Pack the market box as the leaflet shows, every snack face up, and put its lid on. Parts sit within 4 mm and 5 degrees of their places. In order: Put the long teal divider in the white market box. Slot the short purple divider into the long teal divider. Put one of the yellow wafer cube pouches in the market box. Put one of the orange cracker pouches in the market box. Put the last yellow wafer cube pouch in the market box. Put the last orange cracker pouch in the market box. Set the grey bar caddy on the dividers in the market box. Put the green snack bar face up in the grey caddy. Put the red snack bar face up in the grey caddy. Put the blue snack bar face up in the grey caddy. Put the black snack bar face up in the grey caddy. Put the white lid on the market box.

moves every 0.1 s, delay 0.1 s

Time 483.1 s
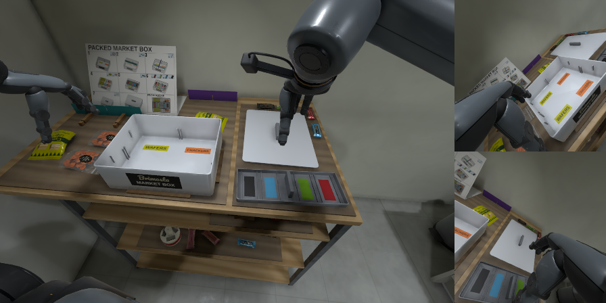C544 R532562338500600501531499595096t517487622i529606624m506607625r482607621e603534275 L409564342500600501469501405096t517513622i529394623m506393625r482393621e377569250 E518544

hold
B500500498
B501500492
B502500484
B504500474
R502500500 L502500501 B505500467
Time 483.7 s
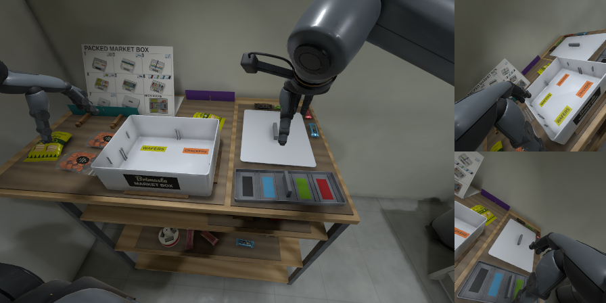C544 R532562338500600501531499595096t517487622i529606624m506607625r482607621e603534275 L409565342500600501469501405096t517513622i529394623m506393625r482393621e378569250 E518544

B506500460
B507500454
R501500500 L501499500 B508500448
B508500442
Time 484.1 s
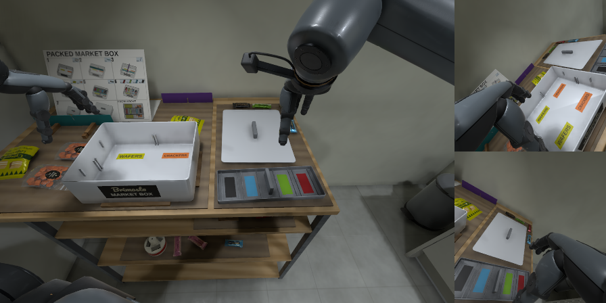C544 R532562338500600501531499595096t517487622i529606624m506607625r482607621e603534274 L409565342500600501469501405096t517513622i529394623m506393625r482393621e377569250 E518544

B509499436
L501500500 B510499430
B511499427
B511499423
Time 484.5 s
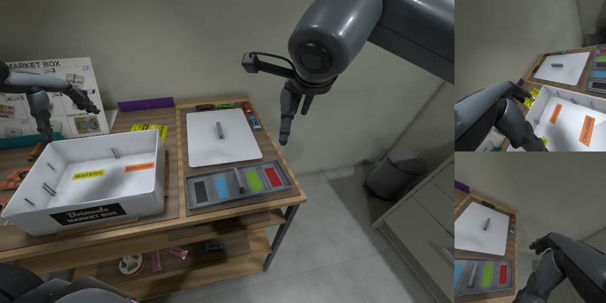C544 R533562338500600501531499595096t517487622i529606624m506607625r482607621e603534274 L409564342500600501469501405096t517513622i529394623m506393625r482393621e377569250 E518544

R501500499 L501500500 B511499421
B512499418
B513499417
B512499417
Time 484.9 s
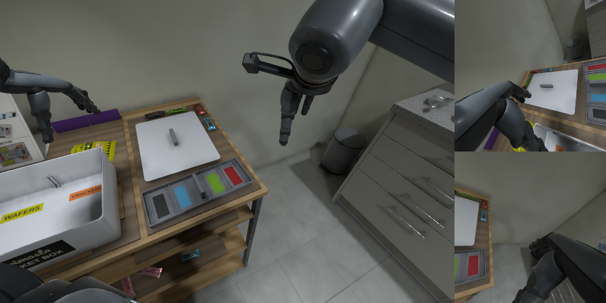C544 R533562338500600501531500595096t517487622i529606624m506607625r482607621e603534274 L409565342500600501469501405096t517513622i529394623m506393625r482393621e377569250 E518544

B512499417
B512499418
B512499421
B511499422
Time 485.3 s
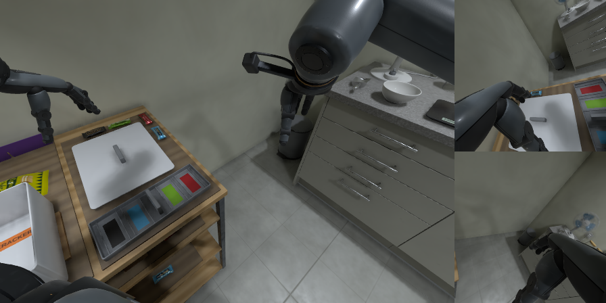C544 R533562338500600500531500595096t517487622i529606624m506607625r482607621e603534274 L409565342500600501469501405096t517513622i529394623m506393625r482393621e377569250 E518544

B511499426
B510499430
B510499435
B509499441
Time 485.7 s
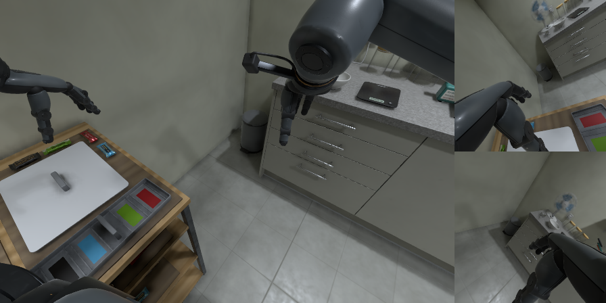C544 R533562338500600500531500595096t517487622i529606623m506607625r482607621e603534274 L409565342500600501469501405096t517513622i529394623m506393625r482393621e377569250 E518544

B508499447
R499500500 L499499499 B506499454
B506499460
B505499467
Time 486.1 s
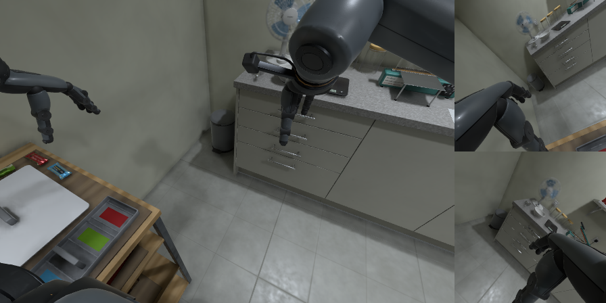C544 R533562338500600500531500595096t517487622i529606624m506607625r482607621e603534274 L409564342500600501469501405096t517513622i529394623m506393625r482393621e377569250 E518544

B504499474
R499500500 B502499482
L498500498 B501499490
L498500498 B499499497
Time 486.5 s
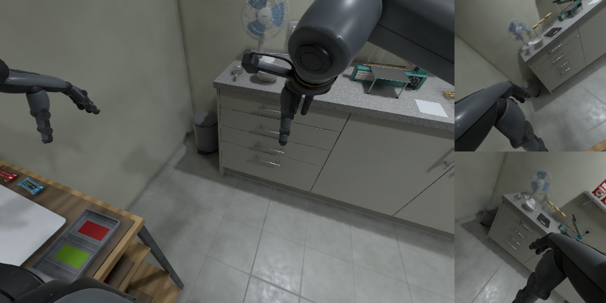C544 R532562338500600500531500595096t517487622i529606624m506607625r482607621e603534274 L409564342500600501469501405096t517513622i529394623m506393625r482393621e377569250 E518544

B492499500
B482499500
B471499498
R498497495 B462500495
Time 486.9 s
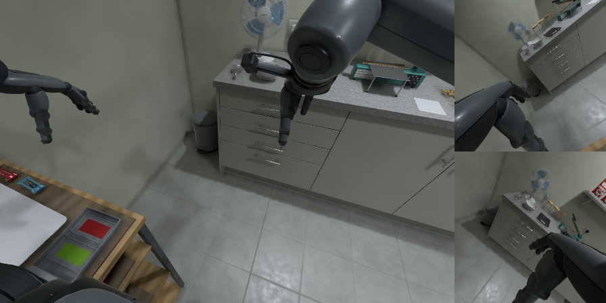C544 R532562338500600500531500595096t517487622i529606623m506607625r482607621e602533273 L409565341500600500469500405096t517513622i529394623m506393625r482393621e377569248 E518544

B453500494
B445500495
B440500496
B436501496
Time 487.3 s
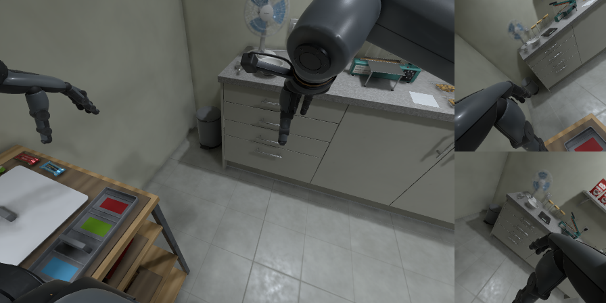C544 R532562338500600500531500595096t517487622i529606623m506607625r482607621e602534274 L409564341500600501469501405096t517513622i529394623m506393625r482393621e377569249 E518544

B434501496
B434501497
B435501499
B439501499
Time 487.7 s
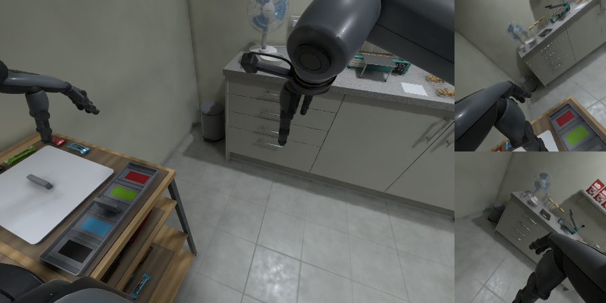C544 R532562338500600501531500595096t517487622i529606623m506607625r482607621e602534271 L409564342500600501469501405096t517513622i529394623m506393625r482393621e376569246 E518544

B443501500
B449501501
B457501501
B467500502
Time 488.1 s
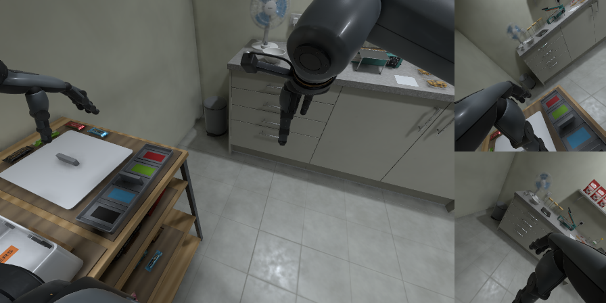C543 R532562338500600501531499595096t517487622i529606623m506607625r482607621e602534272 L409564342500600501469501405096t517513622i529394623m506393625r482393621e377569248 E518544

B477500502
B487500501
B495500502
B498500509
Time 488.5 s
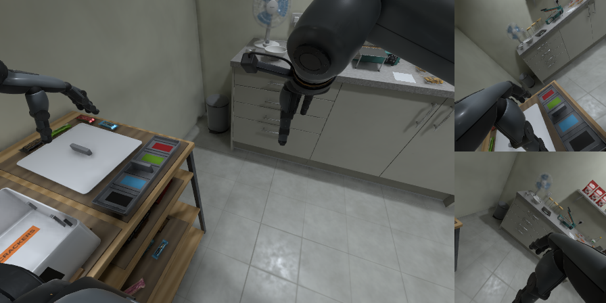C543 R532561338500600501531499595096t517487622i529606623m506607625r482607621e603534275 L409564342500600501469501405096t517513622i529394623m506393625r482393621e378569250 E518544

B496500521
L499500499 B493500534
R497498498 L497500497 B490500545
L496500497 B487500553
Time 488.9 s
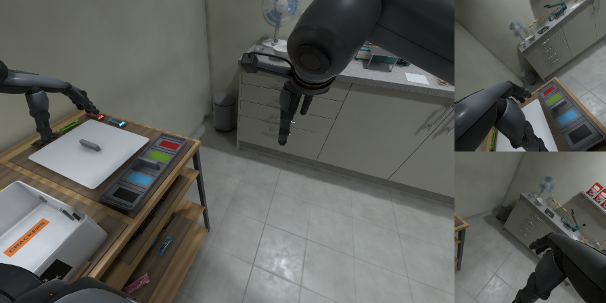C544 R532562338500600500531500595096t517487622i529606623m506607625r482607621e602534274 L409564341500600501469501405096t517513622i529394623m506393625r482393621e376569249 E518544

R498500499 B485500560
L500499499 B484499566
B482499572
B481499576
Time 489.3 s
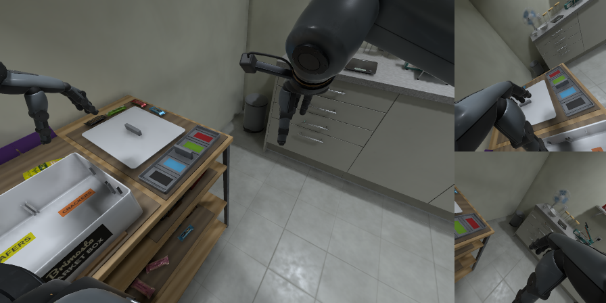C544 R532562338500600500531500595096t517487622i529606623m506607625r482607621e602534275 L408565341500600501469501405096t517513622i529394623m506393625r482393621e377569249 E518544

B481499578
R499499499 B481499579
B481499579
B481499576
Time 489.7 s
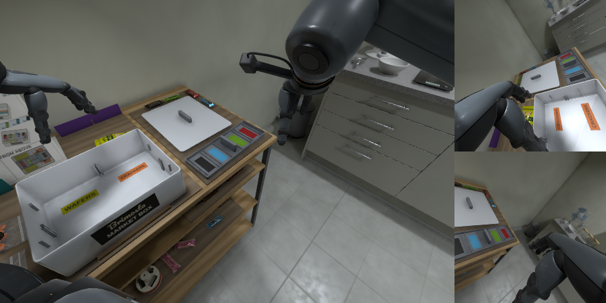C544 R532562338500600501531500595096t517487622i529606623m506607625r482607621e603534275 L408565341500600501469501405096t517513622i529394623m506393625r482393621e378569250 E518544

B482499571
B484499565
B486499558
B488499549
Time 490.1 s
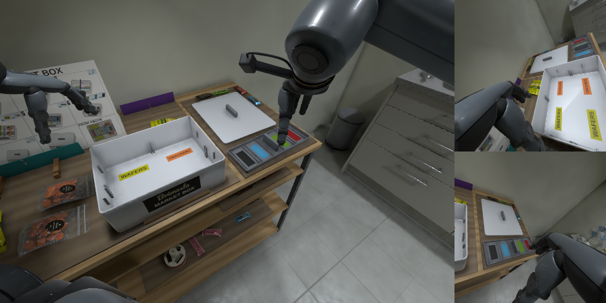C544 R532562338500600501531499595096t517487622i529606623m506607625r482607621e603534275 L408564341500600501469501405096t517513622i529394623m506393625r482393621e378569250 E518544

R503501501 L502500501 B490500539
B493500529
B496500517
R502500500 L503500502
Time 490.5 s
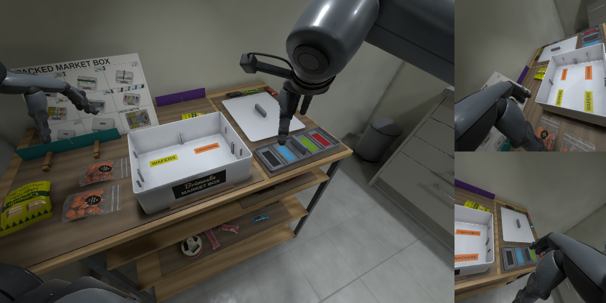C544 R532562338500600501531499595096t517487622i529606623m506607625r482607621e602534276 L409564341500600501469501405096t517513622i529394623m506393625r482393621e377569248 E518544

hold
hold
hold
hold
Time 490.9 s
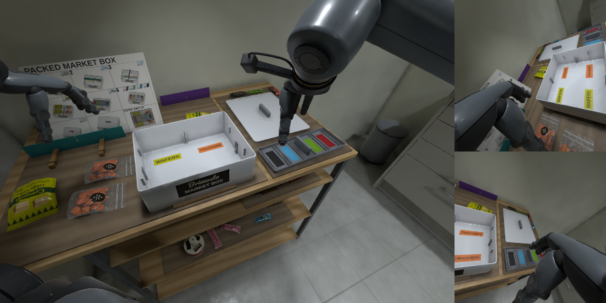C544 R532562338500600500531500595096t517487622i529606623m506607625r482607621e603534274 L409564342500600501469501405096t517513622i529394623m506393625r482393621e377569250 E518544

L499500499
hold
hold
hold
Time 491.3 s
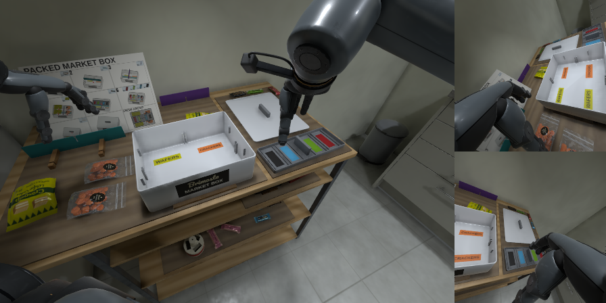C544 R532562338500600501531499595096t517487622i529606623m506607625r482607621e603534275 L409564342500600501469501405096t517513622i529394623m506393625r482393621e377569250 E518544

L501500501
L505501503500501500500
L510502505500503500500
L515503508500505500500e500498510
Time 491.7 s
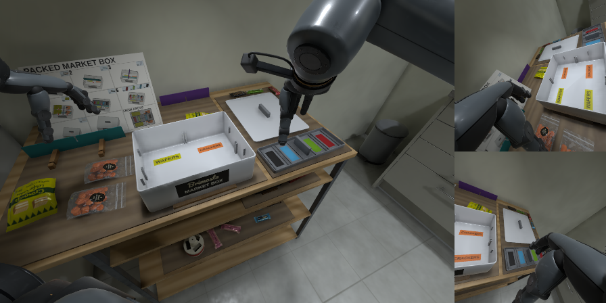C544 R532562338500600501531499595096t517487622i529606623m506607625r482607621e603534275 L410565342500600501468501405096t517513622i529394623m506393625r482393621e377569250 E518544

L519504511500506500500e501499515
L524505513500508501500e501498518
L528506514500509501500e501495520
L532508515500509501500e502492523
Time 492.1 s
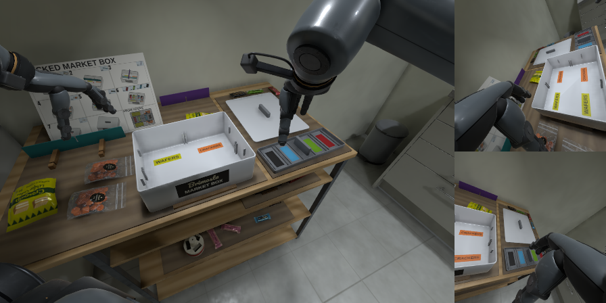C544 R532562338500600501531499595096t517487622i529606623m506607625r482607621e603534275 L418567347499600501459500409096t517513622i529394623m506393625r482393621e377568256 E518544

L534508515500510502500e502493522
L536509514500511503500e503490524
L537510514500511503500e504486525
L535511513500511504500e505484524
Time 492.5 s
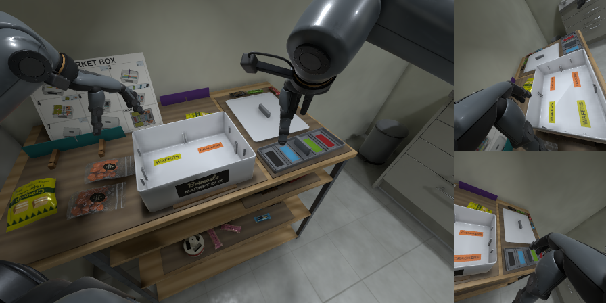C544 R532562338500600501531499595096t517487622i529606623m506607625r482607621e603533275 L433570353496600500446498416096t517513622i529394623m506393625r482393621e378563267 E518544

L533511512500510505500e505482522
Re500500500 L530513511500509506500e506480522
L525514510501508507500e507478519
L518513510501507508500e507476516
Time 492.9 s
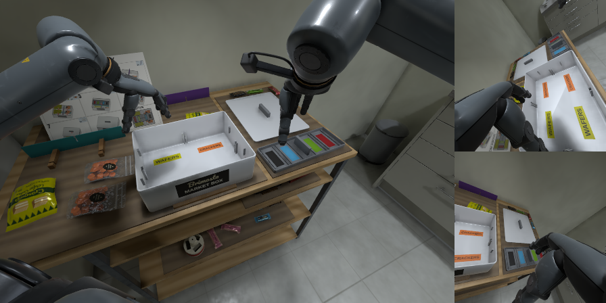C544 R532562338500600501531499595096t517487622i529606623m506607625r482607621e603533275 L447575359487599501434492425096t517513622i529394623m506393625r482393621e381554277 E518544

L511513511501505507500
L504510513500501505500
L498506513500496504500e507474506
L492502515500492502500e506473502
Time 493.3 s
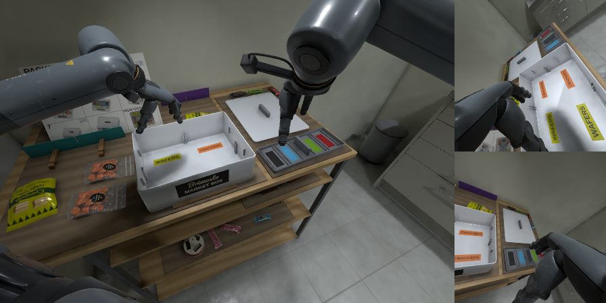C544 R532562338500600501531499595096t517487622i529606623m506607625r482607621e603534275 L452580364477597502430485430096t517513622i529394623m506393625r482393621e384544283 E518544

L485499515500489501500e505475499
L479497515501487500500e504476495
L474495515502486499500e503477491
L469492513502485498500e502480489
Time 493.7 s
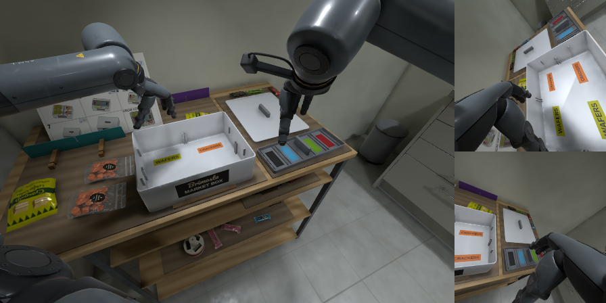C544 R532562338500600501531499595096t517487622i529606623m506607625r482607621e603534275 L446581371474597498442483420096t517513622i529394623m506393625r482393621e386533283 E518544

L465490512502484498500e501482486
L462491509503484497500e500485485
L461490507503484496500
L457488506504483495500
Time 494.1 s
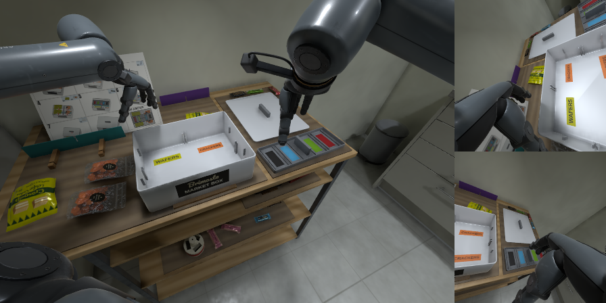C544 R532562338500600501531500595096t517487622i529606623m506607625r482607621e603533275 L432577376478597495461487409096t517513622i529394623m506393625r482393621e387525278 E518544

L459492503503485495500e497493482
L463493501503486495500e496499484
L466494500503487495500e497499484
L468497498502488495500e497499485
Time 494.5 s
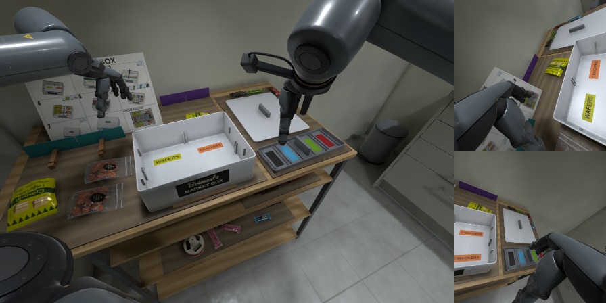C544 R532562338500600501531499595096t517487622i529606623m506607625r482607621e603534275 L415573378488599497483495402096t517513622i529394623m506393625r482393621e386522270 E518544

L472497497503489495500e497500487
L477498497502491495500e498501489
L481499497501493496500e498502491
L485499498501494497500e498502493
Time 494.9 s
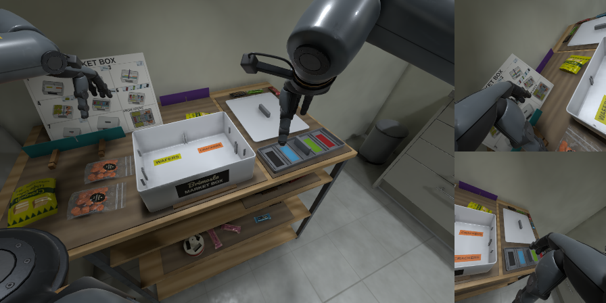C544 R532562338500600501531499595096t517487622i529606623m506607625r482607621e603534275 L403572377496600499499499400096t517513622i529394623m506393625r482393621e385522264 E518544

L490499498501496498500e499501494
L494500498501498499500
hold
hold
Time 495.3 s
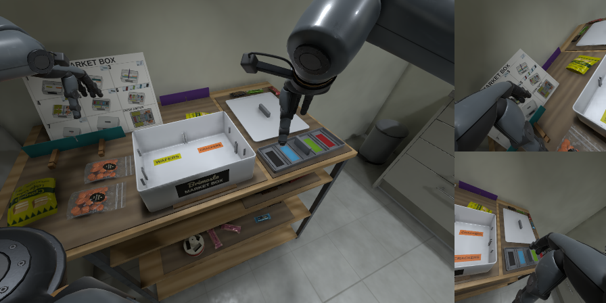C544 R532562338500600501531500595096t517487622i529606623m506607625r482607621e603533275 L398571376500600500505500400096t517513622i529394623m506393625r482393621e384522262 E518544

hold
hold
hold
R511502495500501500500 L489507504500499500500t500496501i500504501m500505500r500505500
R523504489 L477515508500497500500t500490502i499510501m500511500r501511500
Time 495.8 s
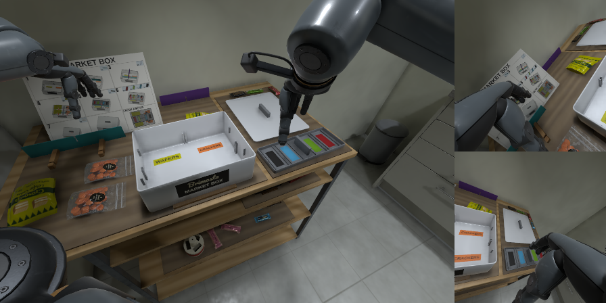C544 R533562338500600501531499595096t517487622i529606623m506607625r482607621e603533275 L397572376500600500505500400096t517513622i529394624m506393625r482393621e384522262 E518544

R536505483500502500500 L467525510500496500500t500490501i499511501m500512500r501512500
R546506479500503500500 L460534512500494500500t500488500i499512500m500512500r501512500
R551508476500504500500 L457540513500493500500t500489500i499512500m500512500r501512500
R553509475499504500500 L455542514500492501500t500488500i499511500m500512500r501512500
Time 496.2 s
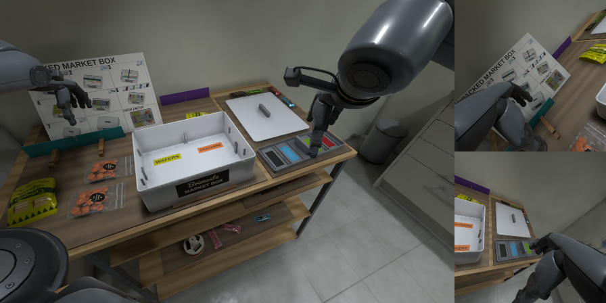C544 R550564330500600501535499594096t517487622i529606623m506607625r482607621e614535263 L382584381501600499513499401074t517499623i528409625m506408625r483408621e384523266 E518544

R553508475499503500500 L455541514501492501500t500486500i499512500m500512500r501512500
R553508475499503500500 L457537514501493501500t500488500i499512500m500512500r501512500
R552508475499504500500 L465526511501495501500t500489500i499512500m500512500r501512500
R553508475500504500500 L474516508t500491500i499512500m500512500r501512500
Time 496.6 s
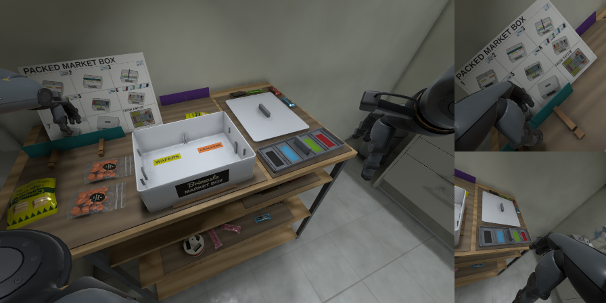C544 R573568319500600501540500592096t517487622i529606623m506607625r482607621e625536236 L363601387500600499523499403044t517484624i526424625m506423625r485423621e385529277 E518544

R553508475500504500500 L486507504t500491500i499506500m500507500r500505500
R553508474499504500500 L496502500500499501500t500491500i499506500m500505500r500505500
R554508474499503500500 Lt500498499i500504499r500503500
R554508475500503500500 Lt501486496i499512497m500507498
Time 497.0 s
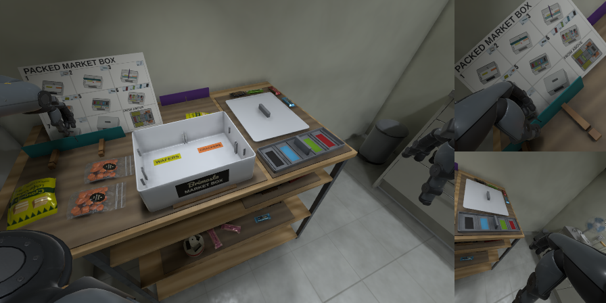C544 R596572308499600500545500589096t517487622i529606623m506607625r482607621e623528208 L358604389500600500525500403024t517474624i525433625m506433625r486432621e386532282 E518544

R552508476500504499500 Lt499500500i500501500m500501500
R553508475500504499500e477485469 Lt501489498i500505499m500503499r500501500
R553509475500504500500e481491476 Lt499505502i500495501m500498501
R553509476500504500500 Lt500503501
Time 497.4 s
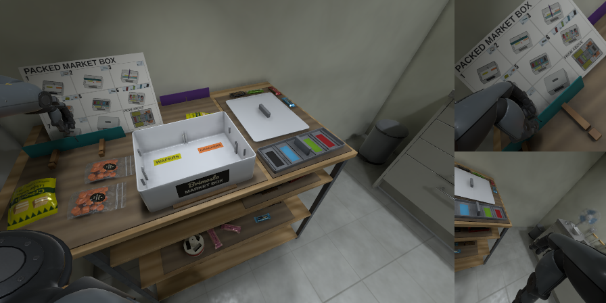C544 R619576297500600500549500587096t517487622i529606623m506607625r482607621e611518189 L358604389500600500525500403012t517466622i525440624m506436624r486435621e386532281 E518544

R551509476500504500500 L500499500
R546507478500503500500
R536505483499502500500
R525504488499502499500
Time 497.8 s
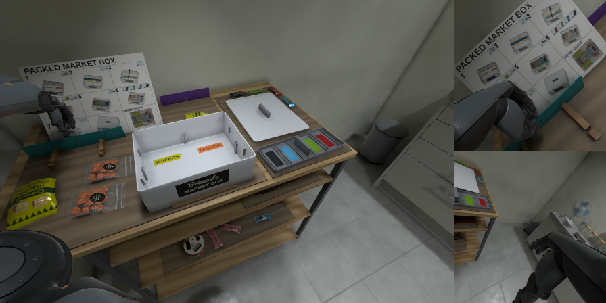C544 R640579288499600500553500584096t517487622i529606623m506607625r482607621e606515183 L358604389500600500525500403019t517471623i525435624m506435625r486435621e386532282 E518544

R512503494500501499500
hold
hold
hold
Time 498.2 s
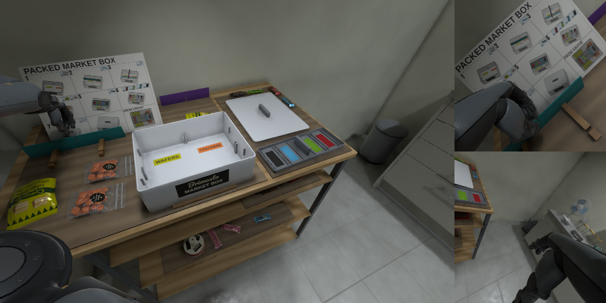C544 R645580285500600500554500584096t517487622i529606623m506607625r482607621e605516182 L358604389500600500525500403020t517471623i525435624m506435625r486435621e386532281 E518544

R500500500
hold
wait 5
Le498503499
L500500501
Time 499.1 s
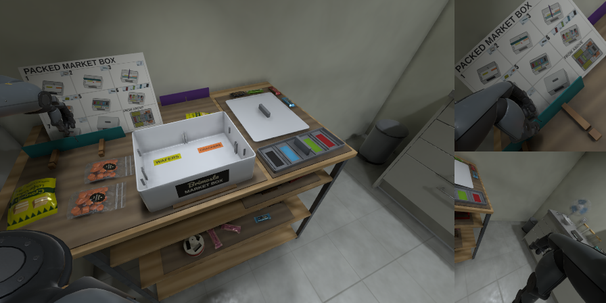C544 R645580285500600500554500584096t517487622i529606623m506607625r482607621e606515182 L358604389500600500525500403020t517471623i525435624m506435625r486435621e386531281 E518544

L500500500
Le499500500
Le498501499
Le497505499
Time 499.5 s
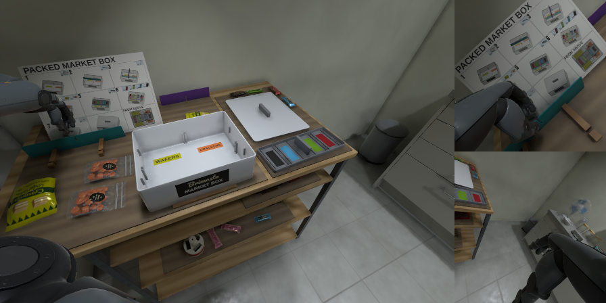C544 R645579285500600500554500584096t517487622i529606623m506607625r482607621e605516182 L358603389500600500525500403020t517471623i525435624m506435625r486435621e385532281 E518544

L500501500
Le498506497
L501499501
Le497508497
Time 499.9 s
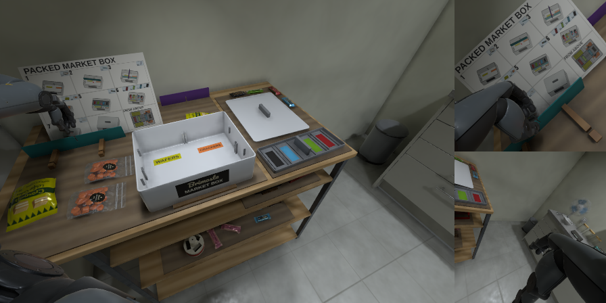C544 R645580285500600500554500584096t517487622i529606623m506607625r482607621e606516182 L358604389500600500525500403020t517471623i525435624m506435625r486435621e385534281 E518544

Le496510496
L500501499e495513497
Le495515496
L500501500500501500500e494521496
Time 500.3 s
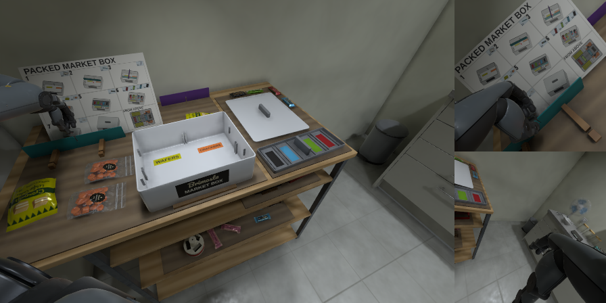C544 R645580285500600500554500584096t517487622i529606623m506607625r482607621e606515183 L358604389500600500526500403020t517471623i525435624m506435625r486435621e383538279 E518544

Le494525496
L500500500e495528497
Re500502499 L501502501503500500500e496526494
L501506503509500502500e495516487
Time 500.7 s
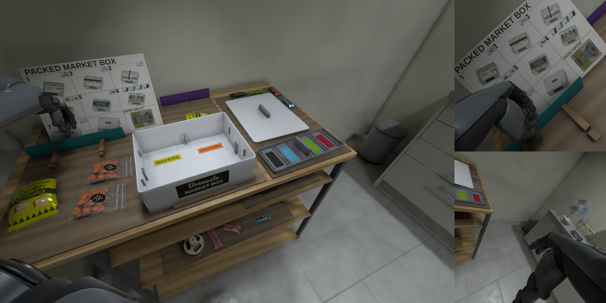C544 R645581285500600500554500584096t517487622i529606623m506607625r482607621e606516183 L358605389500600499525500403020t517471623i525435624m506435625r486435621e381550277 E518544

L501512504515500504500e494514481
L502515506520501505500e494525478
L502520505520501504500e497540480
L502523504514501503500
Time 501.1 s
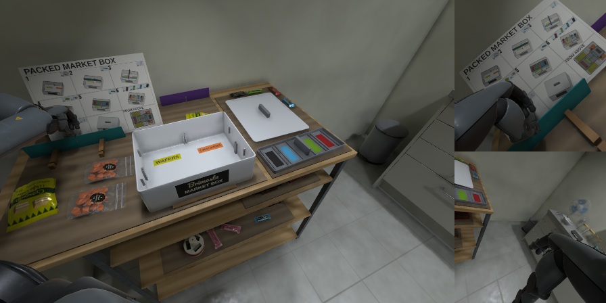C544 R645580285500600500554500584096t517487622i529606623m506607625r482607621e606516183 L358609392494597523524524406020t517471623i525435624m506435625r486435621e378558270 E518544

L502523503508500501500
L502522502503500500500
L501517500
L501508500
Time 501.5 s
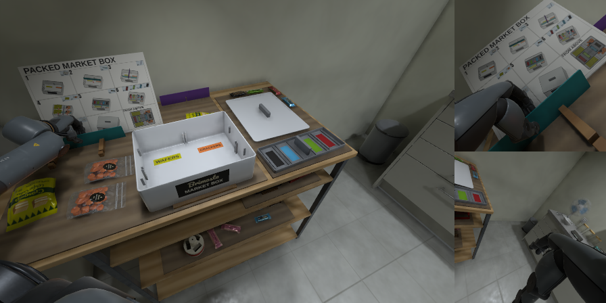C544 R645580285500600500554500584096t517487622i529606623m506607625r482607621e606516182 L359619393492594533523534409020t517471623i525435624m506435625r486435621e380571266 E518544

hold
hold
Lt500496500i500503500m500505500r500505500
hold
Lt500496500i500504500m500505500r500505500
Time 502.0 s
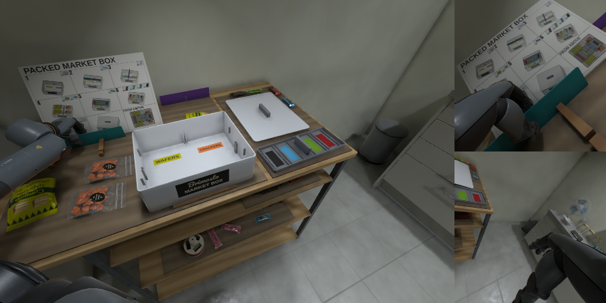C544 R645580285500600500554500584096t517487622i529606623m506607625r482607621e606516182 L359620393492594533523534409018t517471623i525436624m506436625r486436621e380572267 E518544

Lt500496500i500504500m500505500r500506500
Li500504500m500505500r500505500
Lt500496500i500504500m500505500r501506500
Lt500496500i500504500m500506500r500505500
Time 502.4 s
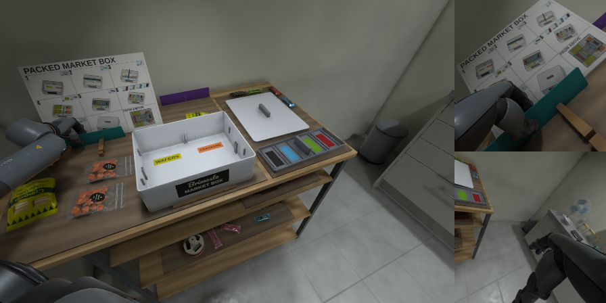C544 R645580285500600500554500584096t517487622i529606623m506607625r482607621e606516182 L359620393492594533523534409007t517465623i525441624m506442625r487443621e380572266 E518544

Lt500496500i500504500m500505500
Lt500496500i500505500
Lt500498499i500501500m500502499r500502500
Lt501485494i499507497m500505497r500504500
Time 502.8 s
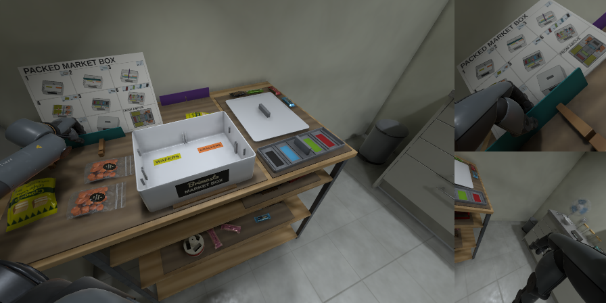C544 R645580285500600500554500584096t517487622i529606623m506607625r482607621e606516182 L359620393492594533523534409001t517463624i524444625m506447625r487448621e380572267 E518544

Lt503474488i499513493m500508495
L499496500t504469485i499516492m500510495r500506497
L499485500t504471486
L501475498r500506497
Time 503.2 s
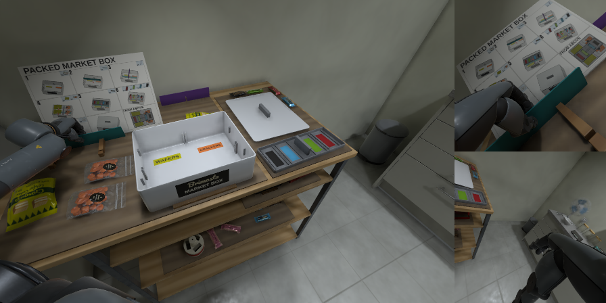C544 R645580285500600500554500584096t517487622i529606623m506607625r482607621e606516182 L358619393492594533523534409000t517460623i524446624m506448625r487450622e380572266 E518544

L503469492
L507467487i499516493m500509495r500504498
L516466485499501500500
L526468487497501499500
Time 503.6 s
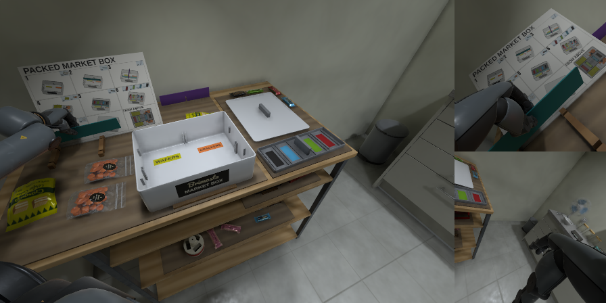C544 R645580285500600500554500584096t517487622i529606623m506607625r482607621e606516182 L360607390492594533523534409000t517460623i524446624m506449625r487451621e378565262 E518544

L537471490496502499500e497485493
L546474492496503499500
L550479493495503499500
L552481492495503499500
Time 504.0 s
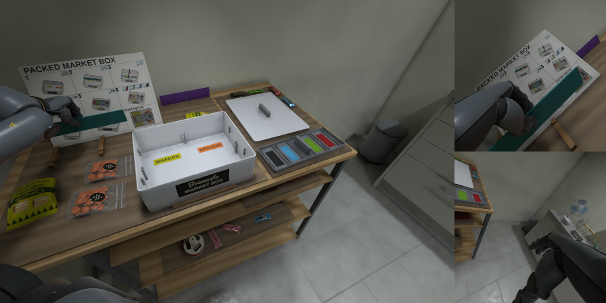C544 R645580285500600500554500584096t517487622i529606623m506607625r482607621e606516182 L375594385494595529521530407000t517460623i524445624m506449624r487451621e376559258 E518544

L552484492495504499500e500488506
L552486492495504499500
L553488492495504499500
L553490492495504499500
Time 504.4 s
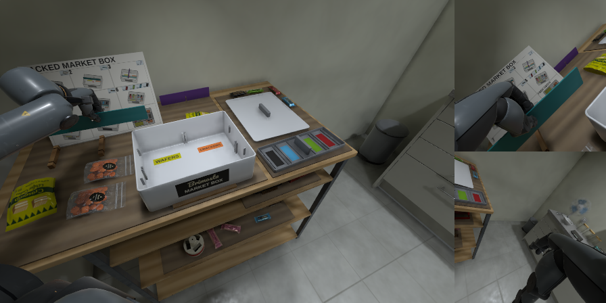C544 R645579285500600500554500584096t517487622i529606623m506607625r482607621e606516182 L398586381496597522516523404000t517460623i524446624m506449624r487451621e376555260 E518544

L553493492495504499500
L553494492495504499500e505477518
L553496491495504499500e508470520
L554498491495503499500e511467522
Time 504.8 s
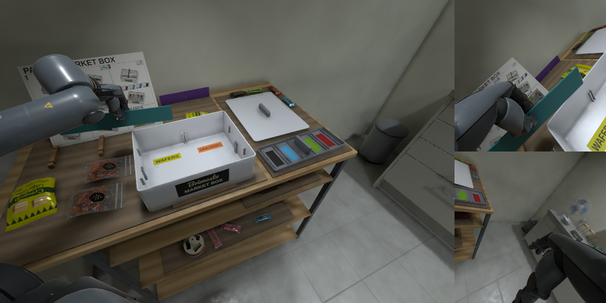C544 R645579285500600500554500584096t517487622i529606623m506607625r482607621e606516182 L421583377498599516511516402000t517460623i524446624m506449624r487451621e378548267 E518544

L553501491495503499500
L554502492495504500500
L553504492495504500500
L553505492496503499500
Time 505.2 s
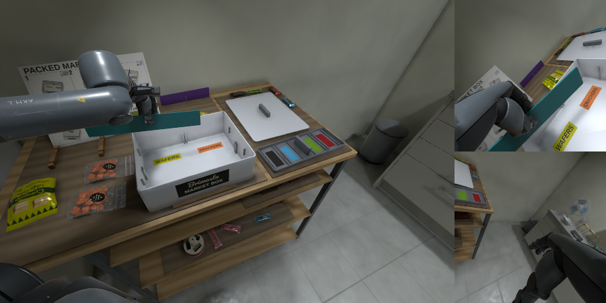C544 R645580285500600500554500584096t517487622i529606623m506607625r482607621e606516182 L445583373499600508506508401000t517460623i524446624m506449624r487451621e384532277 E518544

L551506492496502499500
L546506492496502499500
L536504494497502499500
L522502496498501500500
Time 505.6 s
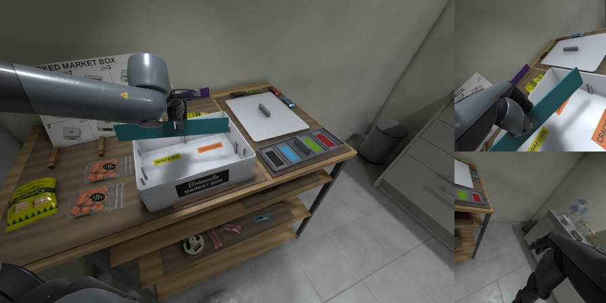C544 R645580285500600500554500584096t517487622i529606623m506607625r482607621e605516182 L467586370500600502502502400000t517460623i524446624m506449624r487451621e401512287 E518544

L510500498499501500500
hold
L499499500
hold
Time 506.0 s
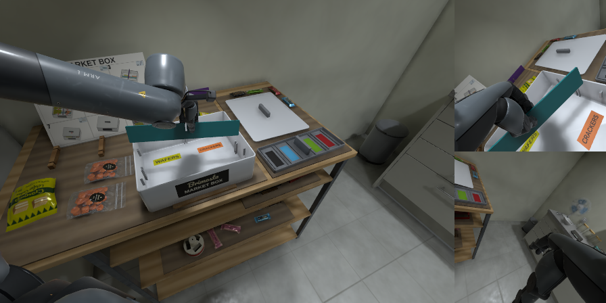C544 R645580285500600500554500584096t517487622i529606623m506607625r482607621e605516182 L473587369500600500501500400000t517460623i524446624m506449624r487451621e406509289 E518544

hold
L501501500504501499500
L501504498507503497500
L501507497509504496500
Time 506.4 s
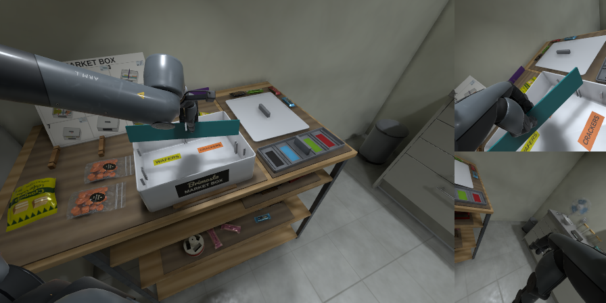C544 R645580285500600500554500584096t517487622i529606623m506607625r482607621e605516182 L474587369501600502500502400000t517460623i524445624m506449624r487451621e405509289 E518544

L502511496510503496500
L502517498506498498500
L501522500502493499500
L500522502500489500500
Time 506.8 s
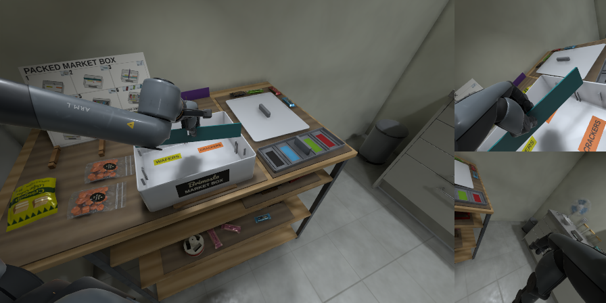C544 R645580285500600500554500584096t517487622i529606623m506607625r482607621e606516183 L475592368505599514498515401000t517460623i524446624m506449624r487451621e402514289 E518544

L500520502500486500500
L499515502500488500500
L499511501500492500500
L499507500500496500500
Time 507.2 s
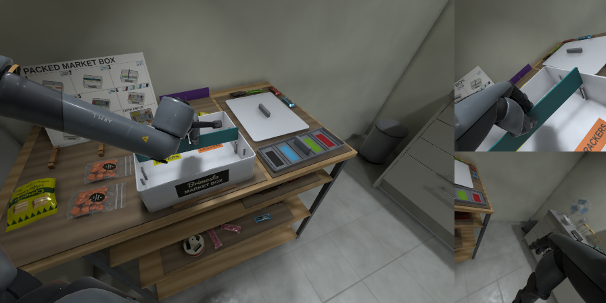C544 R645580285500600500554500584096t517487622i529606623m506607625r482607621e605516182 L474600369503599515516515402000t517460623i524445624m506449624r487451621e410511295 E518544

hold
hold
hold
L500501499500500501500
L501504499500499501500
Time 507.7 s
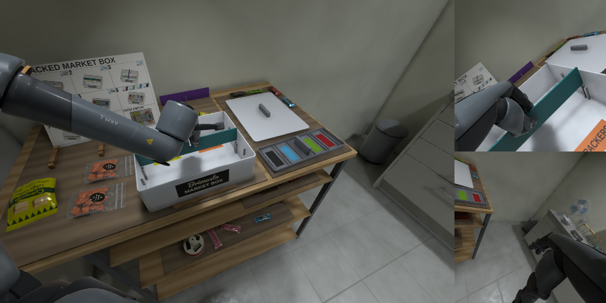C544 R645580285500600500554500584096t517487622i529606623m506607625r482607621e606516182 L474602369503599516519515403000t517460623i524445624m506449624r487451621e412511296 E518544

L501511499
L500519500
L499524500
L500526500
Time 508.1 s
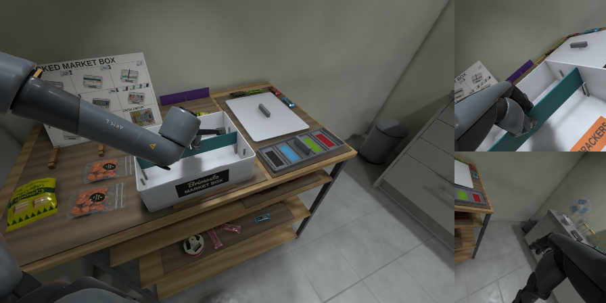C544 R645580285500600500554500584096t517487622i529606623m506607625r482607621e605516182 L474607369502599516520515403000t517460623i524446624m506449624r487451621e414512299 E518544

L500523500
L500519499
L500511499
hold
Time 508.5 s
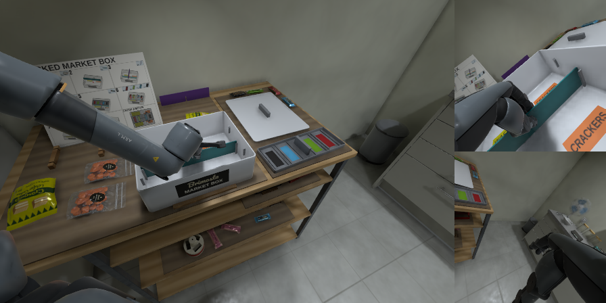C544 R645580285500600500554500584096t517487622i529606623m506607625r482607621e606516182 L474616369502599516520515403000t517460623i524446624m506449624r487451621e418515303 E518544

hold
Lt504478491i499513495m500506497r500502499
L500500500t501492497i500504498m500502499r500501500
Lt500501500i500499500m500499500r500499500
Li500499500m500499500r500499500
Lt500502500i500498500m500498500r500498500
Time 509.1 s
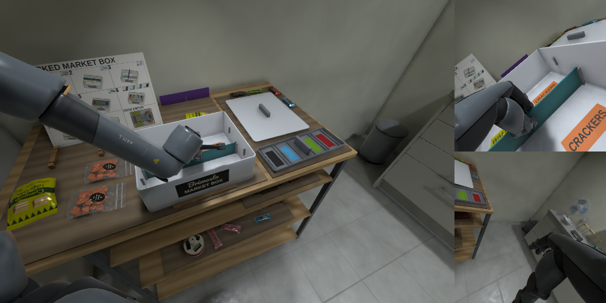C544 R645580285500600500554500584096t517487622i529606623m506607625r482607621e606516182 L474618369502599516520515403000t517462623i524444624m506447625r487450621e419516304 E518544

Lt500502500i500498500m500498500r500497500
Lt500505500i501494500m500493500r499493500
Lt500509500i501491500m500489500r499486500
Lt500507500i501494500r499489500
Lr499492500
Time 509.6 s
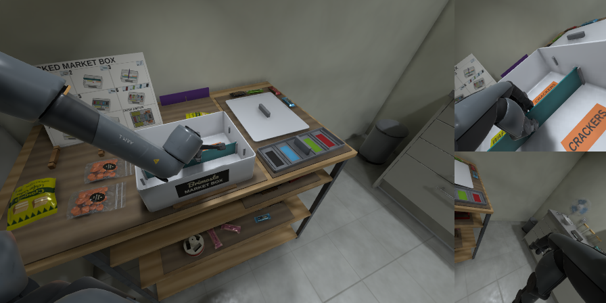C544 R645580285500600500554500584096t517487622i529606623m506607625r482607621e606516182 L474618369502599516520515403011t517467623i525438624m506441625r487443621e419516304 E518544

L500499500
L500491500
L500483500
L500477500
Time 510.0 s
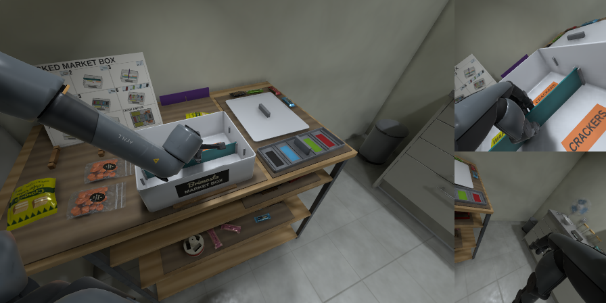C544 R645580285500600500554500584096t517487622i529606623m506607625r482607621e606516182 L474617369502599516520515403020t517471623i525435624m506435625r486435621e418515303 E518544

L500472500
L500467500
L500464501
L500470501
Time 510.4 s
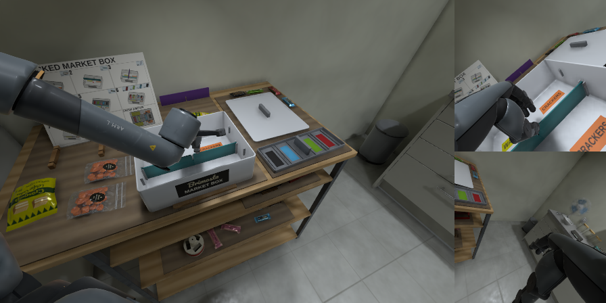C544 R645580285500600500554500584096t517487622i529606623m506607625r482607621e606516182 L474605369502599516520515403020t517472623i525435624m506435625r486435621e413511297 E518544

L500478500
L500489500
hold
L500500501500500501500
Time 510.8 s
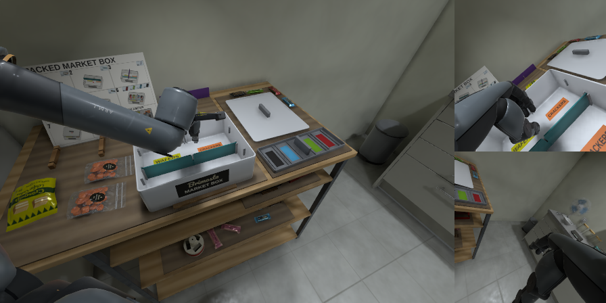C544 R645580285500600500554500584096t517487622i529606623m506607625r482607621e606516182 L474595369502599516520515403020t517472623i525435624m506435625r486435621e410510293 E518544

L500500500
B501500499
B508500490
B521500475
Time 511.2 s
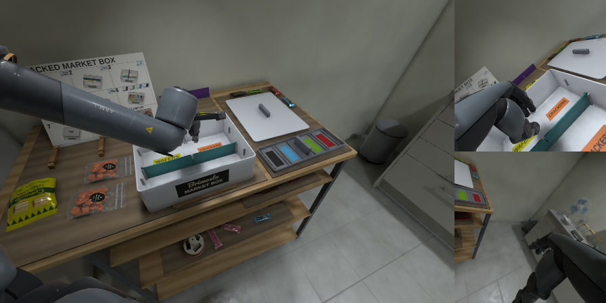C544 R645580285500600500554500584096t517487622i529606623m506607625r482607621e606516182 L474595369501599515520515403020t517472623i525435624m506435625r486435621e410509294 E518544

R502501502 L502501503 B535499456
R504503504 L504503505 B547497442
R504503503 B554496434
L504501502 B556496434
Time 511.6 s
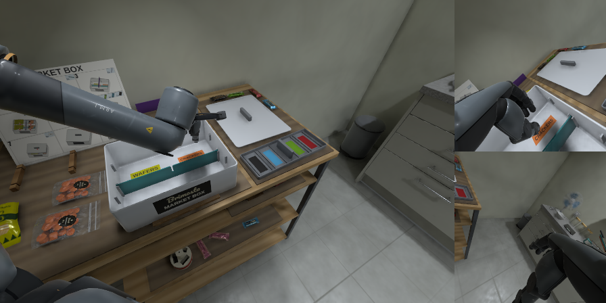C543 R645579285501600500554500584096t517487622i529606623m506607625r482607621e606516183 L475594369502599516520515403020t517472623i525435624m506435625r486435621e411509294 E518544

B553497439
B546497448
B535498459
L498499498 B521499476
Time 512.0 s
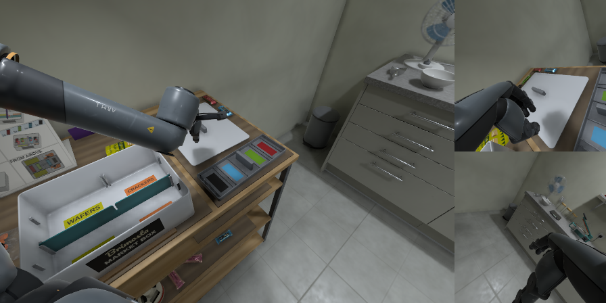C544 R645580285500600500554500584096t517487622i529606623m506607625r482607621e605516181 L475595369501599515520515403020t517472623i525435624m506435625r486435621e411509293 E518544

R498499498 L497498497 B508499493
hold
L496498496
R499499500
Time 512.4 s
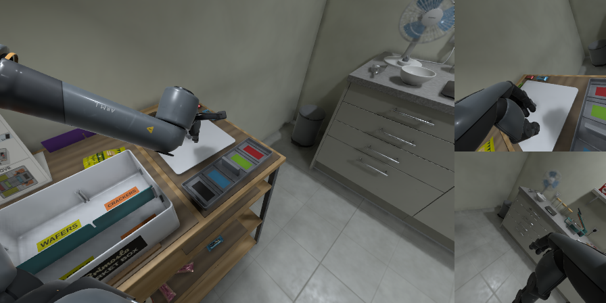C544 R645580285500600500554500584096t517487622i529606623m506607625r482607621e605516182 L474595369501599515520515403020t517472623i525435624m506435625r486435621e410509293 E518544

R501501502
L502501502
hold
hold
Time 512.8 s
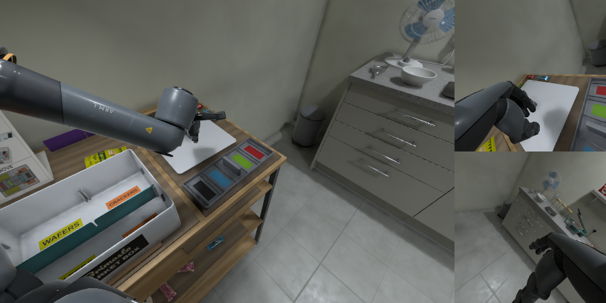C544 R645580285500600500554500584096t517487622i529606623m506607625r482607621e605516182 L474595369501599515520515403020t517472623i525435624m506435625r486435621e410509293 E518544

hold
hold
B500500500
Le505494498
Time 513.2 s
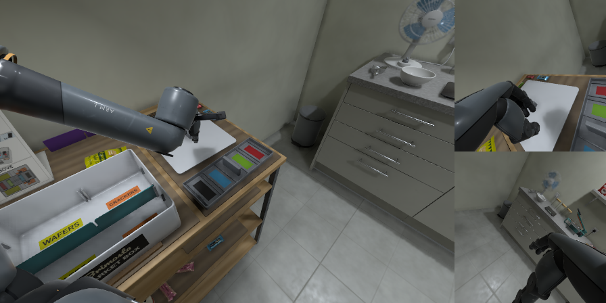C544 R645580285500600500554500584096t517487622i529606623m506607625r482607621e606516182 L474595369501599516520515403020t517472623i525435624m506435625r486435621e411509294 E518544

Le510489497
L498499500t500499500i500501500m500501500r500501500e509489496
L488500502500499500500t500497500e498496495
L475501506499498500500t500499500
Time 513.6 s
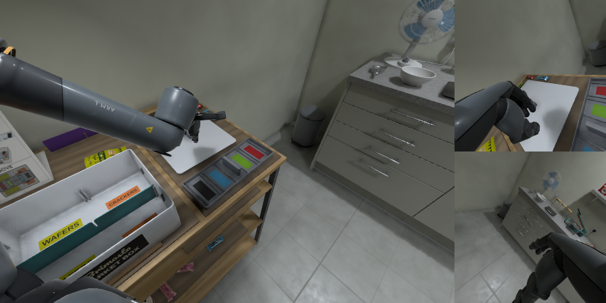C544 R645580285500600500554500584096t517487622i529606623m506607625r482607621e605516182 L474595369501599516520515403020t517471623i525435624m506435625r486435621e413506292 E518544

L459502510498497500500t500496499i500502499m500502499
L448502512498496500500t500501500i500500501m500500499
L444503512498496500500i500499501m500499500
L443504512498495500500m500499501
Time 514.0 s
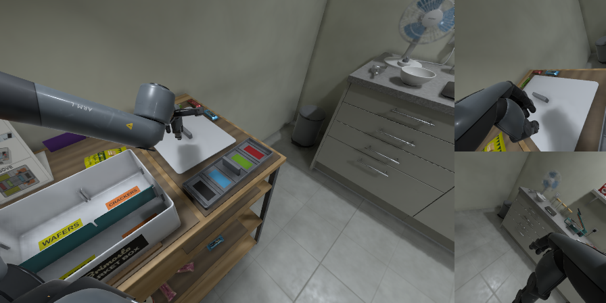C544 R645580285500600500554500584096t517487622i529606623m506607625r482607621e606516182 L458595373501599513524513404015t517469623i525437624m506437624r486436621e402511287 E518544

L442504513499494501500
L443504513499494501500
L443505513498494500500e471557484
L443506513497494500500
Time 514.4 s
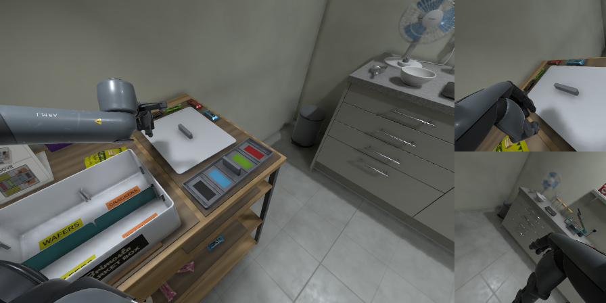C544 R645580285500600500554500584096t517487622i529606623m506607625r482607621e605516182 L432597379500599511532510406018t517470623i525436625m506436625r486436621e386530279 E518544

L441505512498493501500
L443503513499493501500
L442504513498493500500e498506497
L442504513498494500500e501498502
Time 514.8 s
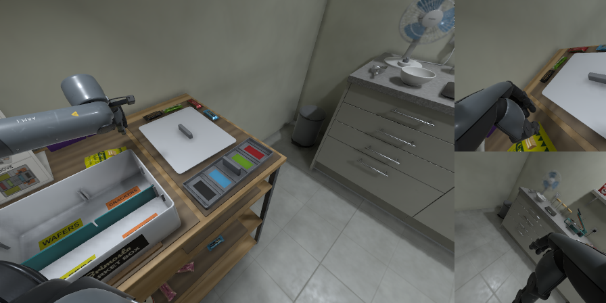C544 R645580285500600500554500584096t517487622i529606623m506607625r482607621e606516182 L407600384499600507541507409018t517470623i525436625m506436625r486436621e380544274 E518544

L441504513498494500500e502495503
L442503513499494500500e504493508
L442502514499494501500e504500511
L442502514499494501500
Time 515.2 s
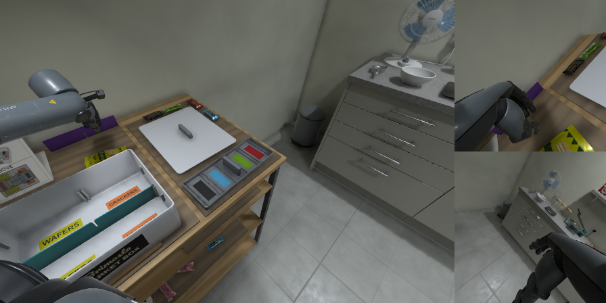C544 R645580285500600500554500584096t517487622i529606623m506607625r482607621e606516182 L381602389500600503549503413018t517470623i525436625m506436625r486436621e381542276 E518544

L443502513499495500500
L448504512498496500500
L460503509499497500500
L474501507500498501500
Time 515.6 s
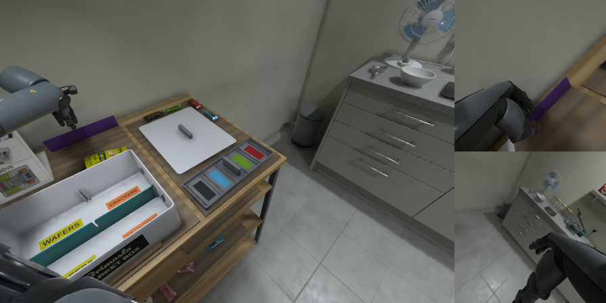C544 R645580285500600500554500584096t517487622i529606623m506607625r482607621e606516182 L356603395500600501555500417018t517470623i525436625m506436625r486436621e383552284 E518544

L487499503
L497499501500499501500
hold
L500500500500500500500
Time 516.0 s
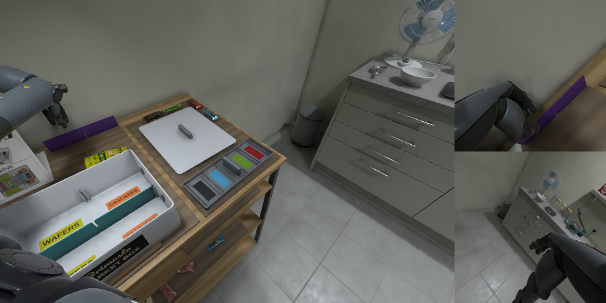C544 R645580285500600500554500584096t517487622i529606623m506607625r482607621e606516182 L349604397500600500557500418018t517470623i525436625m506436625r486436621e385556288 E518544

hold
hold
L500505500506500504500
L499510501512500508500
L500516502516500511500
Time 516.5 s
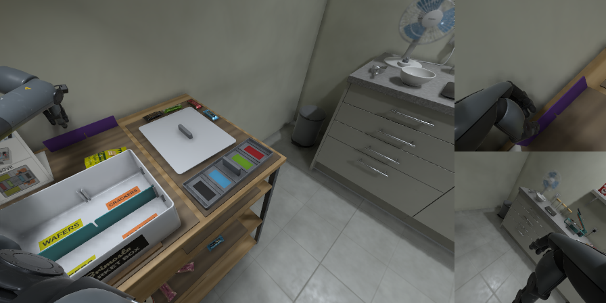C544 R645580285500600500554500584096t517487622i529606623m506607625r482607621e606516182 L349604397497600503557504418018t517470623i525436625m506436625r486436621e384556286 E518544

L501520503518501512500
L503524502513501508500
L502525501507501504500
L500522501
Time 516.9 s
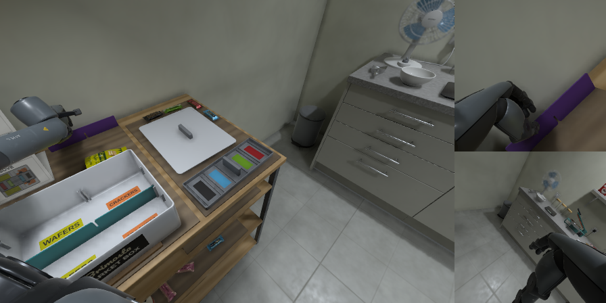C544 R645580285500600500554500584096t517487622i529606623m506607625r482607621e606516183 L348611399483596524554529421018t517470623i525436625m506436625r486436621e381560278 E518544

L500519500501500501500
L500510500
hold
hold
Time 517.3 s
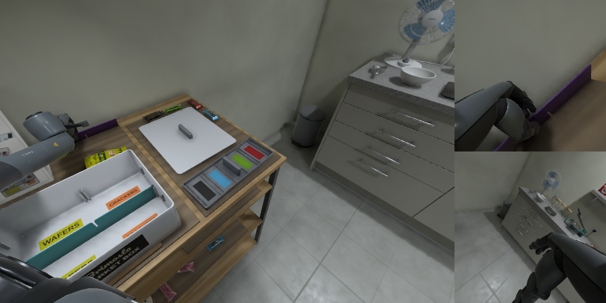C544 R645580285500600500554500584096t517487622i529606623m506607625r482607621e606516182 L348620399480594528553534423018t517471623i525436625m506436625r486436621e382567278 E518544

L501500500
hold
L500500500
L499492500e498490500
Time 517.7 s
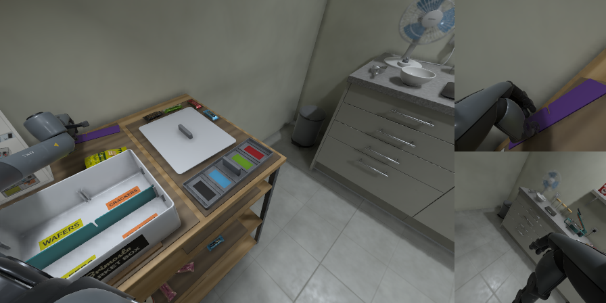C544 R645580285500600500554500584096t517487622i529606623m506607625r482607621e606516182 L349620399480594528553534423018t517471623i525436625m506436625r486436621e382567278 E518544

L499480500500500499500
L499473499494500496500e498476505
L499471497486499491500e503476512
L500473497482499488500e507482521
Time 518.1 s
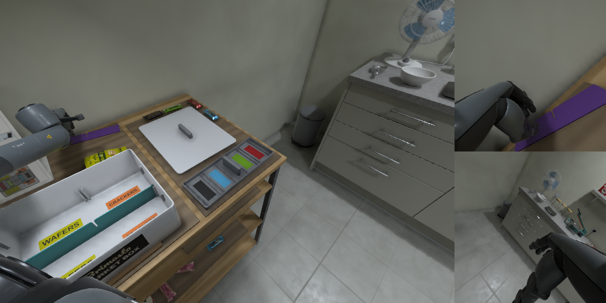C544 R645579285500600500554500584096t517487622i529606623m506607625r482607621e606516182 L348613399483595525554530422018t517471623i525436625m506436625r486436621e381560278 E518544

L501479498483500488500
L502487498487501491500
L501494499
L500499499498500499500
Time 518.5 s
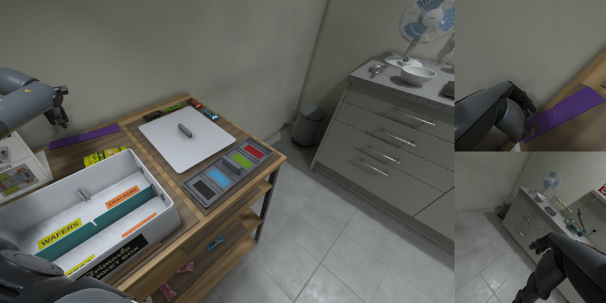C544 R645579285500600500554500584096t517487622i529606623m506607625r482607621e605516182 L349603397499600502557502418018t517471623i525436625m506436625r486436621e385555287 E518544

hold
hold
L504510504500502500500
L508521508499504499500
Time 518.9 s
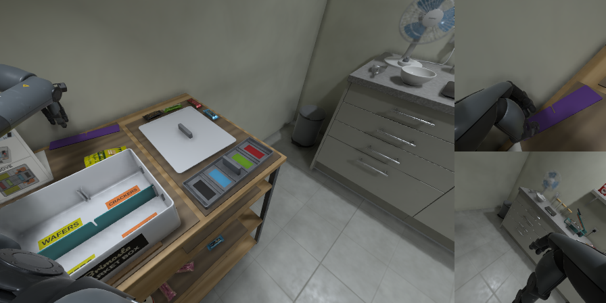C544 R645579285500600500554500584096t517487622i529606623m506607625r482607621e605516182 L349603397500600500556500417018t517471623i525436625m506436625r486436621e385555288 E518544

L510528510498505499500
L511530511498506499500
L509527508499505500500
L506521505500503500500
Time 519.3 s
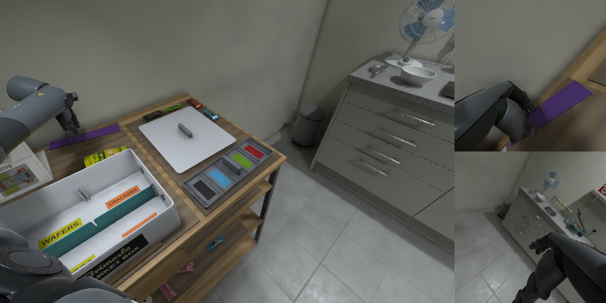C544 R645579285500600500554500584096t517487622i529606623m506607625r482607621e606516182 L354614400502600497550497413018t517471623i525436625m506436625r486436621e389562293 E518544

L502516502
L500513500
L500512500
L500512500
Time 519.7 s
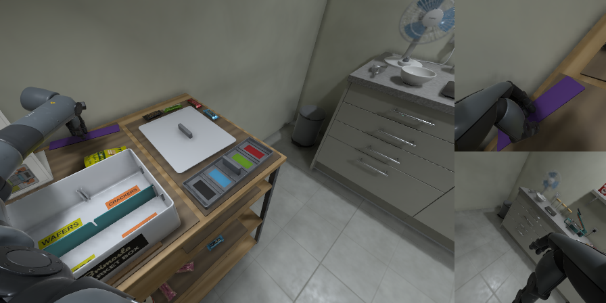C544 R645579285500600500554500584096t517487622i529606623m506607625r482607621e605516182 L355622402502600497548497412018t517471623i525436625m506436625r486436621e391567295 E518544

L500507500
hold
hold
L503501497
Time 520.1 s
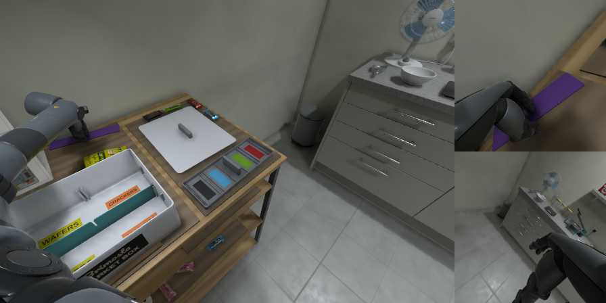C544 R645579285500600500554500584096t517487622i529606623m506607625r482607621e605516182 L355625402502600497548497412018t517471623i525436625m506436625r486436621e392568295 E518544

L506502495
L508502492i500500499
L510502491
L511502491
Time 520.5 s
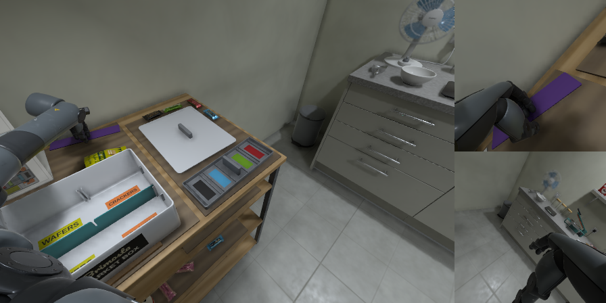C544 R645579285500600500554500584096t517487622i529606623m506607625r482607621e605516182 L357625400501600498548497412018t517471623i525435625m506436625r486436621e389567292 E518544

L511502491
L510501491e493491491
L509500492t500504501i500496501m500495500r500496500e494490492
L505494495t500510500i501490500m500488499r499490500
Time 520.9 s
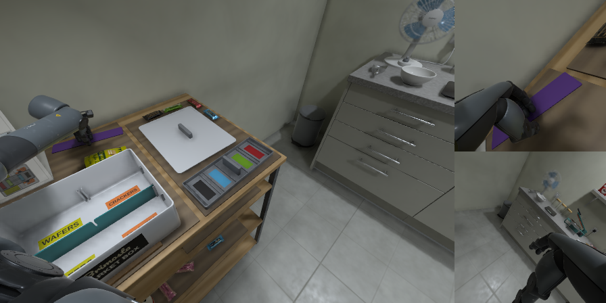C544 R645580285500600500554500584096t517487622i529606623m506607625r482607621e605516182 L362625396501600498548498412018t517471623i525436624m506436625r486436621e386565286 E518544

L500487499t500514500i501485500m500486499r499485500
L492484503t500517500i502483500m500483500r499484500
L486485505501500501500t500516500i501485500m500486500r499486500
L485488506502500501500r499491500
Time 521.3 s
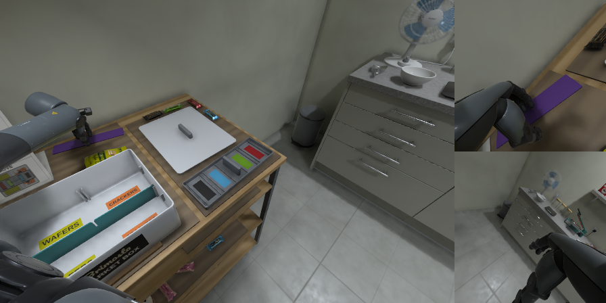C544 R645580285500600500554500584096t517487622i529606623m506607625r482607621e605516182 L362621396501600497548497412046t517484624i526421624m506421624r485421621e385561285 E518544

L487490505502500501500t500505500m500496500
L492494503r500498500
hold
hold
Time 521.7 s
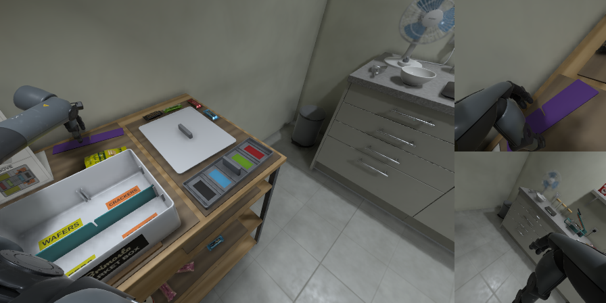C544 R645580285500600500554500584096t517487622i529606623m506607625r482607621e606516182 L356617398500600500548500412066t517494624i527412624m506412624r484412621e386561287 E518544

hold
L497507503
L495514505
L496517505501501500500
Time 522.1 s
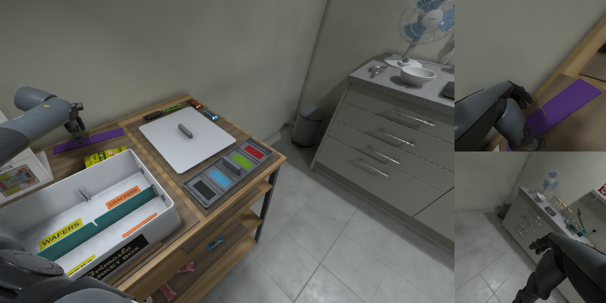C544 R645580285500600500554500584096t517487622i529606623m506607625r482607621e605516183 L355619399500600500548500412066t517494624i527412624m506412624r484412621e386562288 E518544

L498515502
L499513500
L499511499
L500507500
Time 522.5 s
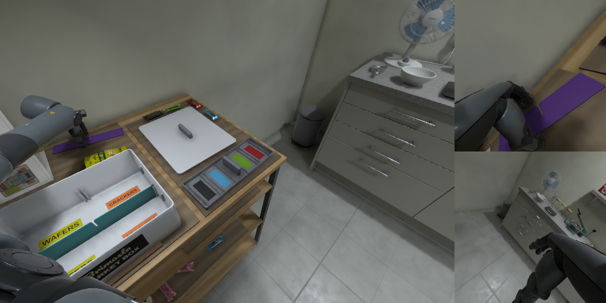C544 R645580285500600500554500584096t517487622i529606623m506607625r482607621e606516182 L355625399500600501547500412066t517494624i527412624m506412624r484412621e388566290 E518544

hold
hold
Lt500497500i500504500m500503500r500503500
Lt500495500i499506500m500505500r500505500
hold
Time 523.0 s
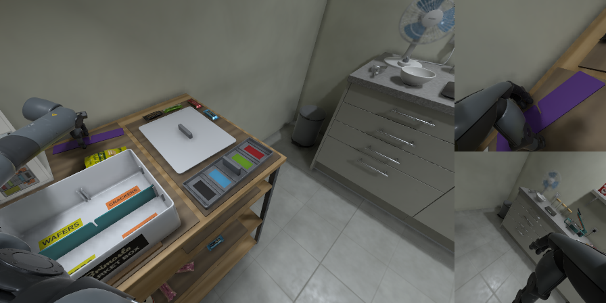C544 R645580285500600500554500584096t517487622i529606623m506607625r482607621e605516182 L355626399500600501547501412064t517494624i527414624m506413624r484413621e388567290 E518544

Lt500495500i499506500m500505500r500505500
Lt500495500i500505500m500505500r500505500
Li500505500m500505500r500505500
Lt500495500i500505500m500505500r500505500
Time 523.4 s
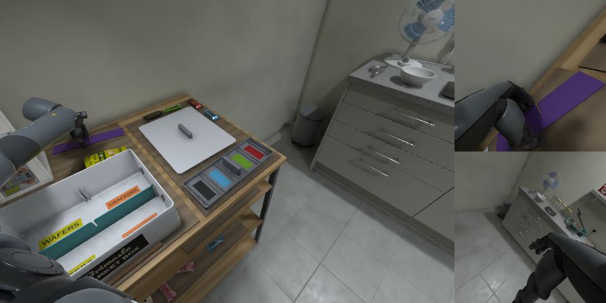C544 R645580285500600500554500584096t517487622i529606623m506607625r482607621e605516182 L355626399500600501547500412053t517490624i526421624m506420624r484420621e388567290 E518544

Li500505500m500505500r500505500
Lt500495500i500505500m500504500r500505500
Lt500495500i500499500m500504500r500505500
Lt500499500i500499500m500499500r500505500
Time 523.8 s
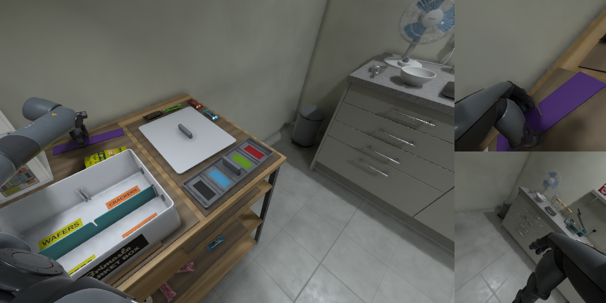C544 R645580285500600500554500584096t517487622i529606623m506607625r482607621e605516182 L355626399500600501547500412045t517487624i526426625m506425624r485426621e388567290 E518544

Lt501492500i500504500m500502500r500504500
Lt501491499i500506499r500503500
L500498500m500503500r500502500
L500495500t500491498i500506499m500504499r500503500
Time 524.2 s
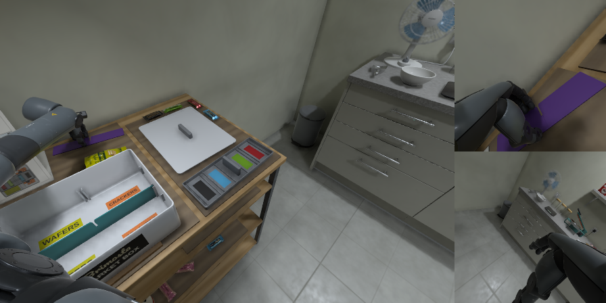C544 R645580285500600500554500584096t517487622i529606623m506607625r482607621e605516183 L354626399500600501547501412038t517481623i526428624m506426624r485431621e388567290 E518544

L499491501t500491498m500505499
L500490500t501490498i499506499
L501490500t501489499i499507499
L500491500t501488498m500506499
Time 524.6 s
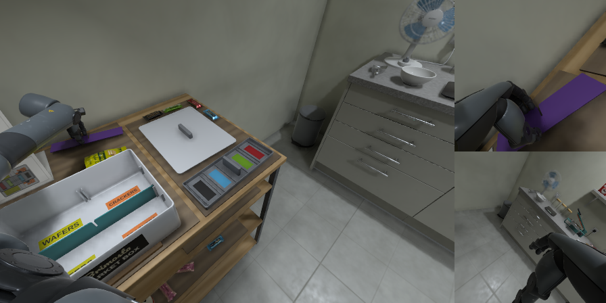C544 R645580285500600500554500584096t517487622i529606623m506607625r482607621e606516182 L355623399500600501547501412037t516481623i526429624m506426625r486433621e388566290 E518544

L500491500t502486498i499507499
L500492500
L500495500t502484497i499508498m500506498
hold
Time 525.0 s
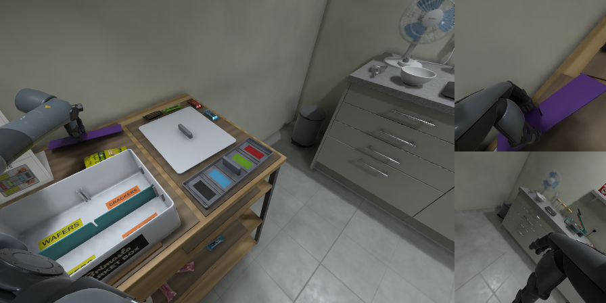C544 R645580285500600500554500584096t517487622i529606623m506607625r482607621e606516182 L355619399500600501547501412037t516481623i526429625m506426625r486433621e387564289 E518544

Lt502482497i499510498m500507498
hold
L500499499t503480496i499511498m500508498
L503492500
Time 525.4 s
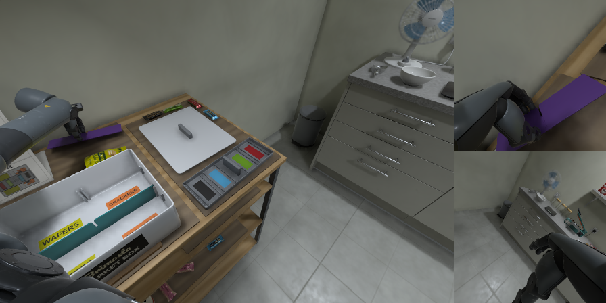C544 R645580285500600500554500584096t517487622i529606623m506607625r482607621e606516182 L355619399500600501547501412036t515481624i526430625m506426625r486433621e387564289 E518544

L507483500t503478495i499512497
L511476501
L513473501t503476494i499513496m500509497
L513472501
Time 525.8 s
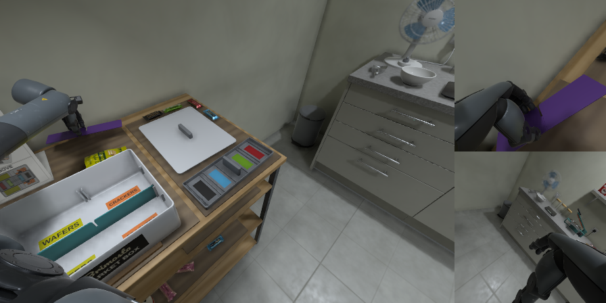C544 R645580285500600500554500584096t517487622i529606623m506607625r482607621e606516182 L358611400500600501547501412036t515480624i526430625m506426625r486433621e386561288 E518544

L513472501
L515472500e497483499
L518474499499501500500
L524474496499502500500
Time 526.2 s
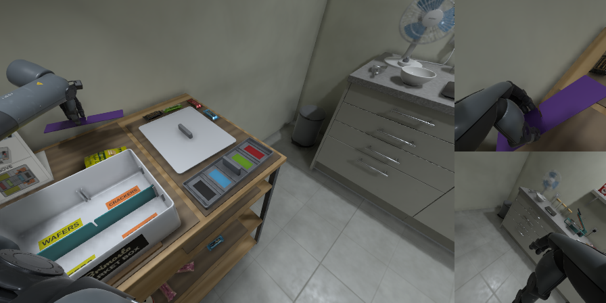C544 R645580285500600500554500584096t517487622i529606623m506607625r482607621e606516182 L364599400500600501547501412036t514481624i526430625m506426625r486433621e385554287 E518544

L530476494500502500500
L534480492500503500500
L537485490500504499500
L538490488500504499500
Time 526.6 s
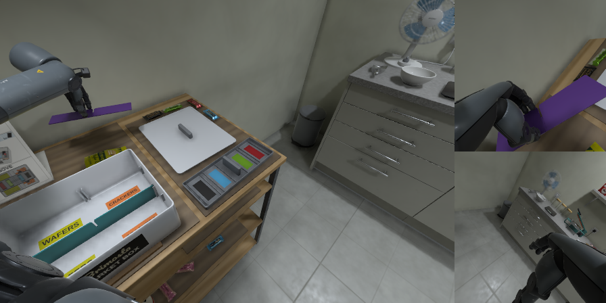C544 R645579285500600500554500584096t517487622i529606623m506607625r482607621e606516182 L378589397499600501543501410036t514481624i526430625m506426625r486433621e384546284 E518544

L541493487499505499500e499482490
L542494486499505500500e498495493
L540493487500505500500e497503494
L538493487500505499500
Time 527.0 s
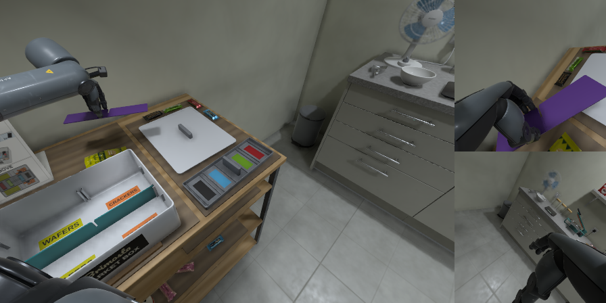C544 R645580285500600500554500584096t517487622i529606623m506607625r482607621e605516182 L395586391499600500537501407036t514481624i526430625m506426625r486433621e383540279 E518544

L539493487499505499500
L539493487499505500500
L540492487500505500500
L539493487500504499500
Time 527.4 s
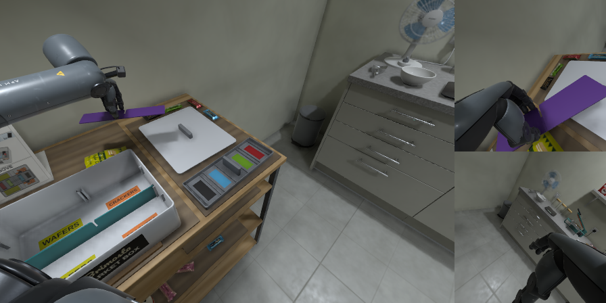C544 R645580285500600500554500584096t517487622i529606623m506607625r482607621e606516182 L413583386499600500530501405036t514481624i526430625m506426625r486433621e382541278 E518544

L539494487499505499500e504485502
L539494487499505500500
L539493487500505500500
L539492487500505499500
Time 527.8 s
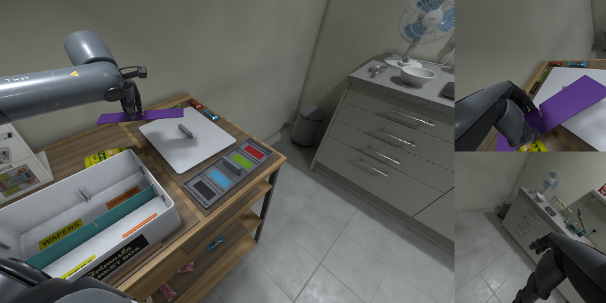C544 R645580285500600500554500584096t517487622i529606623m506607625r482607621e606516182 L430580380499600500523500403036t514481624i526430625m506426625r486433621e384535279 E518544

L539493487499504499500e519457501
L539493487500504500500e523457501
L540494487500505500500e522466502
L539492488500505499500
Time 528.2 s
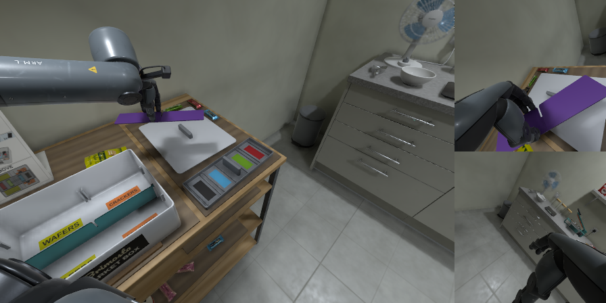C544 R645580285500600500554500584096t517487622i529606623m506607625r482607621e606516182 L447577374499600500516501401036t514481624i526430625m506426625r486433621e392518280 E518544

L539493488499505499500
L539493487499505499500
L539494487500504500500
L540493487500504500500e519488507
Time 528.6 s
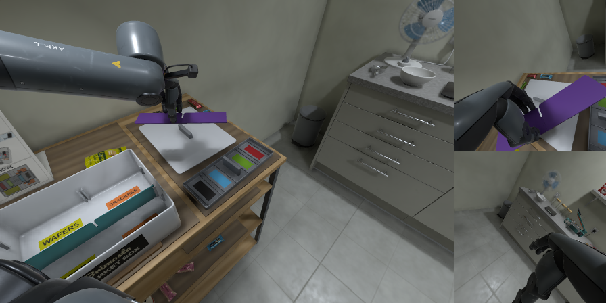C544 R645580285500600500554500584096t517487622i529606623m506607625r482607621e606516182 L465575368500600499509500400036t514481624i526430625m506426625r486433621e402507281 E518544

L539493487500505500500e513496510
L538493488500505499500e512498511
L539493488500505499500e514498512
L539493487500505499500e515499513
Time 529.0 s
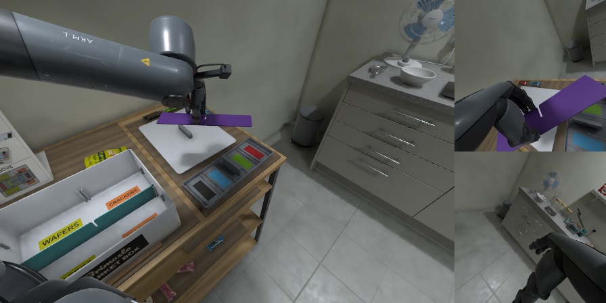C544 R645580285500600500554500584096t517487622i529606623m506607625r482607621e606516182 L482572363500600500502500400036t514481624i526430625m506426625r486433621e409503285 E518544

L539493487500505500500e516500514
L535493489500504500500e515502514
L531494490500504499500e513504513
L523496492499503499500e510504510
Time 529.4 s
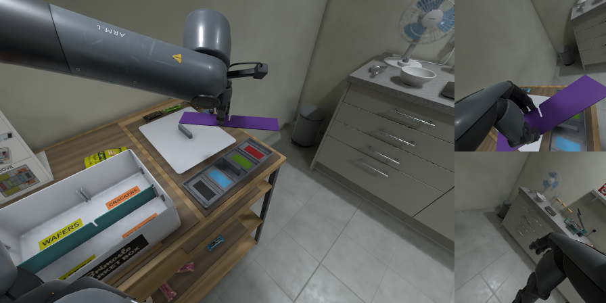C544 R645580285500600500554500584096t517487622i529606623m506607625r482607621e605516182 L498569358499600500496500400036t514481624i526430625m506426625r486433621e416503291 E518544

L516497494e508501507
L508498497500501500500
hold
L500500500
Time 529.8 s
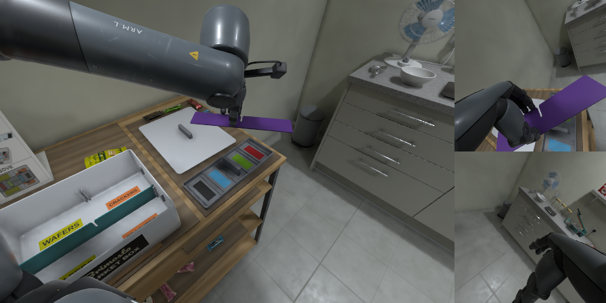C544 R645580285500600500554500584096t517487622i529606623m506607625r482607621e605516182 L505568355499600499493499400036t514481624i526430625m506426625r486433621e420504295 E518544

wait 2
B499500506
B496500516
B494500529
R498499500 L497500499 B491500540
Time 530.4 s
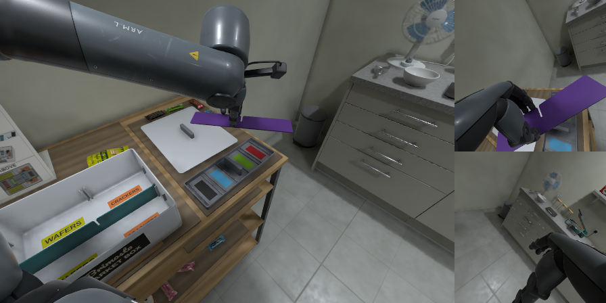C544 R645580285500600500554500584096t517487622i529606623m506607625r482607621e605516182 L505568355499600499493499400036t514481624i526430625m506426625r486433621e420504294 E518544

B489499550
R498499501 B487499557
L499499500 B486499564
B485499569
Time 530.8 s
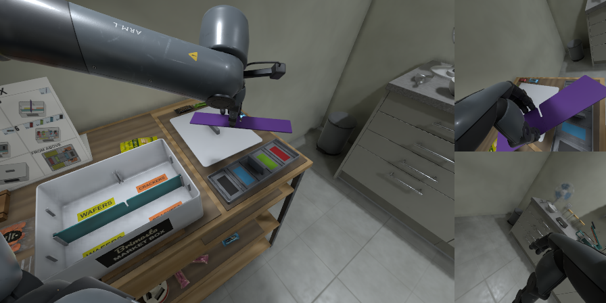C544 R645580286500600500554500584096t517487622i529606623m506607625r482607621e606516182 L504568355499600499493499400036t514481624i526430625m506426625r486433621e420504294 E518544

B483499575
B482499577
B482499578
B483499577
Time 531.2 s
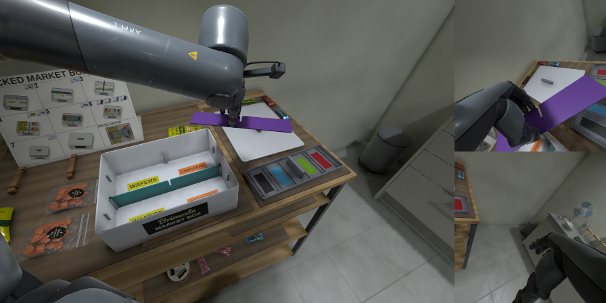C544 R645580286500600500554500584096t517487622i529606623m506607625r482607621e606516182 L504568356499600499493499400036t514481624i526430625m506426625r486433621e420504294 E518544

B483499575
B484499571
B485499566
B487499558
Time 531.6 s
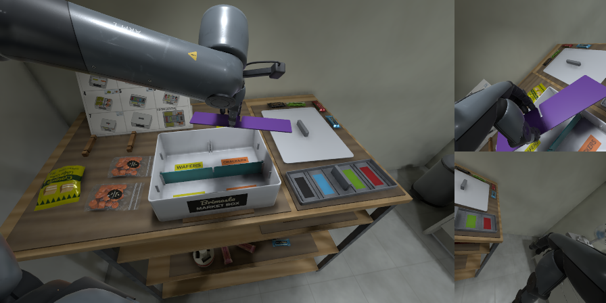C544 R645580286500600500554500584096t517487622i529606623m506607625r482607621e606516183 L504568356500600499493499400036t514481624i526430625m506426625r486433621e420504294 E518544

B489499548
L501500500 B491499539
B494499528
R501501499 L502500500 B496499518
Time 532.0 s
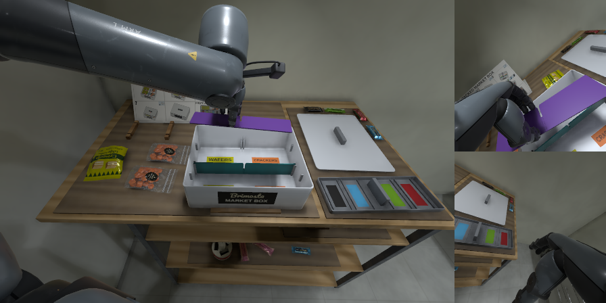C544 R645580286500600500554500584096t517487622i529606623m506607625r482607621e606516183 L504568356500600499493499400036t514481624i526430625m506426625r486433621e420504294 E518544

R502500499 L502500500
R501500499
hold
hold
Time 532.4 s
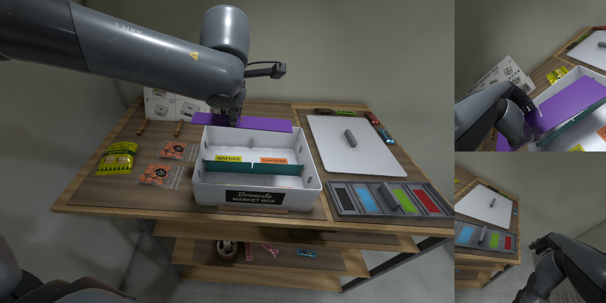C544 R645580285500600500554500584096t517487622i529606623m506607625r482607621e606516182 L505568355500600499493499400036t514481624i526430625m506426625r486433621e420504295 E518544

hold
hold
B500500500
R497499503502501502500
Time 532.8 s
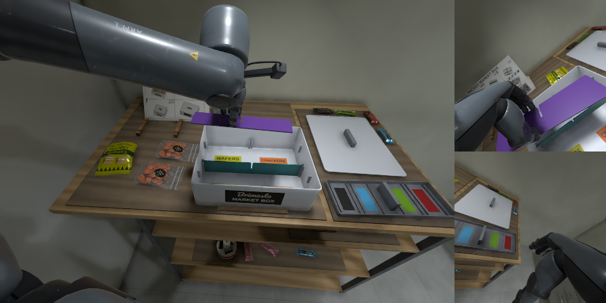C544 R645580285500600500554500584096t517487622i529606623m506607625r482607621e606516182 L505568355500600499493499400036t514481624i526430625m506426625r486433621e420504294 E518544

R493498508504502504500
R489497514507504507500
R484494519510506510500
R480492524512507514500
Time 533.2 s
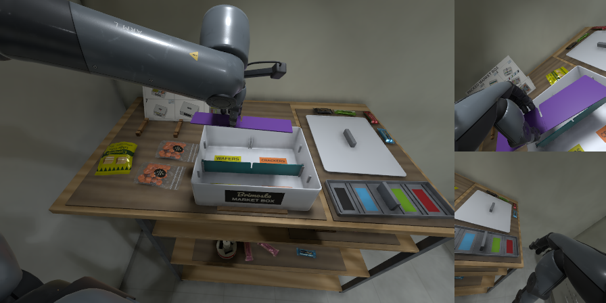C544 R642579289494600506557498582096t517487622i529606623m506607625r482607621e606516183 L505568355500600499493499400036t514481624i526430625m506426625r486433621e420504295 E518544

R476489528515509517500
R473485532517511521500
R471481534518513525500
R470476536519515529500
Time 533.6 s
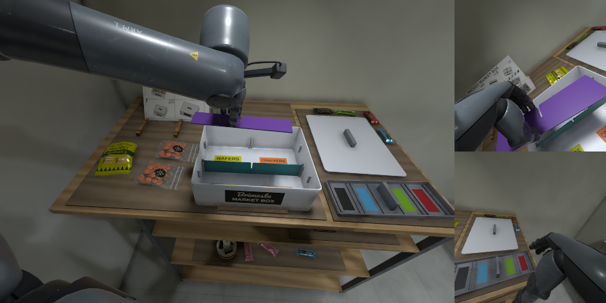C544 R631574302472592529568498573096t517487622i529606623m506607625r482607621e608518184 L505568355500600499493499400036t514481624i526430625m506426625r486433621e420504294 E518544

R470472536519516534500
R471468534519517538500
R475466533518519542500
R480464531517520546500
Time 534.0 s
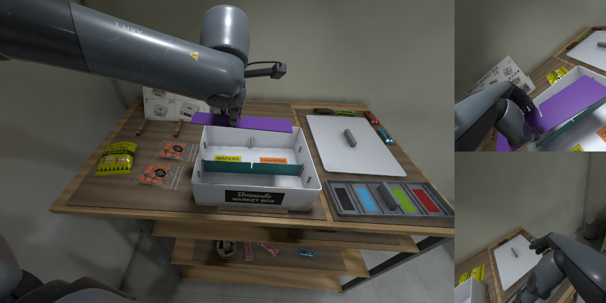C544 R617561318444557561580518557096t517487622i529606623m506607625r482607621e612520188 L505568355500600499493499400036t514481624i526430625m506426625r486433621e420504294 E518544

R486465528516520550500
R491467525514520553500
R497472522512521556500
R503479518511522559500
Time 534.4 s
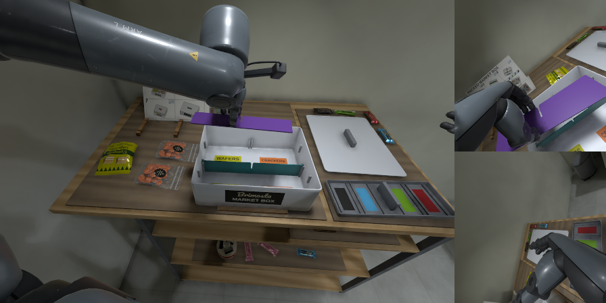C544 R610543332447496585564563543096t517487622i529606623m506607625r482607621e616523192 L505568355500600499493499400036t514481624i526430625m506426625r486433621e420504294 E518544

R507486515509522561500
R508490513507521561500
R509496511507521562500
R508499509506521562500
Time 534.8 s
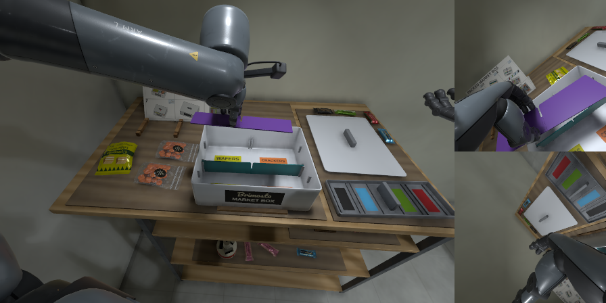C544 R615535339501458591503591542096t517487622i529606623m506607625r482607621e619526198 L505568355500600499493499400036t514481624i526430625m506426625r486433621e420504294 E518544

R504501507505520560500
R498505505505519561500
R492508503504519559500
R486511501501519557500
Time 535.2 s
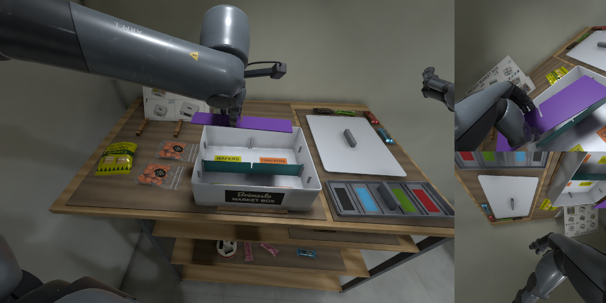C544 R619536342560481578443559558096t517487622i529606623m506607625r482607621e622528205 L505568355500600499493499400036t514481624i526430625m506426625r486433621e420504294 E518544

R480514499499519554500
R474516497498519551500
R470517495496518547500e501497515
R468516493494518543500
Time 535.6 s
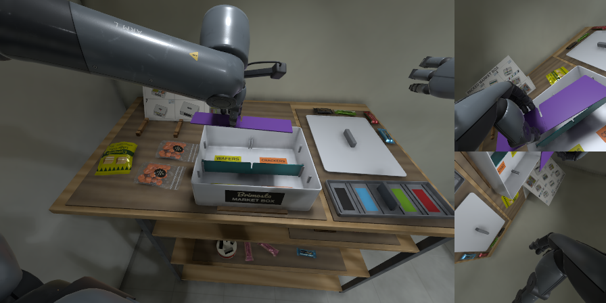C544 R611545341572540557436505577096t517487622i529606623m506607625r482607621e624530213 L505568355500600499493499400036t514481624i526430625m506426625r486433621e420504294 E518544

R466514491493518540500
R465514489492517536500
R466512488491516532500
R468510487490515527500
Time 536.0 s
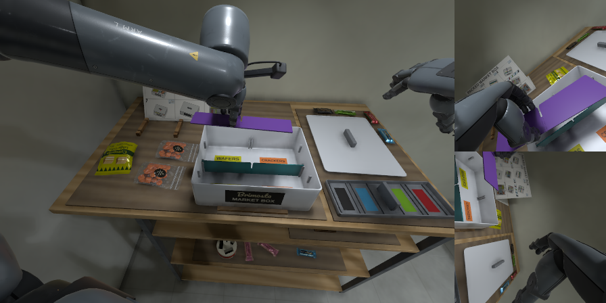C544 R595553336546582534464482591096t517487622i529606623m506607625r482607621e624528219 L505568355500600499493499400036t514481624i526430625m506426625r486433621e420504294 E518544

R470509487490515524500
R474508487491514520500
R476506488491512516500
R480504489492510513500e498495507
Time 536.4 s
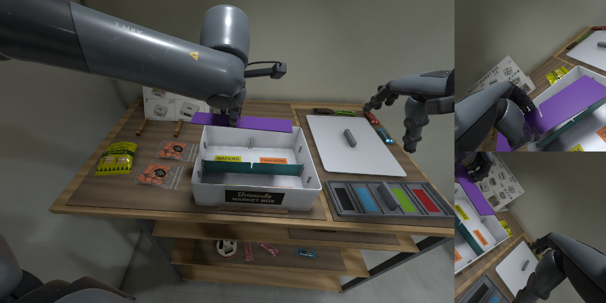C544 R581558330518597514491488599096t517487622i529606623m506607625r482607621e624528223 L505568355500600499493499400036t514481624i526430625m506426625r486433621e420504294 E518544

R484504490493508510500
R488502492495506507500
R492501494496504505500
R496501497498503503500
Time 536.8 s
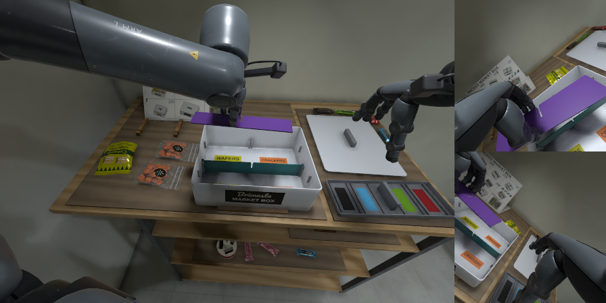C544 R573559325503600502505498600096t517487622i529606623m506607625r482607621e624526226 L505568355500600499493499400036t514481624i526430625m506426625r486433621e420504294 E518544

hold
R499500500
hold
hold
R498501501504499500500t500502501i500498501m500498500r500498500
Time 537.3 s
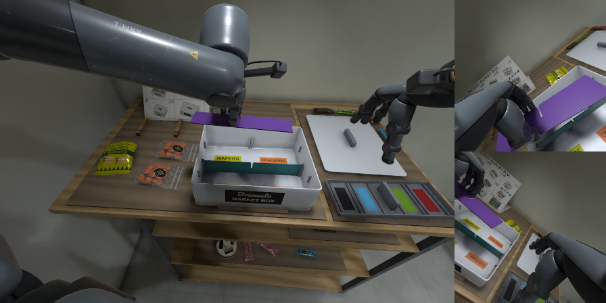C544 R572560324500600500508500600096t517487622i529606623m506607625r482607621e624526227 L505568355500600499493499400036t514481624i526430625m506426625r486433621e420503294 E518544

R497503502508499499500t500507502i499493501m500492500r501492500
R497504502509500498500t500511501i499489501m500488500r501488500
R496504502509500498500t500511501i499488500m500488500r501488500
R494504502509499498500t500512500i499489500m500488500r501488500e505516499
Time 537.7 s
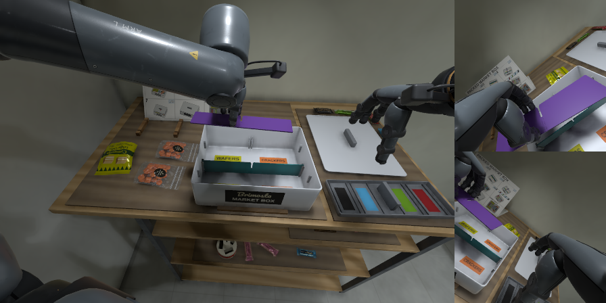C544 R571561325502600510507490599089t517494624i528598625m506600625r483599621e624527224 L505568355500600499493499400036t514481624i526430625m506426625r486433621e420504294 E518544

R494504503508499498500t500511500i499488500m500488500r501488500e509534507
R492505503507498498500t500512500i499488500m500488500r501488500e509557520
R496502503507499499500t500512500i499488500m500488500r501488500e504579526 Le500499499
R500501502507500500500t500511500i499490500m500489500r501489500e493591529
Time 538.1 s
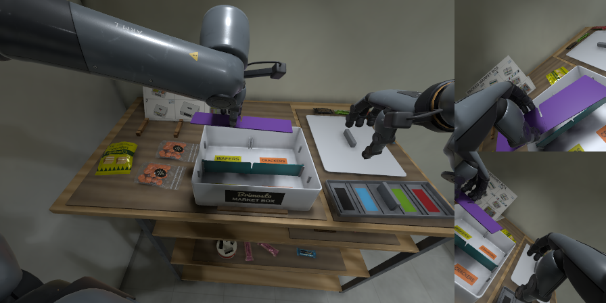C544 R568563327505597522504478597060t517508624i527583625m506585625r484584621e627542228 L505568355500600499493499400036t514481624i526430625m506426625r486433621e420504295 E518544

R502502501506501500500t500509500i500495500m500495500r500495500e479593531
R500503501506501499500t500502500i500496500m500496500r500497500e467584531
R498504502506501499500t500502500e458573528
R495504502508500498500t500504499i500496499m500497499e443571525
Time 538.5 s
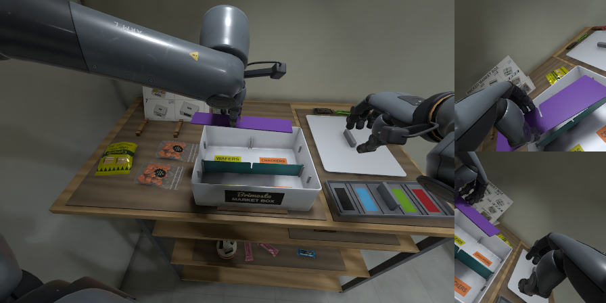C544 R568563328504595531505469595040t517519624i526575625m506575625r485575621e619580240 L505568355500600499493499400036t514481624i526430625m506426625r486433621e420503294 E518544

R494505503510500497500t500501500i500499500m500499500r500499500e431568519
R493505503511500497500t500501500i500501500e428556509
R490507504513499497500e420550498
R487508505516499496500e413544485
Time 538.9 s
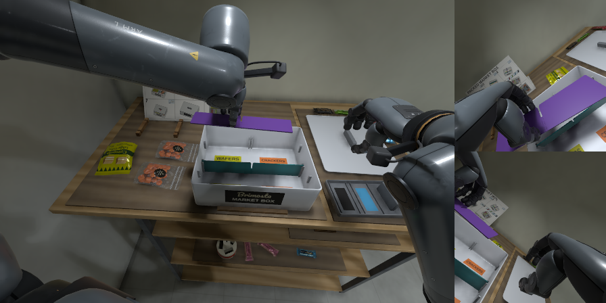C544 R567565329506589545505455589036t517520624i526572625m506573624r485573621e592609247 L505568355500600499493499400036t514481624i526430625m506426625r486433621e420503294 E518544

R485507505518499496500e421533471
R484506505519500496500e452521459
R478506505518500496500e491512456
R470508504517499496500e511507460
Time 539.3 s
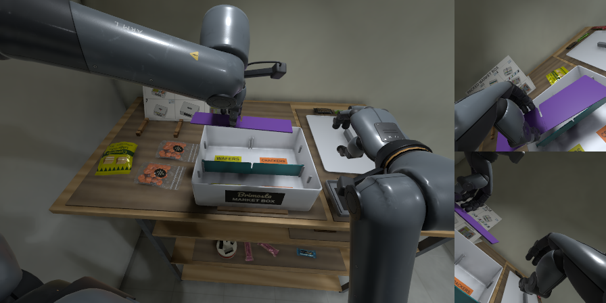C544 R562567332510574566502433574036t517521624i526573625m506573625r485573621e562623236 L505568355500600499493499400036t514481624i526430625m506426625r486433621e421503294 E518544

R462506501512498498500e518502477
R454503498e522497500
R452502497501499500500e518494514
R454501497e506496519
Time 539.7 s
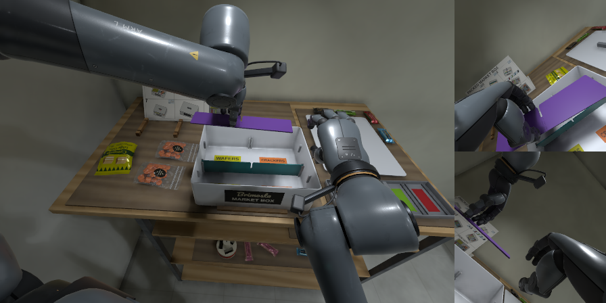C544 R546569333512561578499422562036t517521624i526573625m506573625r485573621e567624226 L505568355499600499493499400036t514481624i526430625m506426625r486433621e420503294 E518544

R460502499505499499500e500498511
R467502502511499498500e499500498
R476502504516499498500e502501490
R484503506518499497500
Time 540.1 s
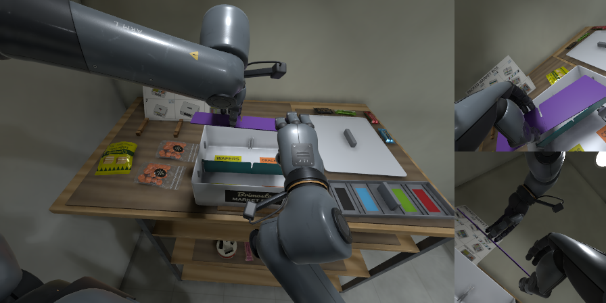C544 R529570333513555583498417555036t517521624i526573625m506573625r485573621e569623230 L505568355500600499493499400036t514481624i526430625m506426625r486433621e420503294 E518544

R488504507518499497500
R490503508518499497500
R491504507518499497500
R491504507518499497500
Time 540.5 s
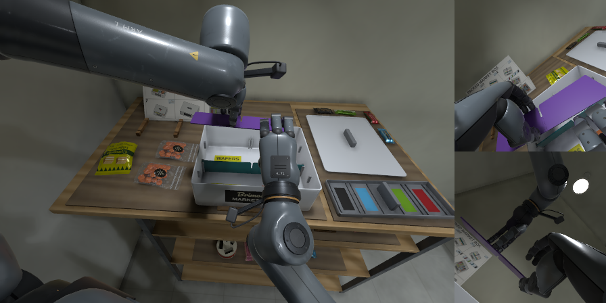C544 R523570336514530594493405531036t517521624i526573625m506573625r485573621e571623227 L505568355500600499493499400036t514481624i526430625m506426625r486433621e420503294 E518544

R493502506515499497500
R495501505511499498500
R497500503506499499500
hold
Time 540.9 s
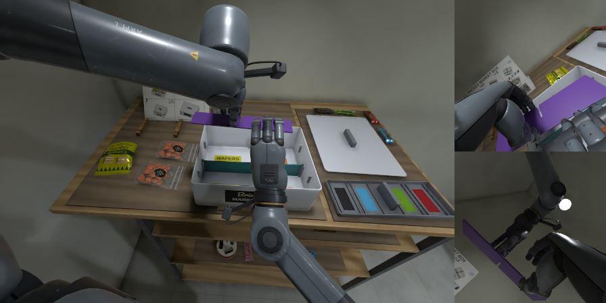C544 R520571339514507599489401509036t517521624i526573625m506573625r485573621e578621232 L505568355500600499493499400036t514481624i526430625m506426625r486433621e420503294 E518544

hold
R500500499
hold
R500501501
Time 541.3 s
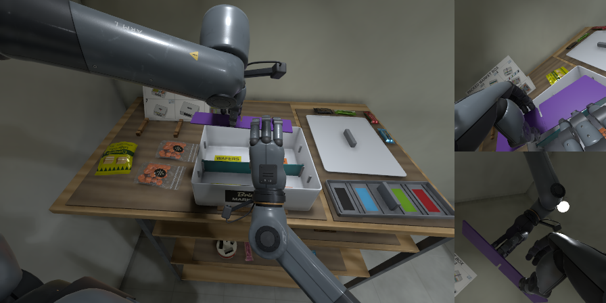C544 R519571339514506599489401507036t517521624i526573625m506573625r485573621e579620233 L505568355500600499493499400036t514481624i526430625m506426625r486433621e420503294 E518544

R501505504501500500500
R502507508
R502505512
R502503515
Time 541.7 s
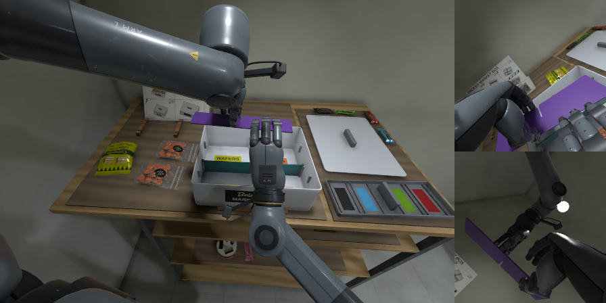C544 R520572341513505599489401506036t517521624i526573625m506573625r485573621e580620234 L505568355500600499493499400036t514481624i526430625m506426625r486433621e420503294 E518544

R502501515
R502501512
R501500506
hold
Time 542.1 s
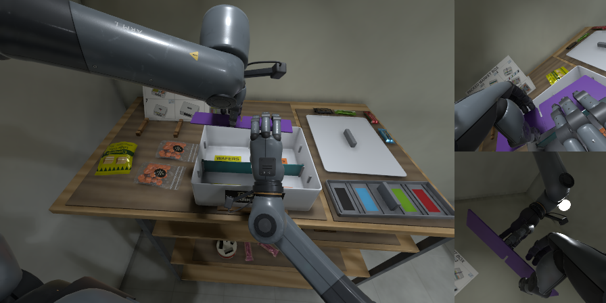C544 R521573347514505599489401506036t517521624i526573625m506573625r485573621e580618238 L505568355500600499493499400036t514481624i526430625m506426625r486433621e420503294 E518544

hold
Rt500504500i500496500m500496500r500496500
R500500500t500505500i500495500m500495500r500495500
Rm500495500r500495500
Rt500504500i500495500m500495500r500495500
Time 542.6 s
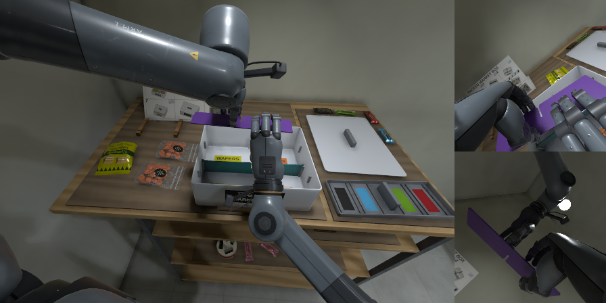C544 R521573347514505599489401506031t517523624i526570625m506570625r485570621e579618239 L505568355500600499493499400036t514481624i526430625m506426625r486433621e420503294 E518544

Rt500504500i500495500m500495500r500495500
Rt500504500i500495500m500495500r500494500
Rt500504500i500495500m500495500r500494500
Rt500504500i500495500m500495500r500494500
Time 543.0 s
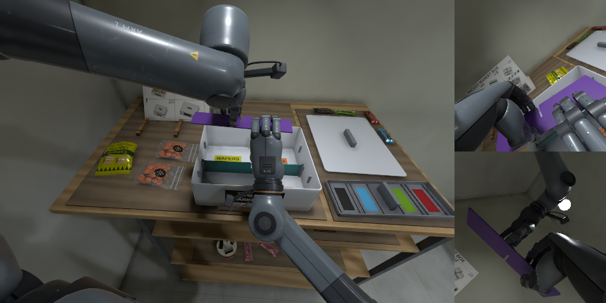C544 R521573347514505599489401506020t517528624i525564625m506564625r486564621e579618239 L505568355500600499493499400036t514481624i526430625m506426625r486433621e420503294 E518544

Rt500505500i500495500m500495500r501494500
Rt499505500i500495500m500495500r501494500
Rt499505500i500495500m500495500r501494500
Rt500505500i500495500m500495500r500495500
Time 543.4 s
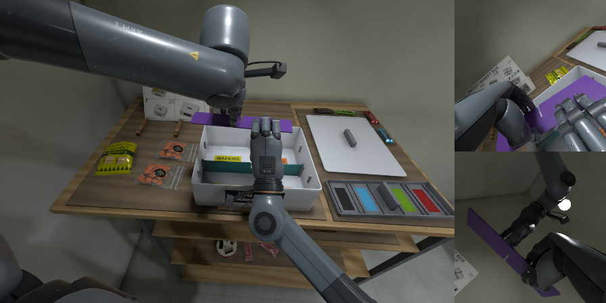C544 R521573347514505599489401506009t517533624i525559625m506558625r487557621e579618239 L505568355500600499493499400036t514481624i526430625m506426625r486433621e420503294 E518544

Rt500505500i499494500m500495500
Rt500505500i500499500
Rt501509497i500495498m500498499r500498499 Lt503483494i499508498m500512497r500503500
Rt503521491i499489495m500496497r500496498 Lt501492498i499507499m500508499r501507500
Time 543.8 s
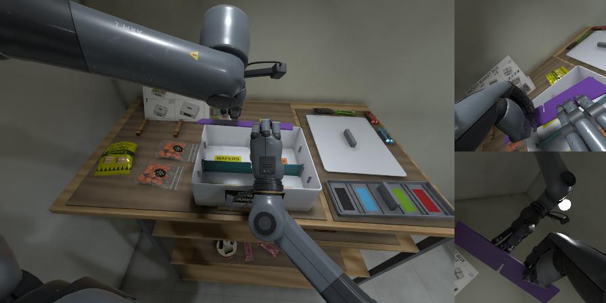C544 R521573348514505599489401506001t516536625i524554625m506553625r487552622e579618239 L505568355500600499493499400006t518460619i525442621m506433623r486433621e420503294 E518544

Rt505530485i499483492m500492495r500494497 Lt499513506i501493504m500498503r500503500
Rt504530485i499483492 Lt499512506i500495503m500500503r500505500
Rt504530485i498481491m500491495r500496498 Lt499508504i500498502m500501502r500505500
Lt499499501i500503500m500505500
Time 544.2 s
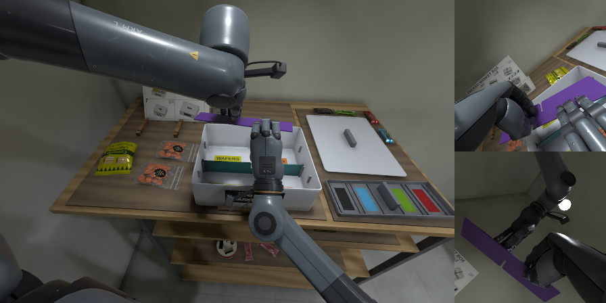C544 R521573347514505599489401506000t517539623i524554625m506552624r487551621e579618239 L505568355500600499493499400010t517465622i525440624m506437624r486438621e420503294 E518544

Lt500496501i500504501m500505500r500505500
Lt500496500i500504500m500505500r500505500
Lt500496500i500505500m500505500r500505500
L500499500t500502500i500499500m500498500r500496500
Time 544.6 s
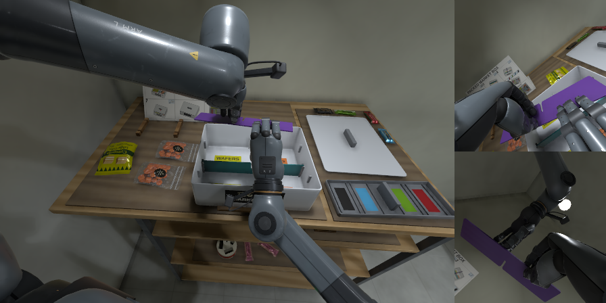C544 R521573347514505599489401506000t516539623i524553625m506552624r487551621e579618239 L505568355500600499493499400004t517463624i524443625m506443625r487445621e420503294 E518544

L500490500t500507500i501493500m500493500r499492500
L498480500t500502500i500497500m500498500r500496500
L487477503500497500500t500505500i501494500m500495500r499494500
L474480507500492500500t500509500i501491500m500491500r499490500
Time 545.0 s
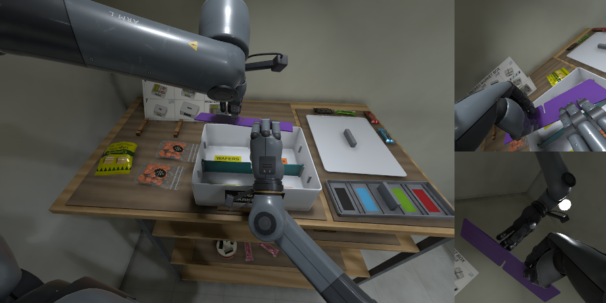C544 R521573347514505599489401507000t516539623i524553625m506552624r487551621e579618239 L504564355500600499493499400010t517467624i525440625m506440625r486440621e419503293 E518544

L458488511500488500500t500515500i501485500m500485500r499487500
L448496513501486500500t500517500i502483500m500484500r499485500
L444499514501485500500t500518500i502482500m500483500r498483500
L444500513500485501500t500518500i502482500m500482500r498482500e472519492
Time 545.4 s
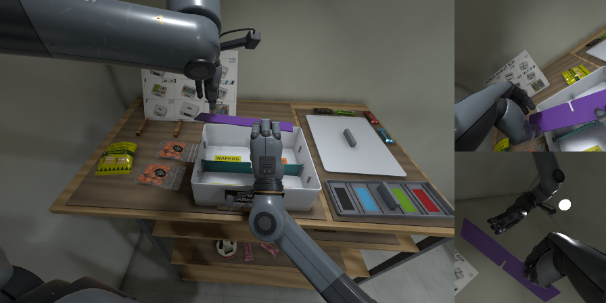C544 R521573347513505599489401506000t516539623i524553625m506552624r487551621e579618239 L487558360500600500509500400036t517479624i526427625m506426625r485428621e410506289 E518544

L444500513500485501500t500519500i502483500m500482500r498482500
L445500513500485501500t500517500i502483500m500482500r499484499
Re512492510 L465500509500490501500t500515499i501490500m500486500r499486500
Re525481522 L488500503i501493499r499491500
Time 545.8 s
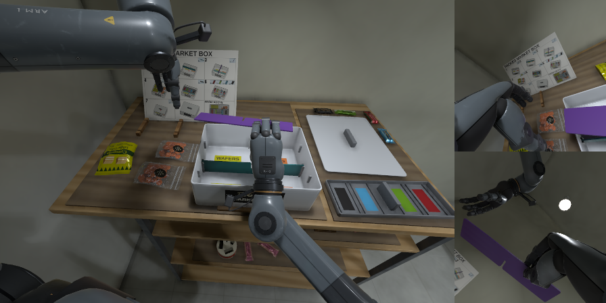C544 R521573347513505599489401506000t516539623i524553625m506552624r487551621e580618239 L463558366500600500532500405082t517502624i528403625m506404625r483405621e398514285 E518544

R501500500e529474527 Lr500495500
Re527471528
Re524469528
Re521467528
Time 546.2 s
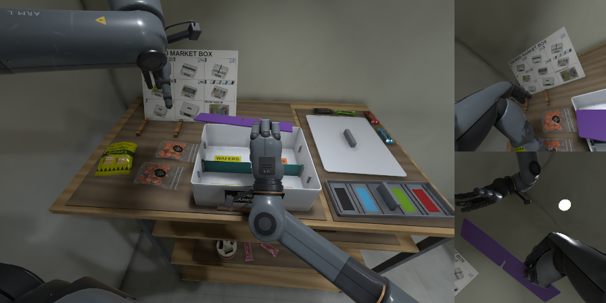C544 R521573347513505599489401506000t516539623i524553625m506552624r487551621e591608249 L460558366500600500535500406096t517511623i529397624m506396625r482396621e397515284 E518544

Re518464528
R500500500e514463527
Re510462527
Re507461526
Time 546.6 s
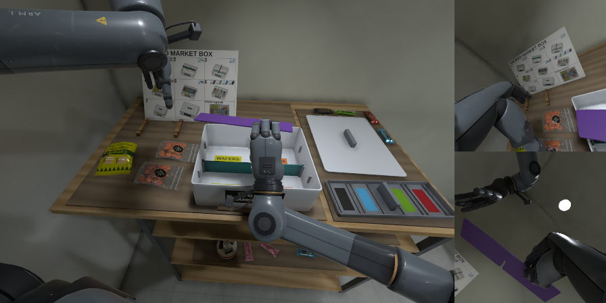C544 R521573347514505599489401506000t516539623i524553625m506552624r487551621e599593262 L460558366500600500535500406096t517511622i529396624m506396625r482396621e397515284 E518544

R499500500e503461525
Re499460524
Re496460522
Re493459521
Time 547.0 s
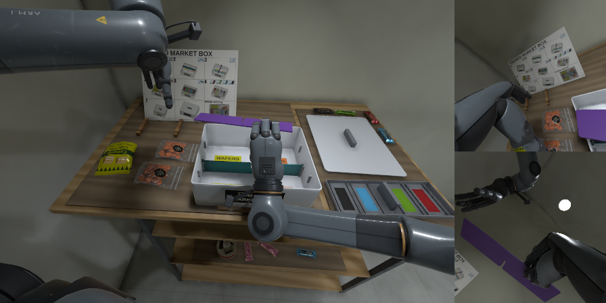C544 R521573348514505599489401506000t516539623i524553625m506552624r487551621e600575273 L460558366500600500535500406096t517511622i529396624m506396625r482396621e397515284 E518544

Re490459520
Re487460518
Re484461516
R500500499e481463515
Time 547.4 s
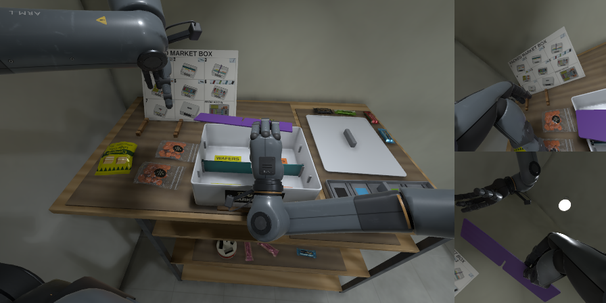C544 R521573348513505599489401506000t516539623i524553625m506552624r487551621e596558281 L460558366500600500535500406096t517511622i529396624m506396625r482396621e397515284 E518544

Re478463513
Re476465511
R500500500498500500500e483473506 L489506501500495500500
R501498500495500501500 L468516503500486500500
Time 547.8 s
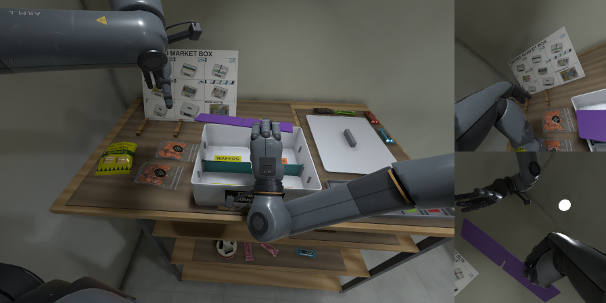C544 R521573347513505599489401506000t516539623i524553625m506552624r487551621e586541287 L460558366500600500535500406096t517511622i529396624m506396625r482396621e397515285 E518544

R501498500491501502500 L453528504500477500500
R501496500488501502500 L450536504500470500500
R502496500485500503500 L452540503500466500500
R504495500482500504500 L453541502500464501500
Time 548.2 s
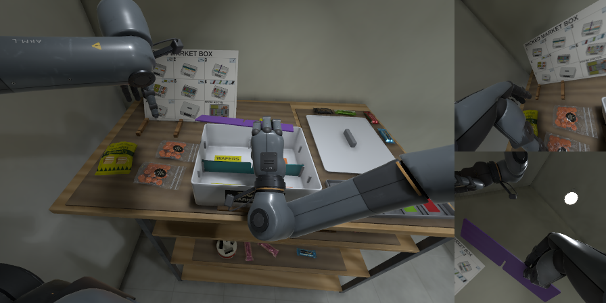C544 R521573347514517598491402518000t516540623i524553625m506552624r487551621e588536286 L442569368501600500563499422096t517511622i529396624m506396625r482396621e393520283 E518544

R504494499481501504500e517484486 L453541503500463502500
R503494499480502504500t506530485m500491496e514483486 L453541503501463501500e509499512
R503495500479502505500e514485485 L454540503501466501500e512498513
R503495501480502505500e513487486 L454539503500470501500e516496515
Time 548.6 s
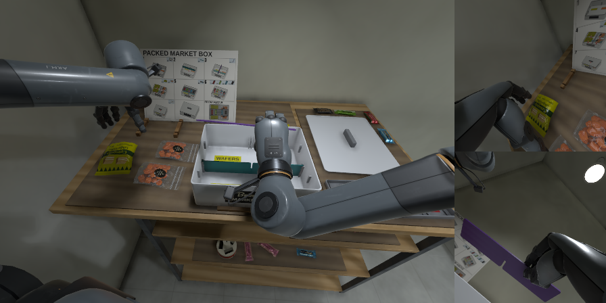C544 R523572347513545588497411546000t517540623i524553625m506552624r487551621e594530280 L422587370501600500594500467096t517511622i529396624m506396625r482396621e395520287 E518544

R503496501480503506500e509488488 L459530503500476501500e514496513
R504497501480505506500e506489491 L468520501500483501500e510497509
R503497500481506506500e503490493 L479510500501490500500e507497505
R502498500482507507500 L491503500
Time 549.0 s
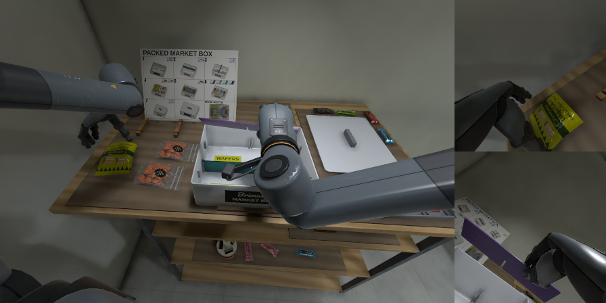C544 R524571347512571569507430571000t517539623i524553625m506552624r487551620e599524274 L404601371500600499600500504096t517511622i529396624m506396625r482396621e401519292 E518544

R502499500483509508500 L498500500
R502501501484512508500
R502503501486514508500e489496507
R501504501489516508500
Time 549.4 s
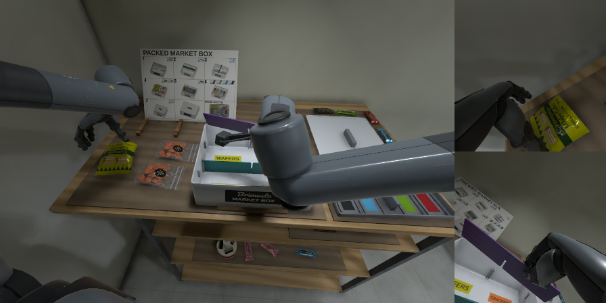C544 R525571347510588547525452584000t517539623i524553625m506552624r487551620e598522274 L402602371500600500600500507096t517511622i529396624m506396625r482396621e402518293 E518544

R500505501493518507500
R499507500495520505500
R499508500496521504500e478503516
R499508501497521504500e477501514
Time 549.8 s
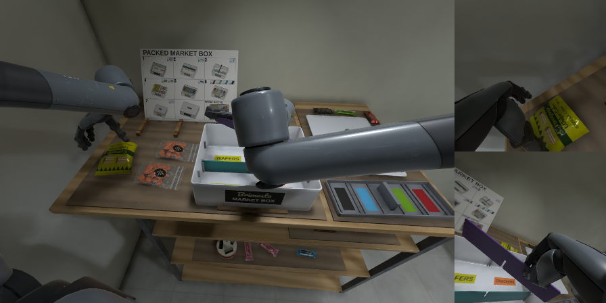C544 R525574346511594532552467579000t517539623i524554625m506552624r487551620e591523280 L402602371500600500600500507096t517511622i529396624m506396625r482396621e402518293 E518544

R498507501498521504500e476494510
R498507500498520504500e475486506
R499507500497520504500e474481503
R500507500497520504500e473482502
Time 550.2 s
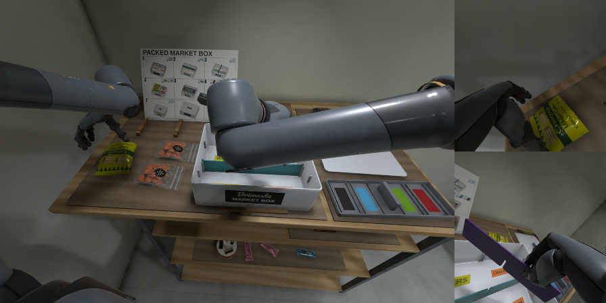C544 R524578346514596524576474560000t517539623i524554625m506552624r487551620e581520284 L402602371500600500600500507096t517511622i529396624m506396625r482396621e402518292 E518544

R500506501498518504500e476485501
R499505501498514503500e480489500
R500504500498512503500e483491500
R500503500499509502500e488494500
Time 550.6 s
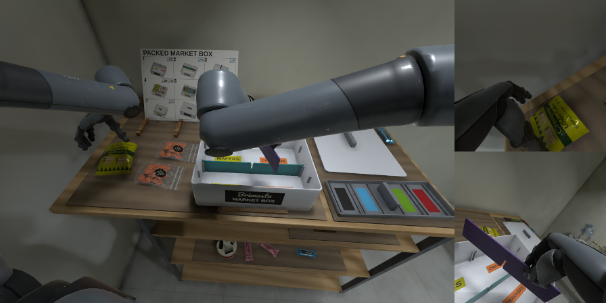C544 R524581346513598517590481538000t517539623i524554625m506552624r487551620e570514285 L402602371500600500600500507096t517511622i529396624m506396625r482396621e402518292 E518544

R500502500499505501500
hold
R500500500500501500500
hold
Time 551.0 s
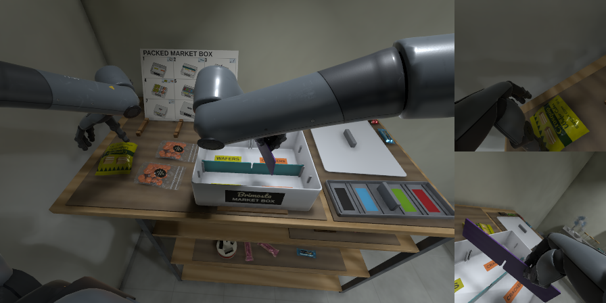C544 R524582346513598514594483530000t517539623i524554625m506552624r487551620e567513285 L402602371500600500600500507096t517511622i529396624m506396625r482396621e402518293 E518544

hold
R498508497501499501500
R497516495502498501500e500502501
R497522496
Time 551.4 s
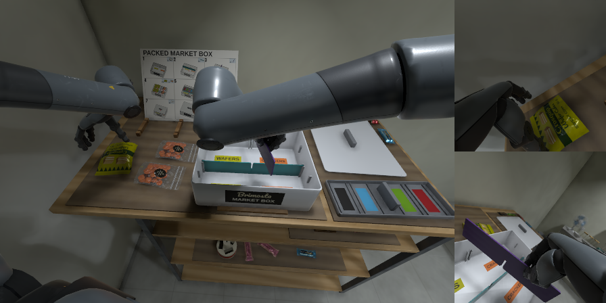C544 R524583346512598515594484530000t517539623i524554625m506552624r487551620e567513285 L402602371500600500600500507096t517511622i529396624m506396625r482396621e402518293 E518544

R497523498501502500500
R496521499500508500500t504530485m500491495r500498499
R494517499500512500500e479507506
R494514499500513500500e474501503
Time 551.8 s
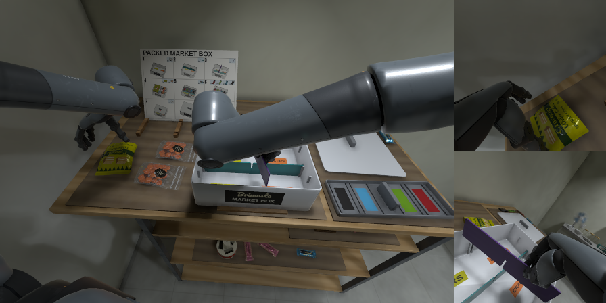C544 R522593345513598515595484525000t517539623i524554625m506552624r487551620e564517288 L402602371500600500600500507096t517511622i529396624m506396625r482396621e402518293 E518544

R494513499500513500500e474501502
R495511499500510500500e479502501
R497509499500507500500e484502501
hold
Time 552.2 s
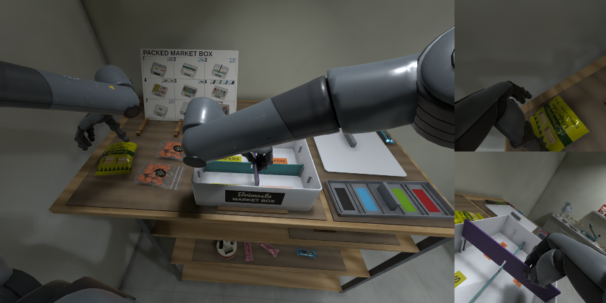C544 R520598344515598513598484509000t517539623i524553625m506552624r487551620e553518289 L402602371500600500600500507096t517511622i529396624m506396625r482396621e402518292 E518544

hold
hold
hold
R500500500
R500504500
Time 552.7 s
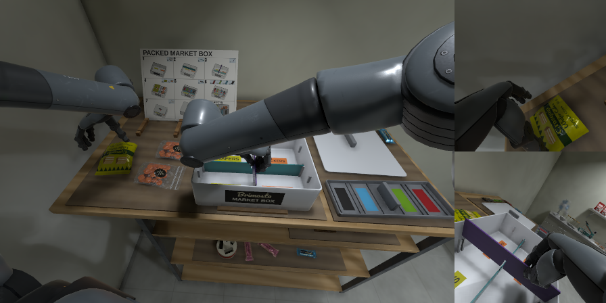C544 R519600344516598512599484505000t517539623i524554625m506552624r487551620e551518289 L402602371500600500600500507096t517511622i529396624m506396625r482396621e402518292 E518544

R501511500501501501500
R501517500
R500519500
R499520500
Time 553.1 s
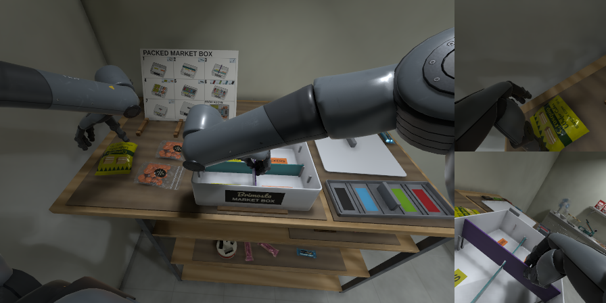C544 R520605345515598513599484503000t517539623i524553625m506552624r487551620e551521290 L402602371500600500600500507096t517511622i529396624m506396625r482396621e402518293 E518544

R500520500
R500518500
R500517500
R500512500
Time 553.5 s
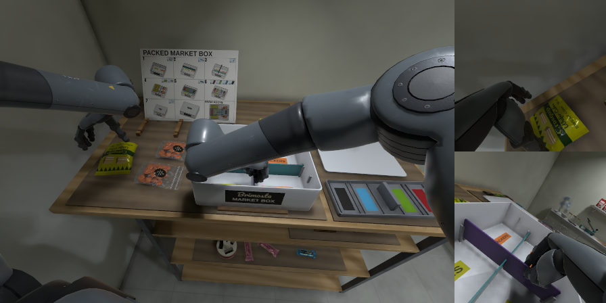C544 R520613345515598513599484503000t517539623i524553625m506552624r487551620e550526291 L402602371500600500600500507096t517511622i529396624m506396625r482396621e402518292 E518544

R500506499
hold
hold
hold
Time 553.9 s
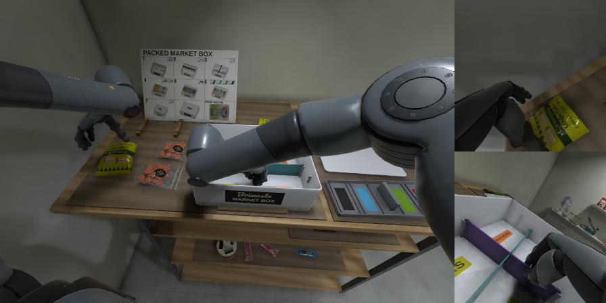C544 R519616345515598513599484504000t517539623i524553625m506552624r487551620e549528292 L402602371500600500600500507096t517511622i529396624m506396625r482396621e402518293 E518544

Rt502516494i499490496m500495498r500499500
Rt501500500i500499500m500499500r500499500
Rt500499500i500501500m500501500r500501500
Rt500499500i500502500m500502500r500502500
Rt500499500i500502500m500502500r500503500
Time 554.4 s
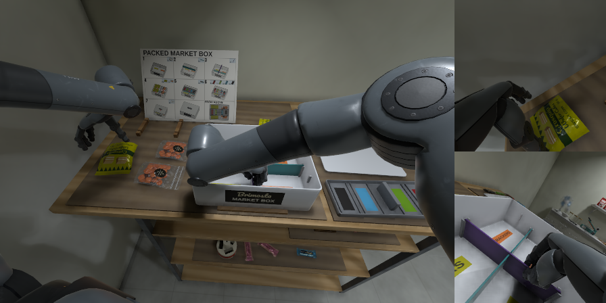C544 R519616345515598513599484504000t517537624i524555625m506553625r487552621e549528292 L402602371500600500600500507096t517511622i529396624m506396625r482396621e402518293 E518544

Rt500498500i500503500m500503500r500503500
Rt500491500i501509500m500510500r499509500
Rm500510500r499509500
Rt500494500r499509500
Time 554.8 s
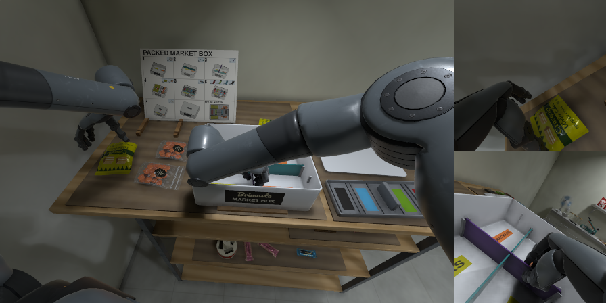C544 R519617345515598513599484504012t517532624i525561625m506560625r486558621e549528292 L402602371500600500600500507096t517511622i529396624m506396625r482396621e402518292 E518544

hold
hold
hold
R500494500e498494498 Lt500502499i500497499m500497499r500497500
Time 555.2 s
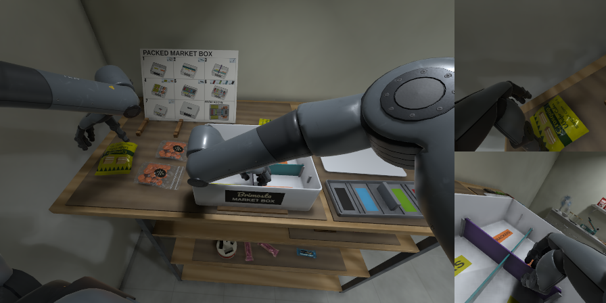C544 R519617345515598513599484504020t517528624i525565625m506565625r486565621e549528292 L402602371500600500600500507096t517511622i529396624m506396625r482396621e402518292 E518544

R500484500 L501500500499500501500
R500473500 Lm500498500
R501464500 Lt500501500
R504458500499499500500
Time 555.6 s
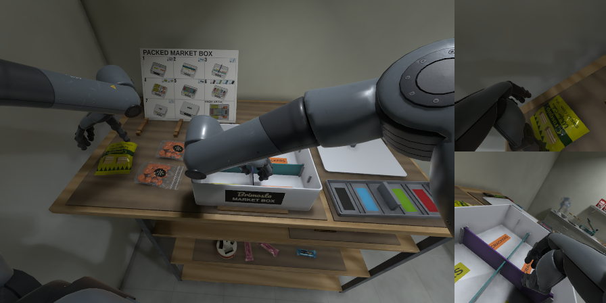C544 R519610345515598513599484504020t517528624i525565625m506565625r486565621e550524291 L402602371500600499600501507096t517513622i529394623m506393624r482393621e403518293 E518544

R509454499499498500500e512470488 L500499500
R523460496499495500500e517460480
R542474490499490501500e535461476
R556486486498487502500e553471473
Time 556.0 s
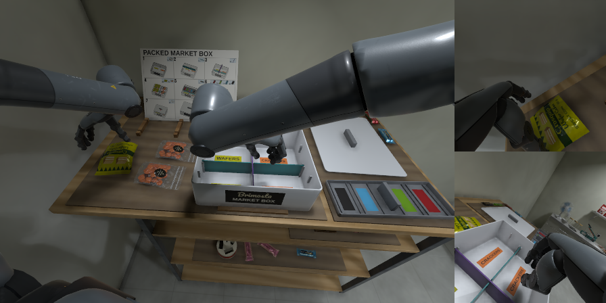C544 R527590343514598513598485510020t517528624i525565625m506565625r486565621e556510285 L402602371500600499600500507096t517513622i529394623m506393625r482393621e403517293 E518544

R561491484498485502500e564483470
R561494482498483501500
R558495481498482501500
R557494480497481501500
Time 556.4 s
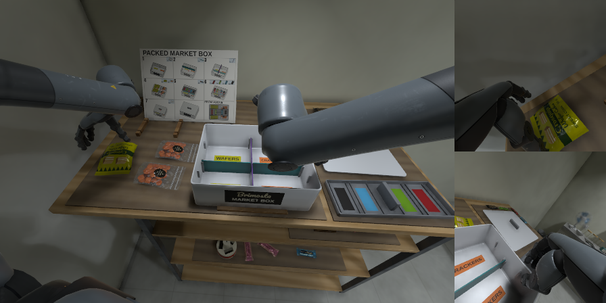C544 R552587336508599513593488534020t517528624i525565625m506565625r486565621e582501271 L402602371499600499600501507096t517513622i529394623m506393625r482393621e402518293 E518544

R557494478497481501500e556505440
R558495477498481501500e552512432
R556496476498481501500e549527428
R555497476498482501500e545545424
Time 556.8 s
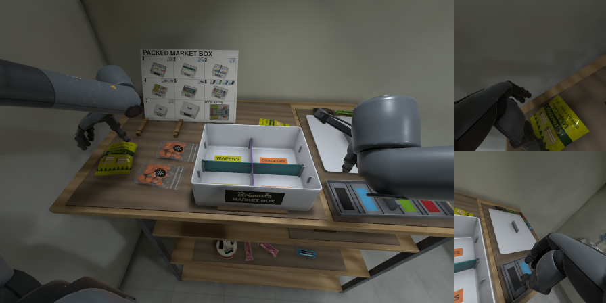C544 R577585327503599511579491561020t517528624i525565625m506565625r486565621e608503245 L402602371500600499600501507096t517513622i529394623m506393625r482393621e403518293 E518544

R557497475497484500500e533549423
R558495474497485500500
R556495473498486500500
R554496471498489500500
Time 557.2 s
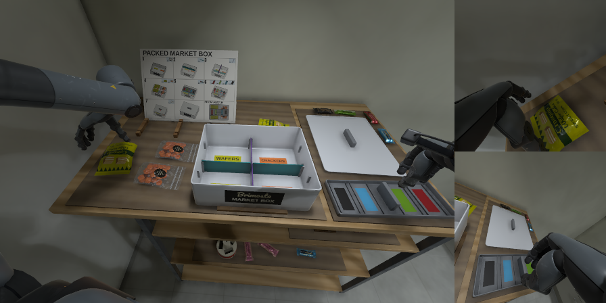C544 R601583316500600508561494579020t517528624i525565625m506565625r486565621e622522212 L402602371499600499600501507096t517513622i529394623m506393625r482393621e402518293 E518544

R553496470497494499500
R552496468497498499500
R551496466497500500500
R547496464497500500500e486522470
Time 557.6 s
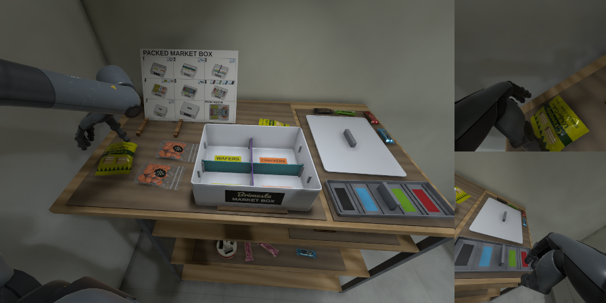C544 R625581302499600504555497584020t517528624i525565625m506565625r486565621e618535190 L402602371499600499600501507096t517513622i529394623m506393625r482393621e403518293 E518544

R543496462497500499500
R535497467
R527498476
R516499487498500500500
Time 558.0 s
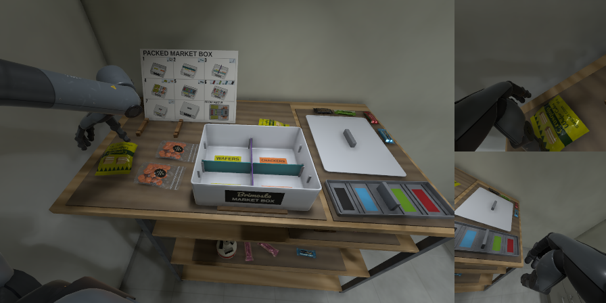C544 R641580288500600502555499584020t517528624i525565625m506565625r486565621e612543178 L402602371499600500600501507096t517513622i529394623m506393625r482393621e403518293 E518544

hold
R501500500
hold
hold
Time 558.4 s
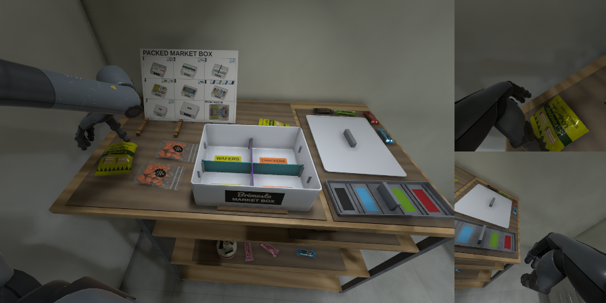C544 R645580285499600500555500584020t517528624i525565625m506565625r486565621e611543176 L402602371499600499600501507096t517513622i529394623m506393625r482393621e403518293 E518544

hold
Lr501508501
Lr503538497
Lr505562471
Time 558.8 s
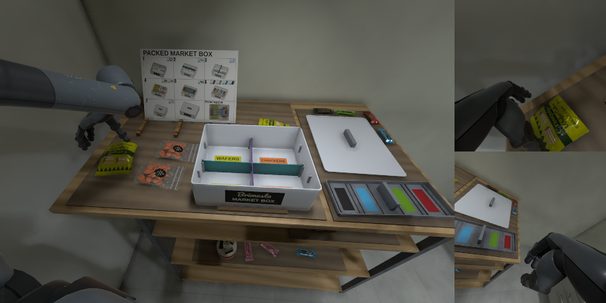C544 R645580285500600500555500584020t517528624i525565625m506565625r486565621e611543177 L402602371499600500600501507096t517513622i529394623m506393625r483398622e403518293 E518544

Lr504554451
Lr502528455
hold
Lr500501492
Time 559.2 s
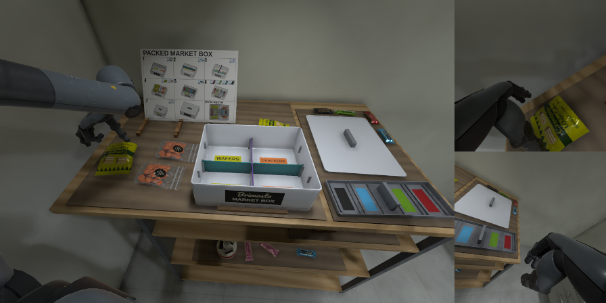C544 R645580285500600500555500584020t517528624i525565625m506565625r486565621e611543177 L402602371499600500600501507096t517513622i529394623m506393625r487460574e403518293 E518544

Lr500500495
Lr500499495e497504499
Lr500499497e493509499
L500500500e491511498
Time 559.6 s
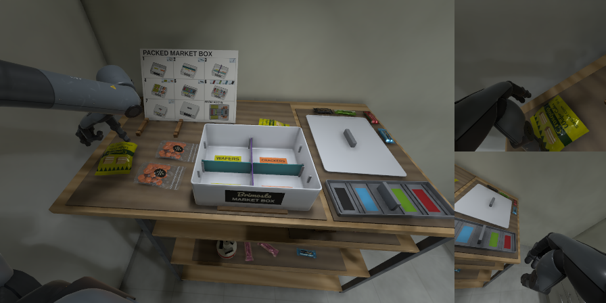C544 R645580285500600500555500584020t517528624i525565625m506565625r486565621e611543177 L402602371499600500600501507096t517513622i529394623m506393625r487460567e402518293 E518544

Le492510498
Le493509498
hold
hold
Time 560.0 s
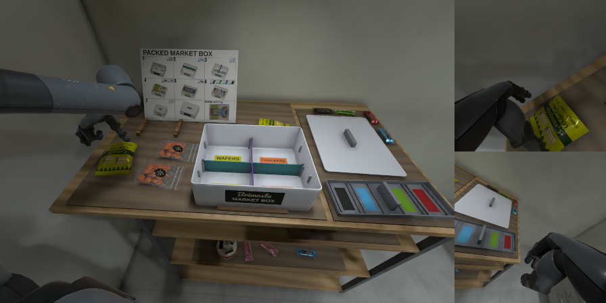C544 R645580285500600500555500584020t517528624i525565625m506565625r486565621e611543177 L402602371499600499600501507096t517513622i529394623m506393625r487460567e399522292 E518544

hold
hold
L498499500
L496497500501499500500
L493495499501498501500
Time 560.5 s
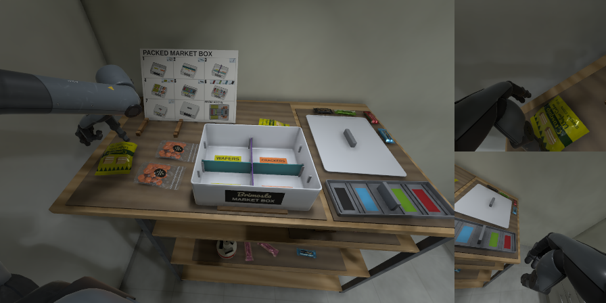C544 R645580285500600500555500584020t517528624i525565625m506565625r486565621e611543177 L401602371499600500600501507096t517513622i529394623m506393625r487460567e398523292 E518544

L491493499501498502500e498497496
L489491499502498502500e497497495
L487490498502498502500e496496493
L484490497502498502500e495497492
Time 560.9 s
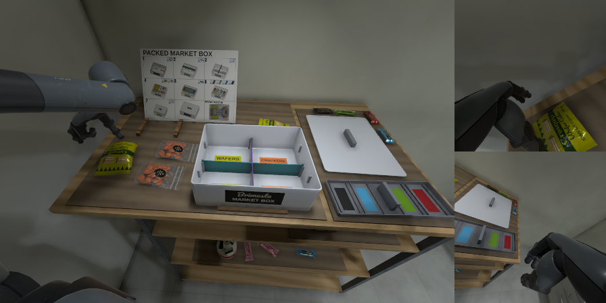C544 R645580285500600500555500584020t517528624i525565625m506565625r486565621e611543177 L397598371497600502599503510096t517513622i529394623m506393625r487460567e397522290 E518544

L483489497502497502500e495497492
L482489496502497502500e495498492
L482490496502497501500e494499491
L482491495502496501500e493500491
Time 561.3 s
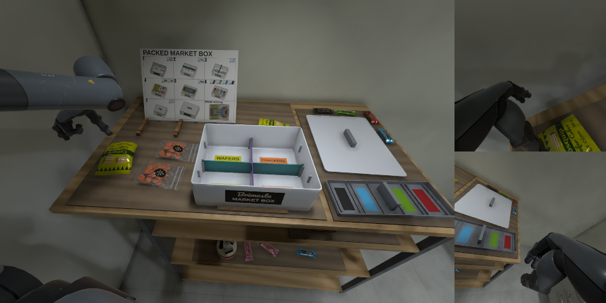C544 R645580285500600500555500584020t517528624i525565625m506565625r486565621e611543177 L390594370495600505599505514096t517513622i529394623m506393625r487460567e395521287 E518544

L482493494501496501500e493501491
L483496493501496500500e493502491
L485498493501496500500e493504492
L488499493501497500500e492505492
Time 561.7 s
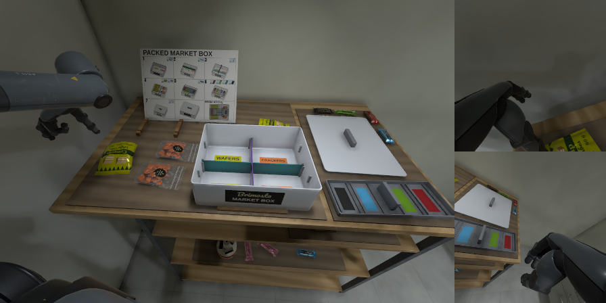C544 R645580285500600500555500584020t517528624i525565625m506565625r486565621e611543177 L382591367494600507598504521096t517513622i529394623m506393625r487460567e391522283 E518544

L490502494500497499500e493506494
L493505495e493508495
L495507495500498499500e493509496
L500508497500499498500e494510498
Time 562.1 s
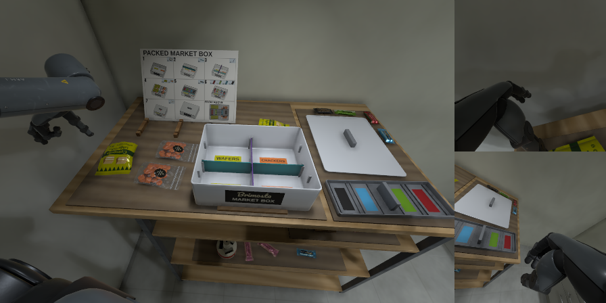C544 R645580285500600500555500584020t517528624i525565625m506565625r486565621e611543177 L378593364495600507597503524096t517513622i529394623m506393625r487460567e388525280 E518544

L503509498499500497500e495511500
L506511500498501497500
L510510502499502498500
L512511502499502498500
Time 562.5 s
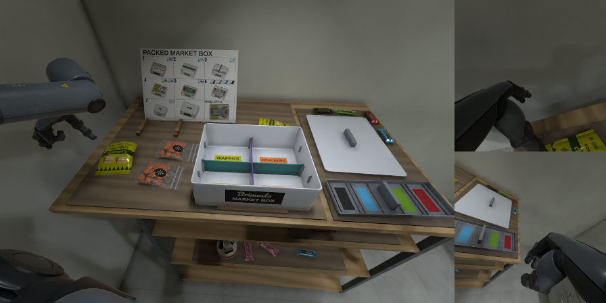C544 R645580285500600500555500584020t517528624i525565625m506565625r486565621e611543177 L380597364499600505597499524096t517513622i529394623m506393625r487460567e386529280 E518544

L514509504498502498500e499510507
L516508505498503499500e501507509
L518506506499504499500e502505509
L517506505499504499500e502505508
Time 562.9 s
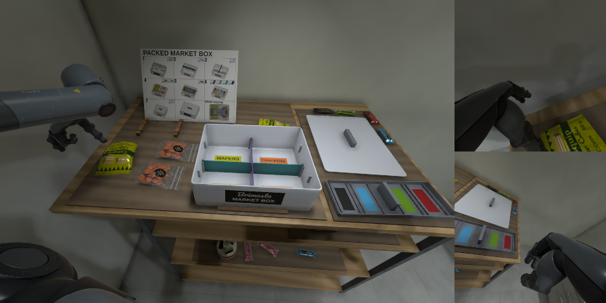C544 R645580285500600500555500584020t517528624i525565625m506565625r486565621e611543177 L387601366501600503598498519096t517513622i529394623m506393625r487460567e386533283 E518544

L517505505499504499500e503504509
L516503506499504500500e504503510
L516501506499504501500e504502509
L515500505499504501500e504500508
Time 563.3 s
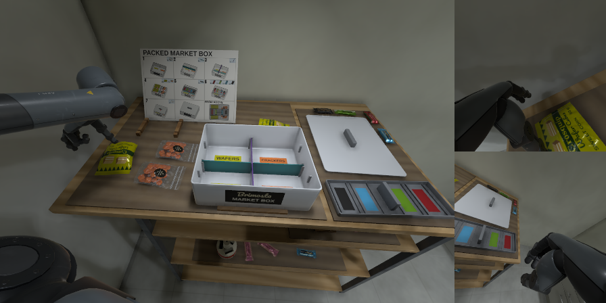C544 R645580285500600500555500584020t517528624i525565625m506565625r486565621e611543177 L394603368502600501599498513096t517513622i529394623m506393625r487460567e387535286 E518544

L513500505499504500500
L511500504499503500500
L509499503500502501500
L507498503500502501500e503497504
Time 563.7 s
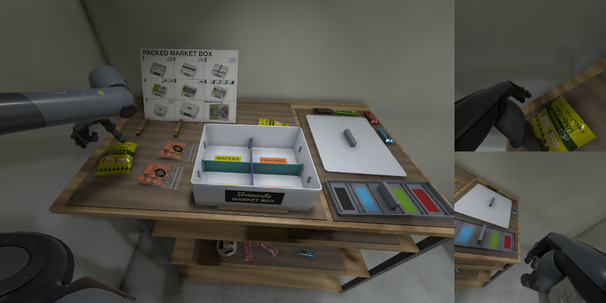C544 R645580285500600500555500584020t517528624i525565625m506565625r486565621e611543177 L399603370501600500600499509096t517513622i529394623m506393625r487460567e388536290 E518544

L506499502500502500500
L504499502
L502500500500501500500
hold
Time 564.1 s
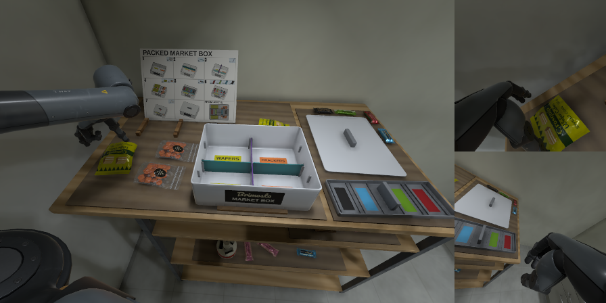C544 R645580285500600500555500584020t517528624i525565625m506565625r486565621e611543177 L402602371500600500600500506096t517513622i529394623m506393625r487460567e389535291 E518544

hold
hold
L498510506t500498501i500502501m500501500
L496521512t500496501m500502500
L495530515500500501500t500489503i500506502m500506501r500500498
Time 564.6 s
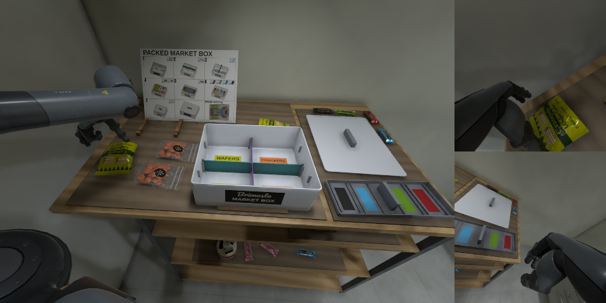C543 R645580285500600500555500584020t517528624i525565625m506565625r486565621e611543177 L401603372500600500600500505096t517513622i529394623m506393625r487460567e389536292 E518544

L495533514t500497501i500502501m500503500r500500499
L496530508t500502500i500499500m500500499r500500501
L498525502i500498499m500498499r500500501
L500521500
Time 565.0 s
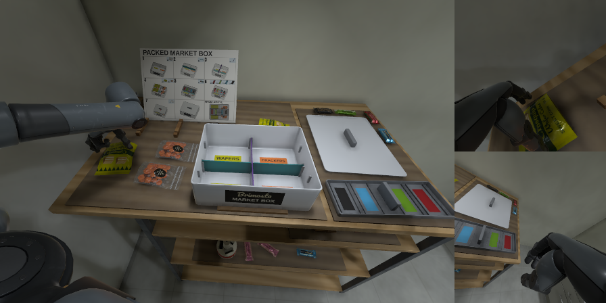C544 R645580285500600500555500584020t517528624i525565625m506565625r486565621e611543176 L399617377499600499600501506093t517507624i529397625m506397625r487460566e392542297 E518544

L500518500
L500511500t500501500
hold
hold
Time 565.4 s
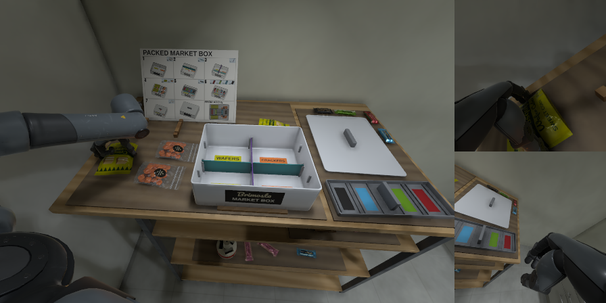C544 R645580285500600500555500584020t517528624i525565625m506565625r486565621e611543177 L399624378499600500600501506096t517510623i529396624m506396624r487460567e393546299 E518544

hold
hold
L500501500
Lt500494501i499508501m500506500
Lt500488501i499513501m500511500
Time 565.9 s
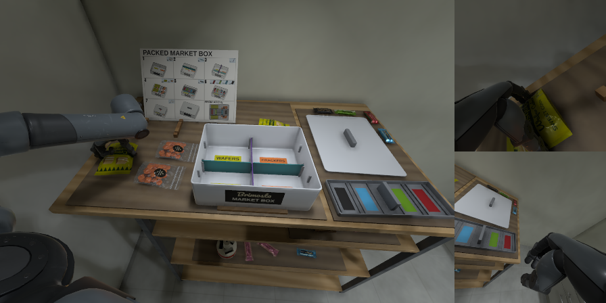C544 R645580285500600500555500584020t517528624i525565625m506565625r486565621e611543177 L399624378499600500600501506096t517511623i529396624m506396624r487460567e393545299 E518544

Lt500487501i499514500m500513500
Li499512500m500513501
Li499510500m500512500
Lt500494499i499506500m500505500
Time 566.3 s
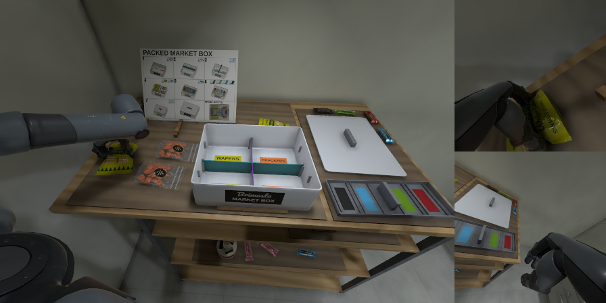C544 R645580285500600500555500584020t517528624i525565625m506565625r486565621e611543177 L399625378499600500600501506073t516500624i527411624m506410625r487460567e393545299 E518544

Lt500490500i500505500m500505500
Lt500497500i500502500m500502500
Lt501493500i500505500m500505499r500500498
Lt501488500i499507500m500507499r500500497
Li499508500m500507499r500500497
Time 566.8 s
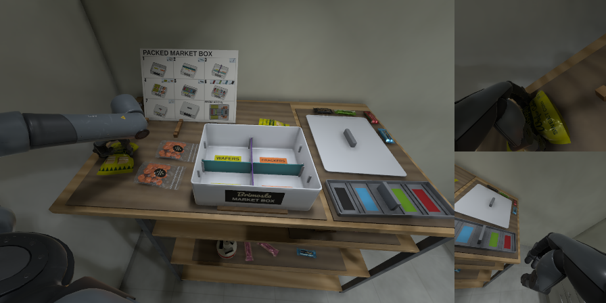C544 R645580285500600500555500584020t517528624i525565625m506565625r486565621e611543177 L399624378499600500600501506065t516496623i527415625m506415624r487460566e393546299 E518544

Lt501488500i499508500m500507500r500500497
Lt501489500i499508500m500507500r500500497
Lm500507500r500500497
L500495500t500494500r500500497
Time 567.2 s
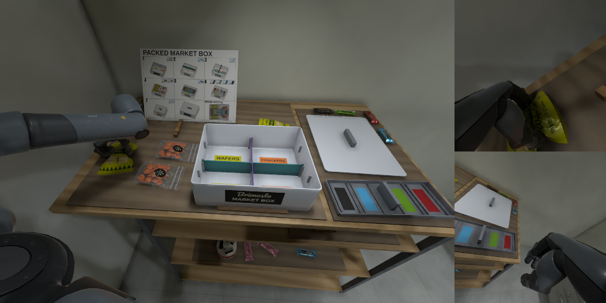C544 R645580285500600500555500584020t517528624i525565625m506565625r486565621e611543177 L399624378499600500600501506051t517488624i526422625m506421624r487459562e393546299 E518544

L500485500i500504500r500500497
L501476500t500497500r500499498
L504470500500502500500r500499500
L513467500500506500500t500498500r500499502
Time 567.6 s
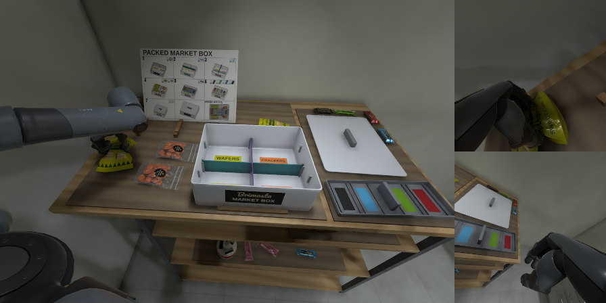C544 R645580285500600500555500584020t517528624i525565625m506565625r486565621e611543177 L400617377500600500600500505048t517488624i526424625m506423624r487459559e392543298 E518544

L526466500500512500500r500500503e499485495
L537465500499517500500r500501503
L542467499499519500500r500501503
L546470499500522499500
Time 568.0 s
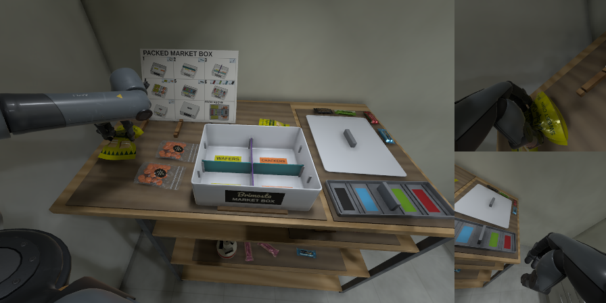C544 R645580285500600500555500584020t517528624i525565625m506565625r486565621e611543177 L412602377499600500599501485049t517489624i526424625m506423624r487459562e392538296 E518544

L548473500500524499500t500498500r500500502
L550475500499525500500
L551478499499526500500
L552480500500528499500r500500501
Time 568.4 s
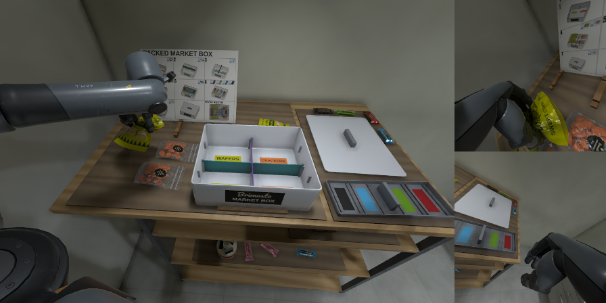C544 R645580285500600500555500584020t517528624i525565625m506565625r486565621e611543177 L431592377499600500589501455049t517490624i526424625m506424624r487459564e393536297 E518544

L552482499500528499500
L553483499500527499500e510499512
L554486499500527499500e513497514
L554488500499527499500e513500515
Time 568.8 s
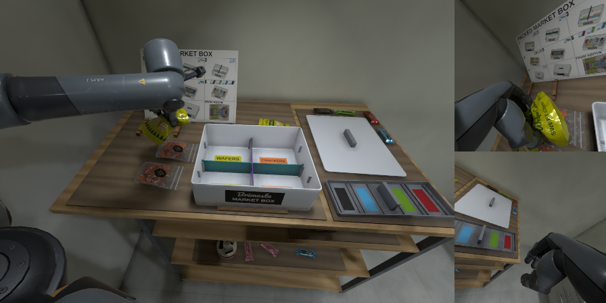C544 R645580285500600500555500584020t517528624i525565625m506565625r486565621e611543177 L457583377499600500559501419049t517490624i526425625m506424624r487459565e396536301 E518544

L554491499499526499500
L554494499500525499500
L555496499500524499500
L554499499500521499500
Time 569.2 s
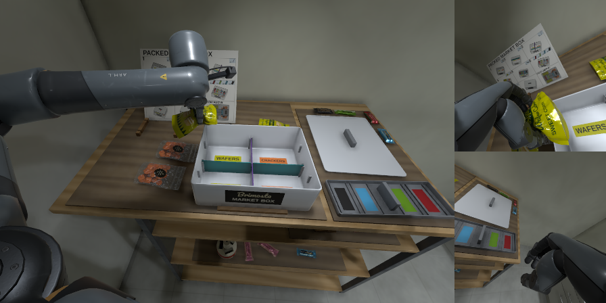C544 R645580285500600500555500584020t517528624i525565625m506565625r486565621e611543177 L481579376499600500523500403049t517490624i526425625m506424624r487459565e403537309 E518544

L550504499500518499500e525506519
L542507499500514499500e521505515
L531506500501510499500e517505511
L518504500501506499500
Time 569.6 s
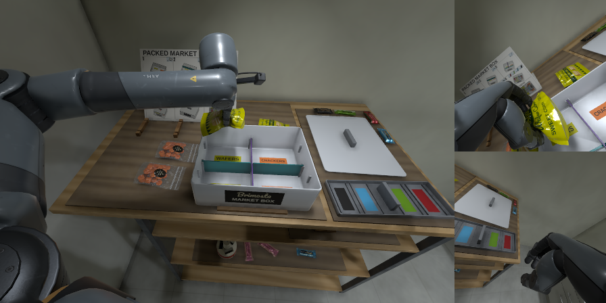C544 R645580285500600500555500584020t517528624i525565625m506565625r486565621e610543177 L500581376499600499500499400049t517490624i526425625m506424624r487459565e413540317 E518544

L507501499
L501500499500500500500
hold
hold
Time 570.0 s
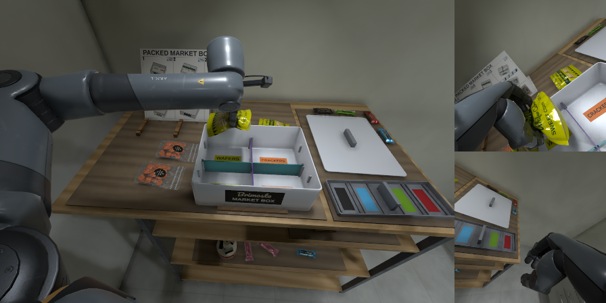C544 R645580285500600500555500584020t517528624i525565625m506565625r486565621e611543177 L505582376499600500494500400049t517490624i526425625m506424624r487459565e417541319 E518544

hold
L499499500
hold
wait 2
L500500500
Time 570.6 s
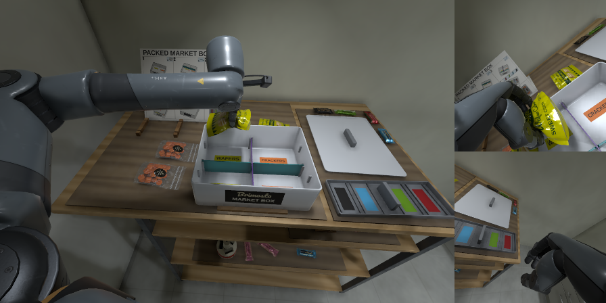C544 R645580285500600500555500584020t517528624i525565625m506565625r486565621e611543177 L504582376499600500494500400049t517490624i526425625m506424624r487459565e416541319 E518544

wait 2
L500504499504500500500
L501510497507501499500
L501520496507501499500
L500529496506500499500
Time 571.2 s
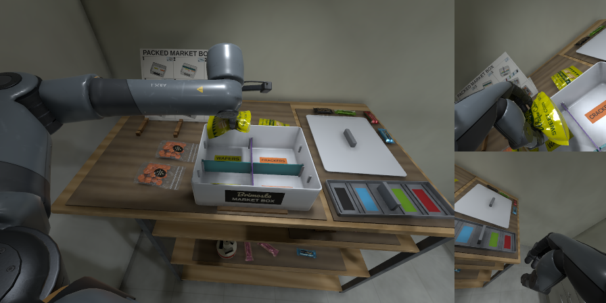C544 R645580285500600500555500584020t517528624i525565625m506565625r486565621e611543177 L505584375500600505494505400049t517490624i526425625m506424624r487459565e415542319 E518544

L500535498
L500537499e499515501
L500537500e502513502
L500535499e503513502
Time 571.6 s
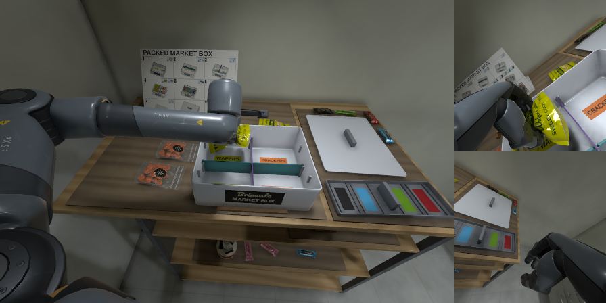C544 R645580285500600500555500584020t517528624i525565625m506565625r486565621e611543177 L505598375501599511494511401049t517490624i526425625m506424624r487459565e414549318 E518544

L500531499
L499528499
L500526499
L499526499
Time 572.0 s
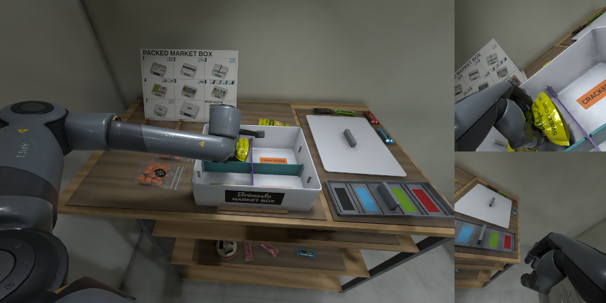C544 R645580285500600500555500584020t517528624i525565625m506565625r486565621e611543177 L505612375501599511494511401049t517490624i526425625m506424624r487459565e415555319 E518544

L497521500
L497516500
L497509500
hold
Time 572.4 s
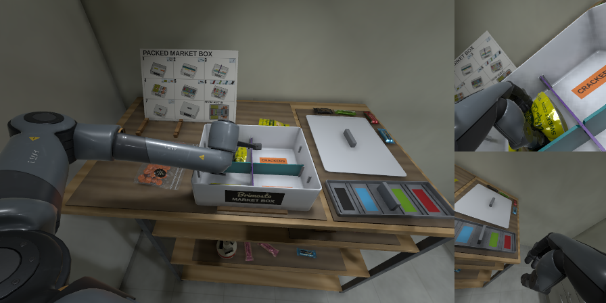C544 R645580285500600500555500584020t517528624i525565625m506565625r486565621e611543176 L504621375501599511494511401049t517490624i526425625m506424624r487459565e415560318 E518544

hold
L500500500
hold
hold
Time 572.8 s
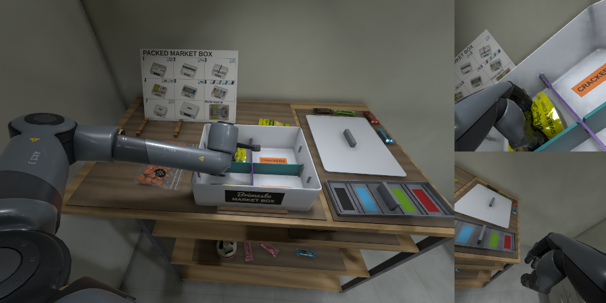C544 R645580285500600500555500584020t517528624i525565625m506565625r486565621e611543177 L504622375501599511494511401049t517490624i526425625m506424624r487459565e415560318 E518544

Lt500498499i500500499m500501500r500500501
Lt500501500i500495500m500495501
Lt500505500i501488500m500489500r500500501
Lt500506500i501487500m500488500r500500501
Lt500505500m500491500
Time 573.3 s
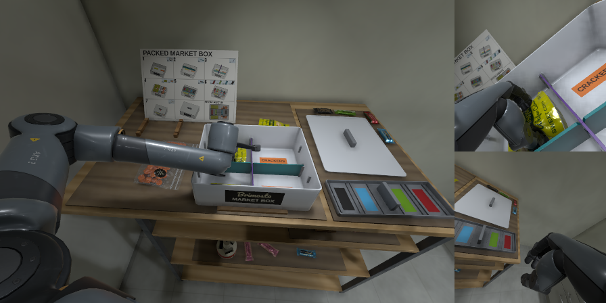C544 R645580285500600500555500584020t517528624i525565625m506565625r486565621e611543177 L504622375501599511494511401057t517492624i527419625m506419625r487459566e415560318 E518544

Lm500496500
hold
hold
L500495500
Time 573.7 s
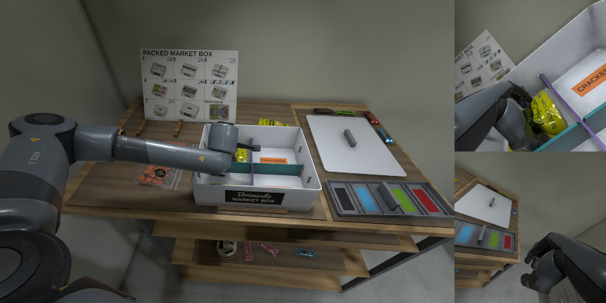C544 R645580285500600500555500584020t517528624i525565625m506565625r486565621e611543177 L504622375501599511494511401070t517497624i527410625m506410625r487459566e415560318 E518544

L500485500e498491500
L500473501e497485500
L499464500e497482500
L496456500498500500500e493477497
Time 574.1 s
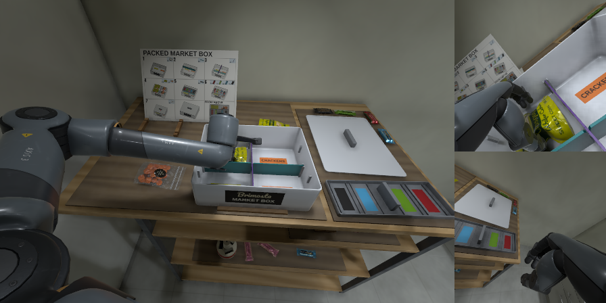C544 R645580285500600500555500584020t517528624i525565625m506565625r486565621e611543177 L504614375501599511494511401070t517497624i527410625m506410625r487459566e415556318 E518544

Re500502499 L490451501495500501500e491472495
L487453502493500501500
L488464501493500500500
L492477501495500500500
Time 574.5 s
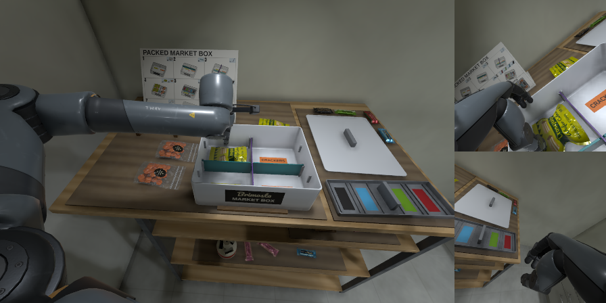C544 R645580285500600500555500584020t517528624i525565625m506565625r486565621e611543177 L499594375500600504494504400070t517497624i527410625m506410625r487459566e411545317 E518544

L496490501497500500500
hold
hold
hold
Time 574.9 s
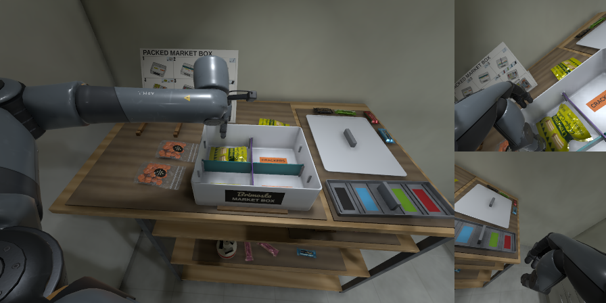C544 R645580285500600500555500584020t517528624i525565625m506565625r486565621e611543177 L498590375501600500494500400070t517497624i527410625m506410625r487459566e410542315 E518544

hold
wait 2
L491495502t500503500i500497500m500496500
L479491504t500509500i501491500m500491500
L464497505500501500500t500513499i501490501m500486500
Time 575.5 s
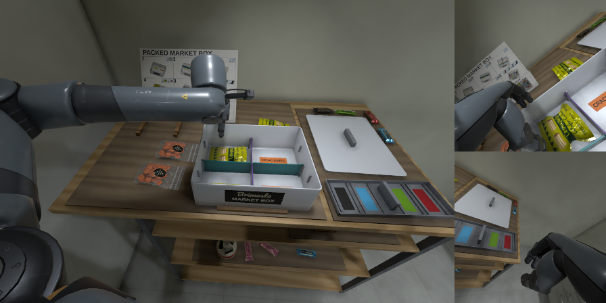C544 R645580285500600500555500584020t517528624i525565625m506565625r486565621e610543177 L495589375500600500494500400074t516499624i528408625m506408625r487459566e409542314 E518544

L452506507i501492500
R499499500 L445512508500501500500i501495500
L443515509i500497499
L444518509500501501500
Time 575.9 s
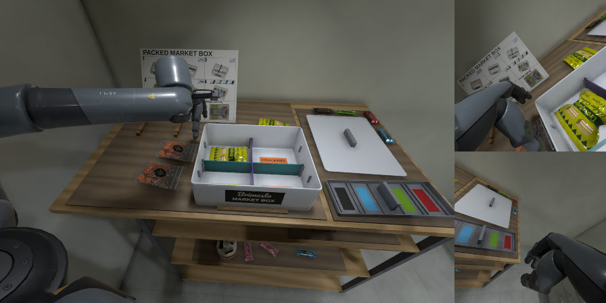C544 R645580285500600500555500584020t517528624i525565625m506565625r486565621e611543177 L477591378500600500493500400096t516510623i529398625m506396625r487459566e398539304 E518544

L445518508
L447517508
L450516508501501500500
L461512506
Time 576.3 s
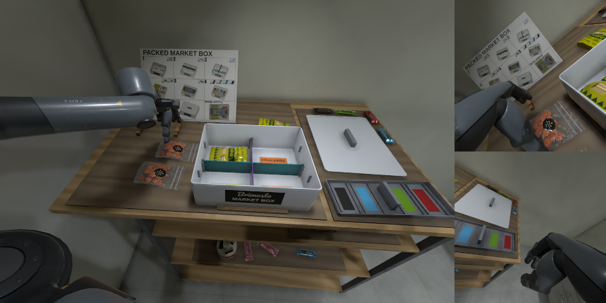C544 R645580285500600500555500584020t517528624i525565625m506565625r486565621e611543177 L450600383500600500491500400096t516510623i528400625m506396625r487459566e389535291 E518544

L472507504
L487502502
hold
hold
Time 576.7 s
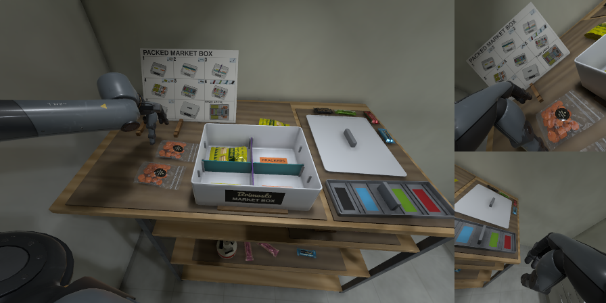C544 R645580285500600500555500584020t517528624i525565625m506565625r486565621e611543177 L440602384500600501491500400096t516510623i528400625m506396625r487459566e387533286 E518544

hold
hold
Rt500496501i501506501m500503500
Rt500483502i502519502m500513502r501489493
Rt500469501i503529501m500528502r502476474
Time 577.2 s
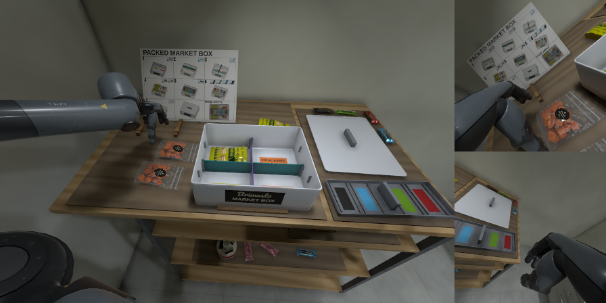C544 R645580285500600500555500584022t517528624i525566625m506565625r486565621e611543177 L440602384500600501491500400096t516510623i528400625m506396625r487459566e387533286 E518544

Rt500466498i503533497m500531501r501477459
Rt500474496i502523496m500529498r500488460
Rr500499475
Rr500500489
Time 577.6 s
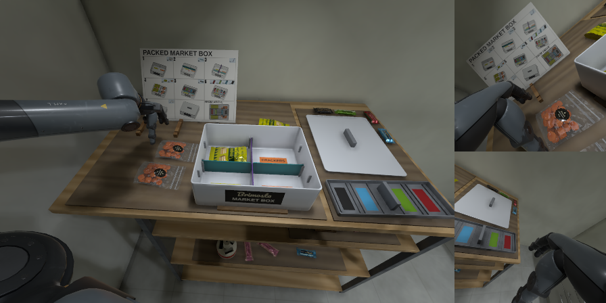C544 R645580285500600500555500584096t517490623i529604624m506602626r487540576e611543177 L440602384499600501491500400096t516510623i528400625m506396625r487459566e387533286 E518544

Rr500500494
L501502500
L506510501
L511520501499500500500
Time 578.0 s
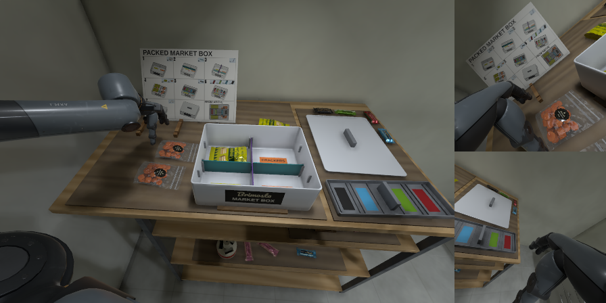C544 R645580285500600500555500584096t516487622i529606623m506607625r487540567e611543177 L441603384499600501491501400096t516510623i528400625m506396625r487459566e387533287 E518544

L514528502e505511515
L513531502e506512515
L509528501
L503525500
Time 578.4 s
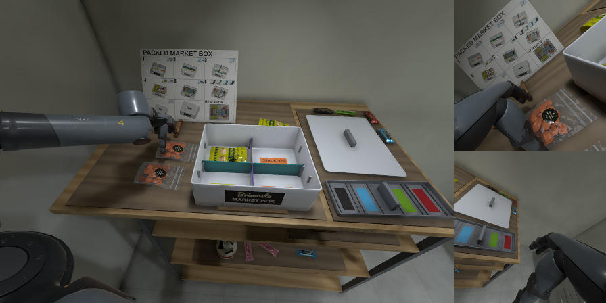C544 R645580285500600500555500584096t516487622i529606623m506607625r487540567e611543177 L447615385499600499491499400096t516510623i528400625m506396625r487459566e389538292 E518544

L500521500
L500518499
L500511499
hold
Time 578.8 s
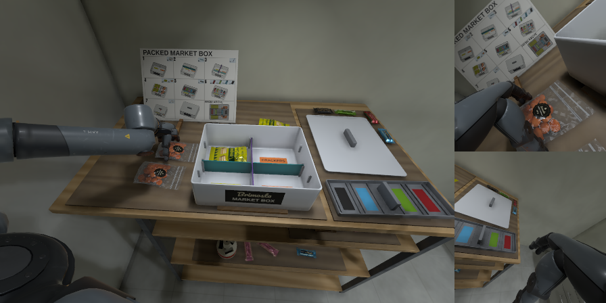C544 R645580285500600500555500584096t516487622i529606623m506607625r487540567e611543177 L447624385500600500491499400096t516510623i528400625m506396625r487459566e390543295 E518544

hold
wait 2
Lt500495501i500499500m500501500
Lt500490501i500505500m500506500
L500500500t500486501i499509500m500511500
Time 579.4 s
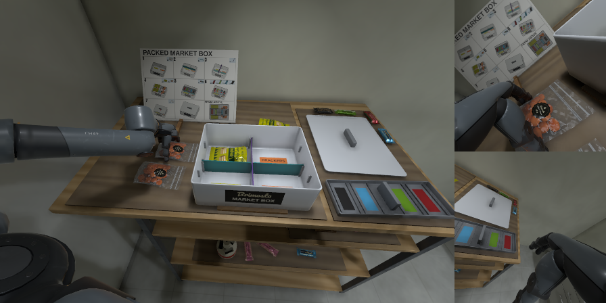C544 R645580285500600500555500584096t516487622i529606623m506607625r487540567e611543177 L447624385500600500491500400093t517508623i528400625m506396625r487459566e390543295 E518544

Lt500488500i499509499m500511500
Lt500489500i499508499m500511500
Lt500490500i499509500m500511500
Lt500494500i499509500m500512500
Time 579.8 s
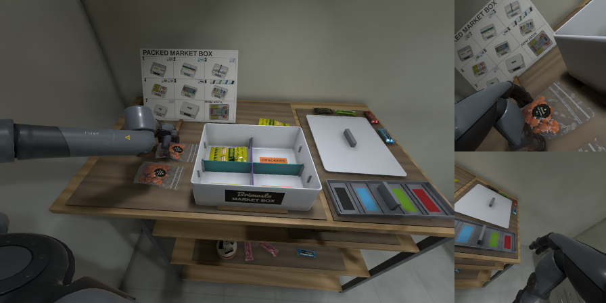C544 R645580285500600500555500584096t516487622i529606623m506607625r487540567e611543177 L447624385500600500491500400068t517494624i527411625m506409625r487459566e390543295 E518544

Lt500495500i500504500m500505500
Li500504500m500505500
Lt500501500i500500499m500501500
Lt500496500i500503500m500503499r500500499
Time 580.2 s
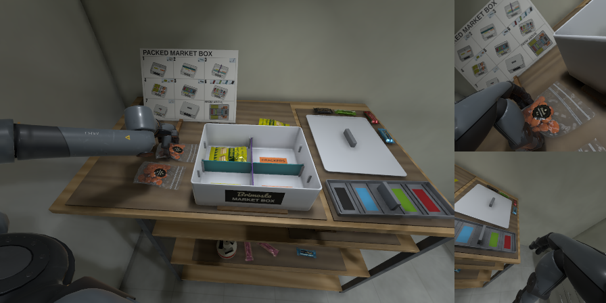C544 R645580285500600500555500584096t516487622i529606623m506607625r487540567e611543177 L447624385500600500491500400058t517491624i527416625m506416625r487459566e390543295 E518544

Lt501491500i500505500m500505499r500500497
Lt501487499i500506500m500506499
Lt501488499i500506500m500506499r500500497
Lt500491499i500506499m500506499r500500497
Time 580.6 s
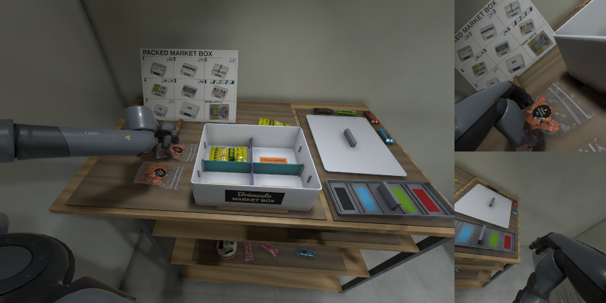C544 R645580285500600500555500584096t516487622i529606623m506607625r487540567e611543177 L447624385500600500491500400048t517485624i527419625m506420624r487459564e390543295 E518544

Lt500495500
Lt500497500i500504500m500504500r500500497
Lt500499500
Lr500499498
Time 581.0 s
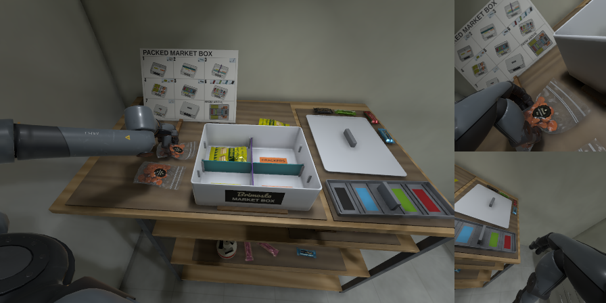C544 R645580285500600500555500584096t516487622i529606623m506607625r487540567e611543177 L447624385500600500491500400042t517482624i526423624m506424624r487459560e390543295 E518544

Lt500499500r500499500
Lt500499500m500502500r500500502
Lr500501503
Lt500499500r500501503
Lr500500503
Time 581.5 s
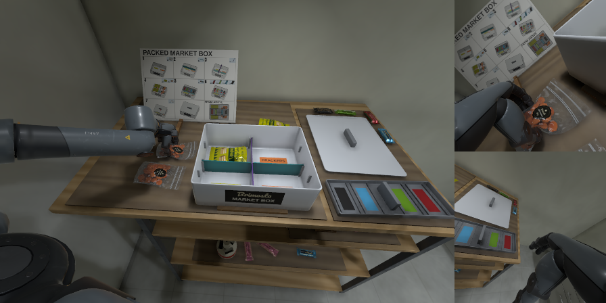C544 R645580285500600500555500584096t516487622i529606623m506607625r487540567e611543177 L447624385500600500491500400042t517483624i526424625m506425624r487459562e390543295 E518544

L500498500
L500488500m500501500
L500477500t500499500r500500501
L500469500
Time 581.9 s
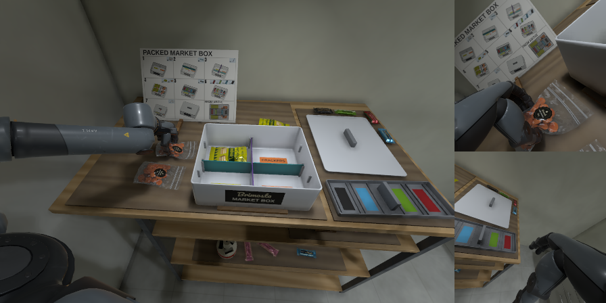C544 R645580285500600500555500584096t516487622i529606623m506607625r487540567e611543177 L447621385500600500491500400043t517484624i526424625m506425624r487459564e390542294 E518544

L501463499
L501456498
L501449496
L502445492r500500501
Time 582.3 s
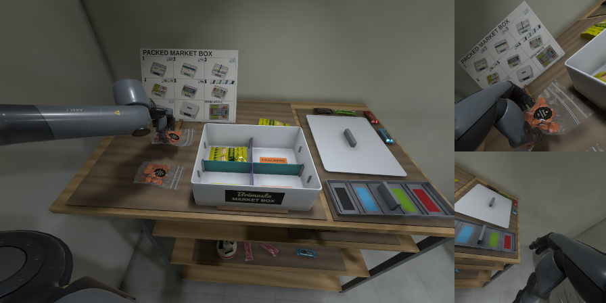C544 R645580285500600500555500584096t516487622i529606623m506607625r487540567e611543177 L447603384500600500491500400043t517484624i526424625m506425624r487459565e389536291 E518544

L505445488
L510446485
L516448482
L522453479499501500500
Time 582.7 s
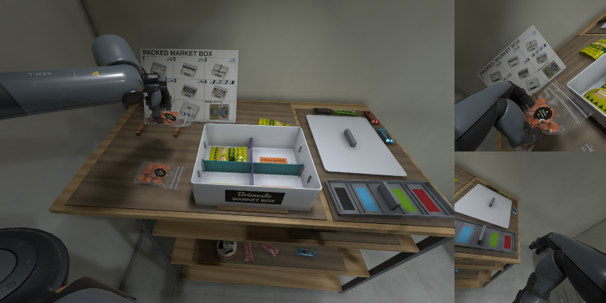C544 R645580285500600500555500584096t516487622i529606623m506607625r487540567e611543177 L450580379500600500491500400043t517484624i526424625m506425624r487459566e388530285 E518544

L527459477499504500500
L530467477500512499500
L531475479500520499500
L531480481499526500500
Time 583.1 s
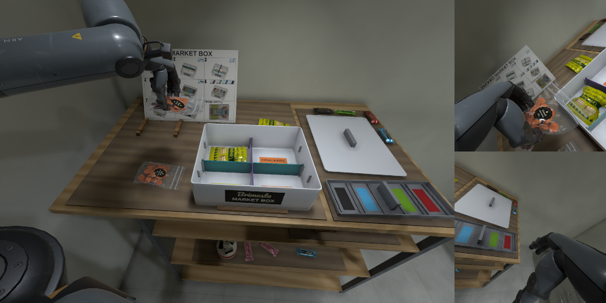C544 R645580285500600500555500584096t516487622i529606623m506607625r487540567e611543177 L462563368500600500478500402043t517484624i526424625m506425624r487459566e388527284 E518544

L530485483499528500500
L529490485500528499500
L528493486500528499500e505497509
L527495487499529499500
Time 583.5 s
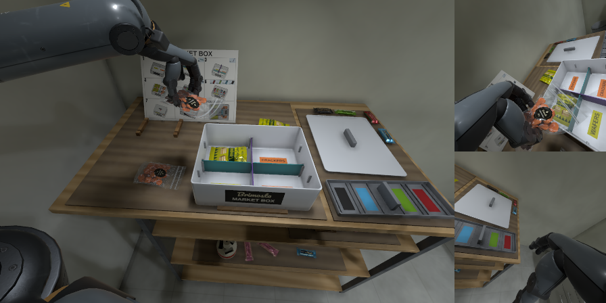C544 R645580285500600500555500584096t516487622i529606623m506607625r487540567e611543177 L475557361500600500440500420043t517484624i526424625m506425624r487459566e389526286 E518544

L527496488500529499500
L527499489500528499500
L526501489500528500500
L526501490500529500500
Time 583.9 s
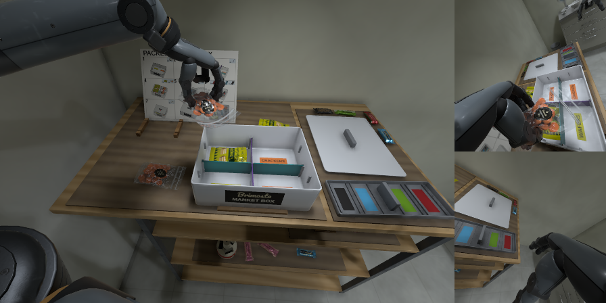C544 R645580285500600500555500584096t516487622i529606623m506607625r487540567e611543177 L486556356500600500415500448043t517484624i526424625m506425624r487459566e393527293 E518544

L526501490500529499500
L525504491499529499500
L524505492499528500500e522506525
L525506492500528500500
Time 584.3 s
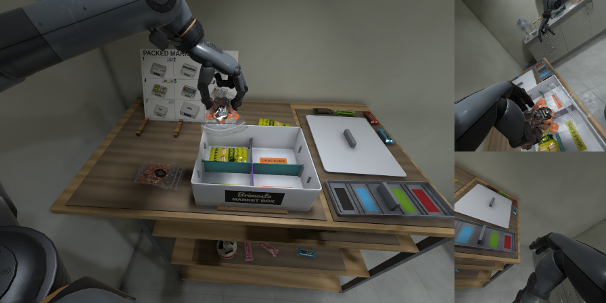C544 R645580285500600500555500584096t516487622i529606623m506607625r487540567e611543177 L498558351500600499400500496043t517484624i526424625m506425624r487459566e400530304 E518544

L525506492500528499500
L525507492500529499500
L525508493500528500500
L525509494500528500500
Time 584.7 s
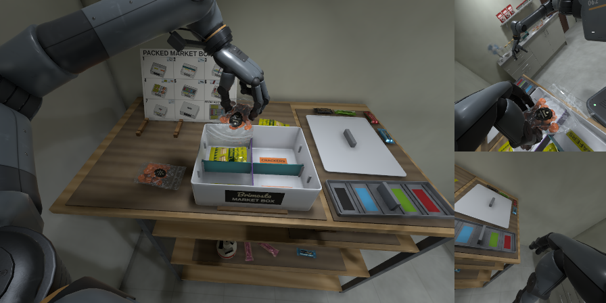C544 R645580285500600500555500584096t516487622i529606623m506607625r487540567e611543177 L509560348500600499408500538043t517484624i526424625m506425625r487459566e412534315 E518544

L526510494500529499500e539508520
L525511494500528499500e540507517
L526511494501528500500e544507515
L526513494501528500500e547507513
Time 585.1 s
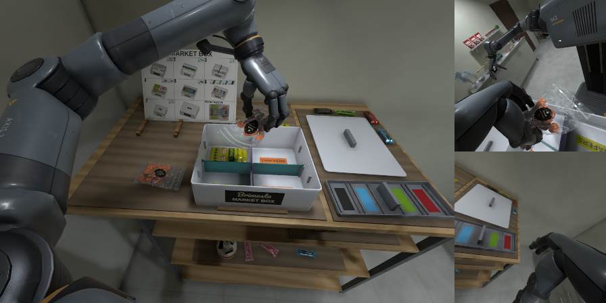C544 R645580285500600500555500584096t516487622i529606623m506607625r487540567e611543177 L521565345500600499432501574043t517484624i526424625m506425625r487459566e429538324 E518544

L527515495500528500500e547505508
L528516495500528500500
L530516495500528499500
L531517495500527499500
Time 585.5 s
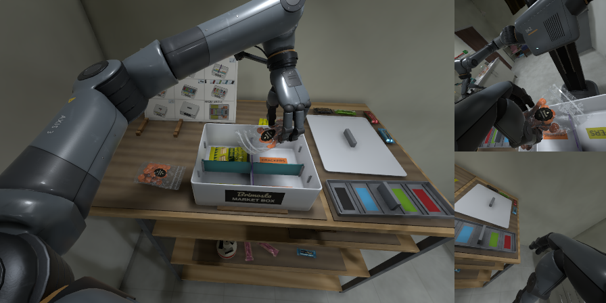C544 R645580285500600500555500584096t516487622i529606623m506607625r487540567e611543177 L533571343500600499470501595043t517484624i526424625m506425625r487459566e450541328 E518544

L529516495501525500500
L524512495501519500500e541494491
L518508495501513500500e528490491
L508503497e514494496
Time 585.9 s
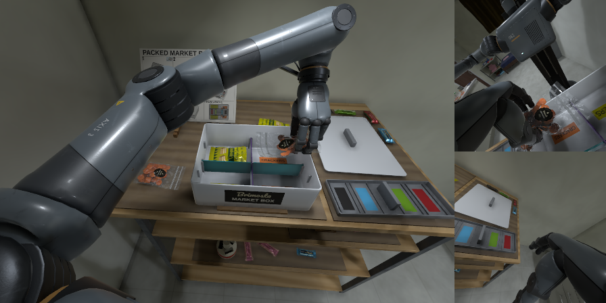C544 R645580285500600500555500584096t516487622i529606623m506607625r487540567e610543177 L544578341500600499500501600043t517484624i526424625m506425625r487459566e471542325 E518544

Le502497499
L499499501500500499500
hold
hold
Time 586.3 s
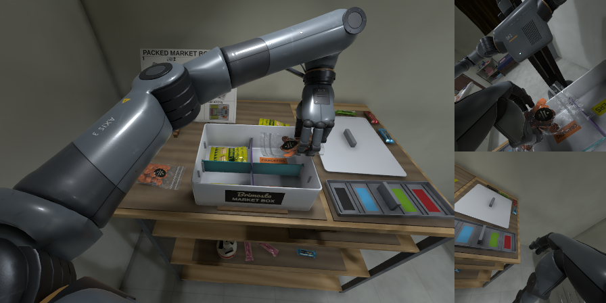C544 R645580285500600500555500584096t516487622i529606623m506607625r487540567e611543177 L546578340500600500506500600043t517484624i526424625m506425625r487459566e475540324 E518544

hold
hold
hold
L497506499497500500500
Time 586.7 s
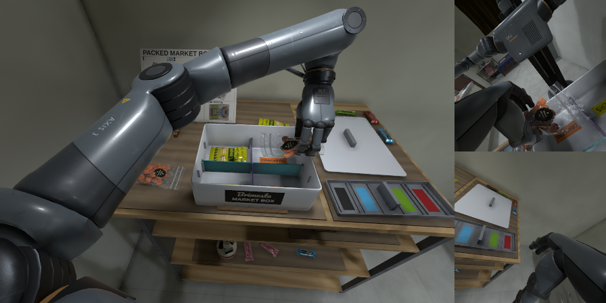C544 R645580285500600500555500584096t516487622i529606623m506607625r487540567e611543177 L546578340500600500506500600043t517484624i526424625m506425625r487459566e475540324 E518544

L496513499493501501500
L496522499492501501500
L497530498494501500500
L498534499497500500500
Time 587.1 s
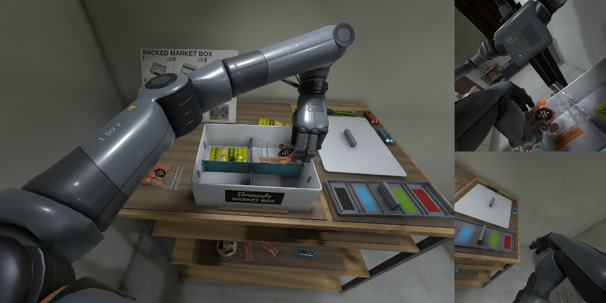C544 R645580285500600500555500584096t516487622i529606623m506607625r487540567e611543177 L545584340499600492507508599043t517484624i526424625m506425625r487459566e476544324 E518544

L499535499
L500536499e500516499
Re501503500 L500535500e503513499
L500533500e501513498
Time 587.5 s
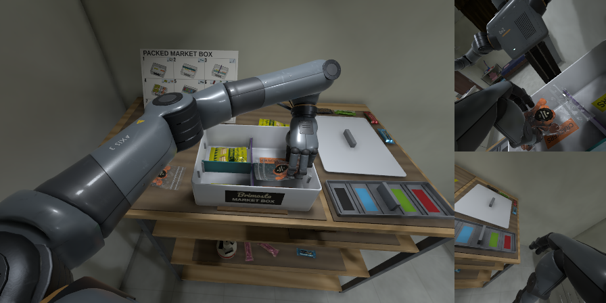C544 R645580285500600500555500584096t516487622i529606623m506607625r487540567e611544177 L545602339499599489507511599043t517484624i526424625m506425625r487459566e475553324 E518544

L499530500e503513499
L499526500
L499525500
L501523500
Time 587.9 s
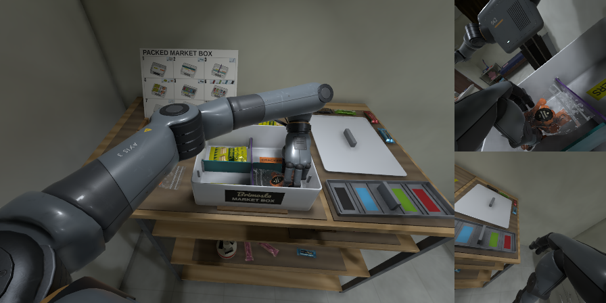C544 R645580285500600500555500584096t516487622i529606623m506607625r487540567e611544177 L544613339499599489507511599043t517484624i526424625m506425625r487459566e476558323 E518544

L502522499
L505515499
L507509499
L505504500
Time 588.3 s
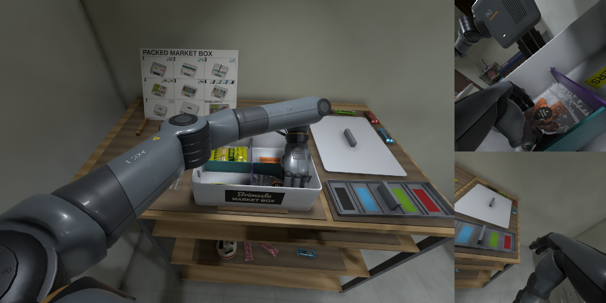C544 R645580285500600500555500584096t516487622i529606623m506607625r487540567e611544177 L546622339499599489507511599043t517484624i526424625m506425625r487459566e480562321 E518544

L502501500
hold
hold
hold
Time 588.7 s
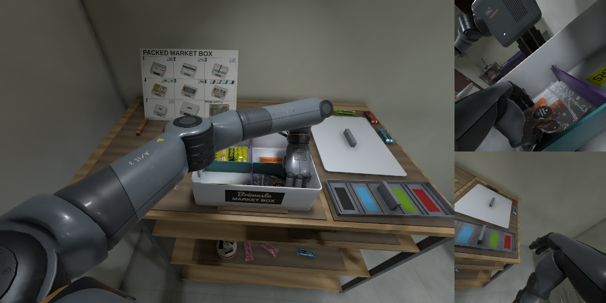C544 R645580285500600500555500584096t516487622i529606623m506607625r487540567e611544177 L547623339499599489507511599043t517484624i526424625m506425625r487459566e482562321 E518544

hold
Lt500499500i500499500m500499500
Lt500504500i500495500m500495500
Lt500509500i501490500m500489500r500500501
Lt500510500i501490500m500489500
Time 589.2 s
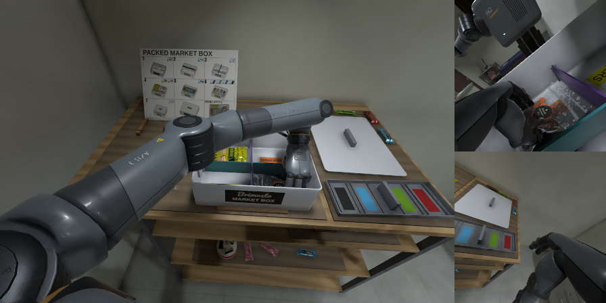C544 R645580285500600500555500584096t516487622i529606623m506607625r487540567e611544177 L547623339499599489507511599048t517486624i526421625m506422625r487459566e482562321 E518544

Lt500508500i501493500m500492500
Lt500504500
hold
hold
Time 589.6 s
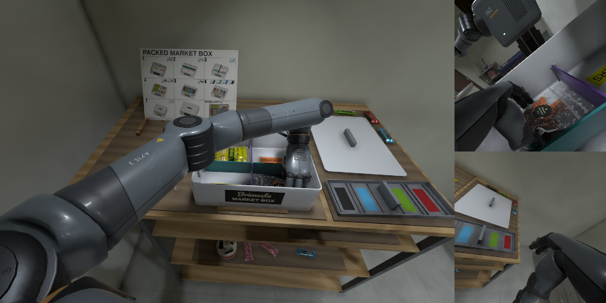C544 R645580285500600500555500584096t516487622i529606623m506607625r487540567e611544177 L547623339499599489507511599066t517494624i527413625m506412625r487459566e482562321 E518544

L500494500
L500484500
L500472500
L499463500e493481506
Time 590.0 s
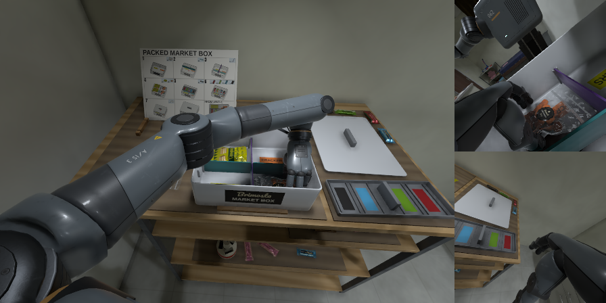C544 R645580285500600500555500584096t516487622i529606623m506607625r487540567e611544177 L547618339499599489507511599066t517495624i527413625m506412625r487459566e481561321 E518544

L497457500502500500500e490477508
L494451501505500500500e481474509
Re499497498 L492454501507500500500
L492465500506500500500
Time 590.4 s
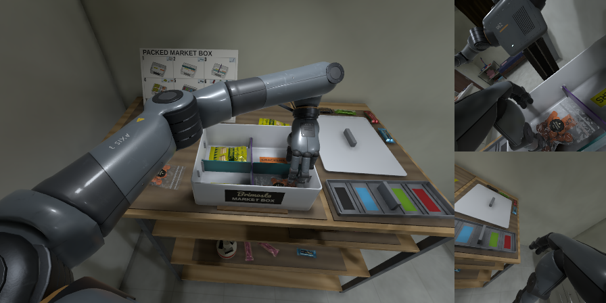C544 R645580285499600500555500584096t516487622i529606623m506607625r487540567e611544177 L546601339499600493507507600066t517495624i527412625m506412625r487459566e475552324 E518544

L494479500504500500500
L498491501
hold
hold
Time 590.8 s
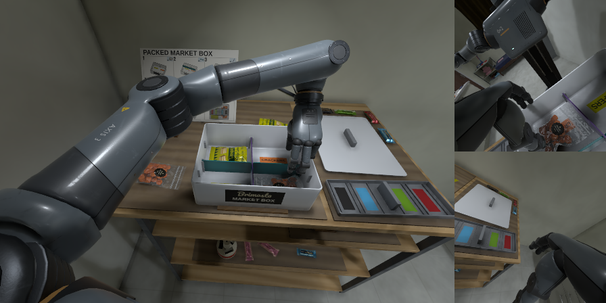C544 R645579285500600500555500584096t516487622i529606623m506607625r487540567e611543177 L543591340500600500507500600066t517495624i527412625m506412625r487459566e471546326 E518544

hold
L490494504500495500500
L480487509500488500500
L465486516500479500500
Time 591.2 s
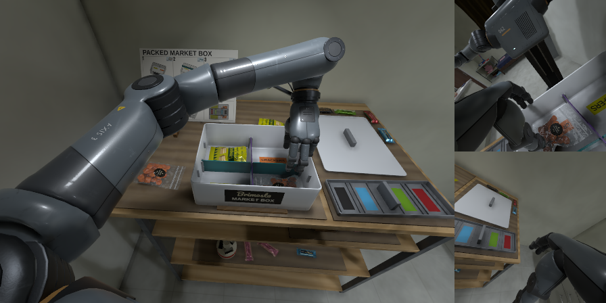C544 R645580285499600500555500584096t516487622i529606623m506607625r487540567e610543177 L540589341499600500501500600066t517495624i527412625m506412625r487459566e468546327 E518544

L454489520500472499500
L450493520500468500500e431495498
L452494517499467500500e436492493
L455495515499467500500
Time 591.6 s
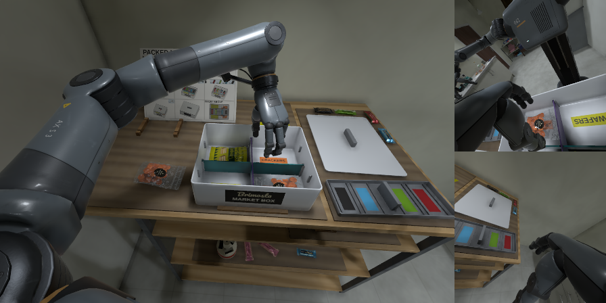C544 R645579285500600500555500584096t516487622i529606623m506607625r487540567e611543176 L522585349500600500459500591066t517495624i527412625m506412625r487459566e444544328 E518544

L457496513500468500500
L458497512500468500500
L459497511500468500500
L460497509500468500500e455487470
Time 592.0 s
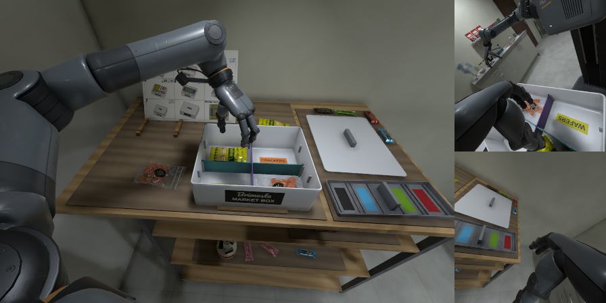C544 R645580285499600500555500584096t516487622i529606623m506607625r487540567e611543177 L503583355501600500421500561066t517495624i527412625m506412625r487459566e418542320 E518544

Re500503500 L460498508499467501500e459483466
L461498507499468500500
L461498507500468500500
L461497506500468501500
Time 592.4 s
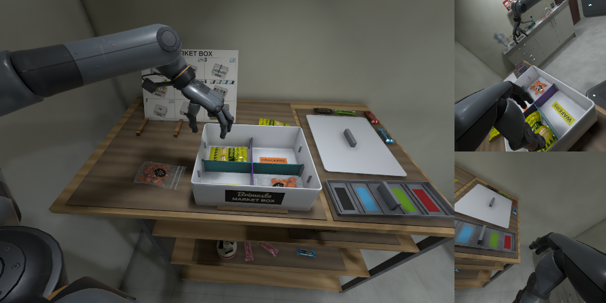C544 R645580285500600500555500584096t516487622i529606623m506607625r487540567e611544177 L485582359501600500401501515066t517495624i527412625m506412625r487459566e400535306 E518544

L460498505500467501500
L460498504500467500500
L460498503500468500500
L459498502500468501500
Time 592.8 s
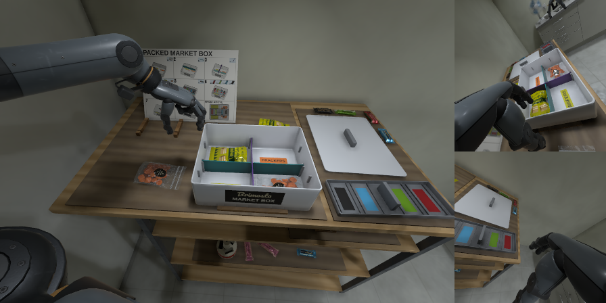C544 R645580285500600500555500584096t516487622i529606623m506607625r487540567e611544177 L468581361501600500406501466066t517495624i527412625m506412625r487459566e389529288 E518544

L459498502500468501500
L457498501500468500500
L456498500500468500500
L453498499500467501500
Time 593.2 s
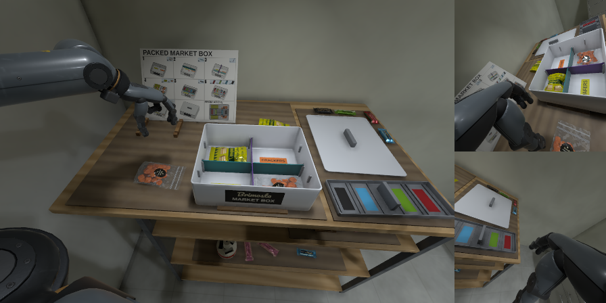C544 R645580285500600500555500584096t516487622i529606623m506607625r487540567e611544177 L449581362501600500434500425066t517495624i527412625m506412625r487459566e385523271 E518544

L452498498500468501500
L450498497500469500500e504489471
L449499497500471500500
L459499499500479500500
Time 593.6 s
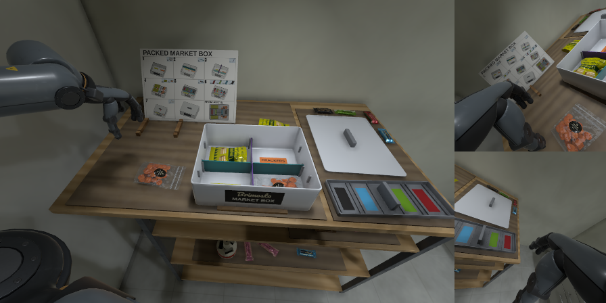C544 R645580285500600500555500584096t516487622i529606623m506607625r487540567e611544177 L427580361501600500476501403066t517495624i527412625m506412625r487459566e386517256 E518544

L471500500500486501500
L486500501500493501500
hold
hold
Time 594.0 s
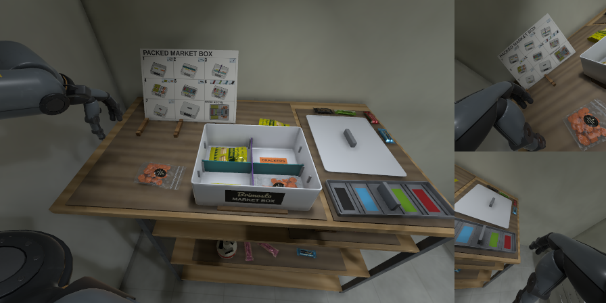C544 R645580285500600500555500584096t516487622i529606623m506607625r487540567e611544177 L417580361501600501494501400066t517495624i527412625m506412625r487459566e388515251 E518544

hold
B500500501
B504500511
B511500528
R500500503 L499501501 B517501547
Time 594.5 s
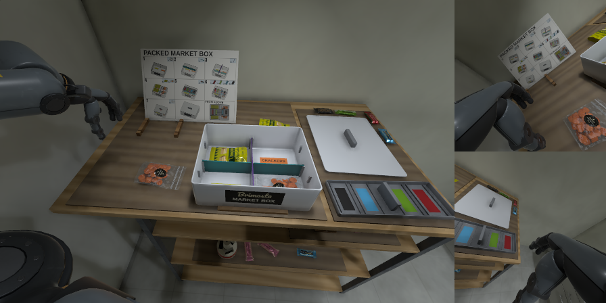C543 R645580285500600500555500584096t516487622i529606623m506607625r487540567e611544177 L417580361500600501494501400066t517495624i527412625m506412625r487459566e388515252 E518544

R499501505 L498502502 B520501556
B520501552
B516501538
B508500521
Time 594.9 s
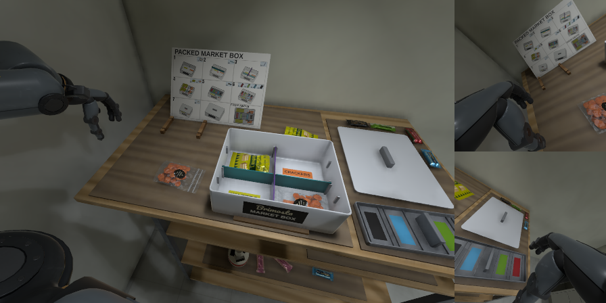C544 R645580285500600500555500584096t516487622i529606623m506607625r487540567e611543176 L416580360500600500494500400066t517495624i527412625m506412625r487459566e388514250 E518544

R501499496 L502498498500500500500
R501499495
hold
hold
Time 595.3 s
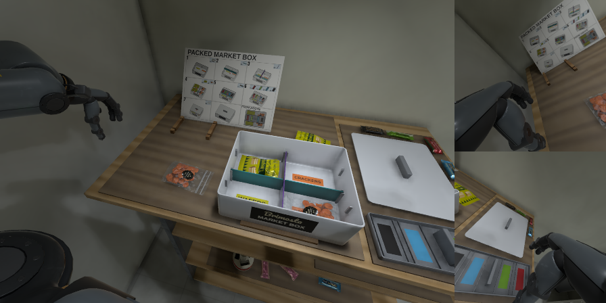C543 R645580285500600500555500584096t516487622i529606623m506607625r487540567e611544177 L417580361500600500494500400066t517495624i527412625m506412625r487459566e388515251 E518544

L500501502
R500500501
hold
hold
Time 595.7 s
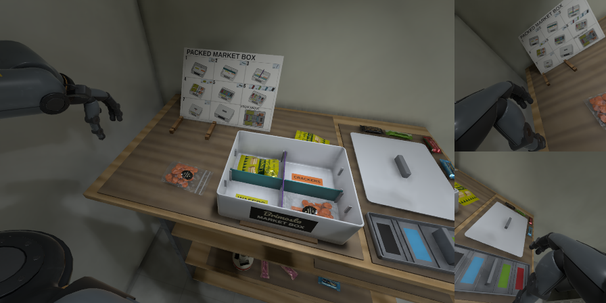C544 R645580285500600500555500584096t516487622i529606623m506607625r487540567e611544176 L417580360500600500494500400066t517495624i527412625m506412625r487459566e388515251 E518544

hold
R499500502t500501500i500498501
R494500511t500502501i500497501m500499500
R488500522500499500500i500498501m500498500
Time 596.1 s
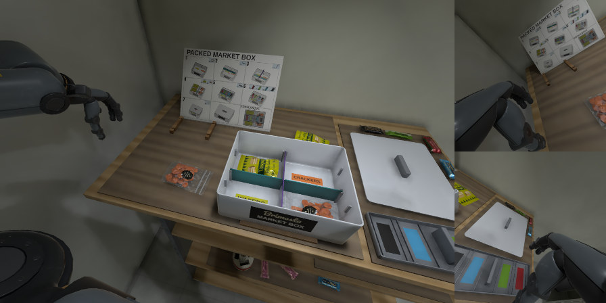C544 R645580285500600500555500584096t516487622i529606623m506607625r487540567e611544177 L417580361500600500494500400066t517495624i527412625m506412625r487459566e388515251 E518544

R481501535
R476502544500498500500
R472503550
R471504551500498500500
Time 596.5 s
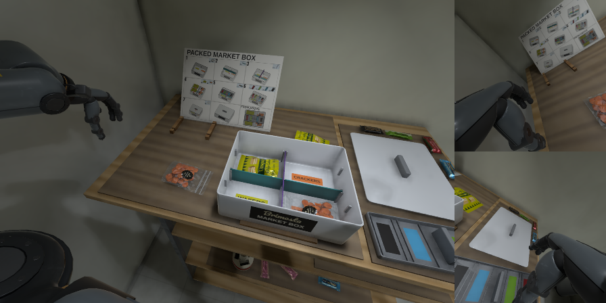C544 R637580299500600500553500585096t517489622i529604624m506605625r487540567e617536188 L417580361500600500494500400066t517495624i527412625m506412625r487459566e388515251 E518544

R472504551501497500500
R471505552501497500500
R472506551501497500500e501476555 L501500500
R472506551501497500500
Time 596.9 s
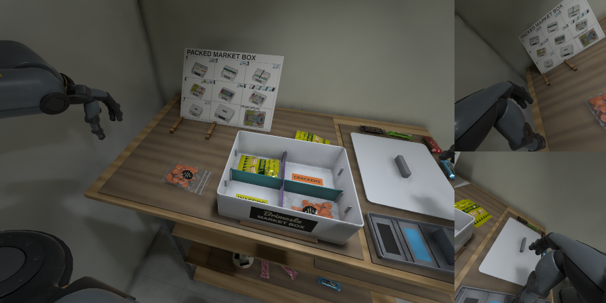C544 R625582322500600499550501586096t517489622i529604624m506605625r487540567e622524210 L417580361500600500494500400066t517495624i527412625m506412625r487459566e388515251 E518544

R472506552501497500500
R471508552501497500500
R471509552501497500500 L499500500
R472510551501497500500e481496554
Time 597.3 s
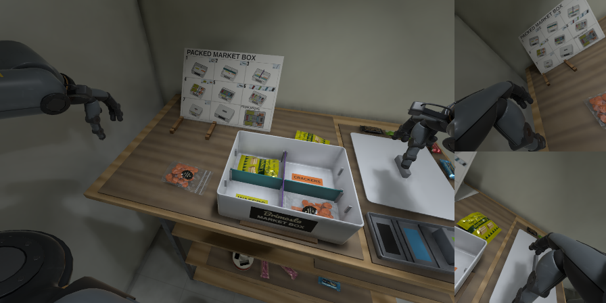C544 R612585344499600499546501589096t517489622i529604624m506605625r487540567e619517235 L417580361500600500494500400066t517495624i527412625m506412625r487459566e388515251 E518544

R472512550501497499500
R473512550501497499500
R473515549501497500500
R474518549501497500500
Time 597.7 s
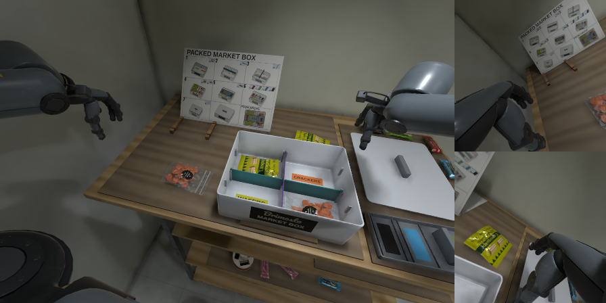C544 R600591366500600499542501591096t517489622i529604624m506605625r487540567e610517259 L417580361500600500494500400066t517495624i527412625m506412625r487459566e388515251 E518544

R476521546501498500500e469521543
R478522541501498500500e469522537
R483516532
R489510522
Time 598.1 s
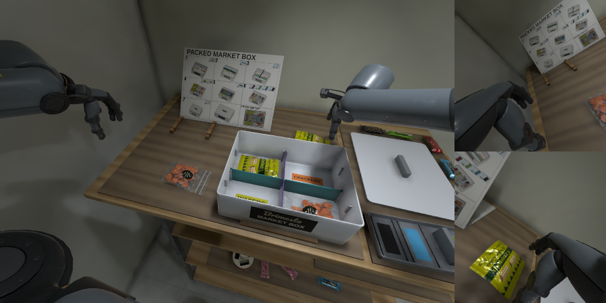C544 R588600386500600499539501592096t517489622i529604624m506605625r487540567e596527277 L417580361500600500494500400066t517495624i527412625m506412625r487459566e388515251 E518544

R496504511
R500500503 L501499499
hold
hold
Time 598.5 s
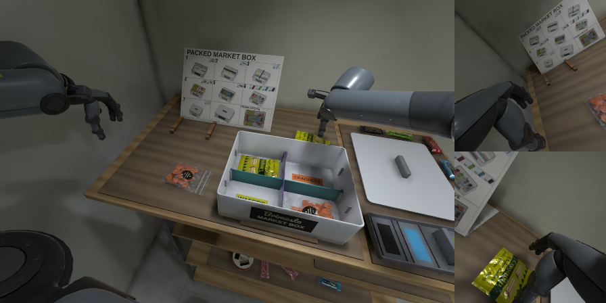C544 R585603392500600499538501592096t517489622i529604624m506605625r487540567e591531283 L417580361500600500494500400066t517495624i527412625m506412625r487459566e388515251 E518544

hold
hold
hold
R501499500
hold
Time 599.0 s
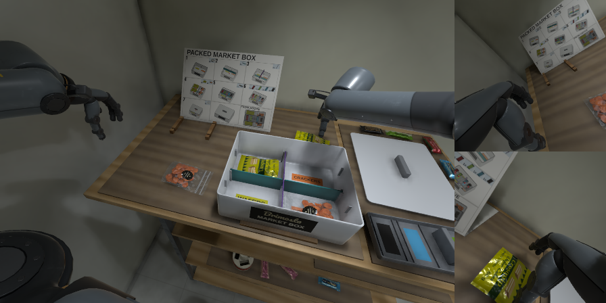C544 R585603392500600500538500592096t517489622i529604624m506605625r487540567e591531282 L417580361500600500494500400066t517495624i527412625m506412625r487459566e388515251 E518544

hold
hold
R495510503500501500500
R489521505500503500500
R486530505500504500500
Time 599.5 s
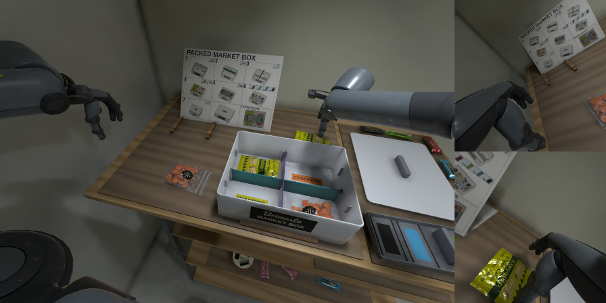C544 R585604393500600500539500592096t517489622i529604624m506605625r487540567e591532283 L417580361500600500494500400066t517495624i527412625m506412625r487459566e388515251 E518544

R488532505501503500500
R492530503500502500500e489517508
R497525501e492514505
R499521500e494511504 L500499499
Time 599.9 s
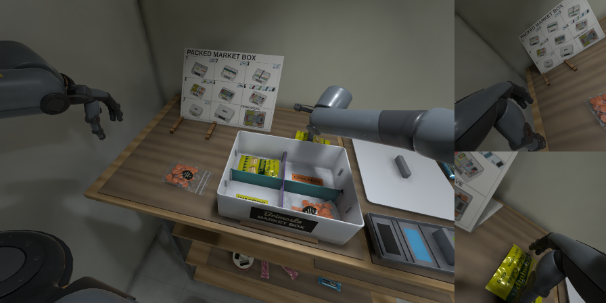C544 R580617395500600500543500590096t517489622i529604624m506605625r487540567e586540287 L417580361500600500494500400066t517495624i527412625m506412625r487459566e388515251 E518544

R500518499e497509502
R500510500
R500504499 L501500500
R500502499m500499500 L500500500
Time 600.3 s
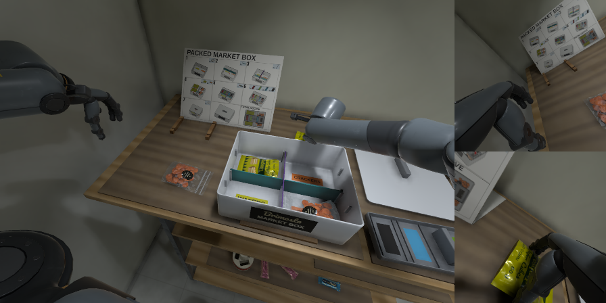C544 R580624395500600500544500590096t517489622i529604624m506605625r487540567e584544288 L417580361500600500494500400066t517495624i527412625m506412625r487459566e388515251 E518544

hold
R500500500500500500500 L500500500
R500500500
Rt500506501i500496501m500495500
Rt500512501i499490500m500490500
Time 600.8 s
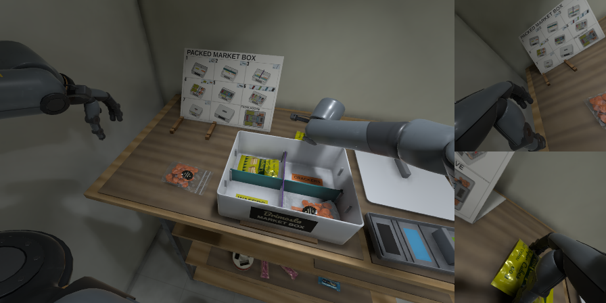C544 R580625395500600500544500590096t517489622i529604624m506605625r487540567e584544288 L417580361500600500494500400066t517495624i527412625m506412625r487459566e388515251 E518544

Rt500513501i499487500m500488500
Ri499489500m500488500
Ri499488500m500488500
Rt500506499i499494500m500489500
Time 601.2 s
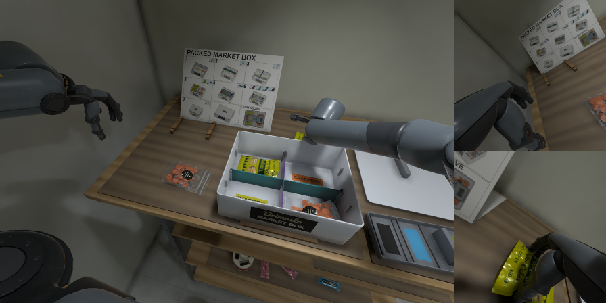C544 R580625395500600500544500590079t516499625i528594624m506595624r487540567e584544288 L417580361500600500494500400066t517495624i527412625m506412625r487459566e388515251 E518544

Rt500510500i500495500m500495500
Rt500506500i500495500m500496500
Rt500505500
Rt500505500
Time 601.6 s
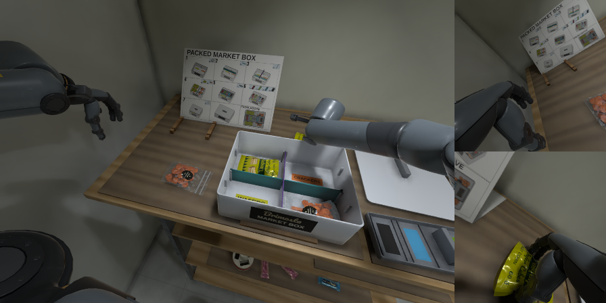C544 R580625395500600500544500590066t516504624i527586625m506586625r487540567e584544288 L417580361500600500494500400066t517495624i527412625m506412625r487459566e388515251 E518544

hold
Rt500506500
Rt501503500i500498500
Rt501508500i500496500m500496499r500500498
Rt501512500i499493500m500494499r500500497
Rt501513500m500493499r500500497
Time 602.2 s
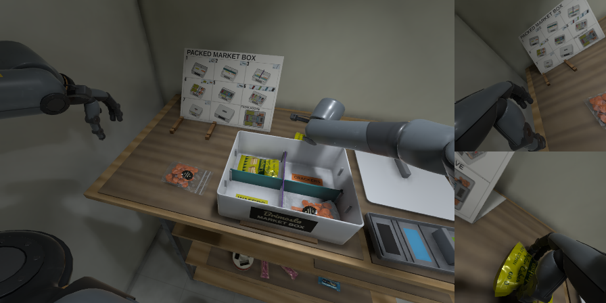C544 R580625395500600500544500590061t517507623i527585625m506585624r487540566e584544288 L417580361500600500494500400066t517495624i527412625m506412625r487459566e388515251 E518544

Rt500512500i499492500m500493500r500500497
Rt500508500r500500497
Rt500505500r500500497
Rm500496500r500500497
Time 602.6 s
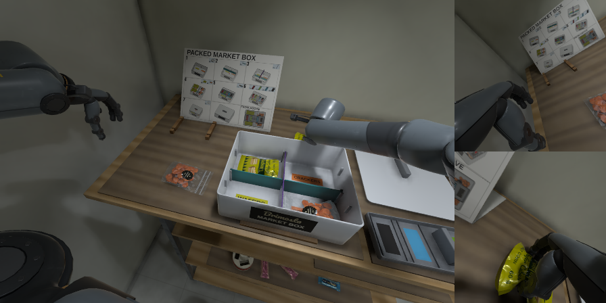C544 R580625395500600500544500590049t517514624i526579625m506580625r487540562e584544288 L417580361500600500494500400066t517495624i527412625m506412625r487459566e388515251 E518544

R500496500t500503500r500501498 Lt500505500i501494500m500495500
R500486500t500502500 Lt500510500i501489500m500489500
R500476500500499500500r500501501 Lt500515499i501489501m500485500
R500470499500496500500r500500502 Li501493500
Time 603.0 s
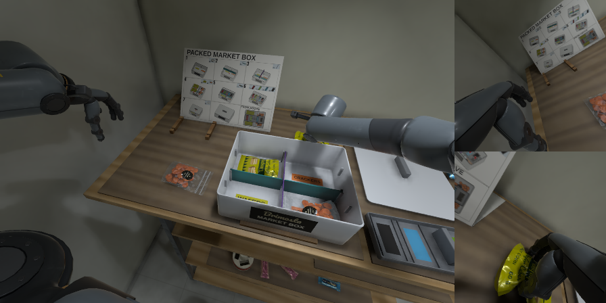C544 R580622395500600500544500590049t517514624i526578625m506578625r487541560e585543288 L417580361500600500494500400076t517500624i528407625m506407625r487459566e388515251 E518544

R499467498500490500500t500502500i500498500r500500503 Li501494499
R498463497500482500500m500499500
R496462495500476500500r500500502e515480488 Lm500499500
R493465492500473500500e515483487
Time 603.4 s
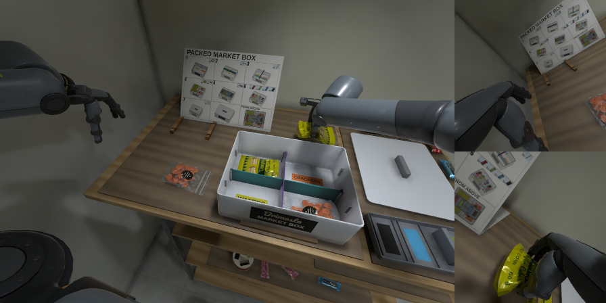C544 R579606394500600500525500597050t516512624i526578625m506578625r487541563e590535284 L417580361500600500494500400096t517511623i529396624m506396625r487459566e388515251 E518544

R490469489500471500500r500499502e516490487
R489472487499471501500t500502499e515495487
R488477485499472501500
R486480483499472500500
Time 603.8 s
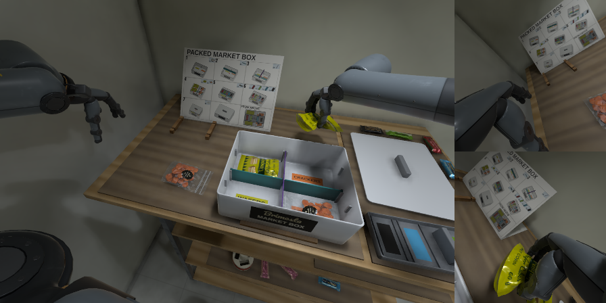C544 R574593389500600500482500598051t516511624i526578625m506579625r487540565e596530279 L417580361500600500494500400096t517511623i529396624m506396625r487459566e388515251 E518544

R484484482499471500500
R483487481499471501500
R484490481499472501500
R484491481499472500500e501506500
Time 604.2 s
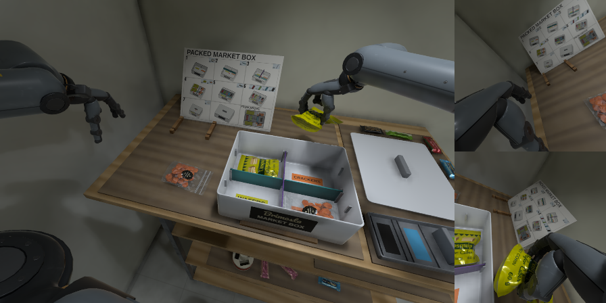C544 R567586381500600501443500582051t516511623i526578625m506579625r487540565e601532276 L417580361500600500494500400096t517511623i529396624m506396625r487459566e388515251 E518544

R484493481499472500500e498505503
R483494481499472500500e496506505
R482495480499471501500r500500501e495507505
R483496481499472501500e493505506
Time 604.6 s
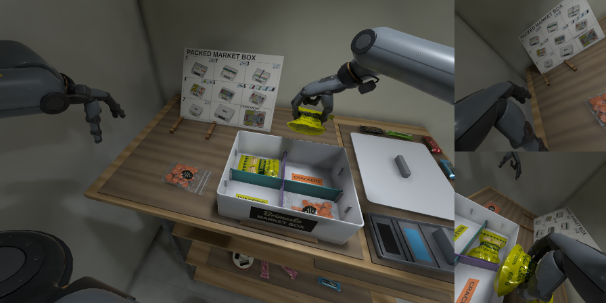C544 R560582373500600501414500550051t516511623i526578625m506579625r487540565e601534276 L417580361500600500494500400096t517511623i529396624m506396625r487459566e388515251 E518544

R483496481499472500500
R483497480499471500500
R483498480499471500500
R483498480499472500500
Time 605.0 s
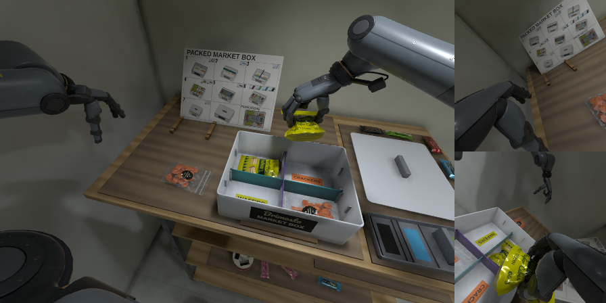C544 R553581364500600501400500509051t516511623i526577625m506579625r487540566e598537279 L417580361500600500494500400096t517511623i529396624m506396625r487459566e388515251 E518544

R482498480499472500500e486500509
R482498479500472500500e488500508
R482498479500472500500e488499507
R481499479499472500500
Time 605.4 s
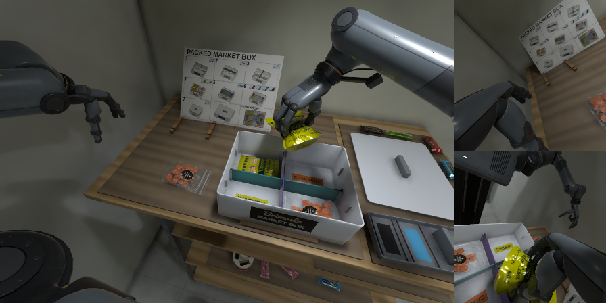C544 R545580355500600501406500467050t516512623i526577625m506579625r487540566e593537283 L417580361500600500494500400096t517511623i529396624m506396625r487459566e388515251 E518544

R480499479499472500500
R480500478500472500500
R480500476500472499500
R479501475500473500500e490498505
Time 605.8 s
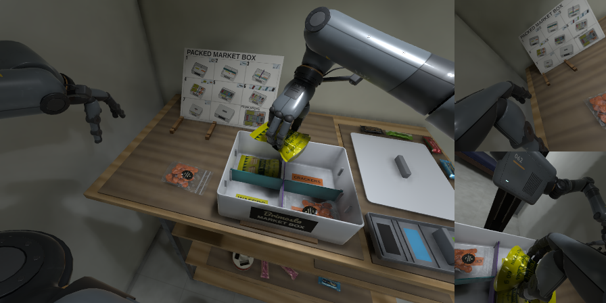C544 R537580347500600501425500434050t516512623i526577625m506579625r487540566e588538286 L417580361500600500494500400096t517511623i529396624m506396625r487459566e388515251 E518544

R478501474499473500500
R477503473499474500500
R479504476500477500500
R483503481500483500500
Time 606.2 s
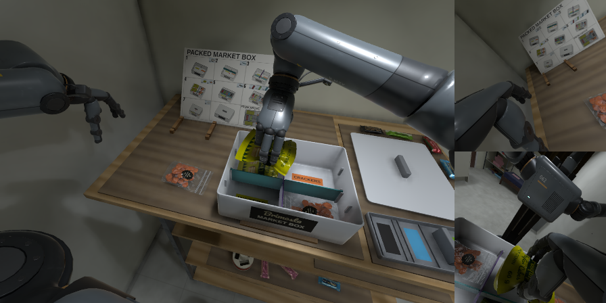C544 R527581334500600500462500408050t516512623i526577625m506579625r487540566e583538288 L417580361500600500494500400096t517511623i529396624m506396625r487459566e388515251 E518544

R488501487500489500500
R494500493
L500500500
hold
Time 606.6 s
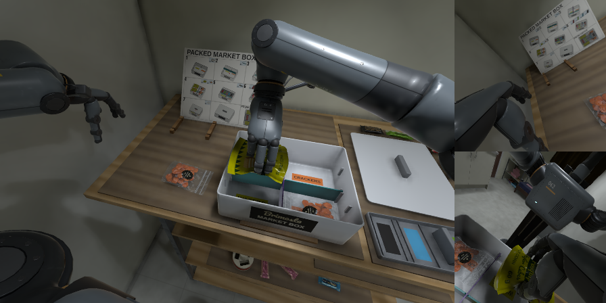C544 R522581330500600501476501403050t516512623i526577625m506579625r487540566e581539289 L417580361500600500494500400096t517511623i529396624m506396625r487459566e388515251 E518544

R501500500499500500500
hold
hold
hold
hold
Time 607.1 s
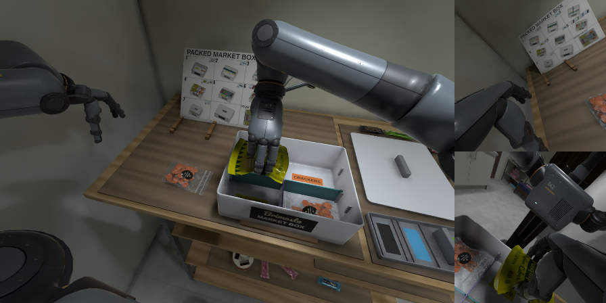C544 R523582330500600500475500403050t516512623i526577625m506579625r487540566e581539289 L417580361500600500494500400096t517511623i529396624m506396625r487459566e388515251 E518544

R499500500
hold
hold
hold
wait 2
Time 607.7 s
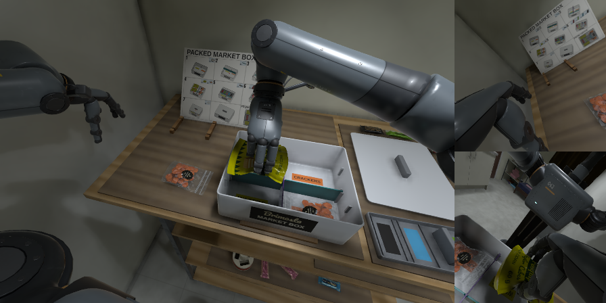C544 R522582330500600500475500403050t516512623i526577625m506579625r487540566e581539289 L417580361500600500494500400096t517511623i529396624m506396625r487459566e388515251 E518544

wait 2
R501505500497500501500
R502513500494501502500e497506502
R503523500493501502500
R502531500494500502500
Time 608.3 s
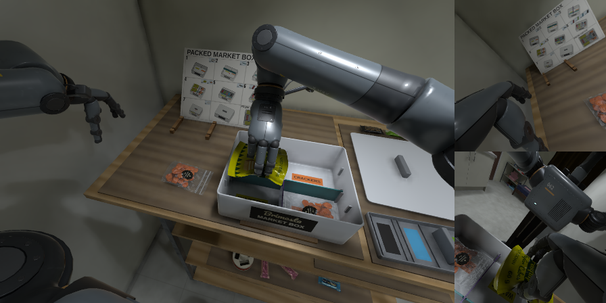C544 R523584330499600495475495403050t516512623i526577625m506579625r487540566e580541290 L417580361500600500494500400096t517511623i529396624m506396625r487459566e388515251 E518544

R501536500
R500537500e499516501
R500536499
R500534499
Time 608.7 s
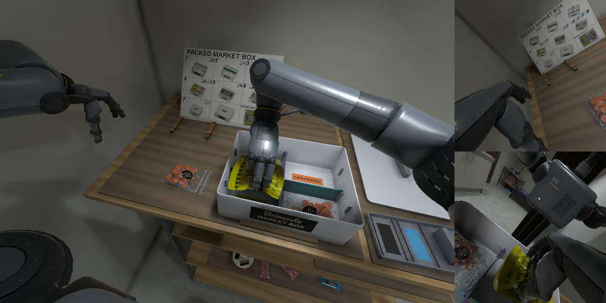C544 R523599329497599489475489404050t516512623i526577625m506578625r487540566e579549290 L417580361500600500494500400096t517511623i529396624m506396625r487459566e388515251 E518544

R500531500
R500527500
R500525500e497510500
R499525499e497508500
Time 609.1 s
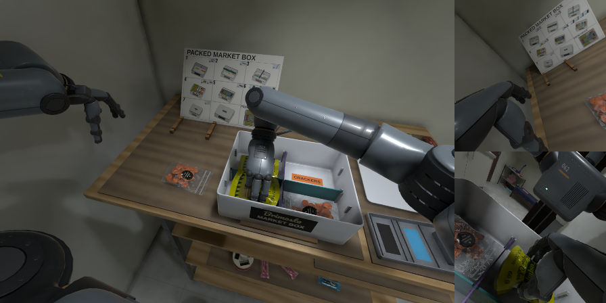C544 R523612330497599490475489404050t516512623i526577625m506578625r487540566e578556290 L417580361500600500494500400096t517511623i529396624m506396625r487459566e388515251 E518544

R498521500
R497515501
R498507501
R499503500
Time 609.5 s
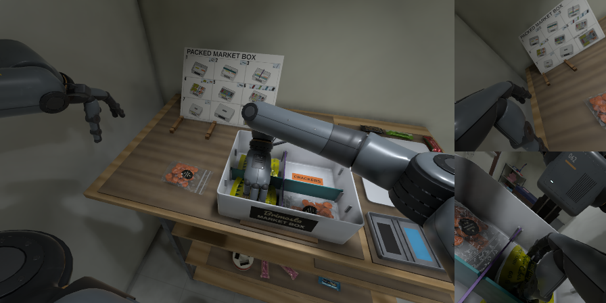C544 R522622330497599490475489404050t516512623i526577625m506578625r487540566e576559291 L417580361500600500494500400096t517511623i529396624m506396625r487459566e388515251 E518544

hold
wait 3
Ri500500499
Rt500498501i500504500m500504500
Rt500494500i501510500m500509499r500500501
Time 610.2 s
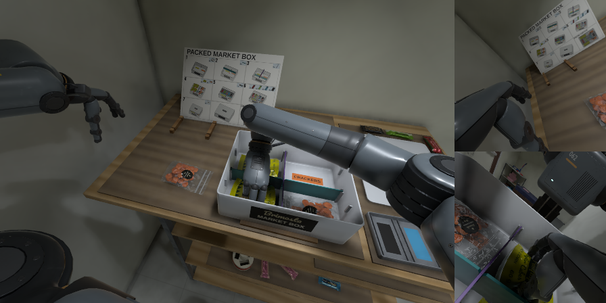C544 R522623330497599490475489404050t516512623i526578625m506578625r487540566e576559291 L417580361500600500494500400096t517511623i529396624m506396625r487459566e388515251 E518544

Rt501492500i501511500m500511499
Rt501493500i501508500m500508500
Rt500496500
Rt500499500
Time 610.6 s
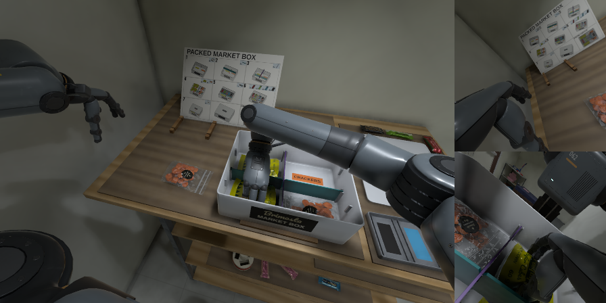C544 R522623330497599490475489404068t517504623i527589625m506589624r487540567e576559291 L417580361500600500494500400096t517511623i529396624m506396625r487459566e388515251 E518544

hold
R500496500
R500486500
R500474500
R500464500
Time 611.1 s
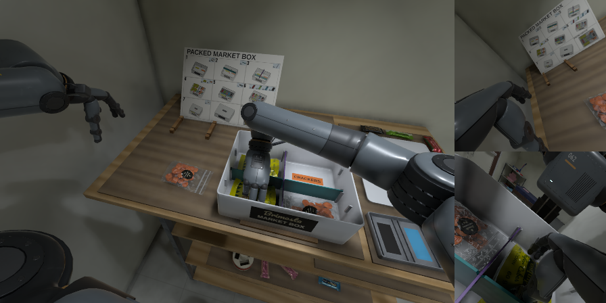C544 R522620330497599490475489404070t517503623i527590625m506590625r487540567e576558291 L417580361500600500494500400096t517511623i529396624m506396625r487459566e388515251 E518544

R497457501502500499500e504478500
R492452502505500498500e501471502
R487454502506500498500e498472500
R487464503506500499500e496480501
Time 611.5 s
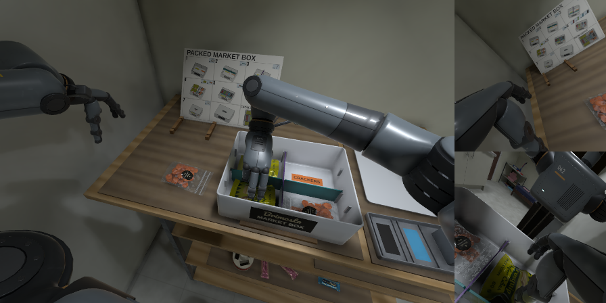C544 R520603330498600494475494403070t517503623i527590625m506590625r487540567e578549291 L417580361500600500494500400096t517511623i529396624m506396625r487459566e388515251 E518544

R491476502504500499500e496485500
R496489501e498492499
hold
hold
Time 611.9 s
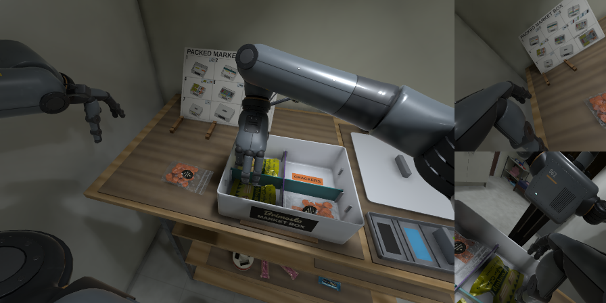C544 R517591331500600500475500403070t517503623i527590625m506590625r487540567e577542291 L417580361500600500494500400096t517511623i529396624m506396625r487459566e388515251 E518544

hold
hold
hold
hold
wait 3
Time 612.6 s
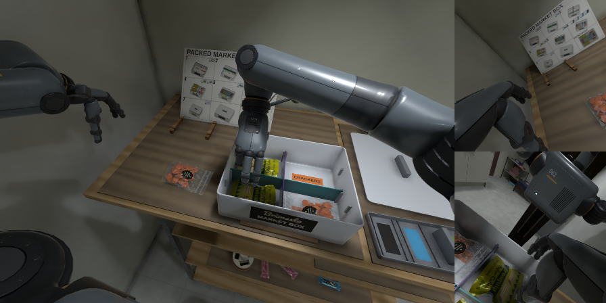C544 R516591331500600500475500403070t517503623i527590625m506590625r487540567e576542291 L417580361500600500494500400096t517511623i529396624m506396625r487459566e388515251 E518544

hold
R504511499497500501500t500496500i500504500m500504500
R508524499493500502500
R512535499490500503500
R513540498489500503500
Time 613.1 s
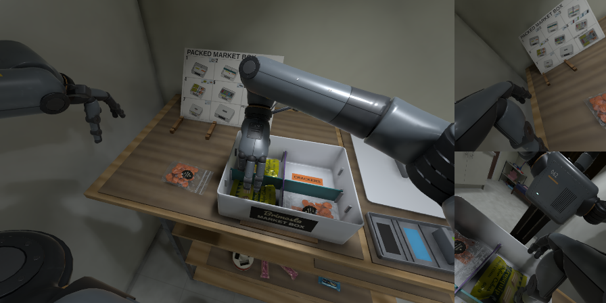C544 R519598331498600493475493404077t517500623i528593625m506593625r487540567e576546292 L417580361500600500494500400096t517511623i529396624m506396625r487459566e388515251 E518544

R509537498491500502500
R505532499495500501500e493516501
R502528499e495511500
R500525499
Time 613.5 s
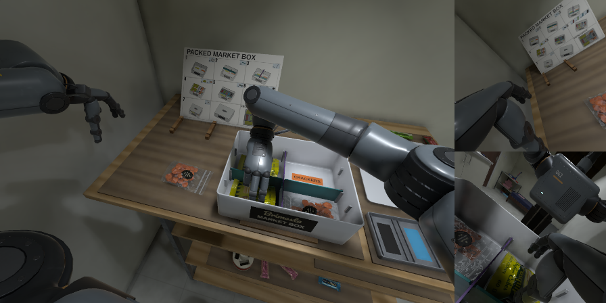C544 R522614330495598482475481405078t517500623i528594625m506594625r487540567e574556292 L417580361500600500494500400096t517511623i529396624m506396625r487459566e388514251 E518544

R500523499
R501520500
R500511500
hold
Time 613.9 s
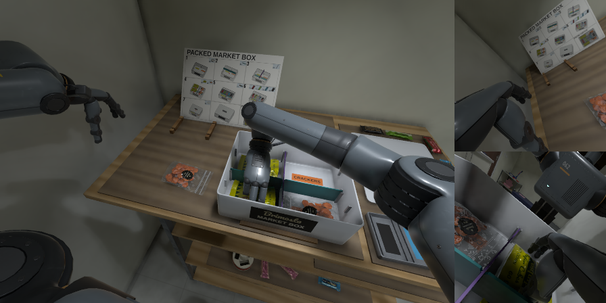C544 R522622330495598482475481405078t517499623i528594625m506594625r487540567e572561291 L417580361500600500494500400096t517511623i529396624m506396625r487459566e388515251 E518544

R500501500
Rt500504500i500498500m500498500
Rt500506500i499492500m500492500
Rt500506500i500495500m500495500
Rt500506500i500496500m500495500
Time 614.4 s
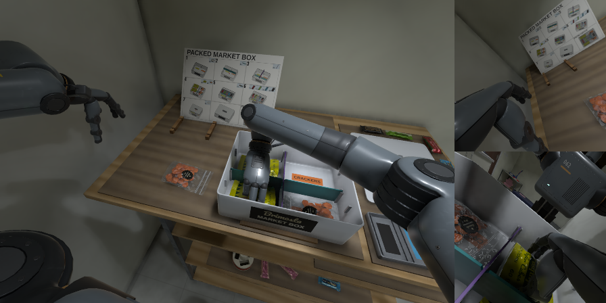C544 R522624330495598482475482405073t517502623i528591625m506591625r487540567e572562291 L417580361500600500494500400096t517511623i529396624m506396625r487459566e388515251 E518544

Rt500506500i500496500m500495500
Rt500503501i500499500m500499500
Rt500508500i500496500m500496499r500500498
Rt501513500i500494500m500494499r500500497
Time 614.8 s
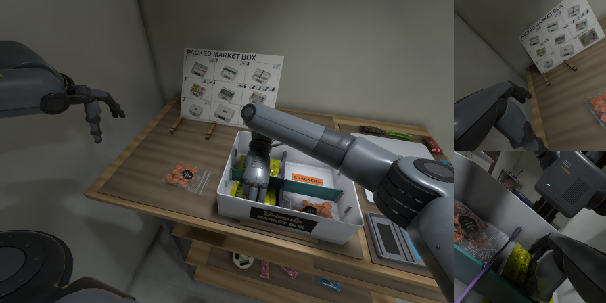C544 R522624330495598482475481405065t517506623i527587625m506587625r487540567e572562291 L417580361500600500494500400096t517511623i529396624m506396625r487459566e388515251 E518544

Rt501514499
R500500498t501512499i500494499m500493499r500500497
R501500496i500494500r500500497
R501500496t500505500m500495500r500500497
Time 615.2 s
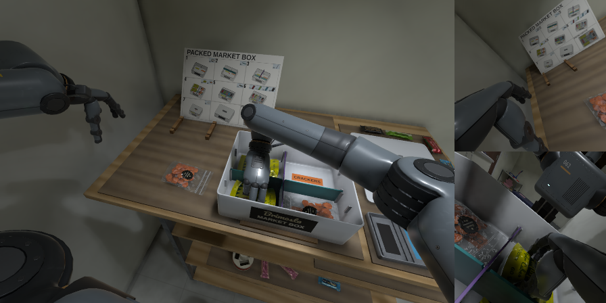C544 R522623330495598482475481405052t517514623i527582625m506583624r487540563e572562291 L417580361500600500494500400096t517511623i529396624m506396625r487459566e388515251 E518544

Rt500503500r500500497
Rt500502500r500501498
hold
Rt500502500r500501501
Rt500502500i500499500r500500503
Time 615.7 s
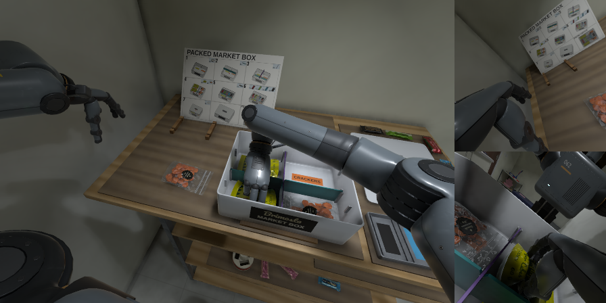C544 R522623329495598482475481405049t517515623i526579625m506580625r487541559e573562291 L417580361500600500494500400096t517511623i529396624m506396625r487459566e388515251 E518544

Rt500501500m500499500
Rt500497500i500504500m500503500r500499503
Rt500492500i501509500m500508500r500499504
Rt500491500i501510500m500509500r500500504
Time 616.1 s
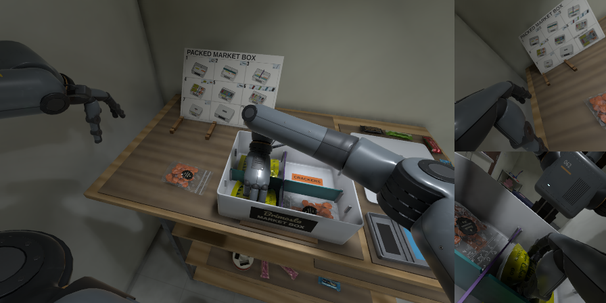C544 R522623329495598482475481405054t517512624i527582625m506582625r487540563e573562291 L417580361500600500494500400096t517511623i529396624m506396625r487459566e388515251 E518544

Rt500492500i501508500m500507500r500500503
Ri500503500m500503500
Rt500498500
hold
R500495500
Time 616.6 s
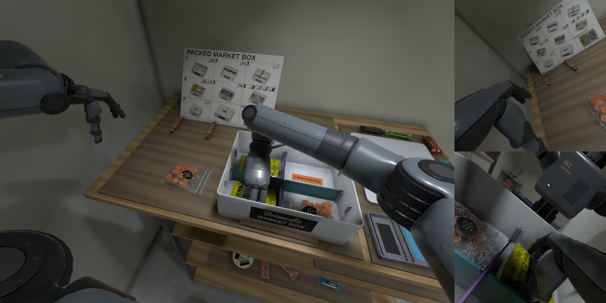C544 R522624329495598482475481405071t517503624i528590625m506590625r487540567e573562291 L417580361500600500494500400096t517511623i529396624m506396625r487459566e388515251 E518544

R500484500
R500473501e505486500
R500463501e504480502
R496456501503500499500e507475500
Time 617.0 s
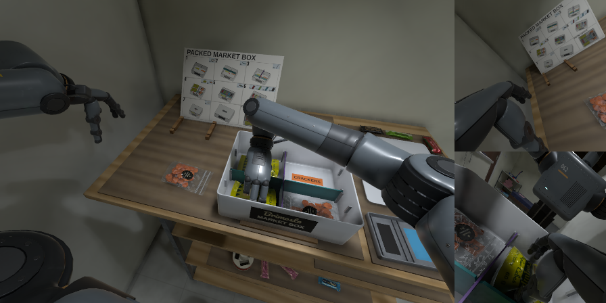C544 R522617329495598482475482405071t517503624i528590625m506590625r487540567e575559291 L417580361500600500494500400096t517511623i529396624m506396625r487459566e388515251 E518544

R490452503509500498500e506471500
R486454505512500497500e502471500
R487464504511500497500e500476499
R491477502508500498500
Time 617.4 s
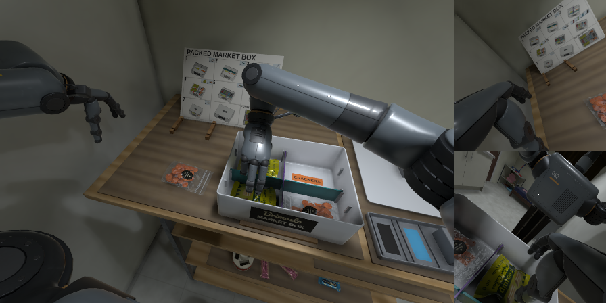C544 R519597331498600493475493403071t517503624i528590625m506590625r487540567e577547291 L417580361500600500494500400096t517511623i529396624m506396625r487459566e388515251 E518544

R496490501
R500498501
hold
hold
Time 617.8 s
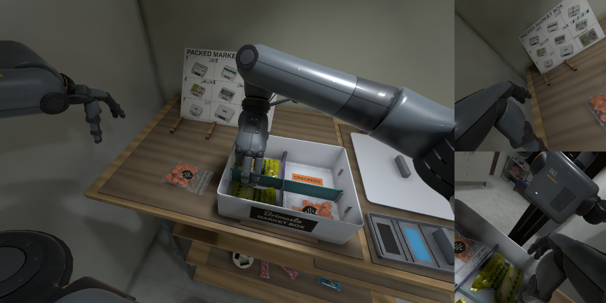C544 R516591331500600501475501403071t517503624i528590625m506590625r487540567e577543291 L417580361500600500494500400096t517511623i529396624m506396625r487459566e388515251 E518544

R510494499500506500500 L506501502500508500500
R522488498500513500500 L514503504500517500500
R538488496500521500500 L520506507500525500500
R549490494500528500500e552493471 L522508509500531500500
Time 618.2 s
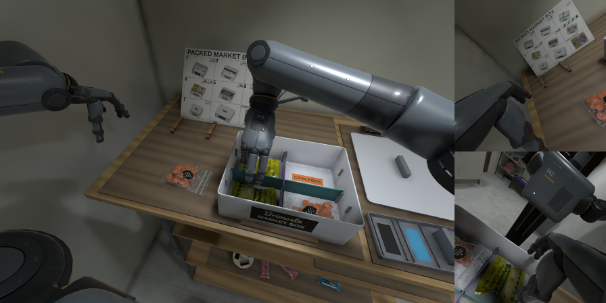C544 R521589331500600501466501406071t517503624i528590625m506590625r487540567e583542289 L420581362500600500481500402096t517511623i529396624m506396625r487459566e388516253 E518544

R552493492499532500500e553492464 L521508509500534500500
R551494491499533500500e549492459 L519509507500535500500
R547496490500533500500 L517509505500534500500
R543497490500533500500 L516509504500534499500
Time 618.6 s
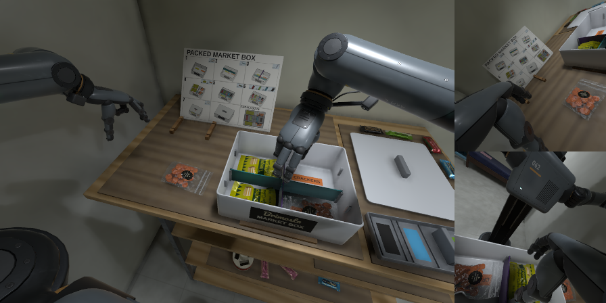C544 R542585328500600501427501431071t517503624i528590625m506590625r487540567e604539274 L428584365500600500437500422096t517511623i529396624m506396625r487459566e384522264 E518544

R542496490499533500500 L516508503500534499500
R541497490499533500500 L516508502500534500500
R540498490500532500500e521489451 L516508501500534500500
R539498490500532500500 L516508500500534500500
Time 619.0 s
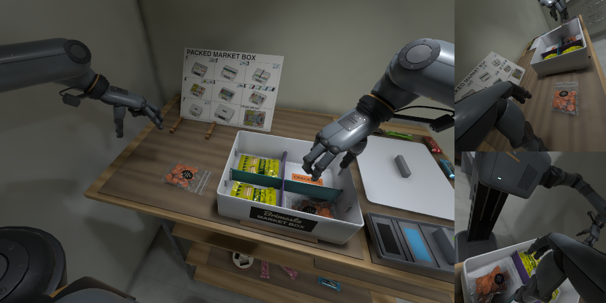C544 R561584324500600500403500476071t517503624i528590625m506590625r487540567e619537253 L436588367500600499407500464096t517511623i529396624m506396625r487459566e386527278 E518544

R538497489500533500500 L515508499500534500500
R538498488500533500500 L515508498500534500500
R538498488500533500500 L515508498500534500500
R538498488500533499500 L516508497500535500500
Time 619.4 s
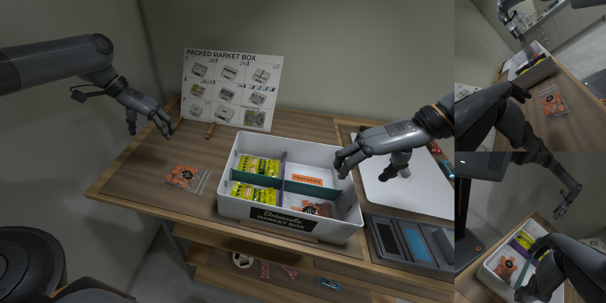C544 R578583319500600500403500525071t517503624i528590625m506590625r487540567e625532231 L443592366500600500401500515096t517511623i529396624m506396625r487459566e391531292 E518544

R537498487500533499500 L515508496500534500500
R536498487500532500500 L515507495500533500500e518507523
R537498486500533500500 L516507493500534500500e519506522
R538498485500533500500 L516507493500535500500e519507520
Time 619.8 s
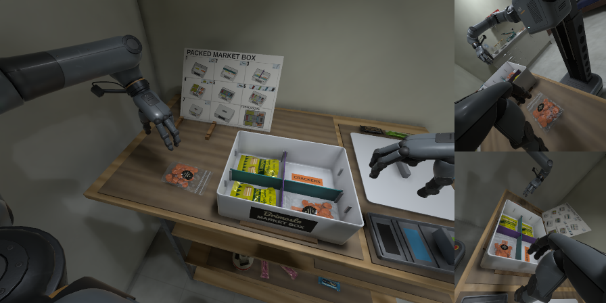C544 R594582313501600500428500569071t517503624i528590625m506590625r487540567e624528211 L449595365500600500422500562096t517511623i529396624m506396625r487459566e398536303 E518544

R538498484500533500500 L516508492500534500500e519506519
R538498484500533500500 L516507492500533500500
R538498482500533499500 L517507490500534500500
R539498481500533499500 L517508489500534500500
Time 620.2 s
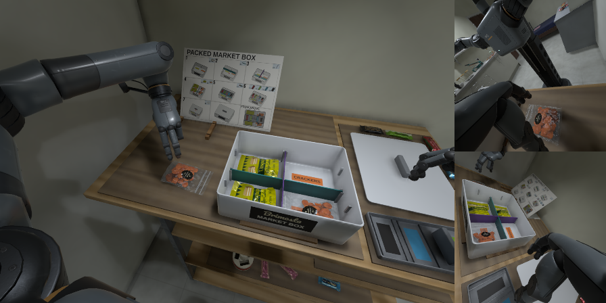C544 R611581307500600500470500596071t517503624i528590625m506590625r487540567e618524196 L456598361500600500463500593096t517511623i529396624m506396625r487459566e406539312 E518544

R540498478500533500500e485495477 L518507488500533500500
R542498475500533500500 L519507487500532500500
R543497471500532500500 L517505489500526500500
R540498468500530500500 L513503492500518500500e511496506
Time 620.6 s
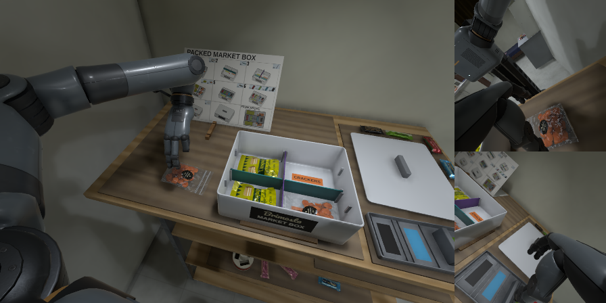C544 R629581297500600500521500598071t517503624i528590625m506590625r487540567e611522185 L464601356500600500514500599096t517511623i529396624m506396625r487459566e413542317 E518544

R532498474500523499500 L507501496500509500500
R524499482499515499500 L502500499
R513499492499508500500
R503500499500502500500
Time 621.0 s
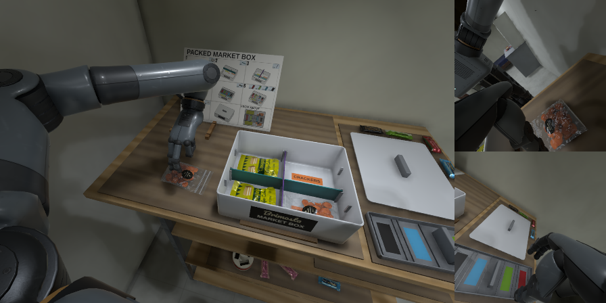C543 R644580286500600500553500585071t517503624i528590625m506590625r487540567e605518180 L468602354500600500531500595096t517511623i529396624m506396625r487459566e416540319 E518544

hold
hold
hold
hold
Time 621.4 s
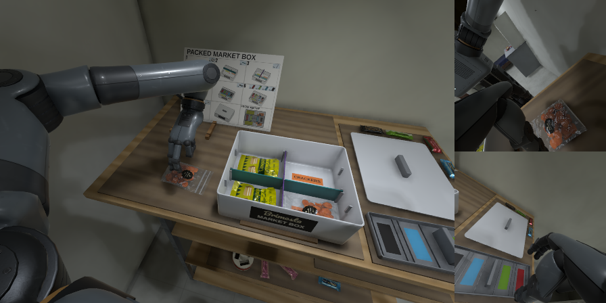C544 R645580286500600500555500584071t517503624i528590625m506590625r487540567e605518179 L468602354500600500531500595096t517511623i529396624m506396625r487459566e416540319 E518544

L494510501
R500500499 L488521503500501500500
R500500499 L485529504
L485532503500501499500
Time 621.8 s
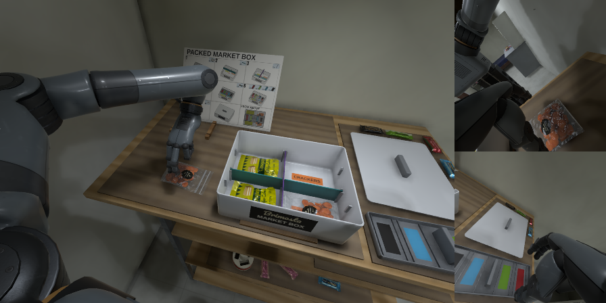C544 R645580285500600500555500584071t517503624i528590625m506590625r487540567e605518179 L465606355500600500531500595096t517511623i529396624m506396625r487459566e415542318 E518544

R500500501 L490529501
L496524500
L499521500
L500519500e504505503
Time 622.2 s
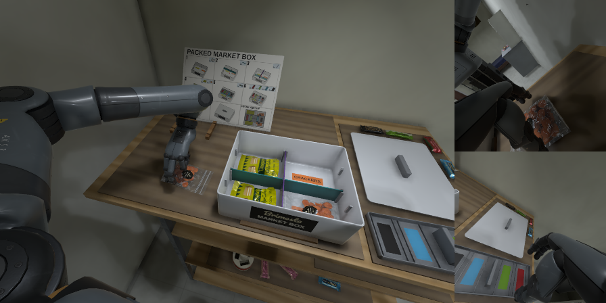C544 R645580286500600500555500584071t517503624i528590625m506590625r487540567e605518179 L461619356501600500532500595096t517511623i529396624m506396625r487459566e414547318 E518544

L500511500
hold
hold
hold
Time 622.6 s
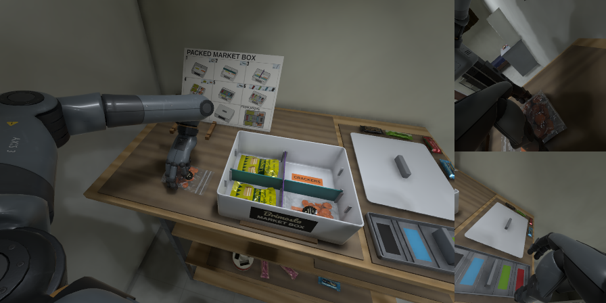C544 R645580286500600500555500584071t517503624i528590625m506590625r487540567e605518179 L461625356500600500532500595096t517511623i529396624m506396625r487459566e415549319 E518544

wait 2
Lt500491501i499507501m500505500
Lt500485501i499513501m500511500
Lt500486501i499513500m500511500
Lt500489500i499510500m500512500
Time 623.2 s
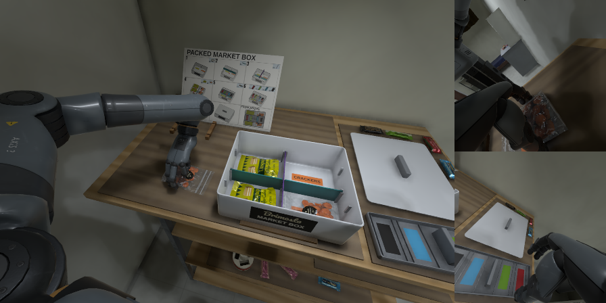C544 R645580286500600500555500584071t517503624i528590625m506590625r487540567e605518180 L461625356501600500532500595085t517503624i528403625m506400625r487459566e415549319 E518544

Lt500489500i499510500m500512500
Lt500494500i500505500m500512500
Lt500494500i500503500m500505500
Li500504500m500505500
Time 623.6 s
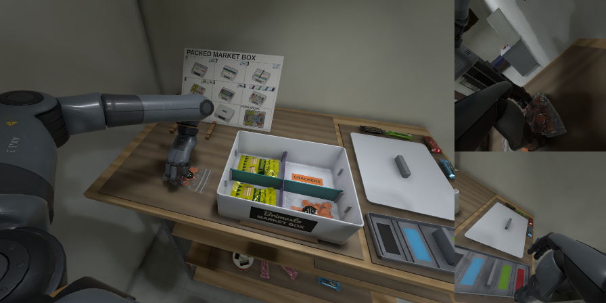C544 R645580286500600500555500584071t517503624i528590625m506590625r487540567e605518180 L461624356501600500532500595061t517492624i527414625m506414625r487459566e415549319 E518544

hold
Lt500496500
Li500501500m500502499
Lt501492500i500503500m500504499r500500498
Lt501487499i500505500m500506499r500500497
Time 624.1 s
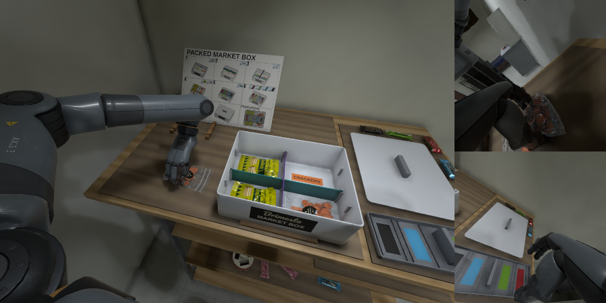C544 R645580286500600500555500584071t517503624i528590625m506590625r487540567e605518180 L461624356501600500532500595056t517490624i527417625m506418625r487459566e415549319 E518544

Li500506499m500506499
Lt500489499i500506499m500506499r500500497
Lt500494499m500505499r500500497
Lt500497500m500504500
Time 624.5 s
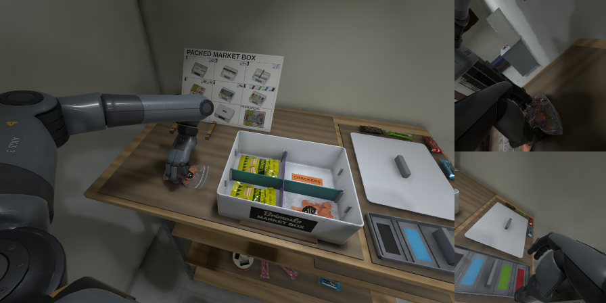C544 R645580286500600500555500584071t517503624i528590625m506590625r487540567e605518180 L461624356501600500532500595043t517481623i526421624m506423624r487459563e415549319 E518544

Lt500499500r500500497
Lr500499498
Lt500499500r500499500
Rt500506500i500496500m500494500 L500494500t500499500r500500502
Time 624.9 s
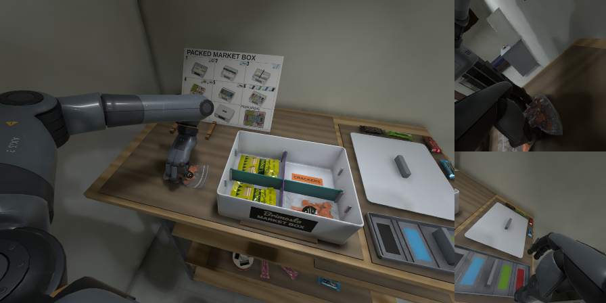C544 R645580286500600500555500584071t517503624i528590625m506590625r487540567e605518180 L461624356501600500532500595041t517481623i526423624m506425624r487459560e415549319 E518544

Rt500511500i499490500m500489500 L500483500t501500500r500501503
Rt500512500i499489500m500488500 L500474500500498500500m500501500
Rt500511500i499489500m500488500 L500470500500494500500r500500502
Rt500509500i499490500m500495500 L501467500500487500500t500499500r500500502
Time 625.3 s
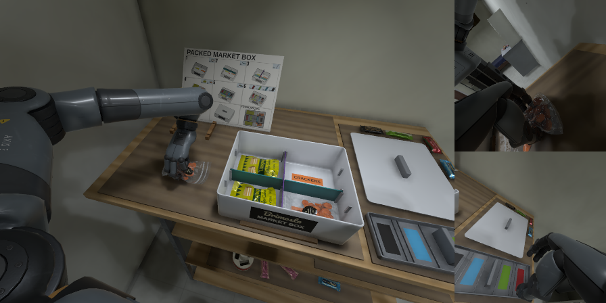C544 R645580286500600500555500584053t517512624i527582625m506581625r487540567e605518179 L461618356501600500531500595042t517482623i526423624m506425624r487459562e414547318 E518544

Rt500502500i499494500m500495500 L501464501500479501500
Rt500502500i500496500 L503464500499473501500
Rt500499500m500499500 L506466500499471500500r500500501e492484492
Rt500505499i500497499m500498499r500500499 L508469500500471500500e492485492
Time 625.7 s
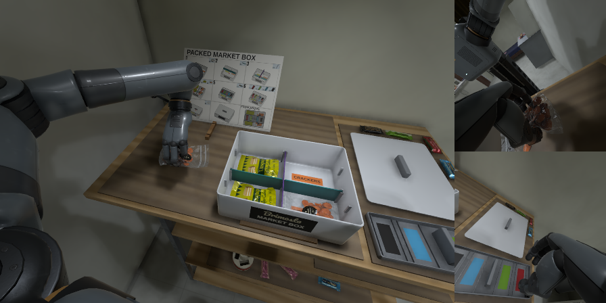C544 R645580286500600500555500584038t517518624i526573625m506573625r487540567e605518179 L462603356500600500502500600042t517483624i526423624m506425624r487459564e410541315 E518544

Rt500502500i500500499m500499500r500500501 L511471500500471500500e491486490
Rt500502500i500499500m500498500r500501500 L514475499500471500500t500499500
Ri500501500m500500501r500500501 L516479499500471500500
L519481500500471500500
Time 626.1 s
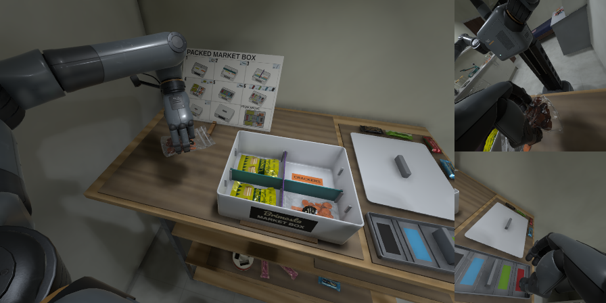C544 R645580286500600500555500584034t517521623i526571624m506572625r487540567e605518180 L467590355500600500459500591042t517483624i526423624m506425624r487459565e406535311 E518544

Ri500501500m500501500 L521484499500471500500
L521486499500471499500
L522488499500470499500
L523490498500470500500
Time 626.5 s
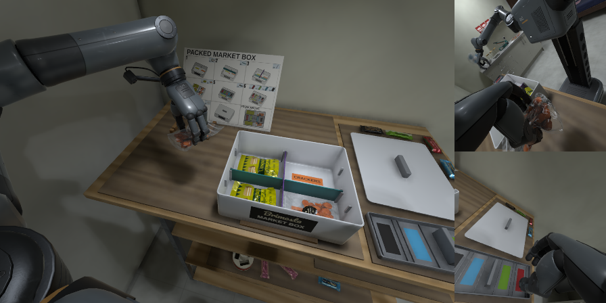C544 R645580286500600500555500584035t517521624i526572624m506572625r487540567e605518179 L476583355500600500424500565043t517483624i526423624m506425624r487459565e403532307 E518544

L524491498500471500500r500500501e493492490
L524492499500471500500e494490490
R500500500 L524494499500471500500
L524495498500471500500
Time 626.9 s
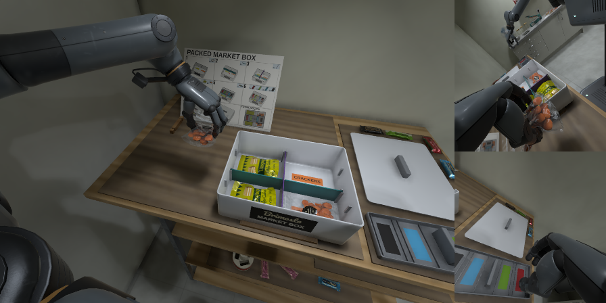C544 R645580286500600500555500584035t517521624i526572624m506572625r487540567e605518180 L486579354500600500403500525043t517483624i526423624m506425624r487459566e400529303 E518544

L525495498501471500500
L525495499501471500500
L526496499500471500500
L528497498500471500500
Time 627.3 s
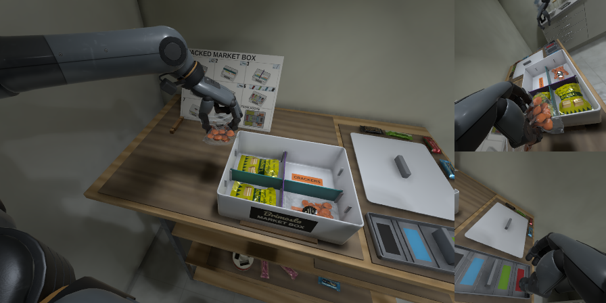C544 R645580286500600500555500584035t517521624i526572624m506572625r487540567e605518180 L496577354500600500401500486043t517483624i526423624m506425624r487459566e399527301 E518544

L529498498501471500500
L529498498501471500500e517494514
L528497498500470500500
L530498498500470500500
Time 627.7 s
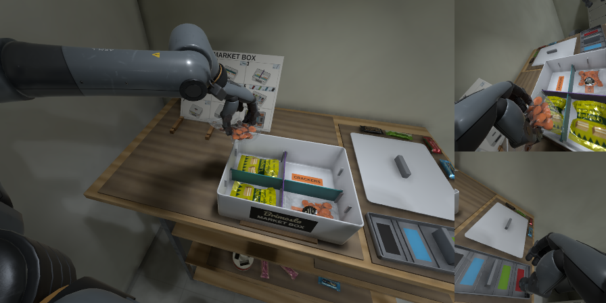C544 R645580286500600500555500584035t517521624i526572624m506572625r487540567e605518180 L509575353500600500419500441043t517483624i526423624m506425624r487459566e404525306 E518544

L534499498500470500500
L537500499500471501500
L539499499500470501500e554491523
L543500498501477500500e557492518
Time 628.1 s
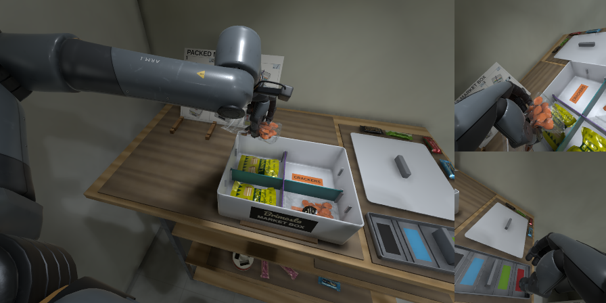C544 R645580286500600500555500584035t517521624i526572624m506572625r487540567e605518180 L524574352500600499453499412043t517483624i526423624m506425624r487459566e421523317 E518544

L550501497501488500500e558496514
L555503497500496500500
L557504497
L556506497
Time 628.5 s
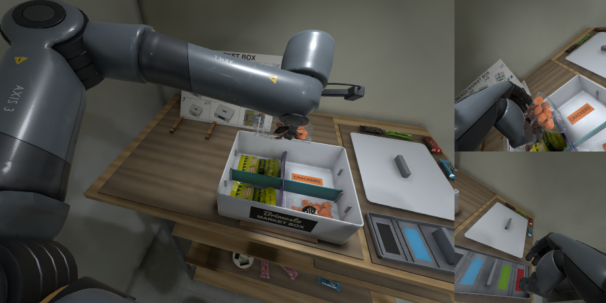C544 R645580286500600500555500584035t517521624i526572624m506572625r487540567e605518180 L545575352500600499474499403043t517483624i526423624m506425624r487459566e446521323 E518544

L553508497501500499500e552506497
L545508497e544505494
L532506498
L519503499
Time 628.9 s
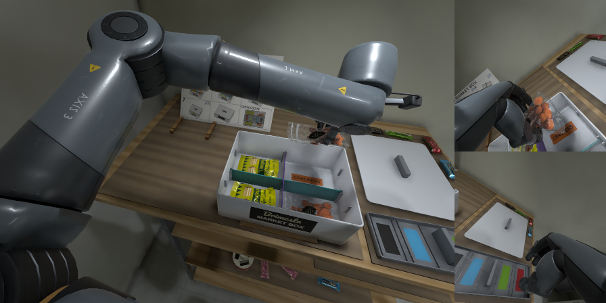C544 R645580286500600500555500584035t517521624i526572624m506572625r487540567e605518179 L567578350500600500475500403043t517483624i526423624m506425624r487459566e469524322 E518544

hold
L500500501
hold
hold
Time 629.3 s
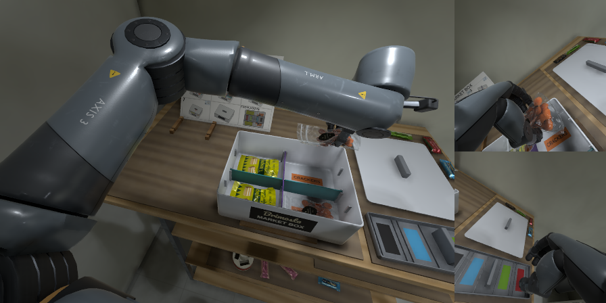C544 R645580286500600500555500584035t517521624i526572624m506572625r487540567e605518180 L573579350500600500475500403043t517483624i526423624m506425624r487459566e474525321 E518544

R500500500
hold
hold
hold
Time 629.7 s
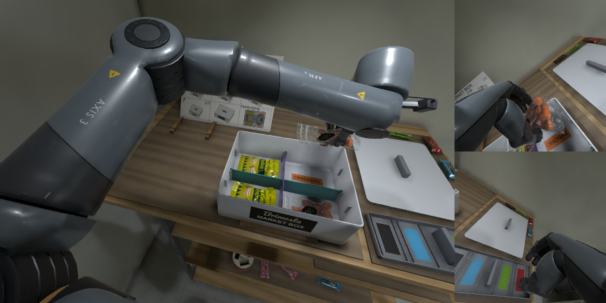C544 R645580286500600500555500584035t517521624i526572624m506572625r487540567e605518180 L573579350500600500475500403043t517483624i526423624m506425624r487459566e473525321 E518544

hold
hold
L498503499503500499500
L495508498507500499500
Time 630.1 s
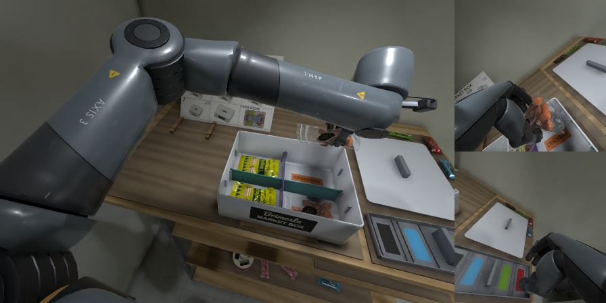C544 R645580286500600500555500584035t517521624i526572624m506572625r487540567e605518180 L573579350501600501475501403043t517483624i526423624m506425624r487459566e473525321 E518544

L494518497507500499500
L495526497506500498500
L497533499504501499500e500511503
L499536500
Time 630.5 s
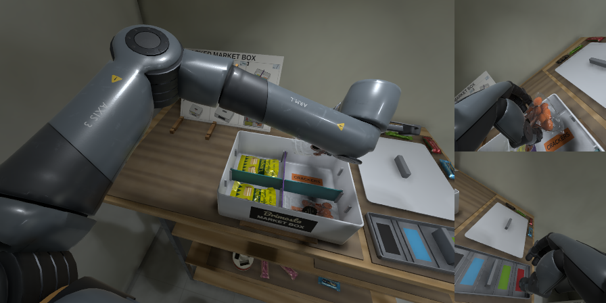C544 R645580286500600500555500584035t517521624i526572624m506572625r487540567e605518180 L571588350503599511475511404043t517483624i526423624m506425624r487459566e472528323 E518544

L500536499500500500500
L500535499
L500533500e505514501
L500530500
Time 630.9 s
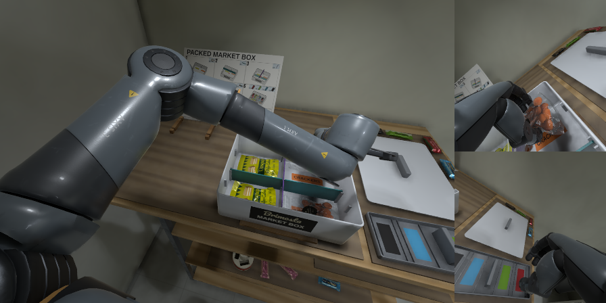C544 R645580286500600500555500584035t517521624i526572624m506572625r487540567e605518180 L571604349503599511474511404043t517483624i526423624m506425624r487459566e473535324 E518544

L500526500
L499526499
L500524499
L501522499
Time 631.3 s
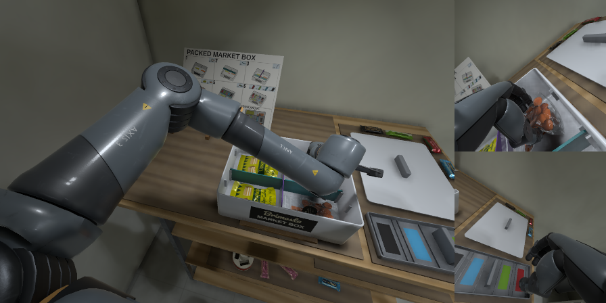C544 R645580286500600500555500584035t517521624i526572624m506572625r487540567e605518180 L571616350503599511474511404043t517483624i526423624m506425624r487459566e475541324 E518544

L505515499
L507508498
L505504498
hold
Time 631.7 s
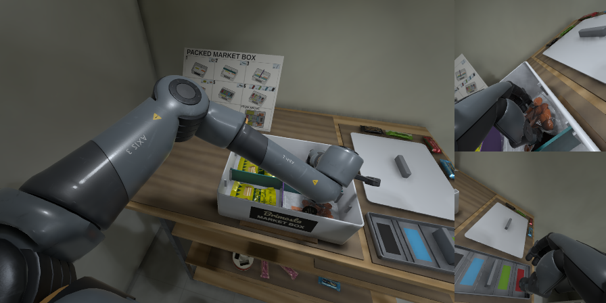C544 R645580286500600500555500584035t517521624i526572624m506572625r487540567e605518179 L573622349503599511474511404043t517483624i526423624m506425624r487459566e478546323 E518544

hold
hold
hold
hold
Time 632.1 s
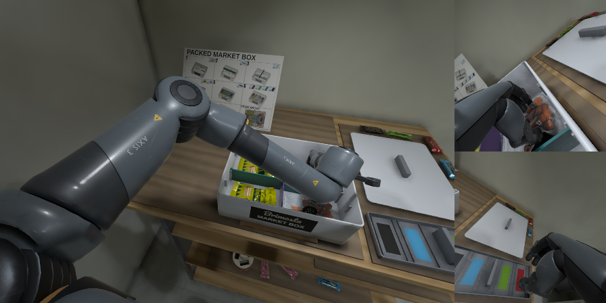C544 R645580286500600500555500584035t517521624i526572624m506572625r487540567e605518179 L573622349503599511474511404043t517483624i526423624m506425624r487459566e479546323 E518544

Lt500501500i500498501m500498501
Lt500507500i501493501m500492501
Lt500510500i501490500m500488500r500500501
Lt500510500i501492500m500489500
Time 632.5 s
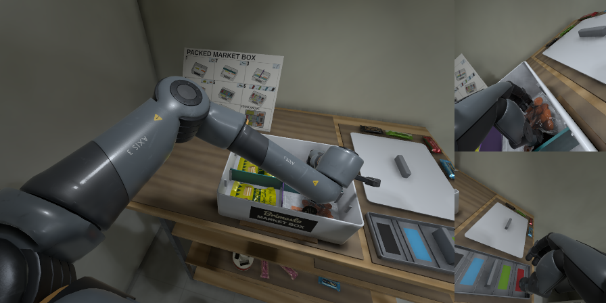C544 R645580286500600500555500584035t517521624i526572624m506572625r487540567e605518180 L573622349503599511474511404051t517487624i527419625m506420625r487459566e478546323 E518544

Lt500506500
hold
hold
L500499500
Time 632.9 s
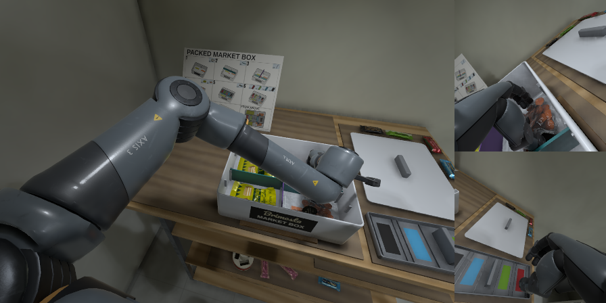C544 R645580286500600500555500584035t517521624i526572624m506572625r487540567e605518180 L573622349503599511474511404066t517495624i527412625m506412625r487459567e478546323 E518544

L500492500e499493500
L500483500e498487500
L500476500e497485500
L500471500e496484500
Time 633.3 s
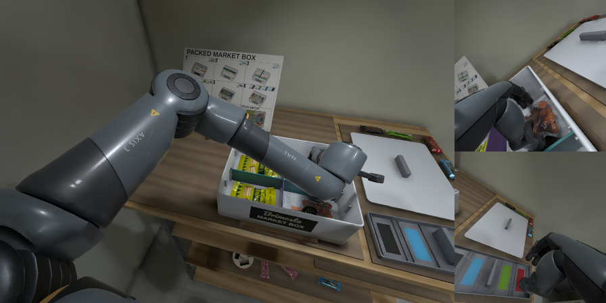C544 R645580286500600500555500584035t517521624i526572624m506572625r487540567e605518180 L573617349503599511474511404067t517495624i527412625m506412625r487459567e478543323 E518544

L497465501499500500500e491481501
L492460503497500501500e487477501
L487459505495500502500
L483463506493500502500
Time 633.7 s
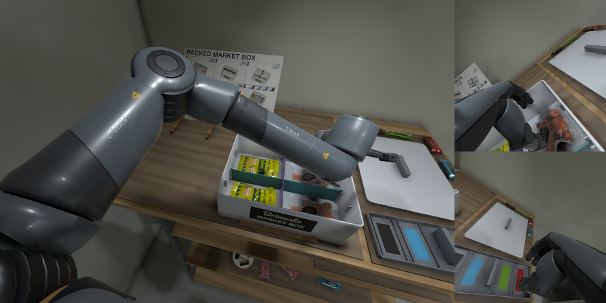C544 R645580286500600500555500584035t517521624i526572624m506572625r487540567e605518180 L571601350502600508474509404067t517495624i527412625m506412625r487459567e474535324 E518544

L484471506494500502500
L488480504495500501500
L494489502
hold
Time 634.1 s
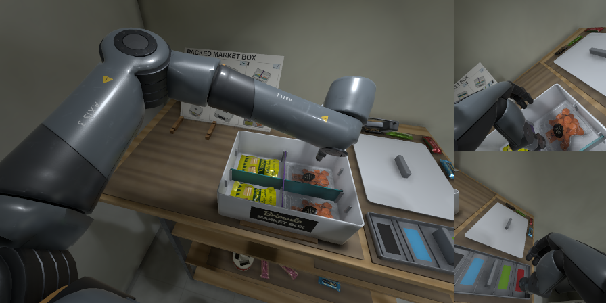C544 R645580286500600500555500584035t517521624i526572624m506572625r487540567e605518180 L565590351501600500474500403067t517495624i527412625m506412625r487459567e467529324 E518544

L500500500500500501500
hold
L500502500t500502500i500497500m500497500
L504510499503500499500t500504500i500496500m500496500
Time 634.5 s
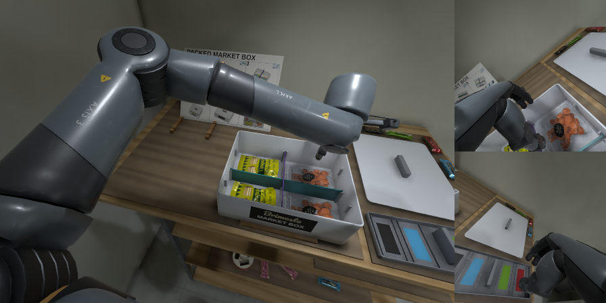C544 R645580286500600500555500584035t517521624i526572624m506572625r487540567e605518180 L564590351500600500474500403067t517495624i527412625m506412625r487459567e466529324 E518544

L510521497506500498500
L515532494508500498500t500502500e518515499
L518539493510500498500e522517497
L514538494508500498500e520518497
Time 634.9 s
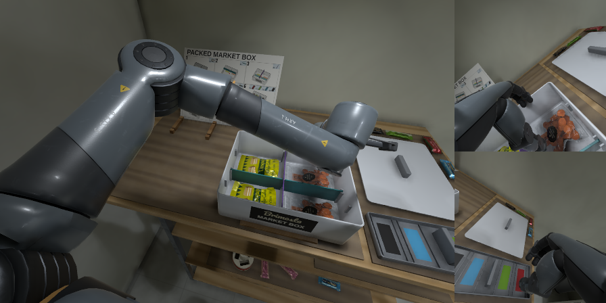C544 R645580286500600500555500584035t517521624i526572624m506572625r487540567e605518180 L570600350502600509474509404074t517498624i528409625m506408625r487459567e471533324 E518544

L508533496505500498500
L503529498
L500527499
L500524500
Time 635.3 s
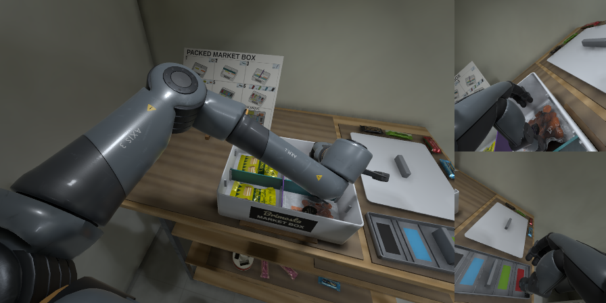C544 R645580286500600500555500584035t517521624i526572624m506572625r487540567e605518180 L573615349504599516475516405074t517499624i528409625m506408625r487459567e478541323 E518544

L500522500
L500513500
hold
L499500500
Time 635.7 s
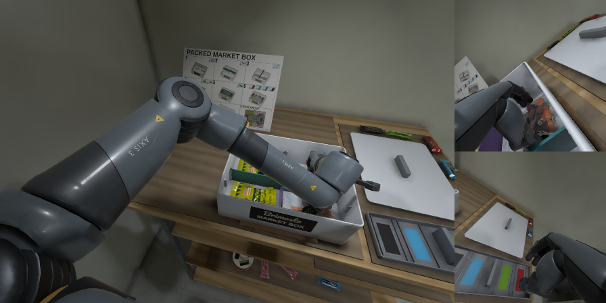C544 R645580286500600500555500584035t517521624i526572624m506572625r487540567e605518179 L573622349504599516475516405074t517499624i528409625m506408625r487459567e479546323 E518544

Lt500498500i500501500m500502500
Lt500493500i499506500m500507500
Lt500499500i500499500m500500499
Lt500495500i500501500m500502499r500500499
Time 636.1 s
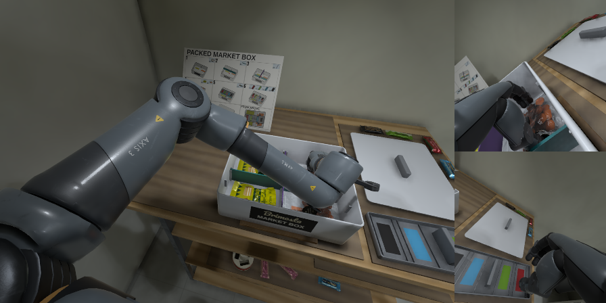C544 R645580286500600500555500584035t517521624i526572624m506572625r487540567e605518180 L573622349504599516475516405067t517495624i527412625m506412625r487459567e479546323 E518544

Lt500497500i500503500m500504500r500501500
Lt500496500i499505500m500505500
Lt500496500m500505500
Lt500496500i500503500m500503500
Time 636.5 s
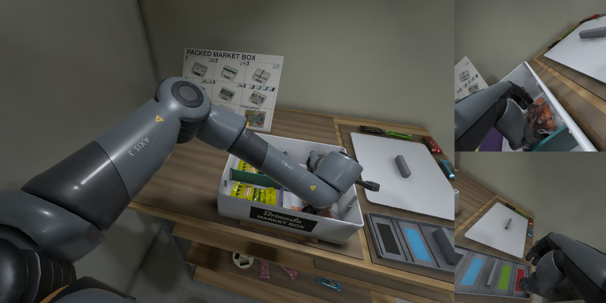C544 R645580286500600500555500584035t517521624i526572624m506572625r487540567e605518180 L573622349504599516475516405061t517492624i527414625m506415624r487460567e479546323 E518544

Li500503500
Li500503500
Lt500497500i500501500m500502500
Lt500492500i500502500m500504500r500499498
Lt500488499i500505499m500507499r500500497
L500499501500501500500t500488499i500506500r500500497e500497500
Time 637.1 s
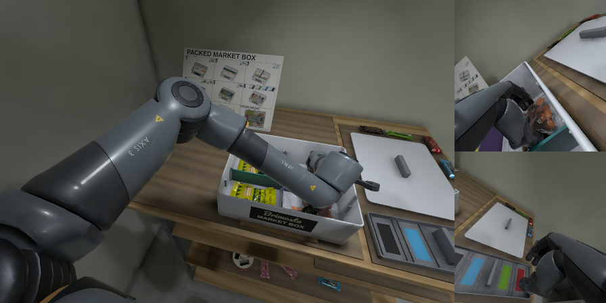C544 R645580286500600500555500584035t517521624i526572624m506572625r487540567e605518180 L573622349504599516475516405052t517486624i527417625m506419625r487460566e479546323 E518544

L500498501t500493499m500505499r500500497e500496500
L499499501500503500500i500504500m500504500r500500497e497496501
L499501501500505500500t500499500r500500497
L500501501r500499498
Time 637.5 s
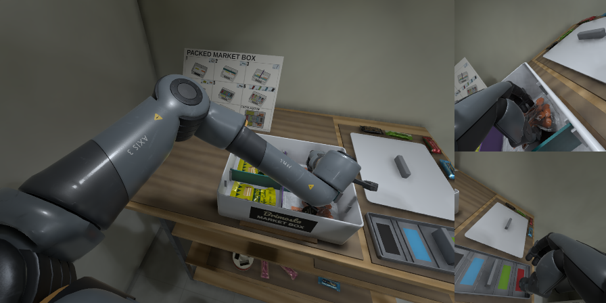C544 R645580286500600500555500584035t517521624i526572624m506572625r487540567e605518180 L573622350504599516471516406040t517480623i526421625m506425624r487460562e478545323 E518544

Li500502500m500502500
Lt500499500r500499501
Lr500500502
Lt501500500r500500503
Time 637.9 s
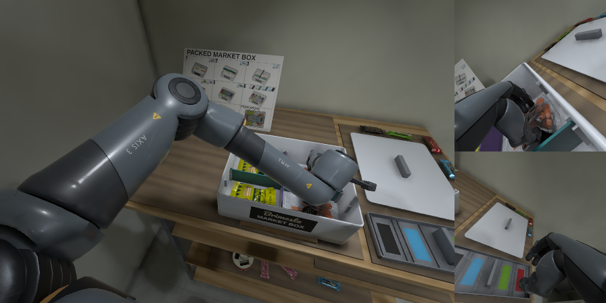C544 R645580286500600500555500584035t517521624i526572624m506572625r487540567e605518180 L573622350505599516470516406040t516481623i526422625m506426624r487459561e478545324 E518544

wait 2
Lt500503500i500498500m500496500r500501502
Lt500509500i501493500m500490500r500501503
Lt500512500i501490500m500487500
Lt500510500i501492500m500490500r500500502
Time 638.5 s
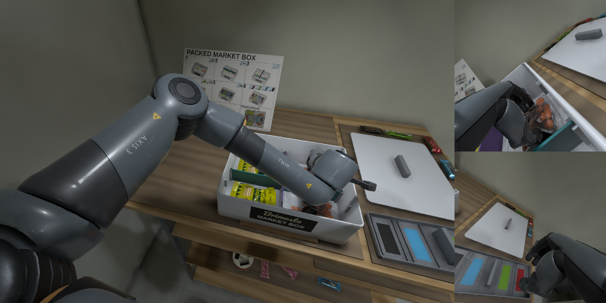C544 R645580286500600500555500584035t517521624i526572624m506572625r487540567e605518180 L573622350505599516470516406048t517485624i527419625m506422624r487460565e478545324 E518544

hold
Lt500502500i500499500
hold
L500498500
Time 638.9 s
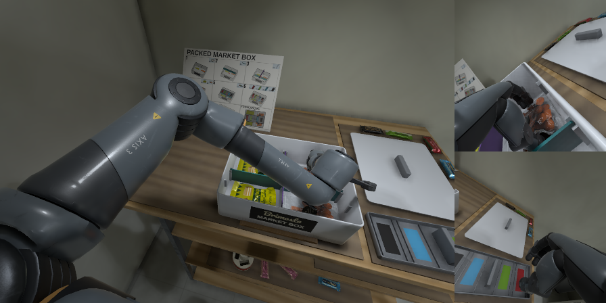C544 R645580286500600500555500584035t517521624i526572624m506572625r487540567e605518180 L573622350505599516470516406067t517495624i527412625m506412624r487460567e478545324 E518544

L500490500
L500481500
L500475501
L498470501e495482500
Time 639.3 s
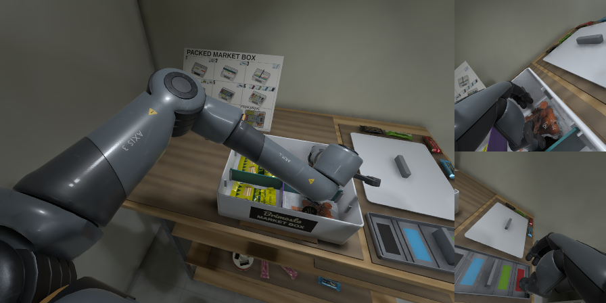C544 R645580286500600500555500584035t517521624i526572624m506572625r487540567e605518180 L573617350505599516470516406067t517495624i527412625m506412624r487460567e477543324 E518544

L495463502498500501500e491476500
L491458502495500502500
L486460504492500502500
L483466505491500503500
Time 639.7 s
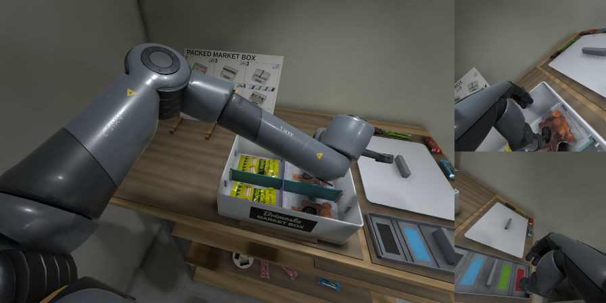C544 R645580286500600500555500584035t517521624i526572624m506572625r487540567e605518180 L570600350503599511469511405067t517495624i527412625m506412624r487460567e472534324 E518544

L485474505492500503500
L491483503494500502500
L496492502
hold
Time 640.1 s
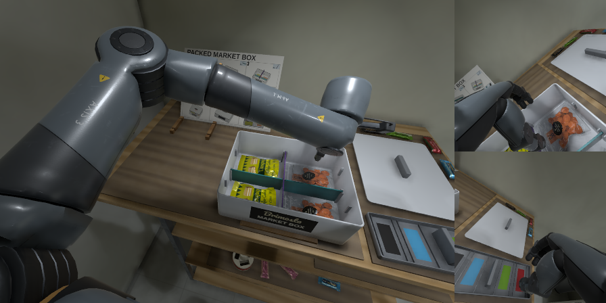C544 R645580286500600500555500584035t517521624i526572624m506572625r487540567e605518180 L565590351500600500469500405067t517495624i527412625m506412624r487460567e466528324 E518544

L500500500
hold
R498502501500503500500 L497498501
R496507504500509500500 L489493504e491492499
R493513507500516500500 L478488507500499500500
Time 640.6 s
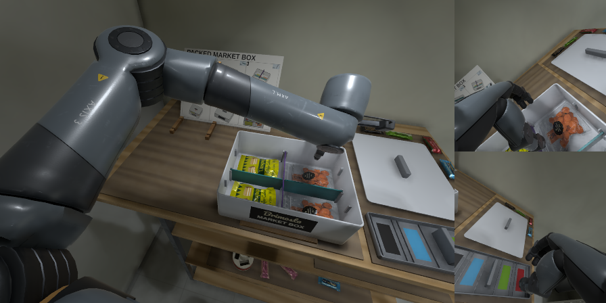C544 R645580286500600500555500583035t517521624i526572624m506572625r487540567e605518180 L564590352500600500469500405067t517495624i527412625m506412624r487460567e465528325 E518544

R492519509500523500500 L463488512500498500500
R491521509500528500500 L451490514500498500500
R491521509500531499500 L445493515500498500500e450494497
R492521509500532499500 L443494513499497500500e449493492
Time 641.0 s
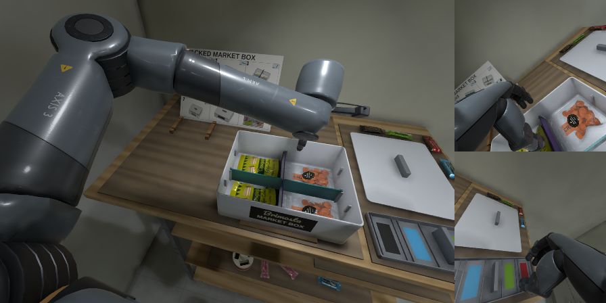C544 R642588289500600500579501561035t517521624i526572624m506572625r487540567e610519186 L549585356500600501471501404067t517495624i527412625m506412624r487460567e450524325 E518544

R493521508500531500500 L443496511499497501500e450496489
R493521508500531500500 L443497510500497501500e450499485
R493522507500531500500 L443497509500497501500e452499481
R492521507500528499500 L443497507499497501500e454500478
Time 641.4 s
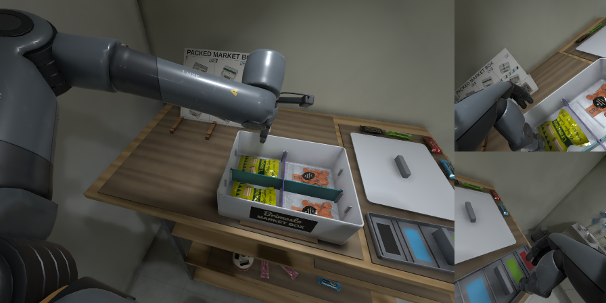C544 R639596292500600500597500523035t517521624i526572624m506572625r487540567e620527200 L527583361500600500475500403067t517495624i527412625m506412624r487460567e428523320 E518544

R492517508499522499500 L442497506499497500500e456501474
R494513507499514500500 L442497505500497500500
R496506504500507500500 L441498503500496500500
R499501500 L442497502500496501500
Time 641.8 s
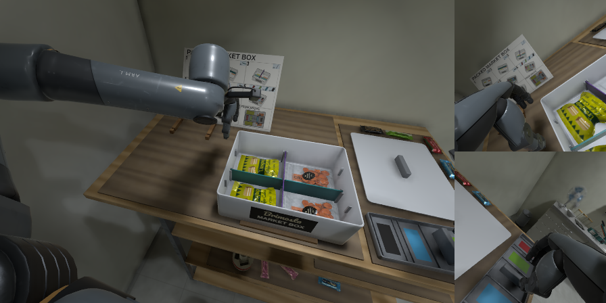C544 R635605296500600499599500484035t517521624i526572624m506572625r487540567e626536213 L498582364500600500480500402067t517495624i527412625m506412624r487460567e407523307 E518544

L443497500500497501500
L443498500500497500500
R500500500 L442498499499496500500
L440498498499496501500
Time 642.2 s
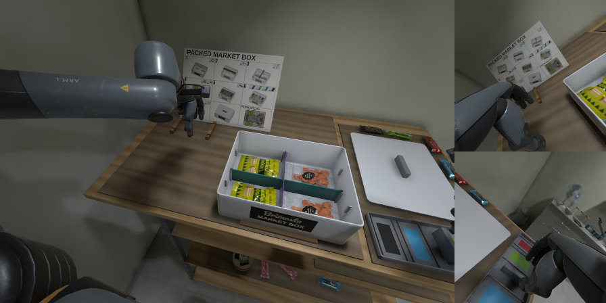C544 R635605296500600500598500482035t517521624i526572624m506572625r487540567e626536214 L473581365500600501485501401067t517495624i527412625m506412624r487460567e392526290 E518544

L441498497500497501500
L442498495500497500500
L442498494500497500500e488509456
L443498494500497500500e492511461
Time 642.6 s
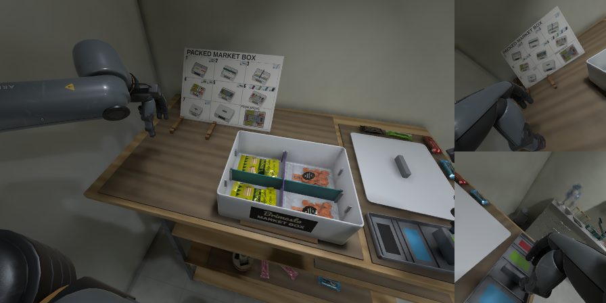C544 R635605296500600500598500482035t517521624i526572624m506572625r487540567e626536214 L450580364500600500489500401067t517495624i527412625m506412624r487460567e383528270 E518544

L445499494
L450500495500498501500
L462499497500498501500
R500500500 L476499498
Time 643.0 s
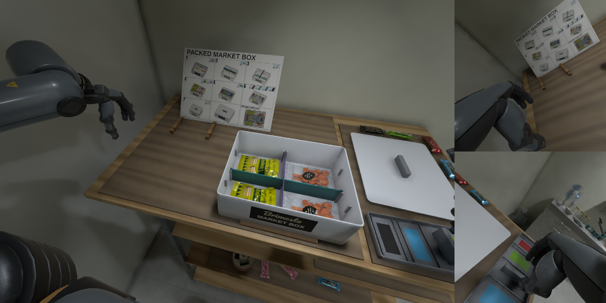C544 R635605297500600500598500482035t517521624i526572624m506572625r487540567e626536214 L423580361500600501493501400067t517495624i527412625m506412624r487460567e381531254 E518544

L489500500
L498500501
hold
L500500500
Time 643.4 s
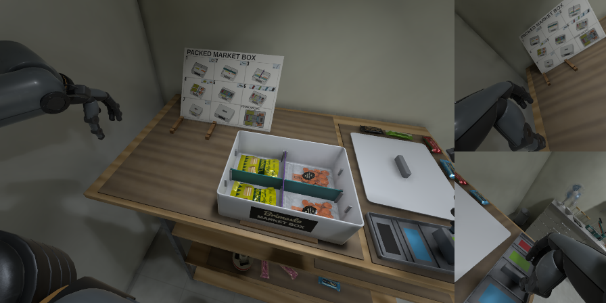C544 R635605296500600500598500482035t517521624i526572624m506572625r487540567e626536214 L416580361500600500494500400067t517495624i527412625m506412624r487460567e381532251 E518544

R500503500
R501513499
R502523499
R502529500
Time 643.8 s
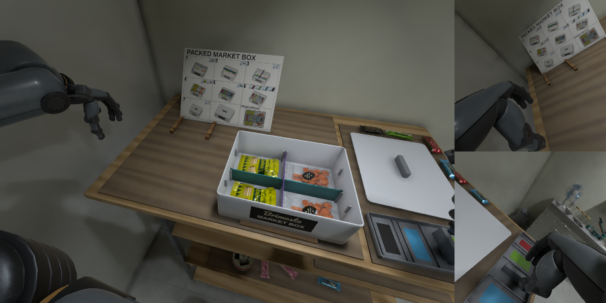C544 R635606297500600500598500482035t517521624i526572624m506572625r487540567e626537214 L416580361500600500494500400067t517495624i527412625m506412624r487460567e381532251 E518544

R502529500
R501525499
R500518499
hold
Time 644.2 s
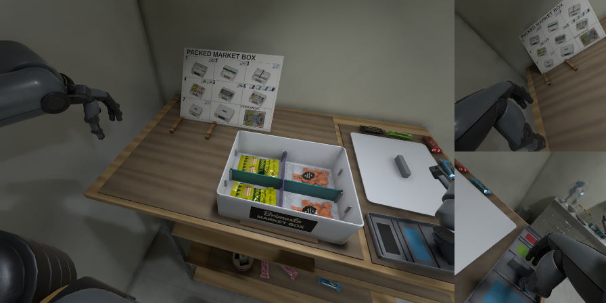C544 R636619296500600500598500482035t517521624i526572624m506572625r487540567e627542216 L416580361500600500494500400067t517495624i527412625m506412624r487460567e381532251 E518544

R500502500
hold
hold
Rt500504500i500497500m500496500
Rt500505500i500496500m500495500
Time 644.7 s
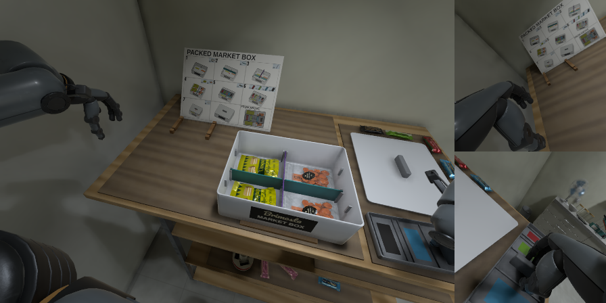C544 R636622296500600500598500482035t517521624i526572624m506572625r487540567e627543217 L416580361500600500494500400067t517495624i527412625m506412624r487460567e381532251 E518544

Rt500505500i500496500m500495500
Rt500504500i500496500m500495500
Rt500504500i500496500m500495500
Rt500504500i500496500m500495500
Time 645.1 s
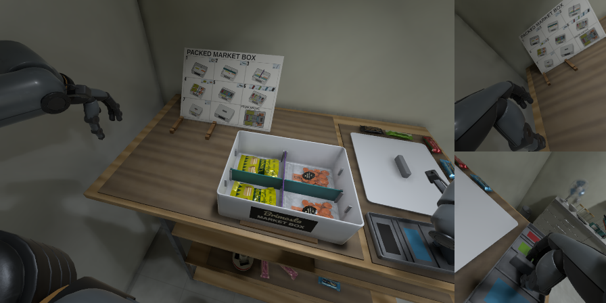C544 R636622296500600500598500482024t517527624i525568625m506567625r487540567e627543217 L416580361500600500494500400067t517495624i527412625m506412624r487460567e381532251 E518544

Rt500504500i500496500m500494500
Rt500504500i500495500m500494500
Rt500504500i500495500m500499499
Rt500504500i500495500
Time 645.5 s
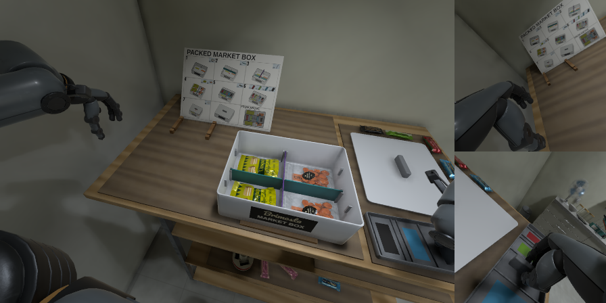C544 R636622296500600500598500482013t517532624i525561625m506559625r487540567e627543217 L416580361500600500494500400067t517495624i527412625m506412624r487460567e381532251 E518544

Rt500504500i500495500m500502500
Rt500502499i500499499m500499500r500500499
Rt501514495i499493497m500493497r500500498
Rt503525489i499488494m500487494r500500497
R500496500t504530486i499484493m500486493r500500497 Lt500496500i500503500m500504500
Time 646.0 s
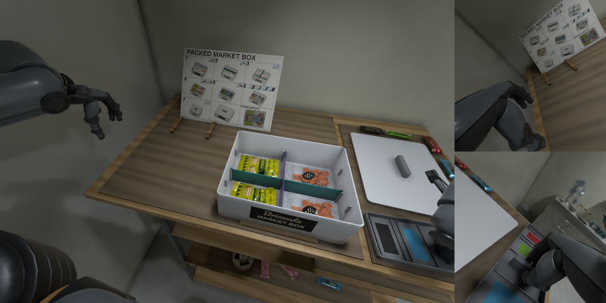C544 R636622296500600500598500482009t517534623i525559624m506559624r487540566e627543217 L416580361500600500494500400067t517495624i527412625m506412624r487460567e381532251 E518544

R499486500r500500497 Lt500494500i499508500m500505500
R498476502500496500500t504528487r500500497 Li499510500m500505500
R496469506500485500500r500500497 Lt500495500i500504500m500505500
R492467509500475501500r500500497 Lt500496500i500503500m500505500
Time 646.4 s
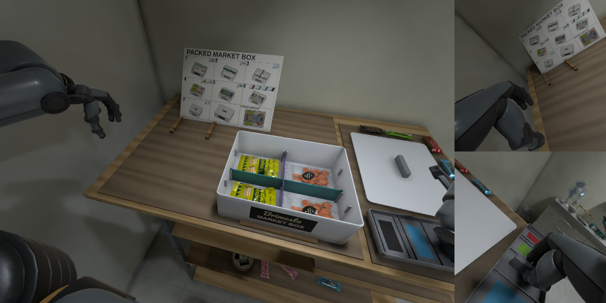C544 R636617296500600500599500484006t517536623i525559624m506558623r487540563e627540215 L416580361500600500494500400056t517490624i527419625m506416624r487460567e381532251 E518544

R488470512500470501500 Lt500496500m500504500
R485475515501469500500r500501497 Lt500499500m500501500
R483480516501468500500 Lt500490499i500506499m500504499r500500498
R482483516500467500500 Lt500498500i500501500m500501500r500500501
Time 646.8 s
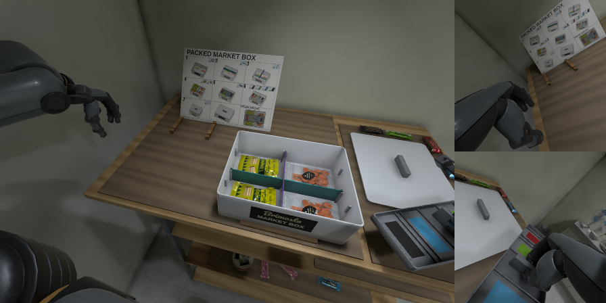C544 R631604302500600500597500526006t517536623i525559624m506558623r487540559e624533208 L416580361500600500494500400048t517486624i526422625m506421624r487460567e381532252 E518544

R482485515500468501500r500501499 Li500499500r500500501
R483486515501468501500 Lr500500501
R482487515501467500500
R482489514500468500500
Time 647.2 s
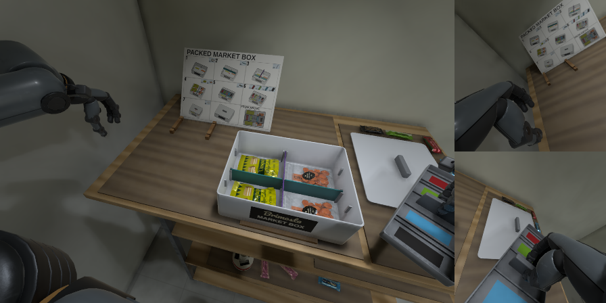C544 R623597309500600500572500569006t517536623i525559624m506559623r487542557e622529203 L416580361500600500494500400045t517483624i526422625m506422624r487460567e381532251 E518544

R482489514500468501500
R482490514500468501500
R481491513501467500500
R480492513501468500500
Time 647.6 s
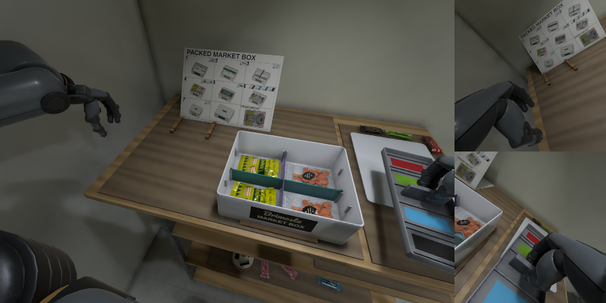C544 R615593315500600499531501595006t517536623i525559624m506558623r487542557e622528203 L416580361500600500494500400045t517484624i526422625m506422624r487460567e381532251 E518544

R480493513500468500500
R480494513500467500500
R479494513500467501500e505503522
R478494513500467501500e505504525
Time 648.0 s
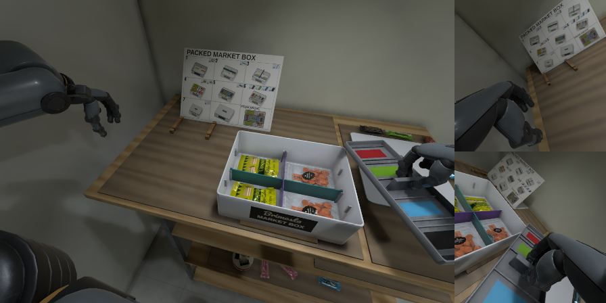C544 R606590320500600500483500599006t517536623i525559624m506558623r487542557e624531209 L416580361500600500494500400045t517484624i526422625m506422624r487460567e381532251 E518544

R477494512500468500500
R476496511500468500500
R474495513501467500500
R473497513500467500500
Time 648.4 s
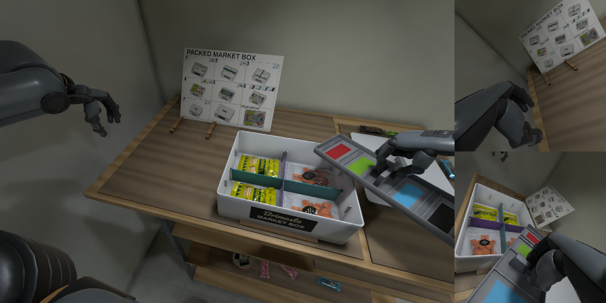C544 R596588326500600500438500579006t517536623i525559624m506559624r487542557e626534221 L416580361500600500494500400045t517484624i526422625m506422624r487460567e381532251 E518544

R471498513500468500500
R467498513500469500500
R458498514500473500500
R450500515500479500500e487507543
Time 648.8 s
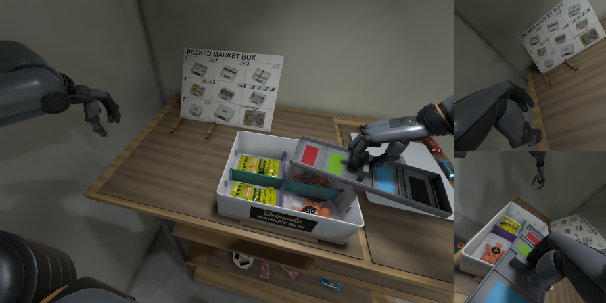C544 R583587332500600500408500540006t517536623i525559624m506558623r487542557e625540239 L416580361500600500494500400045t517484624i526422625m506422624r487460567e381532251 E518544

R447503514500489500500e487503534
R446505512e488504527
R447507509e488505524
R453506507e488502521 L501499500
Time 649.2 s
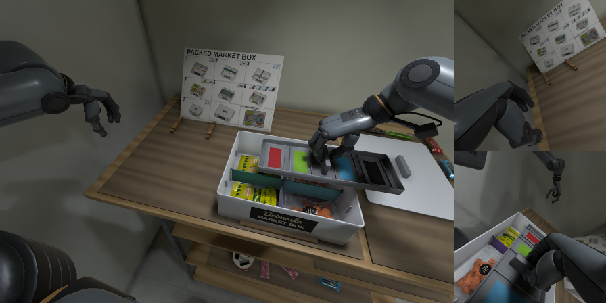C544 R560588338500600499402500521006t517536623i525559624m506559624r487542557e619543255 L416580361500600500494500400045t517484624i526422625m506422624r487460567e381532251 E518544

R464504507
R475502506
R489501503
R498500500
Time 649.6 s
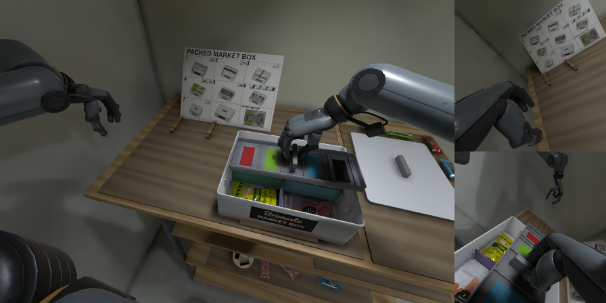C544 R544590341500600499402500521006t517536623i525559624m506559624r487542557e614543264 L417579361500600500494500400045t517484624i526422625m506422624r487460567e381532251 E518544

hold
hold
R500502498502501501500t505527488i499484494r500501499 L499500499
R500506497503501502500
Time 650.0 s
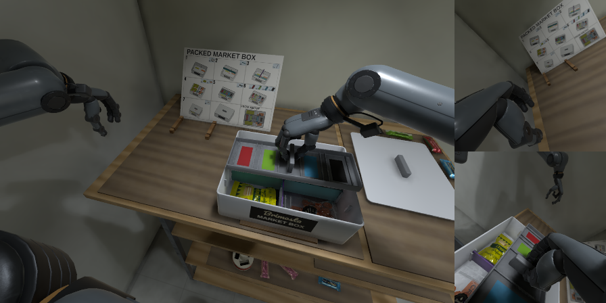C544 R543590341500600500402500522006t517536623i525559624m506559624r487542557e614544264 L416579361500600500494500400045t517484624i526422625m506422624r487460567e381532252 E518544

R500513497502501502500 L500500499
R500519499
R501524500
R500525500
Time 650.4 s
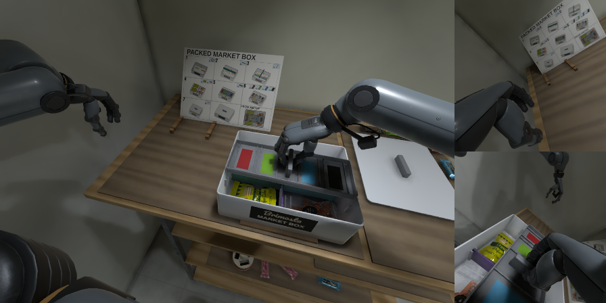C544 R543596340497600502403497523006t517536623i525559624m506558623r486543556e615547262 L416579361500600500494500400045t517484624i526422625m506422624r487460567e381532252 E518544

R500524500
R500519499e499505501
R500511499
hold
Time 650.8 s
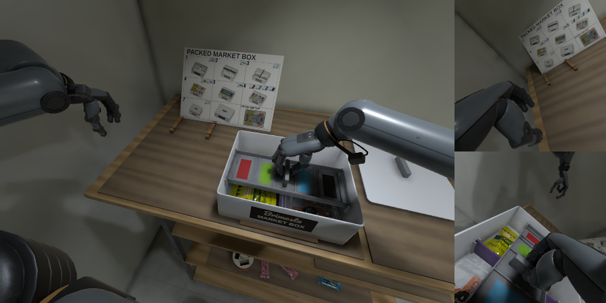C544 R543607340497600502403497523006t517536623i525559624m506558624r486543556e615551262 L416580361500600500494500400045t517484624i526422625m506422624r487460567e381532251 E518544

hold
hold
hold
Rt503518493i499489496m500491496
Rt501504499i500497499m500498499
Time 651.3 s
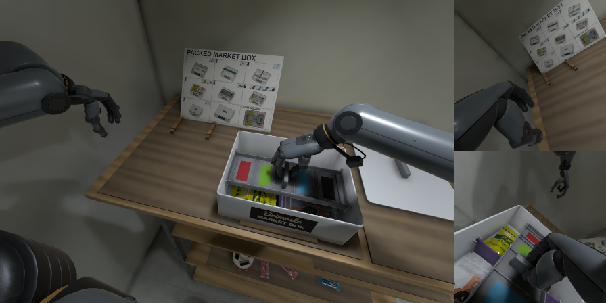C544 R543608340497600502403497523006t517536623i525559624m506558624r486543556e615551262 L416580361500600500494500400045t517484624i526422625m506422624r487460567e381532251 E518544

R500501500t500499500i500501500m500501500
Rt500499500i500502500m500502500
Rt500499500i500502500m500502500
Rt500498500i500502500m500502500
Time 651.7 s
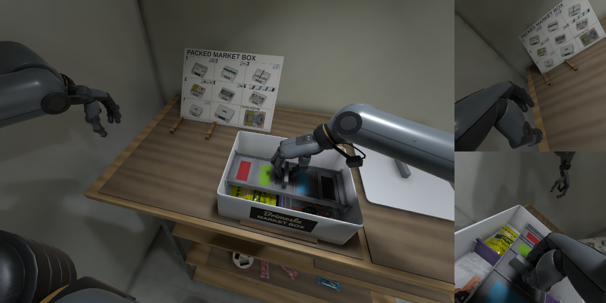C544 R543608340497600502403497523011t517534623i525561625m506560624r486543556e615551262 L416580361500600500494500400045t517484624i526422625m506422624r487460567e381532251 E518544

Rt500493500i501506500m500507500r500499502
Rt500490500i501508500m500509500r500499505
Rr500499505
Rr500499505
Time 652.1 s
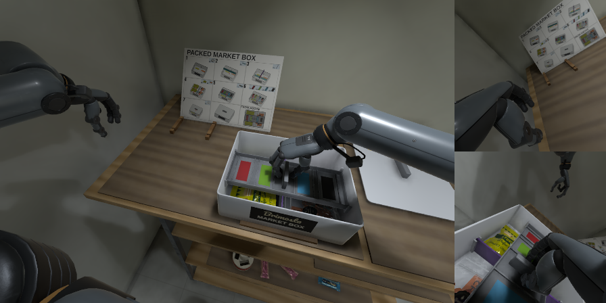C544 R543608340497600502403497523025t517526623i525567625m506568624r487542560e615551262 L416580361500600500494500400045t517484624i526422625m506422624r487460567e381532251 E518544

Rr500499505
Ri500501500m500500501r500499504
R500496500r500499503
R500486500
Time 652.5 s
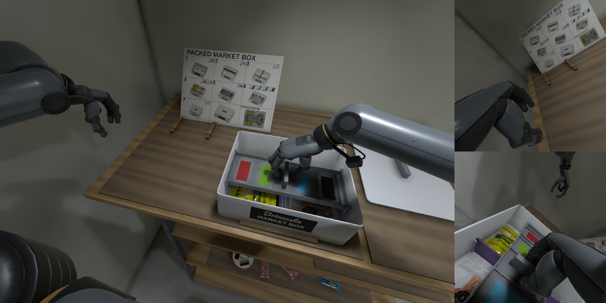C544 R543608340497600502403497523030t517523623i526570625m506570624r487541565e615551262 L416580361500600500494500400045t517484624i526422625m506422624r487460567e381532251 E518544

R502476500r500500501
R506467499500502500500
R516464497500506500500
R536472493499514500500e515479470
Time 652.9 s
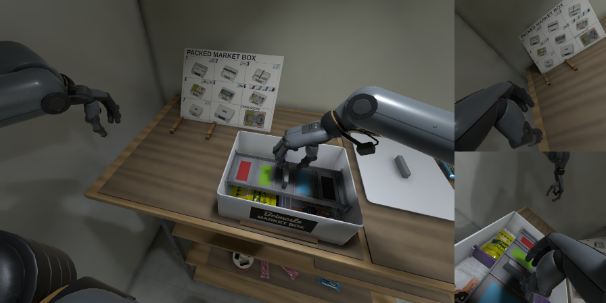C544 R544598340498600503403497524031t517523623i526570625m506570625r487540566e616548261 L416580361500600500494500400045t517484624i526422625m506422624r487460567e381532251 E518544

R554482488499522500500
R560488483499526500500 L502499500
R560491480499528500500 L502499500500500500500
R559492478499530499500 L500500500
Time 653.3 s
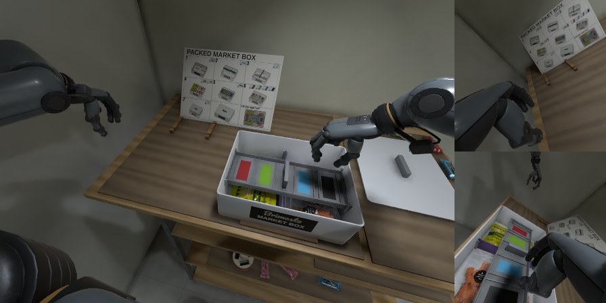C544 R564588336498600503414497551031t517523623i526570625m506570625r487540567e624539243 L417580361500600500494500400045t517484624i526422625m506422624r487460567e381532252 E518544

R557492477499532499500 L498500499
R555493474499533500500
R556494471500534500500
R555494469499534500500
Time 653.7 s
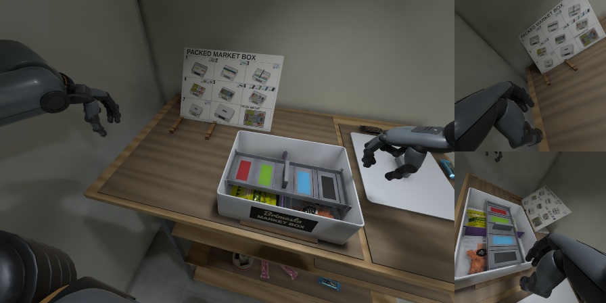C544 R590585325499600502448498586031t517523623i526570625m506570625r487540567e625532218 L416580361500600500494500400045t517484624i526422625m506422624r487460567e381532251 E518544

R554494468499534500500
R553494466499534499500 L500500501
R550495464499532500500
R549495461499531500500e478488465
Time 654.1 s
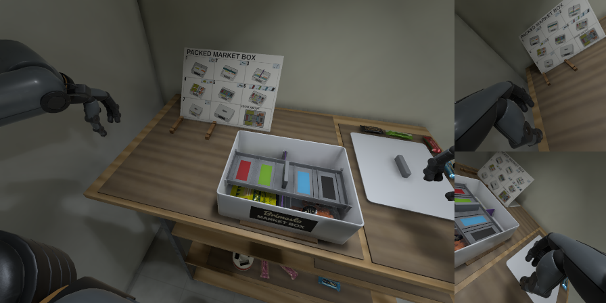C544 R617582309500600502504498600031t517523623i526570625m506570625r487540567e618524197 L416580361500600500494500400045t517484624i526422625m506422624r487460567e381532252 E518544

R548494460499529500500
R545495460499525500500
R540497463499521500500
R532497472499516500500
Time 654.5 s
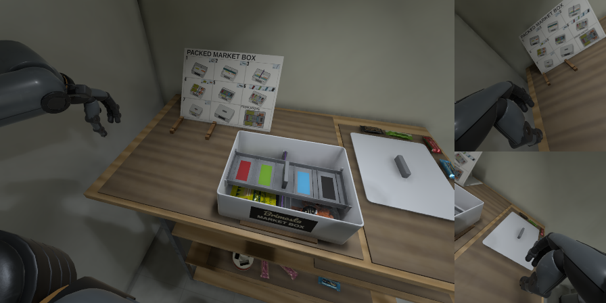C544 R637580292500600501544499590031t517523623i526570625m506570625r487540567e608519183 L416580361500600500494500400045t517484624i526422625m506422624r487460567e381532252 E518544

R522498483499509500500
R511500493499504500500
R503501499
hold
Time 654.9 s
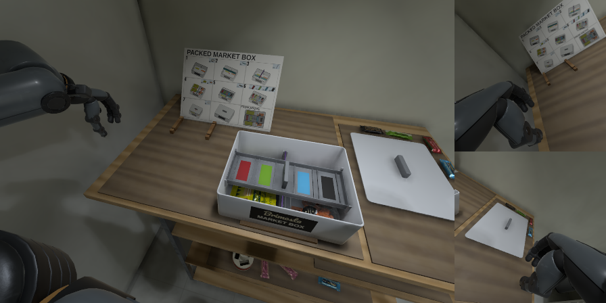C544 R645580285499600500555500584031t517523623i526570625m506570625r487540567e604517179 L416580361500600500494500400045t517484624i526422625m506422624r487460567e381532252 E518544

hold
B500500499
B498500494
B496500487
B494500477
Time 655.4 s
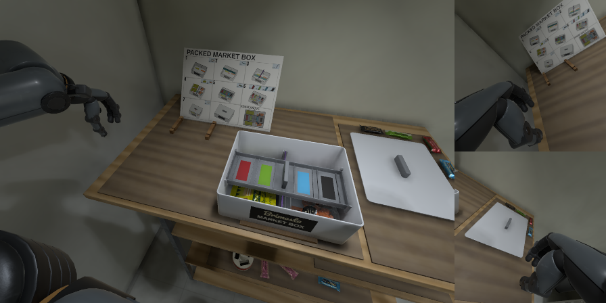C544 R645580285500600500555500584031t517523623i526570625m506570625r487540567e604517179 L416580361500600500494500400045t517484624i526422625m506422624r487460567e381532251 E518544

R500499498 B492500468
R500500498 L501499499 B489500461
R501500498 B487501455
L501500500 B485501448
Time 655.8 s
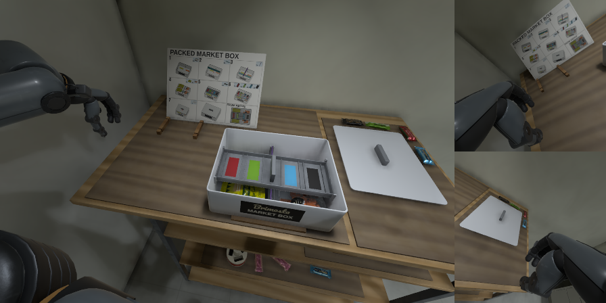C544 R645580285500600500555500584031t517523623i526570625m506570625r487540567e604517179 L416580361500600500494500400045t517484624i526422625m506422624r487460567e381532251 E518544

B483501442
B482501437
B480501431
B479502426
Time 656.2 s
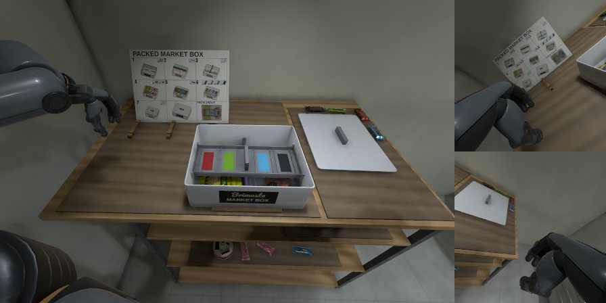C544 R645580285500600500555500584031t517523623i526570625m506570625r487540567e604517179 L417580361500600500494500400045t517484624i526422625m506422624r487460567e381531252 E518544

R500500499 B477502421
R500499498 B477502418
L501499500 B476502418
B476502417
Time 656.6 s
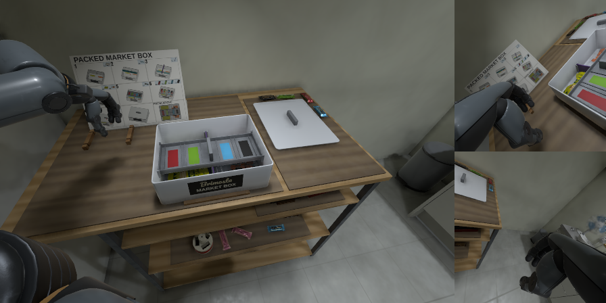C544 R645580285500600500555500584031t517523623i526570625m506570625r487540567e604517179 L417580361500600500494500400045t517484624i526422625m506422624r487460567e381531252 E518544

B475502416
B476502416
L499500499 B476502418
B477503419
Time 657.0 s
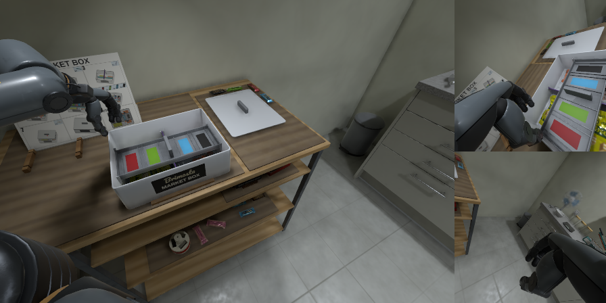C544 R645580285500600500555500584031t517523623i526570625m506570625r487540567e604517179 L417580361500600500494500400045t517484624i526422625m506422624r487460567e381531252 E518544

B478502423
B479502429
R499500501 B479502434
B481502436
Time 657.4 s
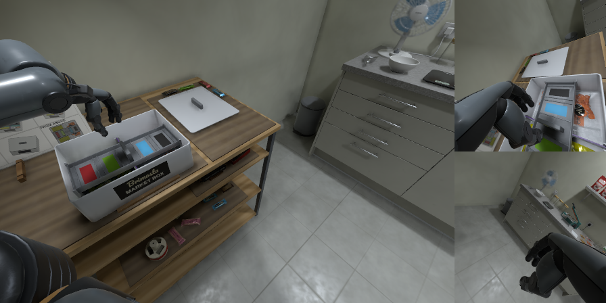C544 R645580285499600500555500584031t517523623i526570625m506570625r487540567e602517175 L417580361500600500494500400045t517484624i526422625m506422624r487460567e381531254 E518544

B483502442
B485502449
B487501457
R499500502 L498501501 B488501463
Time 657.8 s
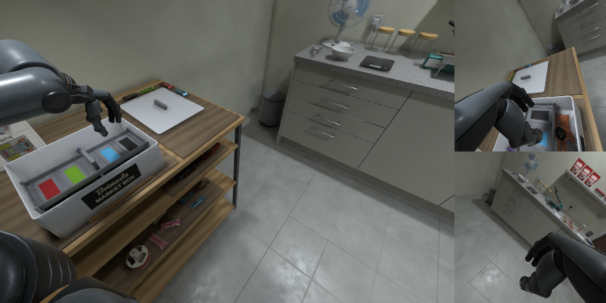C543 R645580285500600500555500584031t517523623i526570625m506570625r487540567e604517179 L417580361500600500494500400045t517484624i526422625m506422624r487460567e381531252 E518544

B491501470
L499500499 B493501476
R500500501 B496501484
R500501502 L499500500 B498501492
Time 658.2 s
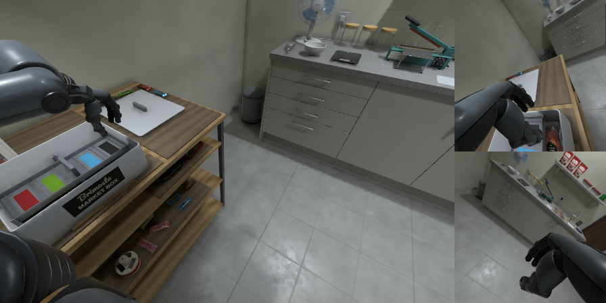C543 R645580285500600500555500584031t517523623i526570625m506570625r487540567e604517180 L417580361500600500494500400045t517484624i526422625m506422624r487460567e381531252 E518544

B502501498
B508501500
B516501499
B523501497
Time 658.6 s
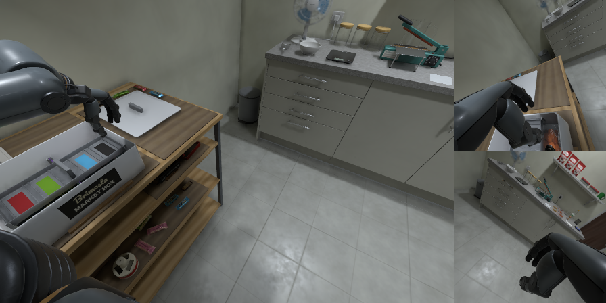C543 R645580285500600500555500584031t517523623i526570625m506570625r487540567e605517180 L416580361500600500494500400045t517484624i526422625m506422624r487460567e381532252 E518544

R501501503500500500500 B530501495
B537500494
B542500494
B548500495
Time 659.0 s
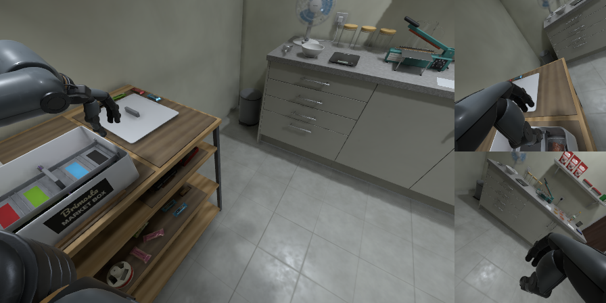C543 R645580285500600501555500584031t517523623i526570625m506570625r487540567e604517180 L416580361500600500494500400045t517484624i526422625m506422624r487460567e381532252 E518544

B554500496
L501501502 B558500496
B562499496
B566499496
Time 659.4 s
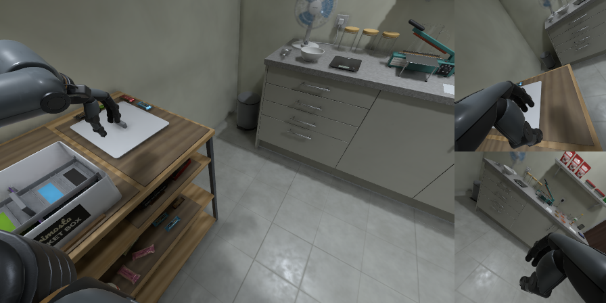C543 R645580285500600501555500584031t517523623i526570625m506570625r487540567e604517180 L416580361500600500494500400045t517484624i526422625m506422624r487460567e381532252 E518544

B569499497
B570499499
B571499500
B572499500
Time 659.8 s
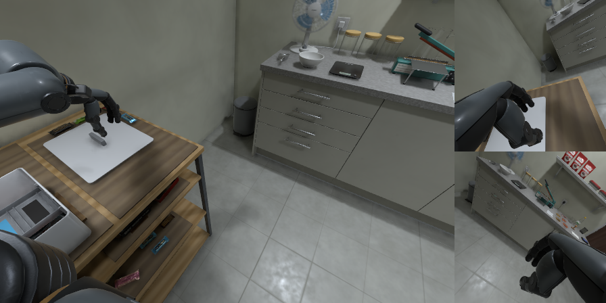C544 R645580285500600501555500584031t517523623i526570625m506570625r487540567e604517179 L416580361500600500494500400045t517484624i526422625m506422624r487460567e381531251 E518544

B570499501
B568499502
B568499503
B564499503
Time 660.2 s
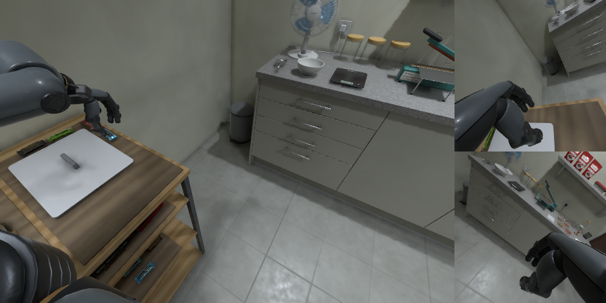C544 R645580285500600500555500584031t517523623i526570625m506570625r487540567e604517179 L416580361500600500494500400045t517484624i526422625m506422624r487460567e381531251 E518544

B561500503
B558500503
B552500502
B547500501
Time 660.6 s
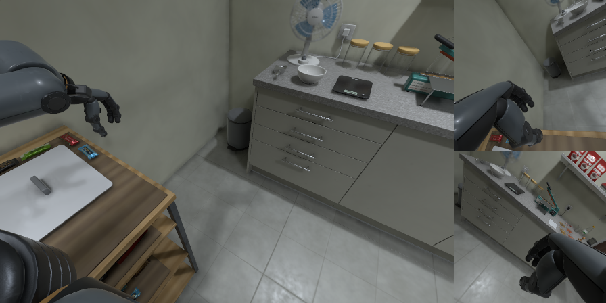C544 R645580285500600500555500584031t517523623i526570625m506570625r487540567e604517179 L416580361500600500494500400045t517484624i526422625m506422624r487460567e381531251 E518544

B541500501
B535500501
B528500500
B522500500
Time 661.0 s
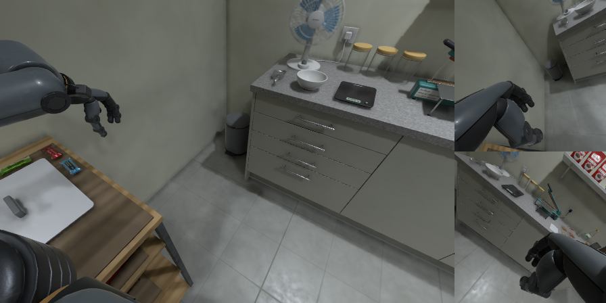C544 R645580285500600500555500584031t517523623i526570625m506570625r487540567e604517179 L416580361500600500494500400045t517484624i526422625m506422624r487460567e381531251 E518544

B514500500
B506500500
hold
hold
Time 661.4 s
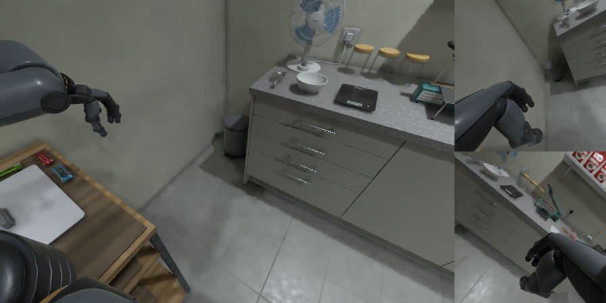C544 R645580285500600500555500584031t517523623i526570625m506570625r487540567e604517179 L416580361500600500494500400045t517484624i526422625m506422624r487460567e381531251 E518544

hold
hold
hold
hold
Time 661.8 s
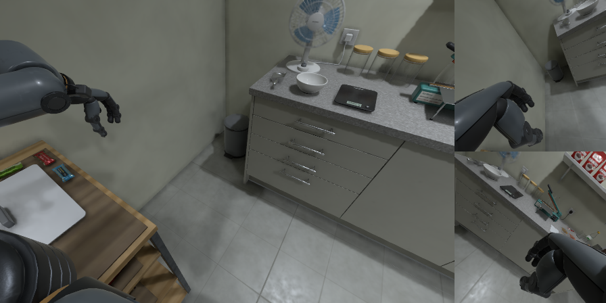C544 R645580285500600501555500584031t517523623i526570625m506570625r487540567e604517179 L416580361500600500494500400045t517484624i526422625m506422624r487460567e381531252 E518544

hold
hold
E510499
E534495
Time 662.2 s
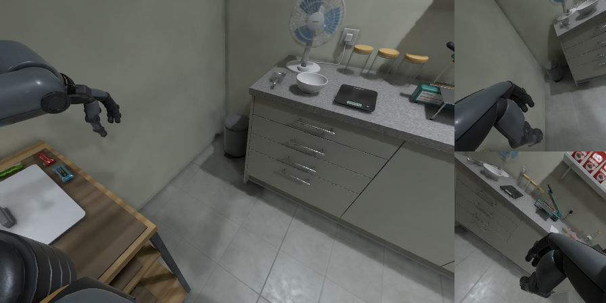C544 R645580285500600501555500584031t517523623i526570625m506570625r487540567e604517180 L416580361500600500494500400045t517484624i526422625m506422624r487460567e381532252 E518544

E566491
E599486
E625482
E641480
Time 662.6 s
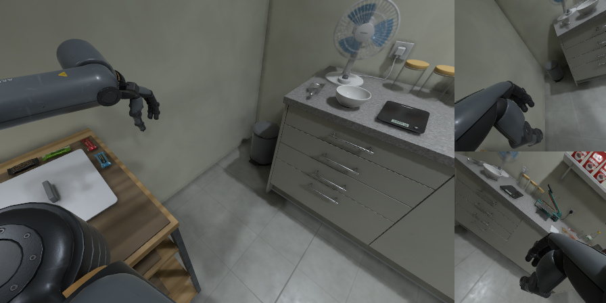C542 R654580250500600501572500569031t517523623i526570625m506570625r487540567e590518156 L449580376500600500471500404045t517484624i526422625m506422624r487460567e389532278 E532542

E644480
E635481
E615484
E585488
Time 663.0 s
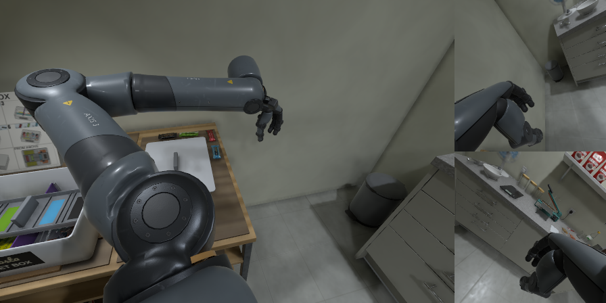C537 R638582156500600501599500515031t517523623i526570625m506570625r487540567e531520117 L543582378500600500421500438045t517484624i526422625m506422624r487460567e438534332 E567537

E550493
hold
hold
hold
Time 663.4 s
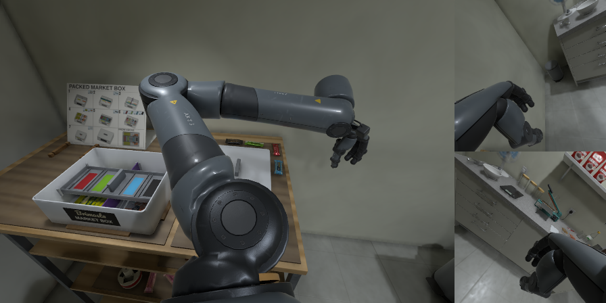C534 R611583119500600500599500485031t517523623i526570625m506570625r487540567e498521112 L584583359500600500407500463045t517484624i526422625m506422624r487460567e470535345 E584535

hold
hold
hold
L494501511500498500500
L487503523500496500500
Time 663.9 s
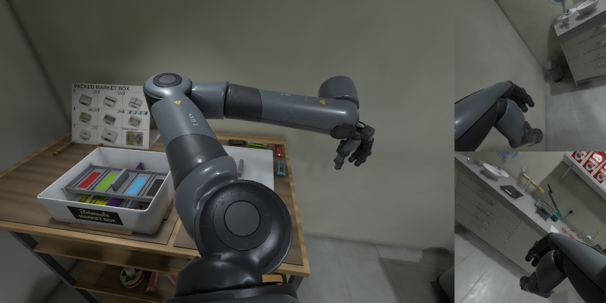C534 R610583119500600500599500485031t517523623i526570625m506570625r487540567e497521112 L585583358500600500407500464045t517484624i526422625m506422624r487460567e471535345 E584535

L480508536500493500500
L475511544500490500500
L473514549500488500500e489503494
L472515551500487500500e491503495
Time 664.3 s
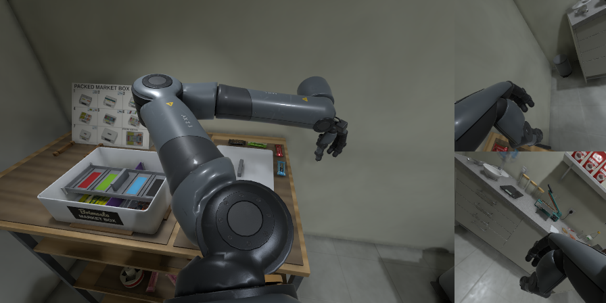C534 R610583118500600500599500485031t517523623i526570625m506570625r487540567e497521112 L576587375500600500412500453045t517484624i526422625m506422624r487460567e467535343 E584535

L472516551501486500500e495501497
L472516550501485500500e498498498
L472516550500484500500e502499501
L472516550501484500500e505500503
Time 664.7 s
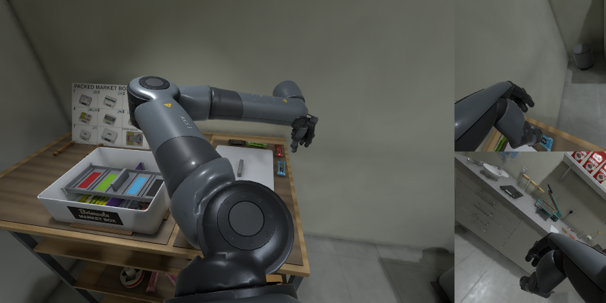C534 R610583118500600501599500485031t517523623i526570625m506570625r487540567e497521112 L564594398500600500424500435045t517484624i526422625m506422624r487460567e464535341 E584535

L472516551501484500500e508499505
L472516551501484500500e511499507
L473516550501484500500e514498508
L472516550501484500500e518499510
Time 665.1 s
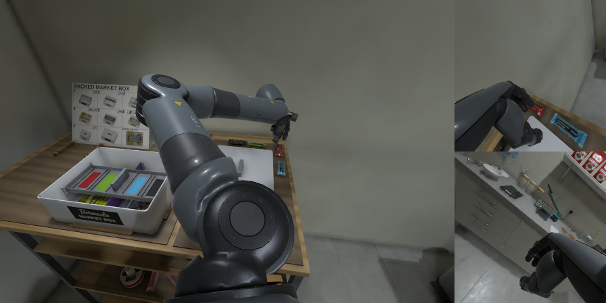C534 R610583118500600500599500485031t517523623i526570625m506570625r487540567e497521112 L551602420500600500442500418046t517484624i526422625m506422624r487460567e467535343 E584535

L472515551501485500500e522499511
L473515551501487500500e527501513
L473514549500488501500
L475511546501489501500
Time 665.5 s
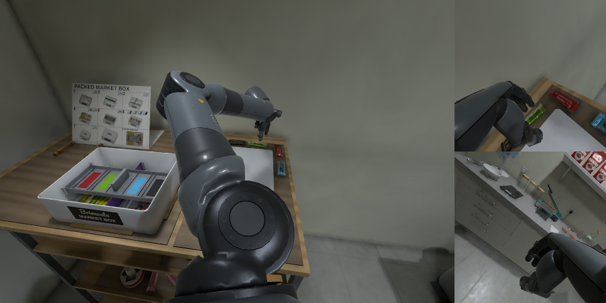C534 R610583118500600501599500485031t517523623i526570625m506570625r487540567e497521112 L539609442500600499461499408046t517484624i526422625m506422624r487460567e477535348 E584535

L481506537501492500500
L488502526501496500500
L495500513501498500500
L499499504
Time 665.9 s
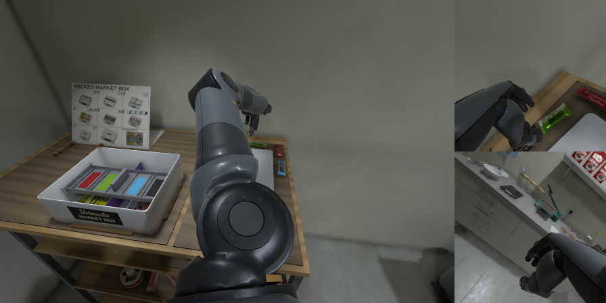C534 R610583118500600500599500485031t517523623i526570625m506570625r487540567e497521112 L531612456500600499470499404046t517484624i526422625m506422624r487460567e493536353 E584535

hold
hold
L508510499501501500500
L516521499
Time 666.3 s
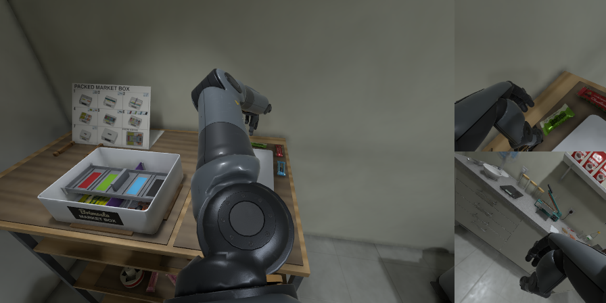C534 R610583119500600500599500485031t517523623i526570625m506570625r487540567e497521112 L532612457500600500471500404046t517484624i526422625m506422624r487460567e495536353 E584535

L519528499501501501500e527508504
L516531499500501501500e522515504
L509529499
L502522500
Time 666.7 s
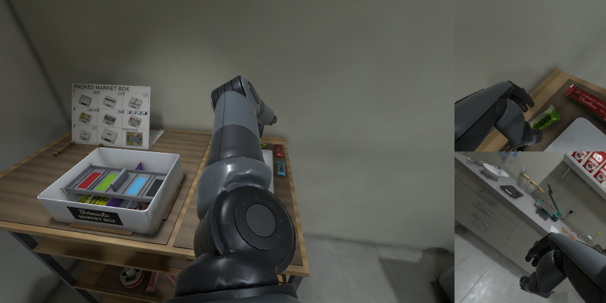C534 R610584119500600500599500485031t517523623i526570625m506570625r487540567e497521112 L539625456500600500469500405046t517484624i526422625m506422624r487460567e504539354 E584535

L499512500
hold
hold
hold
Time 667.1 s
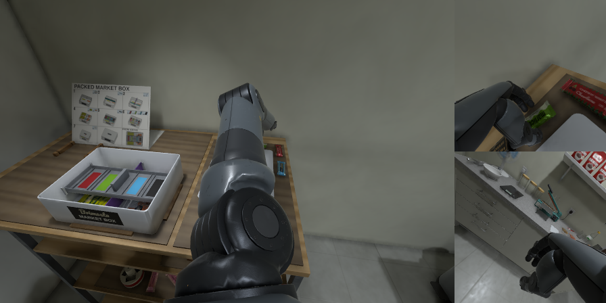C534 R610583118500600500599500485031t517523623i526570625m506570625r487540567e497521112 L539629456500600500469500405046t517484624i526422625m506422624r487460567e508543355 E584535

hold
L500500500
Lt500494500i499506500m500505500
Lt500488500i499511500m500511500
L500501500t500488500i499512500m500512500
Lt500497500i500502500m500501500r500500499
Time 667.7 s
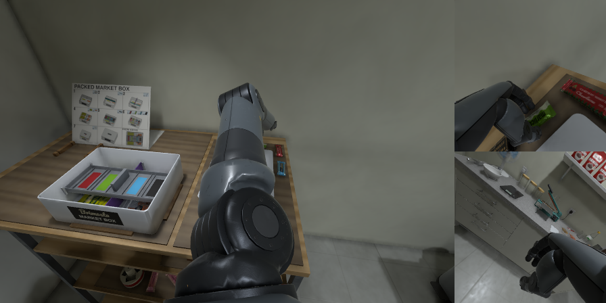C534 R610583118500600500599500485031t517523623i526570625m506570625r487540567e497521112 L539629456500600500469500405031t517477624i526430625m506429624r487460567e508543355 E584535

Rt500494501i501506500m500506500 L501494499500501500500t500495499i500502499m500500499r500500498
Rt500491501i501509500m500509500 L501483498500502500500r500500497
L506475488500508500500t500493498i500504499m500504499r500500497
Rt500496500 L516474472500519500500t500495499i500503500r500500497
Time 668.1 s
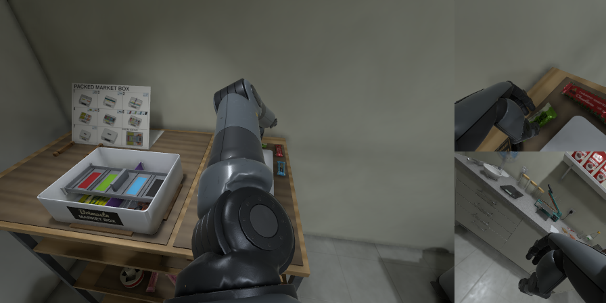C534 R610583118500600500599500485043t517517624i526577625m506576625r487540567e497521112 L540624455499600500467500406023t517471623i525432624m506431624r487460565e505541355 E584535

L523476461500528500500t500501501m500503501r500500503
L525479458499532500500t500502501i500499501m500499501r500500503
L526482459499534500500t500497500i500501500m500501500r500500501
L525485461499534500500t500501500i500499500m500500501r500500501
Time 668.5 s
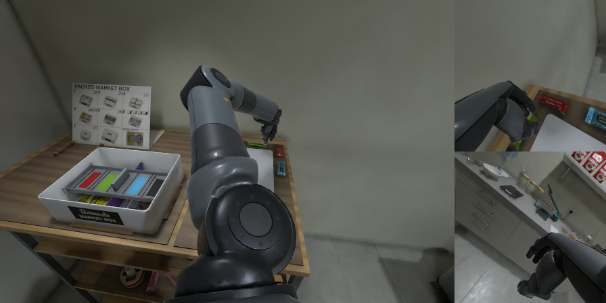C534 R610583119500600500599500485048t517515624i526579625m506579625r487540567e497521112 L549614439499600501431500427020t517470623i525434625m506434624r487460566e489534352 E584535

L516490473499524500500i500501500m500501500
L506495489
L501499498499502500500m500501500
L500500500499501500500
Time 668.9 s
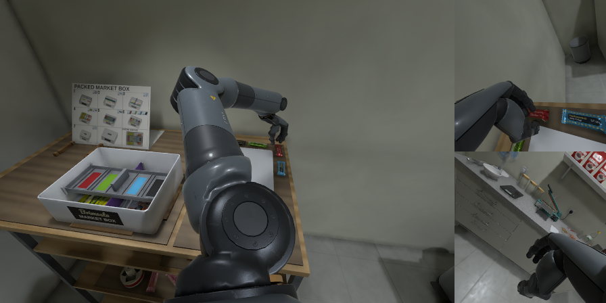C534 R610583119500600500599500485048t517515624i526579625m506579625r487540567e497521112 L555610430500600501414500449020t517471623i525435625m506434624r487460567e484534350 E584535

L500501500
hold
L498499502500499500500t500504500i500497500m500497500
L491499510500494500500t500509500i501491500m500491500
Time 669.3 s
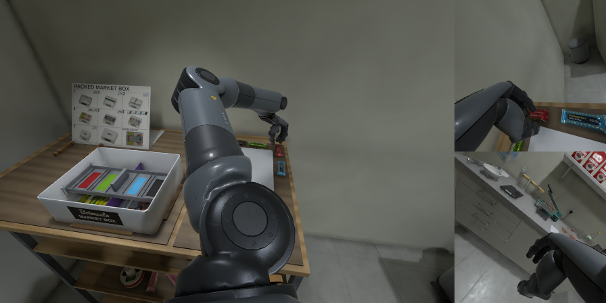C534 R610583118500600500599500485048t517515624i526579625m506579625r487540567e497521112 L555611430500600501414500450020t517471623i525435625m506435625r487460567e484534350 E584535

L483500520500487500500t500513500i501488500m500488500
L474501531500478500500m500490500
L468502538500471500500
L467502540501468500500i500498500
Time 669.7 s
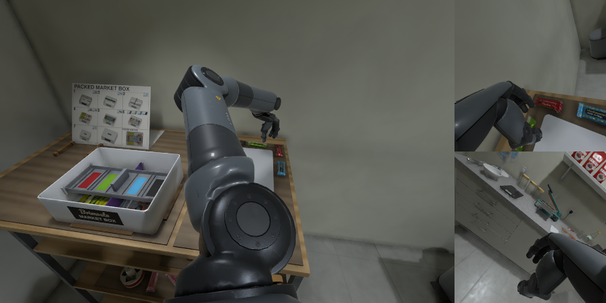C534 R610583119500600500599500485048t517515624i526579625m506579625r487540567e497521112 L548611438499600500425500434042t517482623i526424625m506424625r487460567e486533351 E584535

L468501538501470500500
L473501531501477500500
L481501523501485500500
L490500513501492500500
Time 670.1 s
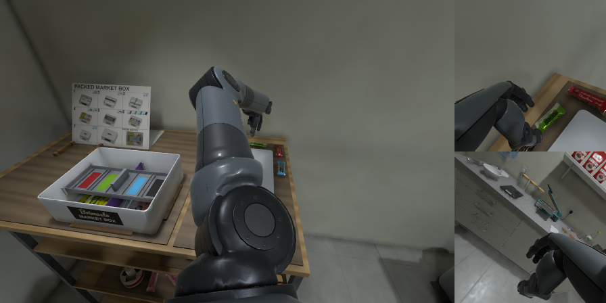C534 R610583118500600500599500485048t517515624i526579625m506579625r487540567e497521112 L533612455500600500461500408046t517485623i526422625m506422625r487460567e494535353 E584535

hold
hold
hold
L506507500
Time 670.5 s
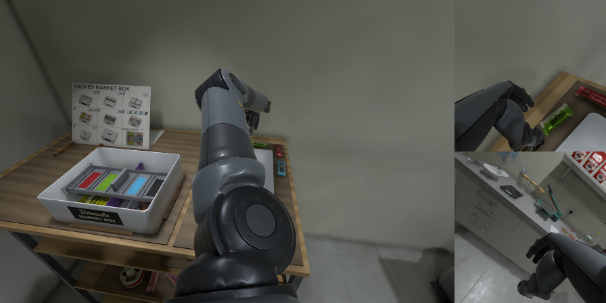C534 R610583118500600500599500485048t517515624i526579625m506579625r487540567e497521112 L532612457500600500466500406046t517485623i526422625m506422625r487460567e496536353 E584535

L512515499500499500500
L516522499
L517525498500499500500
L512524498
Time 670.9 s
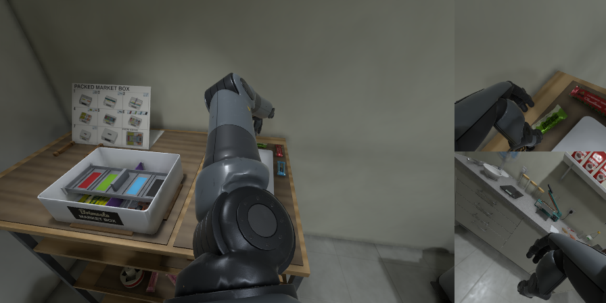C534 R610583118500600500599500485048t517515624i526579625m506579625r487540567e497521112 L537619456500600500467500406046t517485623i526422625m506422625r487460567e501538354 E584535

L505521499
L501517500
L500515500
L500509500
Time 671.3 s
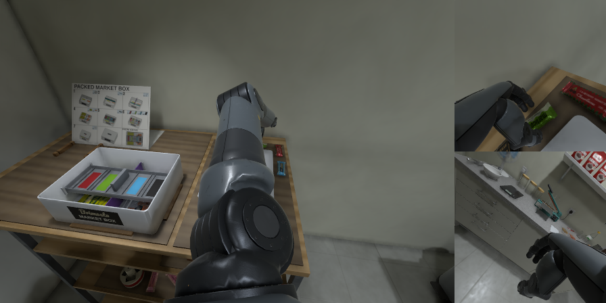C534 R610583118500600500599500485048t517515624i526579625m506579625r487540567e497521112 L539628456500600500467500406046t517485623i526422625m506422625r487460567e507543355 E584535

hold
hold
hold
hold
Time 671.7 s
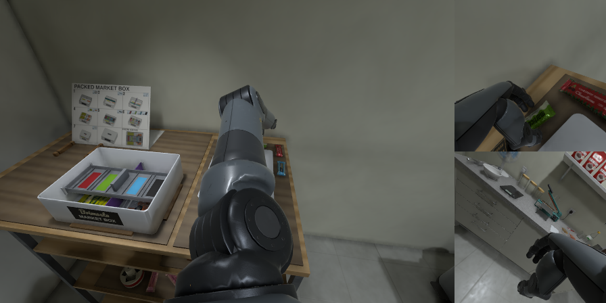C534 R610583118500600500599500485048t517515624i526579625m506579625r487540567e497521112 L540629456500600500467500406046t517485623i526422625m506422625r487460567e508544355 E584535

L500501500t500497500i500503500m500503500
Lt500491500i499508500m500509500
Lt500488500i499512500m500512500
L500498500t500499500i500501500m500501500
L500489500t500495499i500502499m500502499r500500499
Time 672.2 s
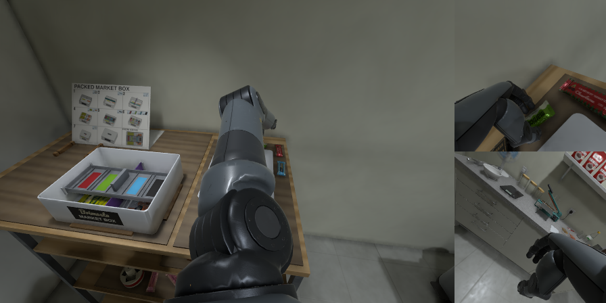C534 R610583118500600500599500485048t517515624i526579625m506579625r487540567e497521112 L540630456500600500467500406032t517477623i526429625m506429625r487460567e508544355 E584535

L501479498500501500500t501495499r500500497
L508475486500509500500t501492499i500505499m500504499
L516476473499518500500t500502501i500500501m500501501r500500501
L521478464499525499500t500499501i500502501m500504501
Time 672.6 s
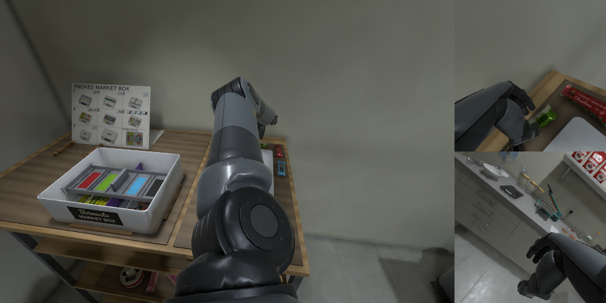C534 R610583118500600500599500485048t517515624i526579625m506579625r487540567e497521112 L541622454500600500462500408025t517472622i526431624m506431624r487460564e502539354 E584535

L523481461500530499500t500502501i500500501m500500501
L523483461500532500500t500497499i500502499m500502499
L523485463499532500500t500499500i500503500m500501500
L522486465498532500500t500498500i500502500m500503500
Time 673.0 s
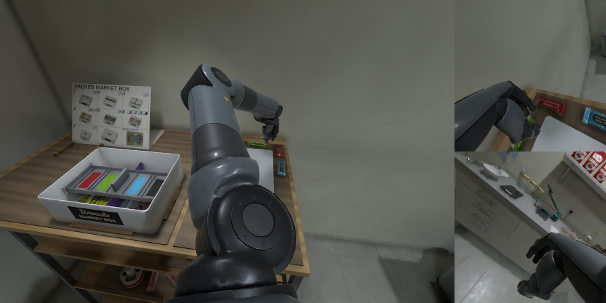C534 R610583119500600500599500485048t517515624i526579625m506579625r487540567e497521112 L550614438500600501427501431023t517473623i525433625m506433625r487460566e489533351 E584535

L521487466498532500500t500495499i500503499m500504499r500500498
L520487467499532500500t500500501i500501500m500501500r500500501
L520487468499532500500m500499500r500500501
L520487469499532500500t500502501i500499501
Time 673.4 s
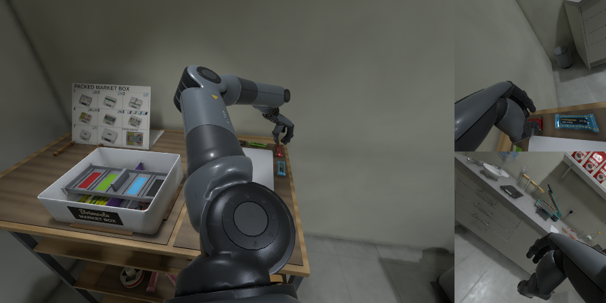C534 R610583119500600500599500485048t517515624i526579625m506579625r487540567e497521112 L559608423500600501404500473016t517469623i525436624m506437624r487460566e485533350 E584535

L520487468499532500500
L520487468498532500500
L520487468498532500500
L521487467499532500500
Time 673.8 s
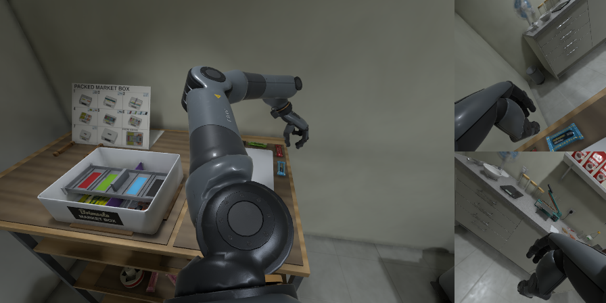C534 R610583119500600500599500485048t517515624i526579625m506579625r487540567e497521112 L567602410500600501402500520020t517471624i525435625m506435625r487460567e490533351 E584535

L522486465499532500500
L522486464499532500500
L523486463499531500500
L524486461499530500500
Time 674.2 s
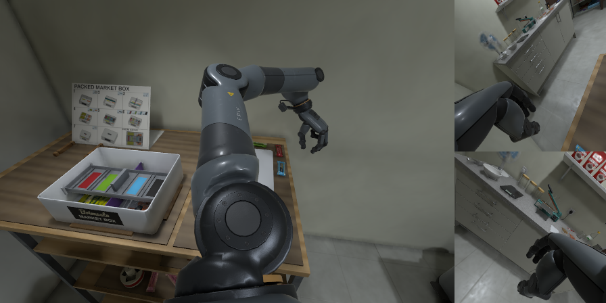C534 R610583118500600500599500485048t517515624i526579625m506579625r487540567e497521112 L576596395500600501423500564020t517471624i525435625m506435625r487460567e498532352 E584535

L524487461499527500500
L520491468499521500500
L514495477500513501500
L506498489500506500500
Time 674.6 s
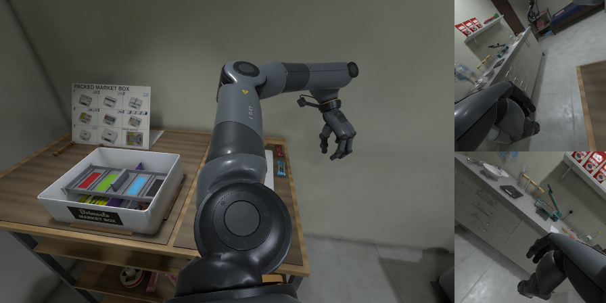C534 R610583119500600500599500485048t517515624i526579625m506579625r487540567e497521112 L586590379500600500454500589020t517471624i525435625m506435625r487460567e507531352 E584535

hold
hold
hold
L493501510500494501500t500502500i500498500m500498500
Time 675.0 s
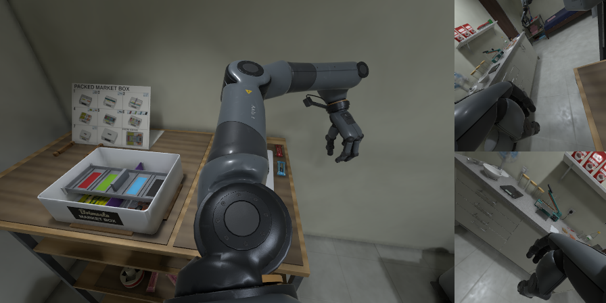C534 R610583118500600500599500485048t517515624i526579625m506579625r487540567e497521112 L588590376501600500459500591020t517471624i525435625m506435625r487460567e509531352 E584535

L486503521500487501500t500508500i501493500m500493500
L477507532500479500500t500513500i501487500m500487500
L473509539500473499500
L471510541501469500500
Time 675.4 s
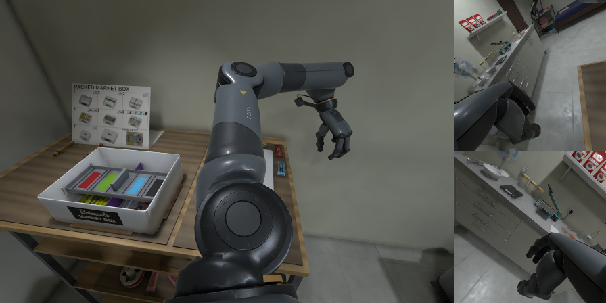C534 R610584119500600501599500485048t517515624i526579625m506579625r487540567e497521112 L582592384500600500443500582033t517478624i526428625m506428625r487460567e504532353 E584535

L473510538501468500500m500498500
L476510535501468500500
L477510533501468500500
L477510532501467500500e476503496
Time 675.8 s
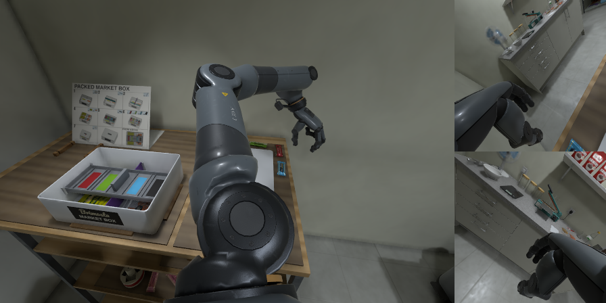C534 R610583118500600500599500485048t517515624i526579625m506579625r487540567e497521112 L571596401500600500411500546046t517484624i526422625m506422625r487460567e493532352 E584535

L477509532501468500500e478504496
L478509532501468500500
L478510532501468500500
L478510531501468500500
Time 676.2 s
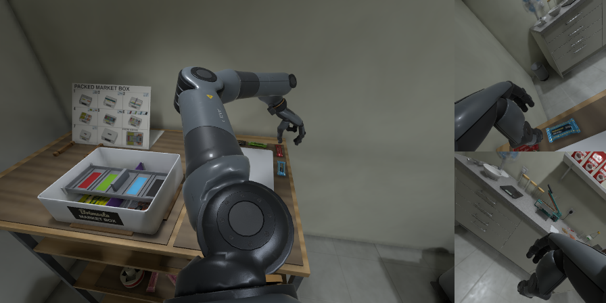C534 R610583118500600500599500485048t517515624i526579625m506579625r487540567e497521112 L562600414499600500400499504046t517484624i526422625m506422625r487460567e484533350 E584535

L478509532501467500500
L478509532501468500500
L476510534501468500500
L475511536501468500500
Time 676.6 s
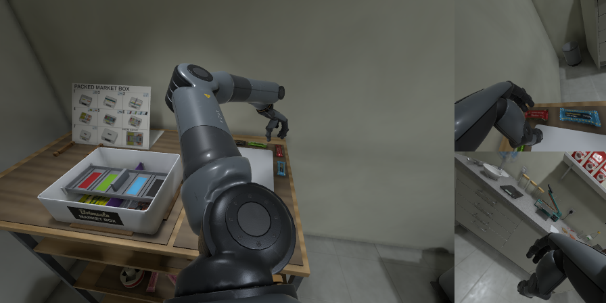C534 R610583119500600500599500485048t517515624i526579625m506579625r487540567e497521112 L551605430499600499413499451046t517484624i526422625m506422625r487460567e482532349 E584535

L475511537501468500500
L474510539501469500500
L474510539501472501500
L478508533501478501500
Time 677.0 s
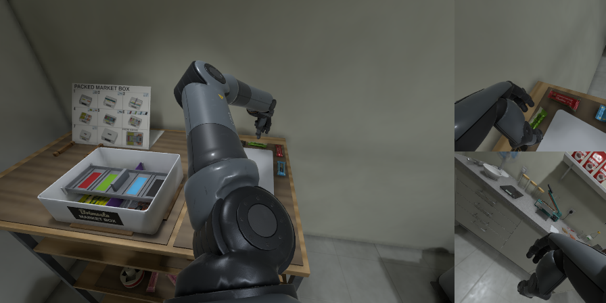C534 R610583119500600500599500485048t517515624i526579625m506579625r487540567e497521112 L539610446500600499446500416046t517484624i526422625m506422625r487460567e488532351 E584535

L484505524501485501500
L491502513
hold
hold
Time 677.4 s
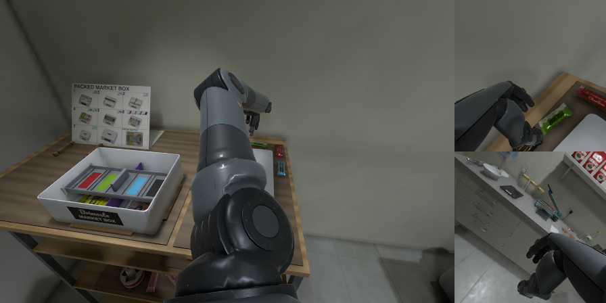C534 R610583118500600500599500485048t517515624i526579625m506579625r487540567e497521112 L532612457500600499467499405046t517484624i526422625m506422625r487460567e496536353 E584535

L501500500500500500500
L501500500
L500500500
hold
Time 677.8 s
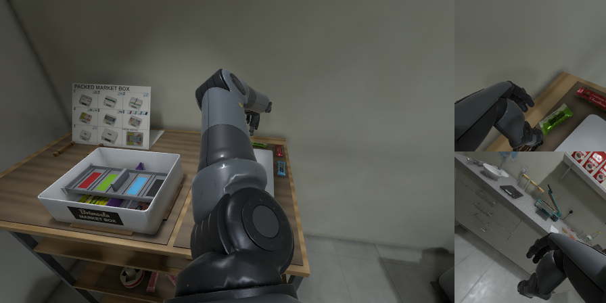C534 R610583118500600500599500485048t517515624i526579625m506579625r487540567e497521112 L532612457500600499467499405046t517484624i526422625m506422625r487460567e497536353 E584535

L502504500
L507511500
L513520500
L516527501501501500500
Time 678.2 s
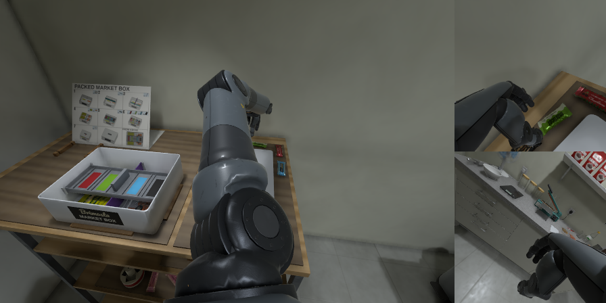C534 R610583119500600500599500485048t517515624i526579625m506579625r487540567e497521112 L534614457500600499467499405046t517484624i526422625m506422625r487460567e498537354 E584535

L514529501
L509525501
L504520500
L501517500
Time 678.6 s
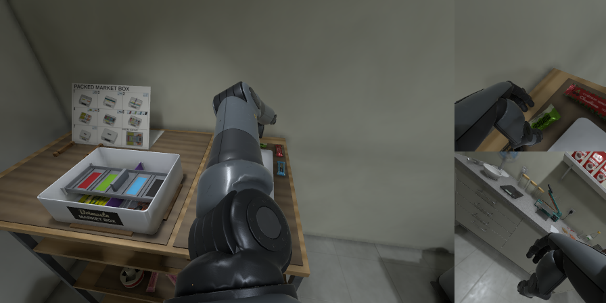C534 R610583118500600500599500485048t517515624i526579625m506579625r487540567e497521112 L539626457500600500467500406046t517484624i526422625m506422625r487460567e506543355 E584535

L500512500
L500506500
hold
hold
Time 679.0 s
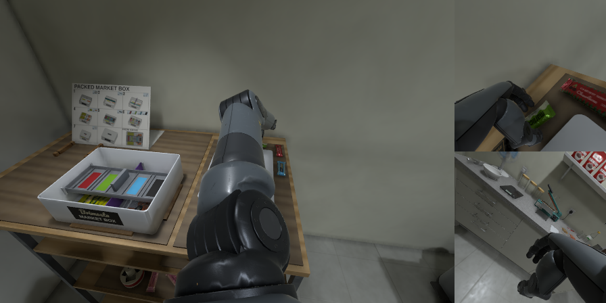C534 R610583119500600500599500485048t517515624i526579625m506579625r487540567e497521112 L540631457500600500467500406046t517485624i526422625m506422625r487460567e508547356 E584535

hold
Lt500494500i499506500m500506500
Lt500488500i499512500m500511500
Lt500488500i499512500m500512500
L500501500t500495499i500504499m500501499r500500499
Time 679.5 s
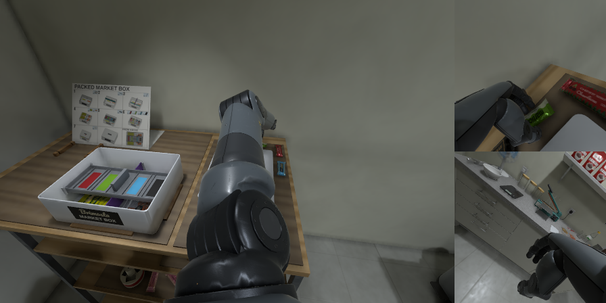C534 R610584119500600501599500485048t517515624i526579625m506579625r487540567e497521112 L540631457500600500467500406033t517478624i526428625m506429625r487460567e508547356 E584535

Lt500492498i500502499m500502499r500500497
Lt501491497m500502498
Lt501489498i500505499m500505499r500500497
Li500506499m500506498r500500497
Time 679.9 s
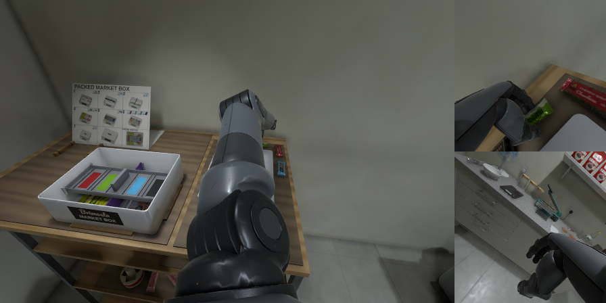C534 R610584119500600500599500485048t517515624i526579625m506579625r487540567e497521112 L540631457500600500467500406031t517476623i526429625m506429624r487460565e508547356 E584535

L500495500500501500500r500500497
L501484499500502500500r500500497
L505476490500508500500
L511474473499519500500t501489498i500504499m500504499r500500497
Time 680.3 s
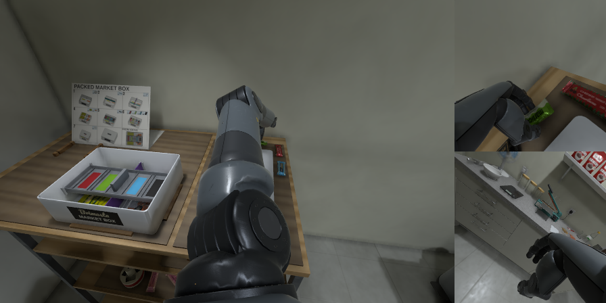C534 R610583118500600500599500485048t517515624i526579625m506579625r487540567e497521112 L540627456500600500464500407030t517477624i526430625m506430624r487460561e507545355 E584535

L516476463499527500500
L518479461500532500500
L518482461499534500500r500499499
L518484463499534500500e480495495
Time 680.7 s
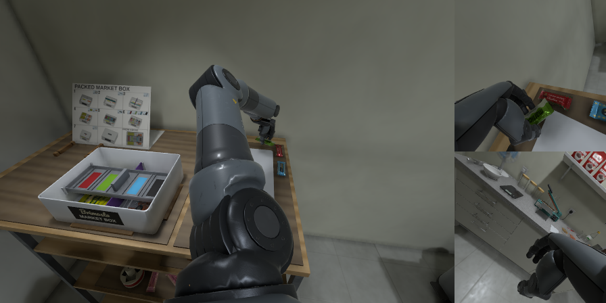C534 R610583119500600500599500485048t517515624i526579625m506579625r487540567e497521112 L547617441499600501429500429030t517476624i526430625m506430624r487460558e494534353 E584535

L517485465499535500500
L516486466498534500500m500505499r500499499
L515485467498534500500
L516485468498534500500
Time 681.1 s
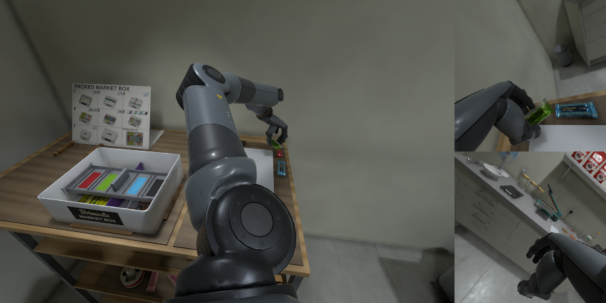C534 R610583119500600500599500485048t517515624i526579625m506579625r487540567e497521112 L554610426499600501404499473030t517476624i526430625m506430624r487458557e487532351 E584535

L516486468499534500500
L516486468499535500500
L515486467498534500500
L516486466498534500500
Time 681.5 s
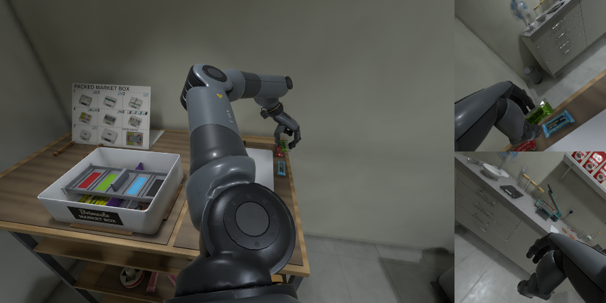C534 R610583118500600500599500485048t517515624i526579625m506579625r487540567e497521112 L560604412499600501403499524030t517476624i526430625m506430624r487458557e489533351 E584535

L516485466499534500500
L517485465499534500500
L519484462499534500500
L520484459499533500500
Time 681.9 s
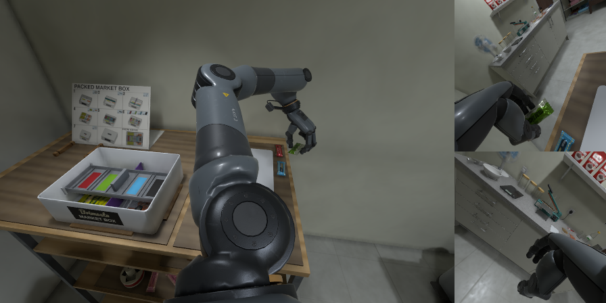C534 R610583118500600500599500485048t517515624i526579625m506579625r487540567e497521112 L567598397500600501427499568030t517476624i526430625m506430624r487458557e494532352 E584535

L518487461499528500500
L514491469499521501500
L509495480499513501500
L505498491
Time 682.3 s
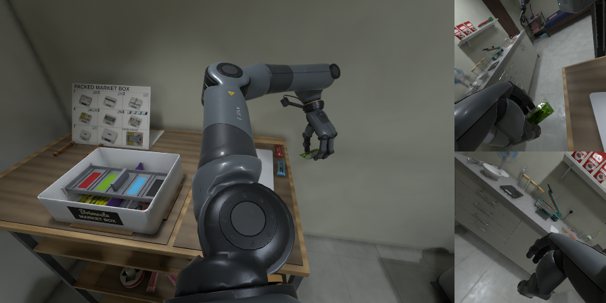C534 R610584119500600500599500485048t517515624i526579625m506579625r487540567e497521112 L573592382500600501458499591030t517476624i526430625m506430624r487458557e498532353 E584535

hold
hold
hold
B500500502
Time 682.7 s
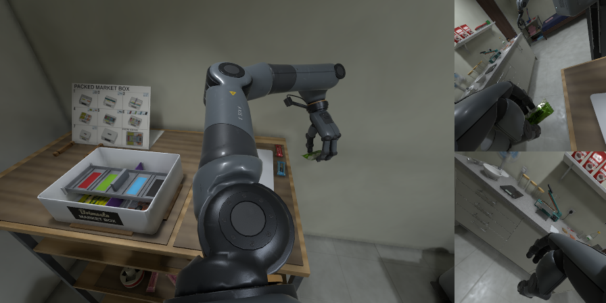C534 R610583118500600500599500485048t517515624i526579625m506579625r487540567e497521112 L574592381499600500460500591030t517476624i526430625m506430624r487458557e500532352 E584535

B499500509
B498500519
L498500501 B497500530
R500499502 B496500539
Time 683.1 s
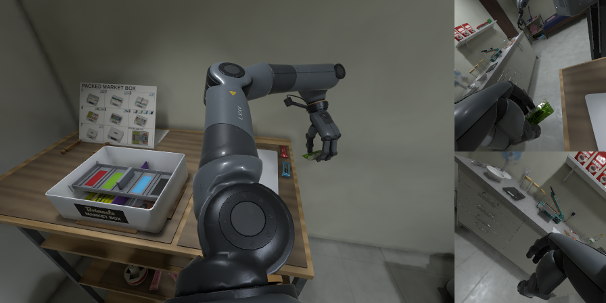C534 R610584119500600501599500485048t517515624i526579625m506579625r487540567e496521112 L574592381499600500460499591030t517476624i526430625m506430624r487458557e501532353 E584535

L498500501 B495500548
L499500501 B494500556
B493500561
L499500500 B492500567
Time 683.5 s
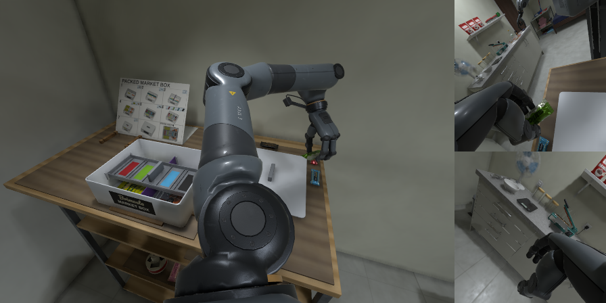C534 R611583119500600501599500485048t517515624i526579625m506579625r487540567e495521112 L574592381499600500459500591030t517476624i526430625m506430624r487458557e503532352 E584535

B492500572
R500500501 B491499578
B491499581
L499500501 B491499581
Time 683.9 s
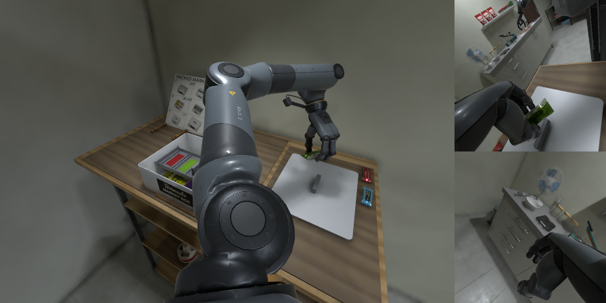C534 R611584119500600500599500485048t517515624i526579625m506579625r487540567e494521112 L574592381499600500459500591030t517476624i526430625m506430624r487458557e504532352 E584535

B491499581
B491499580
B492499577
L500499499 B492499573
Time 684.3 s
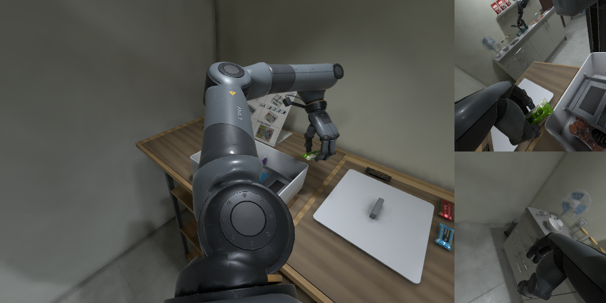C534 R611583119500600500599500485048t517515624i526579625m506579625r487540567e495521112 L573592382499600500459500591030t517476624i526430625m506430624r487458557e503532352 E584535

B492499568
R500500499 B493499563
B494499555
R500500499 L501500499 B495500548
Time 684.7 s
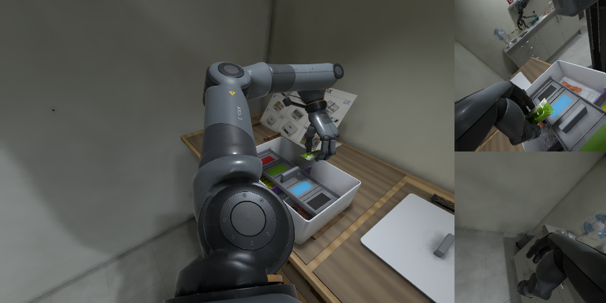C534 R611583119500600500599500485048t517515624i526579625m506579625r487540567e496521112 L574592381500600500459500591030t517476624i526430625m506430624r487458557e502532352 E584535

B495500540
R500500499 L501500499 B496500531
R499500499 L501500499 B498500521
B499500511
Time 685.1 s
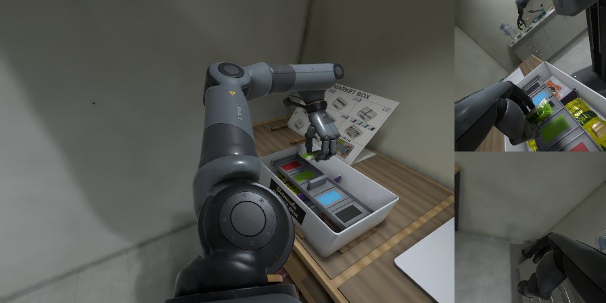C534 R611583119500600500599500485048t517515624i526579625m506579625r487540567e497521112 L574592381500600500459500591030t517476624i526430625m506430624r487458557e501532352 E584535

R500501498 L502500499
hold
hold
hold
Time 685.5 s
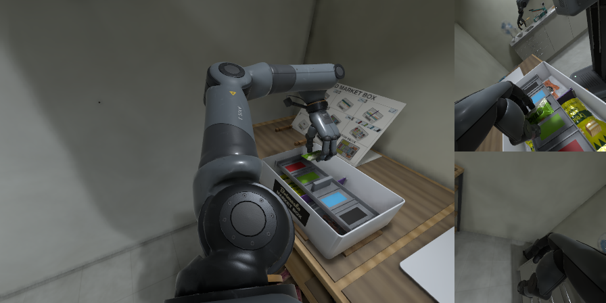C534 R610584118500600500599500485048t517515624i526579625m506579625r487540567e497521112 L574592381499600500459500591030t517476624i526430625m506430624r487458557e499532352 E584535

hold
hold
L499506500
L499513499
L499515499
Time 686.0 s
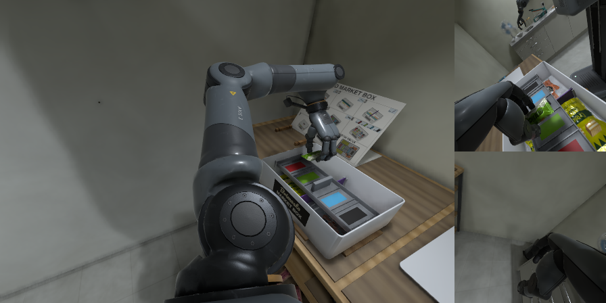C534 R610583118500600500599500485048t517515624i526579625m506579625r487540567e497521112 L574593381500600500459500591030t517476624i526430625m506430624r487458557e500532352 E584535

L499513499500501499500
hold
L499502500
hold
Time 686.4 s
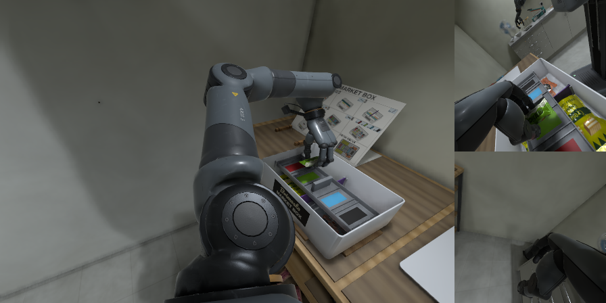C534 R610583118500600500599500485048t517515624i526579625m506579625r487540567e497521112 L574599381500600500460500592030t517476624i526430625m506430624r487458557e500532352 E584535

hold
L500509499499501500500
L500517498498502499500
L500521499
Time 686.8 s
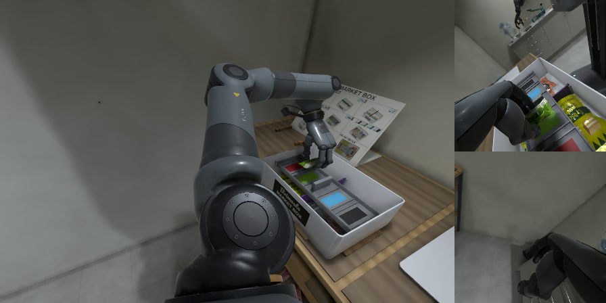C534 R610583118500600500599500485048t517515624i526579625m506579625r487540567e497521112 L574601380500600499461501592030t517476624i526430625m506430624r487458557e501532353 E584535

L500521500
L500520500
L499517500
L500509500
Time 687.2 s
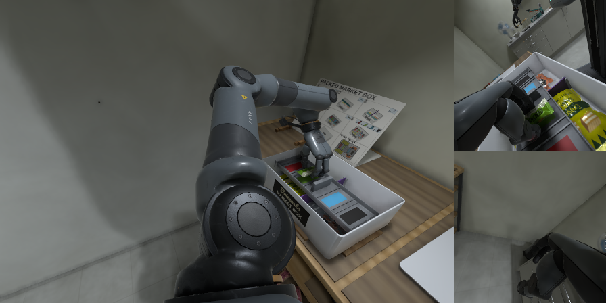C534 R610583118500600500599500485048t517515624i526579625m506579625r487540567e497521112 L574610380501600498462502592030t517476624i526430625m506430624r487458557e504534353 E584535

Lt501492499i500503500m500504499r500499500
Lt500497500i500501500m500501500r500499500
Lt500501500i500499500m500499500r500501500
Lt500501500i500499500m500499500r500501500
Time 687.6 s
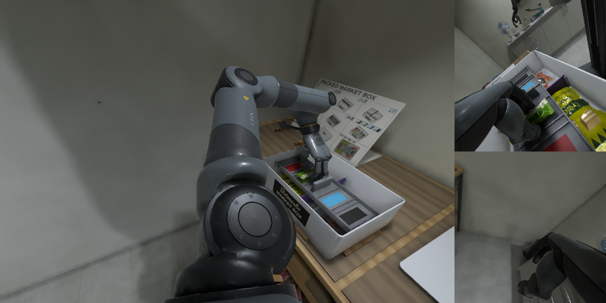C534 R610583118500600500599500485048t517515624i526579625m506579625r487540567e497521112 L574612380501600498462502592031t517477624i526429625m506429625r486457557e504534353 E584535

L500500500t500502500i500498500m500498500
hold
Lt500502500i500498500m500498500r500501504
L499500501t500503500i500498500m500497500r500501505
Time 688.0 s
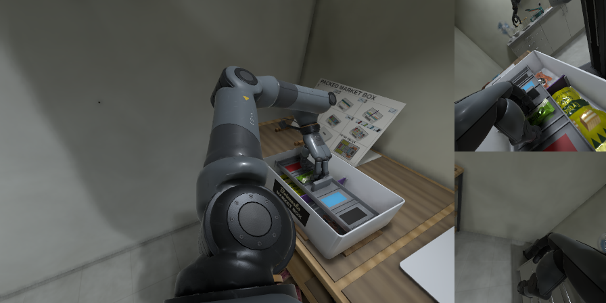C534 R610583118500600500599500485048t517515624i526579625m506579625r487540567e497521112 L574612380501600498462502592035t517479624i526427625m506427625r487458557e504534353 E584535

L499499501i500498500r500502506
L500496501r500500506
L500492501r500500505
L500487500
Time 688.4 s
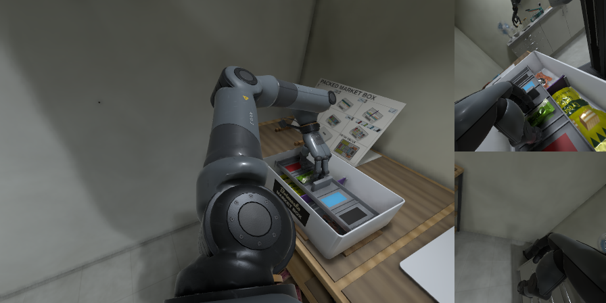C534 R610583118500600500599500485048t517515624i526579625m506579625r487540567e497521112 L574611381501600498462502592040t517481624i526425625m506425625r487460564e504534353 E584535

L500485499
L500489500
hold
hold
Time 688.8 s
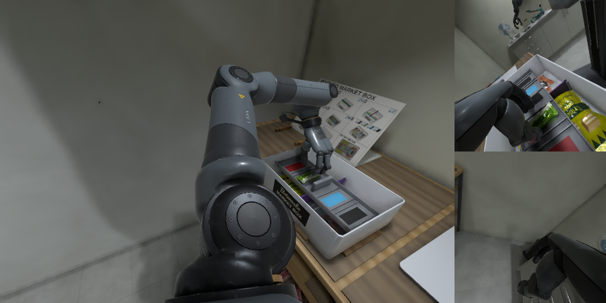C534 R610583118500600500599500485048t517515624i526579625m506579625r487540567e497521112 L574606381501600498462502592040t517481624i526425625m506425625r487460566e503533353 E584535

L500501500
Lt500496500i500503500m500503500
L499501497501497501500t500490500i499509500m500508500
L499502495502494501500t500487500i499513500m500512500
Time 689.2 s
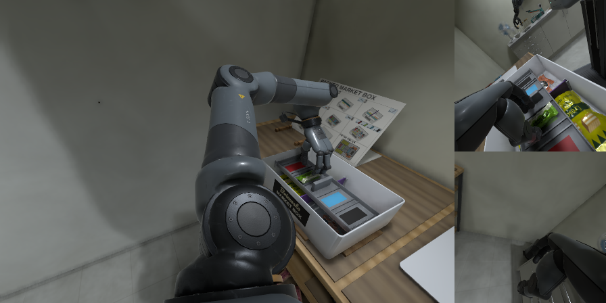C534 R610583118500600500599500485048t517515624i526579625m506579625r487540567e497521112 L573606381501600498461502592037t517480624i526427625m506426625r487460566e503533353 E584535

L500501496501495501500t500498500i500502500m500501500
L500501499t501494498i500503499m500503499r500500499
L500504500t500497500i500503500m500504500r500500501
L500508501t500496499i500504499m500503499r500501500
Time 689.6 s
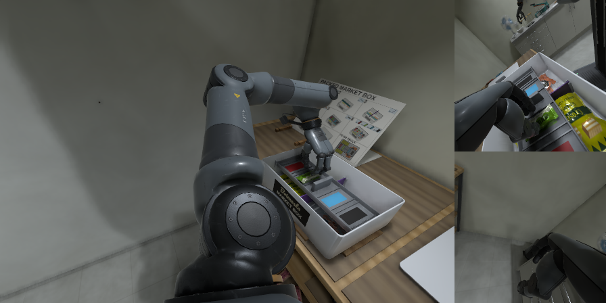C534 R610583118500600500599500485048t517515624i526579625m506579625r487540567e497521112 L573607379500600500456500590021t517471623i525434625m506433624r487460566e500533353 E584535

L500509500t500495499i500504499m500503499r500500498
L500508500t500501500i500501500m500500501r500499500
L499505500t500498500i500501500m500502500r500499500
Lt500502501i500500501m500500501r500500501
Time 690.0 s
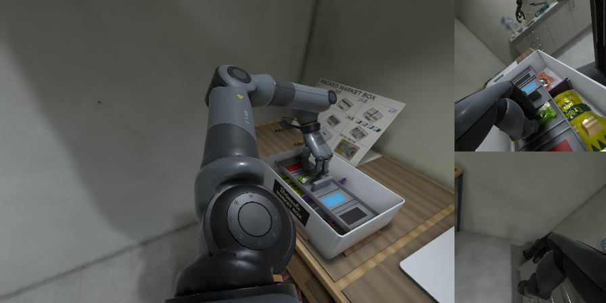C534 R610583118500600500599500485048t517515624i526579625m506579625r487540567e497521112 L573610380499600500456500590014t517467623i525438624m506436625r487459566e501533353 E584535

L500500500t500499500m500501500
Lt500496499i500502499m500503499r500500499
Lt500501500i500499500m500502500r500500501
L500501500i500499500m500501500r500500501
L500502500
L500502501500502500500
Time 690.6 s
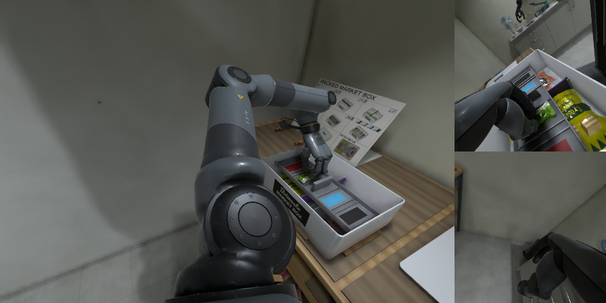C534 R610583118500600500599500485048t517515624i526579625m506579625r487540567e497521112 L573611380500600500456500590012t517467623i525439624m506439624r487459567e501534353 E584535

L501502502500504500500
L502502502500505500500
L502502502500505500500
hold
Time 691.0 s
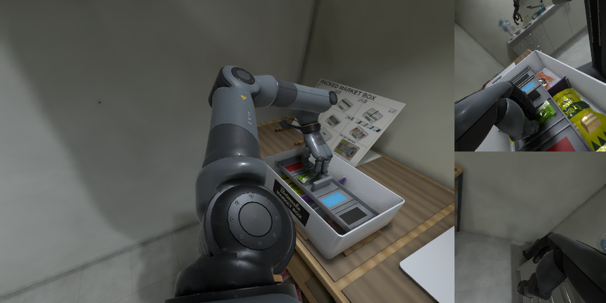C534 R610584118500600501599500485048t517515624i526579625m506579625r487540567e497521112 L574611380500600500461500592013t517468623i525438624m506439624r487459567e504534353 E584535

hold
L499499501501501500500i500500501
L500495501
L500490501500500500500
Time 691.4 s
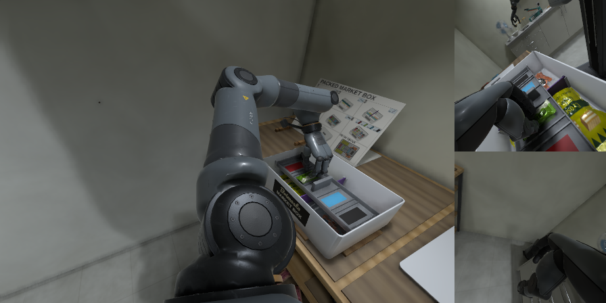C534 R610584118500600500599500485048t517515624i526579625m506579625r487540567e497521112 L574611380500600500463500593013t517468623i525438625m506439624r487459567e504534353 E584535

L500487500
L500490500i500500499
hold
L500500500
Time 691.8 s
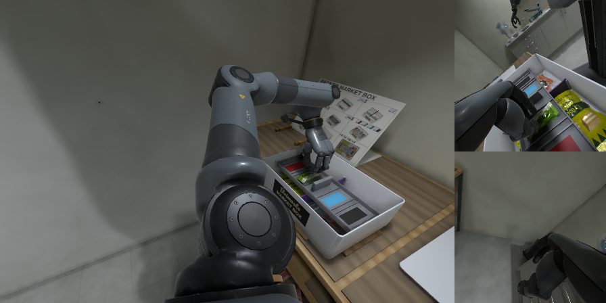C534 R610583118500600500599500485048t517515624i526579625m506579625r487540567e497521112 L574606380500600500463500593013t517468623i525439625m506439624r487459567e503533353 E584535

hold
L500500500
L500494500
L500489500
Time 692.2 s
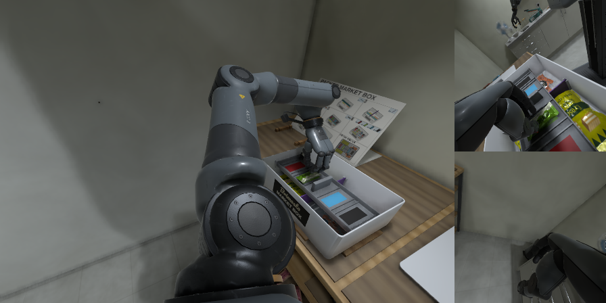C534 R610583118500600500599500485048t517515624i526579625m506579625r487540567e497521112 L574606380500600500463500593013t517468623i525438624m506439624r487459567e503533353 E584535

L500487500
L500489500
L500494500
hold
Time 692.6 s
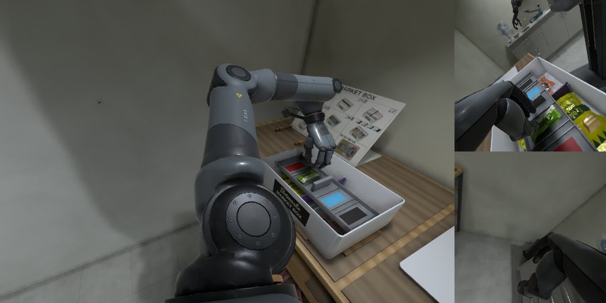C534 R610583118500600500599500485048t517515624i526579625m506579625r487540567e497521112 L574601381500600500463500593013t517468623i525438624m506439624r487459567e502533353 E584535

hold
hold
B501500495
B504500487
B507500476
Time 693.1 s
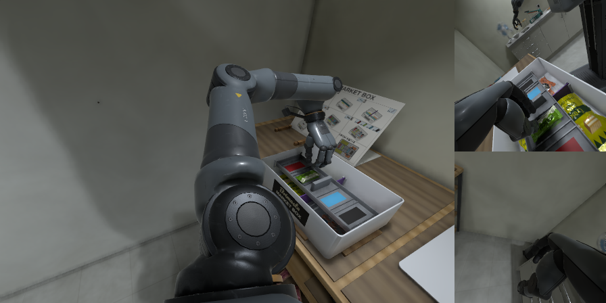C534 R610583118500600500599500485048t517515624i526579625m506579625r487540567e498521112 L574601380500600500463500593013t517468623i525438624m506439624r487459567e501533353 E584535

R501501499 L502500499 B510500467
L503500498 B512500458
R500501498 B515499450
L501499499 B517499443
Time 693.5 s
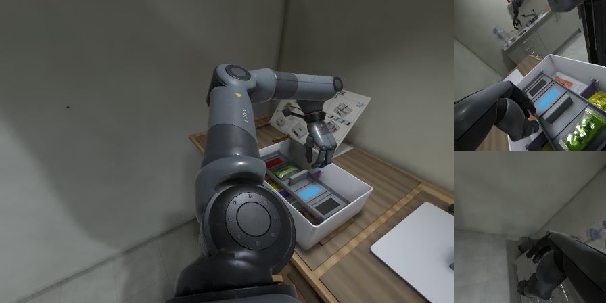C534 R610583118500600500599500485048t517515624i526579625m506579625r487540567e499521112 L574601380500600500463500593013t517468623i525438624m506439624r487459567e498533353 E584535

B518499438
B520499433
B522498428
R500500499 L501500499 B523498423
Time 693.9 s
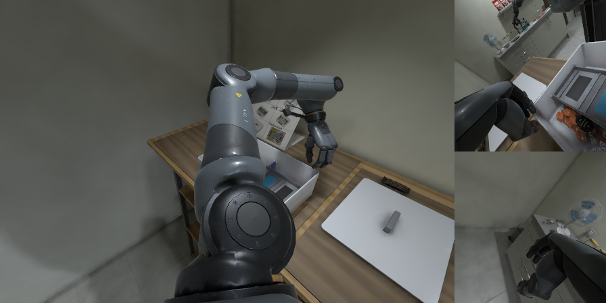C534 R610583118500600500599500485048t517515624i526579625m506579625r487540567e499521112 L574601380500600500463500593013t517468623i525438624m506439624r487459567e497533353 E584535

B523498421
B524498420
B525498419
B524498420
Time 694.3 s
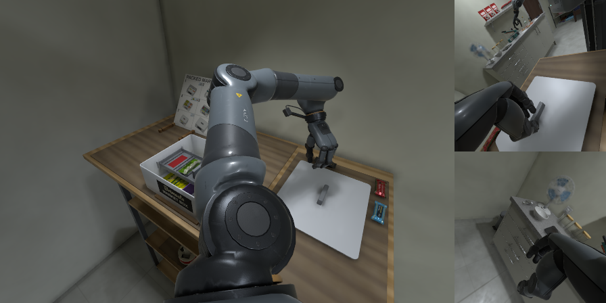C534 R610583118500600500599500485048t517515624i526579625m506579625r487540567e499521112 L575601380500600500463500593013t517468623i525438624m506439624r487459567e496533353 E584535

B523498423
R499500500 B523498426
B522498429
B520498434
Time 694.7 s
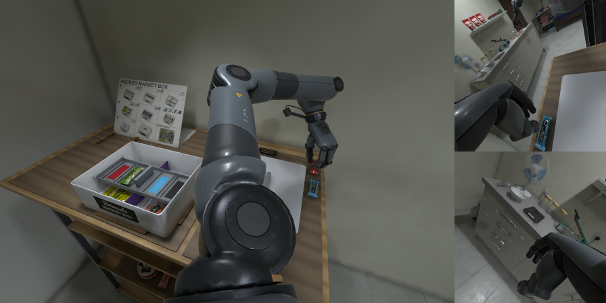C534 R610583118500600500599500485048t517515624i526579625m506579625r487540567e499521112 L575601380500600500463500593013t517468623i525438624m506439624r487459567e497533353 E584535

R500500500 B518498440
B516499448
B514499455
R499499501 L498500501 B512499462
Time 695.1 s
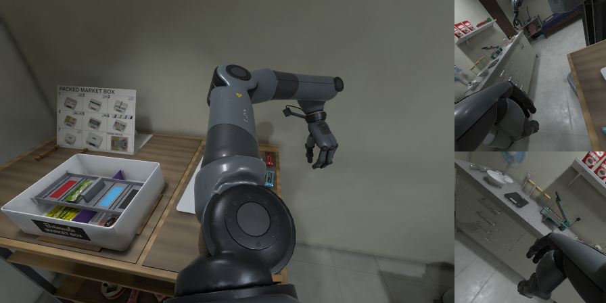C534 R610584118500600501599500485048t517515624i526579625m506579625r487540567e497521113 L574601380500600500463500593013t517468623i525438624m506439624r487459567e499533353 E584535

L498500501 B509499469
R500500501 B506499479
B503499487
R500499501 L498499501
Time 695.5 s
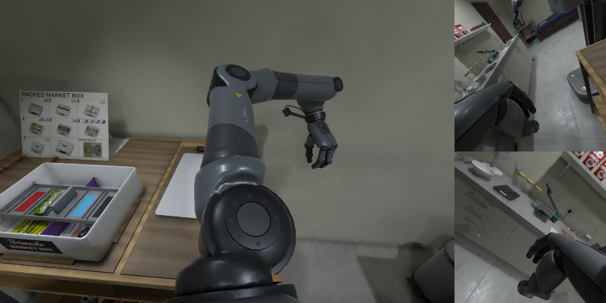C534 R610584118500600501599500485048t517515624i526579625m506579625r487540567e497521112 L574601380500600500463500593013t517468623i525438624m506439624r487459567e501533353 E584535

hold
hold
hold
hold
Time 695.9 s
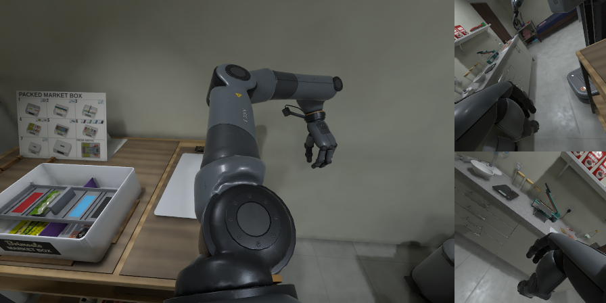C534 R610583118500600500599500485048t517515624i526579625m506579625r487540567e497521112 L574601380500600500463500593013t517468623i525438624m506439624r487459567e502533353 E584535

L495500504500492500500t500505500i500495500m500494500 B500500500
L490501509500484500500t500511500i501489500m500489500
L485502513500476500500t500515500i501485500m500484500
L483502515500471500500t500514500i501486500m500486500
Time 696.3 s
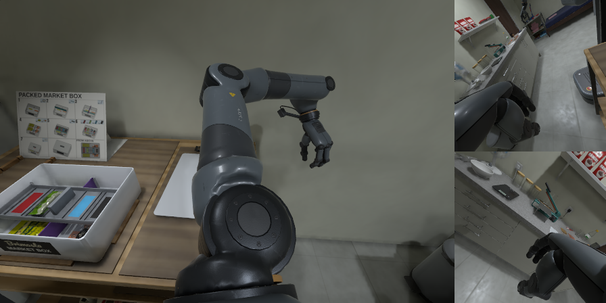C534 R610584118500600500599500485048t517515624i526579625m506579625r487540567e497521112 L571601383500600500449500586028t517475623i526431624m506431624r487459567e498532352 E584535

L484503515501468500500
L486503514501468500500
L486502513500467500500
L486502512500468499500
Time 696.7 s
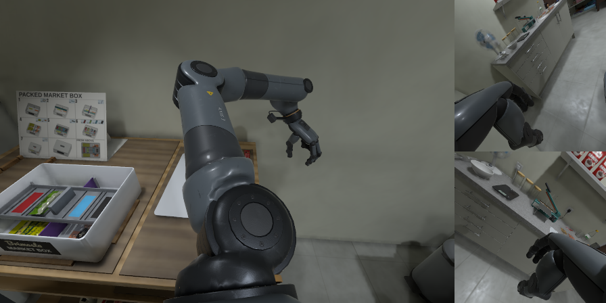C534 R610583118500600500599500485048t517515624i526579625m506579625r487540567e497521112 L565603390499600500415500552050t517486623i527420624m506420624r487459567e485530349 E584535

L486503512501468499500
L487503512501468500500
L488502511501467500500
L489502510501467500500
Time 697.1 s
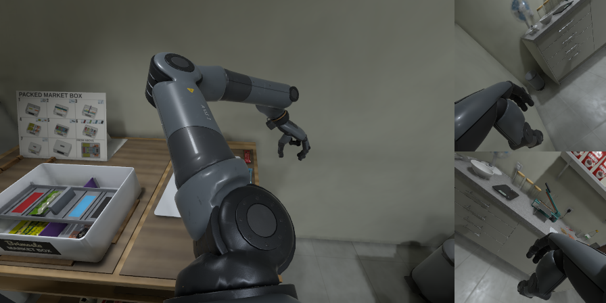C534 R610583118500600500599500485048t517515624i526579625m506579625r487540567e497521112 L559604395500600500400500505050t517487623i527420624m506420624r487459567e474526344 E584535

L489502511500467500500
L488502511500468500500e503477487
L489502510501471500500
L491502509501474500500e518473489
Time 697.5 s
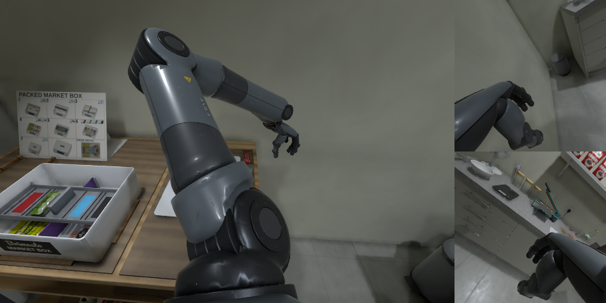C534 R610583118500600500599500485048t517515624i526579625m506579625r487540567e497521112 L553605400499600500410499457050t517487623i527420624m506420624r487459567e472517338 E584535

L493502507500476499500e523475490
L494502506500479499500e526478490
L494502505500481500500e520485493
L494502504500482500500e503497498
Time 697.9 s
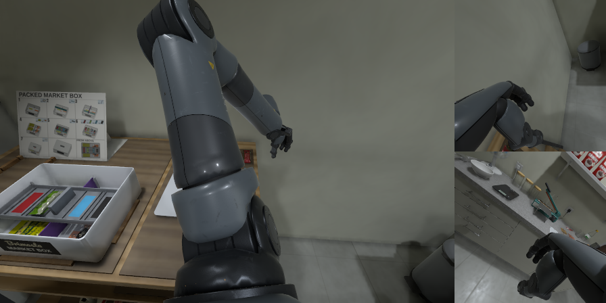C534 R610584118500600500599500485048t517515624i526579625m506579625r487540567e497521112 L550606403499600500429500429050t517487623i527420624m506420624r487459567e482507333 E584535

L492503507500478499500
L490502510500472499500
L489502511500468500500
L489503511501467500500
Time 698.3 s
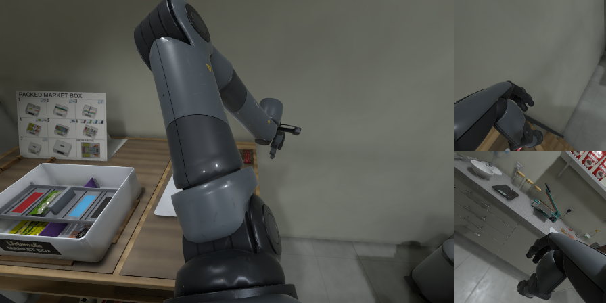C534 R610583118500600500599500485048t517515624i526579625m506579625r487540567e498521112 L547607406500600500460500409050t517487623i527420624m506420624r487459567e480508334 E584535

L490503511501467500500
L489502511500467500500
L488502512500467500500
L488503512501467501500
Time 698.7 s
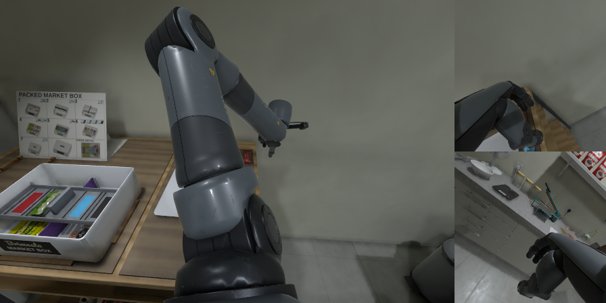C534 R610584118500600500599500485048t517515624i526579625m506579625r487540567e497521112 L542608411500600500509500400050t517487623i527420624m506420624r487459567e482511337 E584535

L488504511501468501500
L488503512500468500500
L487503512500468500500
L487503512500468501500
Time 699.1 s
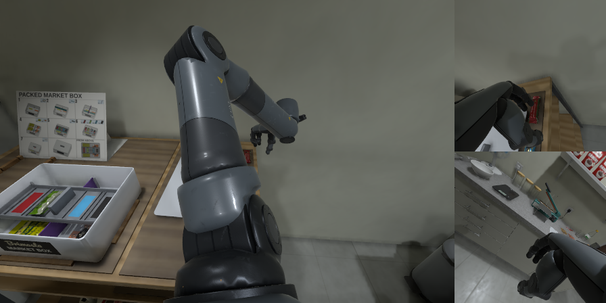C534 R610584118500600500599500485048t517515624i526579625m506579625r487540567e497521112 L536609416500600500555500417050t517487623i527420624m506420624r487459567e486517343 E584535

L487503513500467501500
L486503514501468500500
L485503515501468500500
L484502515500469501500
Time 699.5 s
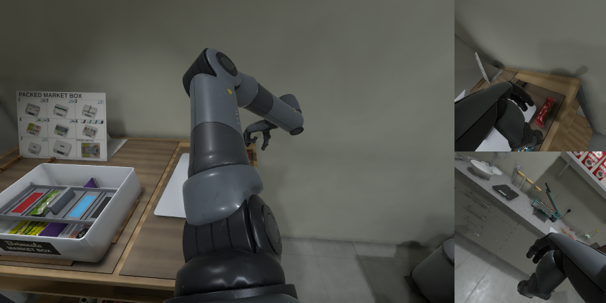C534 R610583118500600500599500485048t517515624i526579625m506579625r487540567e497521112 L530611422500600500588500453050t517487623i527420624m506420624r487459567e492526349 E584535

L486502513500474501500
L488502511501481500500
L492501507501489500500
hold
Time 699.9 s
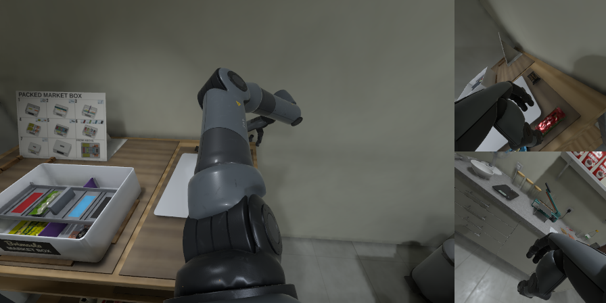C534 R610583118500600500599500485048t517515624i526579625m506579625r487540567e497521112 L525612427500600500599500485050t517487623i527420624m506420624r487459567e498535353 E584535

hold
L501507504500500500500t500498500i500501500m500501500
L501516509500498500500t500496500
L501526513t500492500i500503500m500503500r500500498
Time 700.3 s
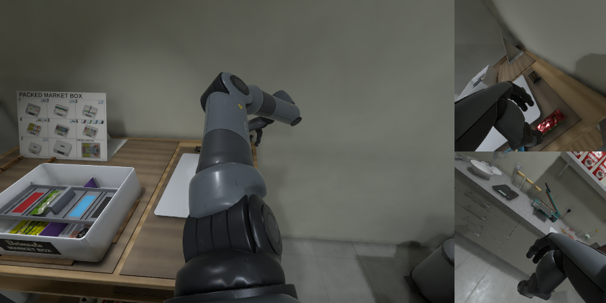C534 R610584119500600501599500485048t517515624i526579625m506579625r487540567e497521113 L525614429500600500599500489049t517486623i527420624m506420624r487459567e499538354 E584535

L501530514500498501500t500499500i500501500m500501500r500500499
L501527510t500502500i500501500m500501500r500501500
L501522505501499500500r500500501
L500517501t500502500
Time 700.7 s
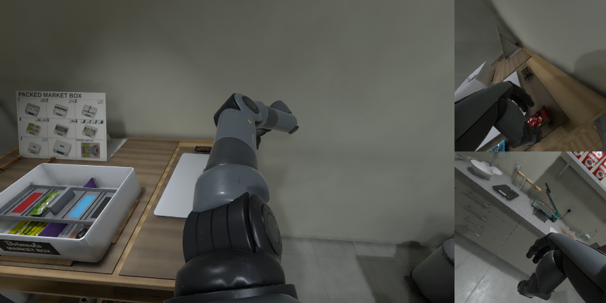C534 R610583118500600500599500485048t517515624i526579625m506579625r487540567e497521112 L525625433499600499600501492044t517483623i526422624m506422624r487460566e506549356 E584535

L499515500
L500509500
L500503500
hold
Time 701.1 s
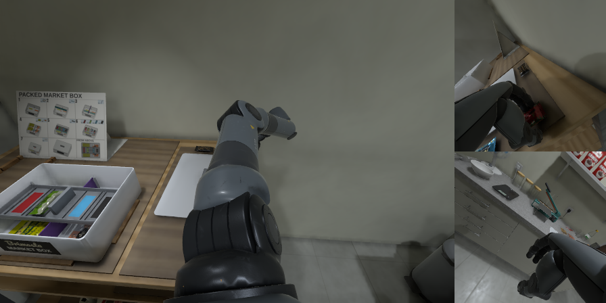C534 R610583118500600500599500485048t517515624i526579625m506579625r487540567e497521112 L525631434500600500600500493046t517484623i526422624m506422624r487460567e508554356 E584535

hold
L500501500
L500503500
L500503500
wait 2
L501502500t500495500i500505500m500505500
L501500500t500489500i499510500m500510500
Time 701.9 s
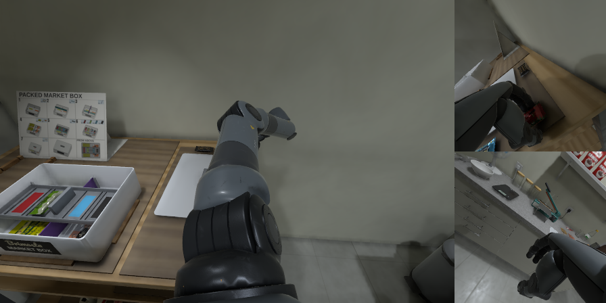C534 R610584119500600501599500485048t517515624i526579625m506579625r487540567e497521112 L525631434499600500600501493046t517484623i526422624m506422624r487460567e508554356 E584535

Lt500497500i500501500m500501500
L500499500t501493499i500502500m500502500r500500498
L500489500t501490498i500503499m500502499r500500497
L501478499500502500500m500504499
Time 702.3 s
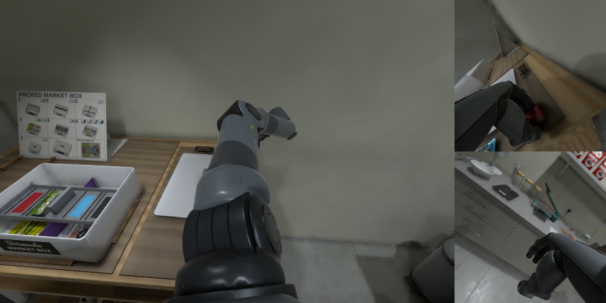C534 R610583118500600500599500485048t517515624i526579625m506579625r487540567e497521112 L525631434500600500600501493036t517479623i526426624m506426624r487459566e508554356 E584535

L509472492500511500500i500505500m500505499r500500497
L517472484499522500500m500506499r500500497
L521475479499528500500t500492499
L522479478499530500500t500491499i500505499r500500497
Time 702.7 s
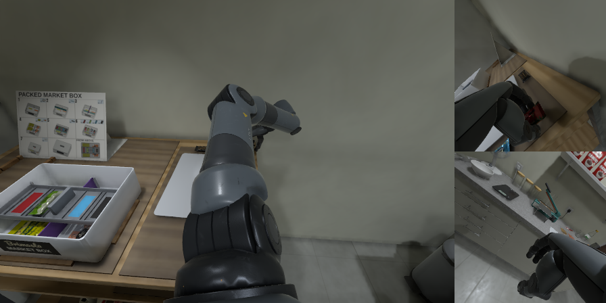C534 R610583118500600500599500485048t517515624i526579625m506579625r487540567e497521112 L529620430499600500597501475033t517477623i526427625m506427624r487459562e501542355 E584535

L522482479499531500500
L521484480499532499500
L520485481499532499500t501490498r500499497
L519485481499531500500
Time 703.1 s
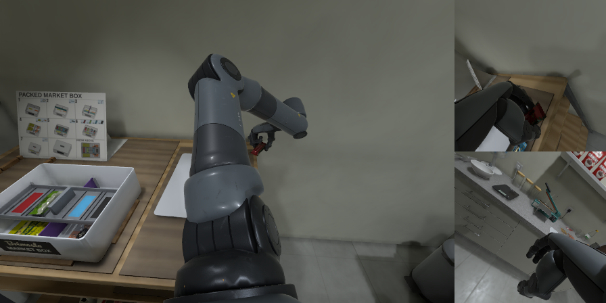C534 R610583118500600500599500485048t517515624i526579625m506579625r487540567e497521112 L538612421500600500575501434033t517477624i526428625m506428624r487459560e493527350 E584535

L518485482499531500500
L518485482499531500500
L519485482499532500500r500499499
L520484482499531499500
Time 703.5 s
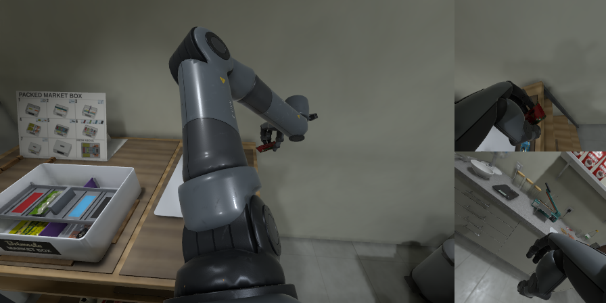C534 R610584118500600500599500485048t517515624i526579625m506579625r487540567e497521112 L546605413499600500536501407033t517477623i526428625m506428624r487458557e487516343 E584535

L521483481499531499500
L521483480499531499500
L522483479499531500500
L523483478499529500500
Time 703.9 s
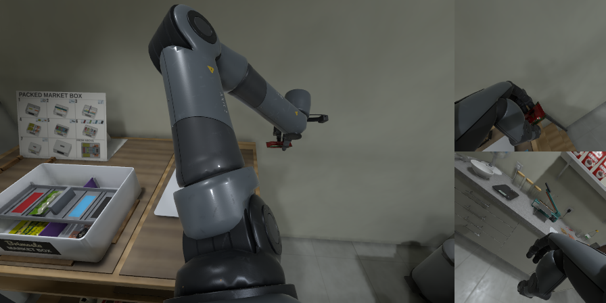C534 R610583118500600500599500485048t517515624i526579625m506579625r487540567e497521112 L555598405499600500489500401033t517477623i526428625m506428624r486458556e482510336 E584535

L521487481500523499500
L517491485500516499500
L509496492499508500500
hold
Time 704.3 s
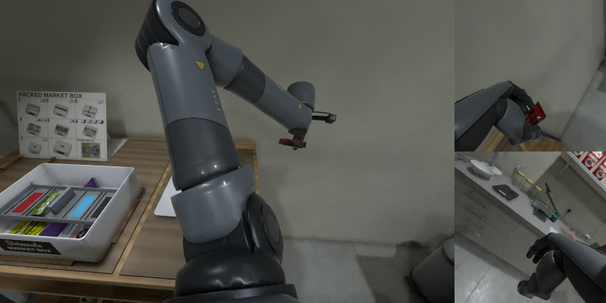C534 R610584118500600500599500485048t517515624i526579625m506579625r487540567e497521112 L564592396500600501454500411033t517477623i526428625m506428624r486457556e479508334 E584535

hold
hold
hold
B499500505
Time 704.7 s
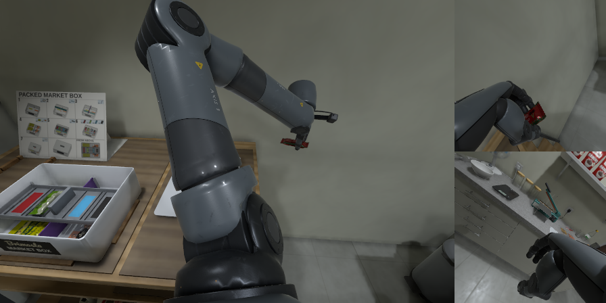C534 R610583118500600500599500485048t517515624i526579625m506579625r487540567e497521112 L565592396500600500452500412033t517477623i526428625m506428624r486457556e479508334 E584535

B497500512
B495500522
R499499501 L498500501 B494500532
R500499502 B492500540
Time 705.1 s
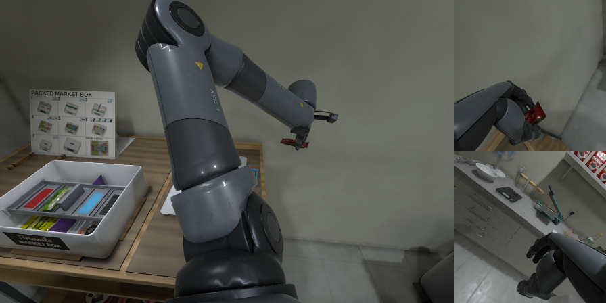C534 R610584118500600501599500485048t517515624i526579625m506579625r487540567e496521112 L565592396499600500453500412033t517477623i526428625m506428624r486457556e481508334 E584535

B490500547
L499500500 B488499553
B487499560
L498500500 B486499565
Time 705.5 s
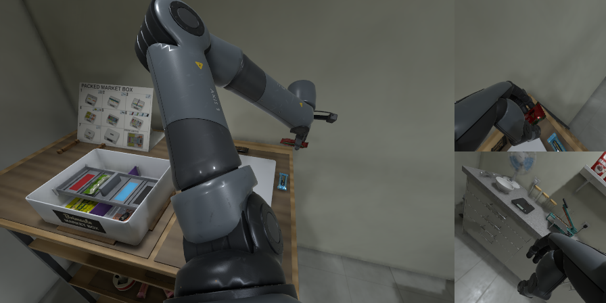C534 R611584119500600501599500485048t517515624i526579625m506579625r487540567e495521112 L564592396499600500453500412033t517477623i526428625m506428624r486457556e482508334 E584535

B485499569
L499500500 B484499574
R500500500 L499499500 B484499577
B483499580
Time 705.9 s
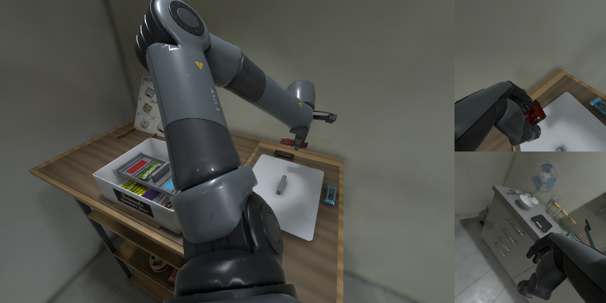C534 R611583119500600500599500485048t517515624i526579625m506579625r487540567e495521112 L564592396500600500453499412033t517477623i526428625m506428624r486457556e483508334 E584535

R500500500 B482498581
B482498582
B483498581
B483498578
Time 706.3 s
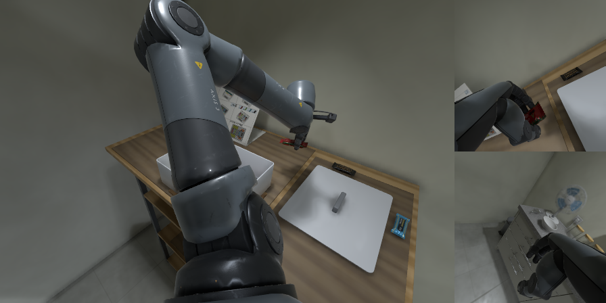C534 R611583119500600500599500485048t517515624i526579625m506579625r487540567e495521112 L564592396500600500453500412033t517477623i526428625m506428624r486457556e484508334 E584535

B484498574
B484499572
B485499567
B486499562
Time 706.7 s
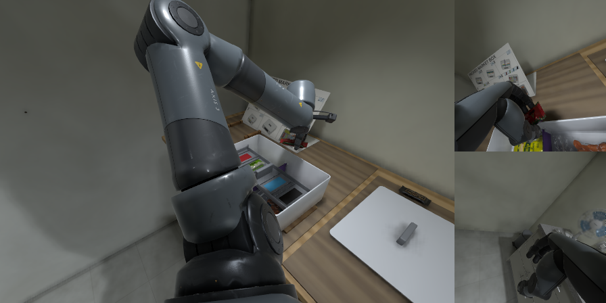C534 R611583119500600500599500485048t517515624i526579625m506579625r487540567e498521112 L564592396500600500453500412033t517477623i526428625m506428624r486457556e479508333 E584535

B488499557
B490499550
R500500499 L502500499 B491499543
B492499535
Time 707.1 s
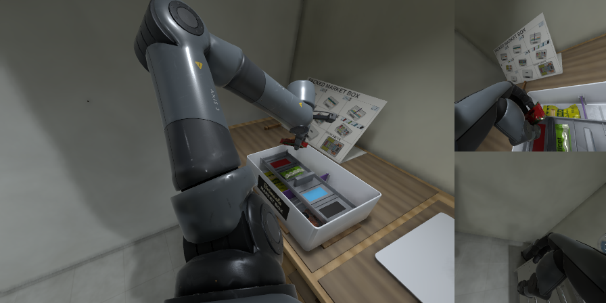C534 R611583119500600500599500485048t517515624i526579625m506579625r487540567e497521112 L564592396500600500453500412033t517477623i526428625m506428624r486457556e482508333 E584535

B494499527
R499500499 B497499518
L501500499 B498499510
R501501499 L503500499
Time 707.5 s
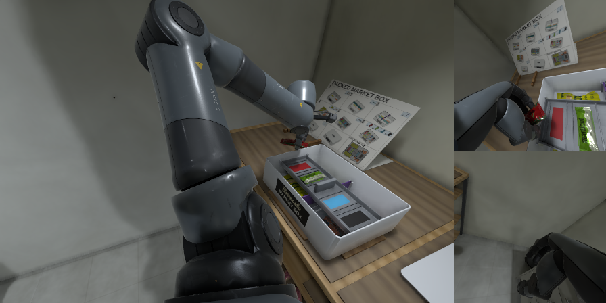C534 R611583119500600500599500485048t517515624i526579625m506579625r487540567e498521112 L565592396500600500453500412033t517477623i526428625m506428624r486457556e480508333 E584535

hold
hold
hold
B500500500 E498500
E483501
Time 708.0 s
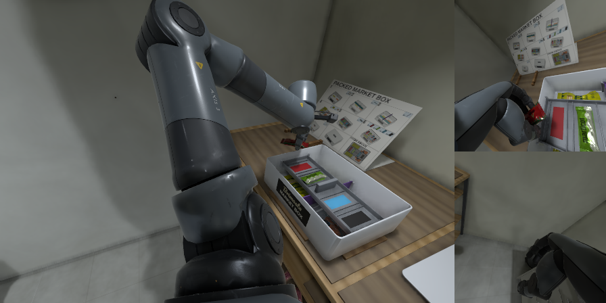C534 R610583119500600500599500485048t517515624i526579625m506579625r487540567e497521112 L565592396500600500453500412033t517477623i526428625m506428624r486457556e479508334 E584535

E455502
E421504
E391506
E373507
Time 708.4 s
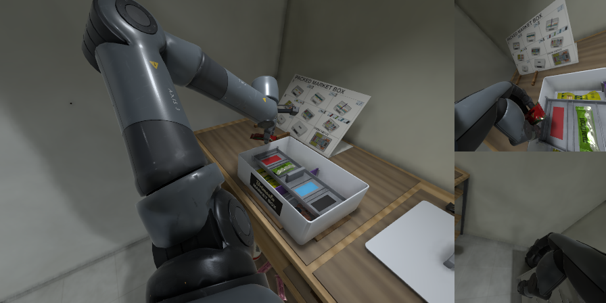C535 R631583145500600501600500506048t517515624i526579625m506579625r487540567e522520114 L528591406500600500472500404033t517477623i526428625m506428624r486457556e457508327 E572536

E370508
E382507
E409505
E444503
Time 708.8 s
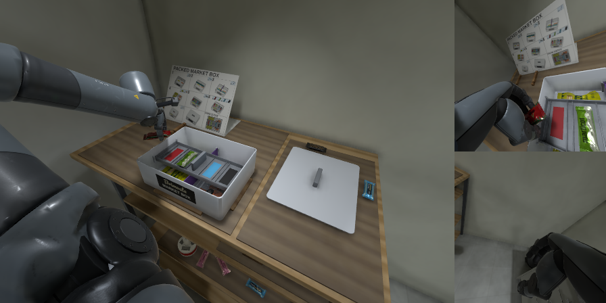C537 R655582224500600501583500556048t517515624i526579625m506579625r487540567e577520142 L432591395500600500526500403033t517477623i526428625m506428624r486457556e412507291 E541537

hold
hold
hold
hold
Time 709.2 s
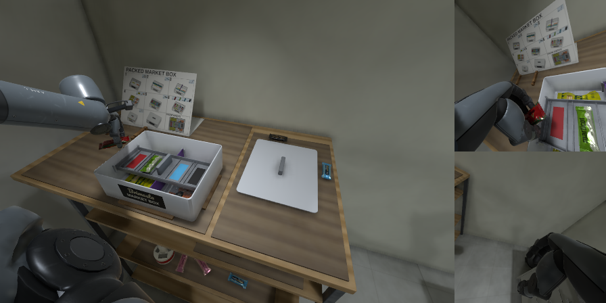C537 R654582246500600501574500567048t517515624i526579625m506579625r487540567e588520154 L410591384500600500539500408033t517477623i526428625m506428624r486457556e405507279 E533538

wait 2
L501500500500508500500
L502502501500517500500
L501502501501525500500
L501503501500530500500
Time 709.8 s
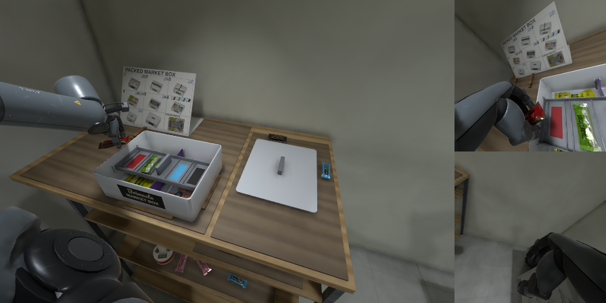C537 R654582246500600501574500567048t517515624i526579625m506579625r487540567e588520154 L410591384500600500527500404033t517477623i526428625m506428624r486457556e404507278 E533538

L500502501500532500500e482522496
L501504501500534500500
L502504500500535500500
L502504500499535500500
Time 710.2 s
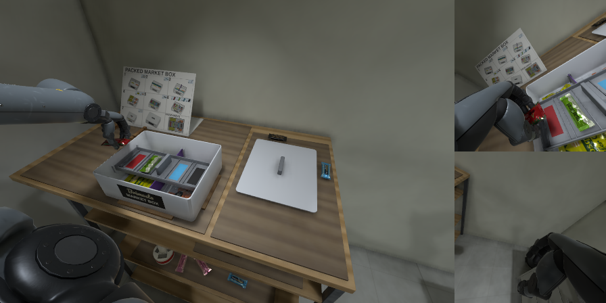C537 R654582246500600501574500567048t517515624i526579625m506579625r487540567e588520154 L410592385500600500481500402033t517477623i526428625m506428624r486457556e398515277 E533538

L502503501499534500500
L502503501500534500500
L502503501500535500500
L502502501500535500500
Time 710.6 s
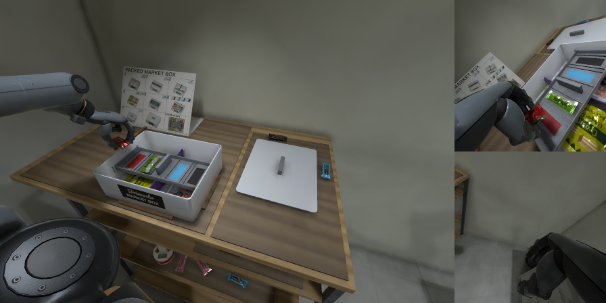C537 R654582246500600501574500568048t517515624i526579625m506579625r487540567e589520154 L411594385500600500435500424033t517477623i526428625m506428624r486457556e394525282 E533538

L501502501500534500500
L501503500500534500500
L501504500499534500500
L501503501499534500500
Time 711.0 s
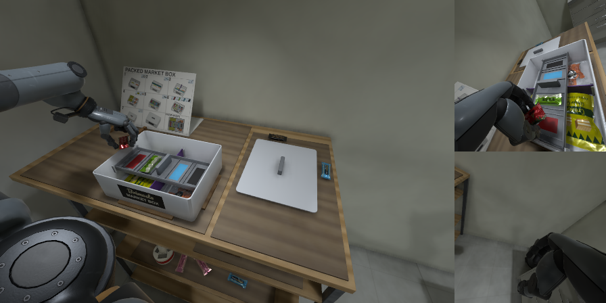C537 R654582246500600501574500567048t517515624i526579625m506579625r487540567e589520154 L412595385500600500406500467033t517477623i526428625m506428624r486457556e397529295 E533538

L502503501500533500500
L502504501500531500500
L502503500500526501500
L502502500500519501500
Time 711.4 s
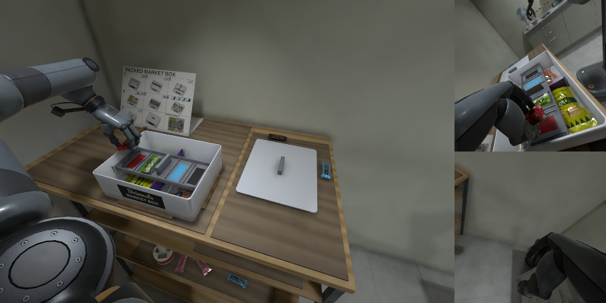C537 R654582246500600501574500567048t517515624i526579625m506579625r487540567e588520154 L413596385501600500401501516033t517477623i526428625m506428624r486457556e404532309 E533538

L501501500499509500500
hold
L499500500
hold
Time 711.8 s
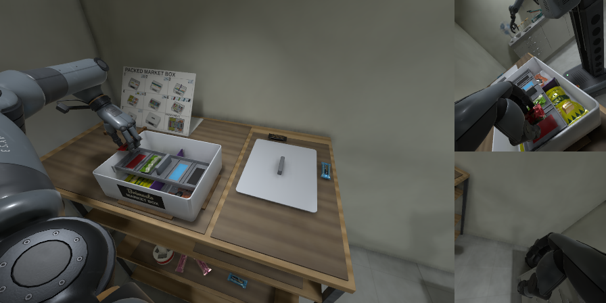C537 R654582246500600501574500567048t517515624i526579625m506579625r487540567e588520154 L413597386501600500406501533033t517477623i526428625m506428624r486457556e408534314 E533538

L500500500501500501500
L501503498502501504500
L502507497502501506500
L502512497502501506500
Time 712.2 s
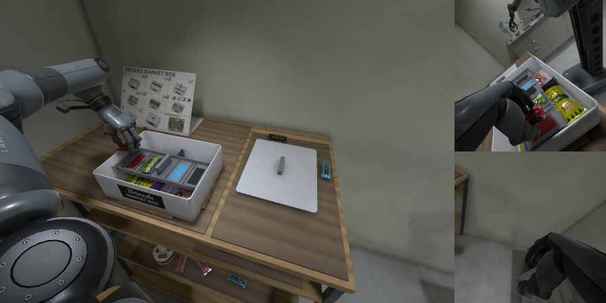C537 R654582246500600501574500567048t517515624i526579625m506579625r487540567e589520154 L413598385498600501406498534033t517477623i526428625m506428624r486457556e407534313 E533538

L501516497502501505500
L500519498
L500520499501500501500
L500519500
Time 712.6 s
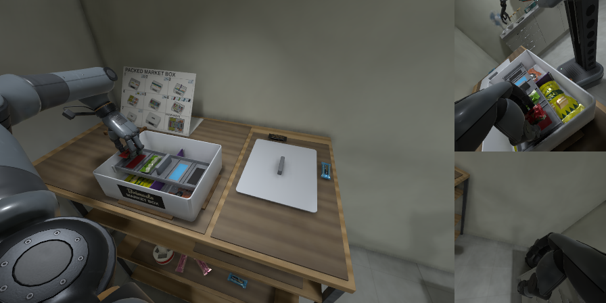C537 R654582246500600501574500567048t517515624i526579625m506579625r487540567e588520154 L413604385491600503407490535033t517477623i526428625m506428624r486457556e405533311 E533538

L500516500
L500509500
Lt501493499i500503500m500504499
Lt500498500i500501500m500501500
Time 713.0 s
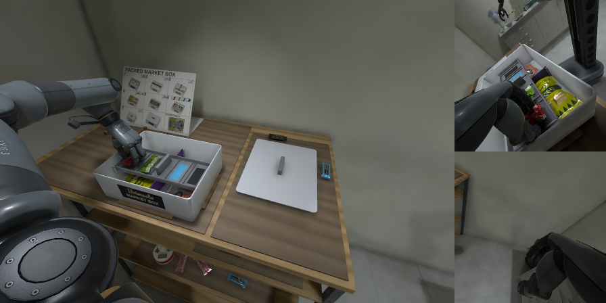C537 R654582246500600501574500567048t517515624i526579625m506579625r487540567e589520154 L414611385491599504407490535033t517477623i526428625m506428624r486457556e406535312 E533538

Lt500501500i500499500m500499500
Lt500501500i500499500m500499500
Lt500502500i500498500m500498500
hold
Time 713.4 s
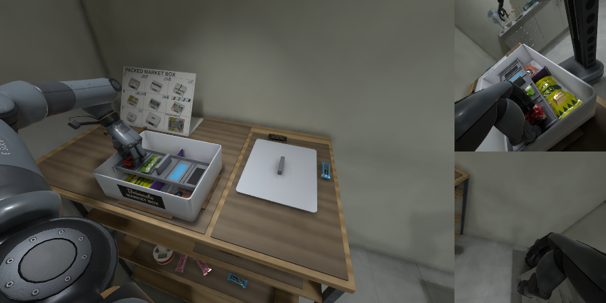C537 R654582246500600501574500567048t517515624i526579625m506579625r487540567e588520154 L414611385491599504407490535035t517478624i526427625m506426625r486457556e406535312 E533538

hold
Li500501500
Lt500504500i500499500
L501500500t500506500i500498500m500499500
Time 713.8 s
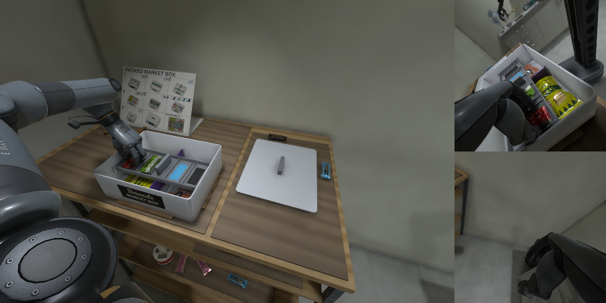C537 R654582246500600501574500567048t517515624i526579625m506579625r487540567e588520154 L414611385490599504407490535036t517478624i526425625m506425625r486457556e406535312 E533538

L502499499t500507500
L501496499
L500492500
L500487500
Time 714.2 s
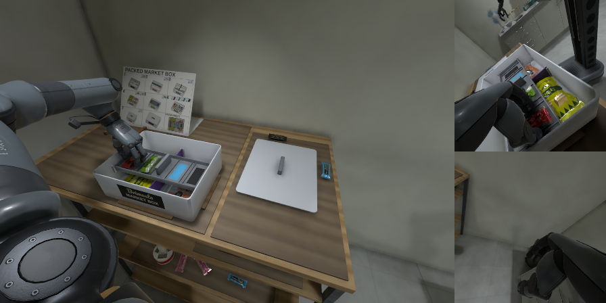C537 R654582246500600501574500567048t517515624i526579625m506579625r487540567e588520154 L414610384490599504407490535042t517483624i526424625m506424625r486457556e406534312 E533538

L499484500
L500489500r500501503
Lt500499500m500499500r500502506
Lr500503507
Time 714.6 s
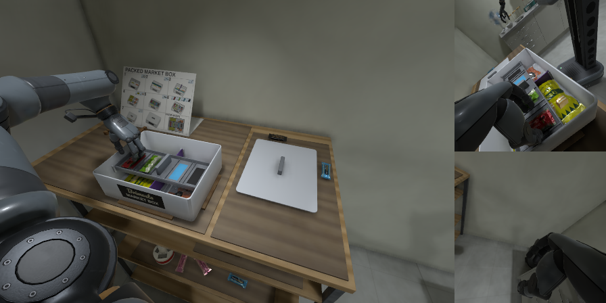C537 R654582246500600501574500567048t517515624i526579625m506579625r487540567e589520154 L414605384490599504407490535044t517485624i526424625m506424625r487458557e405533311 E533538

Lr500501506
Lt500497500i500503500m500503500r500500505
L498501503498502497500t500491500i499509500m500509500
L497503506497503494500t500488500i499512500m500512500
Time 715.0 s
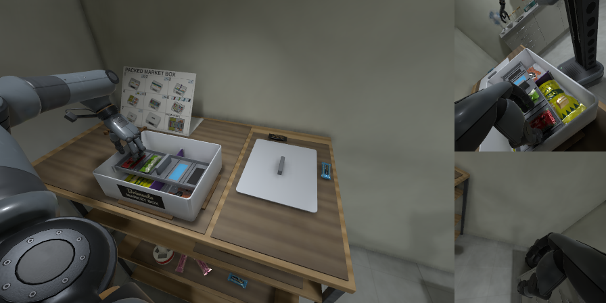C537 R654582246500600501574500567048t517515624i526579625m506579625r487540567e589520154 L414605384490599504407490535043t517483624i526424625m506424625r487460565e405533310 E533538

L498504508497503493500t500489500i499506500m500506500
L498503508498503494500t500496500i500505500m500506500
L499501504499502497500t500497500m500503500
L500501500t500498499i500504499m500503499
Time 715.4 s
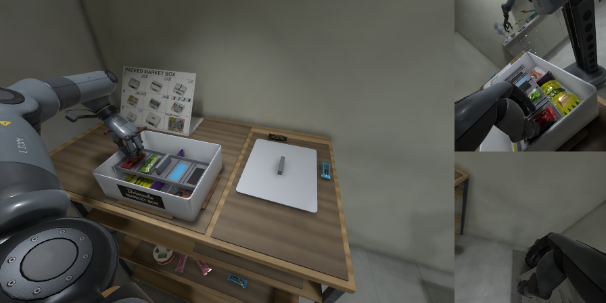C537 R654582246500600501574500567048t517515624i526579625m506579625r487540567e589520154 L413606387500600500408500539021t517472624i525434625m506434625r487460567e411538318 E533538

L500503499t500499500i500501500m500501500
L499507500t500499500
L499509500
L500509500
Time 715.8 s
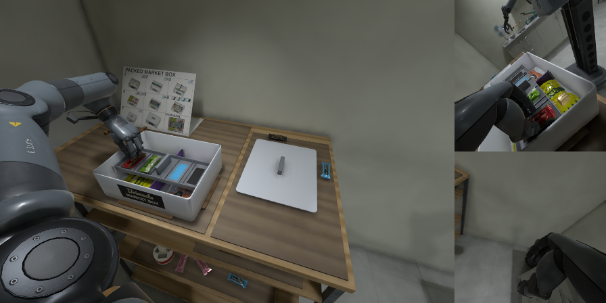C537 R654582246500600501574500567048t517515624i526579625m506579625r487540567e588520154 L413607388501600500408501540017t517470623i525437625m506437625r487460567e412539320 E533538

L500505500
hold
hold
Lm500498501
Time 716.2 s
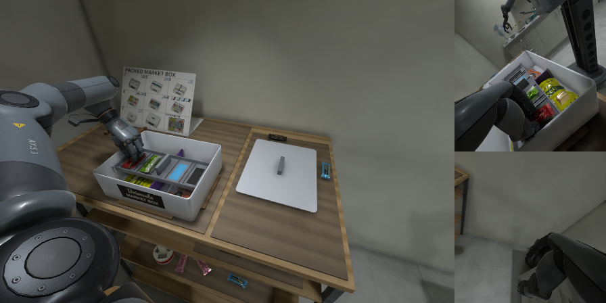C537 R654582246500600501574500567048t517515624i526579625m506579625r487540567e588520154 L413610388501600500408501540016t517470624i525436625m506438624r487460567e412540320 E533538

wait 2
Lm500498501
L502502501500498500500
L503502503499496500500
L504502504499495500500m500497502
L504502503500496501500
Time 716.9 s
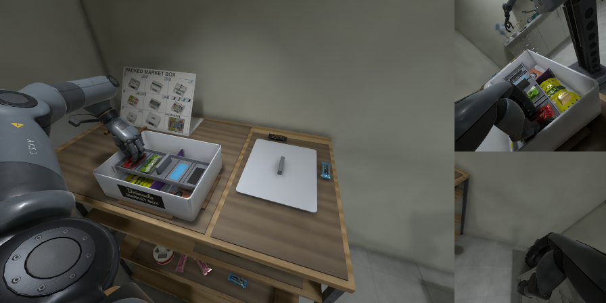C537 R654582246500600501574500567048t517515624i526579625m506579625r487540567e588520154 L414610388501600500407501537016t517470624i525436625m506438624r487460567e412540320 E533538

L503502502m500496502
L501501501500499500500
L501498501m500501499
L500495500
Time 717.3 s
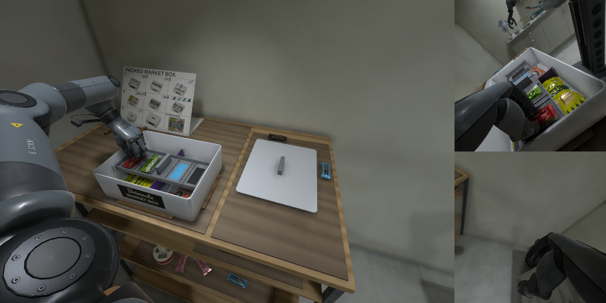C537 R654582246500600501574500567048t517515624i526579625m506579625r487540567e588520154 L415610389500600500406500533018t517470624i525436625m506434626r487460567e411539319 E533538

L500489500
L500486500
L500491500
L500497500
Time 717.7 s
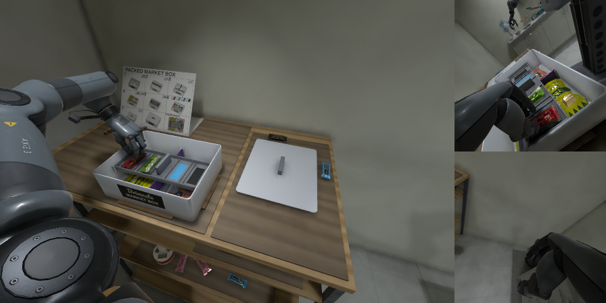C537 R654582246500600501574500567048t517515624i526579625m506579625r487540567e589520154 L415606389501600500406501533017t517470624i525436625m506436625r487460567e411538318 E533538

hold
hold
L497501498500504500500
L495502497500507500500
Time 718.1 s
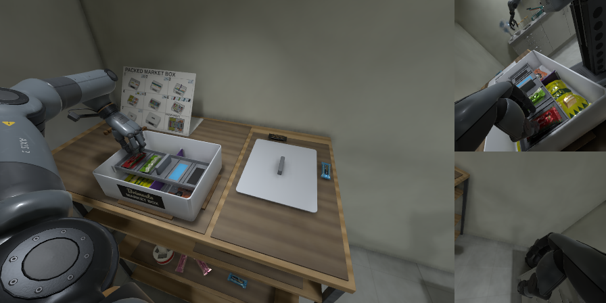C537 R654582246500600501574500567048t517515624i526579625m506579625r487540567e589520154 L415605389501600500406501533017t517470624i525436625m506436625r487460567e411538318 E533538

L496502498500505501500
L498502499
L500504499e502498501
L500507499
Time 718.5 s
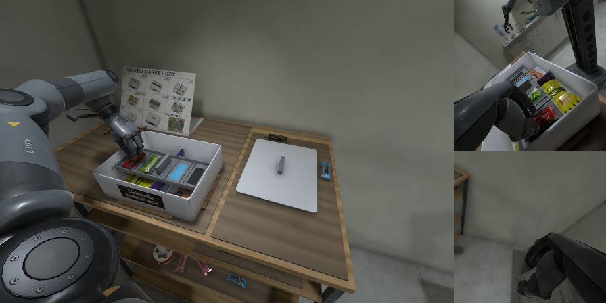C537 R654582246500600501574500567048t517515624i526579625m506579625r487540567e588520154 L414606388500600500408500540017t517470624i525436625m506436625r487460567e411538319 E533538

L500508500
L499509500
hold
L500502500
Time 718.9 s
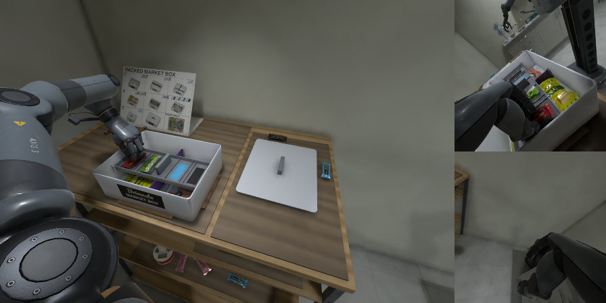C537 R654582246500600501574500567048t517515624i526579625m506579625r487540567e588520154 L413609388500600500408500539017t517470624i525436625m506436624r487460567e412539320 E533538

hold
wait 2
L500501500500500500500
L501501501500498500500m500499501
L503501502500496500500
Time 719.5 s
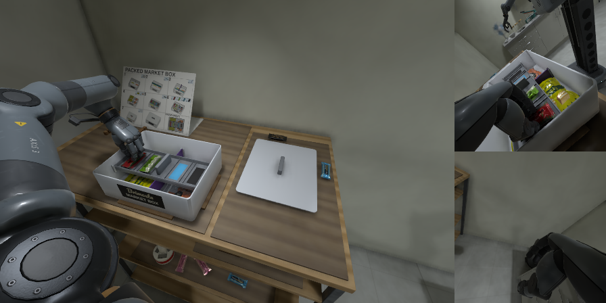C537 R654582246500600501574500567048t517515624i526579625m506579625r487540567e588520154 L414609388500600500408500539017t517470624i525436625m506437624r487460567e412539320 E533538

L504501502500495500500
L503501501500496500500m500498502
L502501501
L501501501500499500500
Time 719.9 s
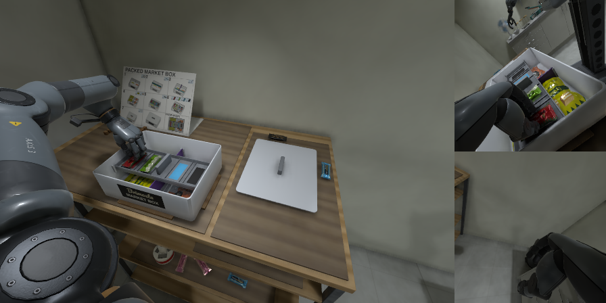C537 R654582246500600501574500567048t517515624i526579625m506579625r487540567e588520154 L415609389500600500406500533016t517470624i525436625m506438624r487460567e411538319 E533538

L500499501
L500496501m500497501
L500490500m500499500
L500486500m500501499
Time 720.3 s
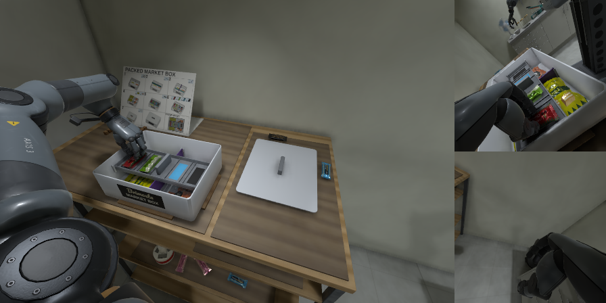C537 R654582246500600501574500567048t517515624i526579625m506579625r487540567e589520154 L415609389500600500406500533017t517470624i525436625m506436626r487460567e411538319 E533538

L500490500
hold
L500500500
hold
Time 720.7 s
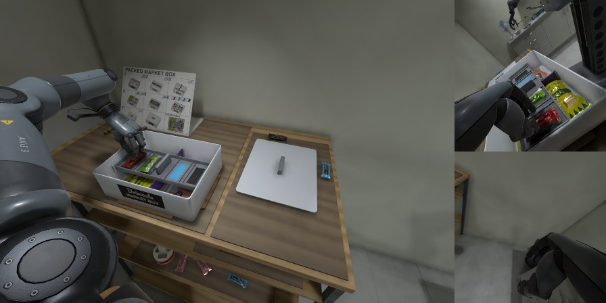C537 R654582246500600501574500567048t517515624i526579625m506579625r487540567e588520154 L415605389500600500406500533017t517470624i525436625m506436625r487460567e411537318 E533538

hold
L499502499500503500500
L498505500500506500500
L497507501500506500500
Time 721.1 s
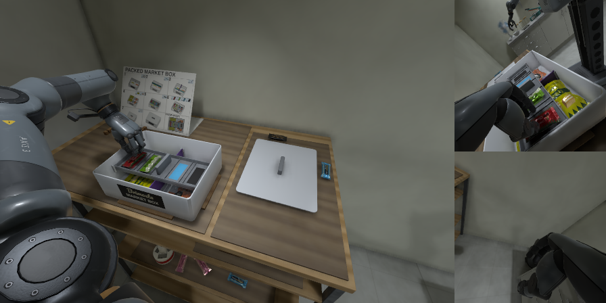C537 R654582246500600501574500567048t517515624i526579625m506579625r487540567e589520154 L415606389500600500407500536017t517470624i525436625m506436625r487460567e411537318 E533538

L498509501500506500500
L498509500
L499509499
hold
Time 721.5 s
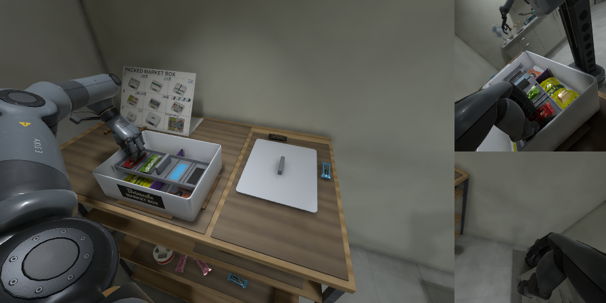C537 R654582246500600501574500567048t517515624i526579625m506579625r487540567e588520154 L414609389500600500409500542017t517470624i525436625m506436625r487460567e413540321 E533538

L500503500
hold
Li500500499m500498501
hold
hold
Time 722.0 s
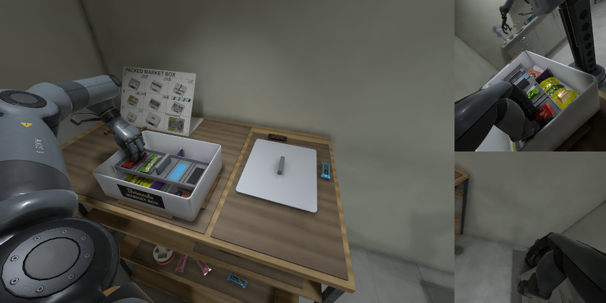C537 R654582246500600501574500567048t517515624i526579625m506579625r487540567e588520154 L414610389501600500409500542016t517470624i525436625m506438624r487460567e413540321 E533538

L501503500500497501500m500497501
L503502500499494501500i500500501m500497502
L504502499499493500500
L504502499500493500500m500496502
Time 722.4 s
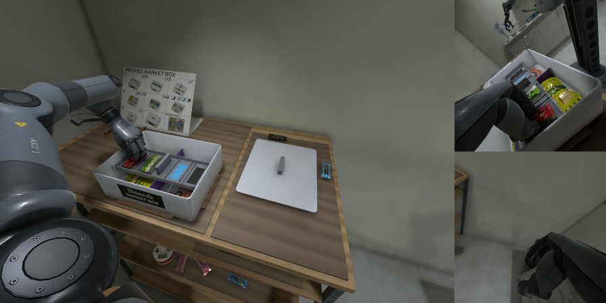C537 R654582246500600501574500567048t517515624i526579625m506579625r487540567e588520154 L415610389500600500407500538016t517470624i525436624m506438623r487460567e412539320 E533538

Lm500495503
L501502500500498500500
Lm500501500
Lm500502499
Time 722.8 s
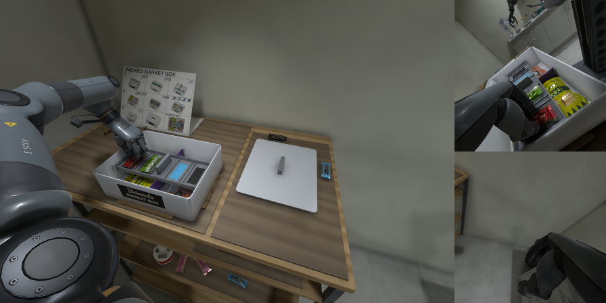C537 R654582246500600501574500567048t517515624i526579625m506579625r487540567e588520154 L416610388500600500405500532019t517470624i525436625m506434626r487460567e410538318 E533538

hold
L501501500500499500500m500501499
L502502500500497500500
L503502500500496500500
L503502499500496500500
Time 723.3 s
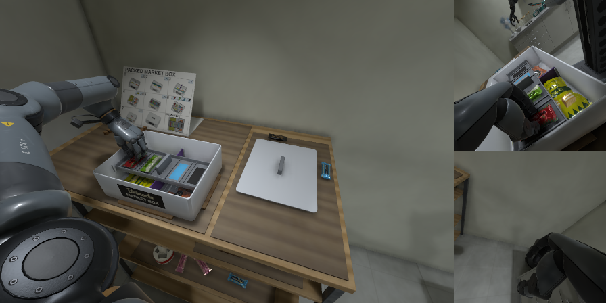C537 R654582246500600501574500567048t517515624i526579625m506579625r487540567e588520154 L416610388500600500405500530017t517470624i525436625m506436625r487460567e410538317 E533538

hold
hold
hold
hold
hold
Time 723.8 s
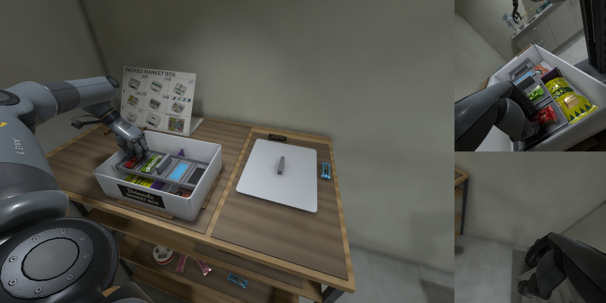C537 R654582246500600501574500567048t517515624i526579625m506579625r487540567e588520154 L417610388500600501404499526018t517470624i525436625m506436625r487460567e409537316 E533538

L500491500
L502480500499497499500
L509473498500486499500
L517472494500476500500
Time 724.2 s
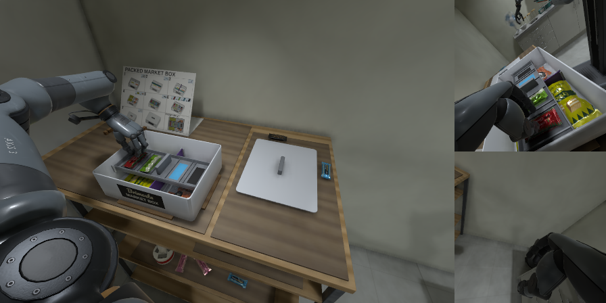C537 R654582246500600500574500567048t517515624i526579625m506579625r487540567e589520153 L417605388500600500402500522017t517470624i525436625m506436625r487460567e408536314 E533538

L522475491500470500500
L524481491500469500500
L524485492500469500500
L524488493500469499500e486494465
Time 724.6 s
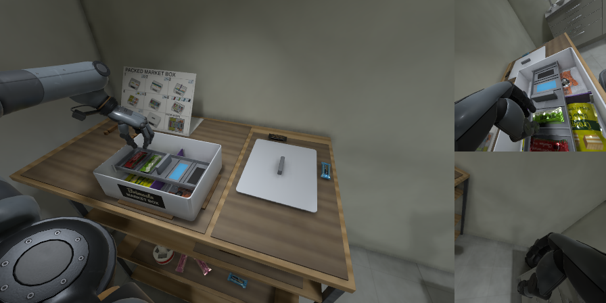C537 R654582246500600501574500567048t517515624i526579625m506579625r487540567e589520154 L427594385499600500403499477017t517470624i525436625m506436625r487460567e399529299 E533538

L523489493500469499500e489495468
L523488492500468500500
L523488491500468500500
L525488491500469500500
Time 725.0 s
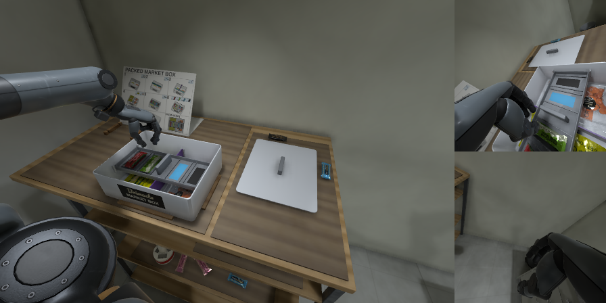C537 R654582246500600501574500567048t517515624i526579625m506579625r487540567e589520154 L437589381499600500424499435017t517470624i525436625m506436625r487460567e394526285 E533538

L527487492500470499500
L528488492500471499500
L525491492500476499500
L519494494500484499500e502497500
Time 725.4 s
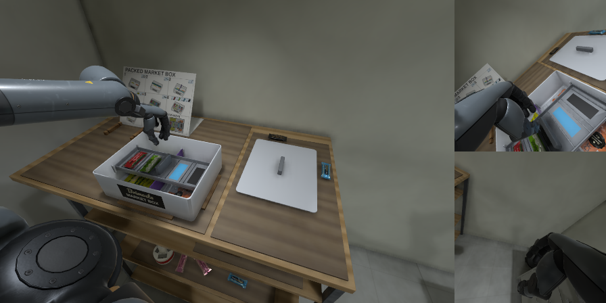C537 R654582246500600501574500567048t517515624i526579625m506579625r487540567e588520154 L448584377500600500459500409017t517470624i525436625m506436625r487460567e396519278 E533538

L510497497500491500500
L503499499
hold
hold
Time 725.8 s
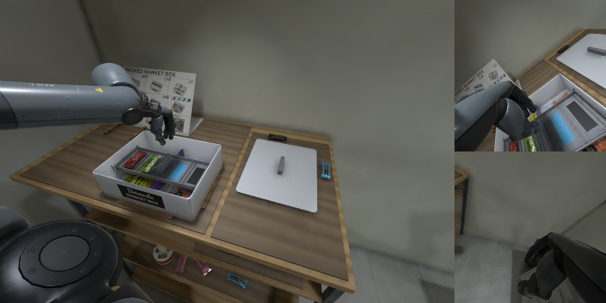C537 R654582246500600501574500567048t517515624i526579625m506579625r487540567e589520154 L452583376500600500470500405017t517470624i525436625m506436625r487460567e396518278 E533538

hold
B500500505
B501500513
B502500523
R499500502 L499501501 B503500533
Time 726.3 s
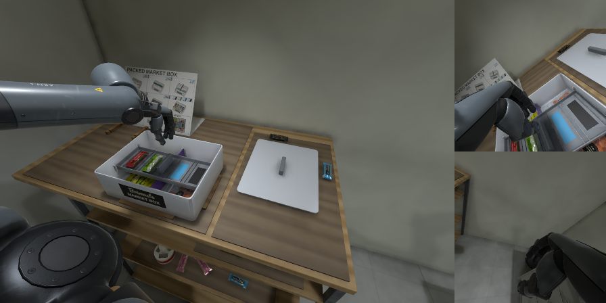C537 R654582246500600501574500567048t517515624i526579625m506579625r487540567e588520154 L452583376500600500470500405017t517470624i525436625m506436625r487460567e396518278 E533538

L499501501 B503500541
B504500549
L498500499 B504500555
B505500561
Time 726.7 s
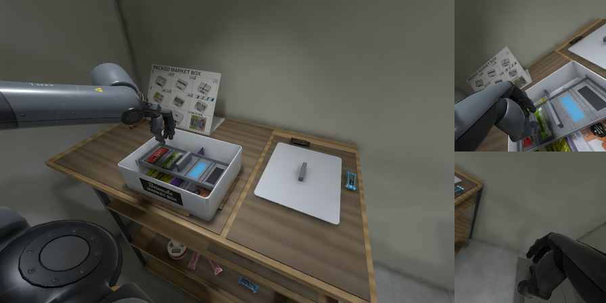C537 R654582246500600501574500567048t517515624i526579625m506579625r487540567e589520154 L452583376500600500470500405017t517470624i525436625m506436625r487460567e396518278 E533538

R500500501 B506500567
B506500572
B506500577
L499500500 B506501580
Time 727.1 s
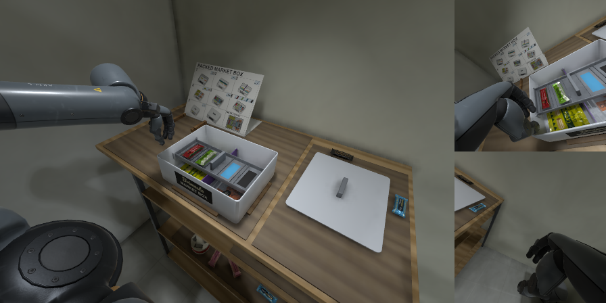C537 R654582247500600501574500567048t517515624i526579625m506579625r487540567e589520154 L451583376500600500470500405017t517470624i525436625m506436625r487460567e396518277 E533538

B506501582
R499499500 B507501582
B507501581
B507501580
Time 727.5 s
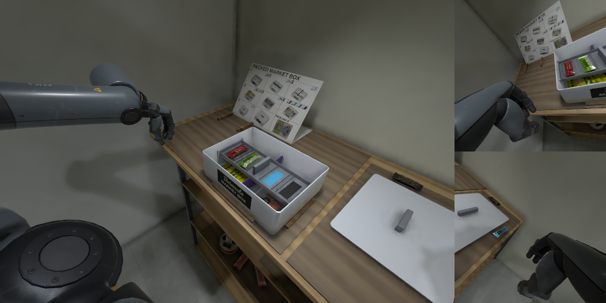C537 R654582247500600501574500567048t517515624i526579625m506579625r487540567e591520157 L451583376500600500470500405017t517470624i525436625m506436625r487460567e395518275 E533538

B506501578
B506501574
B505501569
R500500499 B505501564
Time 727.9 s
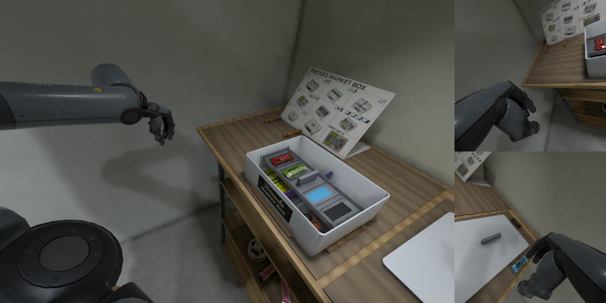C537 R654582247500600500574500567048t517515624i526579625m506579625r487540567e589520154 L451583376500600500470500405017t517470624i525436625m506436625r487460567e396518277 E533538

B505501558
L501500500 B504500550
R500500499 B503500542
B503500535
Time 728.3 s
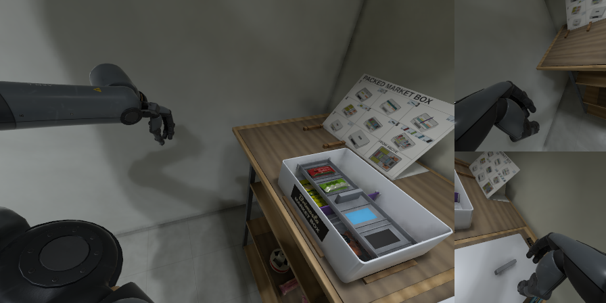C537 R654582247500600500574500567048t517515624i526579625m506579625r487540567e589520154 L451583376500600500470500405017t517470624i525436625m506436625r487460567e396518277 E533538

B502500527
R501500499 L501499500 B501500518
R501500498 L502499500 B500500508
hold
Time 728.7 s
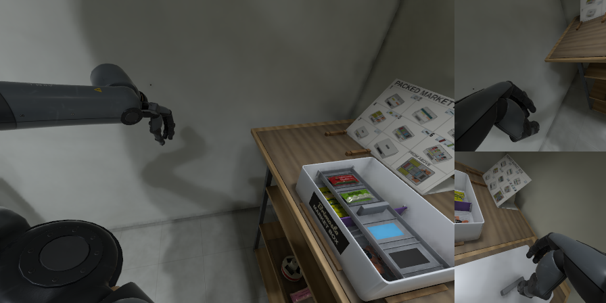C537 R654582246500600500574500568048t517515624i526579625m506579625r487540567e589520154 L452583376500600500470500405017t517470624i525436625m506436625r487460567e396518277 E533538

L501500500
hold
hold
hold
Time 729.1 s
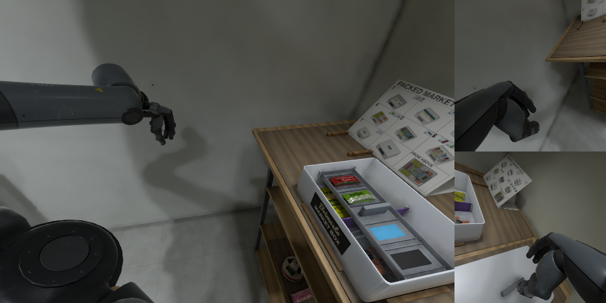C537 R654582246500600501574500567048t517515624i526579625m506579625r487540567e588520154 L452583376500600500470500405017t517470624i525436625m506436625r487460567e396518278 E533538

hold
hold
E488501
E461504
E429508
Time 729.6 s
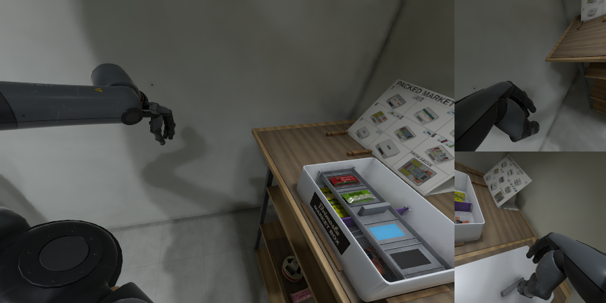C537 R654582248500600501573500568048t517515624i526579625m506579625r487540567e589520155 L451583376500600500471500404017t517470624i525436625m506436625r487460567e396518277 E532538

E403511
E396512
E410510
E441507
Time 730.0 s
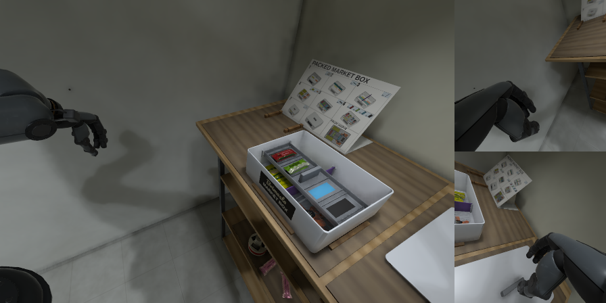C539 R638581300500600501545500589048t517515624i526579625m506579625r487540567e609519191 L402582350500600500506500400017t517470624i525436625m506436625r487460567e385517238 E512540

hold
hold
hold
hold
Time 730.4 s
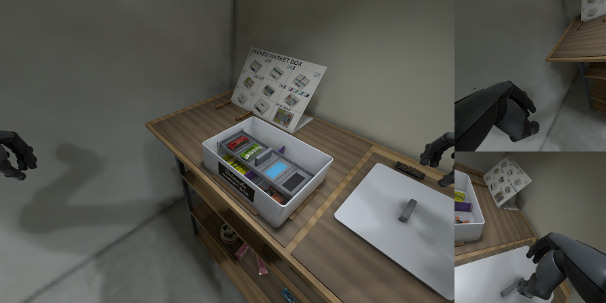C541 R620581327500600500526500597048t517515624i526579625m506579625r487540567e615518214 L380581328500600500526500403017t517470624i525436625m506436625r487460567e386517215 E500542

hold
hold
R508503495500507500500
R516507491500516500500
R520511488500524500500
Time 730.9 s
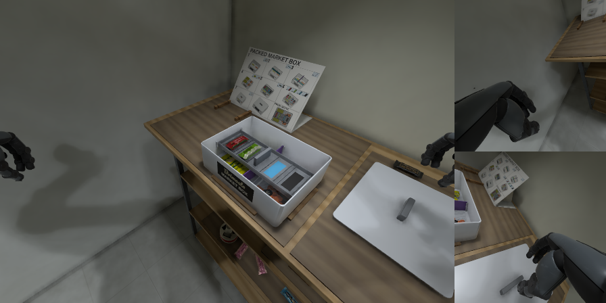C541 R623582326500600500533500594048t517515624i526579625m506579625r487540567e614518214 L380581328500600500526500404017t517470624i525436625m506436625r487460567e386517215 E500542

R522514487500529500500
R522515487500531499500
R521515488500532499500
R519515489500532500500
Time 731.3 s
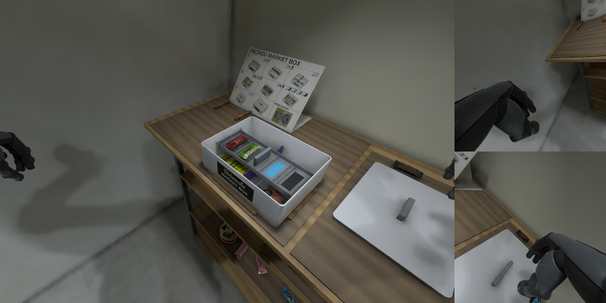C541 R631587321500600500565500576048t517515624i526579625m506579625r487540567e613515214 L380581328500600500526500404017t517470624i525436625m506436625r487460567e386517215 E500542

R519514490500532500500
R518513490500532500500
R518514490500532500500
R517514490499533500500
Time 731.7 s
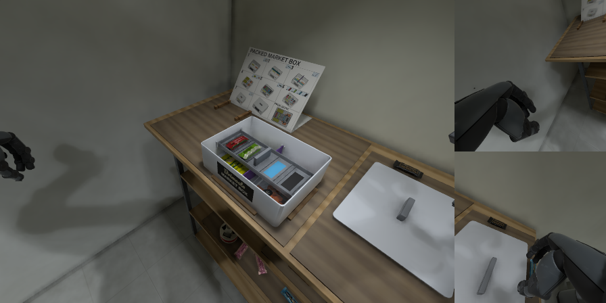C541 R640594316500600501595500530048t517515624i526579625m506579625r487540567e616516220 L380581328500600500526500404017t517470624i525436625m506436625r487460567e386517215 E500542

R518513490499532499500
R518513490500532499500
R518514490500532500500
R519514489499532500500
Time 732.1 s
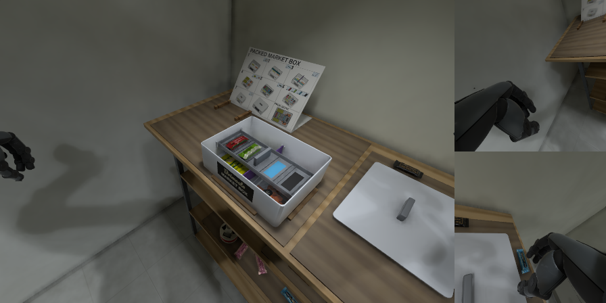C541 R648600311500600501598500481048t517515624i526579625m506579625r487540567e620521228 L380581328500600500526500404017t517470624i525436625m506436625r487460567e386517215 E500542

R520515488499532500500
R521516488500531500500
R522515487500529499500
R520511488499523499500
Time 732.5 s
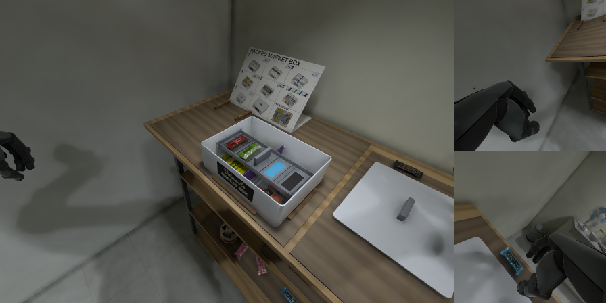C541 R656606307500600500582501442048t517515624i526579625m506579625r487540567e623527236 L380581328500600500526500404017t517470624i525436625m506436625r487460567e386517215 E500542

R516507491499516500500
R509503495500509500500
hold
hold
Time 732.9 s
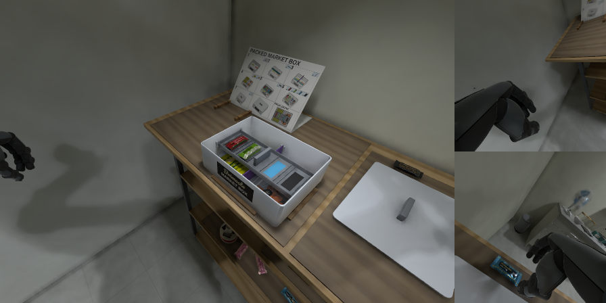C541 R663609303500600500563500422048t517515624i526579625m506579625r487540567e624530240 L380581328500600500526500404017t517470624i525436625m506436625r487460567e386517215 E500542

hold
hold
hold
R507511502t500503500i500499500m500499500
R513523504t500507499i500497500m500497499r500500499
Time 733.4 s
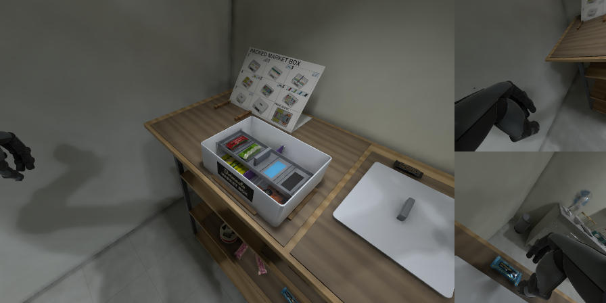C541 R663609303500600500563500423048t517515624i526579625m506579625r487540567e624530240 L380581328500600500526500404017t517470624i525436625m506436625r487460567e386517215 E500542

R514531505t500502500i500498500m500497500r500500501
R512533504t500503500r500499500
R507529502t500498500i500499500r500500501
R502521500
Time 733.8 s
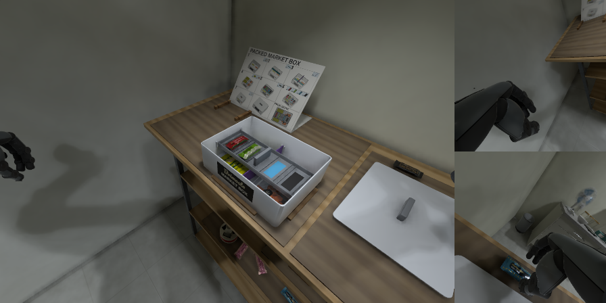C541 R668620305500600500563500423042t517519623i526577625m506576624r487540567e626537246 L380581328500600500526500404017t517470624i525436625m506436625r487460567e386517215 E500542

R500511500
R499504499
hold
hold
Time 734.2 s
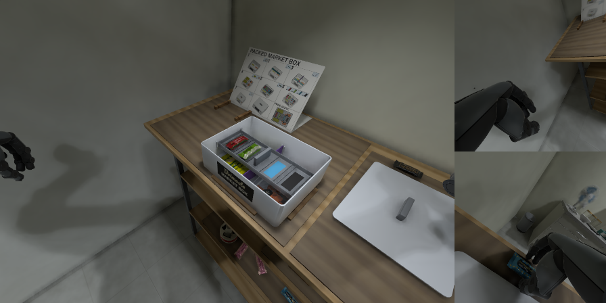C541 R669627305500600500563500423041t517519623i526576625m506576625r487540567e626540248 L380581328500600500526500404017t517470624i525436625m506436625r487460567e386517215 E500542

Rt500498500
hold
hold
R499500501
Rt500498501
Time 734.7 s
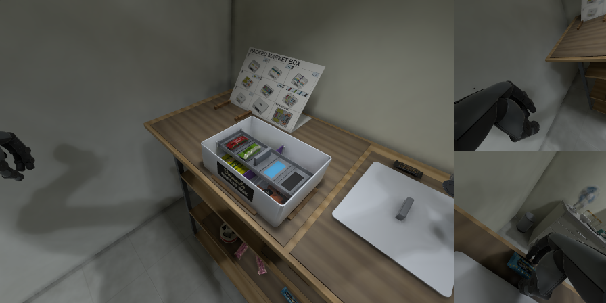C541 R669627305500600500563500423042t517518623i526576625m506576625r487540567e626539248 L380581328500600500526500404017t517470624i525436625m506436625r487460567e386517215 E500542

hold
hold
R500502500
R500504500
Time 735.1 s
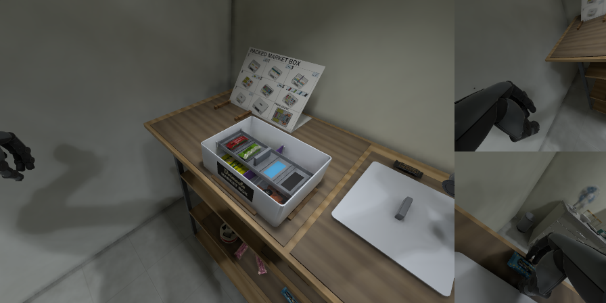C541 R669627305500600500563500423043t517517624i526576625m506576625r487540567e626539248 L380581328500600500526500404017t517470624i525436625m506436625r487460567e386517215 E500542

Rt500500499
hold
hold
hold
Rt500503500i500497500m500497500
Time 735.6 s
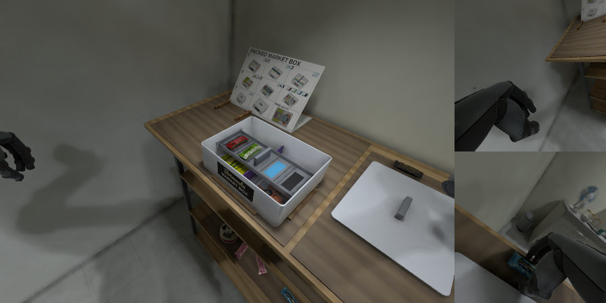C541 R669628305500600500563500423043t517516623i526576625m506576625r487540567e626540248 L380582328500600500526500404017t517470624i525436625m506436625r487460567e386517215 E500542

R500501500t500508500i499492500m500495500
Rt500511500i500495500m500495500
R500499500t500506500i500500499m500495500
R499489501t500498500i500501500m500498500
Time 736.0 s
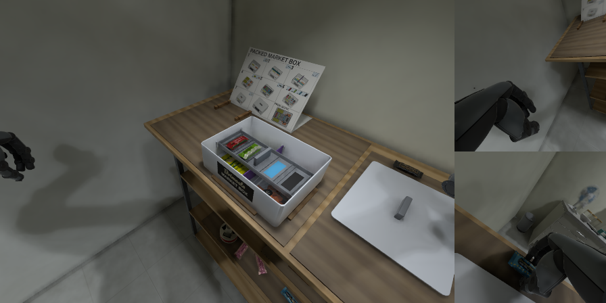C541 R669628305500600500563500423034t517522623i526573625m506572625r487540567e626540248 L380581328500600500526500404017t517470624i525436625m506436625r487460567e386517215 E500542

R496477504500498500500t500501500i500497500m500498499r500500499
R485471512500490500500t500507499i500494500m500497499r500500497
R472471522500481500500t501510498i499493499m500496498
R463474528500474500500t501511498i500494499m500495499r500500497
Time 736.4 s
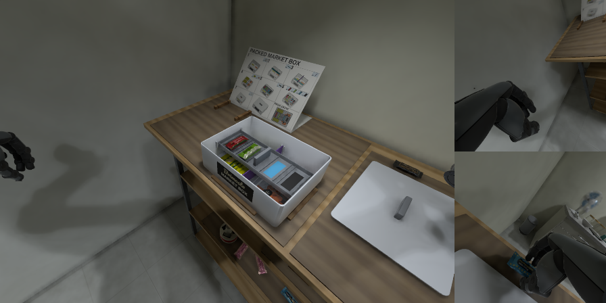C541 R664618309500600500571500430032t517523624i526571625m506570625r487540565e625536246 L380581328500600500526500404017t517470624i525436625m506436625r487460567e386517215 E500542

R459478531500470500500m500494499r500500497
R458481530500468500500r500500497
R458484527500468501500r500500497
R459485525500467501500m500495498r500500497
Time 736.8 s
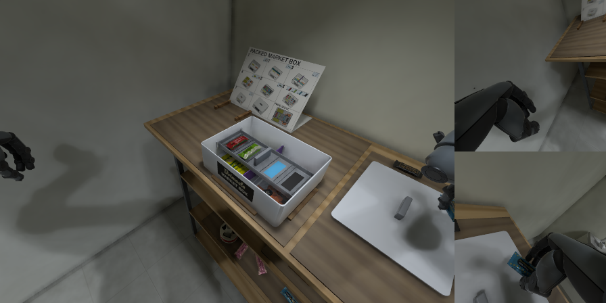C541 R646609322501600500595499469031t517523623i526570625m506570625r487540562e625533243 L380581328500600500526500404017t517470624i525436625m506436625r487460567e386517215 E500542

R459487524500467501500
R460488523501467501500r500501497
R461489521501467501500
R461490520500467500500
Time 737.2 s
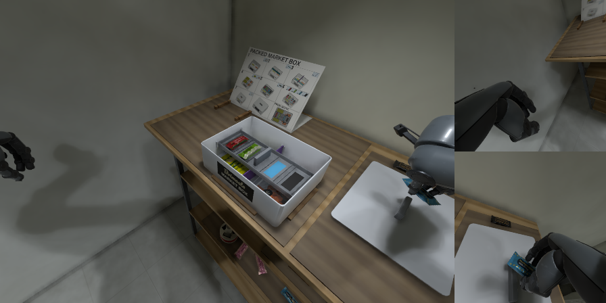C541 R629603332500600500598500518031t517523623i526570625m506570625r487541558e624530242 L380581328500600500526500404017t517470624i525436625m506436625r487460567e386517215 E500542

R460492519500467500500r500501499
R460493518500467501500
R461493518500467501500
R461494517501467501500
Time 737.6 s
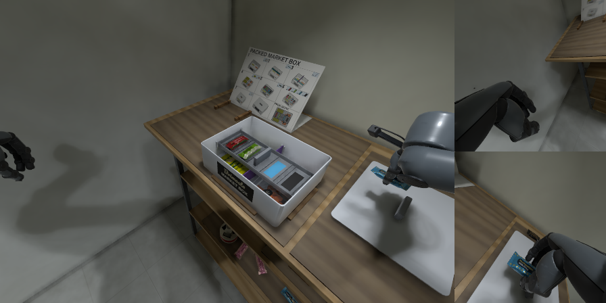C541 R611599340501600499577500564031t517523623i526570625m506570625r487542557e624530241 L380581328500600500526500404017t517470624i525436625m506436625r487460567e386517215 E500542

R460494516501467501500
R459494516500467501500
R458496516500468501500
R457496515500467501500e500506515
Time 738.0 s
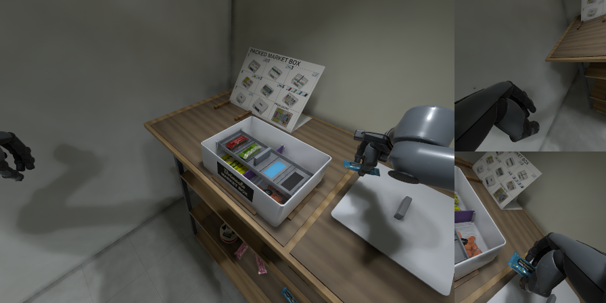C541 R593597347501600500536500593031t517523623i526570625m506570625r487542557e624531243 L380581328500600500526500404017t517470624i525436625m506436625r487460567e386517215 E500542

R456496514500467501500e500505516
R454496514501467501500
R453498512500468500500
R450498512500468500500
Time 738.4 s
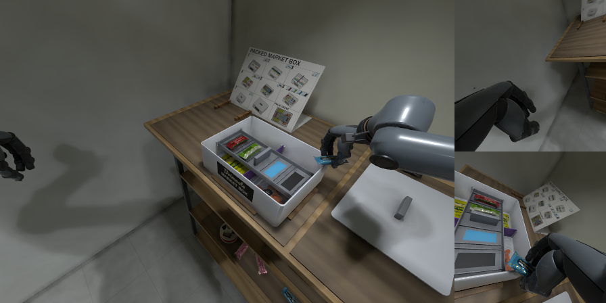C541 R573595353500600500487500599031t517523623i526570625m506570625r487542557e624534251 L380581328500600500526500404017t517470624i525436625m506436625r487460567e386517215 E500542

R446498513500467501500
R447499512500470501500
R449499511500474500500
R459500509500480500500
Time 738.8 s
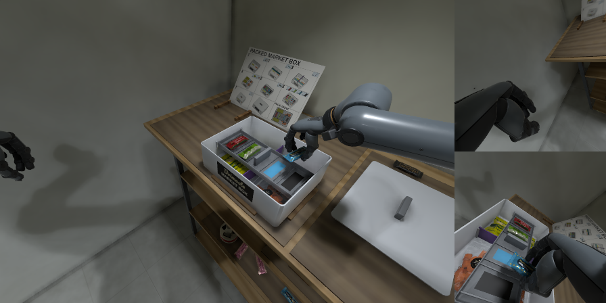C541 R550595359500600500443500582031t517523623i526570625m506570625r487542557e621540267 L380581328500600500526500404017t517470624i525436625m506436625r487460567e386517215 E500542

R472500507501487500500e489504521
R486499504501494500500
hold
hold
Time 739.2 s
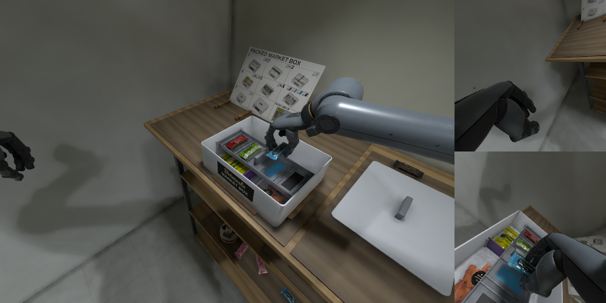C541 R539594361501600500430500572031t517523623i526570625m506570625r487542557e616543277 L380581327500600500526500404017t517470624i525436625m506436625r487460567e386517214 E500542

hold
hold
hold
R501508497500501501500
R502515495501503502500
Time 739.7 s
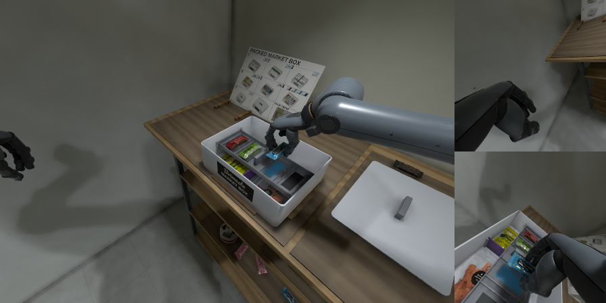C541 R539594361500600500430500572031t517523623i526570625m506570625r487542557e616543277 L380581328500600500526500404017t517470624i525436625m506436625r487460567e386517214 E500542

R501518495
R501519497
R500519499500501500500
R499518500
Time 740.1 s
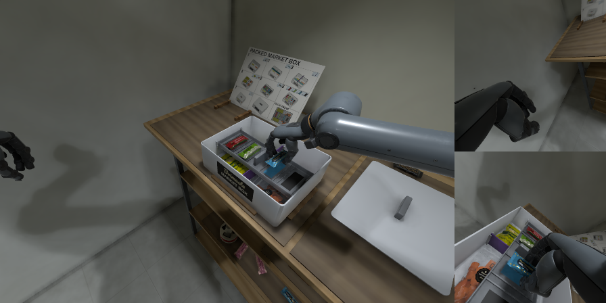C541 R540602360499600501432498574031t517523623i526570625m506570625r487542557e617546276 L380581328500600500526500404017t517470624i525436625m506436625r487460567e386517215 E500542

R500516500
R501514500
R500508500
Rt501508498i500496499m500496499
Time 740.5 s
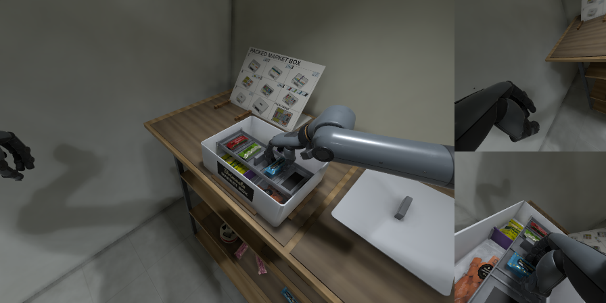C541 R540609360499600501433498574031t517523623i526570625m506570625r487542557e617549276 L380581328500600500526500404017t517470624i525436625m506436625r487460567e386517215 E500542

Rt500503500i500499500m500499500
Rt500499500i500501500m500501500
Rt500499500i500501500m500501500
Rt500498500i500502500m500502500
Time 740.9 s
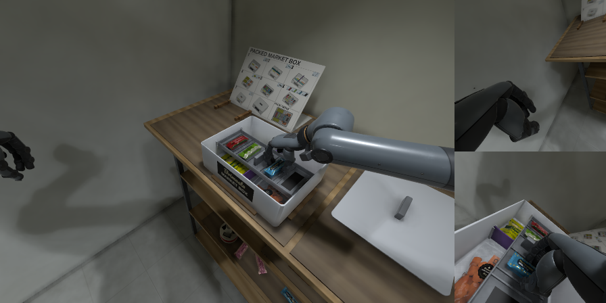C541 R540610360499600501433498574033t517522624i526571625m506570625r487542557e617549276 L380581328500600500526500404017t517470624i525436625m506436625r487460567e386517215 E500542

Rt500499500
Rt500498500i500502500m500503500
R501500499t500497500i500503500m500503500r500499505
R501500498
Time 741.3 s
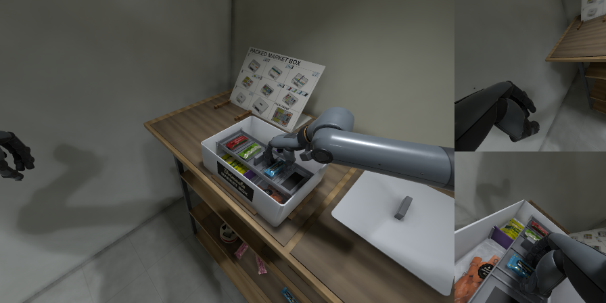C541 R540610360499600501433498574036t516521624i526573625m506572625r487542557e617549276 L380581328500600500526500404017t517470624i525436625m506436625r487460567e386517215 E500542

R501496499r500499505
R500492500r500499505
R500487500r500499504
R500485500r500500503
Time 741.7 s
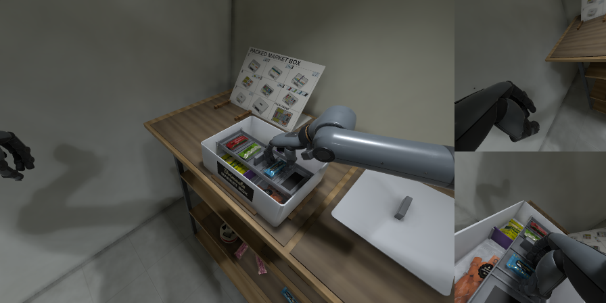C541 R540608359499600501433498574041t516518624i526575625m506575625r487541563e617548276 L380581328500600500526500404017t517470624i525436625m506436625r487460567e386517215 E500542

R500489500r500500502
hold
hold
hold
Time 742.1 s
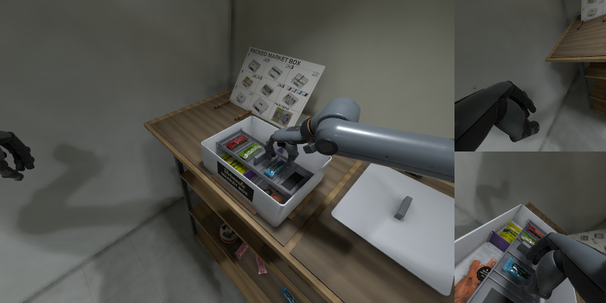C541 R540604359499600501433498574041t516518624i526576625m506575625r487540566e618547275 L380581328500600500526500404017t517470624i525436625m506436625r487460567e386517215 E500542

R501489500t500495500i500505500m500506500
R504478500500501500500t500493500i501507500m500508500
R521477501500505500500
R540483502500510500500
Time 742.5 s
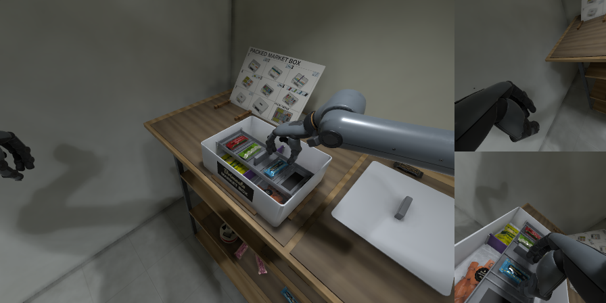C541 R542598359499600501434498575052t516513624i527581625m506581625r487540567e618545274 L380581328500600500526500404017t517470624i525436625m506436625r487460567e386517214 E500542

R554489504500515500500
R558495504499517500500e509486473
R559498504499518500500e507486474
R559499504500520499500
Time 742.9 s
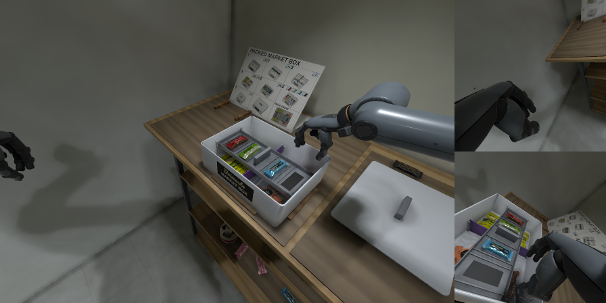C541 R565594361499600501453498588055t516511624i527582625m506583625r487540567e622539263 L379581328500600500526500404017t517470624i525436625m506436625r487460567e386517215 E500542

R558501504500521499500
R558503504500522499500
R559504504499522499500
R559505504499522500500
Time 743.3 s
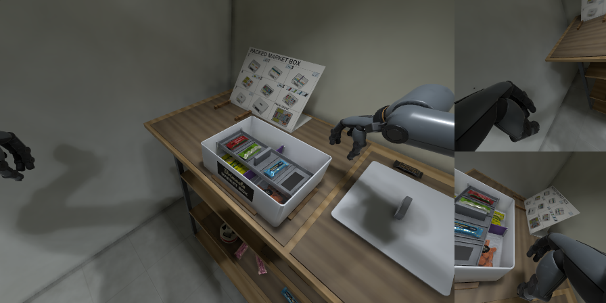C541 R591595363500600501484499599055t516511624i527582625m506583625r487540567e624536254 L380581328500600500526500404017t517470624i525436625m506436625r487460567e386517215 E500542

R559507504500523500500
R557507504500523499500
R557508504500523499500
R557510504500522499500
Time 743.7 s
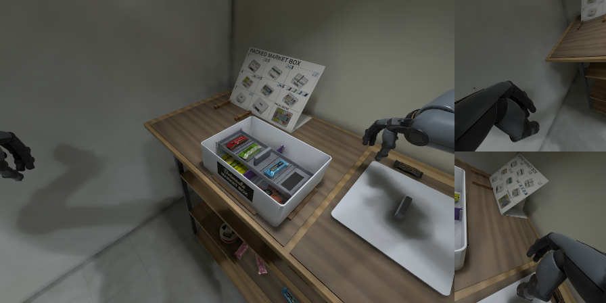C541 R617597365499600501518500598055t516511624i527582625m506583625r487540567e625536252 L380581328500600500526500404017t517470624i525436625m506436625r487460567e386517215 E500542

R558512504500522499500
R557512505500521499500e499507512
R557513504500520499500
R555514504500518500500
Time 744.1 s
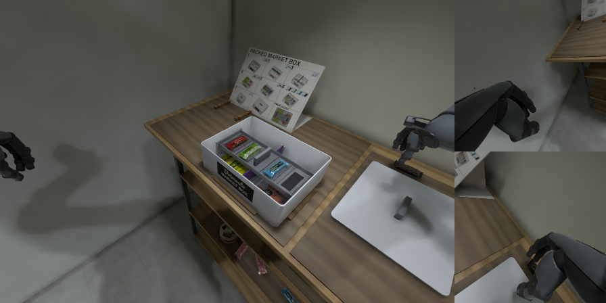C541 R642603367500600500549500587055t516511624i527582625m506583625r487540567e624539255 L380582328500600500526500404017t517470624i525436625m506436625r487460567e386517215 E500542

R553515504500516500500
R549513504500514499500
R538510503500510499500
R526506503500506499500
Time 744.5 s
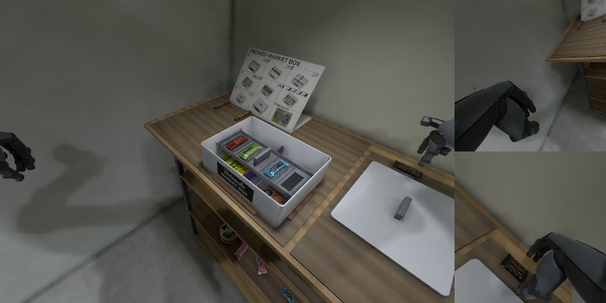C541 R665609368499600500568501573055t516511624i527582625m506583625r487540567e623545263 L380582328500600500526500404017t517470624i525436625m506436625r487460567e386517215 E500542

R513502502500503499500
hold
hold
R497507503
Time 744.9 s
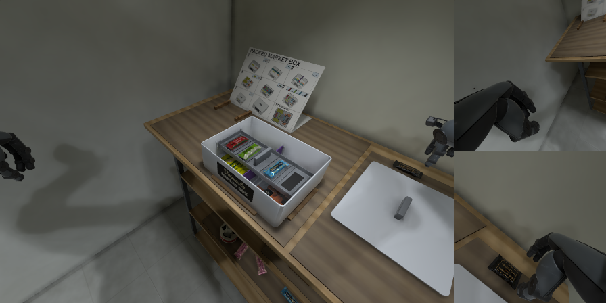C541 R670610369500600500571500570055t516511624i527582625m506583625r487540567e622548267 L380582328500600500526500404017t517470624i525436625m506436625r487460567e386517215 E500542

R494516507500501500500
R491524510500502500500
R491528510500502499500
R493526507
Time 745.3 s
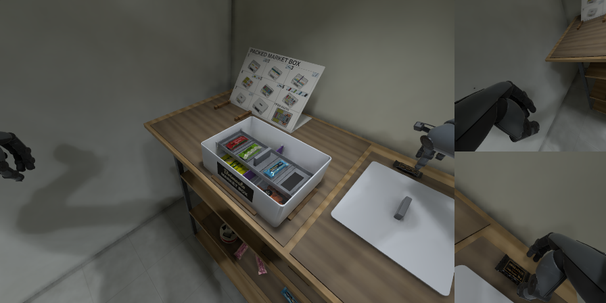C541 R667617372500600500573500569055t516511624i527582625m506583625r487540567e621552270 L380582328500600500526500404017t517470624i525436625m506436625r487460567e386517215 E500542

R497522503
R499518501e497506506
R500515500
R500508500
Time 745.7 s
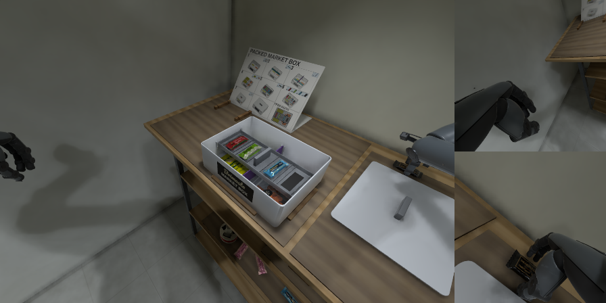C541 R666627373501600500573500568055t516511624i527582625m506583625r487540567e619556273 L380582328500600500526500404017t517470624i525436625m506436625r487460567e386517215 E500542

hold
hold
Rt501507500i499495500m500494500
R500500500t500512500i499489500m500488500
R500499500t500508500i499492500m500491500
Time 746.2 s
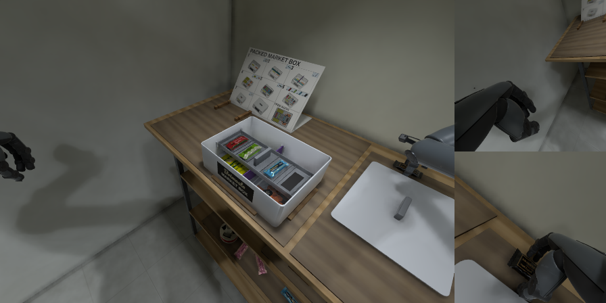C541 R666628373500600500573500568054t516511624i527582625m506582625r487540567e619557273 L380582328500600500526500404017t517470624i525436625m506436625r487460567e386517215 E500542

R500498500t500503500i500501500m500499499r500500499
R500490500t501505499i500501499m500499498r500500497
R497479498t501508498i500498499m500498498
R485473493500495500500r500500497
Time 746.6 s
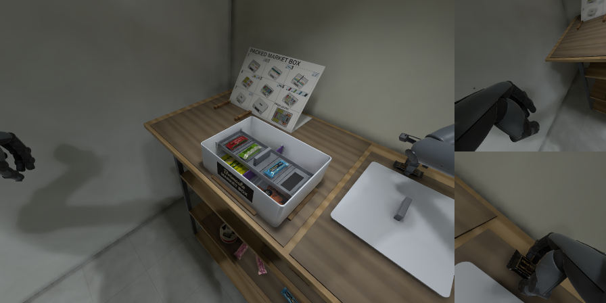C541 R666626373501600500573500568043t516518624i526578625m506578625r487540566e619556273 L380582327500600500526500404017t517470624i525436625m506436625r487460567e386517214 E500542

R472473486500490500500t501509499i500494500m500494499r500500497
R463475482500486501500r500500497
R456477480500483501500r500500497
R452479480500481501500r500500497
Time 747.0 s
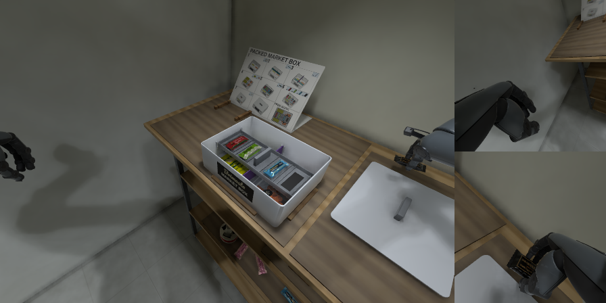C541 R655615368501600500563499577040t517520623i526576625m506577624r487540562e624547262 L380582328500600500526500404017t517470624i525436625m506436625r487460567e386517215 E500542

R451481481500479501500
R449483482499478501500r500501498
R449484483499477501500
R448485484499476501500
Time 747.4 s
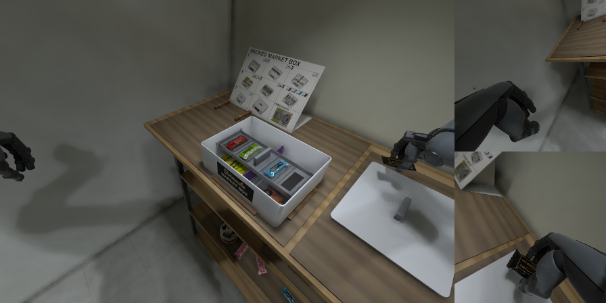C541 R634607360501600500537499593040t517520623i526576625m506576624r487541559e625536249 L380582328500600500526500404017t517470624i525436625m506436625r487460567e386517215 E500542

R448485485500476501500r500501498
R447486486500475501500
R446488487500475501500
R446490489499475501500
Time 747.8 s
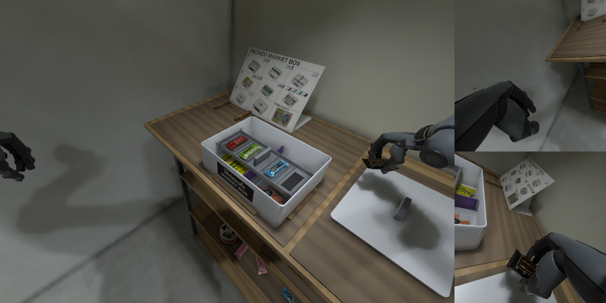C541 R612600353501600501502499600040t517520623i526576625m506576624r487542557e624530242 L380582328500600500526500404017t517470624i525436625m506436625r487460567e386517215 E500542

R445491492499476501500
R444492494500477501500
R444493495500477501500
R445494498500479501500
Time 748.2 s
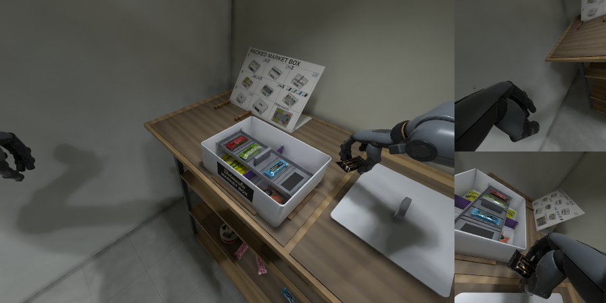C541 R588597349501600500467500594040t517520623i526576625m506576624r487542556e624530243 L380582328500600500526500404017t517470624i525436625m506436625r487460567e386517215 E500542

R445496500499480500500e500510525
R445497502499482500500
R448498504500484501500
R459500502500489501500t500510498i500495499m500496500r500501500
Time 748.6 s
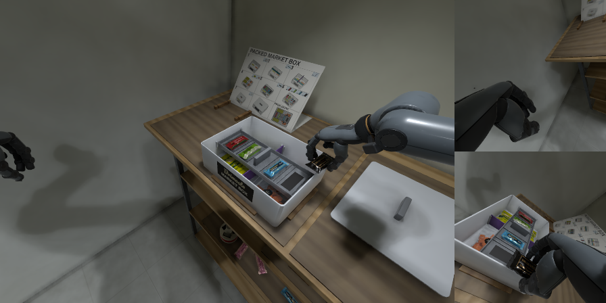C541 R564594348501600500440501580040t517520623i526576625m506576624r487542556e624534253 L380581328500600500526500404017t517470624i525436625m506436625r487460567e386517215 E500542

R472500500500493500500
R487499499
R496499499500499501500
hold
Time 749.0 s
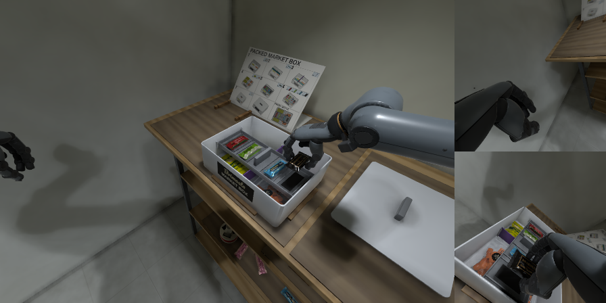C541 R551594349501600500431501572040t516520623i526576625m506577625r486543556e622537261 L380581327500600500526500404017t517470624i525436625m506436625r487460567e386517215 E500542

hold
hold
hold
R501503499499502498500
R501505499497503496500
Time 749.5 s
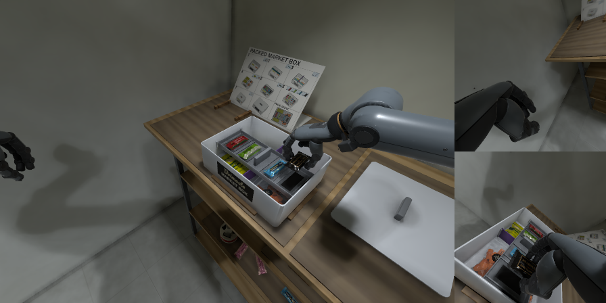C541 R551594349500600500431500572040t516520623i526576625m506577625r486543556e622537261 L380581328500600500526500404017t517470624i525436625m506436625r487460567e386517215 E500542

R500508498495504495500
R500510498494505495500
R500513498496504496500
R500516499498502497500
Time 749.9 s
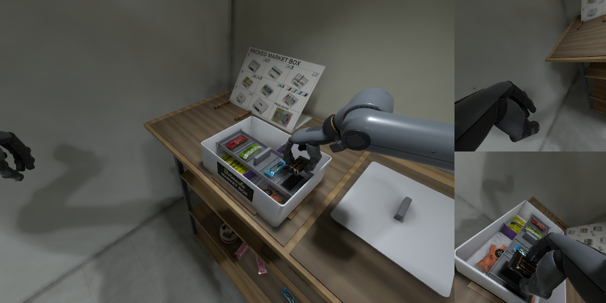C541 R551598348506600493435510576040t516520623i526576625m506577625r486543556e622539265 L380581328500600500526500404017t517470624i525436625m506436625r487460567e386517215 E500542

R500518499
R500518499
R500517499
R500514500
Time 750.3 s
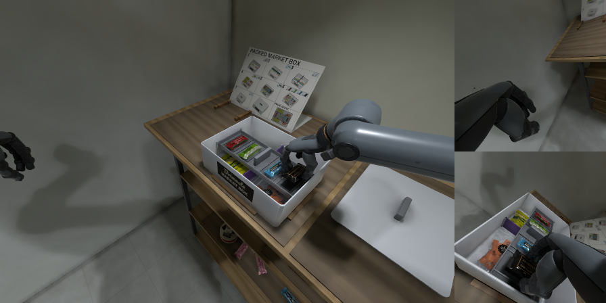C541 R551605347509599491437513577040t516520623i526576625m506577625r486543556e621542267 L380581328500600500526500404017t517470624i525436625m506436625r487460567e386517215 E500542

R500509500
Rt501506499i500496499m500496499
Rt500502500i500499500m500499500
Rt500499500i500501500m500501500
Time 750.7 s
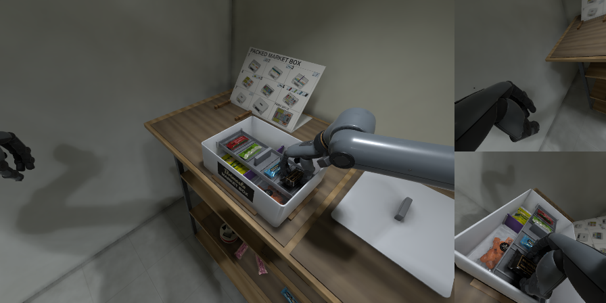C541 R551609347509599491437513577040t516521623i526577625m506577625r486543556e621543267 L380582327500600500526500404017t517470624i525436625m506436625r487460567e386517214 E500542

Rt500498500i500501500m500501500
Rt500498500i500501500m500502500
Rt500498500i500501500m500501500
Rt500496500i500502500m500502500
R501500500t500494500i500503500m500502500
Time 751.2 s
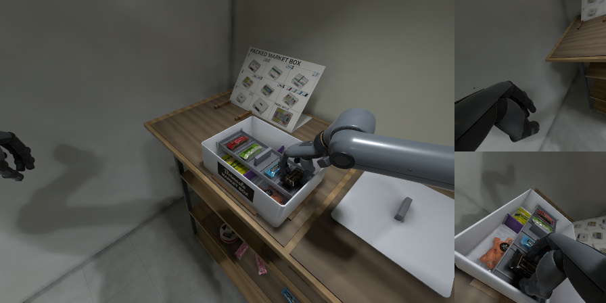C541 R551609347509599491437513577043t516520623i526579625m506580625r486543556e621544267 L380582327500600500526500404017t517470624i525436625m506436625r487460567e386517214 E500542

R500499501t500494500
R500496501t500493500i500501500
R500491500t499494500i500499500
R500486499
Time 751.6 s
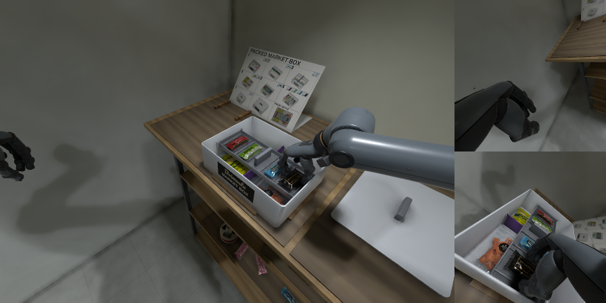C541 R551609348509599491437513577049t516517623i527582625m506582625r486543556e621543267 L380582327500600500526500404017t517470624i525436625m506436625r487460567e386517214 E500542

R500484499t499495500
R500489500t500499500m500499500r500499503
Rt501501500r500499505e500495499
Rr500499505
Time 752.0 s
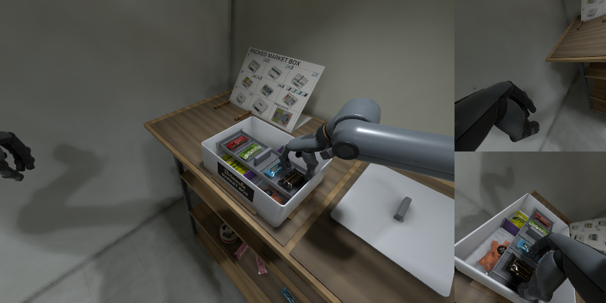C541 R551603348509599491437513577053t515512623i527581625m506582625r486543557e621542267 L380581328500600500526500404017t517470624i525436625m506436625r487460567e386517215 E500542

Rr500499505
R501500499500500501500t501503500i500497500m500496499r500498506
R501501499502500503500t501508500i499492500m500491499
R501503499505499505500t500512500i499488500m500487499
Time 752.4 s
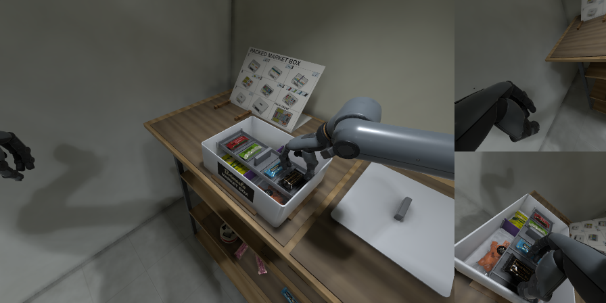C541 R551603348508599491437512577050t516514623i527580625m506580625r487541564e621540267 L380581328500600500526500404017t517470624i525436625m506436625r487460567e386517215 E500542

R501503499506499506500t500511500i499489500
R501503498505499505500t500504500i500495500m500495500
R500502499503499503500t500502500i500497500m500498500
Rt500502500
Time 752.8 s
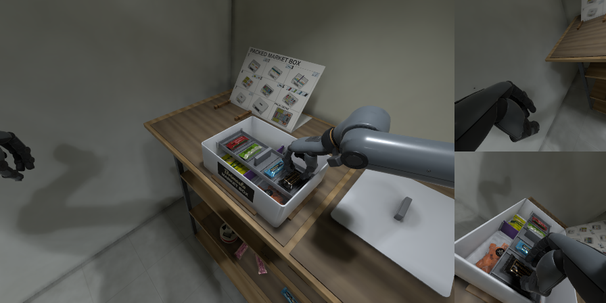C541 R551604348501600499435502576027t517525623i525568625m506568624r487540567e623540262 L380581328500600500526500404017t517470624i525436625m506436625r487460567e386517215 E500542

R500504500t500501500i500498500
R500508500t501505499i500496499m500497499r500501498
R500510500t500499500i500499500m500501500r500501500
R501509500t500503500i500499500m500499500
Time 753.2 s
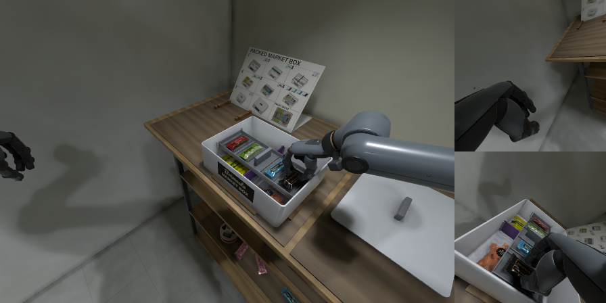C541 R551606347500600499435500576023t517527623i525566625m506567624r487540566e623541262 L380581328500600500526500404017t517470624i525436625m506436625r487460567e386517215 E500542

R500505500t500499501i500502501m500501501r500500501
R500503499t500502500i500501500m500499500
Rt500499500i500503500m500500501
hold
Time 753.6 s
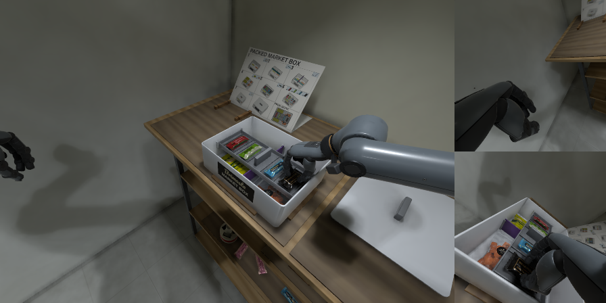C541 R551608348500600500435500576022t517528623i525564624m506566624r487541566e623542262 L380581328500600500526500404017t517470624i525436625m506436625r487460567e386517215 E500542

Ri500504501
Ri500502500
Ri500500501
R502502499499498500500i500499500m500502500
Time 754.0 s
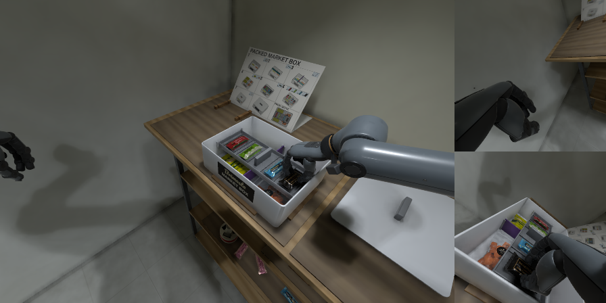C541 R551608348500600500435500576023t517527623i525568624m506566624r487541566e623541262 L380581328500600500526500404017t517470624i525436625m506436625r487460567e386517215 E500542

R503502499499496500500
R503502499500495500500m500502501
R503501499500496500500m500501501
R502501499
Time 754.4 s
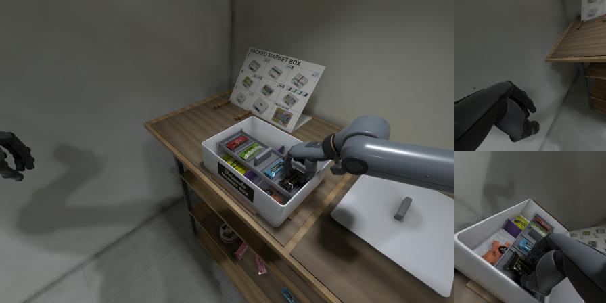C541 R551608347499600500431499572024t517527623i525567625m506567624r487541566e623541262 L380581328500600500526500404017t517470624i525436625m506436625r487460567e386517215 E500542

Ri500499500m500501501
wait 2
R501498500
R500494500t500502501i500499500m500498501
R497488503500501500500t500501500i500498500m500499500
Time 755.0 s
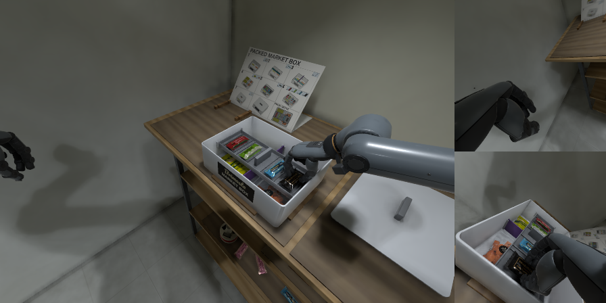C541 R552608347499600500430500572024t517527623i525567625m506567625r487541566e623541261 L380581328500600500526500404017t517470624i525436625m506436625r487460567e386517215 E500542

R494486507t500505499i500496499m500496498r500500499
R487491514500502501500t500502500i500497500m500497499r500499500
R482497521501504501500t500502500i500499500
R480501523502504501500t500505499i500498500m500497500r500500499
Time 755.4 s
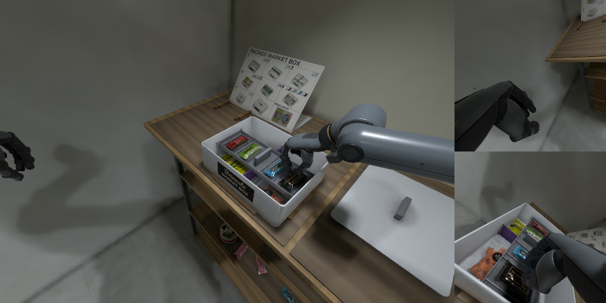C541 R547603352499600500432499573017t517530623i525563625m506564624r487540566e622541265 L380581328500600500526500404017t517470624i525436625m506436625r487460567e386517215 E500542

R482503520502503501500t500501500i500499500m500499500r500500501
R488506513501502501500t500502500i500498500r500501500
R494510506t500498501i500501500r500500501
R498512502501501500500i500501500
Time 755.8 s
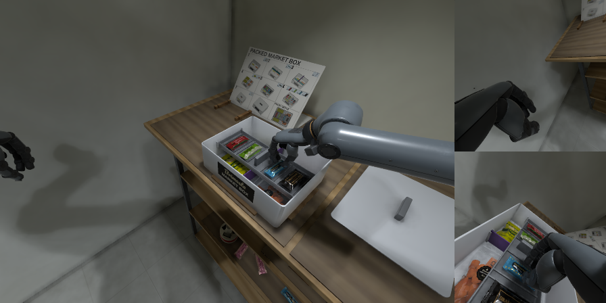C541 R541605359497600502435497576013t517533623i525562625m506562624r487540566e618547273 L380581327500600500526500404017t517470624i525436625m506436625r487460567e386517214 E500542

R500511500i500501500
R500507500
R500502500
Rm500501501
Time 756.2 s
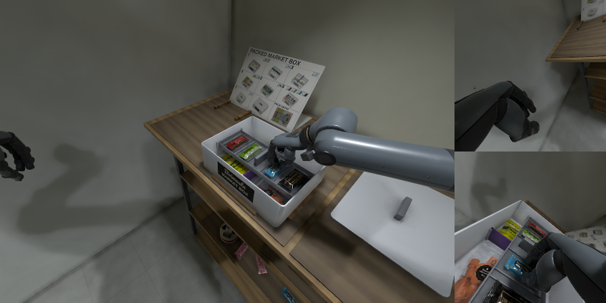C541 R541609360498600503436496577015t517531624i525563625m506562624r487540567e618549275 L380581328500600500526500404017t517470624i525436625m506436625r487460567e386517215 E500542

hold
hold
R499501501499498500500m500502501
R498502502499496500500
R498502502500495500500m500502502
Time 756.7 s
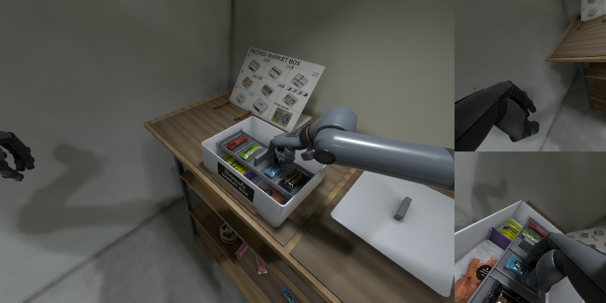C541 R540609360498600502434497575015t517531624i525563625m506561624r487540567e618549275 L380581328500600500526500404017t517470624i525436625m506436625r487460567e386517215 E500542

R498502502500495500500e499497502
Rm500503502
Rm500504502
R499502500
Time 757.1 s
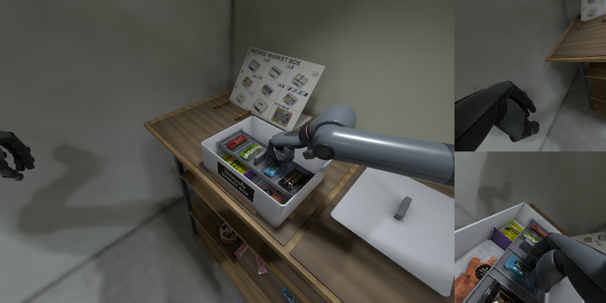C541 R540608361497600503431496572015t517531624i525563625m506561624r487540567e617548276 L380581328500600500526500404017t517470624i525436625m506436625r487460567e386517215 E500542

Rm500505502
hold
Rm500505502
hold
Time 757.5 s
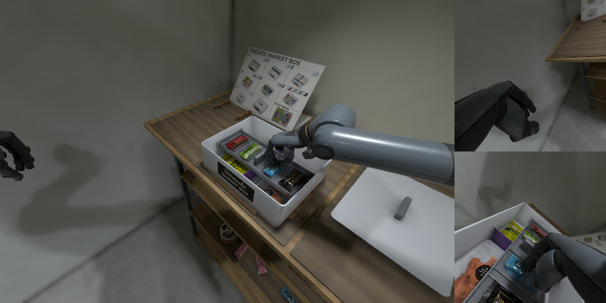C541 R540608361497600503431496572015t517531624i525563625m506562624r487540567e617548276 L380581328500600500526500404017t517470624i525436625m506436625r487460567e386517215 E500542

Rm500501500
Rm500498499
R501493500t500494500i501506500m500503499
R502482500t500487499i501512500m500508499
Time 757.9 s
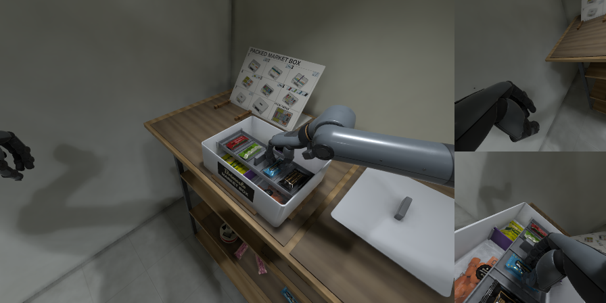C541 R540608360498600502430497572017t517531624i525563625m506565625r487540567e617548276 L380581328500600500526500404017t517470624i525436625m506436625r487460567e386517215 E500542

R514476496t500489499i501510500
R533477489t500494500i500505500
R548482483t500499500
R555489481499500500500
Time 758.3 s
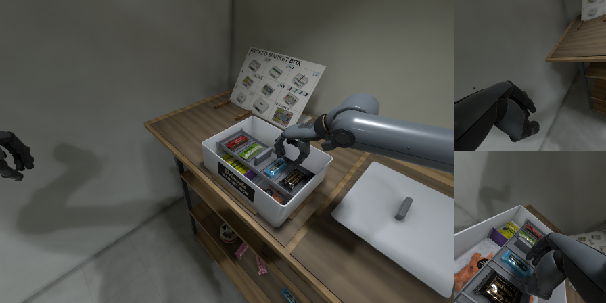C541 R550599357498600502430497572037t517520623i526574625m506573625r487540567e620543270 L380581327500600500526500404017t517470624i525436625m506436625r487460567e386517214 E500542

R557495481t500501500
R558499481499500499500
R559502481
R558503481499501499500
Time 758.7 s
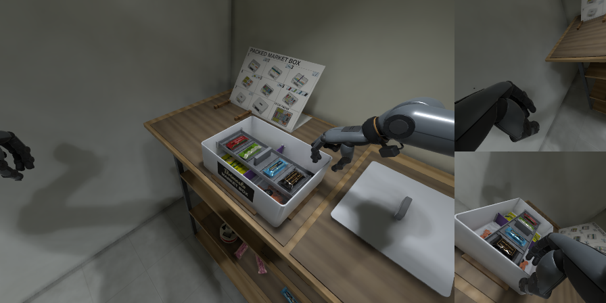C541 R571597350498600502431497572037t517520623i526574625m506573625r487540567e624534252 L380581328500600500526500404017t517470624i525436625m506436625r487460567e386517215 E500542

R557506481
R558509481
R558511481499500499500
R557512481498500499500
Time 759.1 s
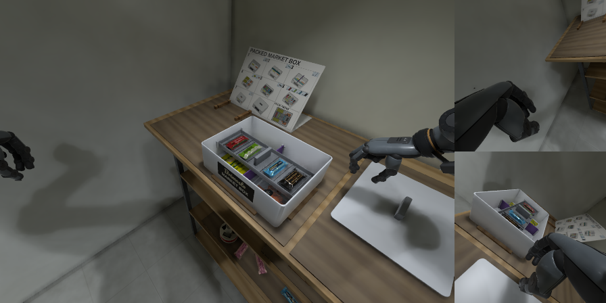C541 R600600341499600501431498573037t517520623i526574625m506573625r487540567e624528241 L380581328500600500526500404017t517470624i525436625m506436625r487460567e386517215 E500542

R555514481
R552515482
R544513485
R532509489
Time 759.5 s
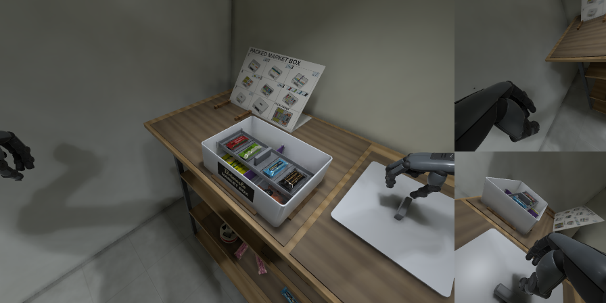C541 R623606332499600500431499573036t517520623i526573625m506573625r487540567e623527237 L380581328500600500526500404017t517470624i525436625m506436625r487460567e386517215 E500542

R518504494
hold
hold
R500501500500500499500
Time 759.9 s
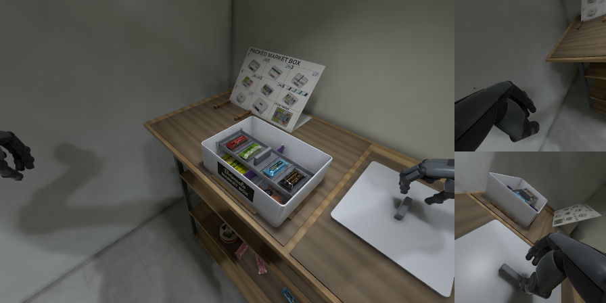C541 R630608330499600500431500573036t517520623i526573625m506573625r487540567e623528238 L380581328500600500526500404017t517470624i525436625m506436625r487460567e386517215 E500542

R501510499
R502519498500500499500
R503524497
R502525498500500499500
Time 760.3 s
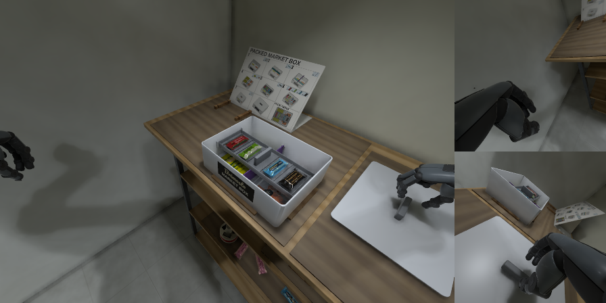C541 R631613330501600500431500573036t517520623i526573625m506573625r487540567e624529239 L380581328500600500526500404017t517470624i525436625m506436625r487460567e386517215 E500542

R500521499
R500517499
R500509500
R500503500
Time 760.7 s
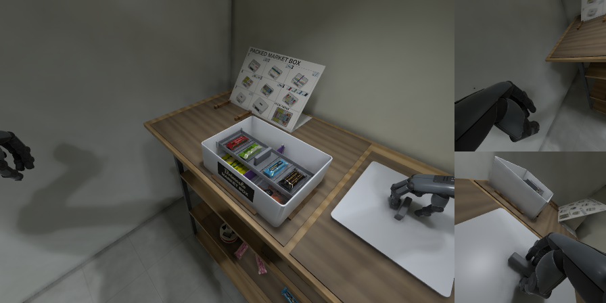C541 R631622329501600500431501573036t517520623i526573625m506573625r487540567e625531241 L380581328500600500526500404017t517470624i525436625m506436625r487460567e386517215 E500542

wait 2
Rt500502500i500497500m500497500
Rt500504500i500495500m500495500
Rt500504500m500495500
Rt500504500i500495500m500495500
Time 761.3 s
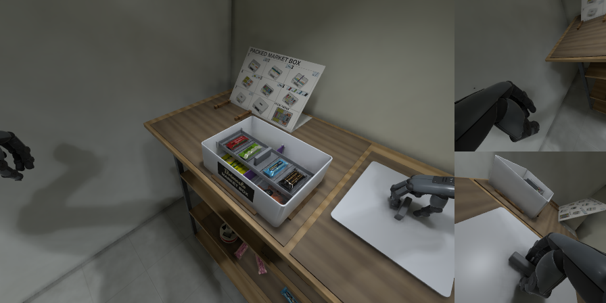C541 R631622329501600500431501573032t517522623i526571625m506570625r487540567e625532242 L380581328500600500526500404017t517470624i525436625m506436625r487460567e386517215 E500542

Rt500503500i500495500m500495500
Rt500503500i500495500m500495500
Rt500504500i500495500m500500499
Ri499495500m500502500
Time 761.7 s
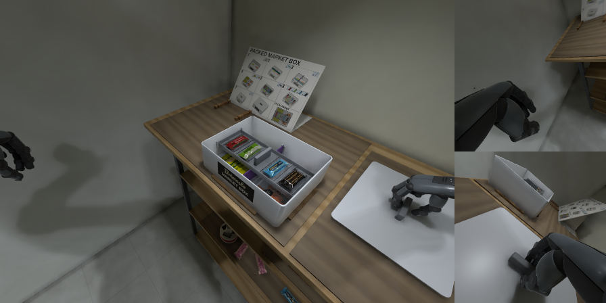C541 R631622329501600500431501573022t517526623i525565625m506565625r487540567e625532242 L380581328500600500526500404017t517470624i525436625m506436625r487460567e386517215 E500542

Rt500504500i499494500m500502500
Rt500504500i500500499
Rt500504500
Rt500506499i500495499m500497499
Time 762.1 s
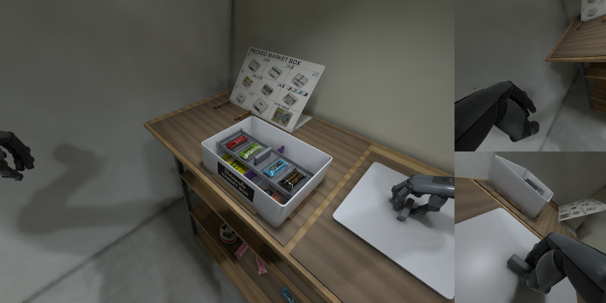C541 R631622329501600500431501573017t517530624i525561625m506566625r487540567e625532242 L380581328500600500526500404017t517470624i525436625m506436625r487460567e386517215 E500542

Rt502520493i499486497m500490496r500500497
Rt504532485i498479493m500484493
R500498500t505535482i498478491m500485493r500500497
R500489500t505535482i498477490m500486494r500500497
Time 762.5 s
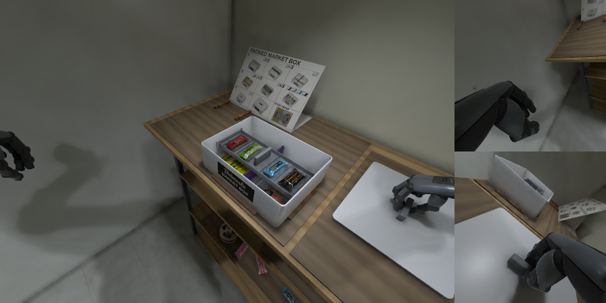C541 R631622329501600500431501573011t517534623i525560625m506561623r487540565e625532242 L380581328500600500526500404017t517470624i525436625m506436625r487460567e386517215 E500542

R499477501r500500497
R496465502i498476490r500500497
R491456503t506534483m500485493r500500497
R483452507
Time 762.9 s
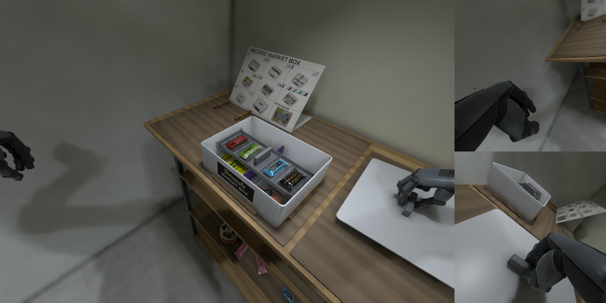C541 R630614330501600500431501573010t516535622i525560625m506561623r487540561e624529239 L379581327500600500526500404017t517470624i525436625m506436625r487460567e386517214 E500542

R474454511r500501497
R464462515
R457471519500501500500
R452479521500504500500i498476489r500501499
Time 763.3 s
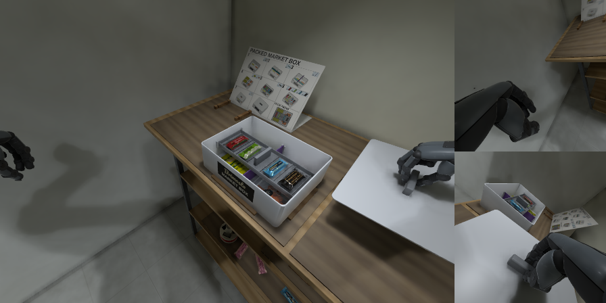C541 R619595334501600500431501573010t516535623i525560625m506561623r487541558e622525235 L380581328500600500526500404017t517470624i525436625m506436625r487460567e386517215 E500542

R450485521500508500500
R450490521500515500500
R450493521501522500500
R451495520501526501500
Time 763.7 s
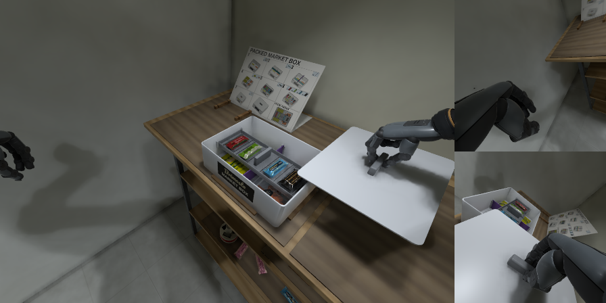C541 R598588343502600499441502581010t516535623i525560625m506561623r487542557e623526238 L380581328500600500526500404017t517470624i525436625m506436625r487460567e386517214 E500542

R453496519501527501500
R455497518501528500500e503516529
R457499518501529500500e500519538
R458499518501529500500t508533483r500501500
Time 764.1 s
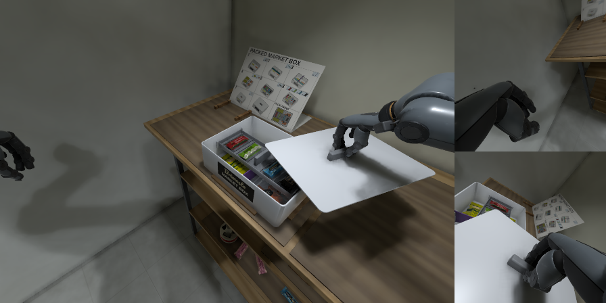C541 R578586351502600499477502597010t516535623i525560625m506561623r487542557e624532248 L380581328500600500526500404017t517470624i525436625m506436625r487460567e386517215 E500542

R459501517501529500500
R459500517501529500500
R459501517501529500500
R456502518501529500500
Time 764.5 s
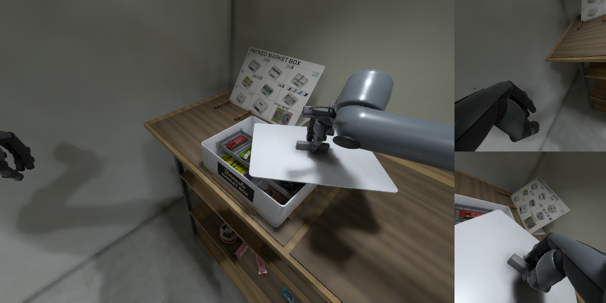C541 R562587358501600499515500599010t517534623i525560625m506561623r486543557e620543270 L380581327500600500526500404017t517470624i525436625m506436625r487460567e386517214 E500542

R455503519500528499500e455513558
R456503518500525499500
R458502517500522499500
R467502513500516500500
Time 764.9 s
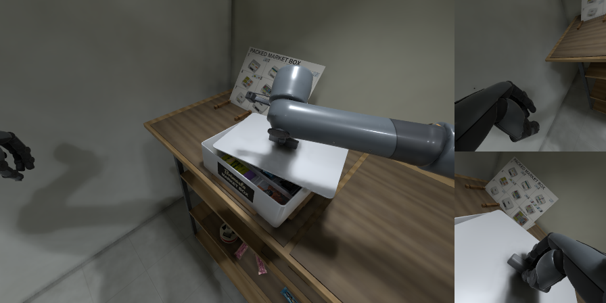C541 R540588367501600500558500581010t517534623i525560625m506560623r486543557e601550295 L380581327500600500526500404017t517470624i525436625m506436625r487460567e386517214 E500542

R477501508501510500500e473495517
R489500503
hold
Ri498475488
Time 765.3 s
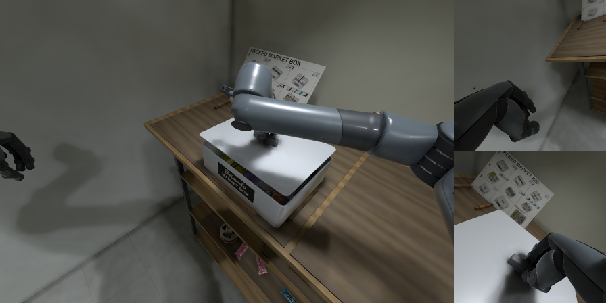C541 R530589371502600500572499570010t517534623i525560625m506560623r486543557e587550304 L380582327500600500526500404017t517470624i525436625m506436625r487460567e386517214 E500542

R501499500
hold
hold
R500503498501501500500
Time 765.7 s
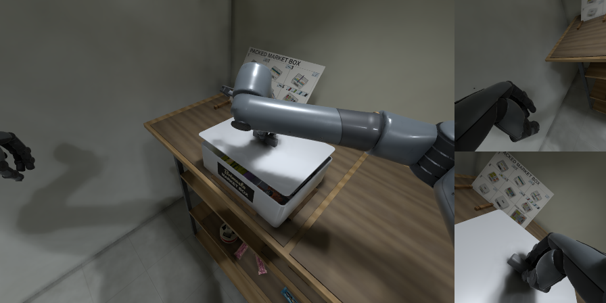C541 R530589372501600500571499570010t517534623i525560625m506560623r486543557e587550304 L380582327500600500526500404017t517470624i525436625m506436625r487460567e386517214 E500542

R501507497502501499500
R502509496503500499500
R501508497503500499500
R501508498
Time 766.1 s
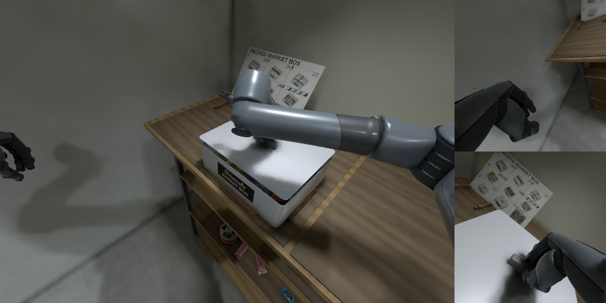C541 R530591371502600503572496570010t517534623i525560625m506560623r486543557e588551303 L380582328500600500526500404017t517470624i525436625m506436625r487460567e386517215 E500542

R500508499
R500509500
R500508500
R500504499
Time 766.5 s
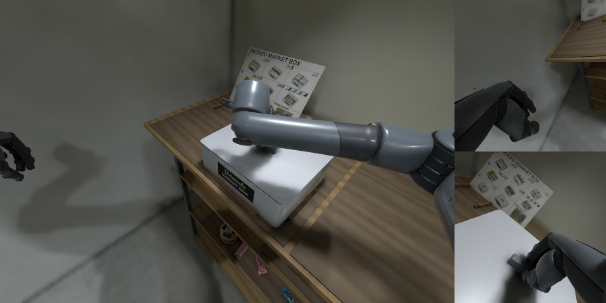C541 R530595370503600504572495569010t517534623i525560625m506560623r486543557e589553303 L380582328500600500526500404017t517470624i525436625m506436625r487460567e386517215 E500542

hold
Rt505534484i498475488m500487494
hold
R500501500t504526489i498481492m500490495
Rt502509498i499493498m500496499
Rt501500500i500501500m500501500
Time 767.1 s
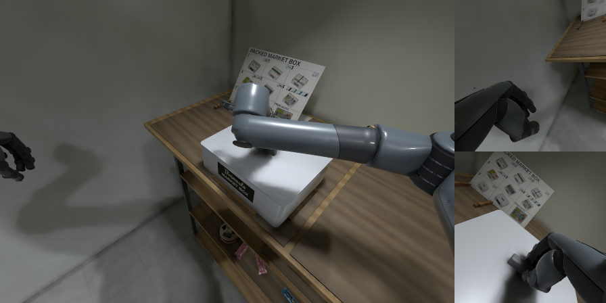C541 R530597370503600504572495569010t517534623i525560625m506560623r486543557e589554303 L380582328500600500526500404017t517470624i525436625m506436625r487460567e386517215 E500542

Rt500499500i500501500m500501500
Rt500499500i500502500m500502500
Rt500498500i500502500m500502500
Rt500495499i501507499m500506500r500499501
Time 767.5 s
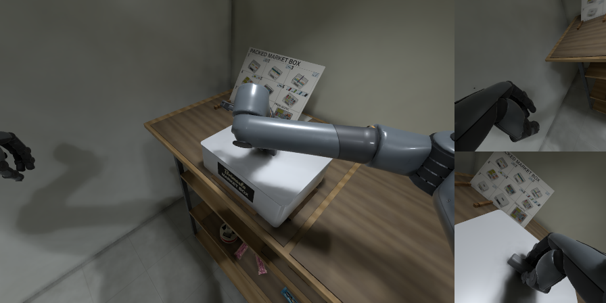C541 R530597370503600504572495569015t517531623i525562626m506562624r486543557e589554303 L380582328500600500526500404017t517470624i525436625m506436625r487460567e386517215 E500542

Rt500489499i501511499m500511500r500499505
Rt500491500i501508499m500508500r500497507
Rt500495501m500504501r500498507
R500498500r500499505
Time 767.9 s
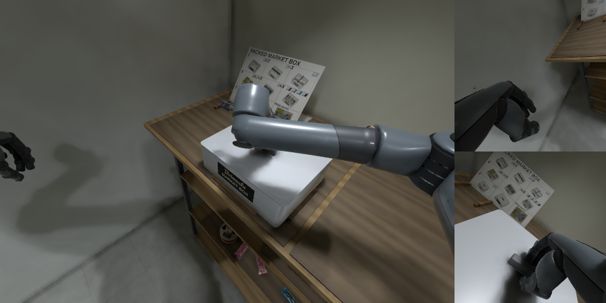C541 R530597370503600504572495569034t517522623i526572624m506572624r487541562e589554303 L380582328500600500526500404017t517470624i525436625m506436625r487460567e386517215 E500542

R500488500
R502477499e502486500
R512468495500499500500r500500501e512472493
R525463489499498500500e523471485
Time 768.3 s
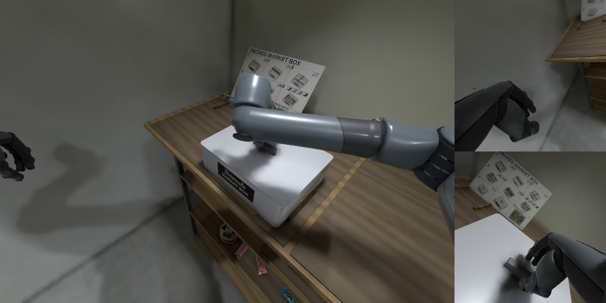C541 R531590370503600504572495570034t517522624i526572624m506572625r487540566e589551303 L380582327500600500526500404017t517470624i525436625m506436625r487460567e386516214 E500542

R538465482498496501500e535478474
R548471477498495501500e544484463
R553475475498494501500e543484456
R553477475498494501500
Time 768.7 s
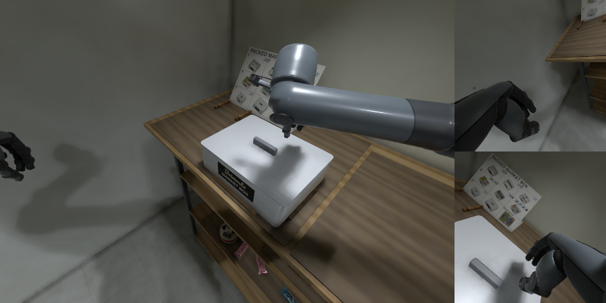C541 R548576362501600503567497574034t517522624i526572624m506572625r487540567e603541292 L380581328500600500526500404017t517470624i525436625m506436625r487460567e386517215 E500542

R552479476498495501500
R547482478498496501500
R537486482499497500500
R526492488499498500500
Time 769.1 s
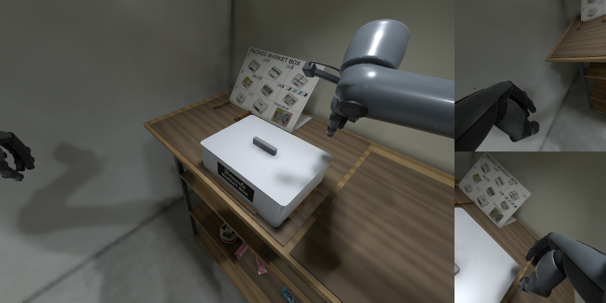C541 R570568352500600501561500579034t517522624i526572624m506572625r487540567e618534270 L380581328500600500526500404017t517470624i525436625m506436625r487460567e386517215 E500542

R514497494
hold
hold
hold
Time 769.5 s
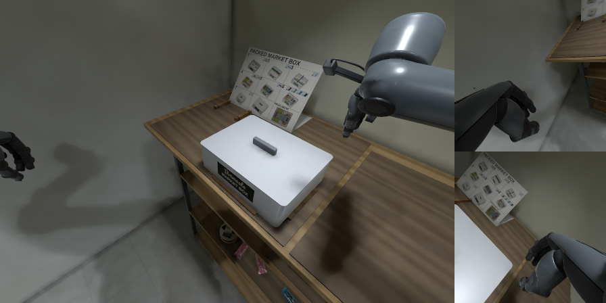C541 R575566349500600500560500580034t517522624i526572624m506572625r487540567e621532261 L380581328500600500526500404017t517470624i525436625m506436625r487460567e386517215 E500542

hold
hold
hold
hold
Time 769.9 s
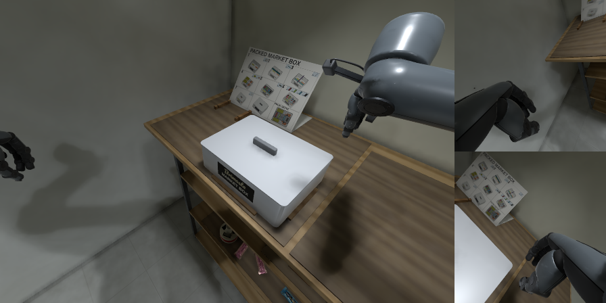C541 R575566349500600500560500580034t517522624i526572624m506572625r487540567e621532262 L380581328500600500526500404017t517470624i525436625m506436625r487460567e386517215 E500542

hold
hold
hold
hold
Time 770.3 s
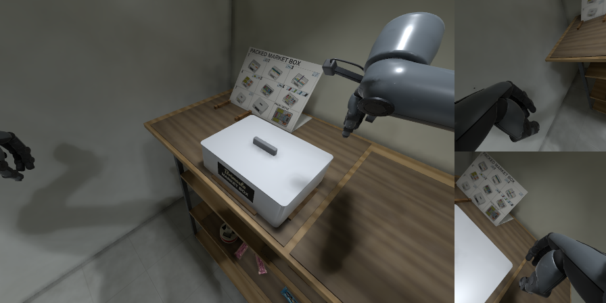C541 R575566349500600500560500580034t517522624i526572624m506572625r487540567e621532262 L380581328500600500526500404017t517470624i525436625m506436625r487460567e386517215 E500542

hold
hold
hold
hold
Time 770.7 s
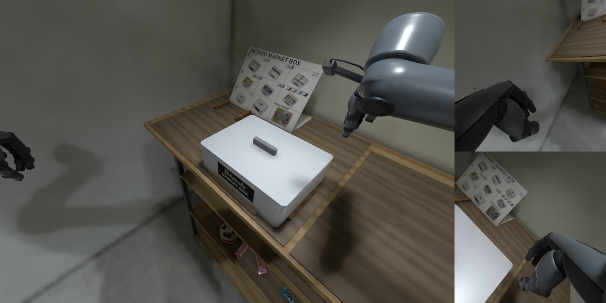C541 R575566349500600500560500580034t517522624i526572624m506572625r487540567e621532262 L380581328500600500526500404017t517470624i525436625m506436625r487460567e386517215 E500542

done
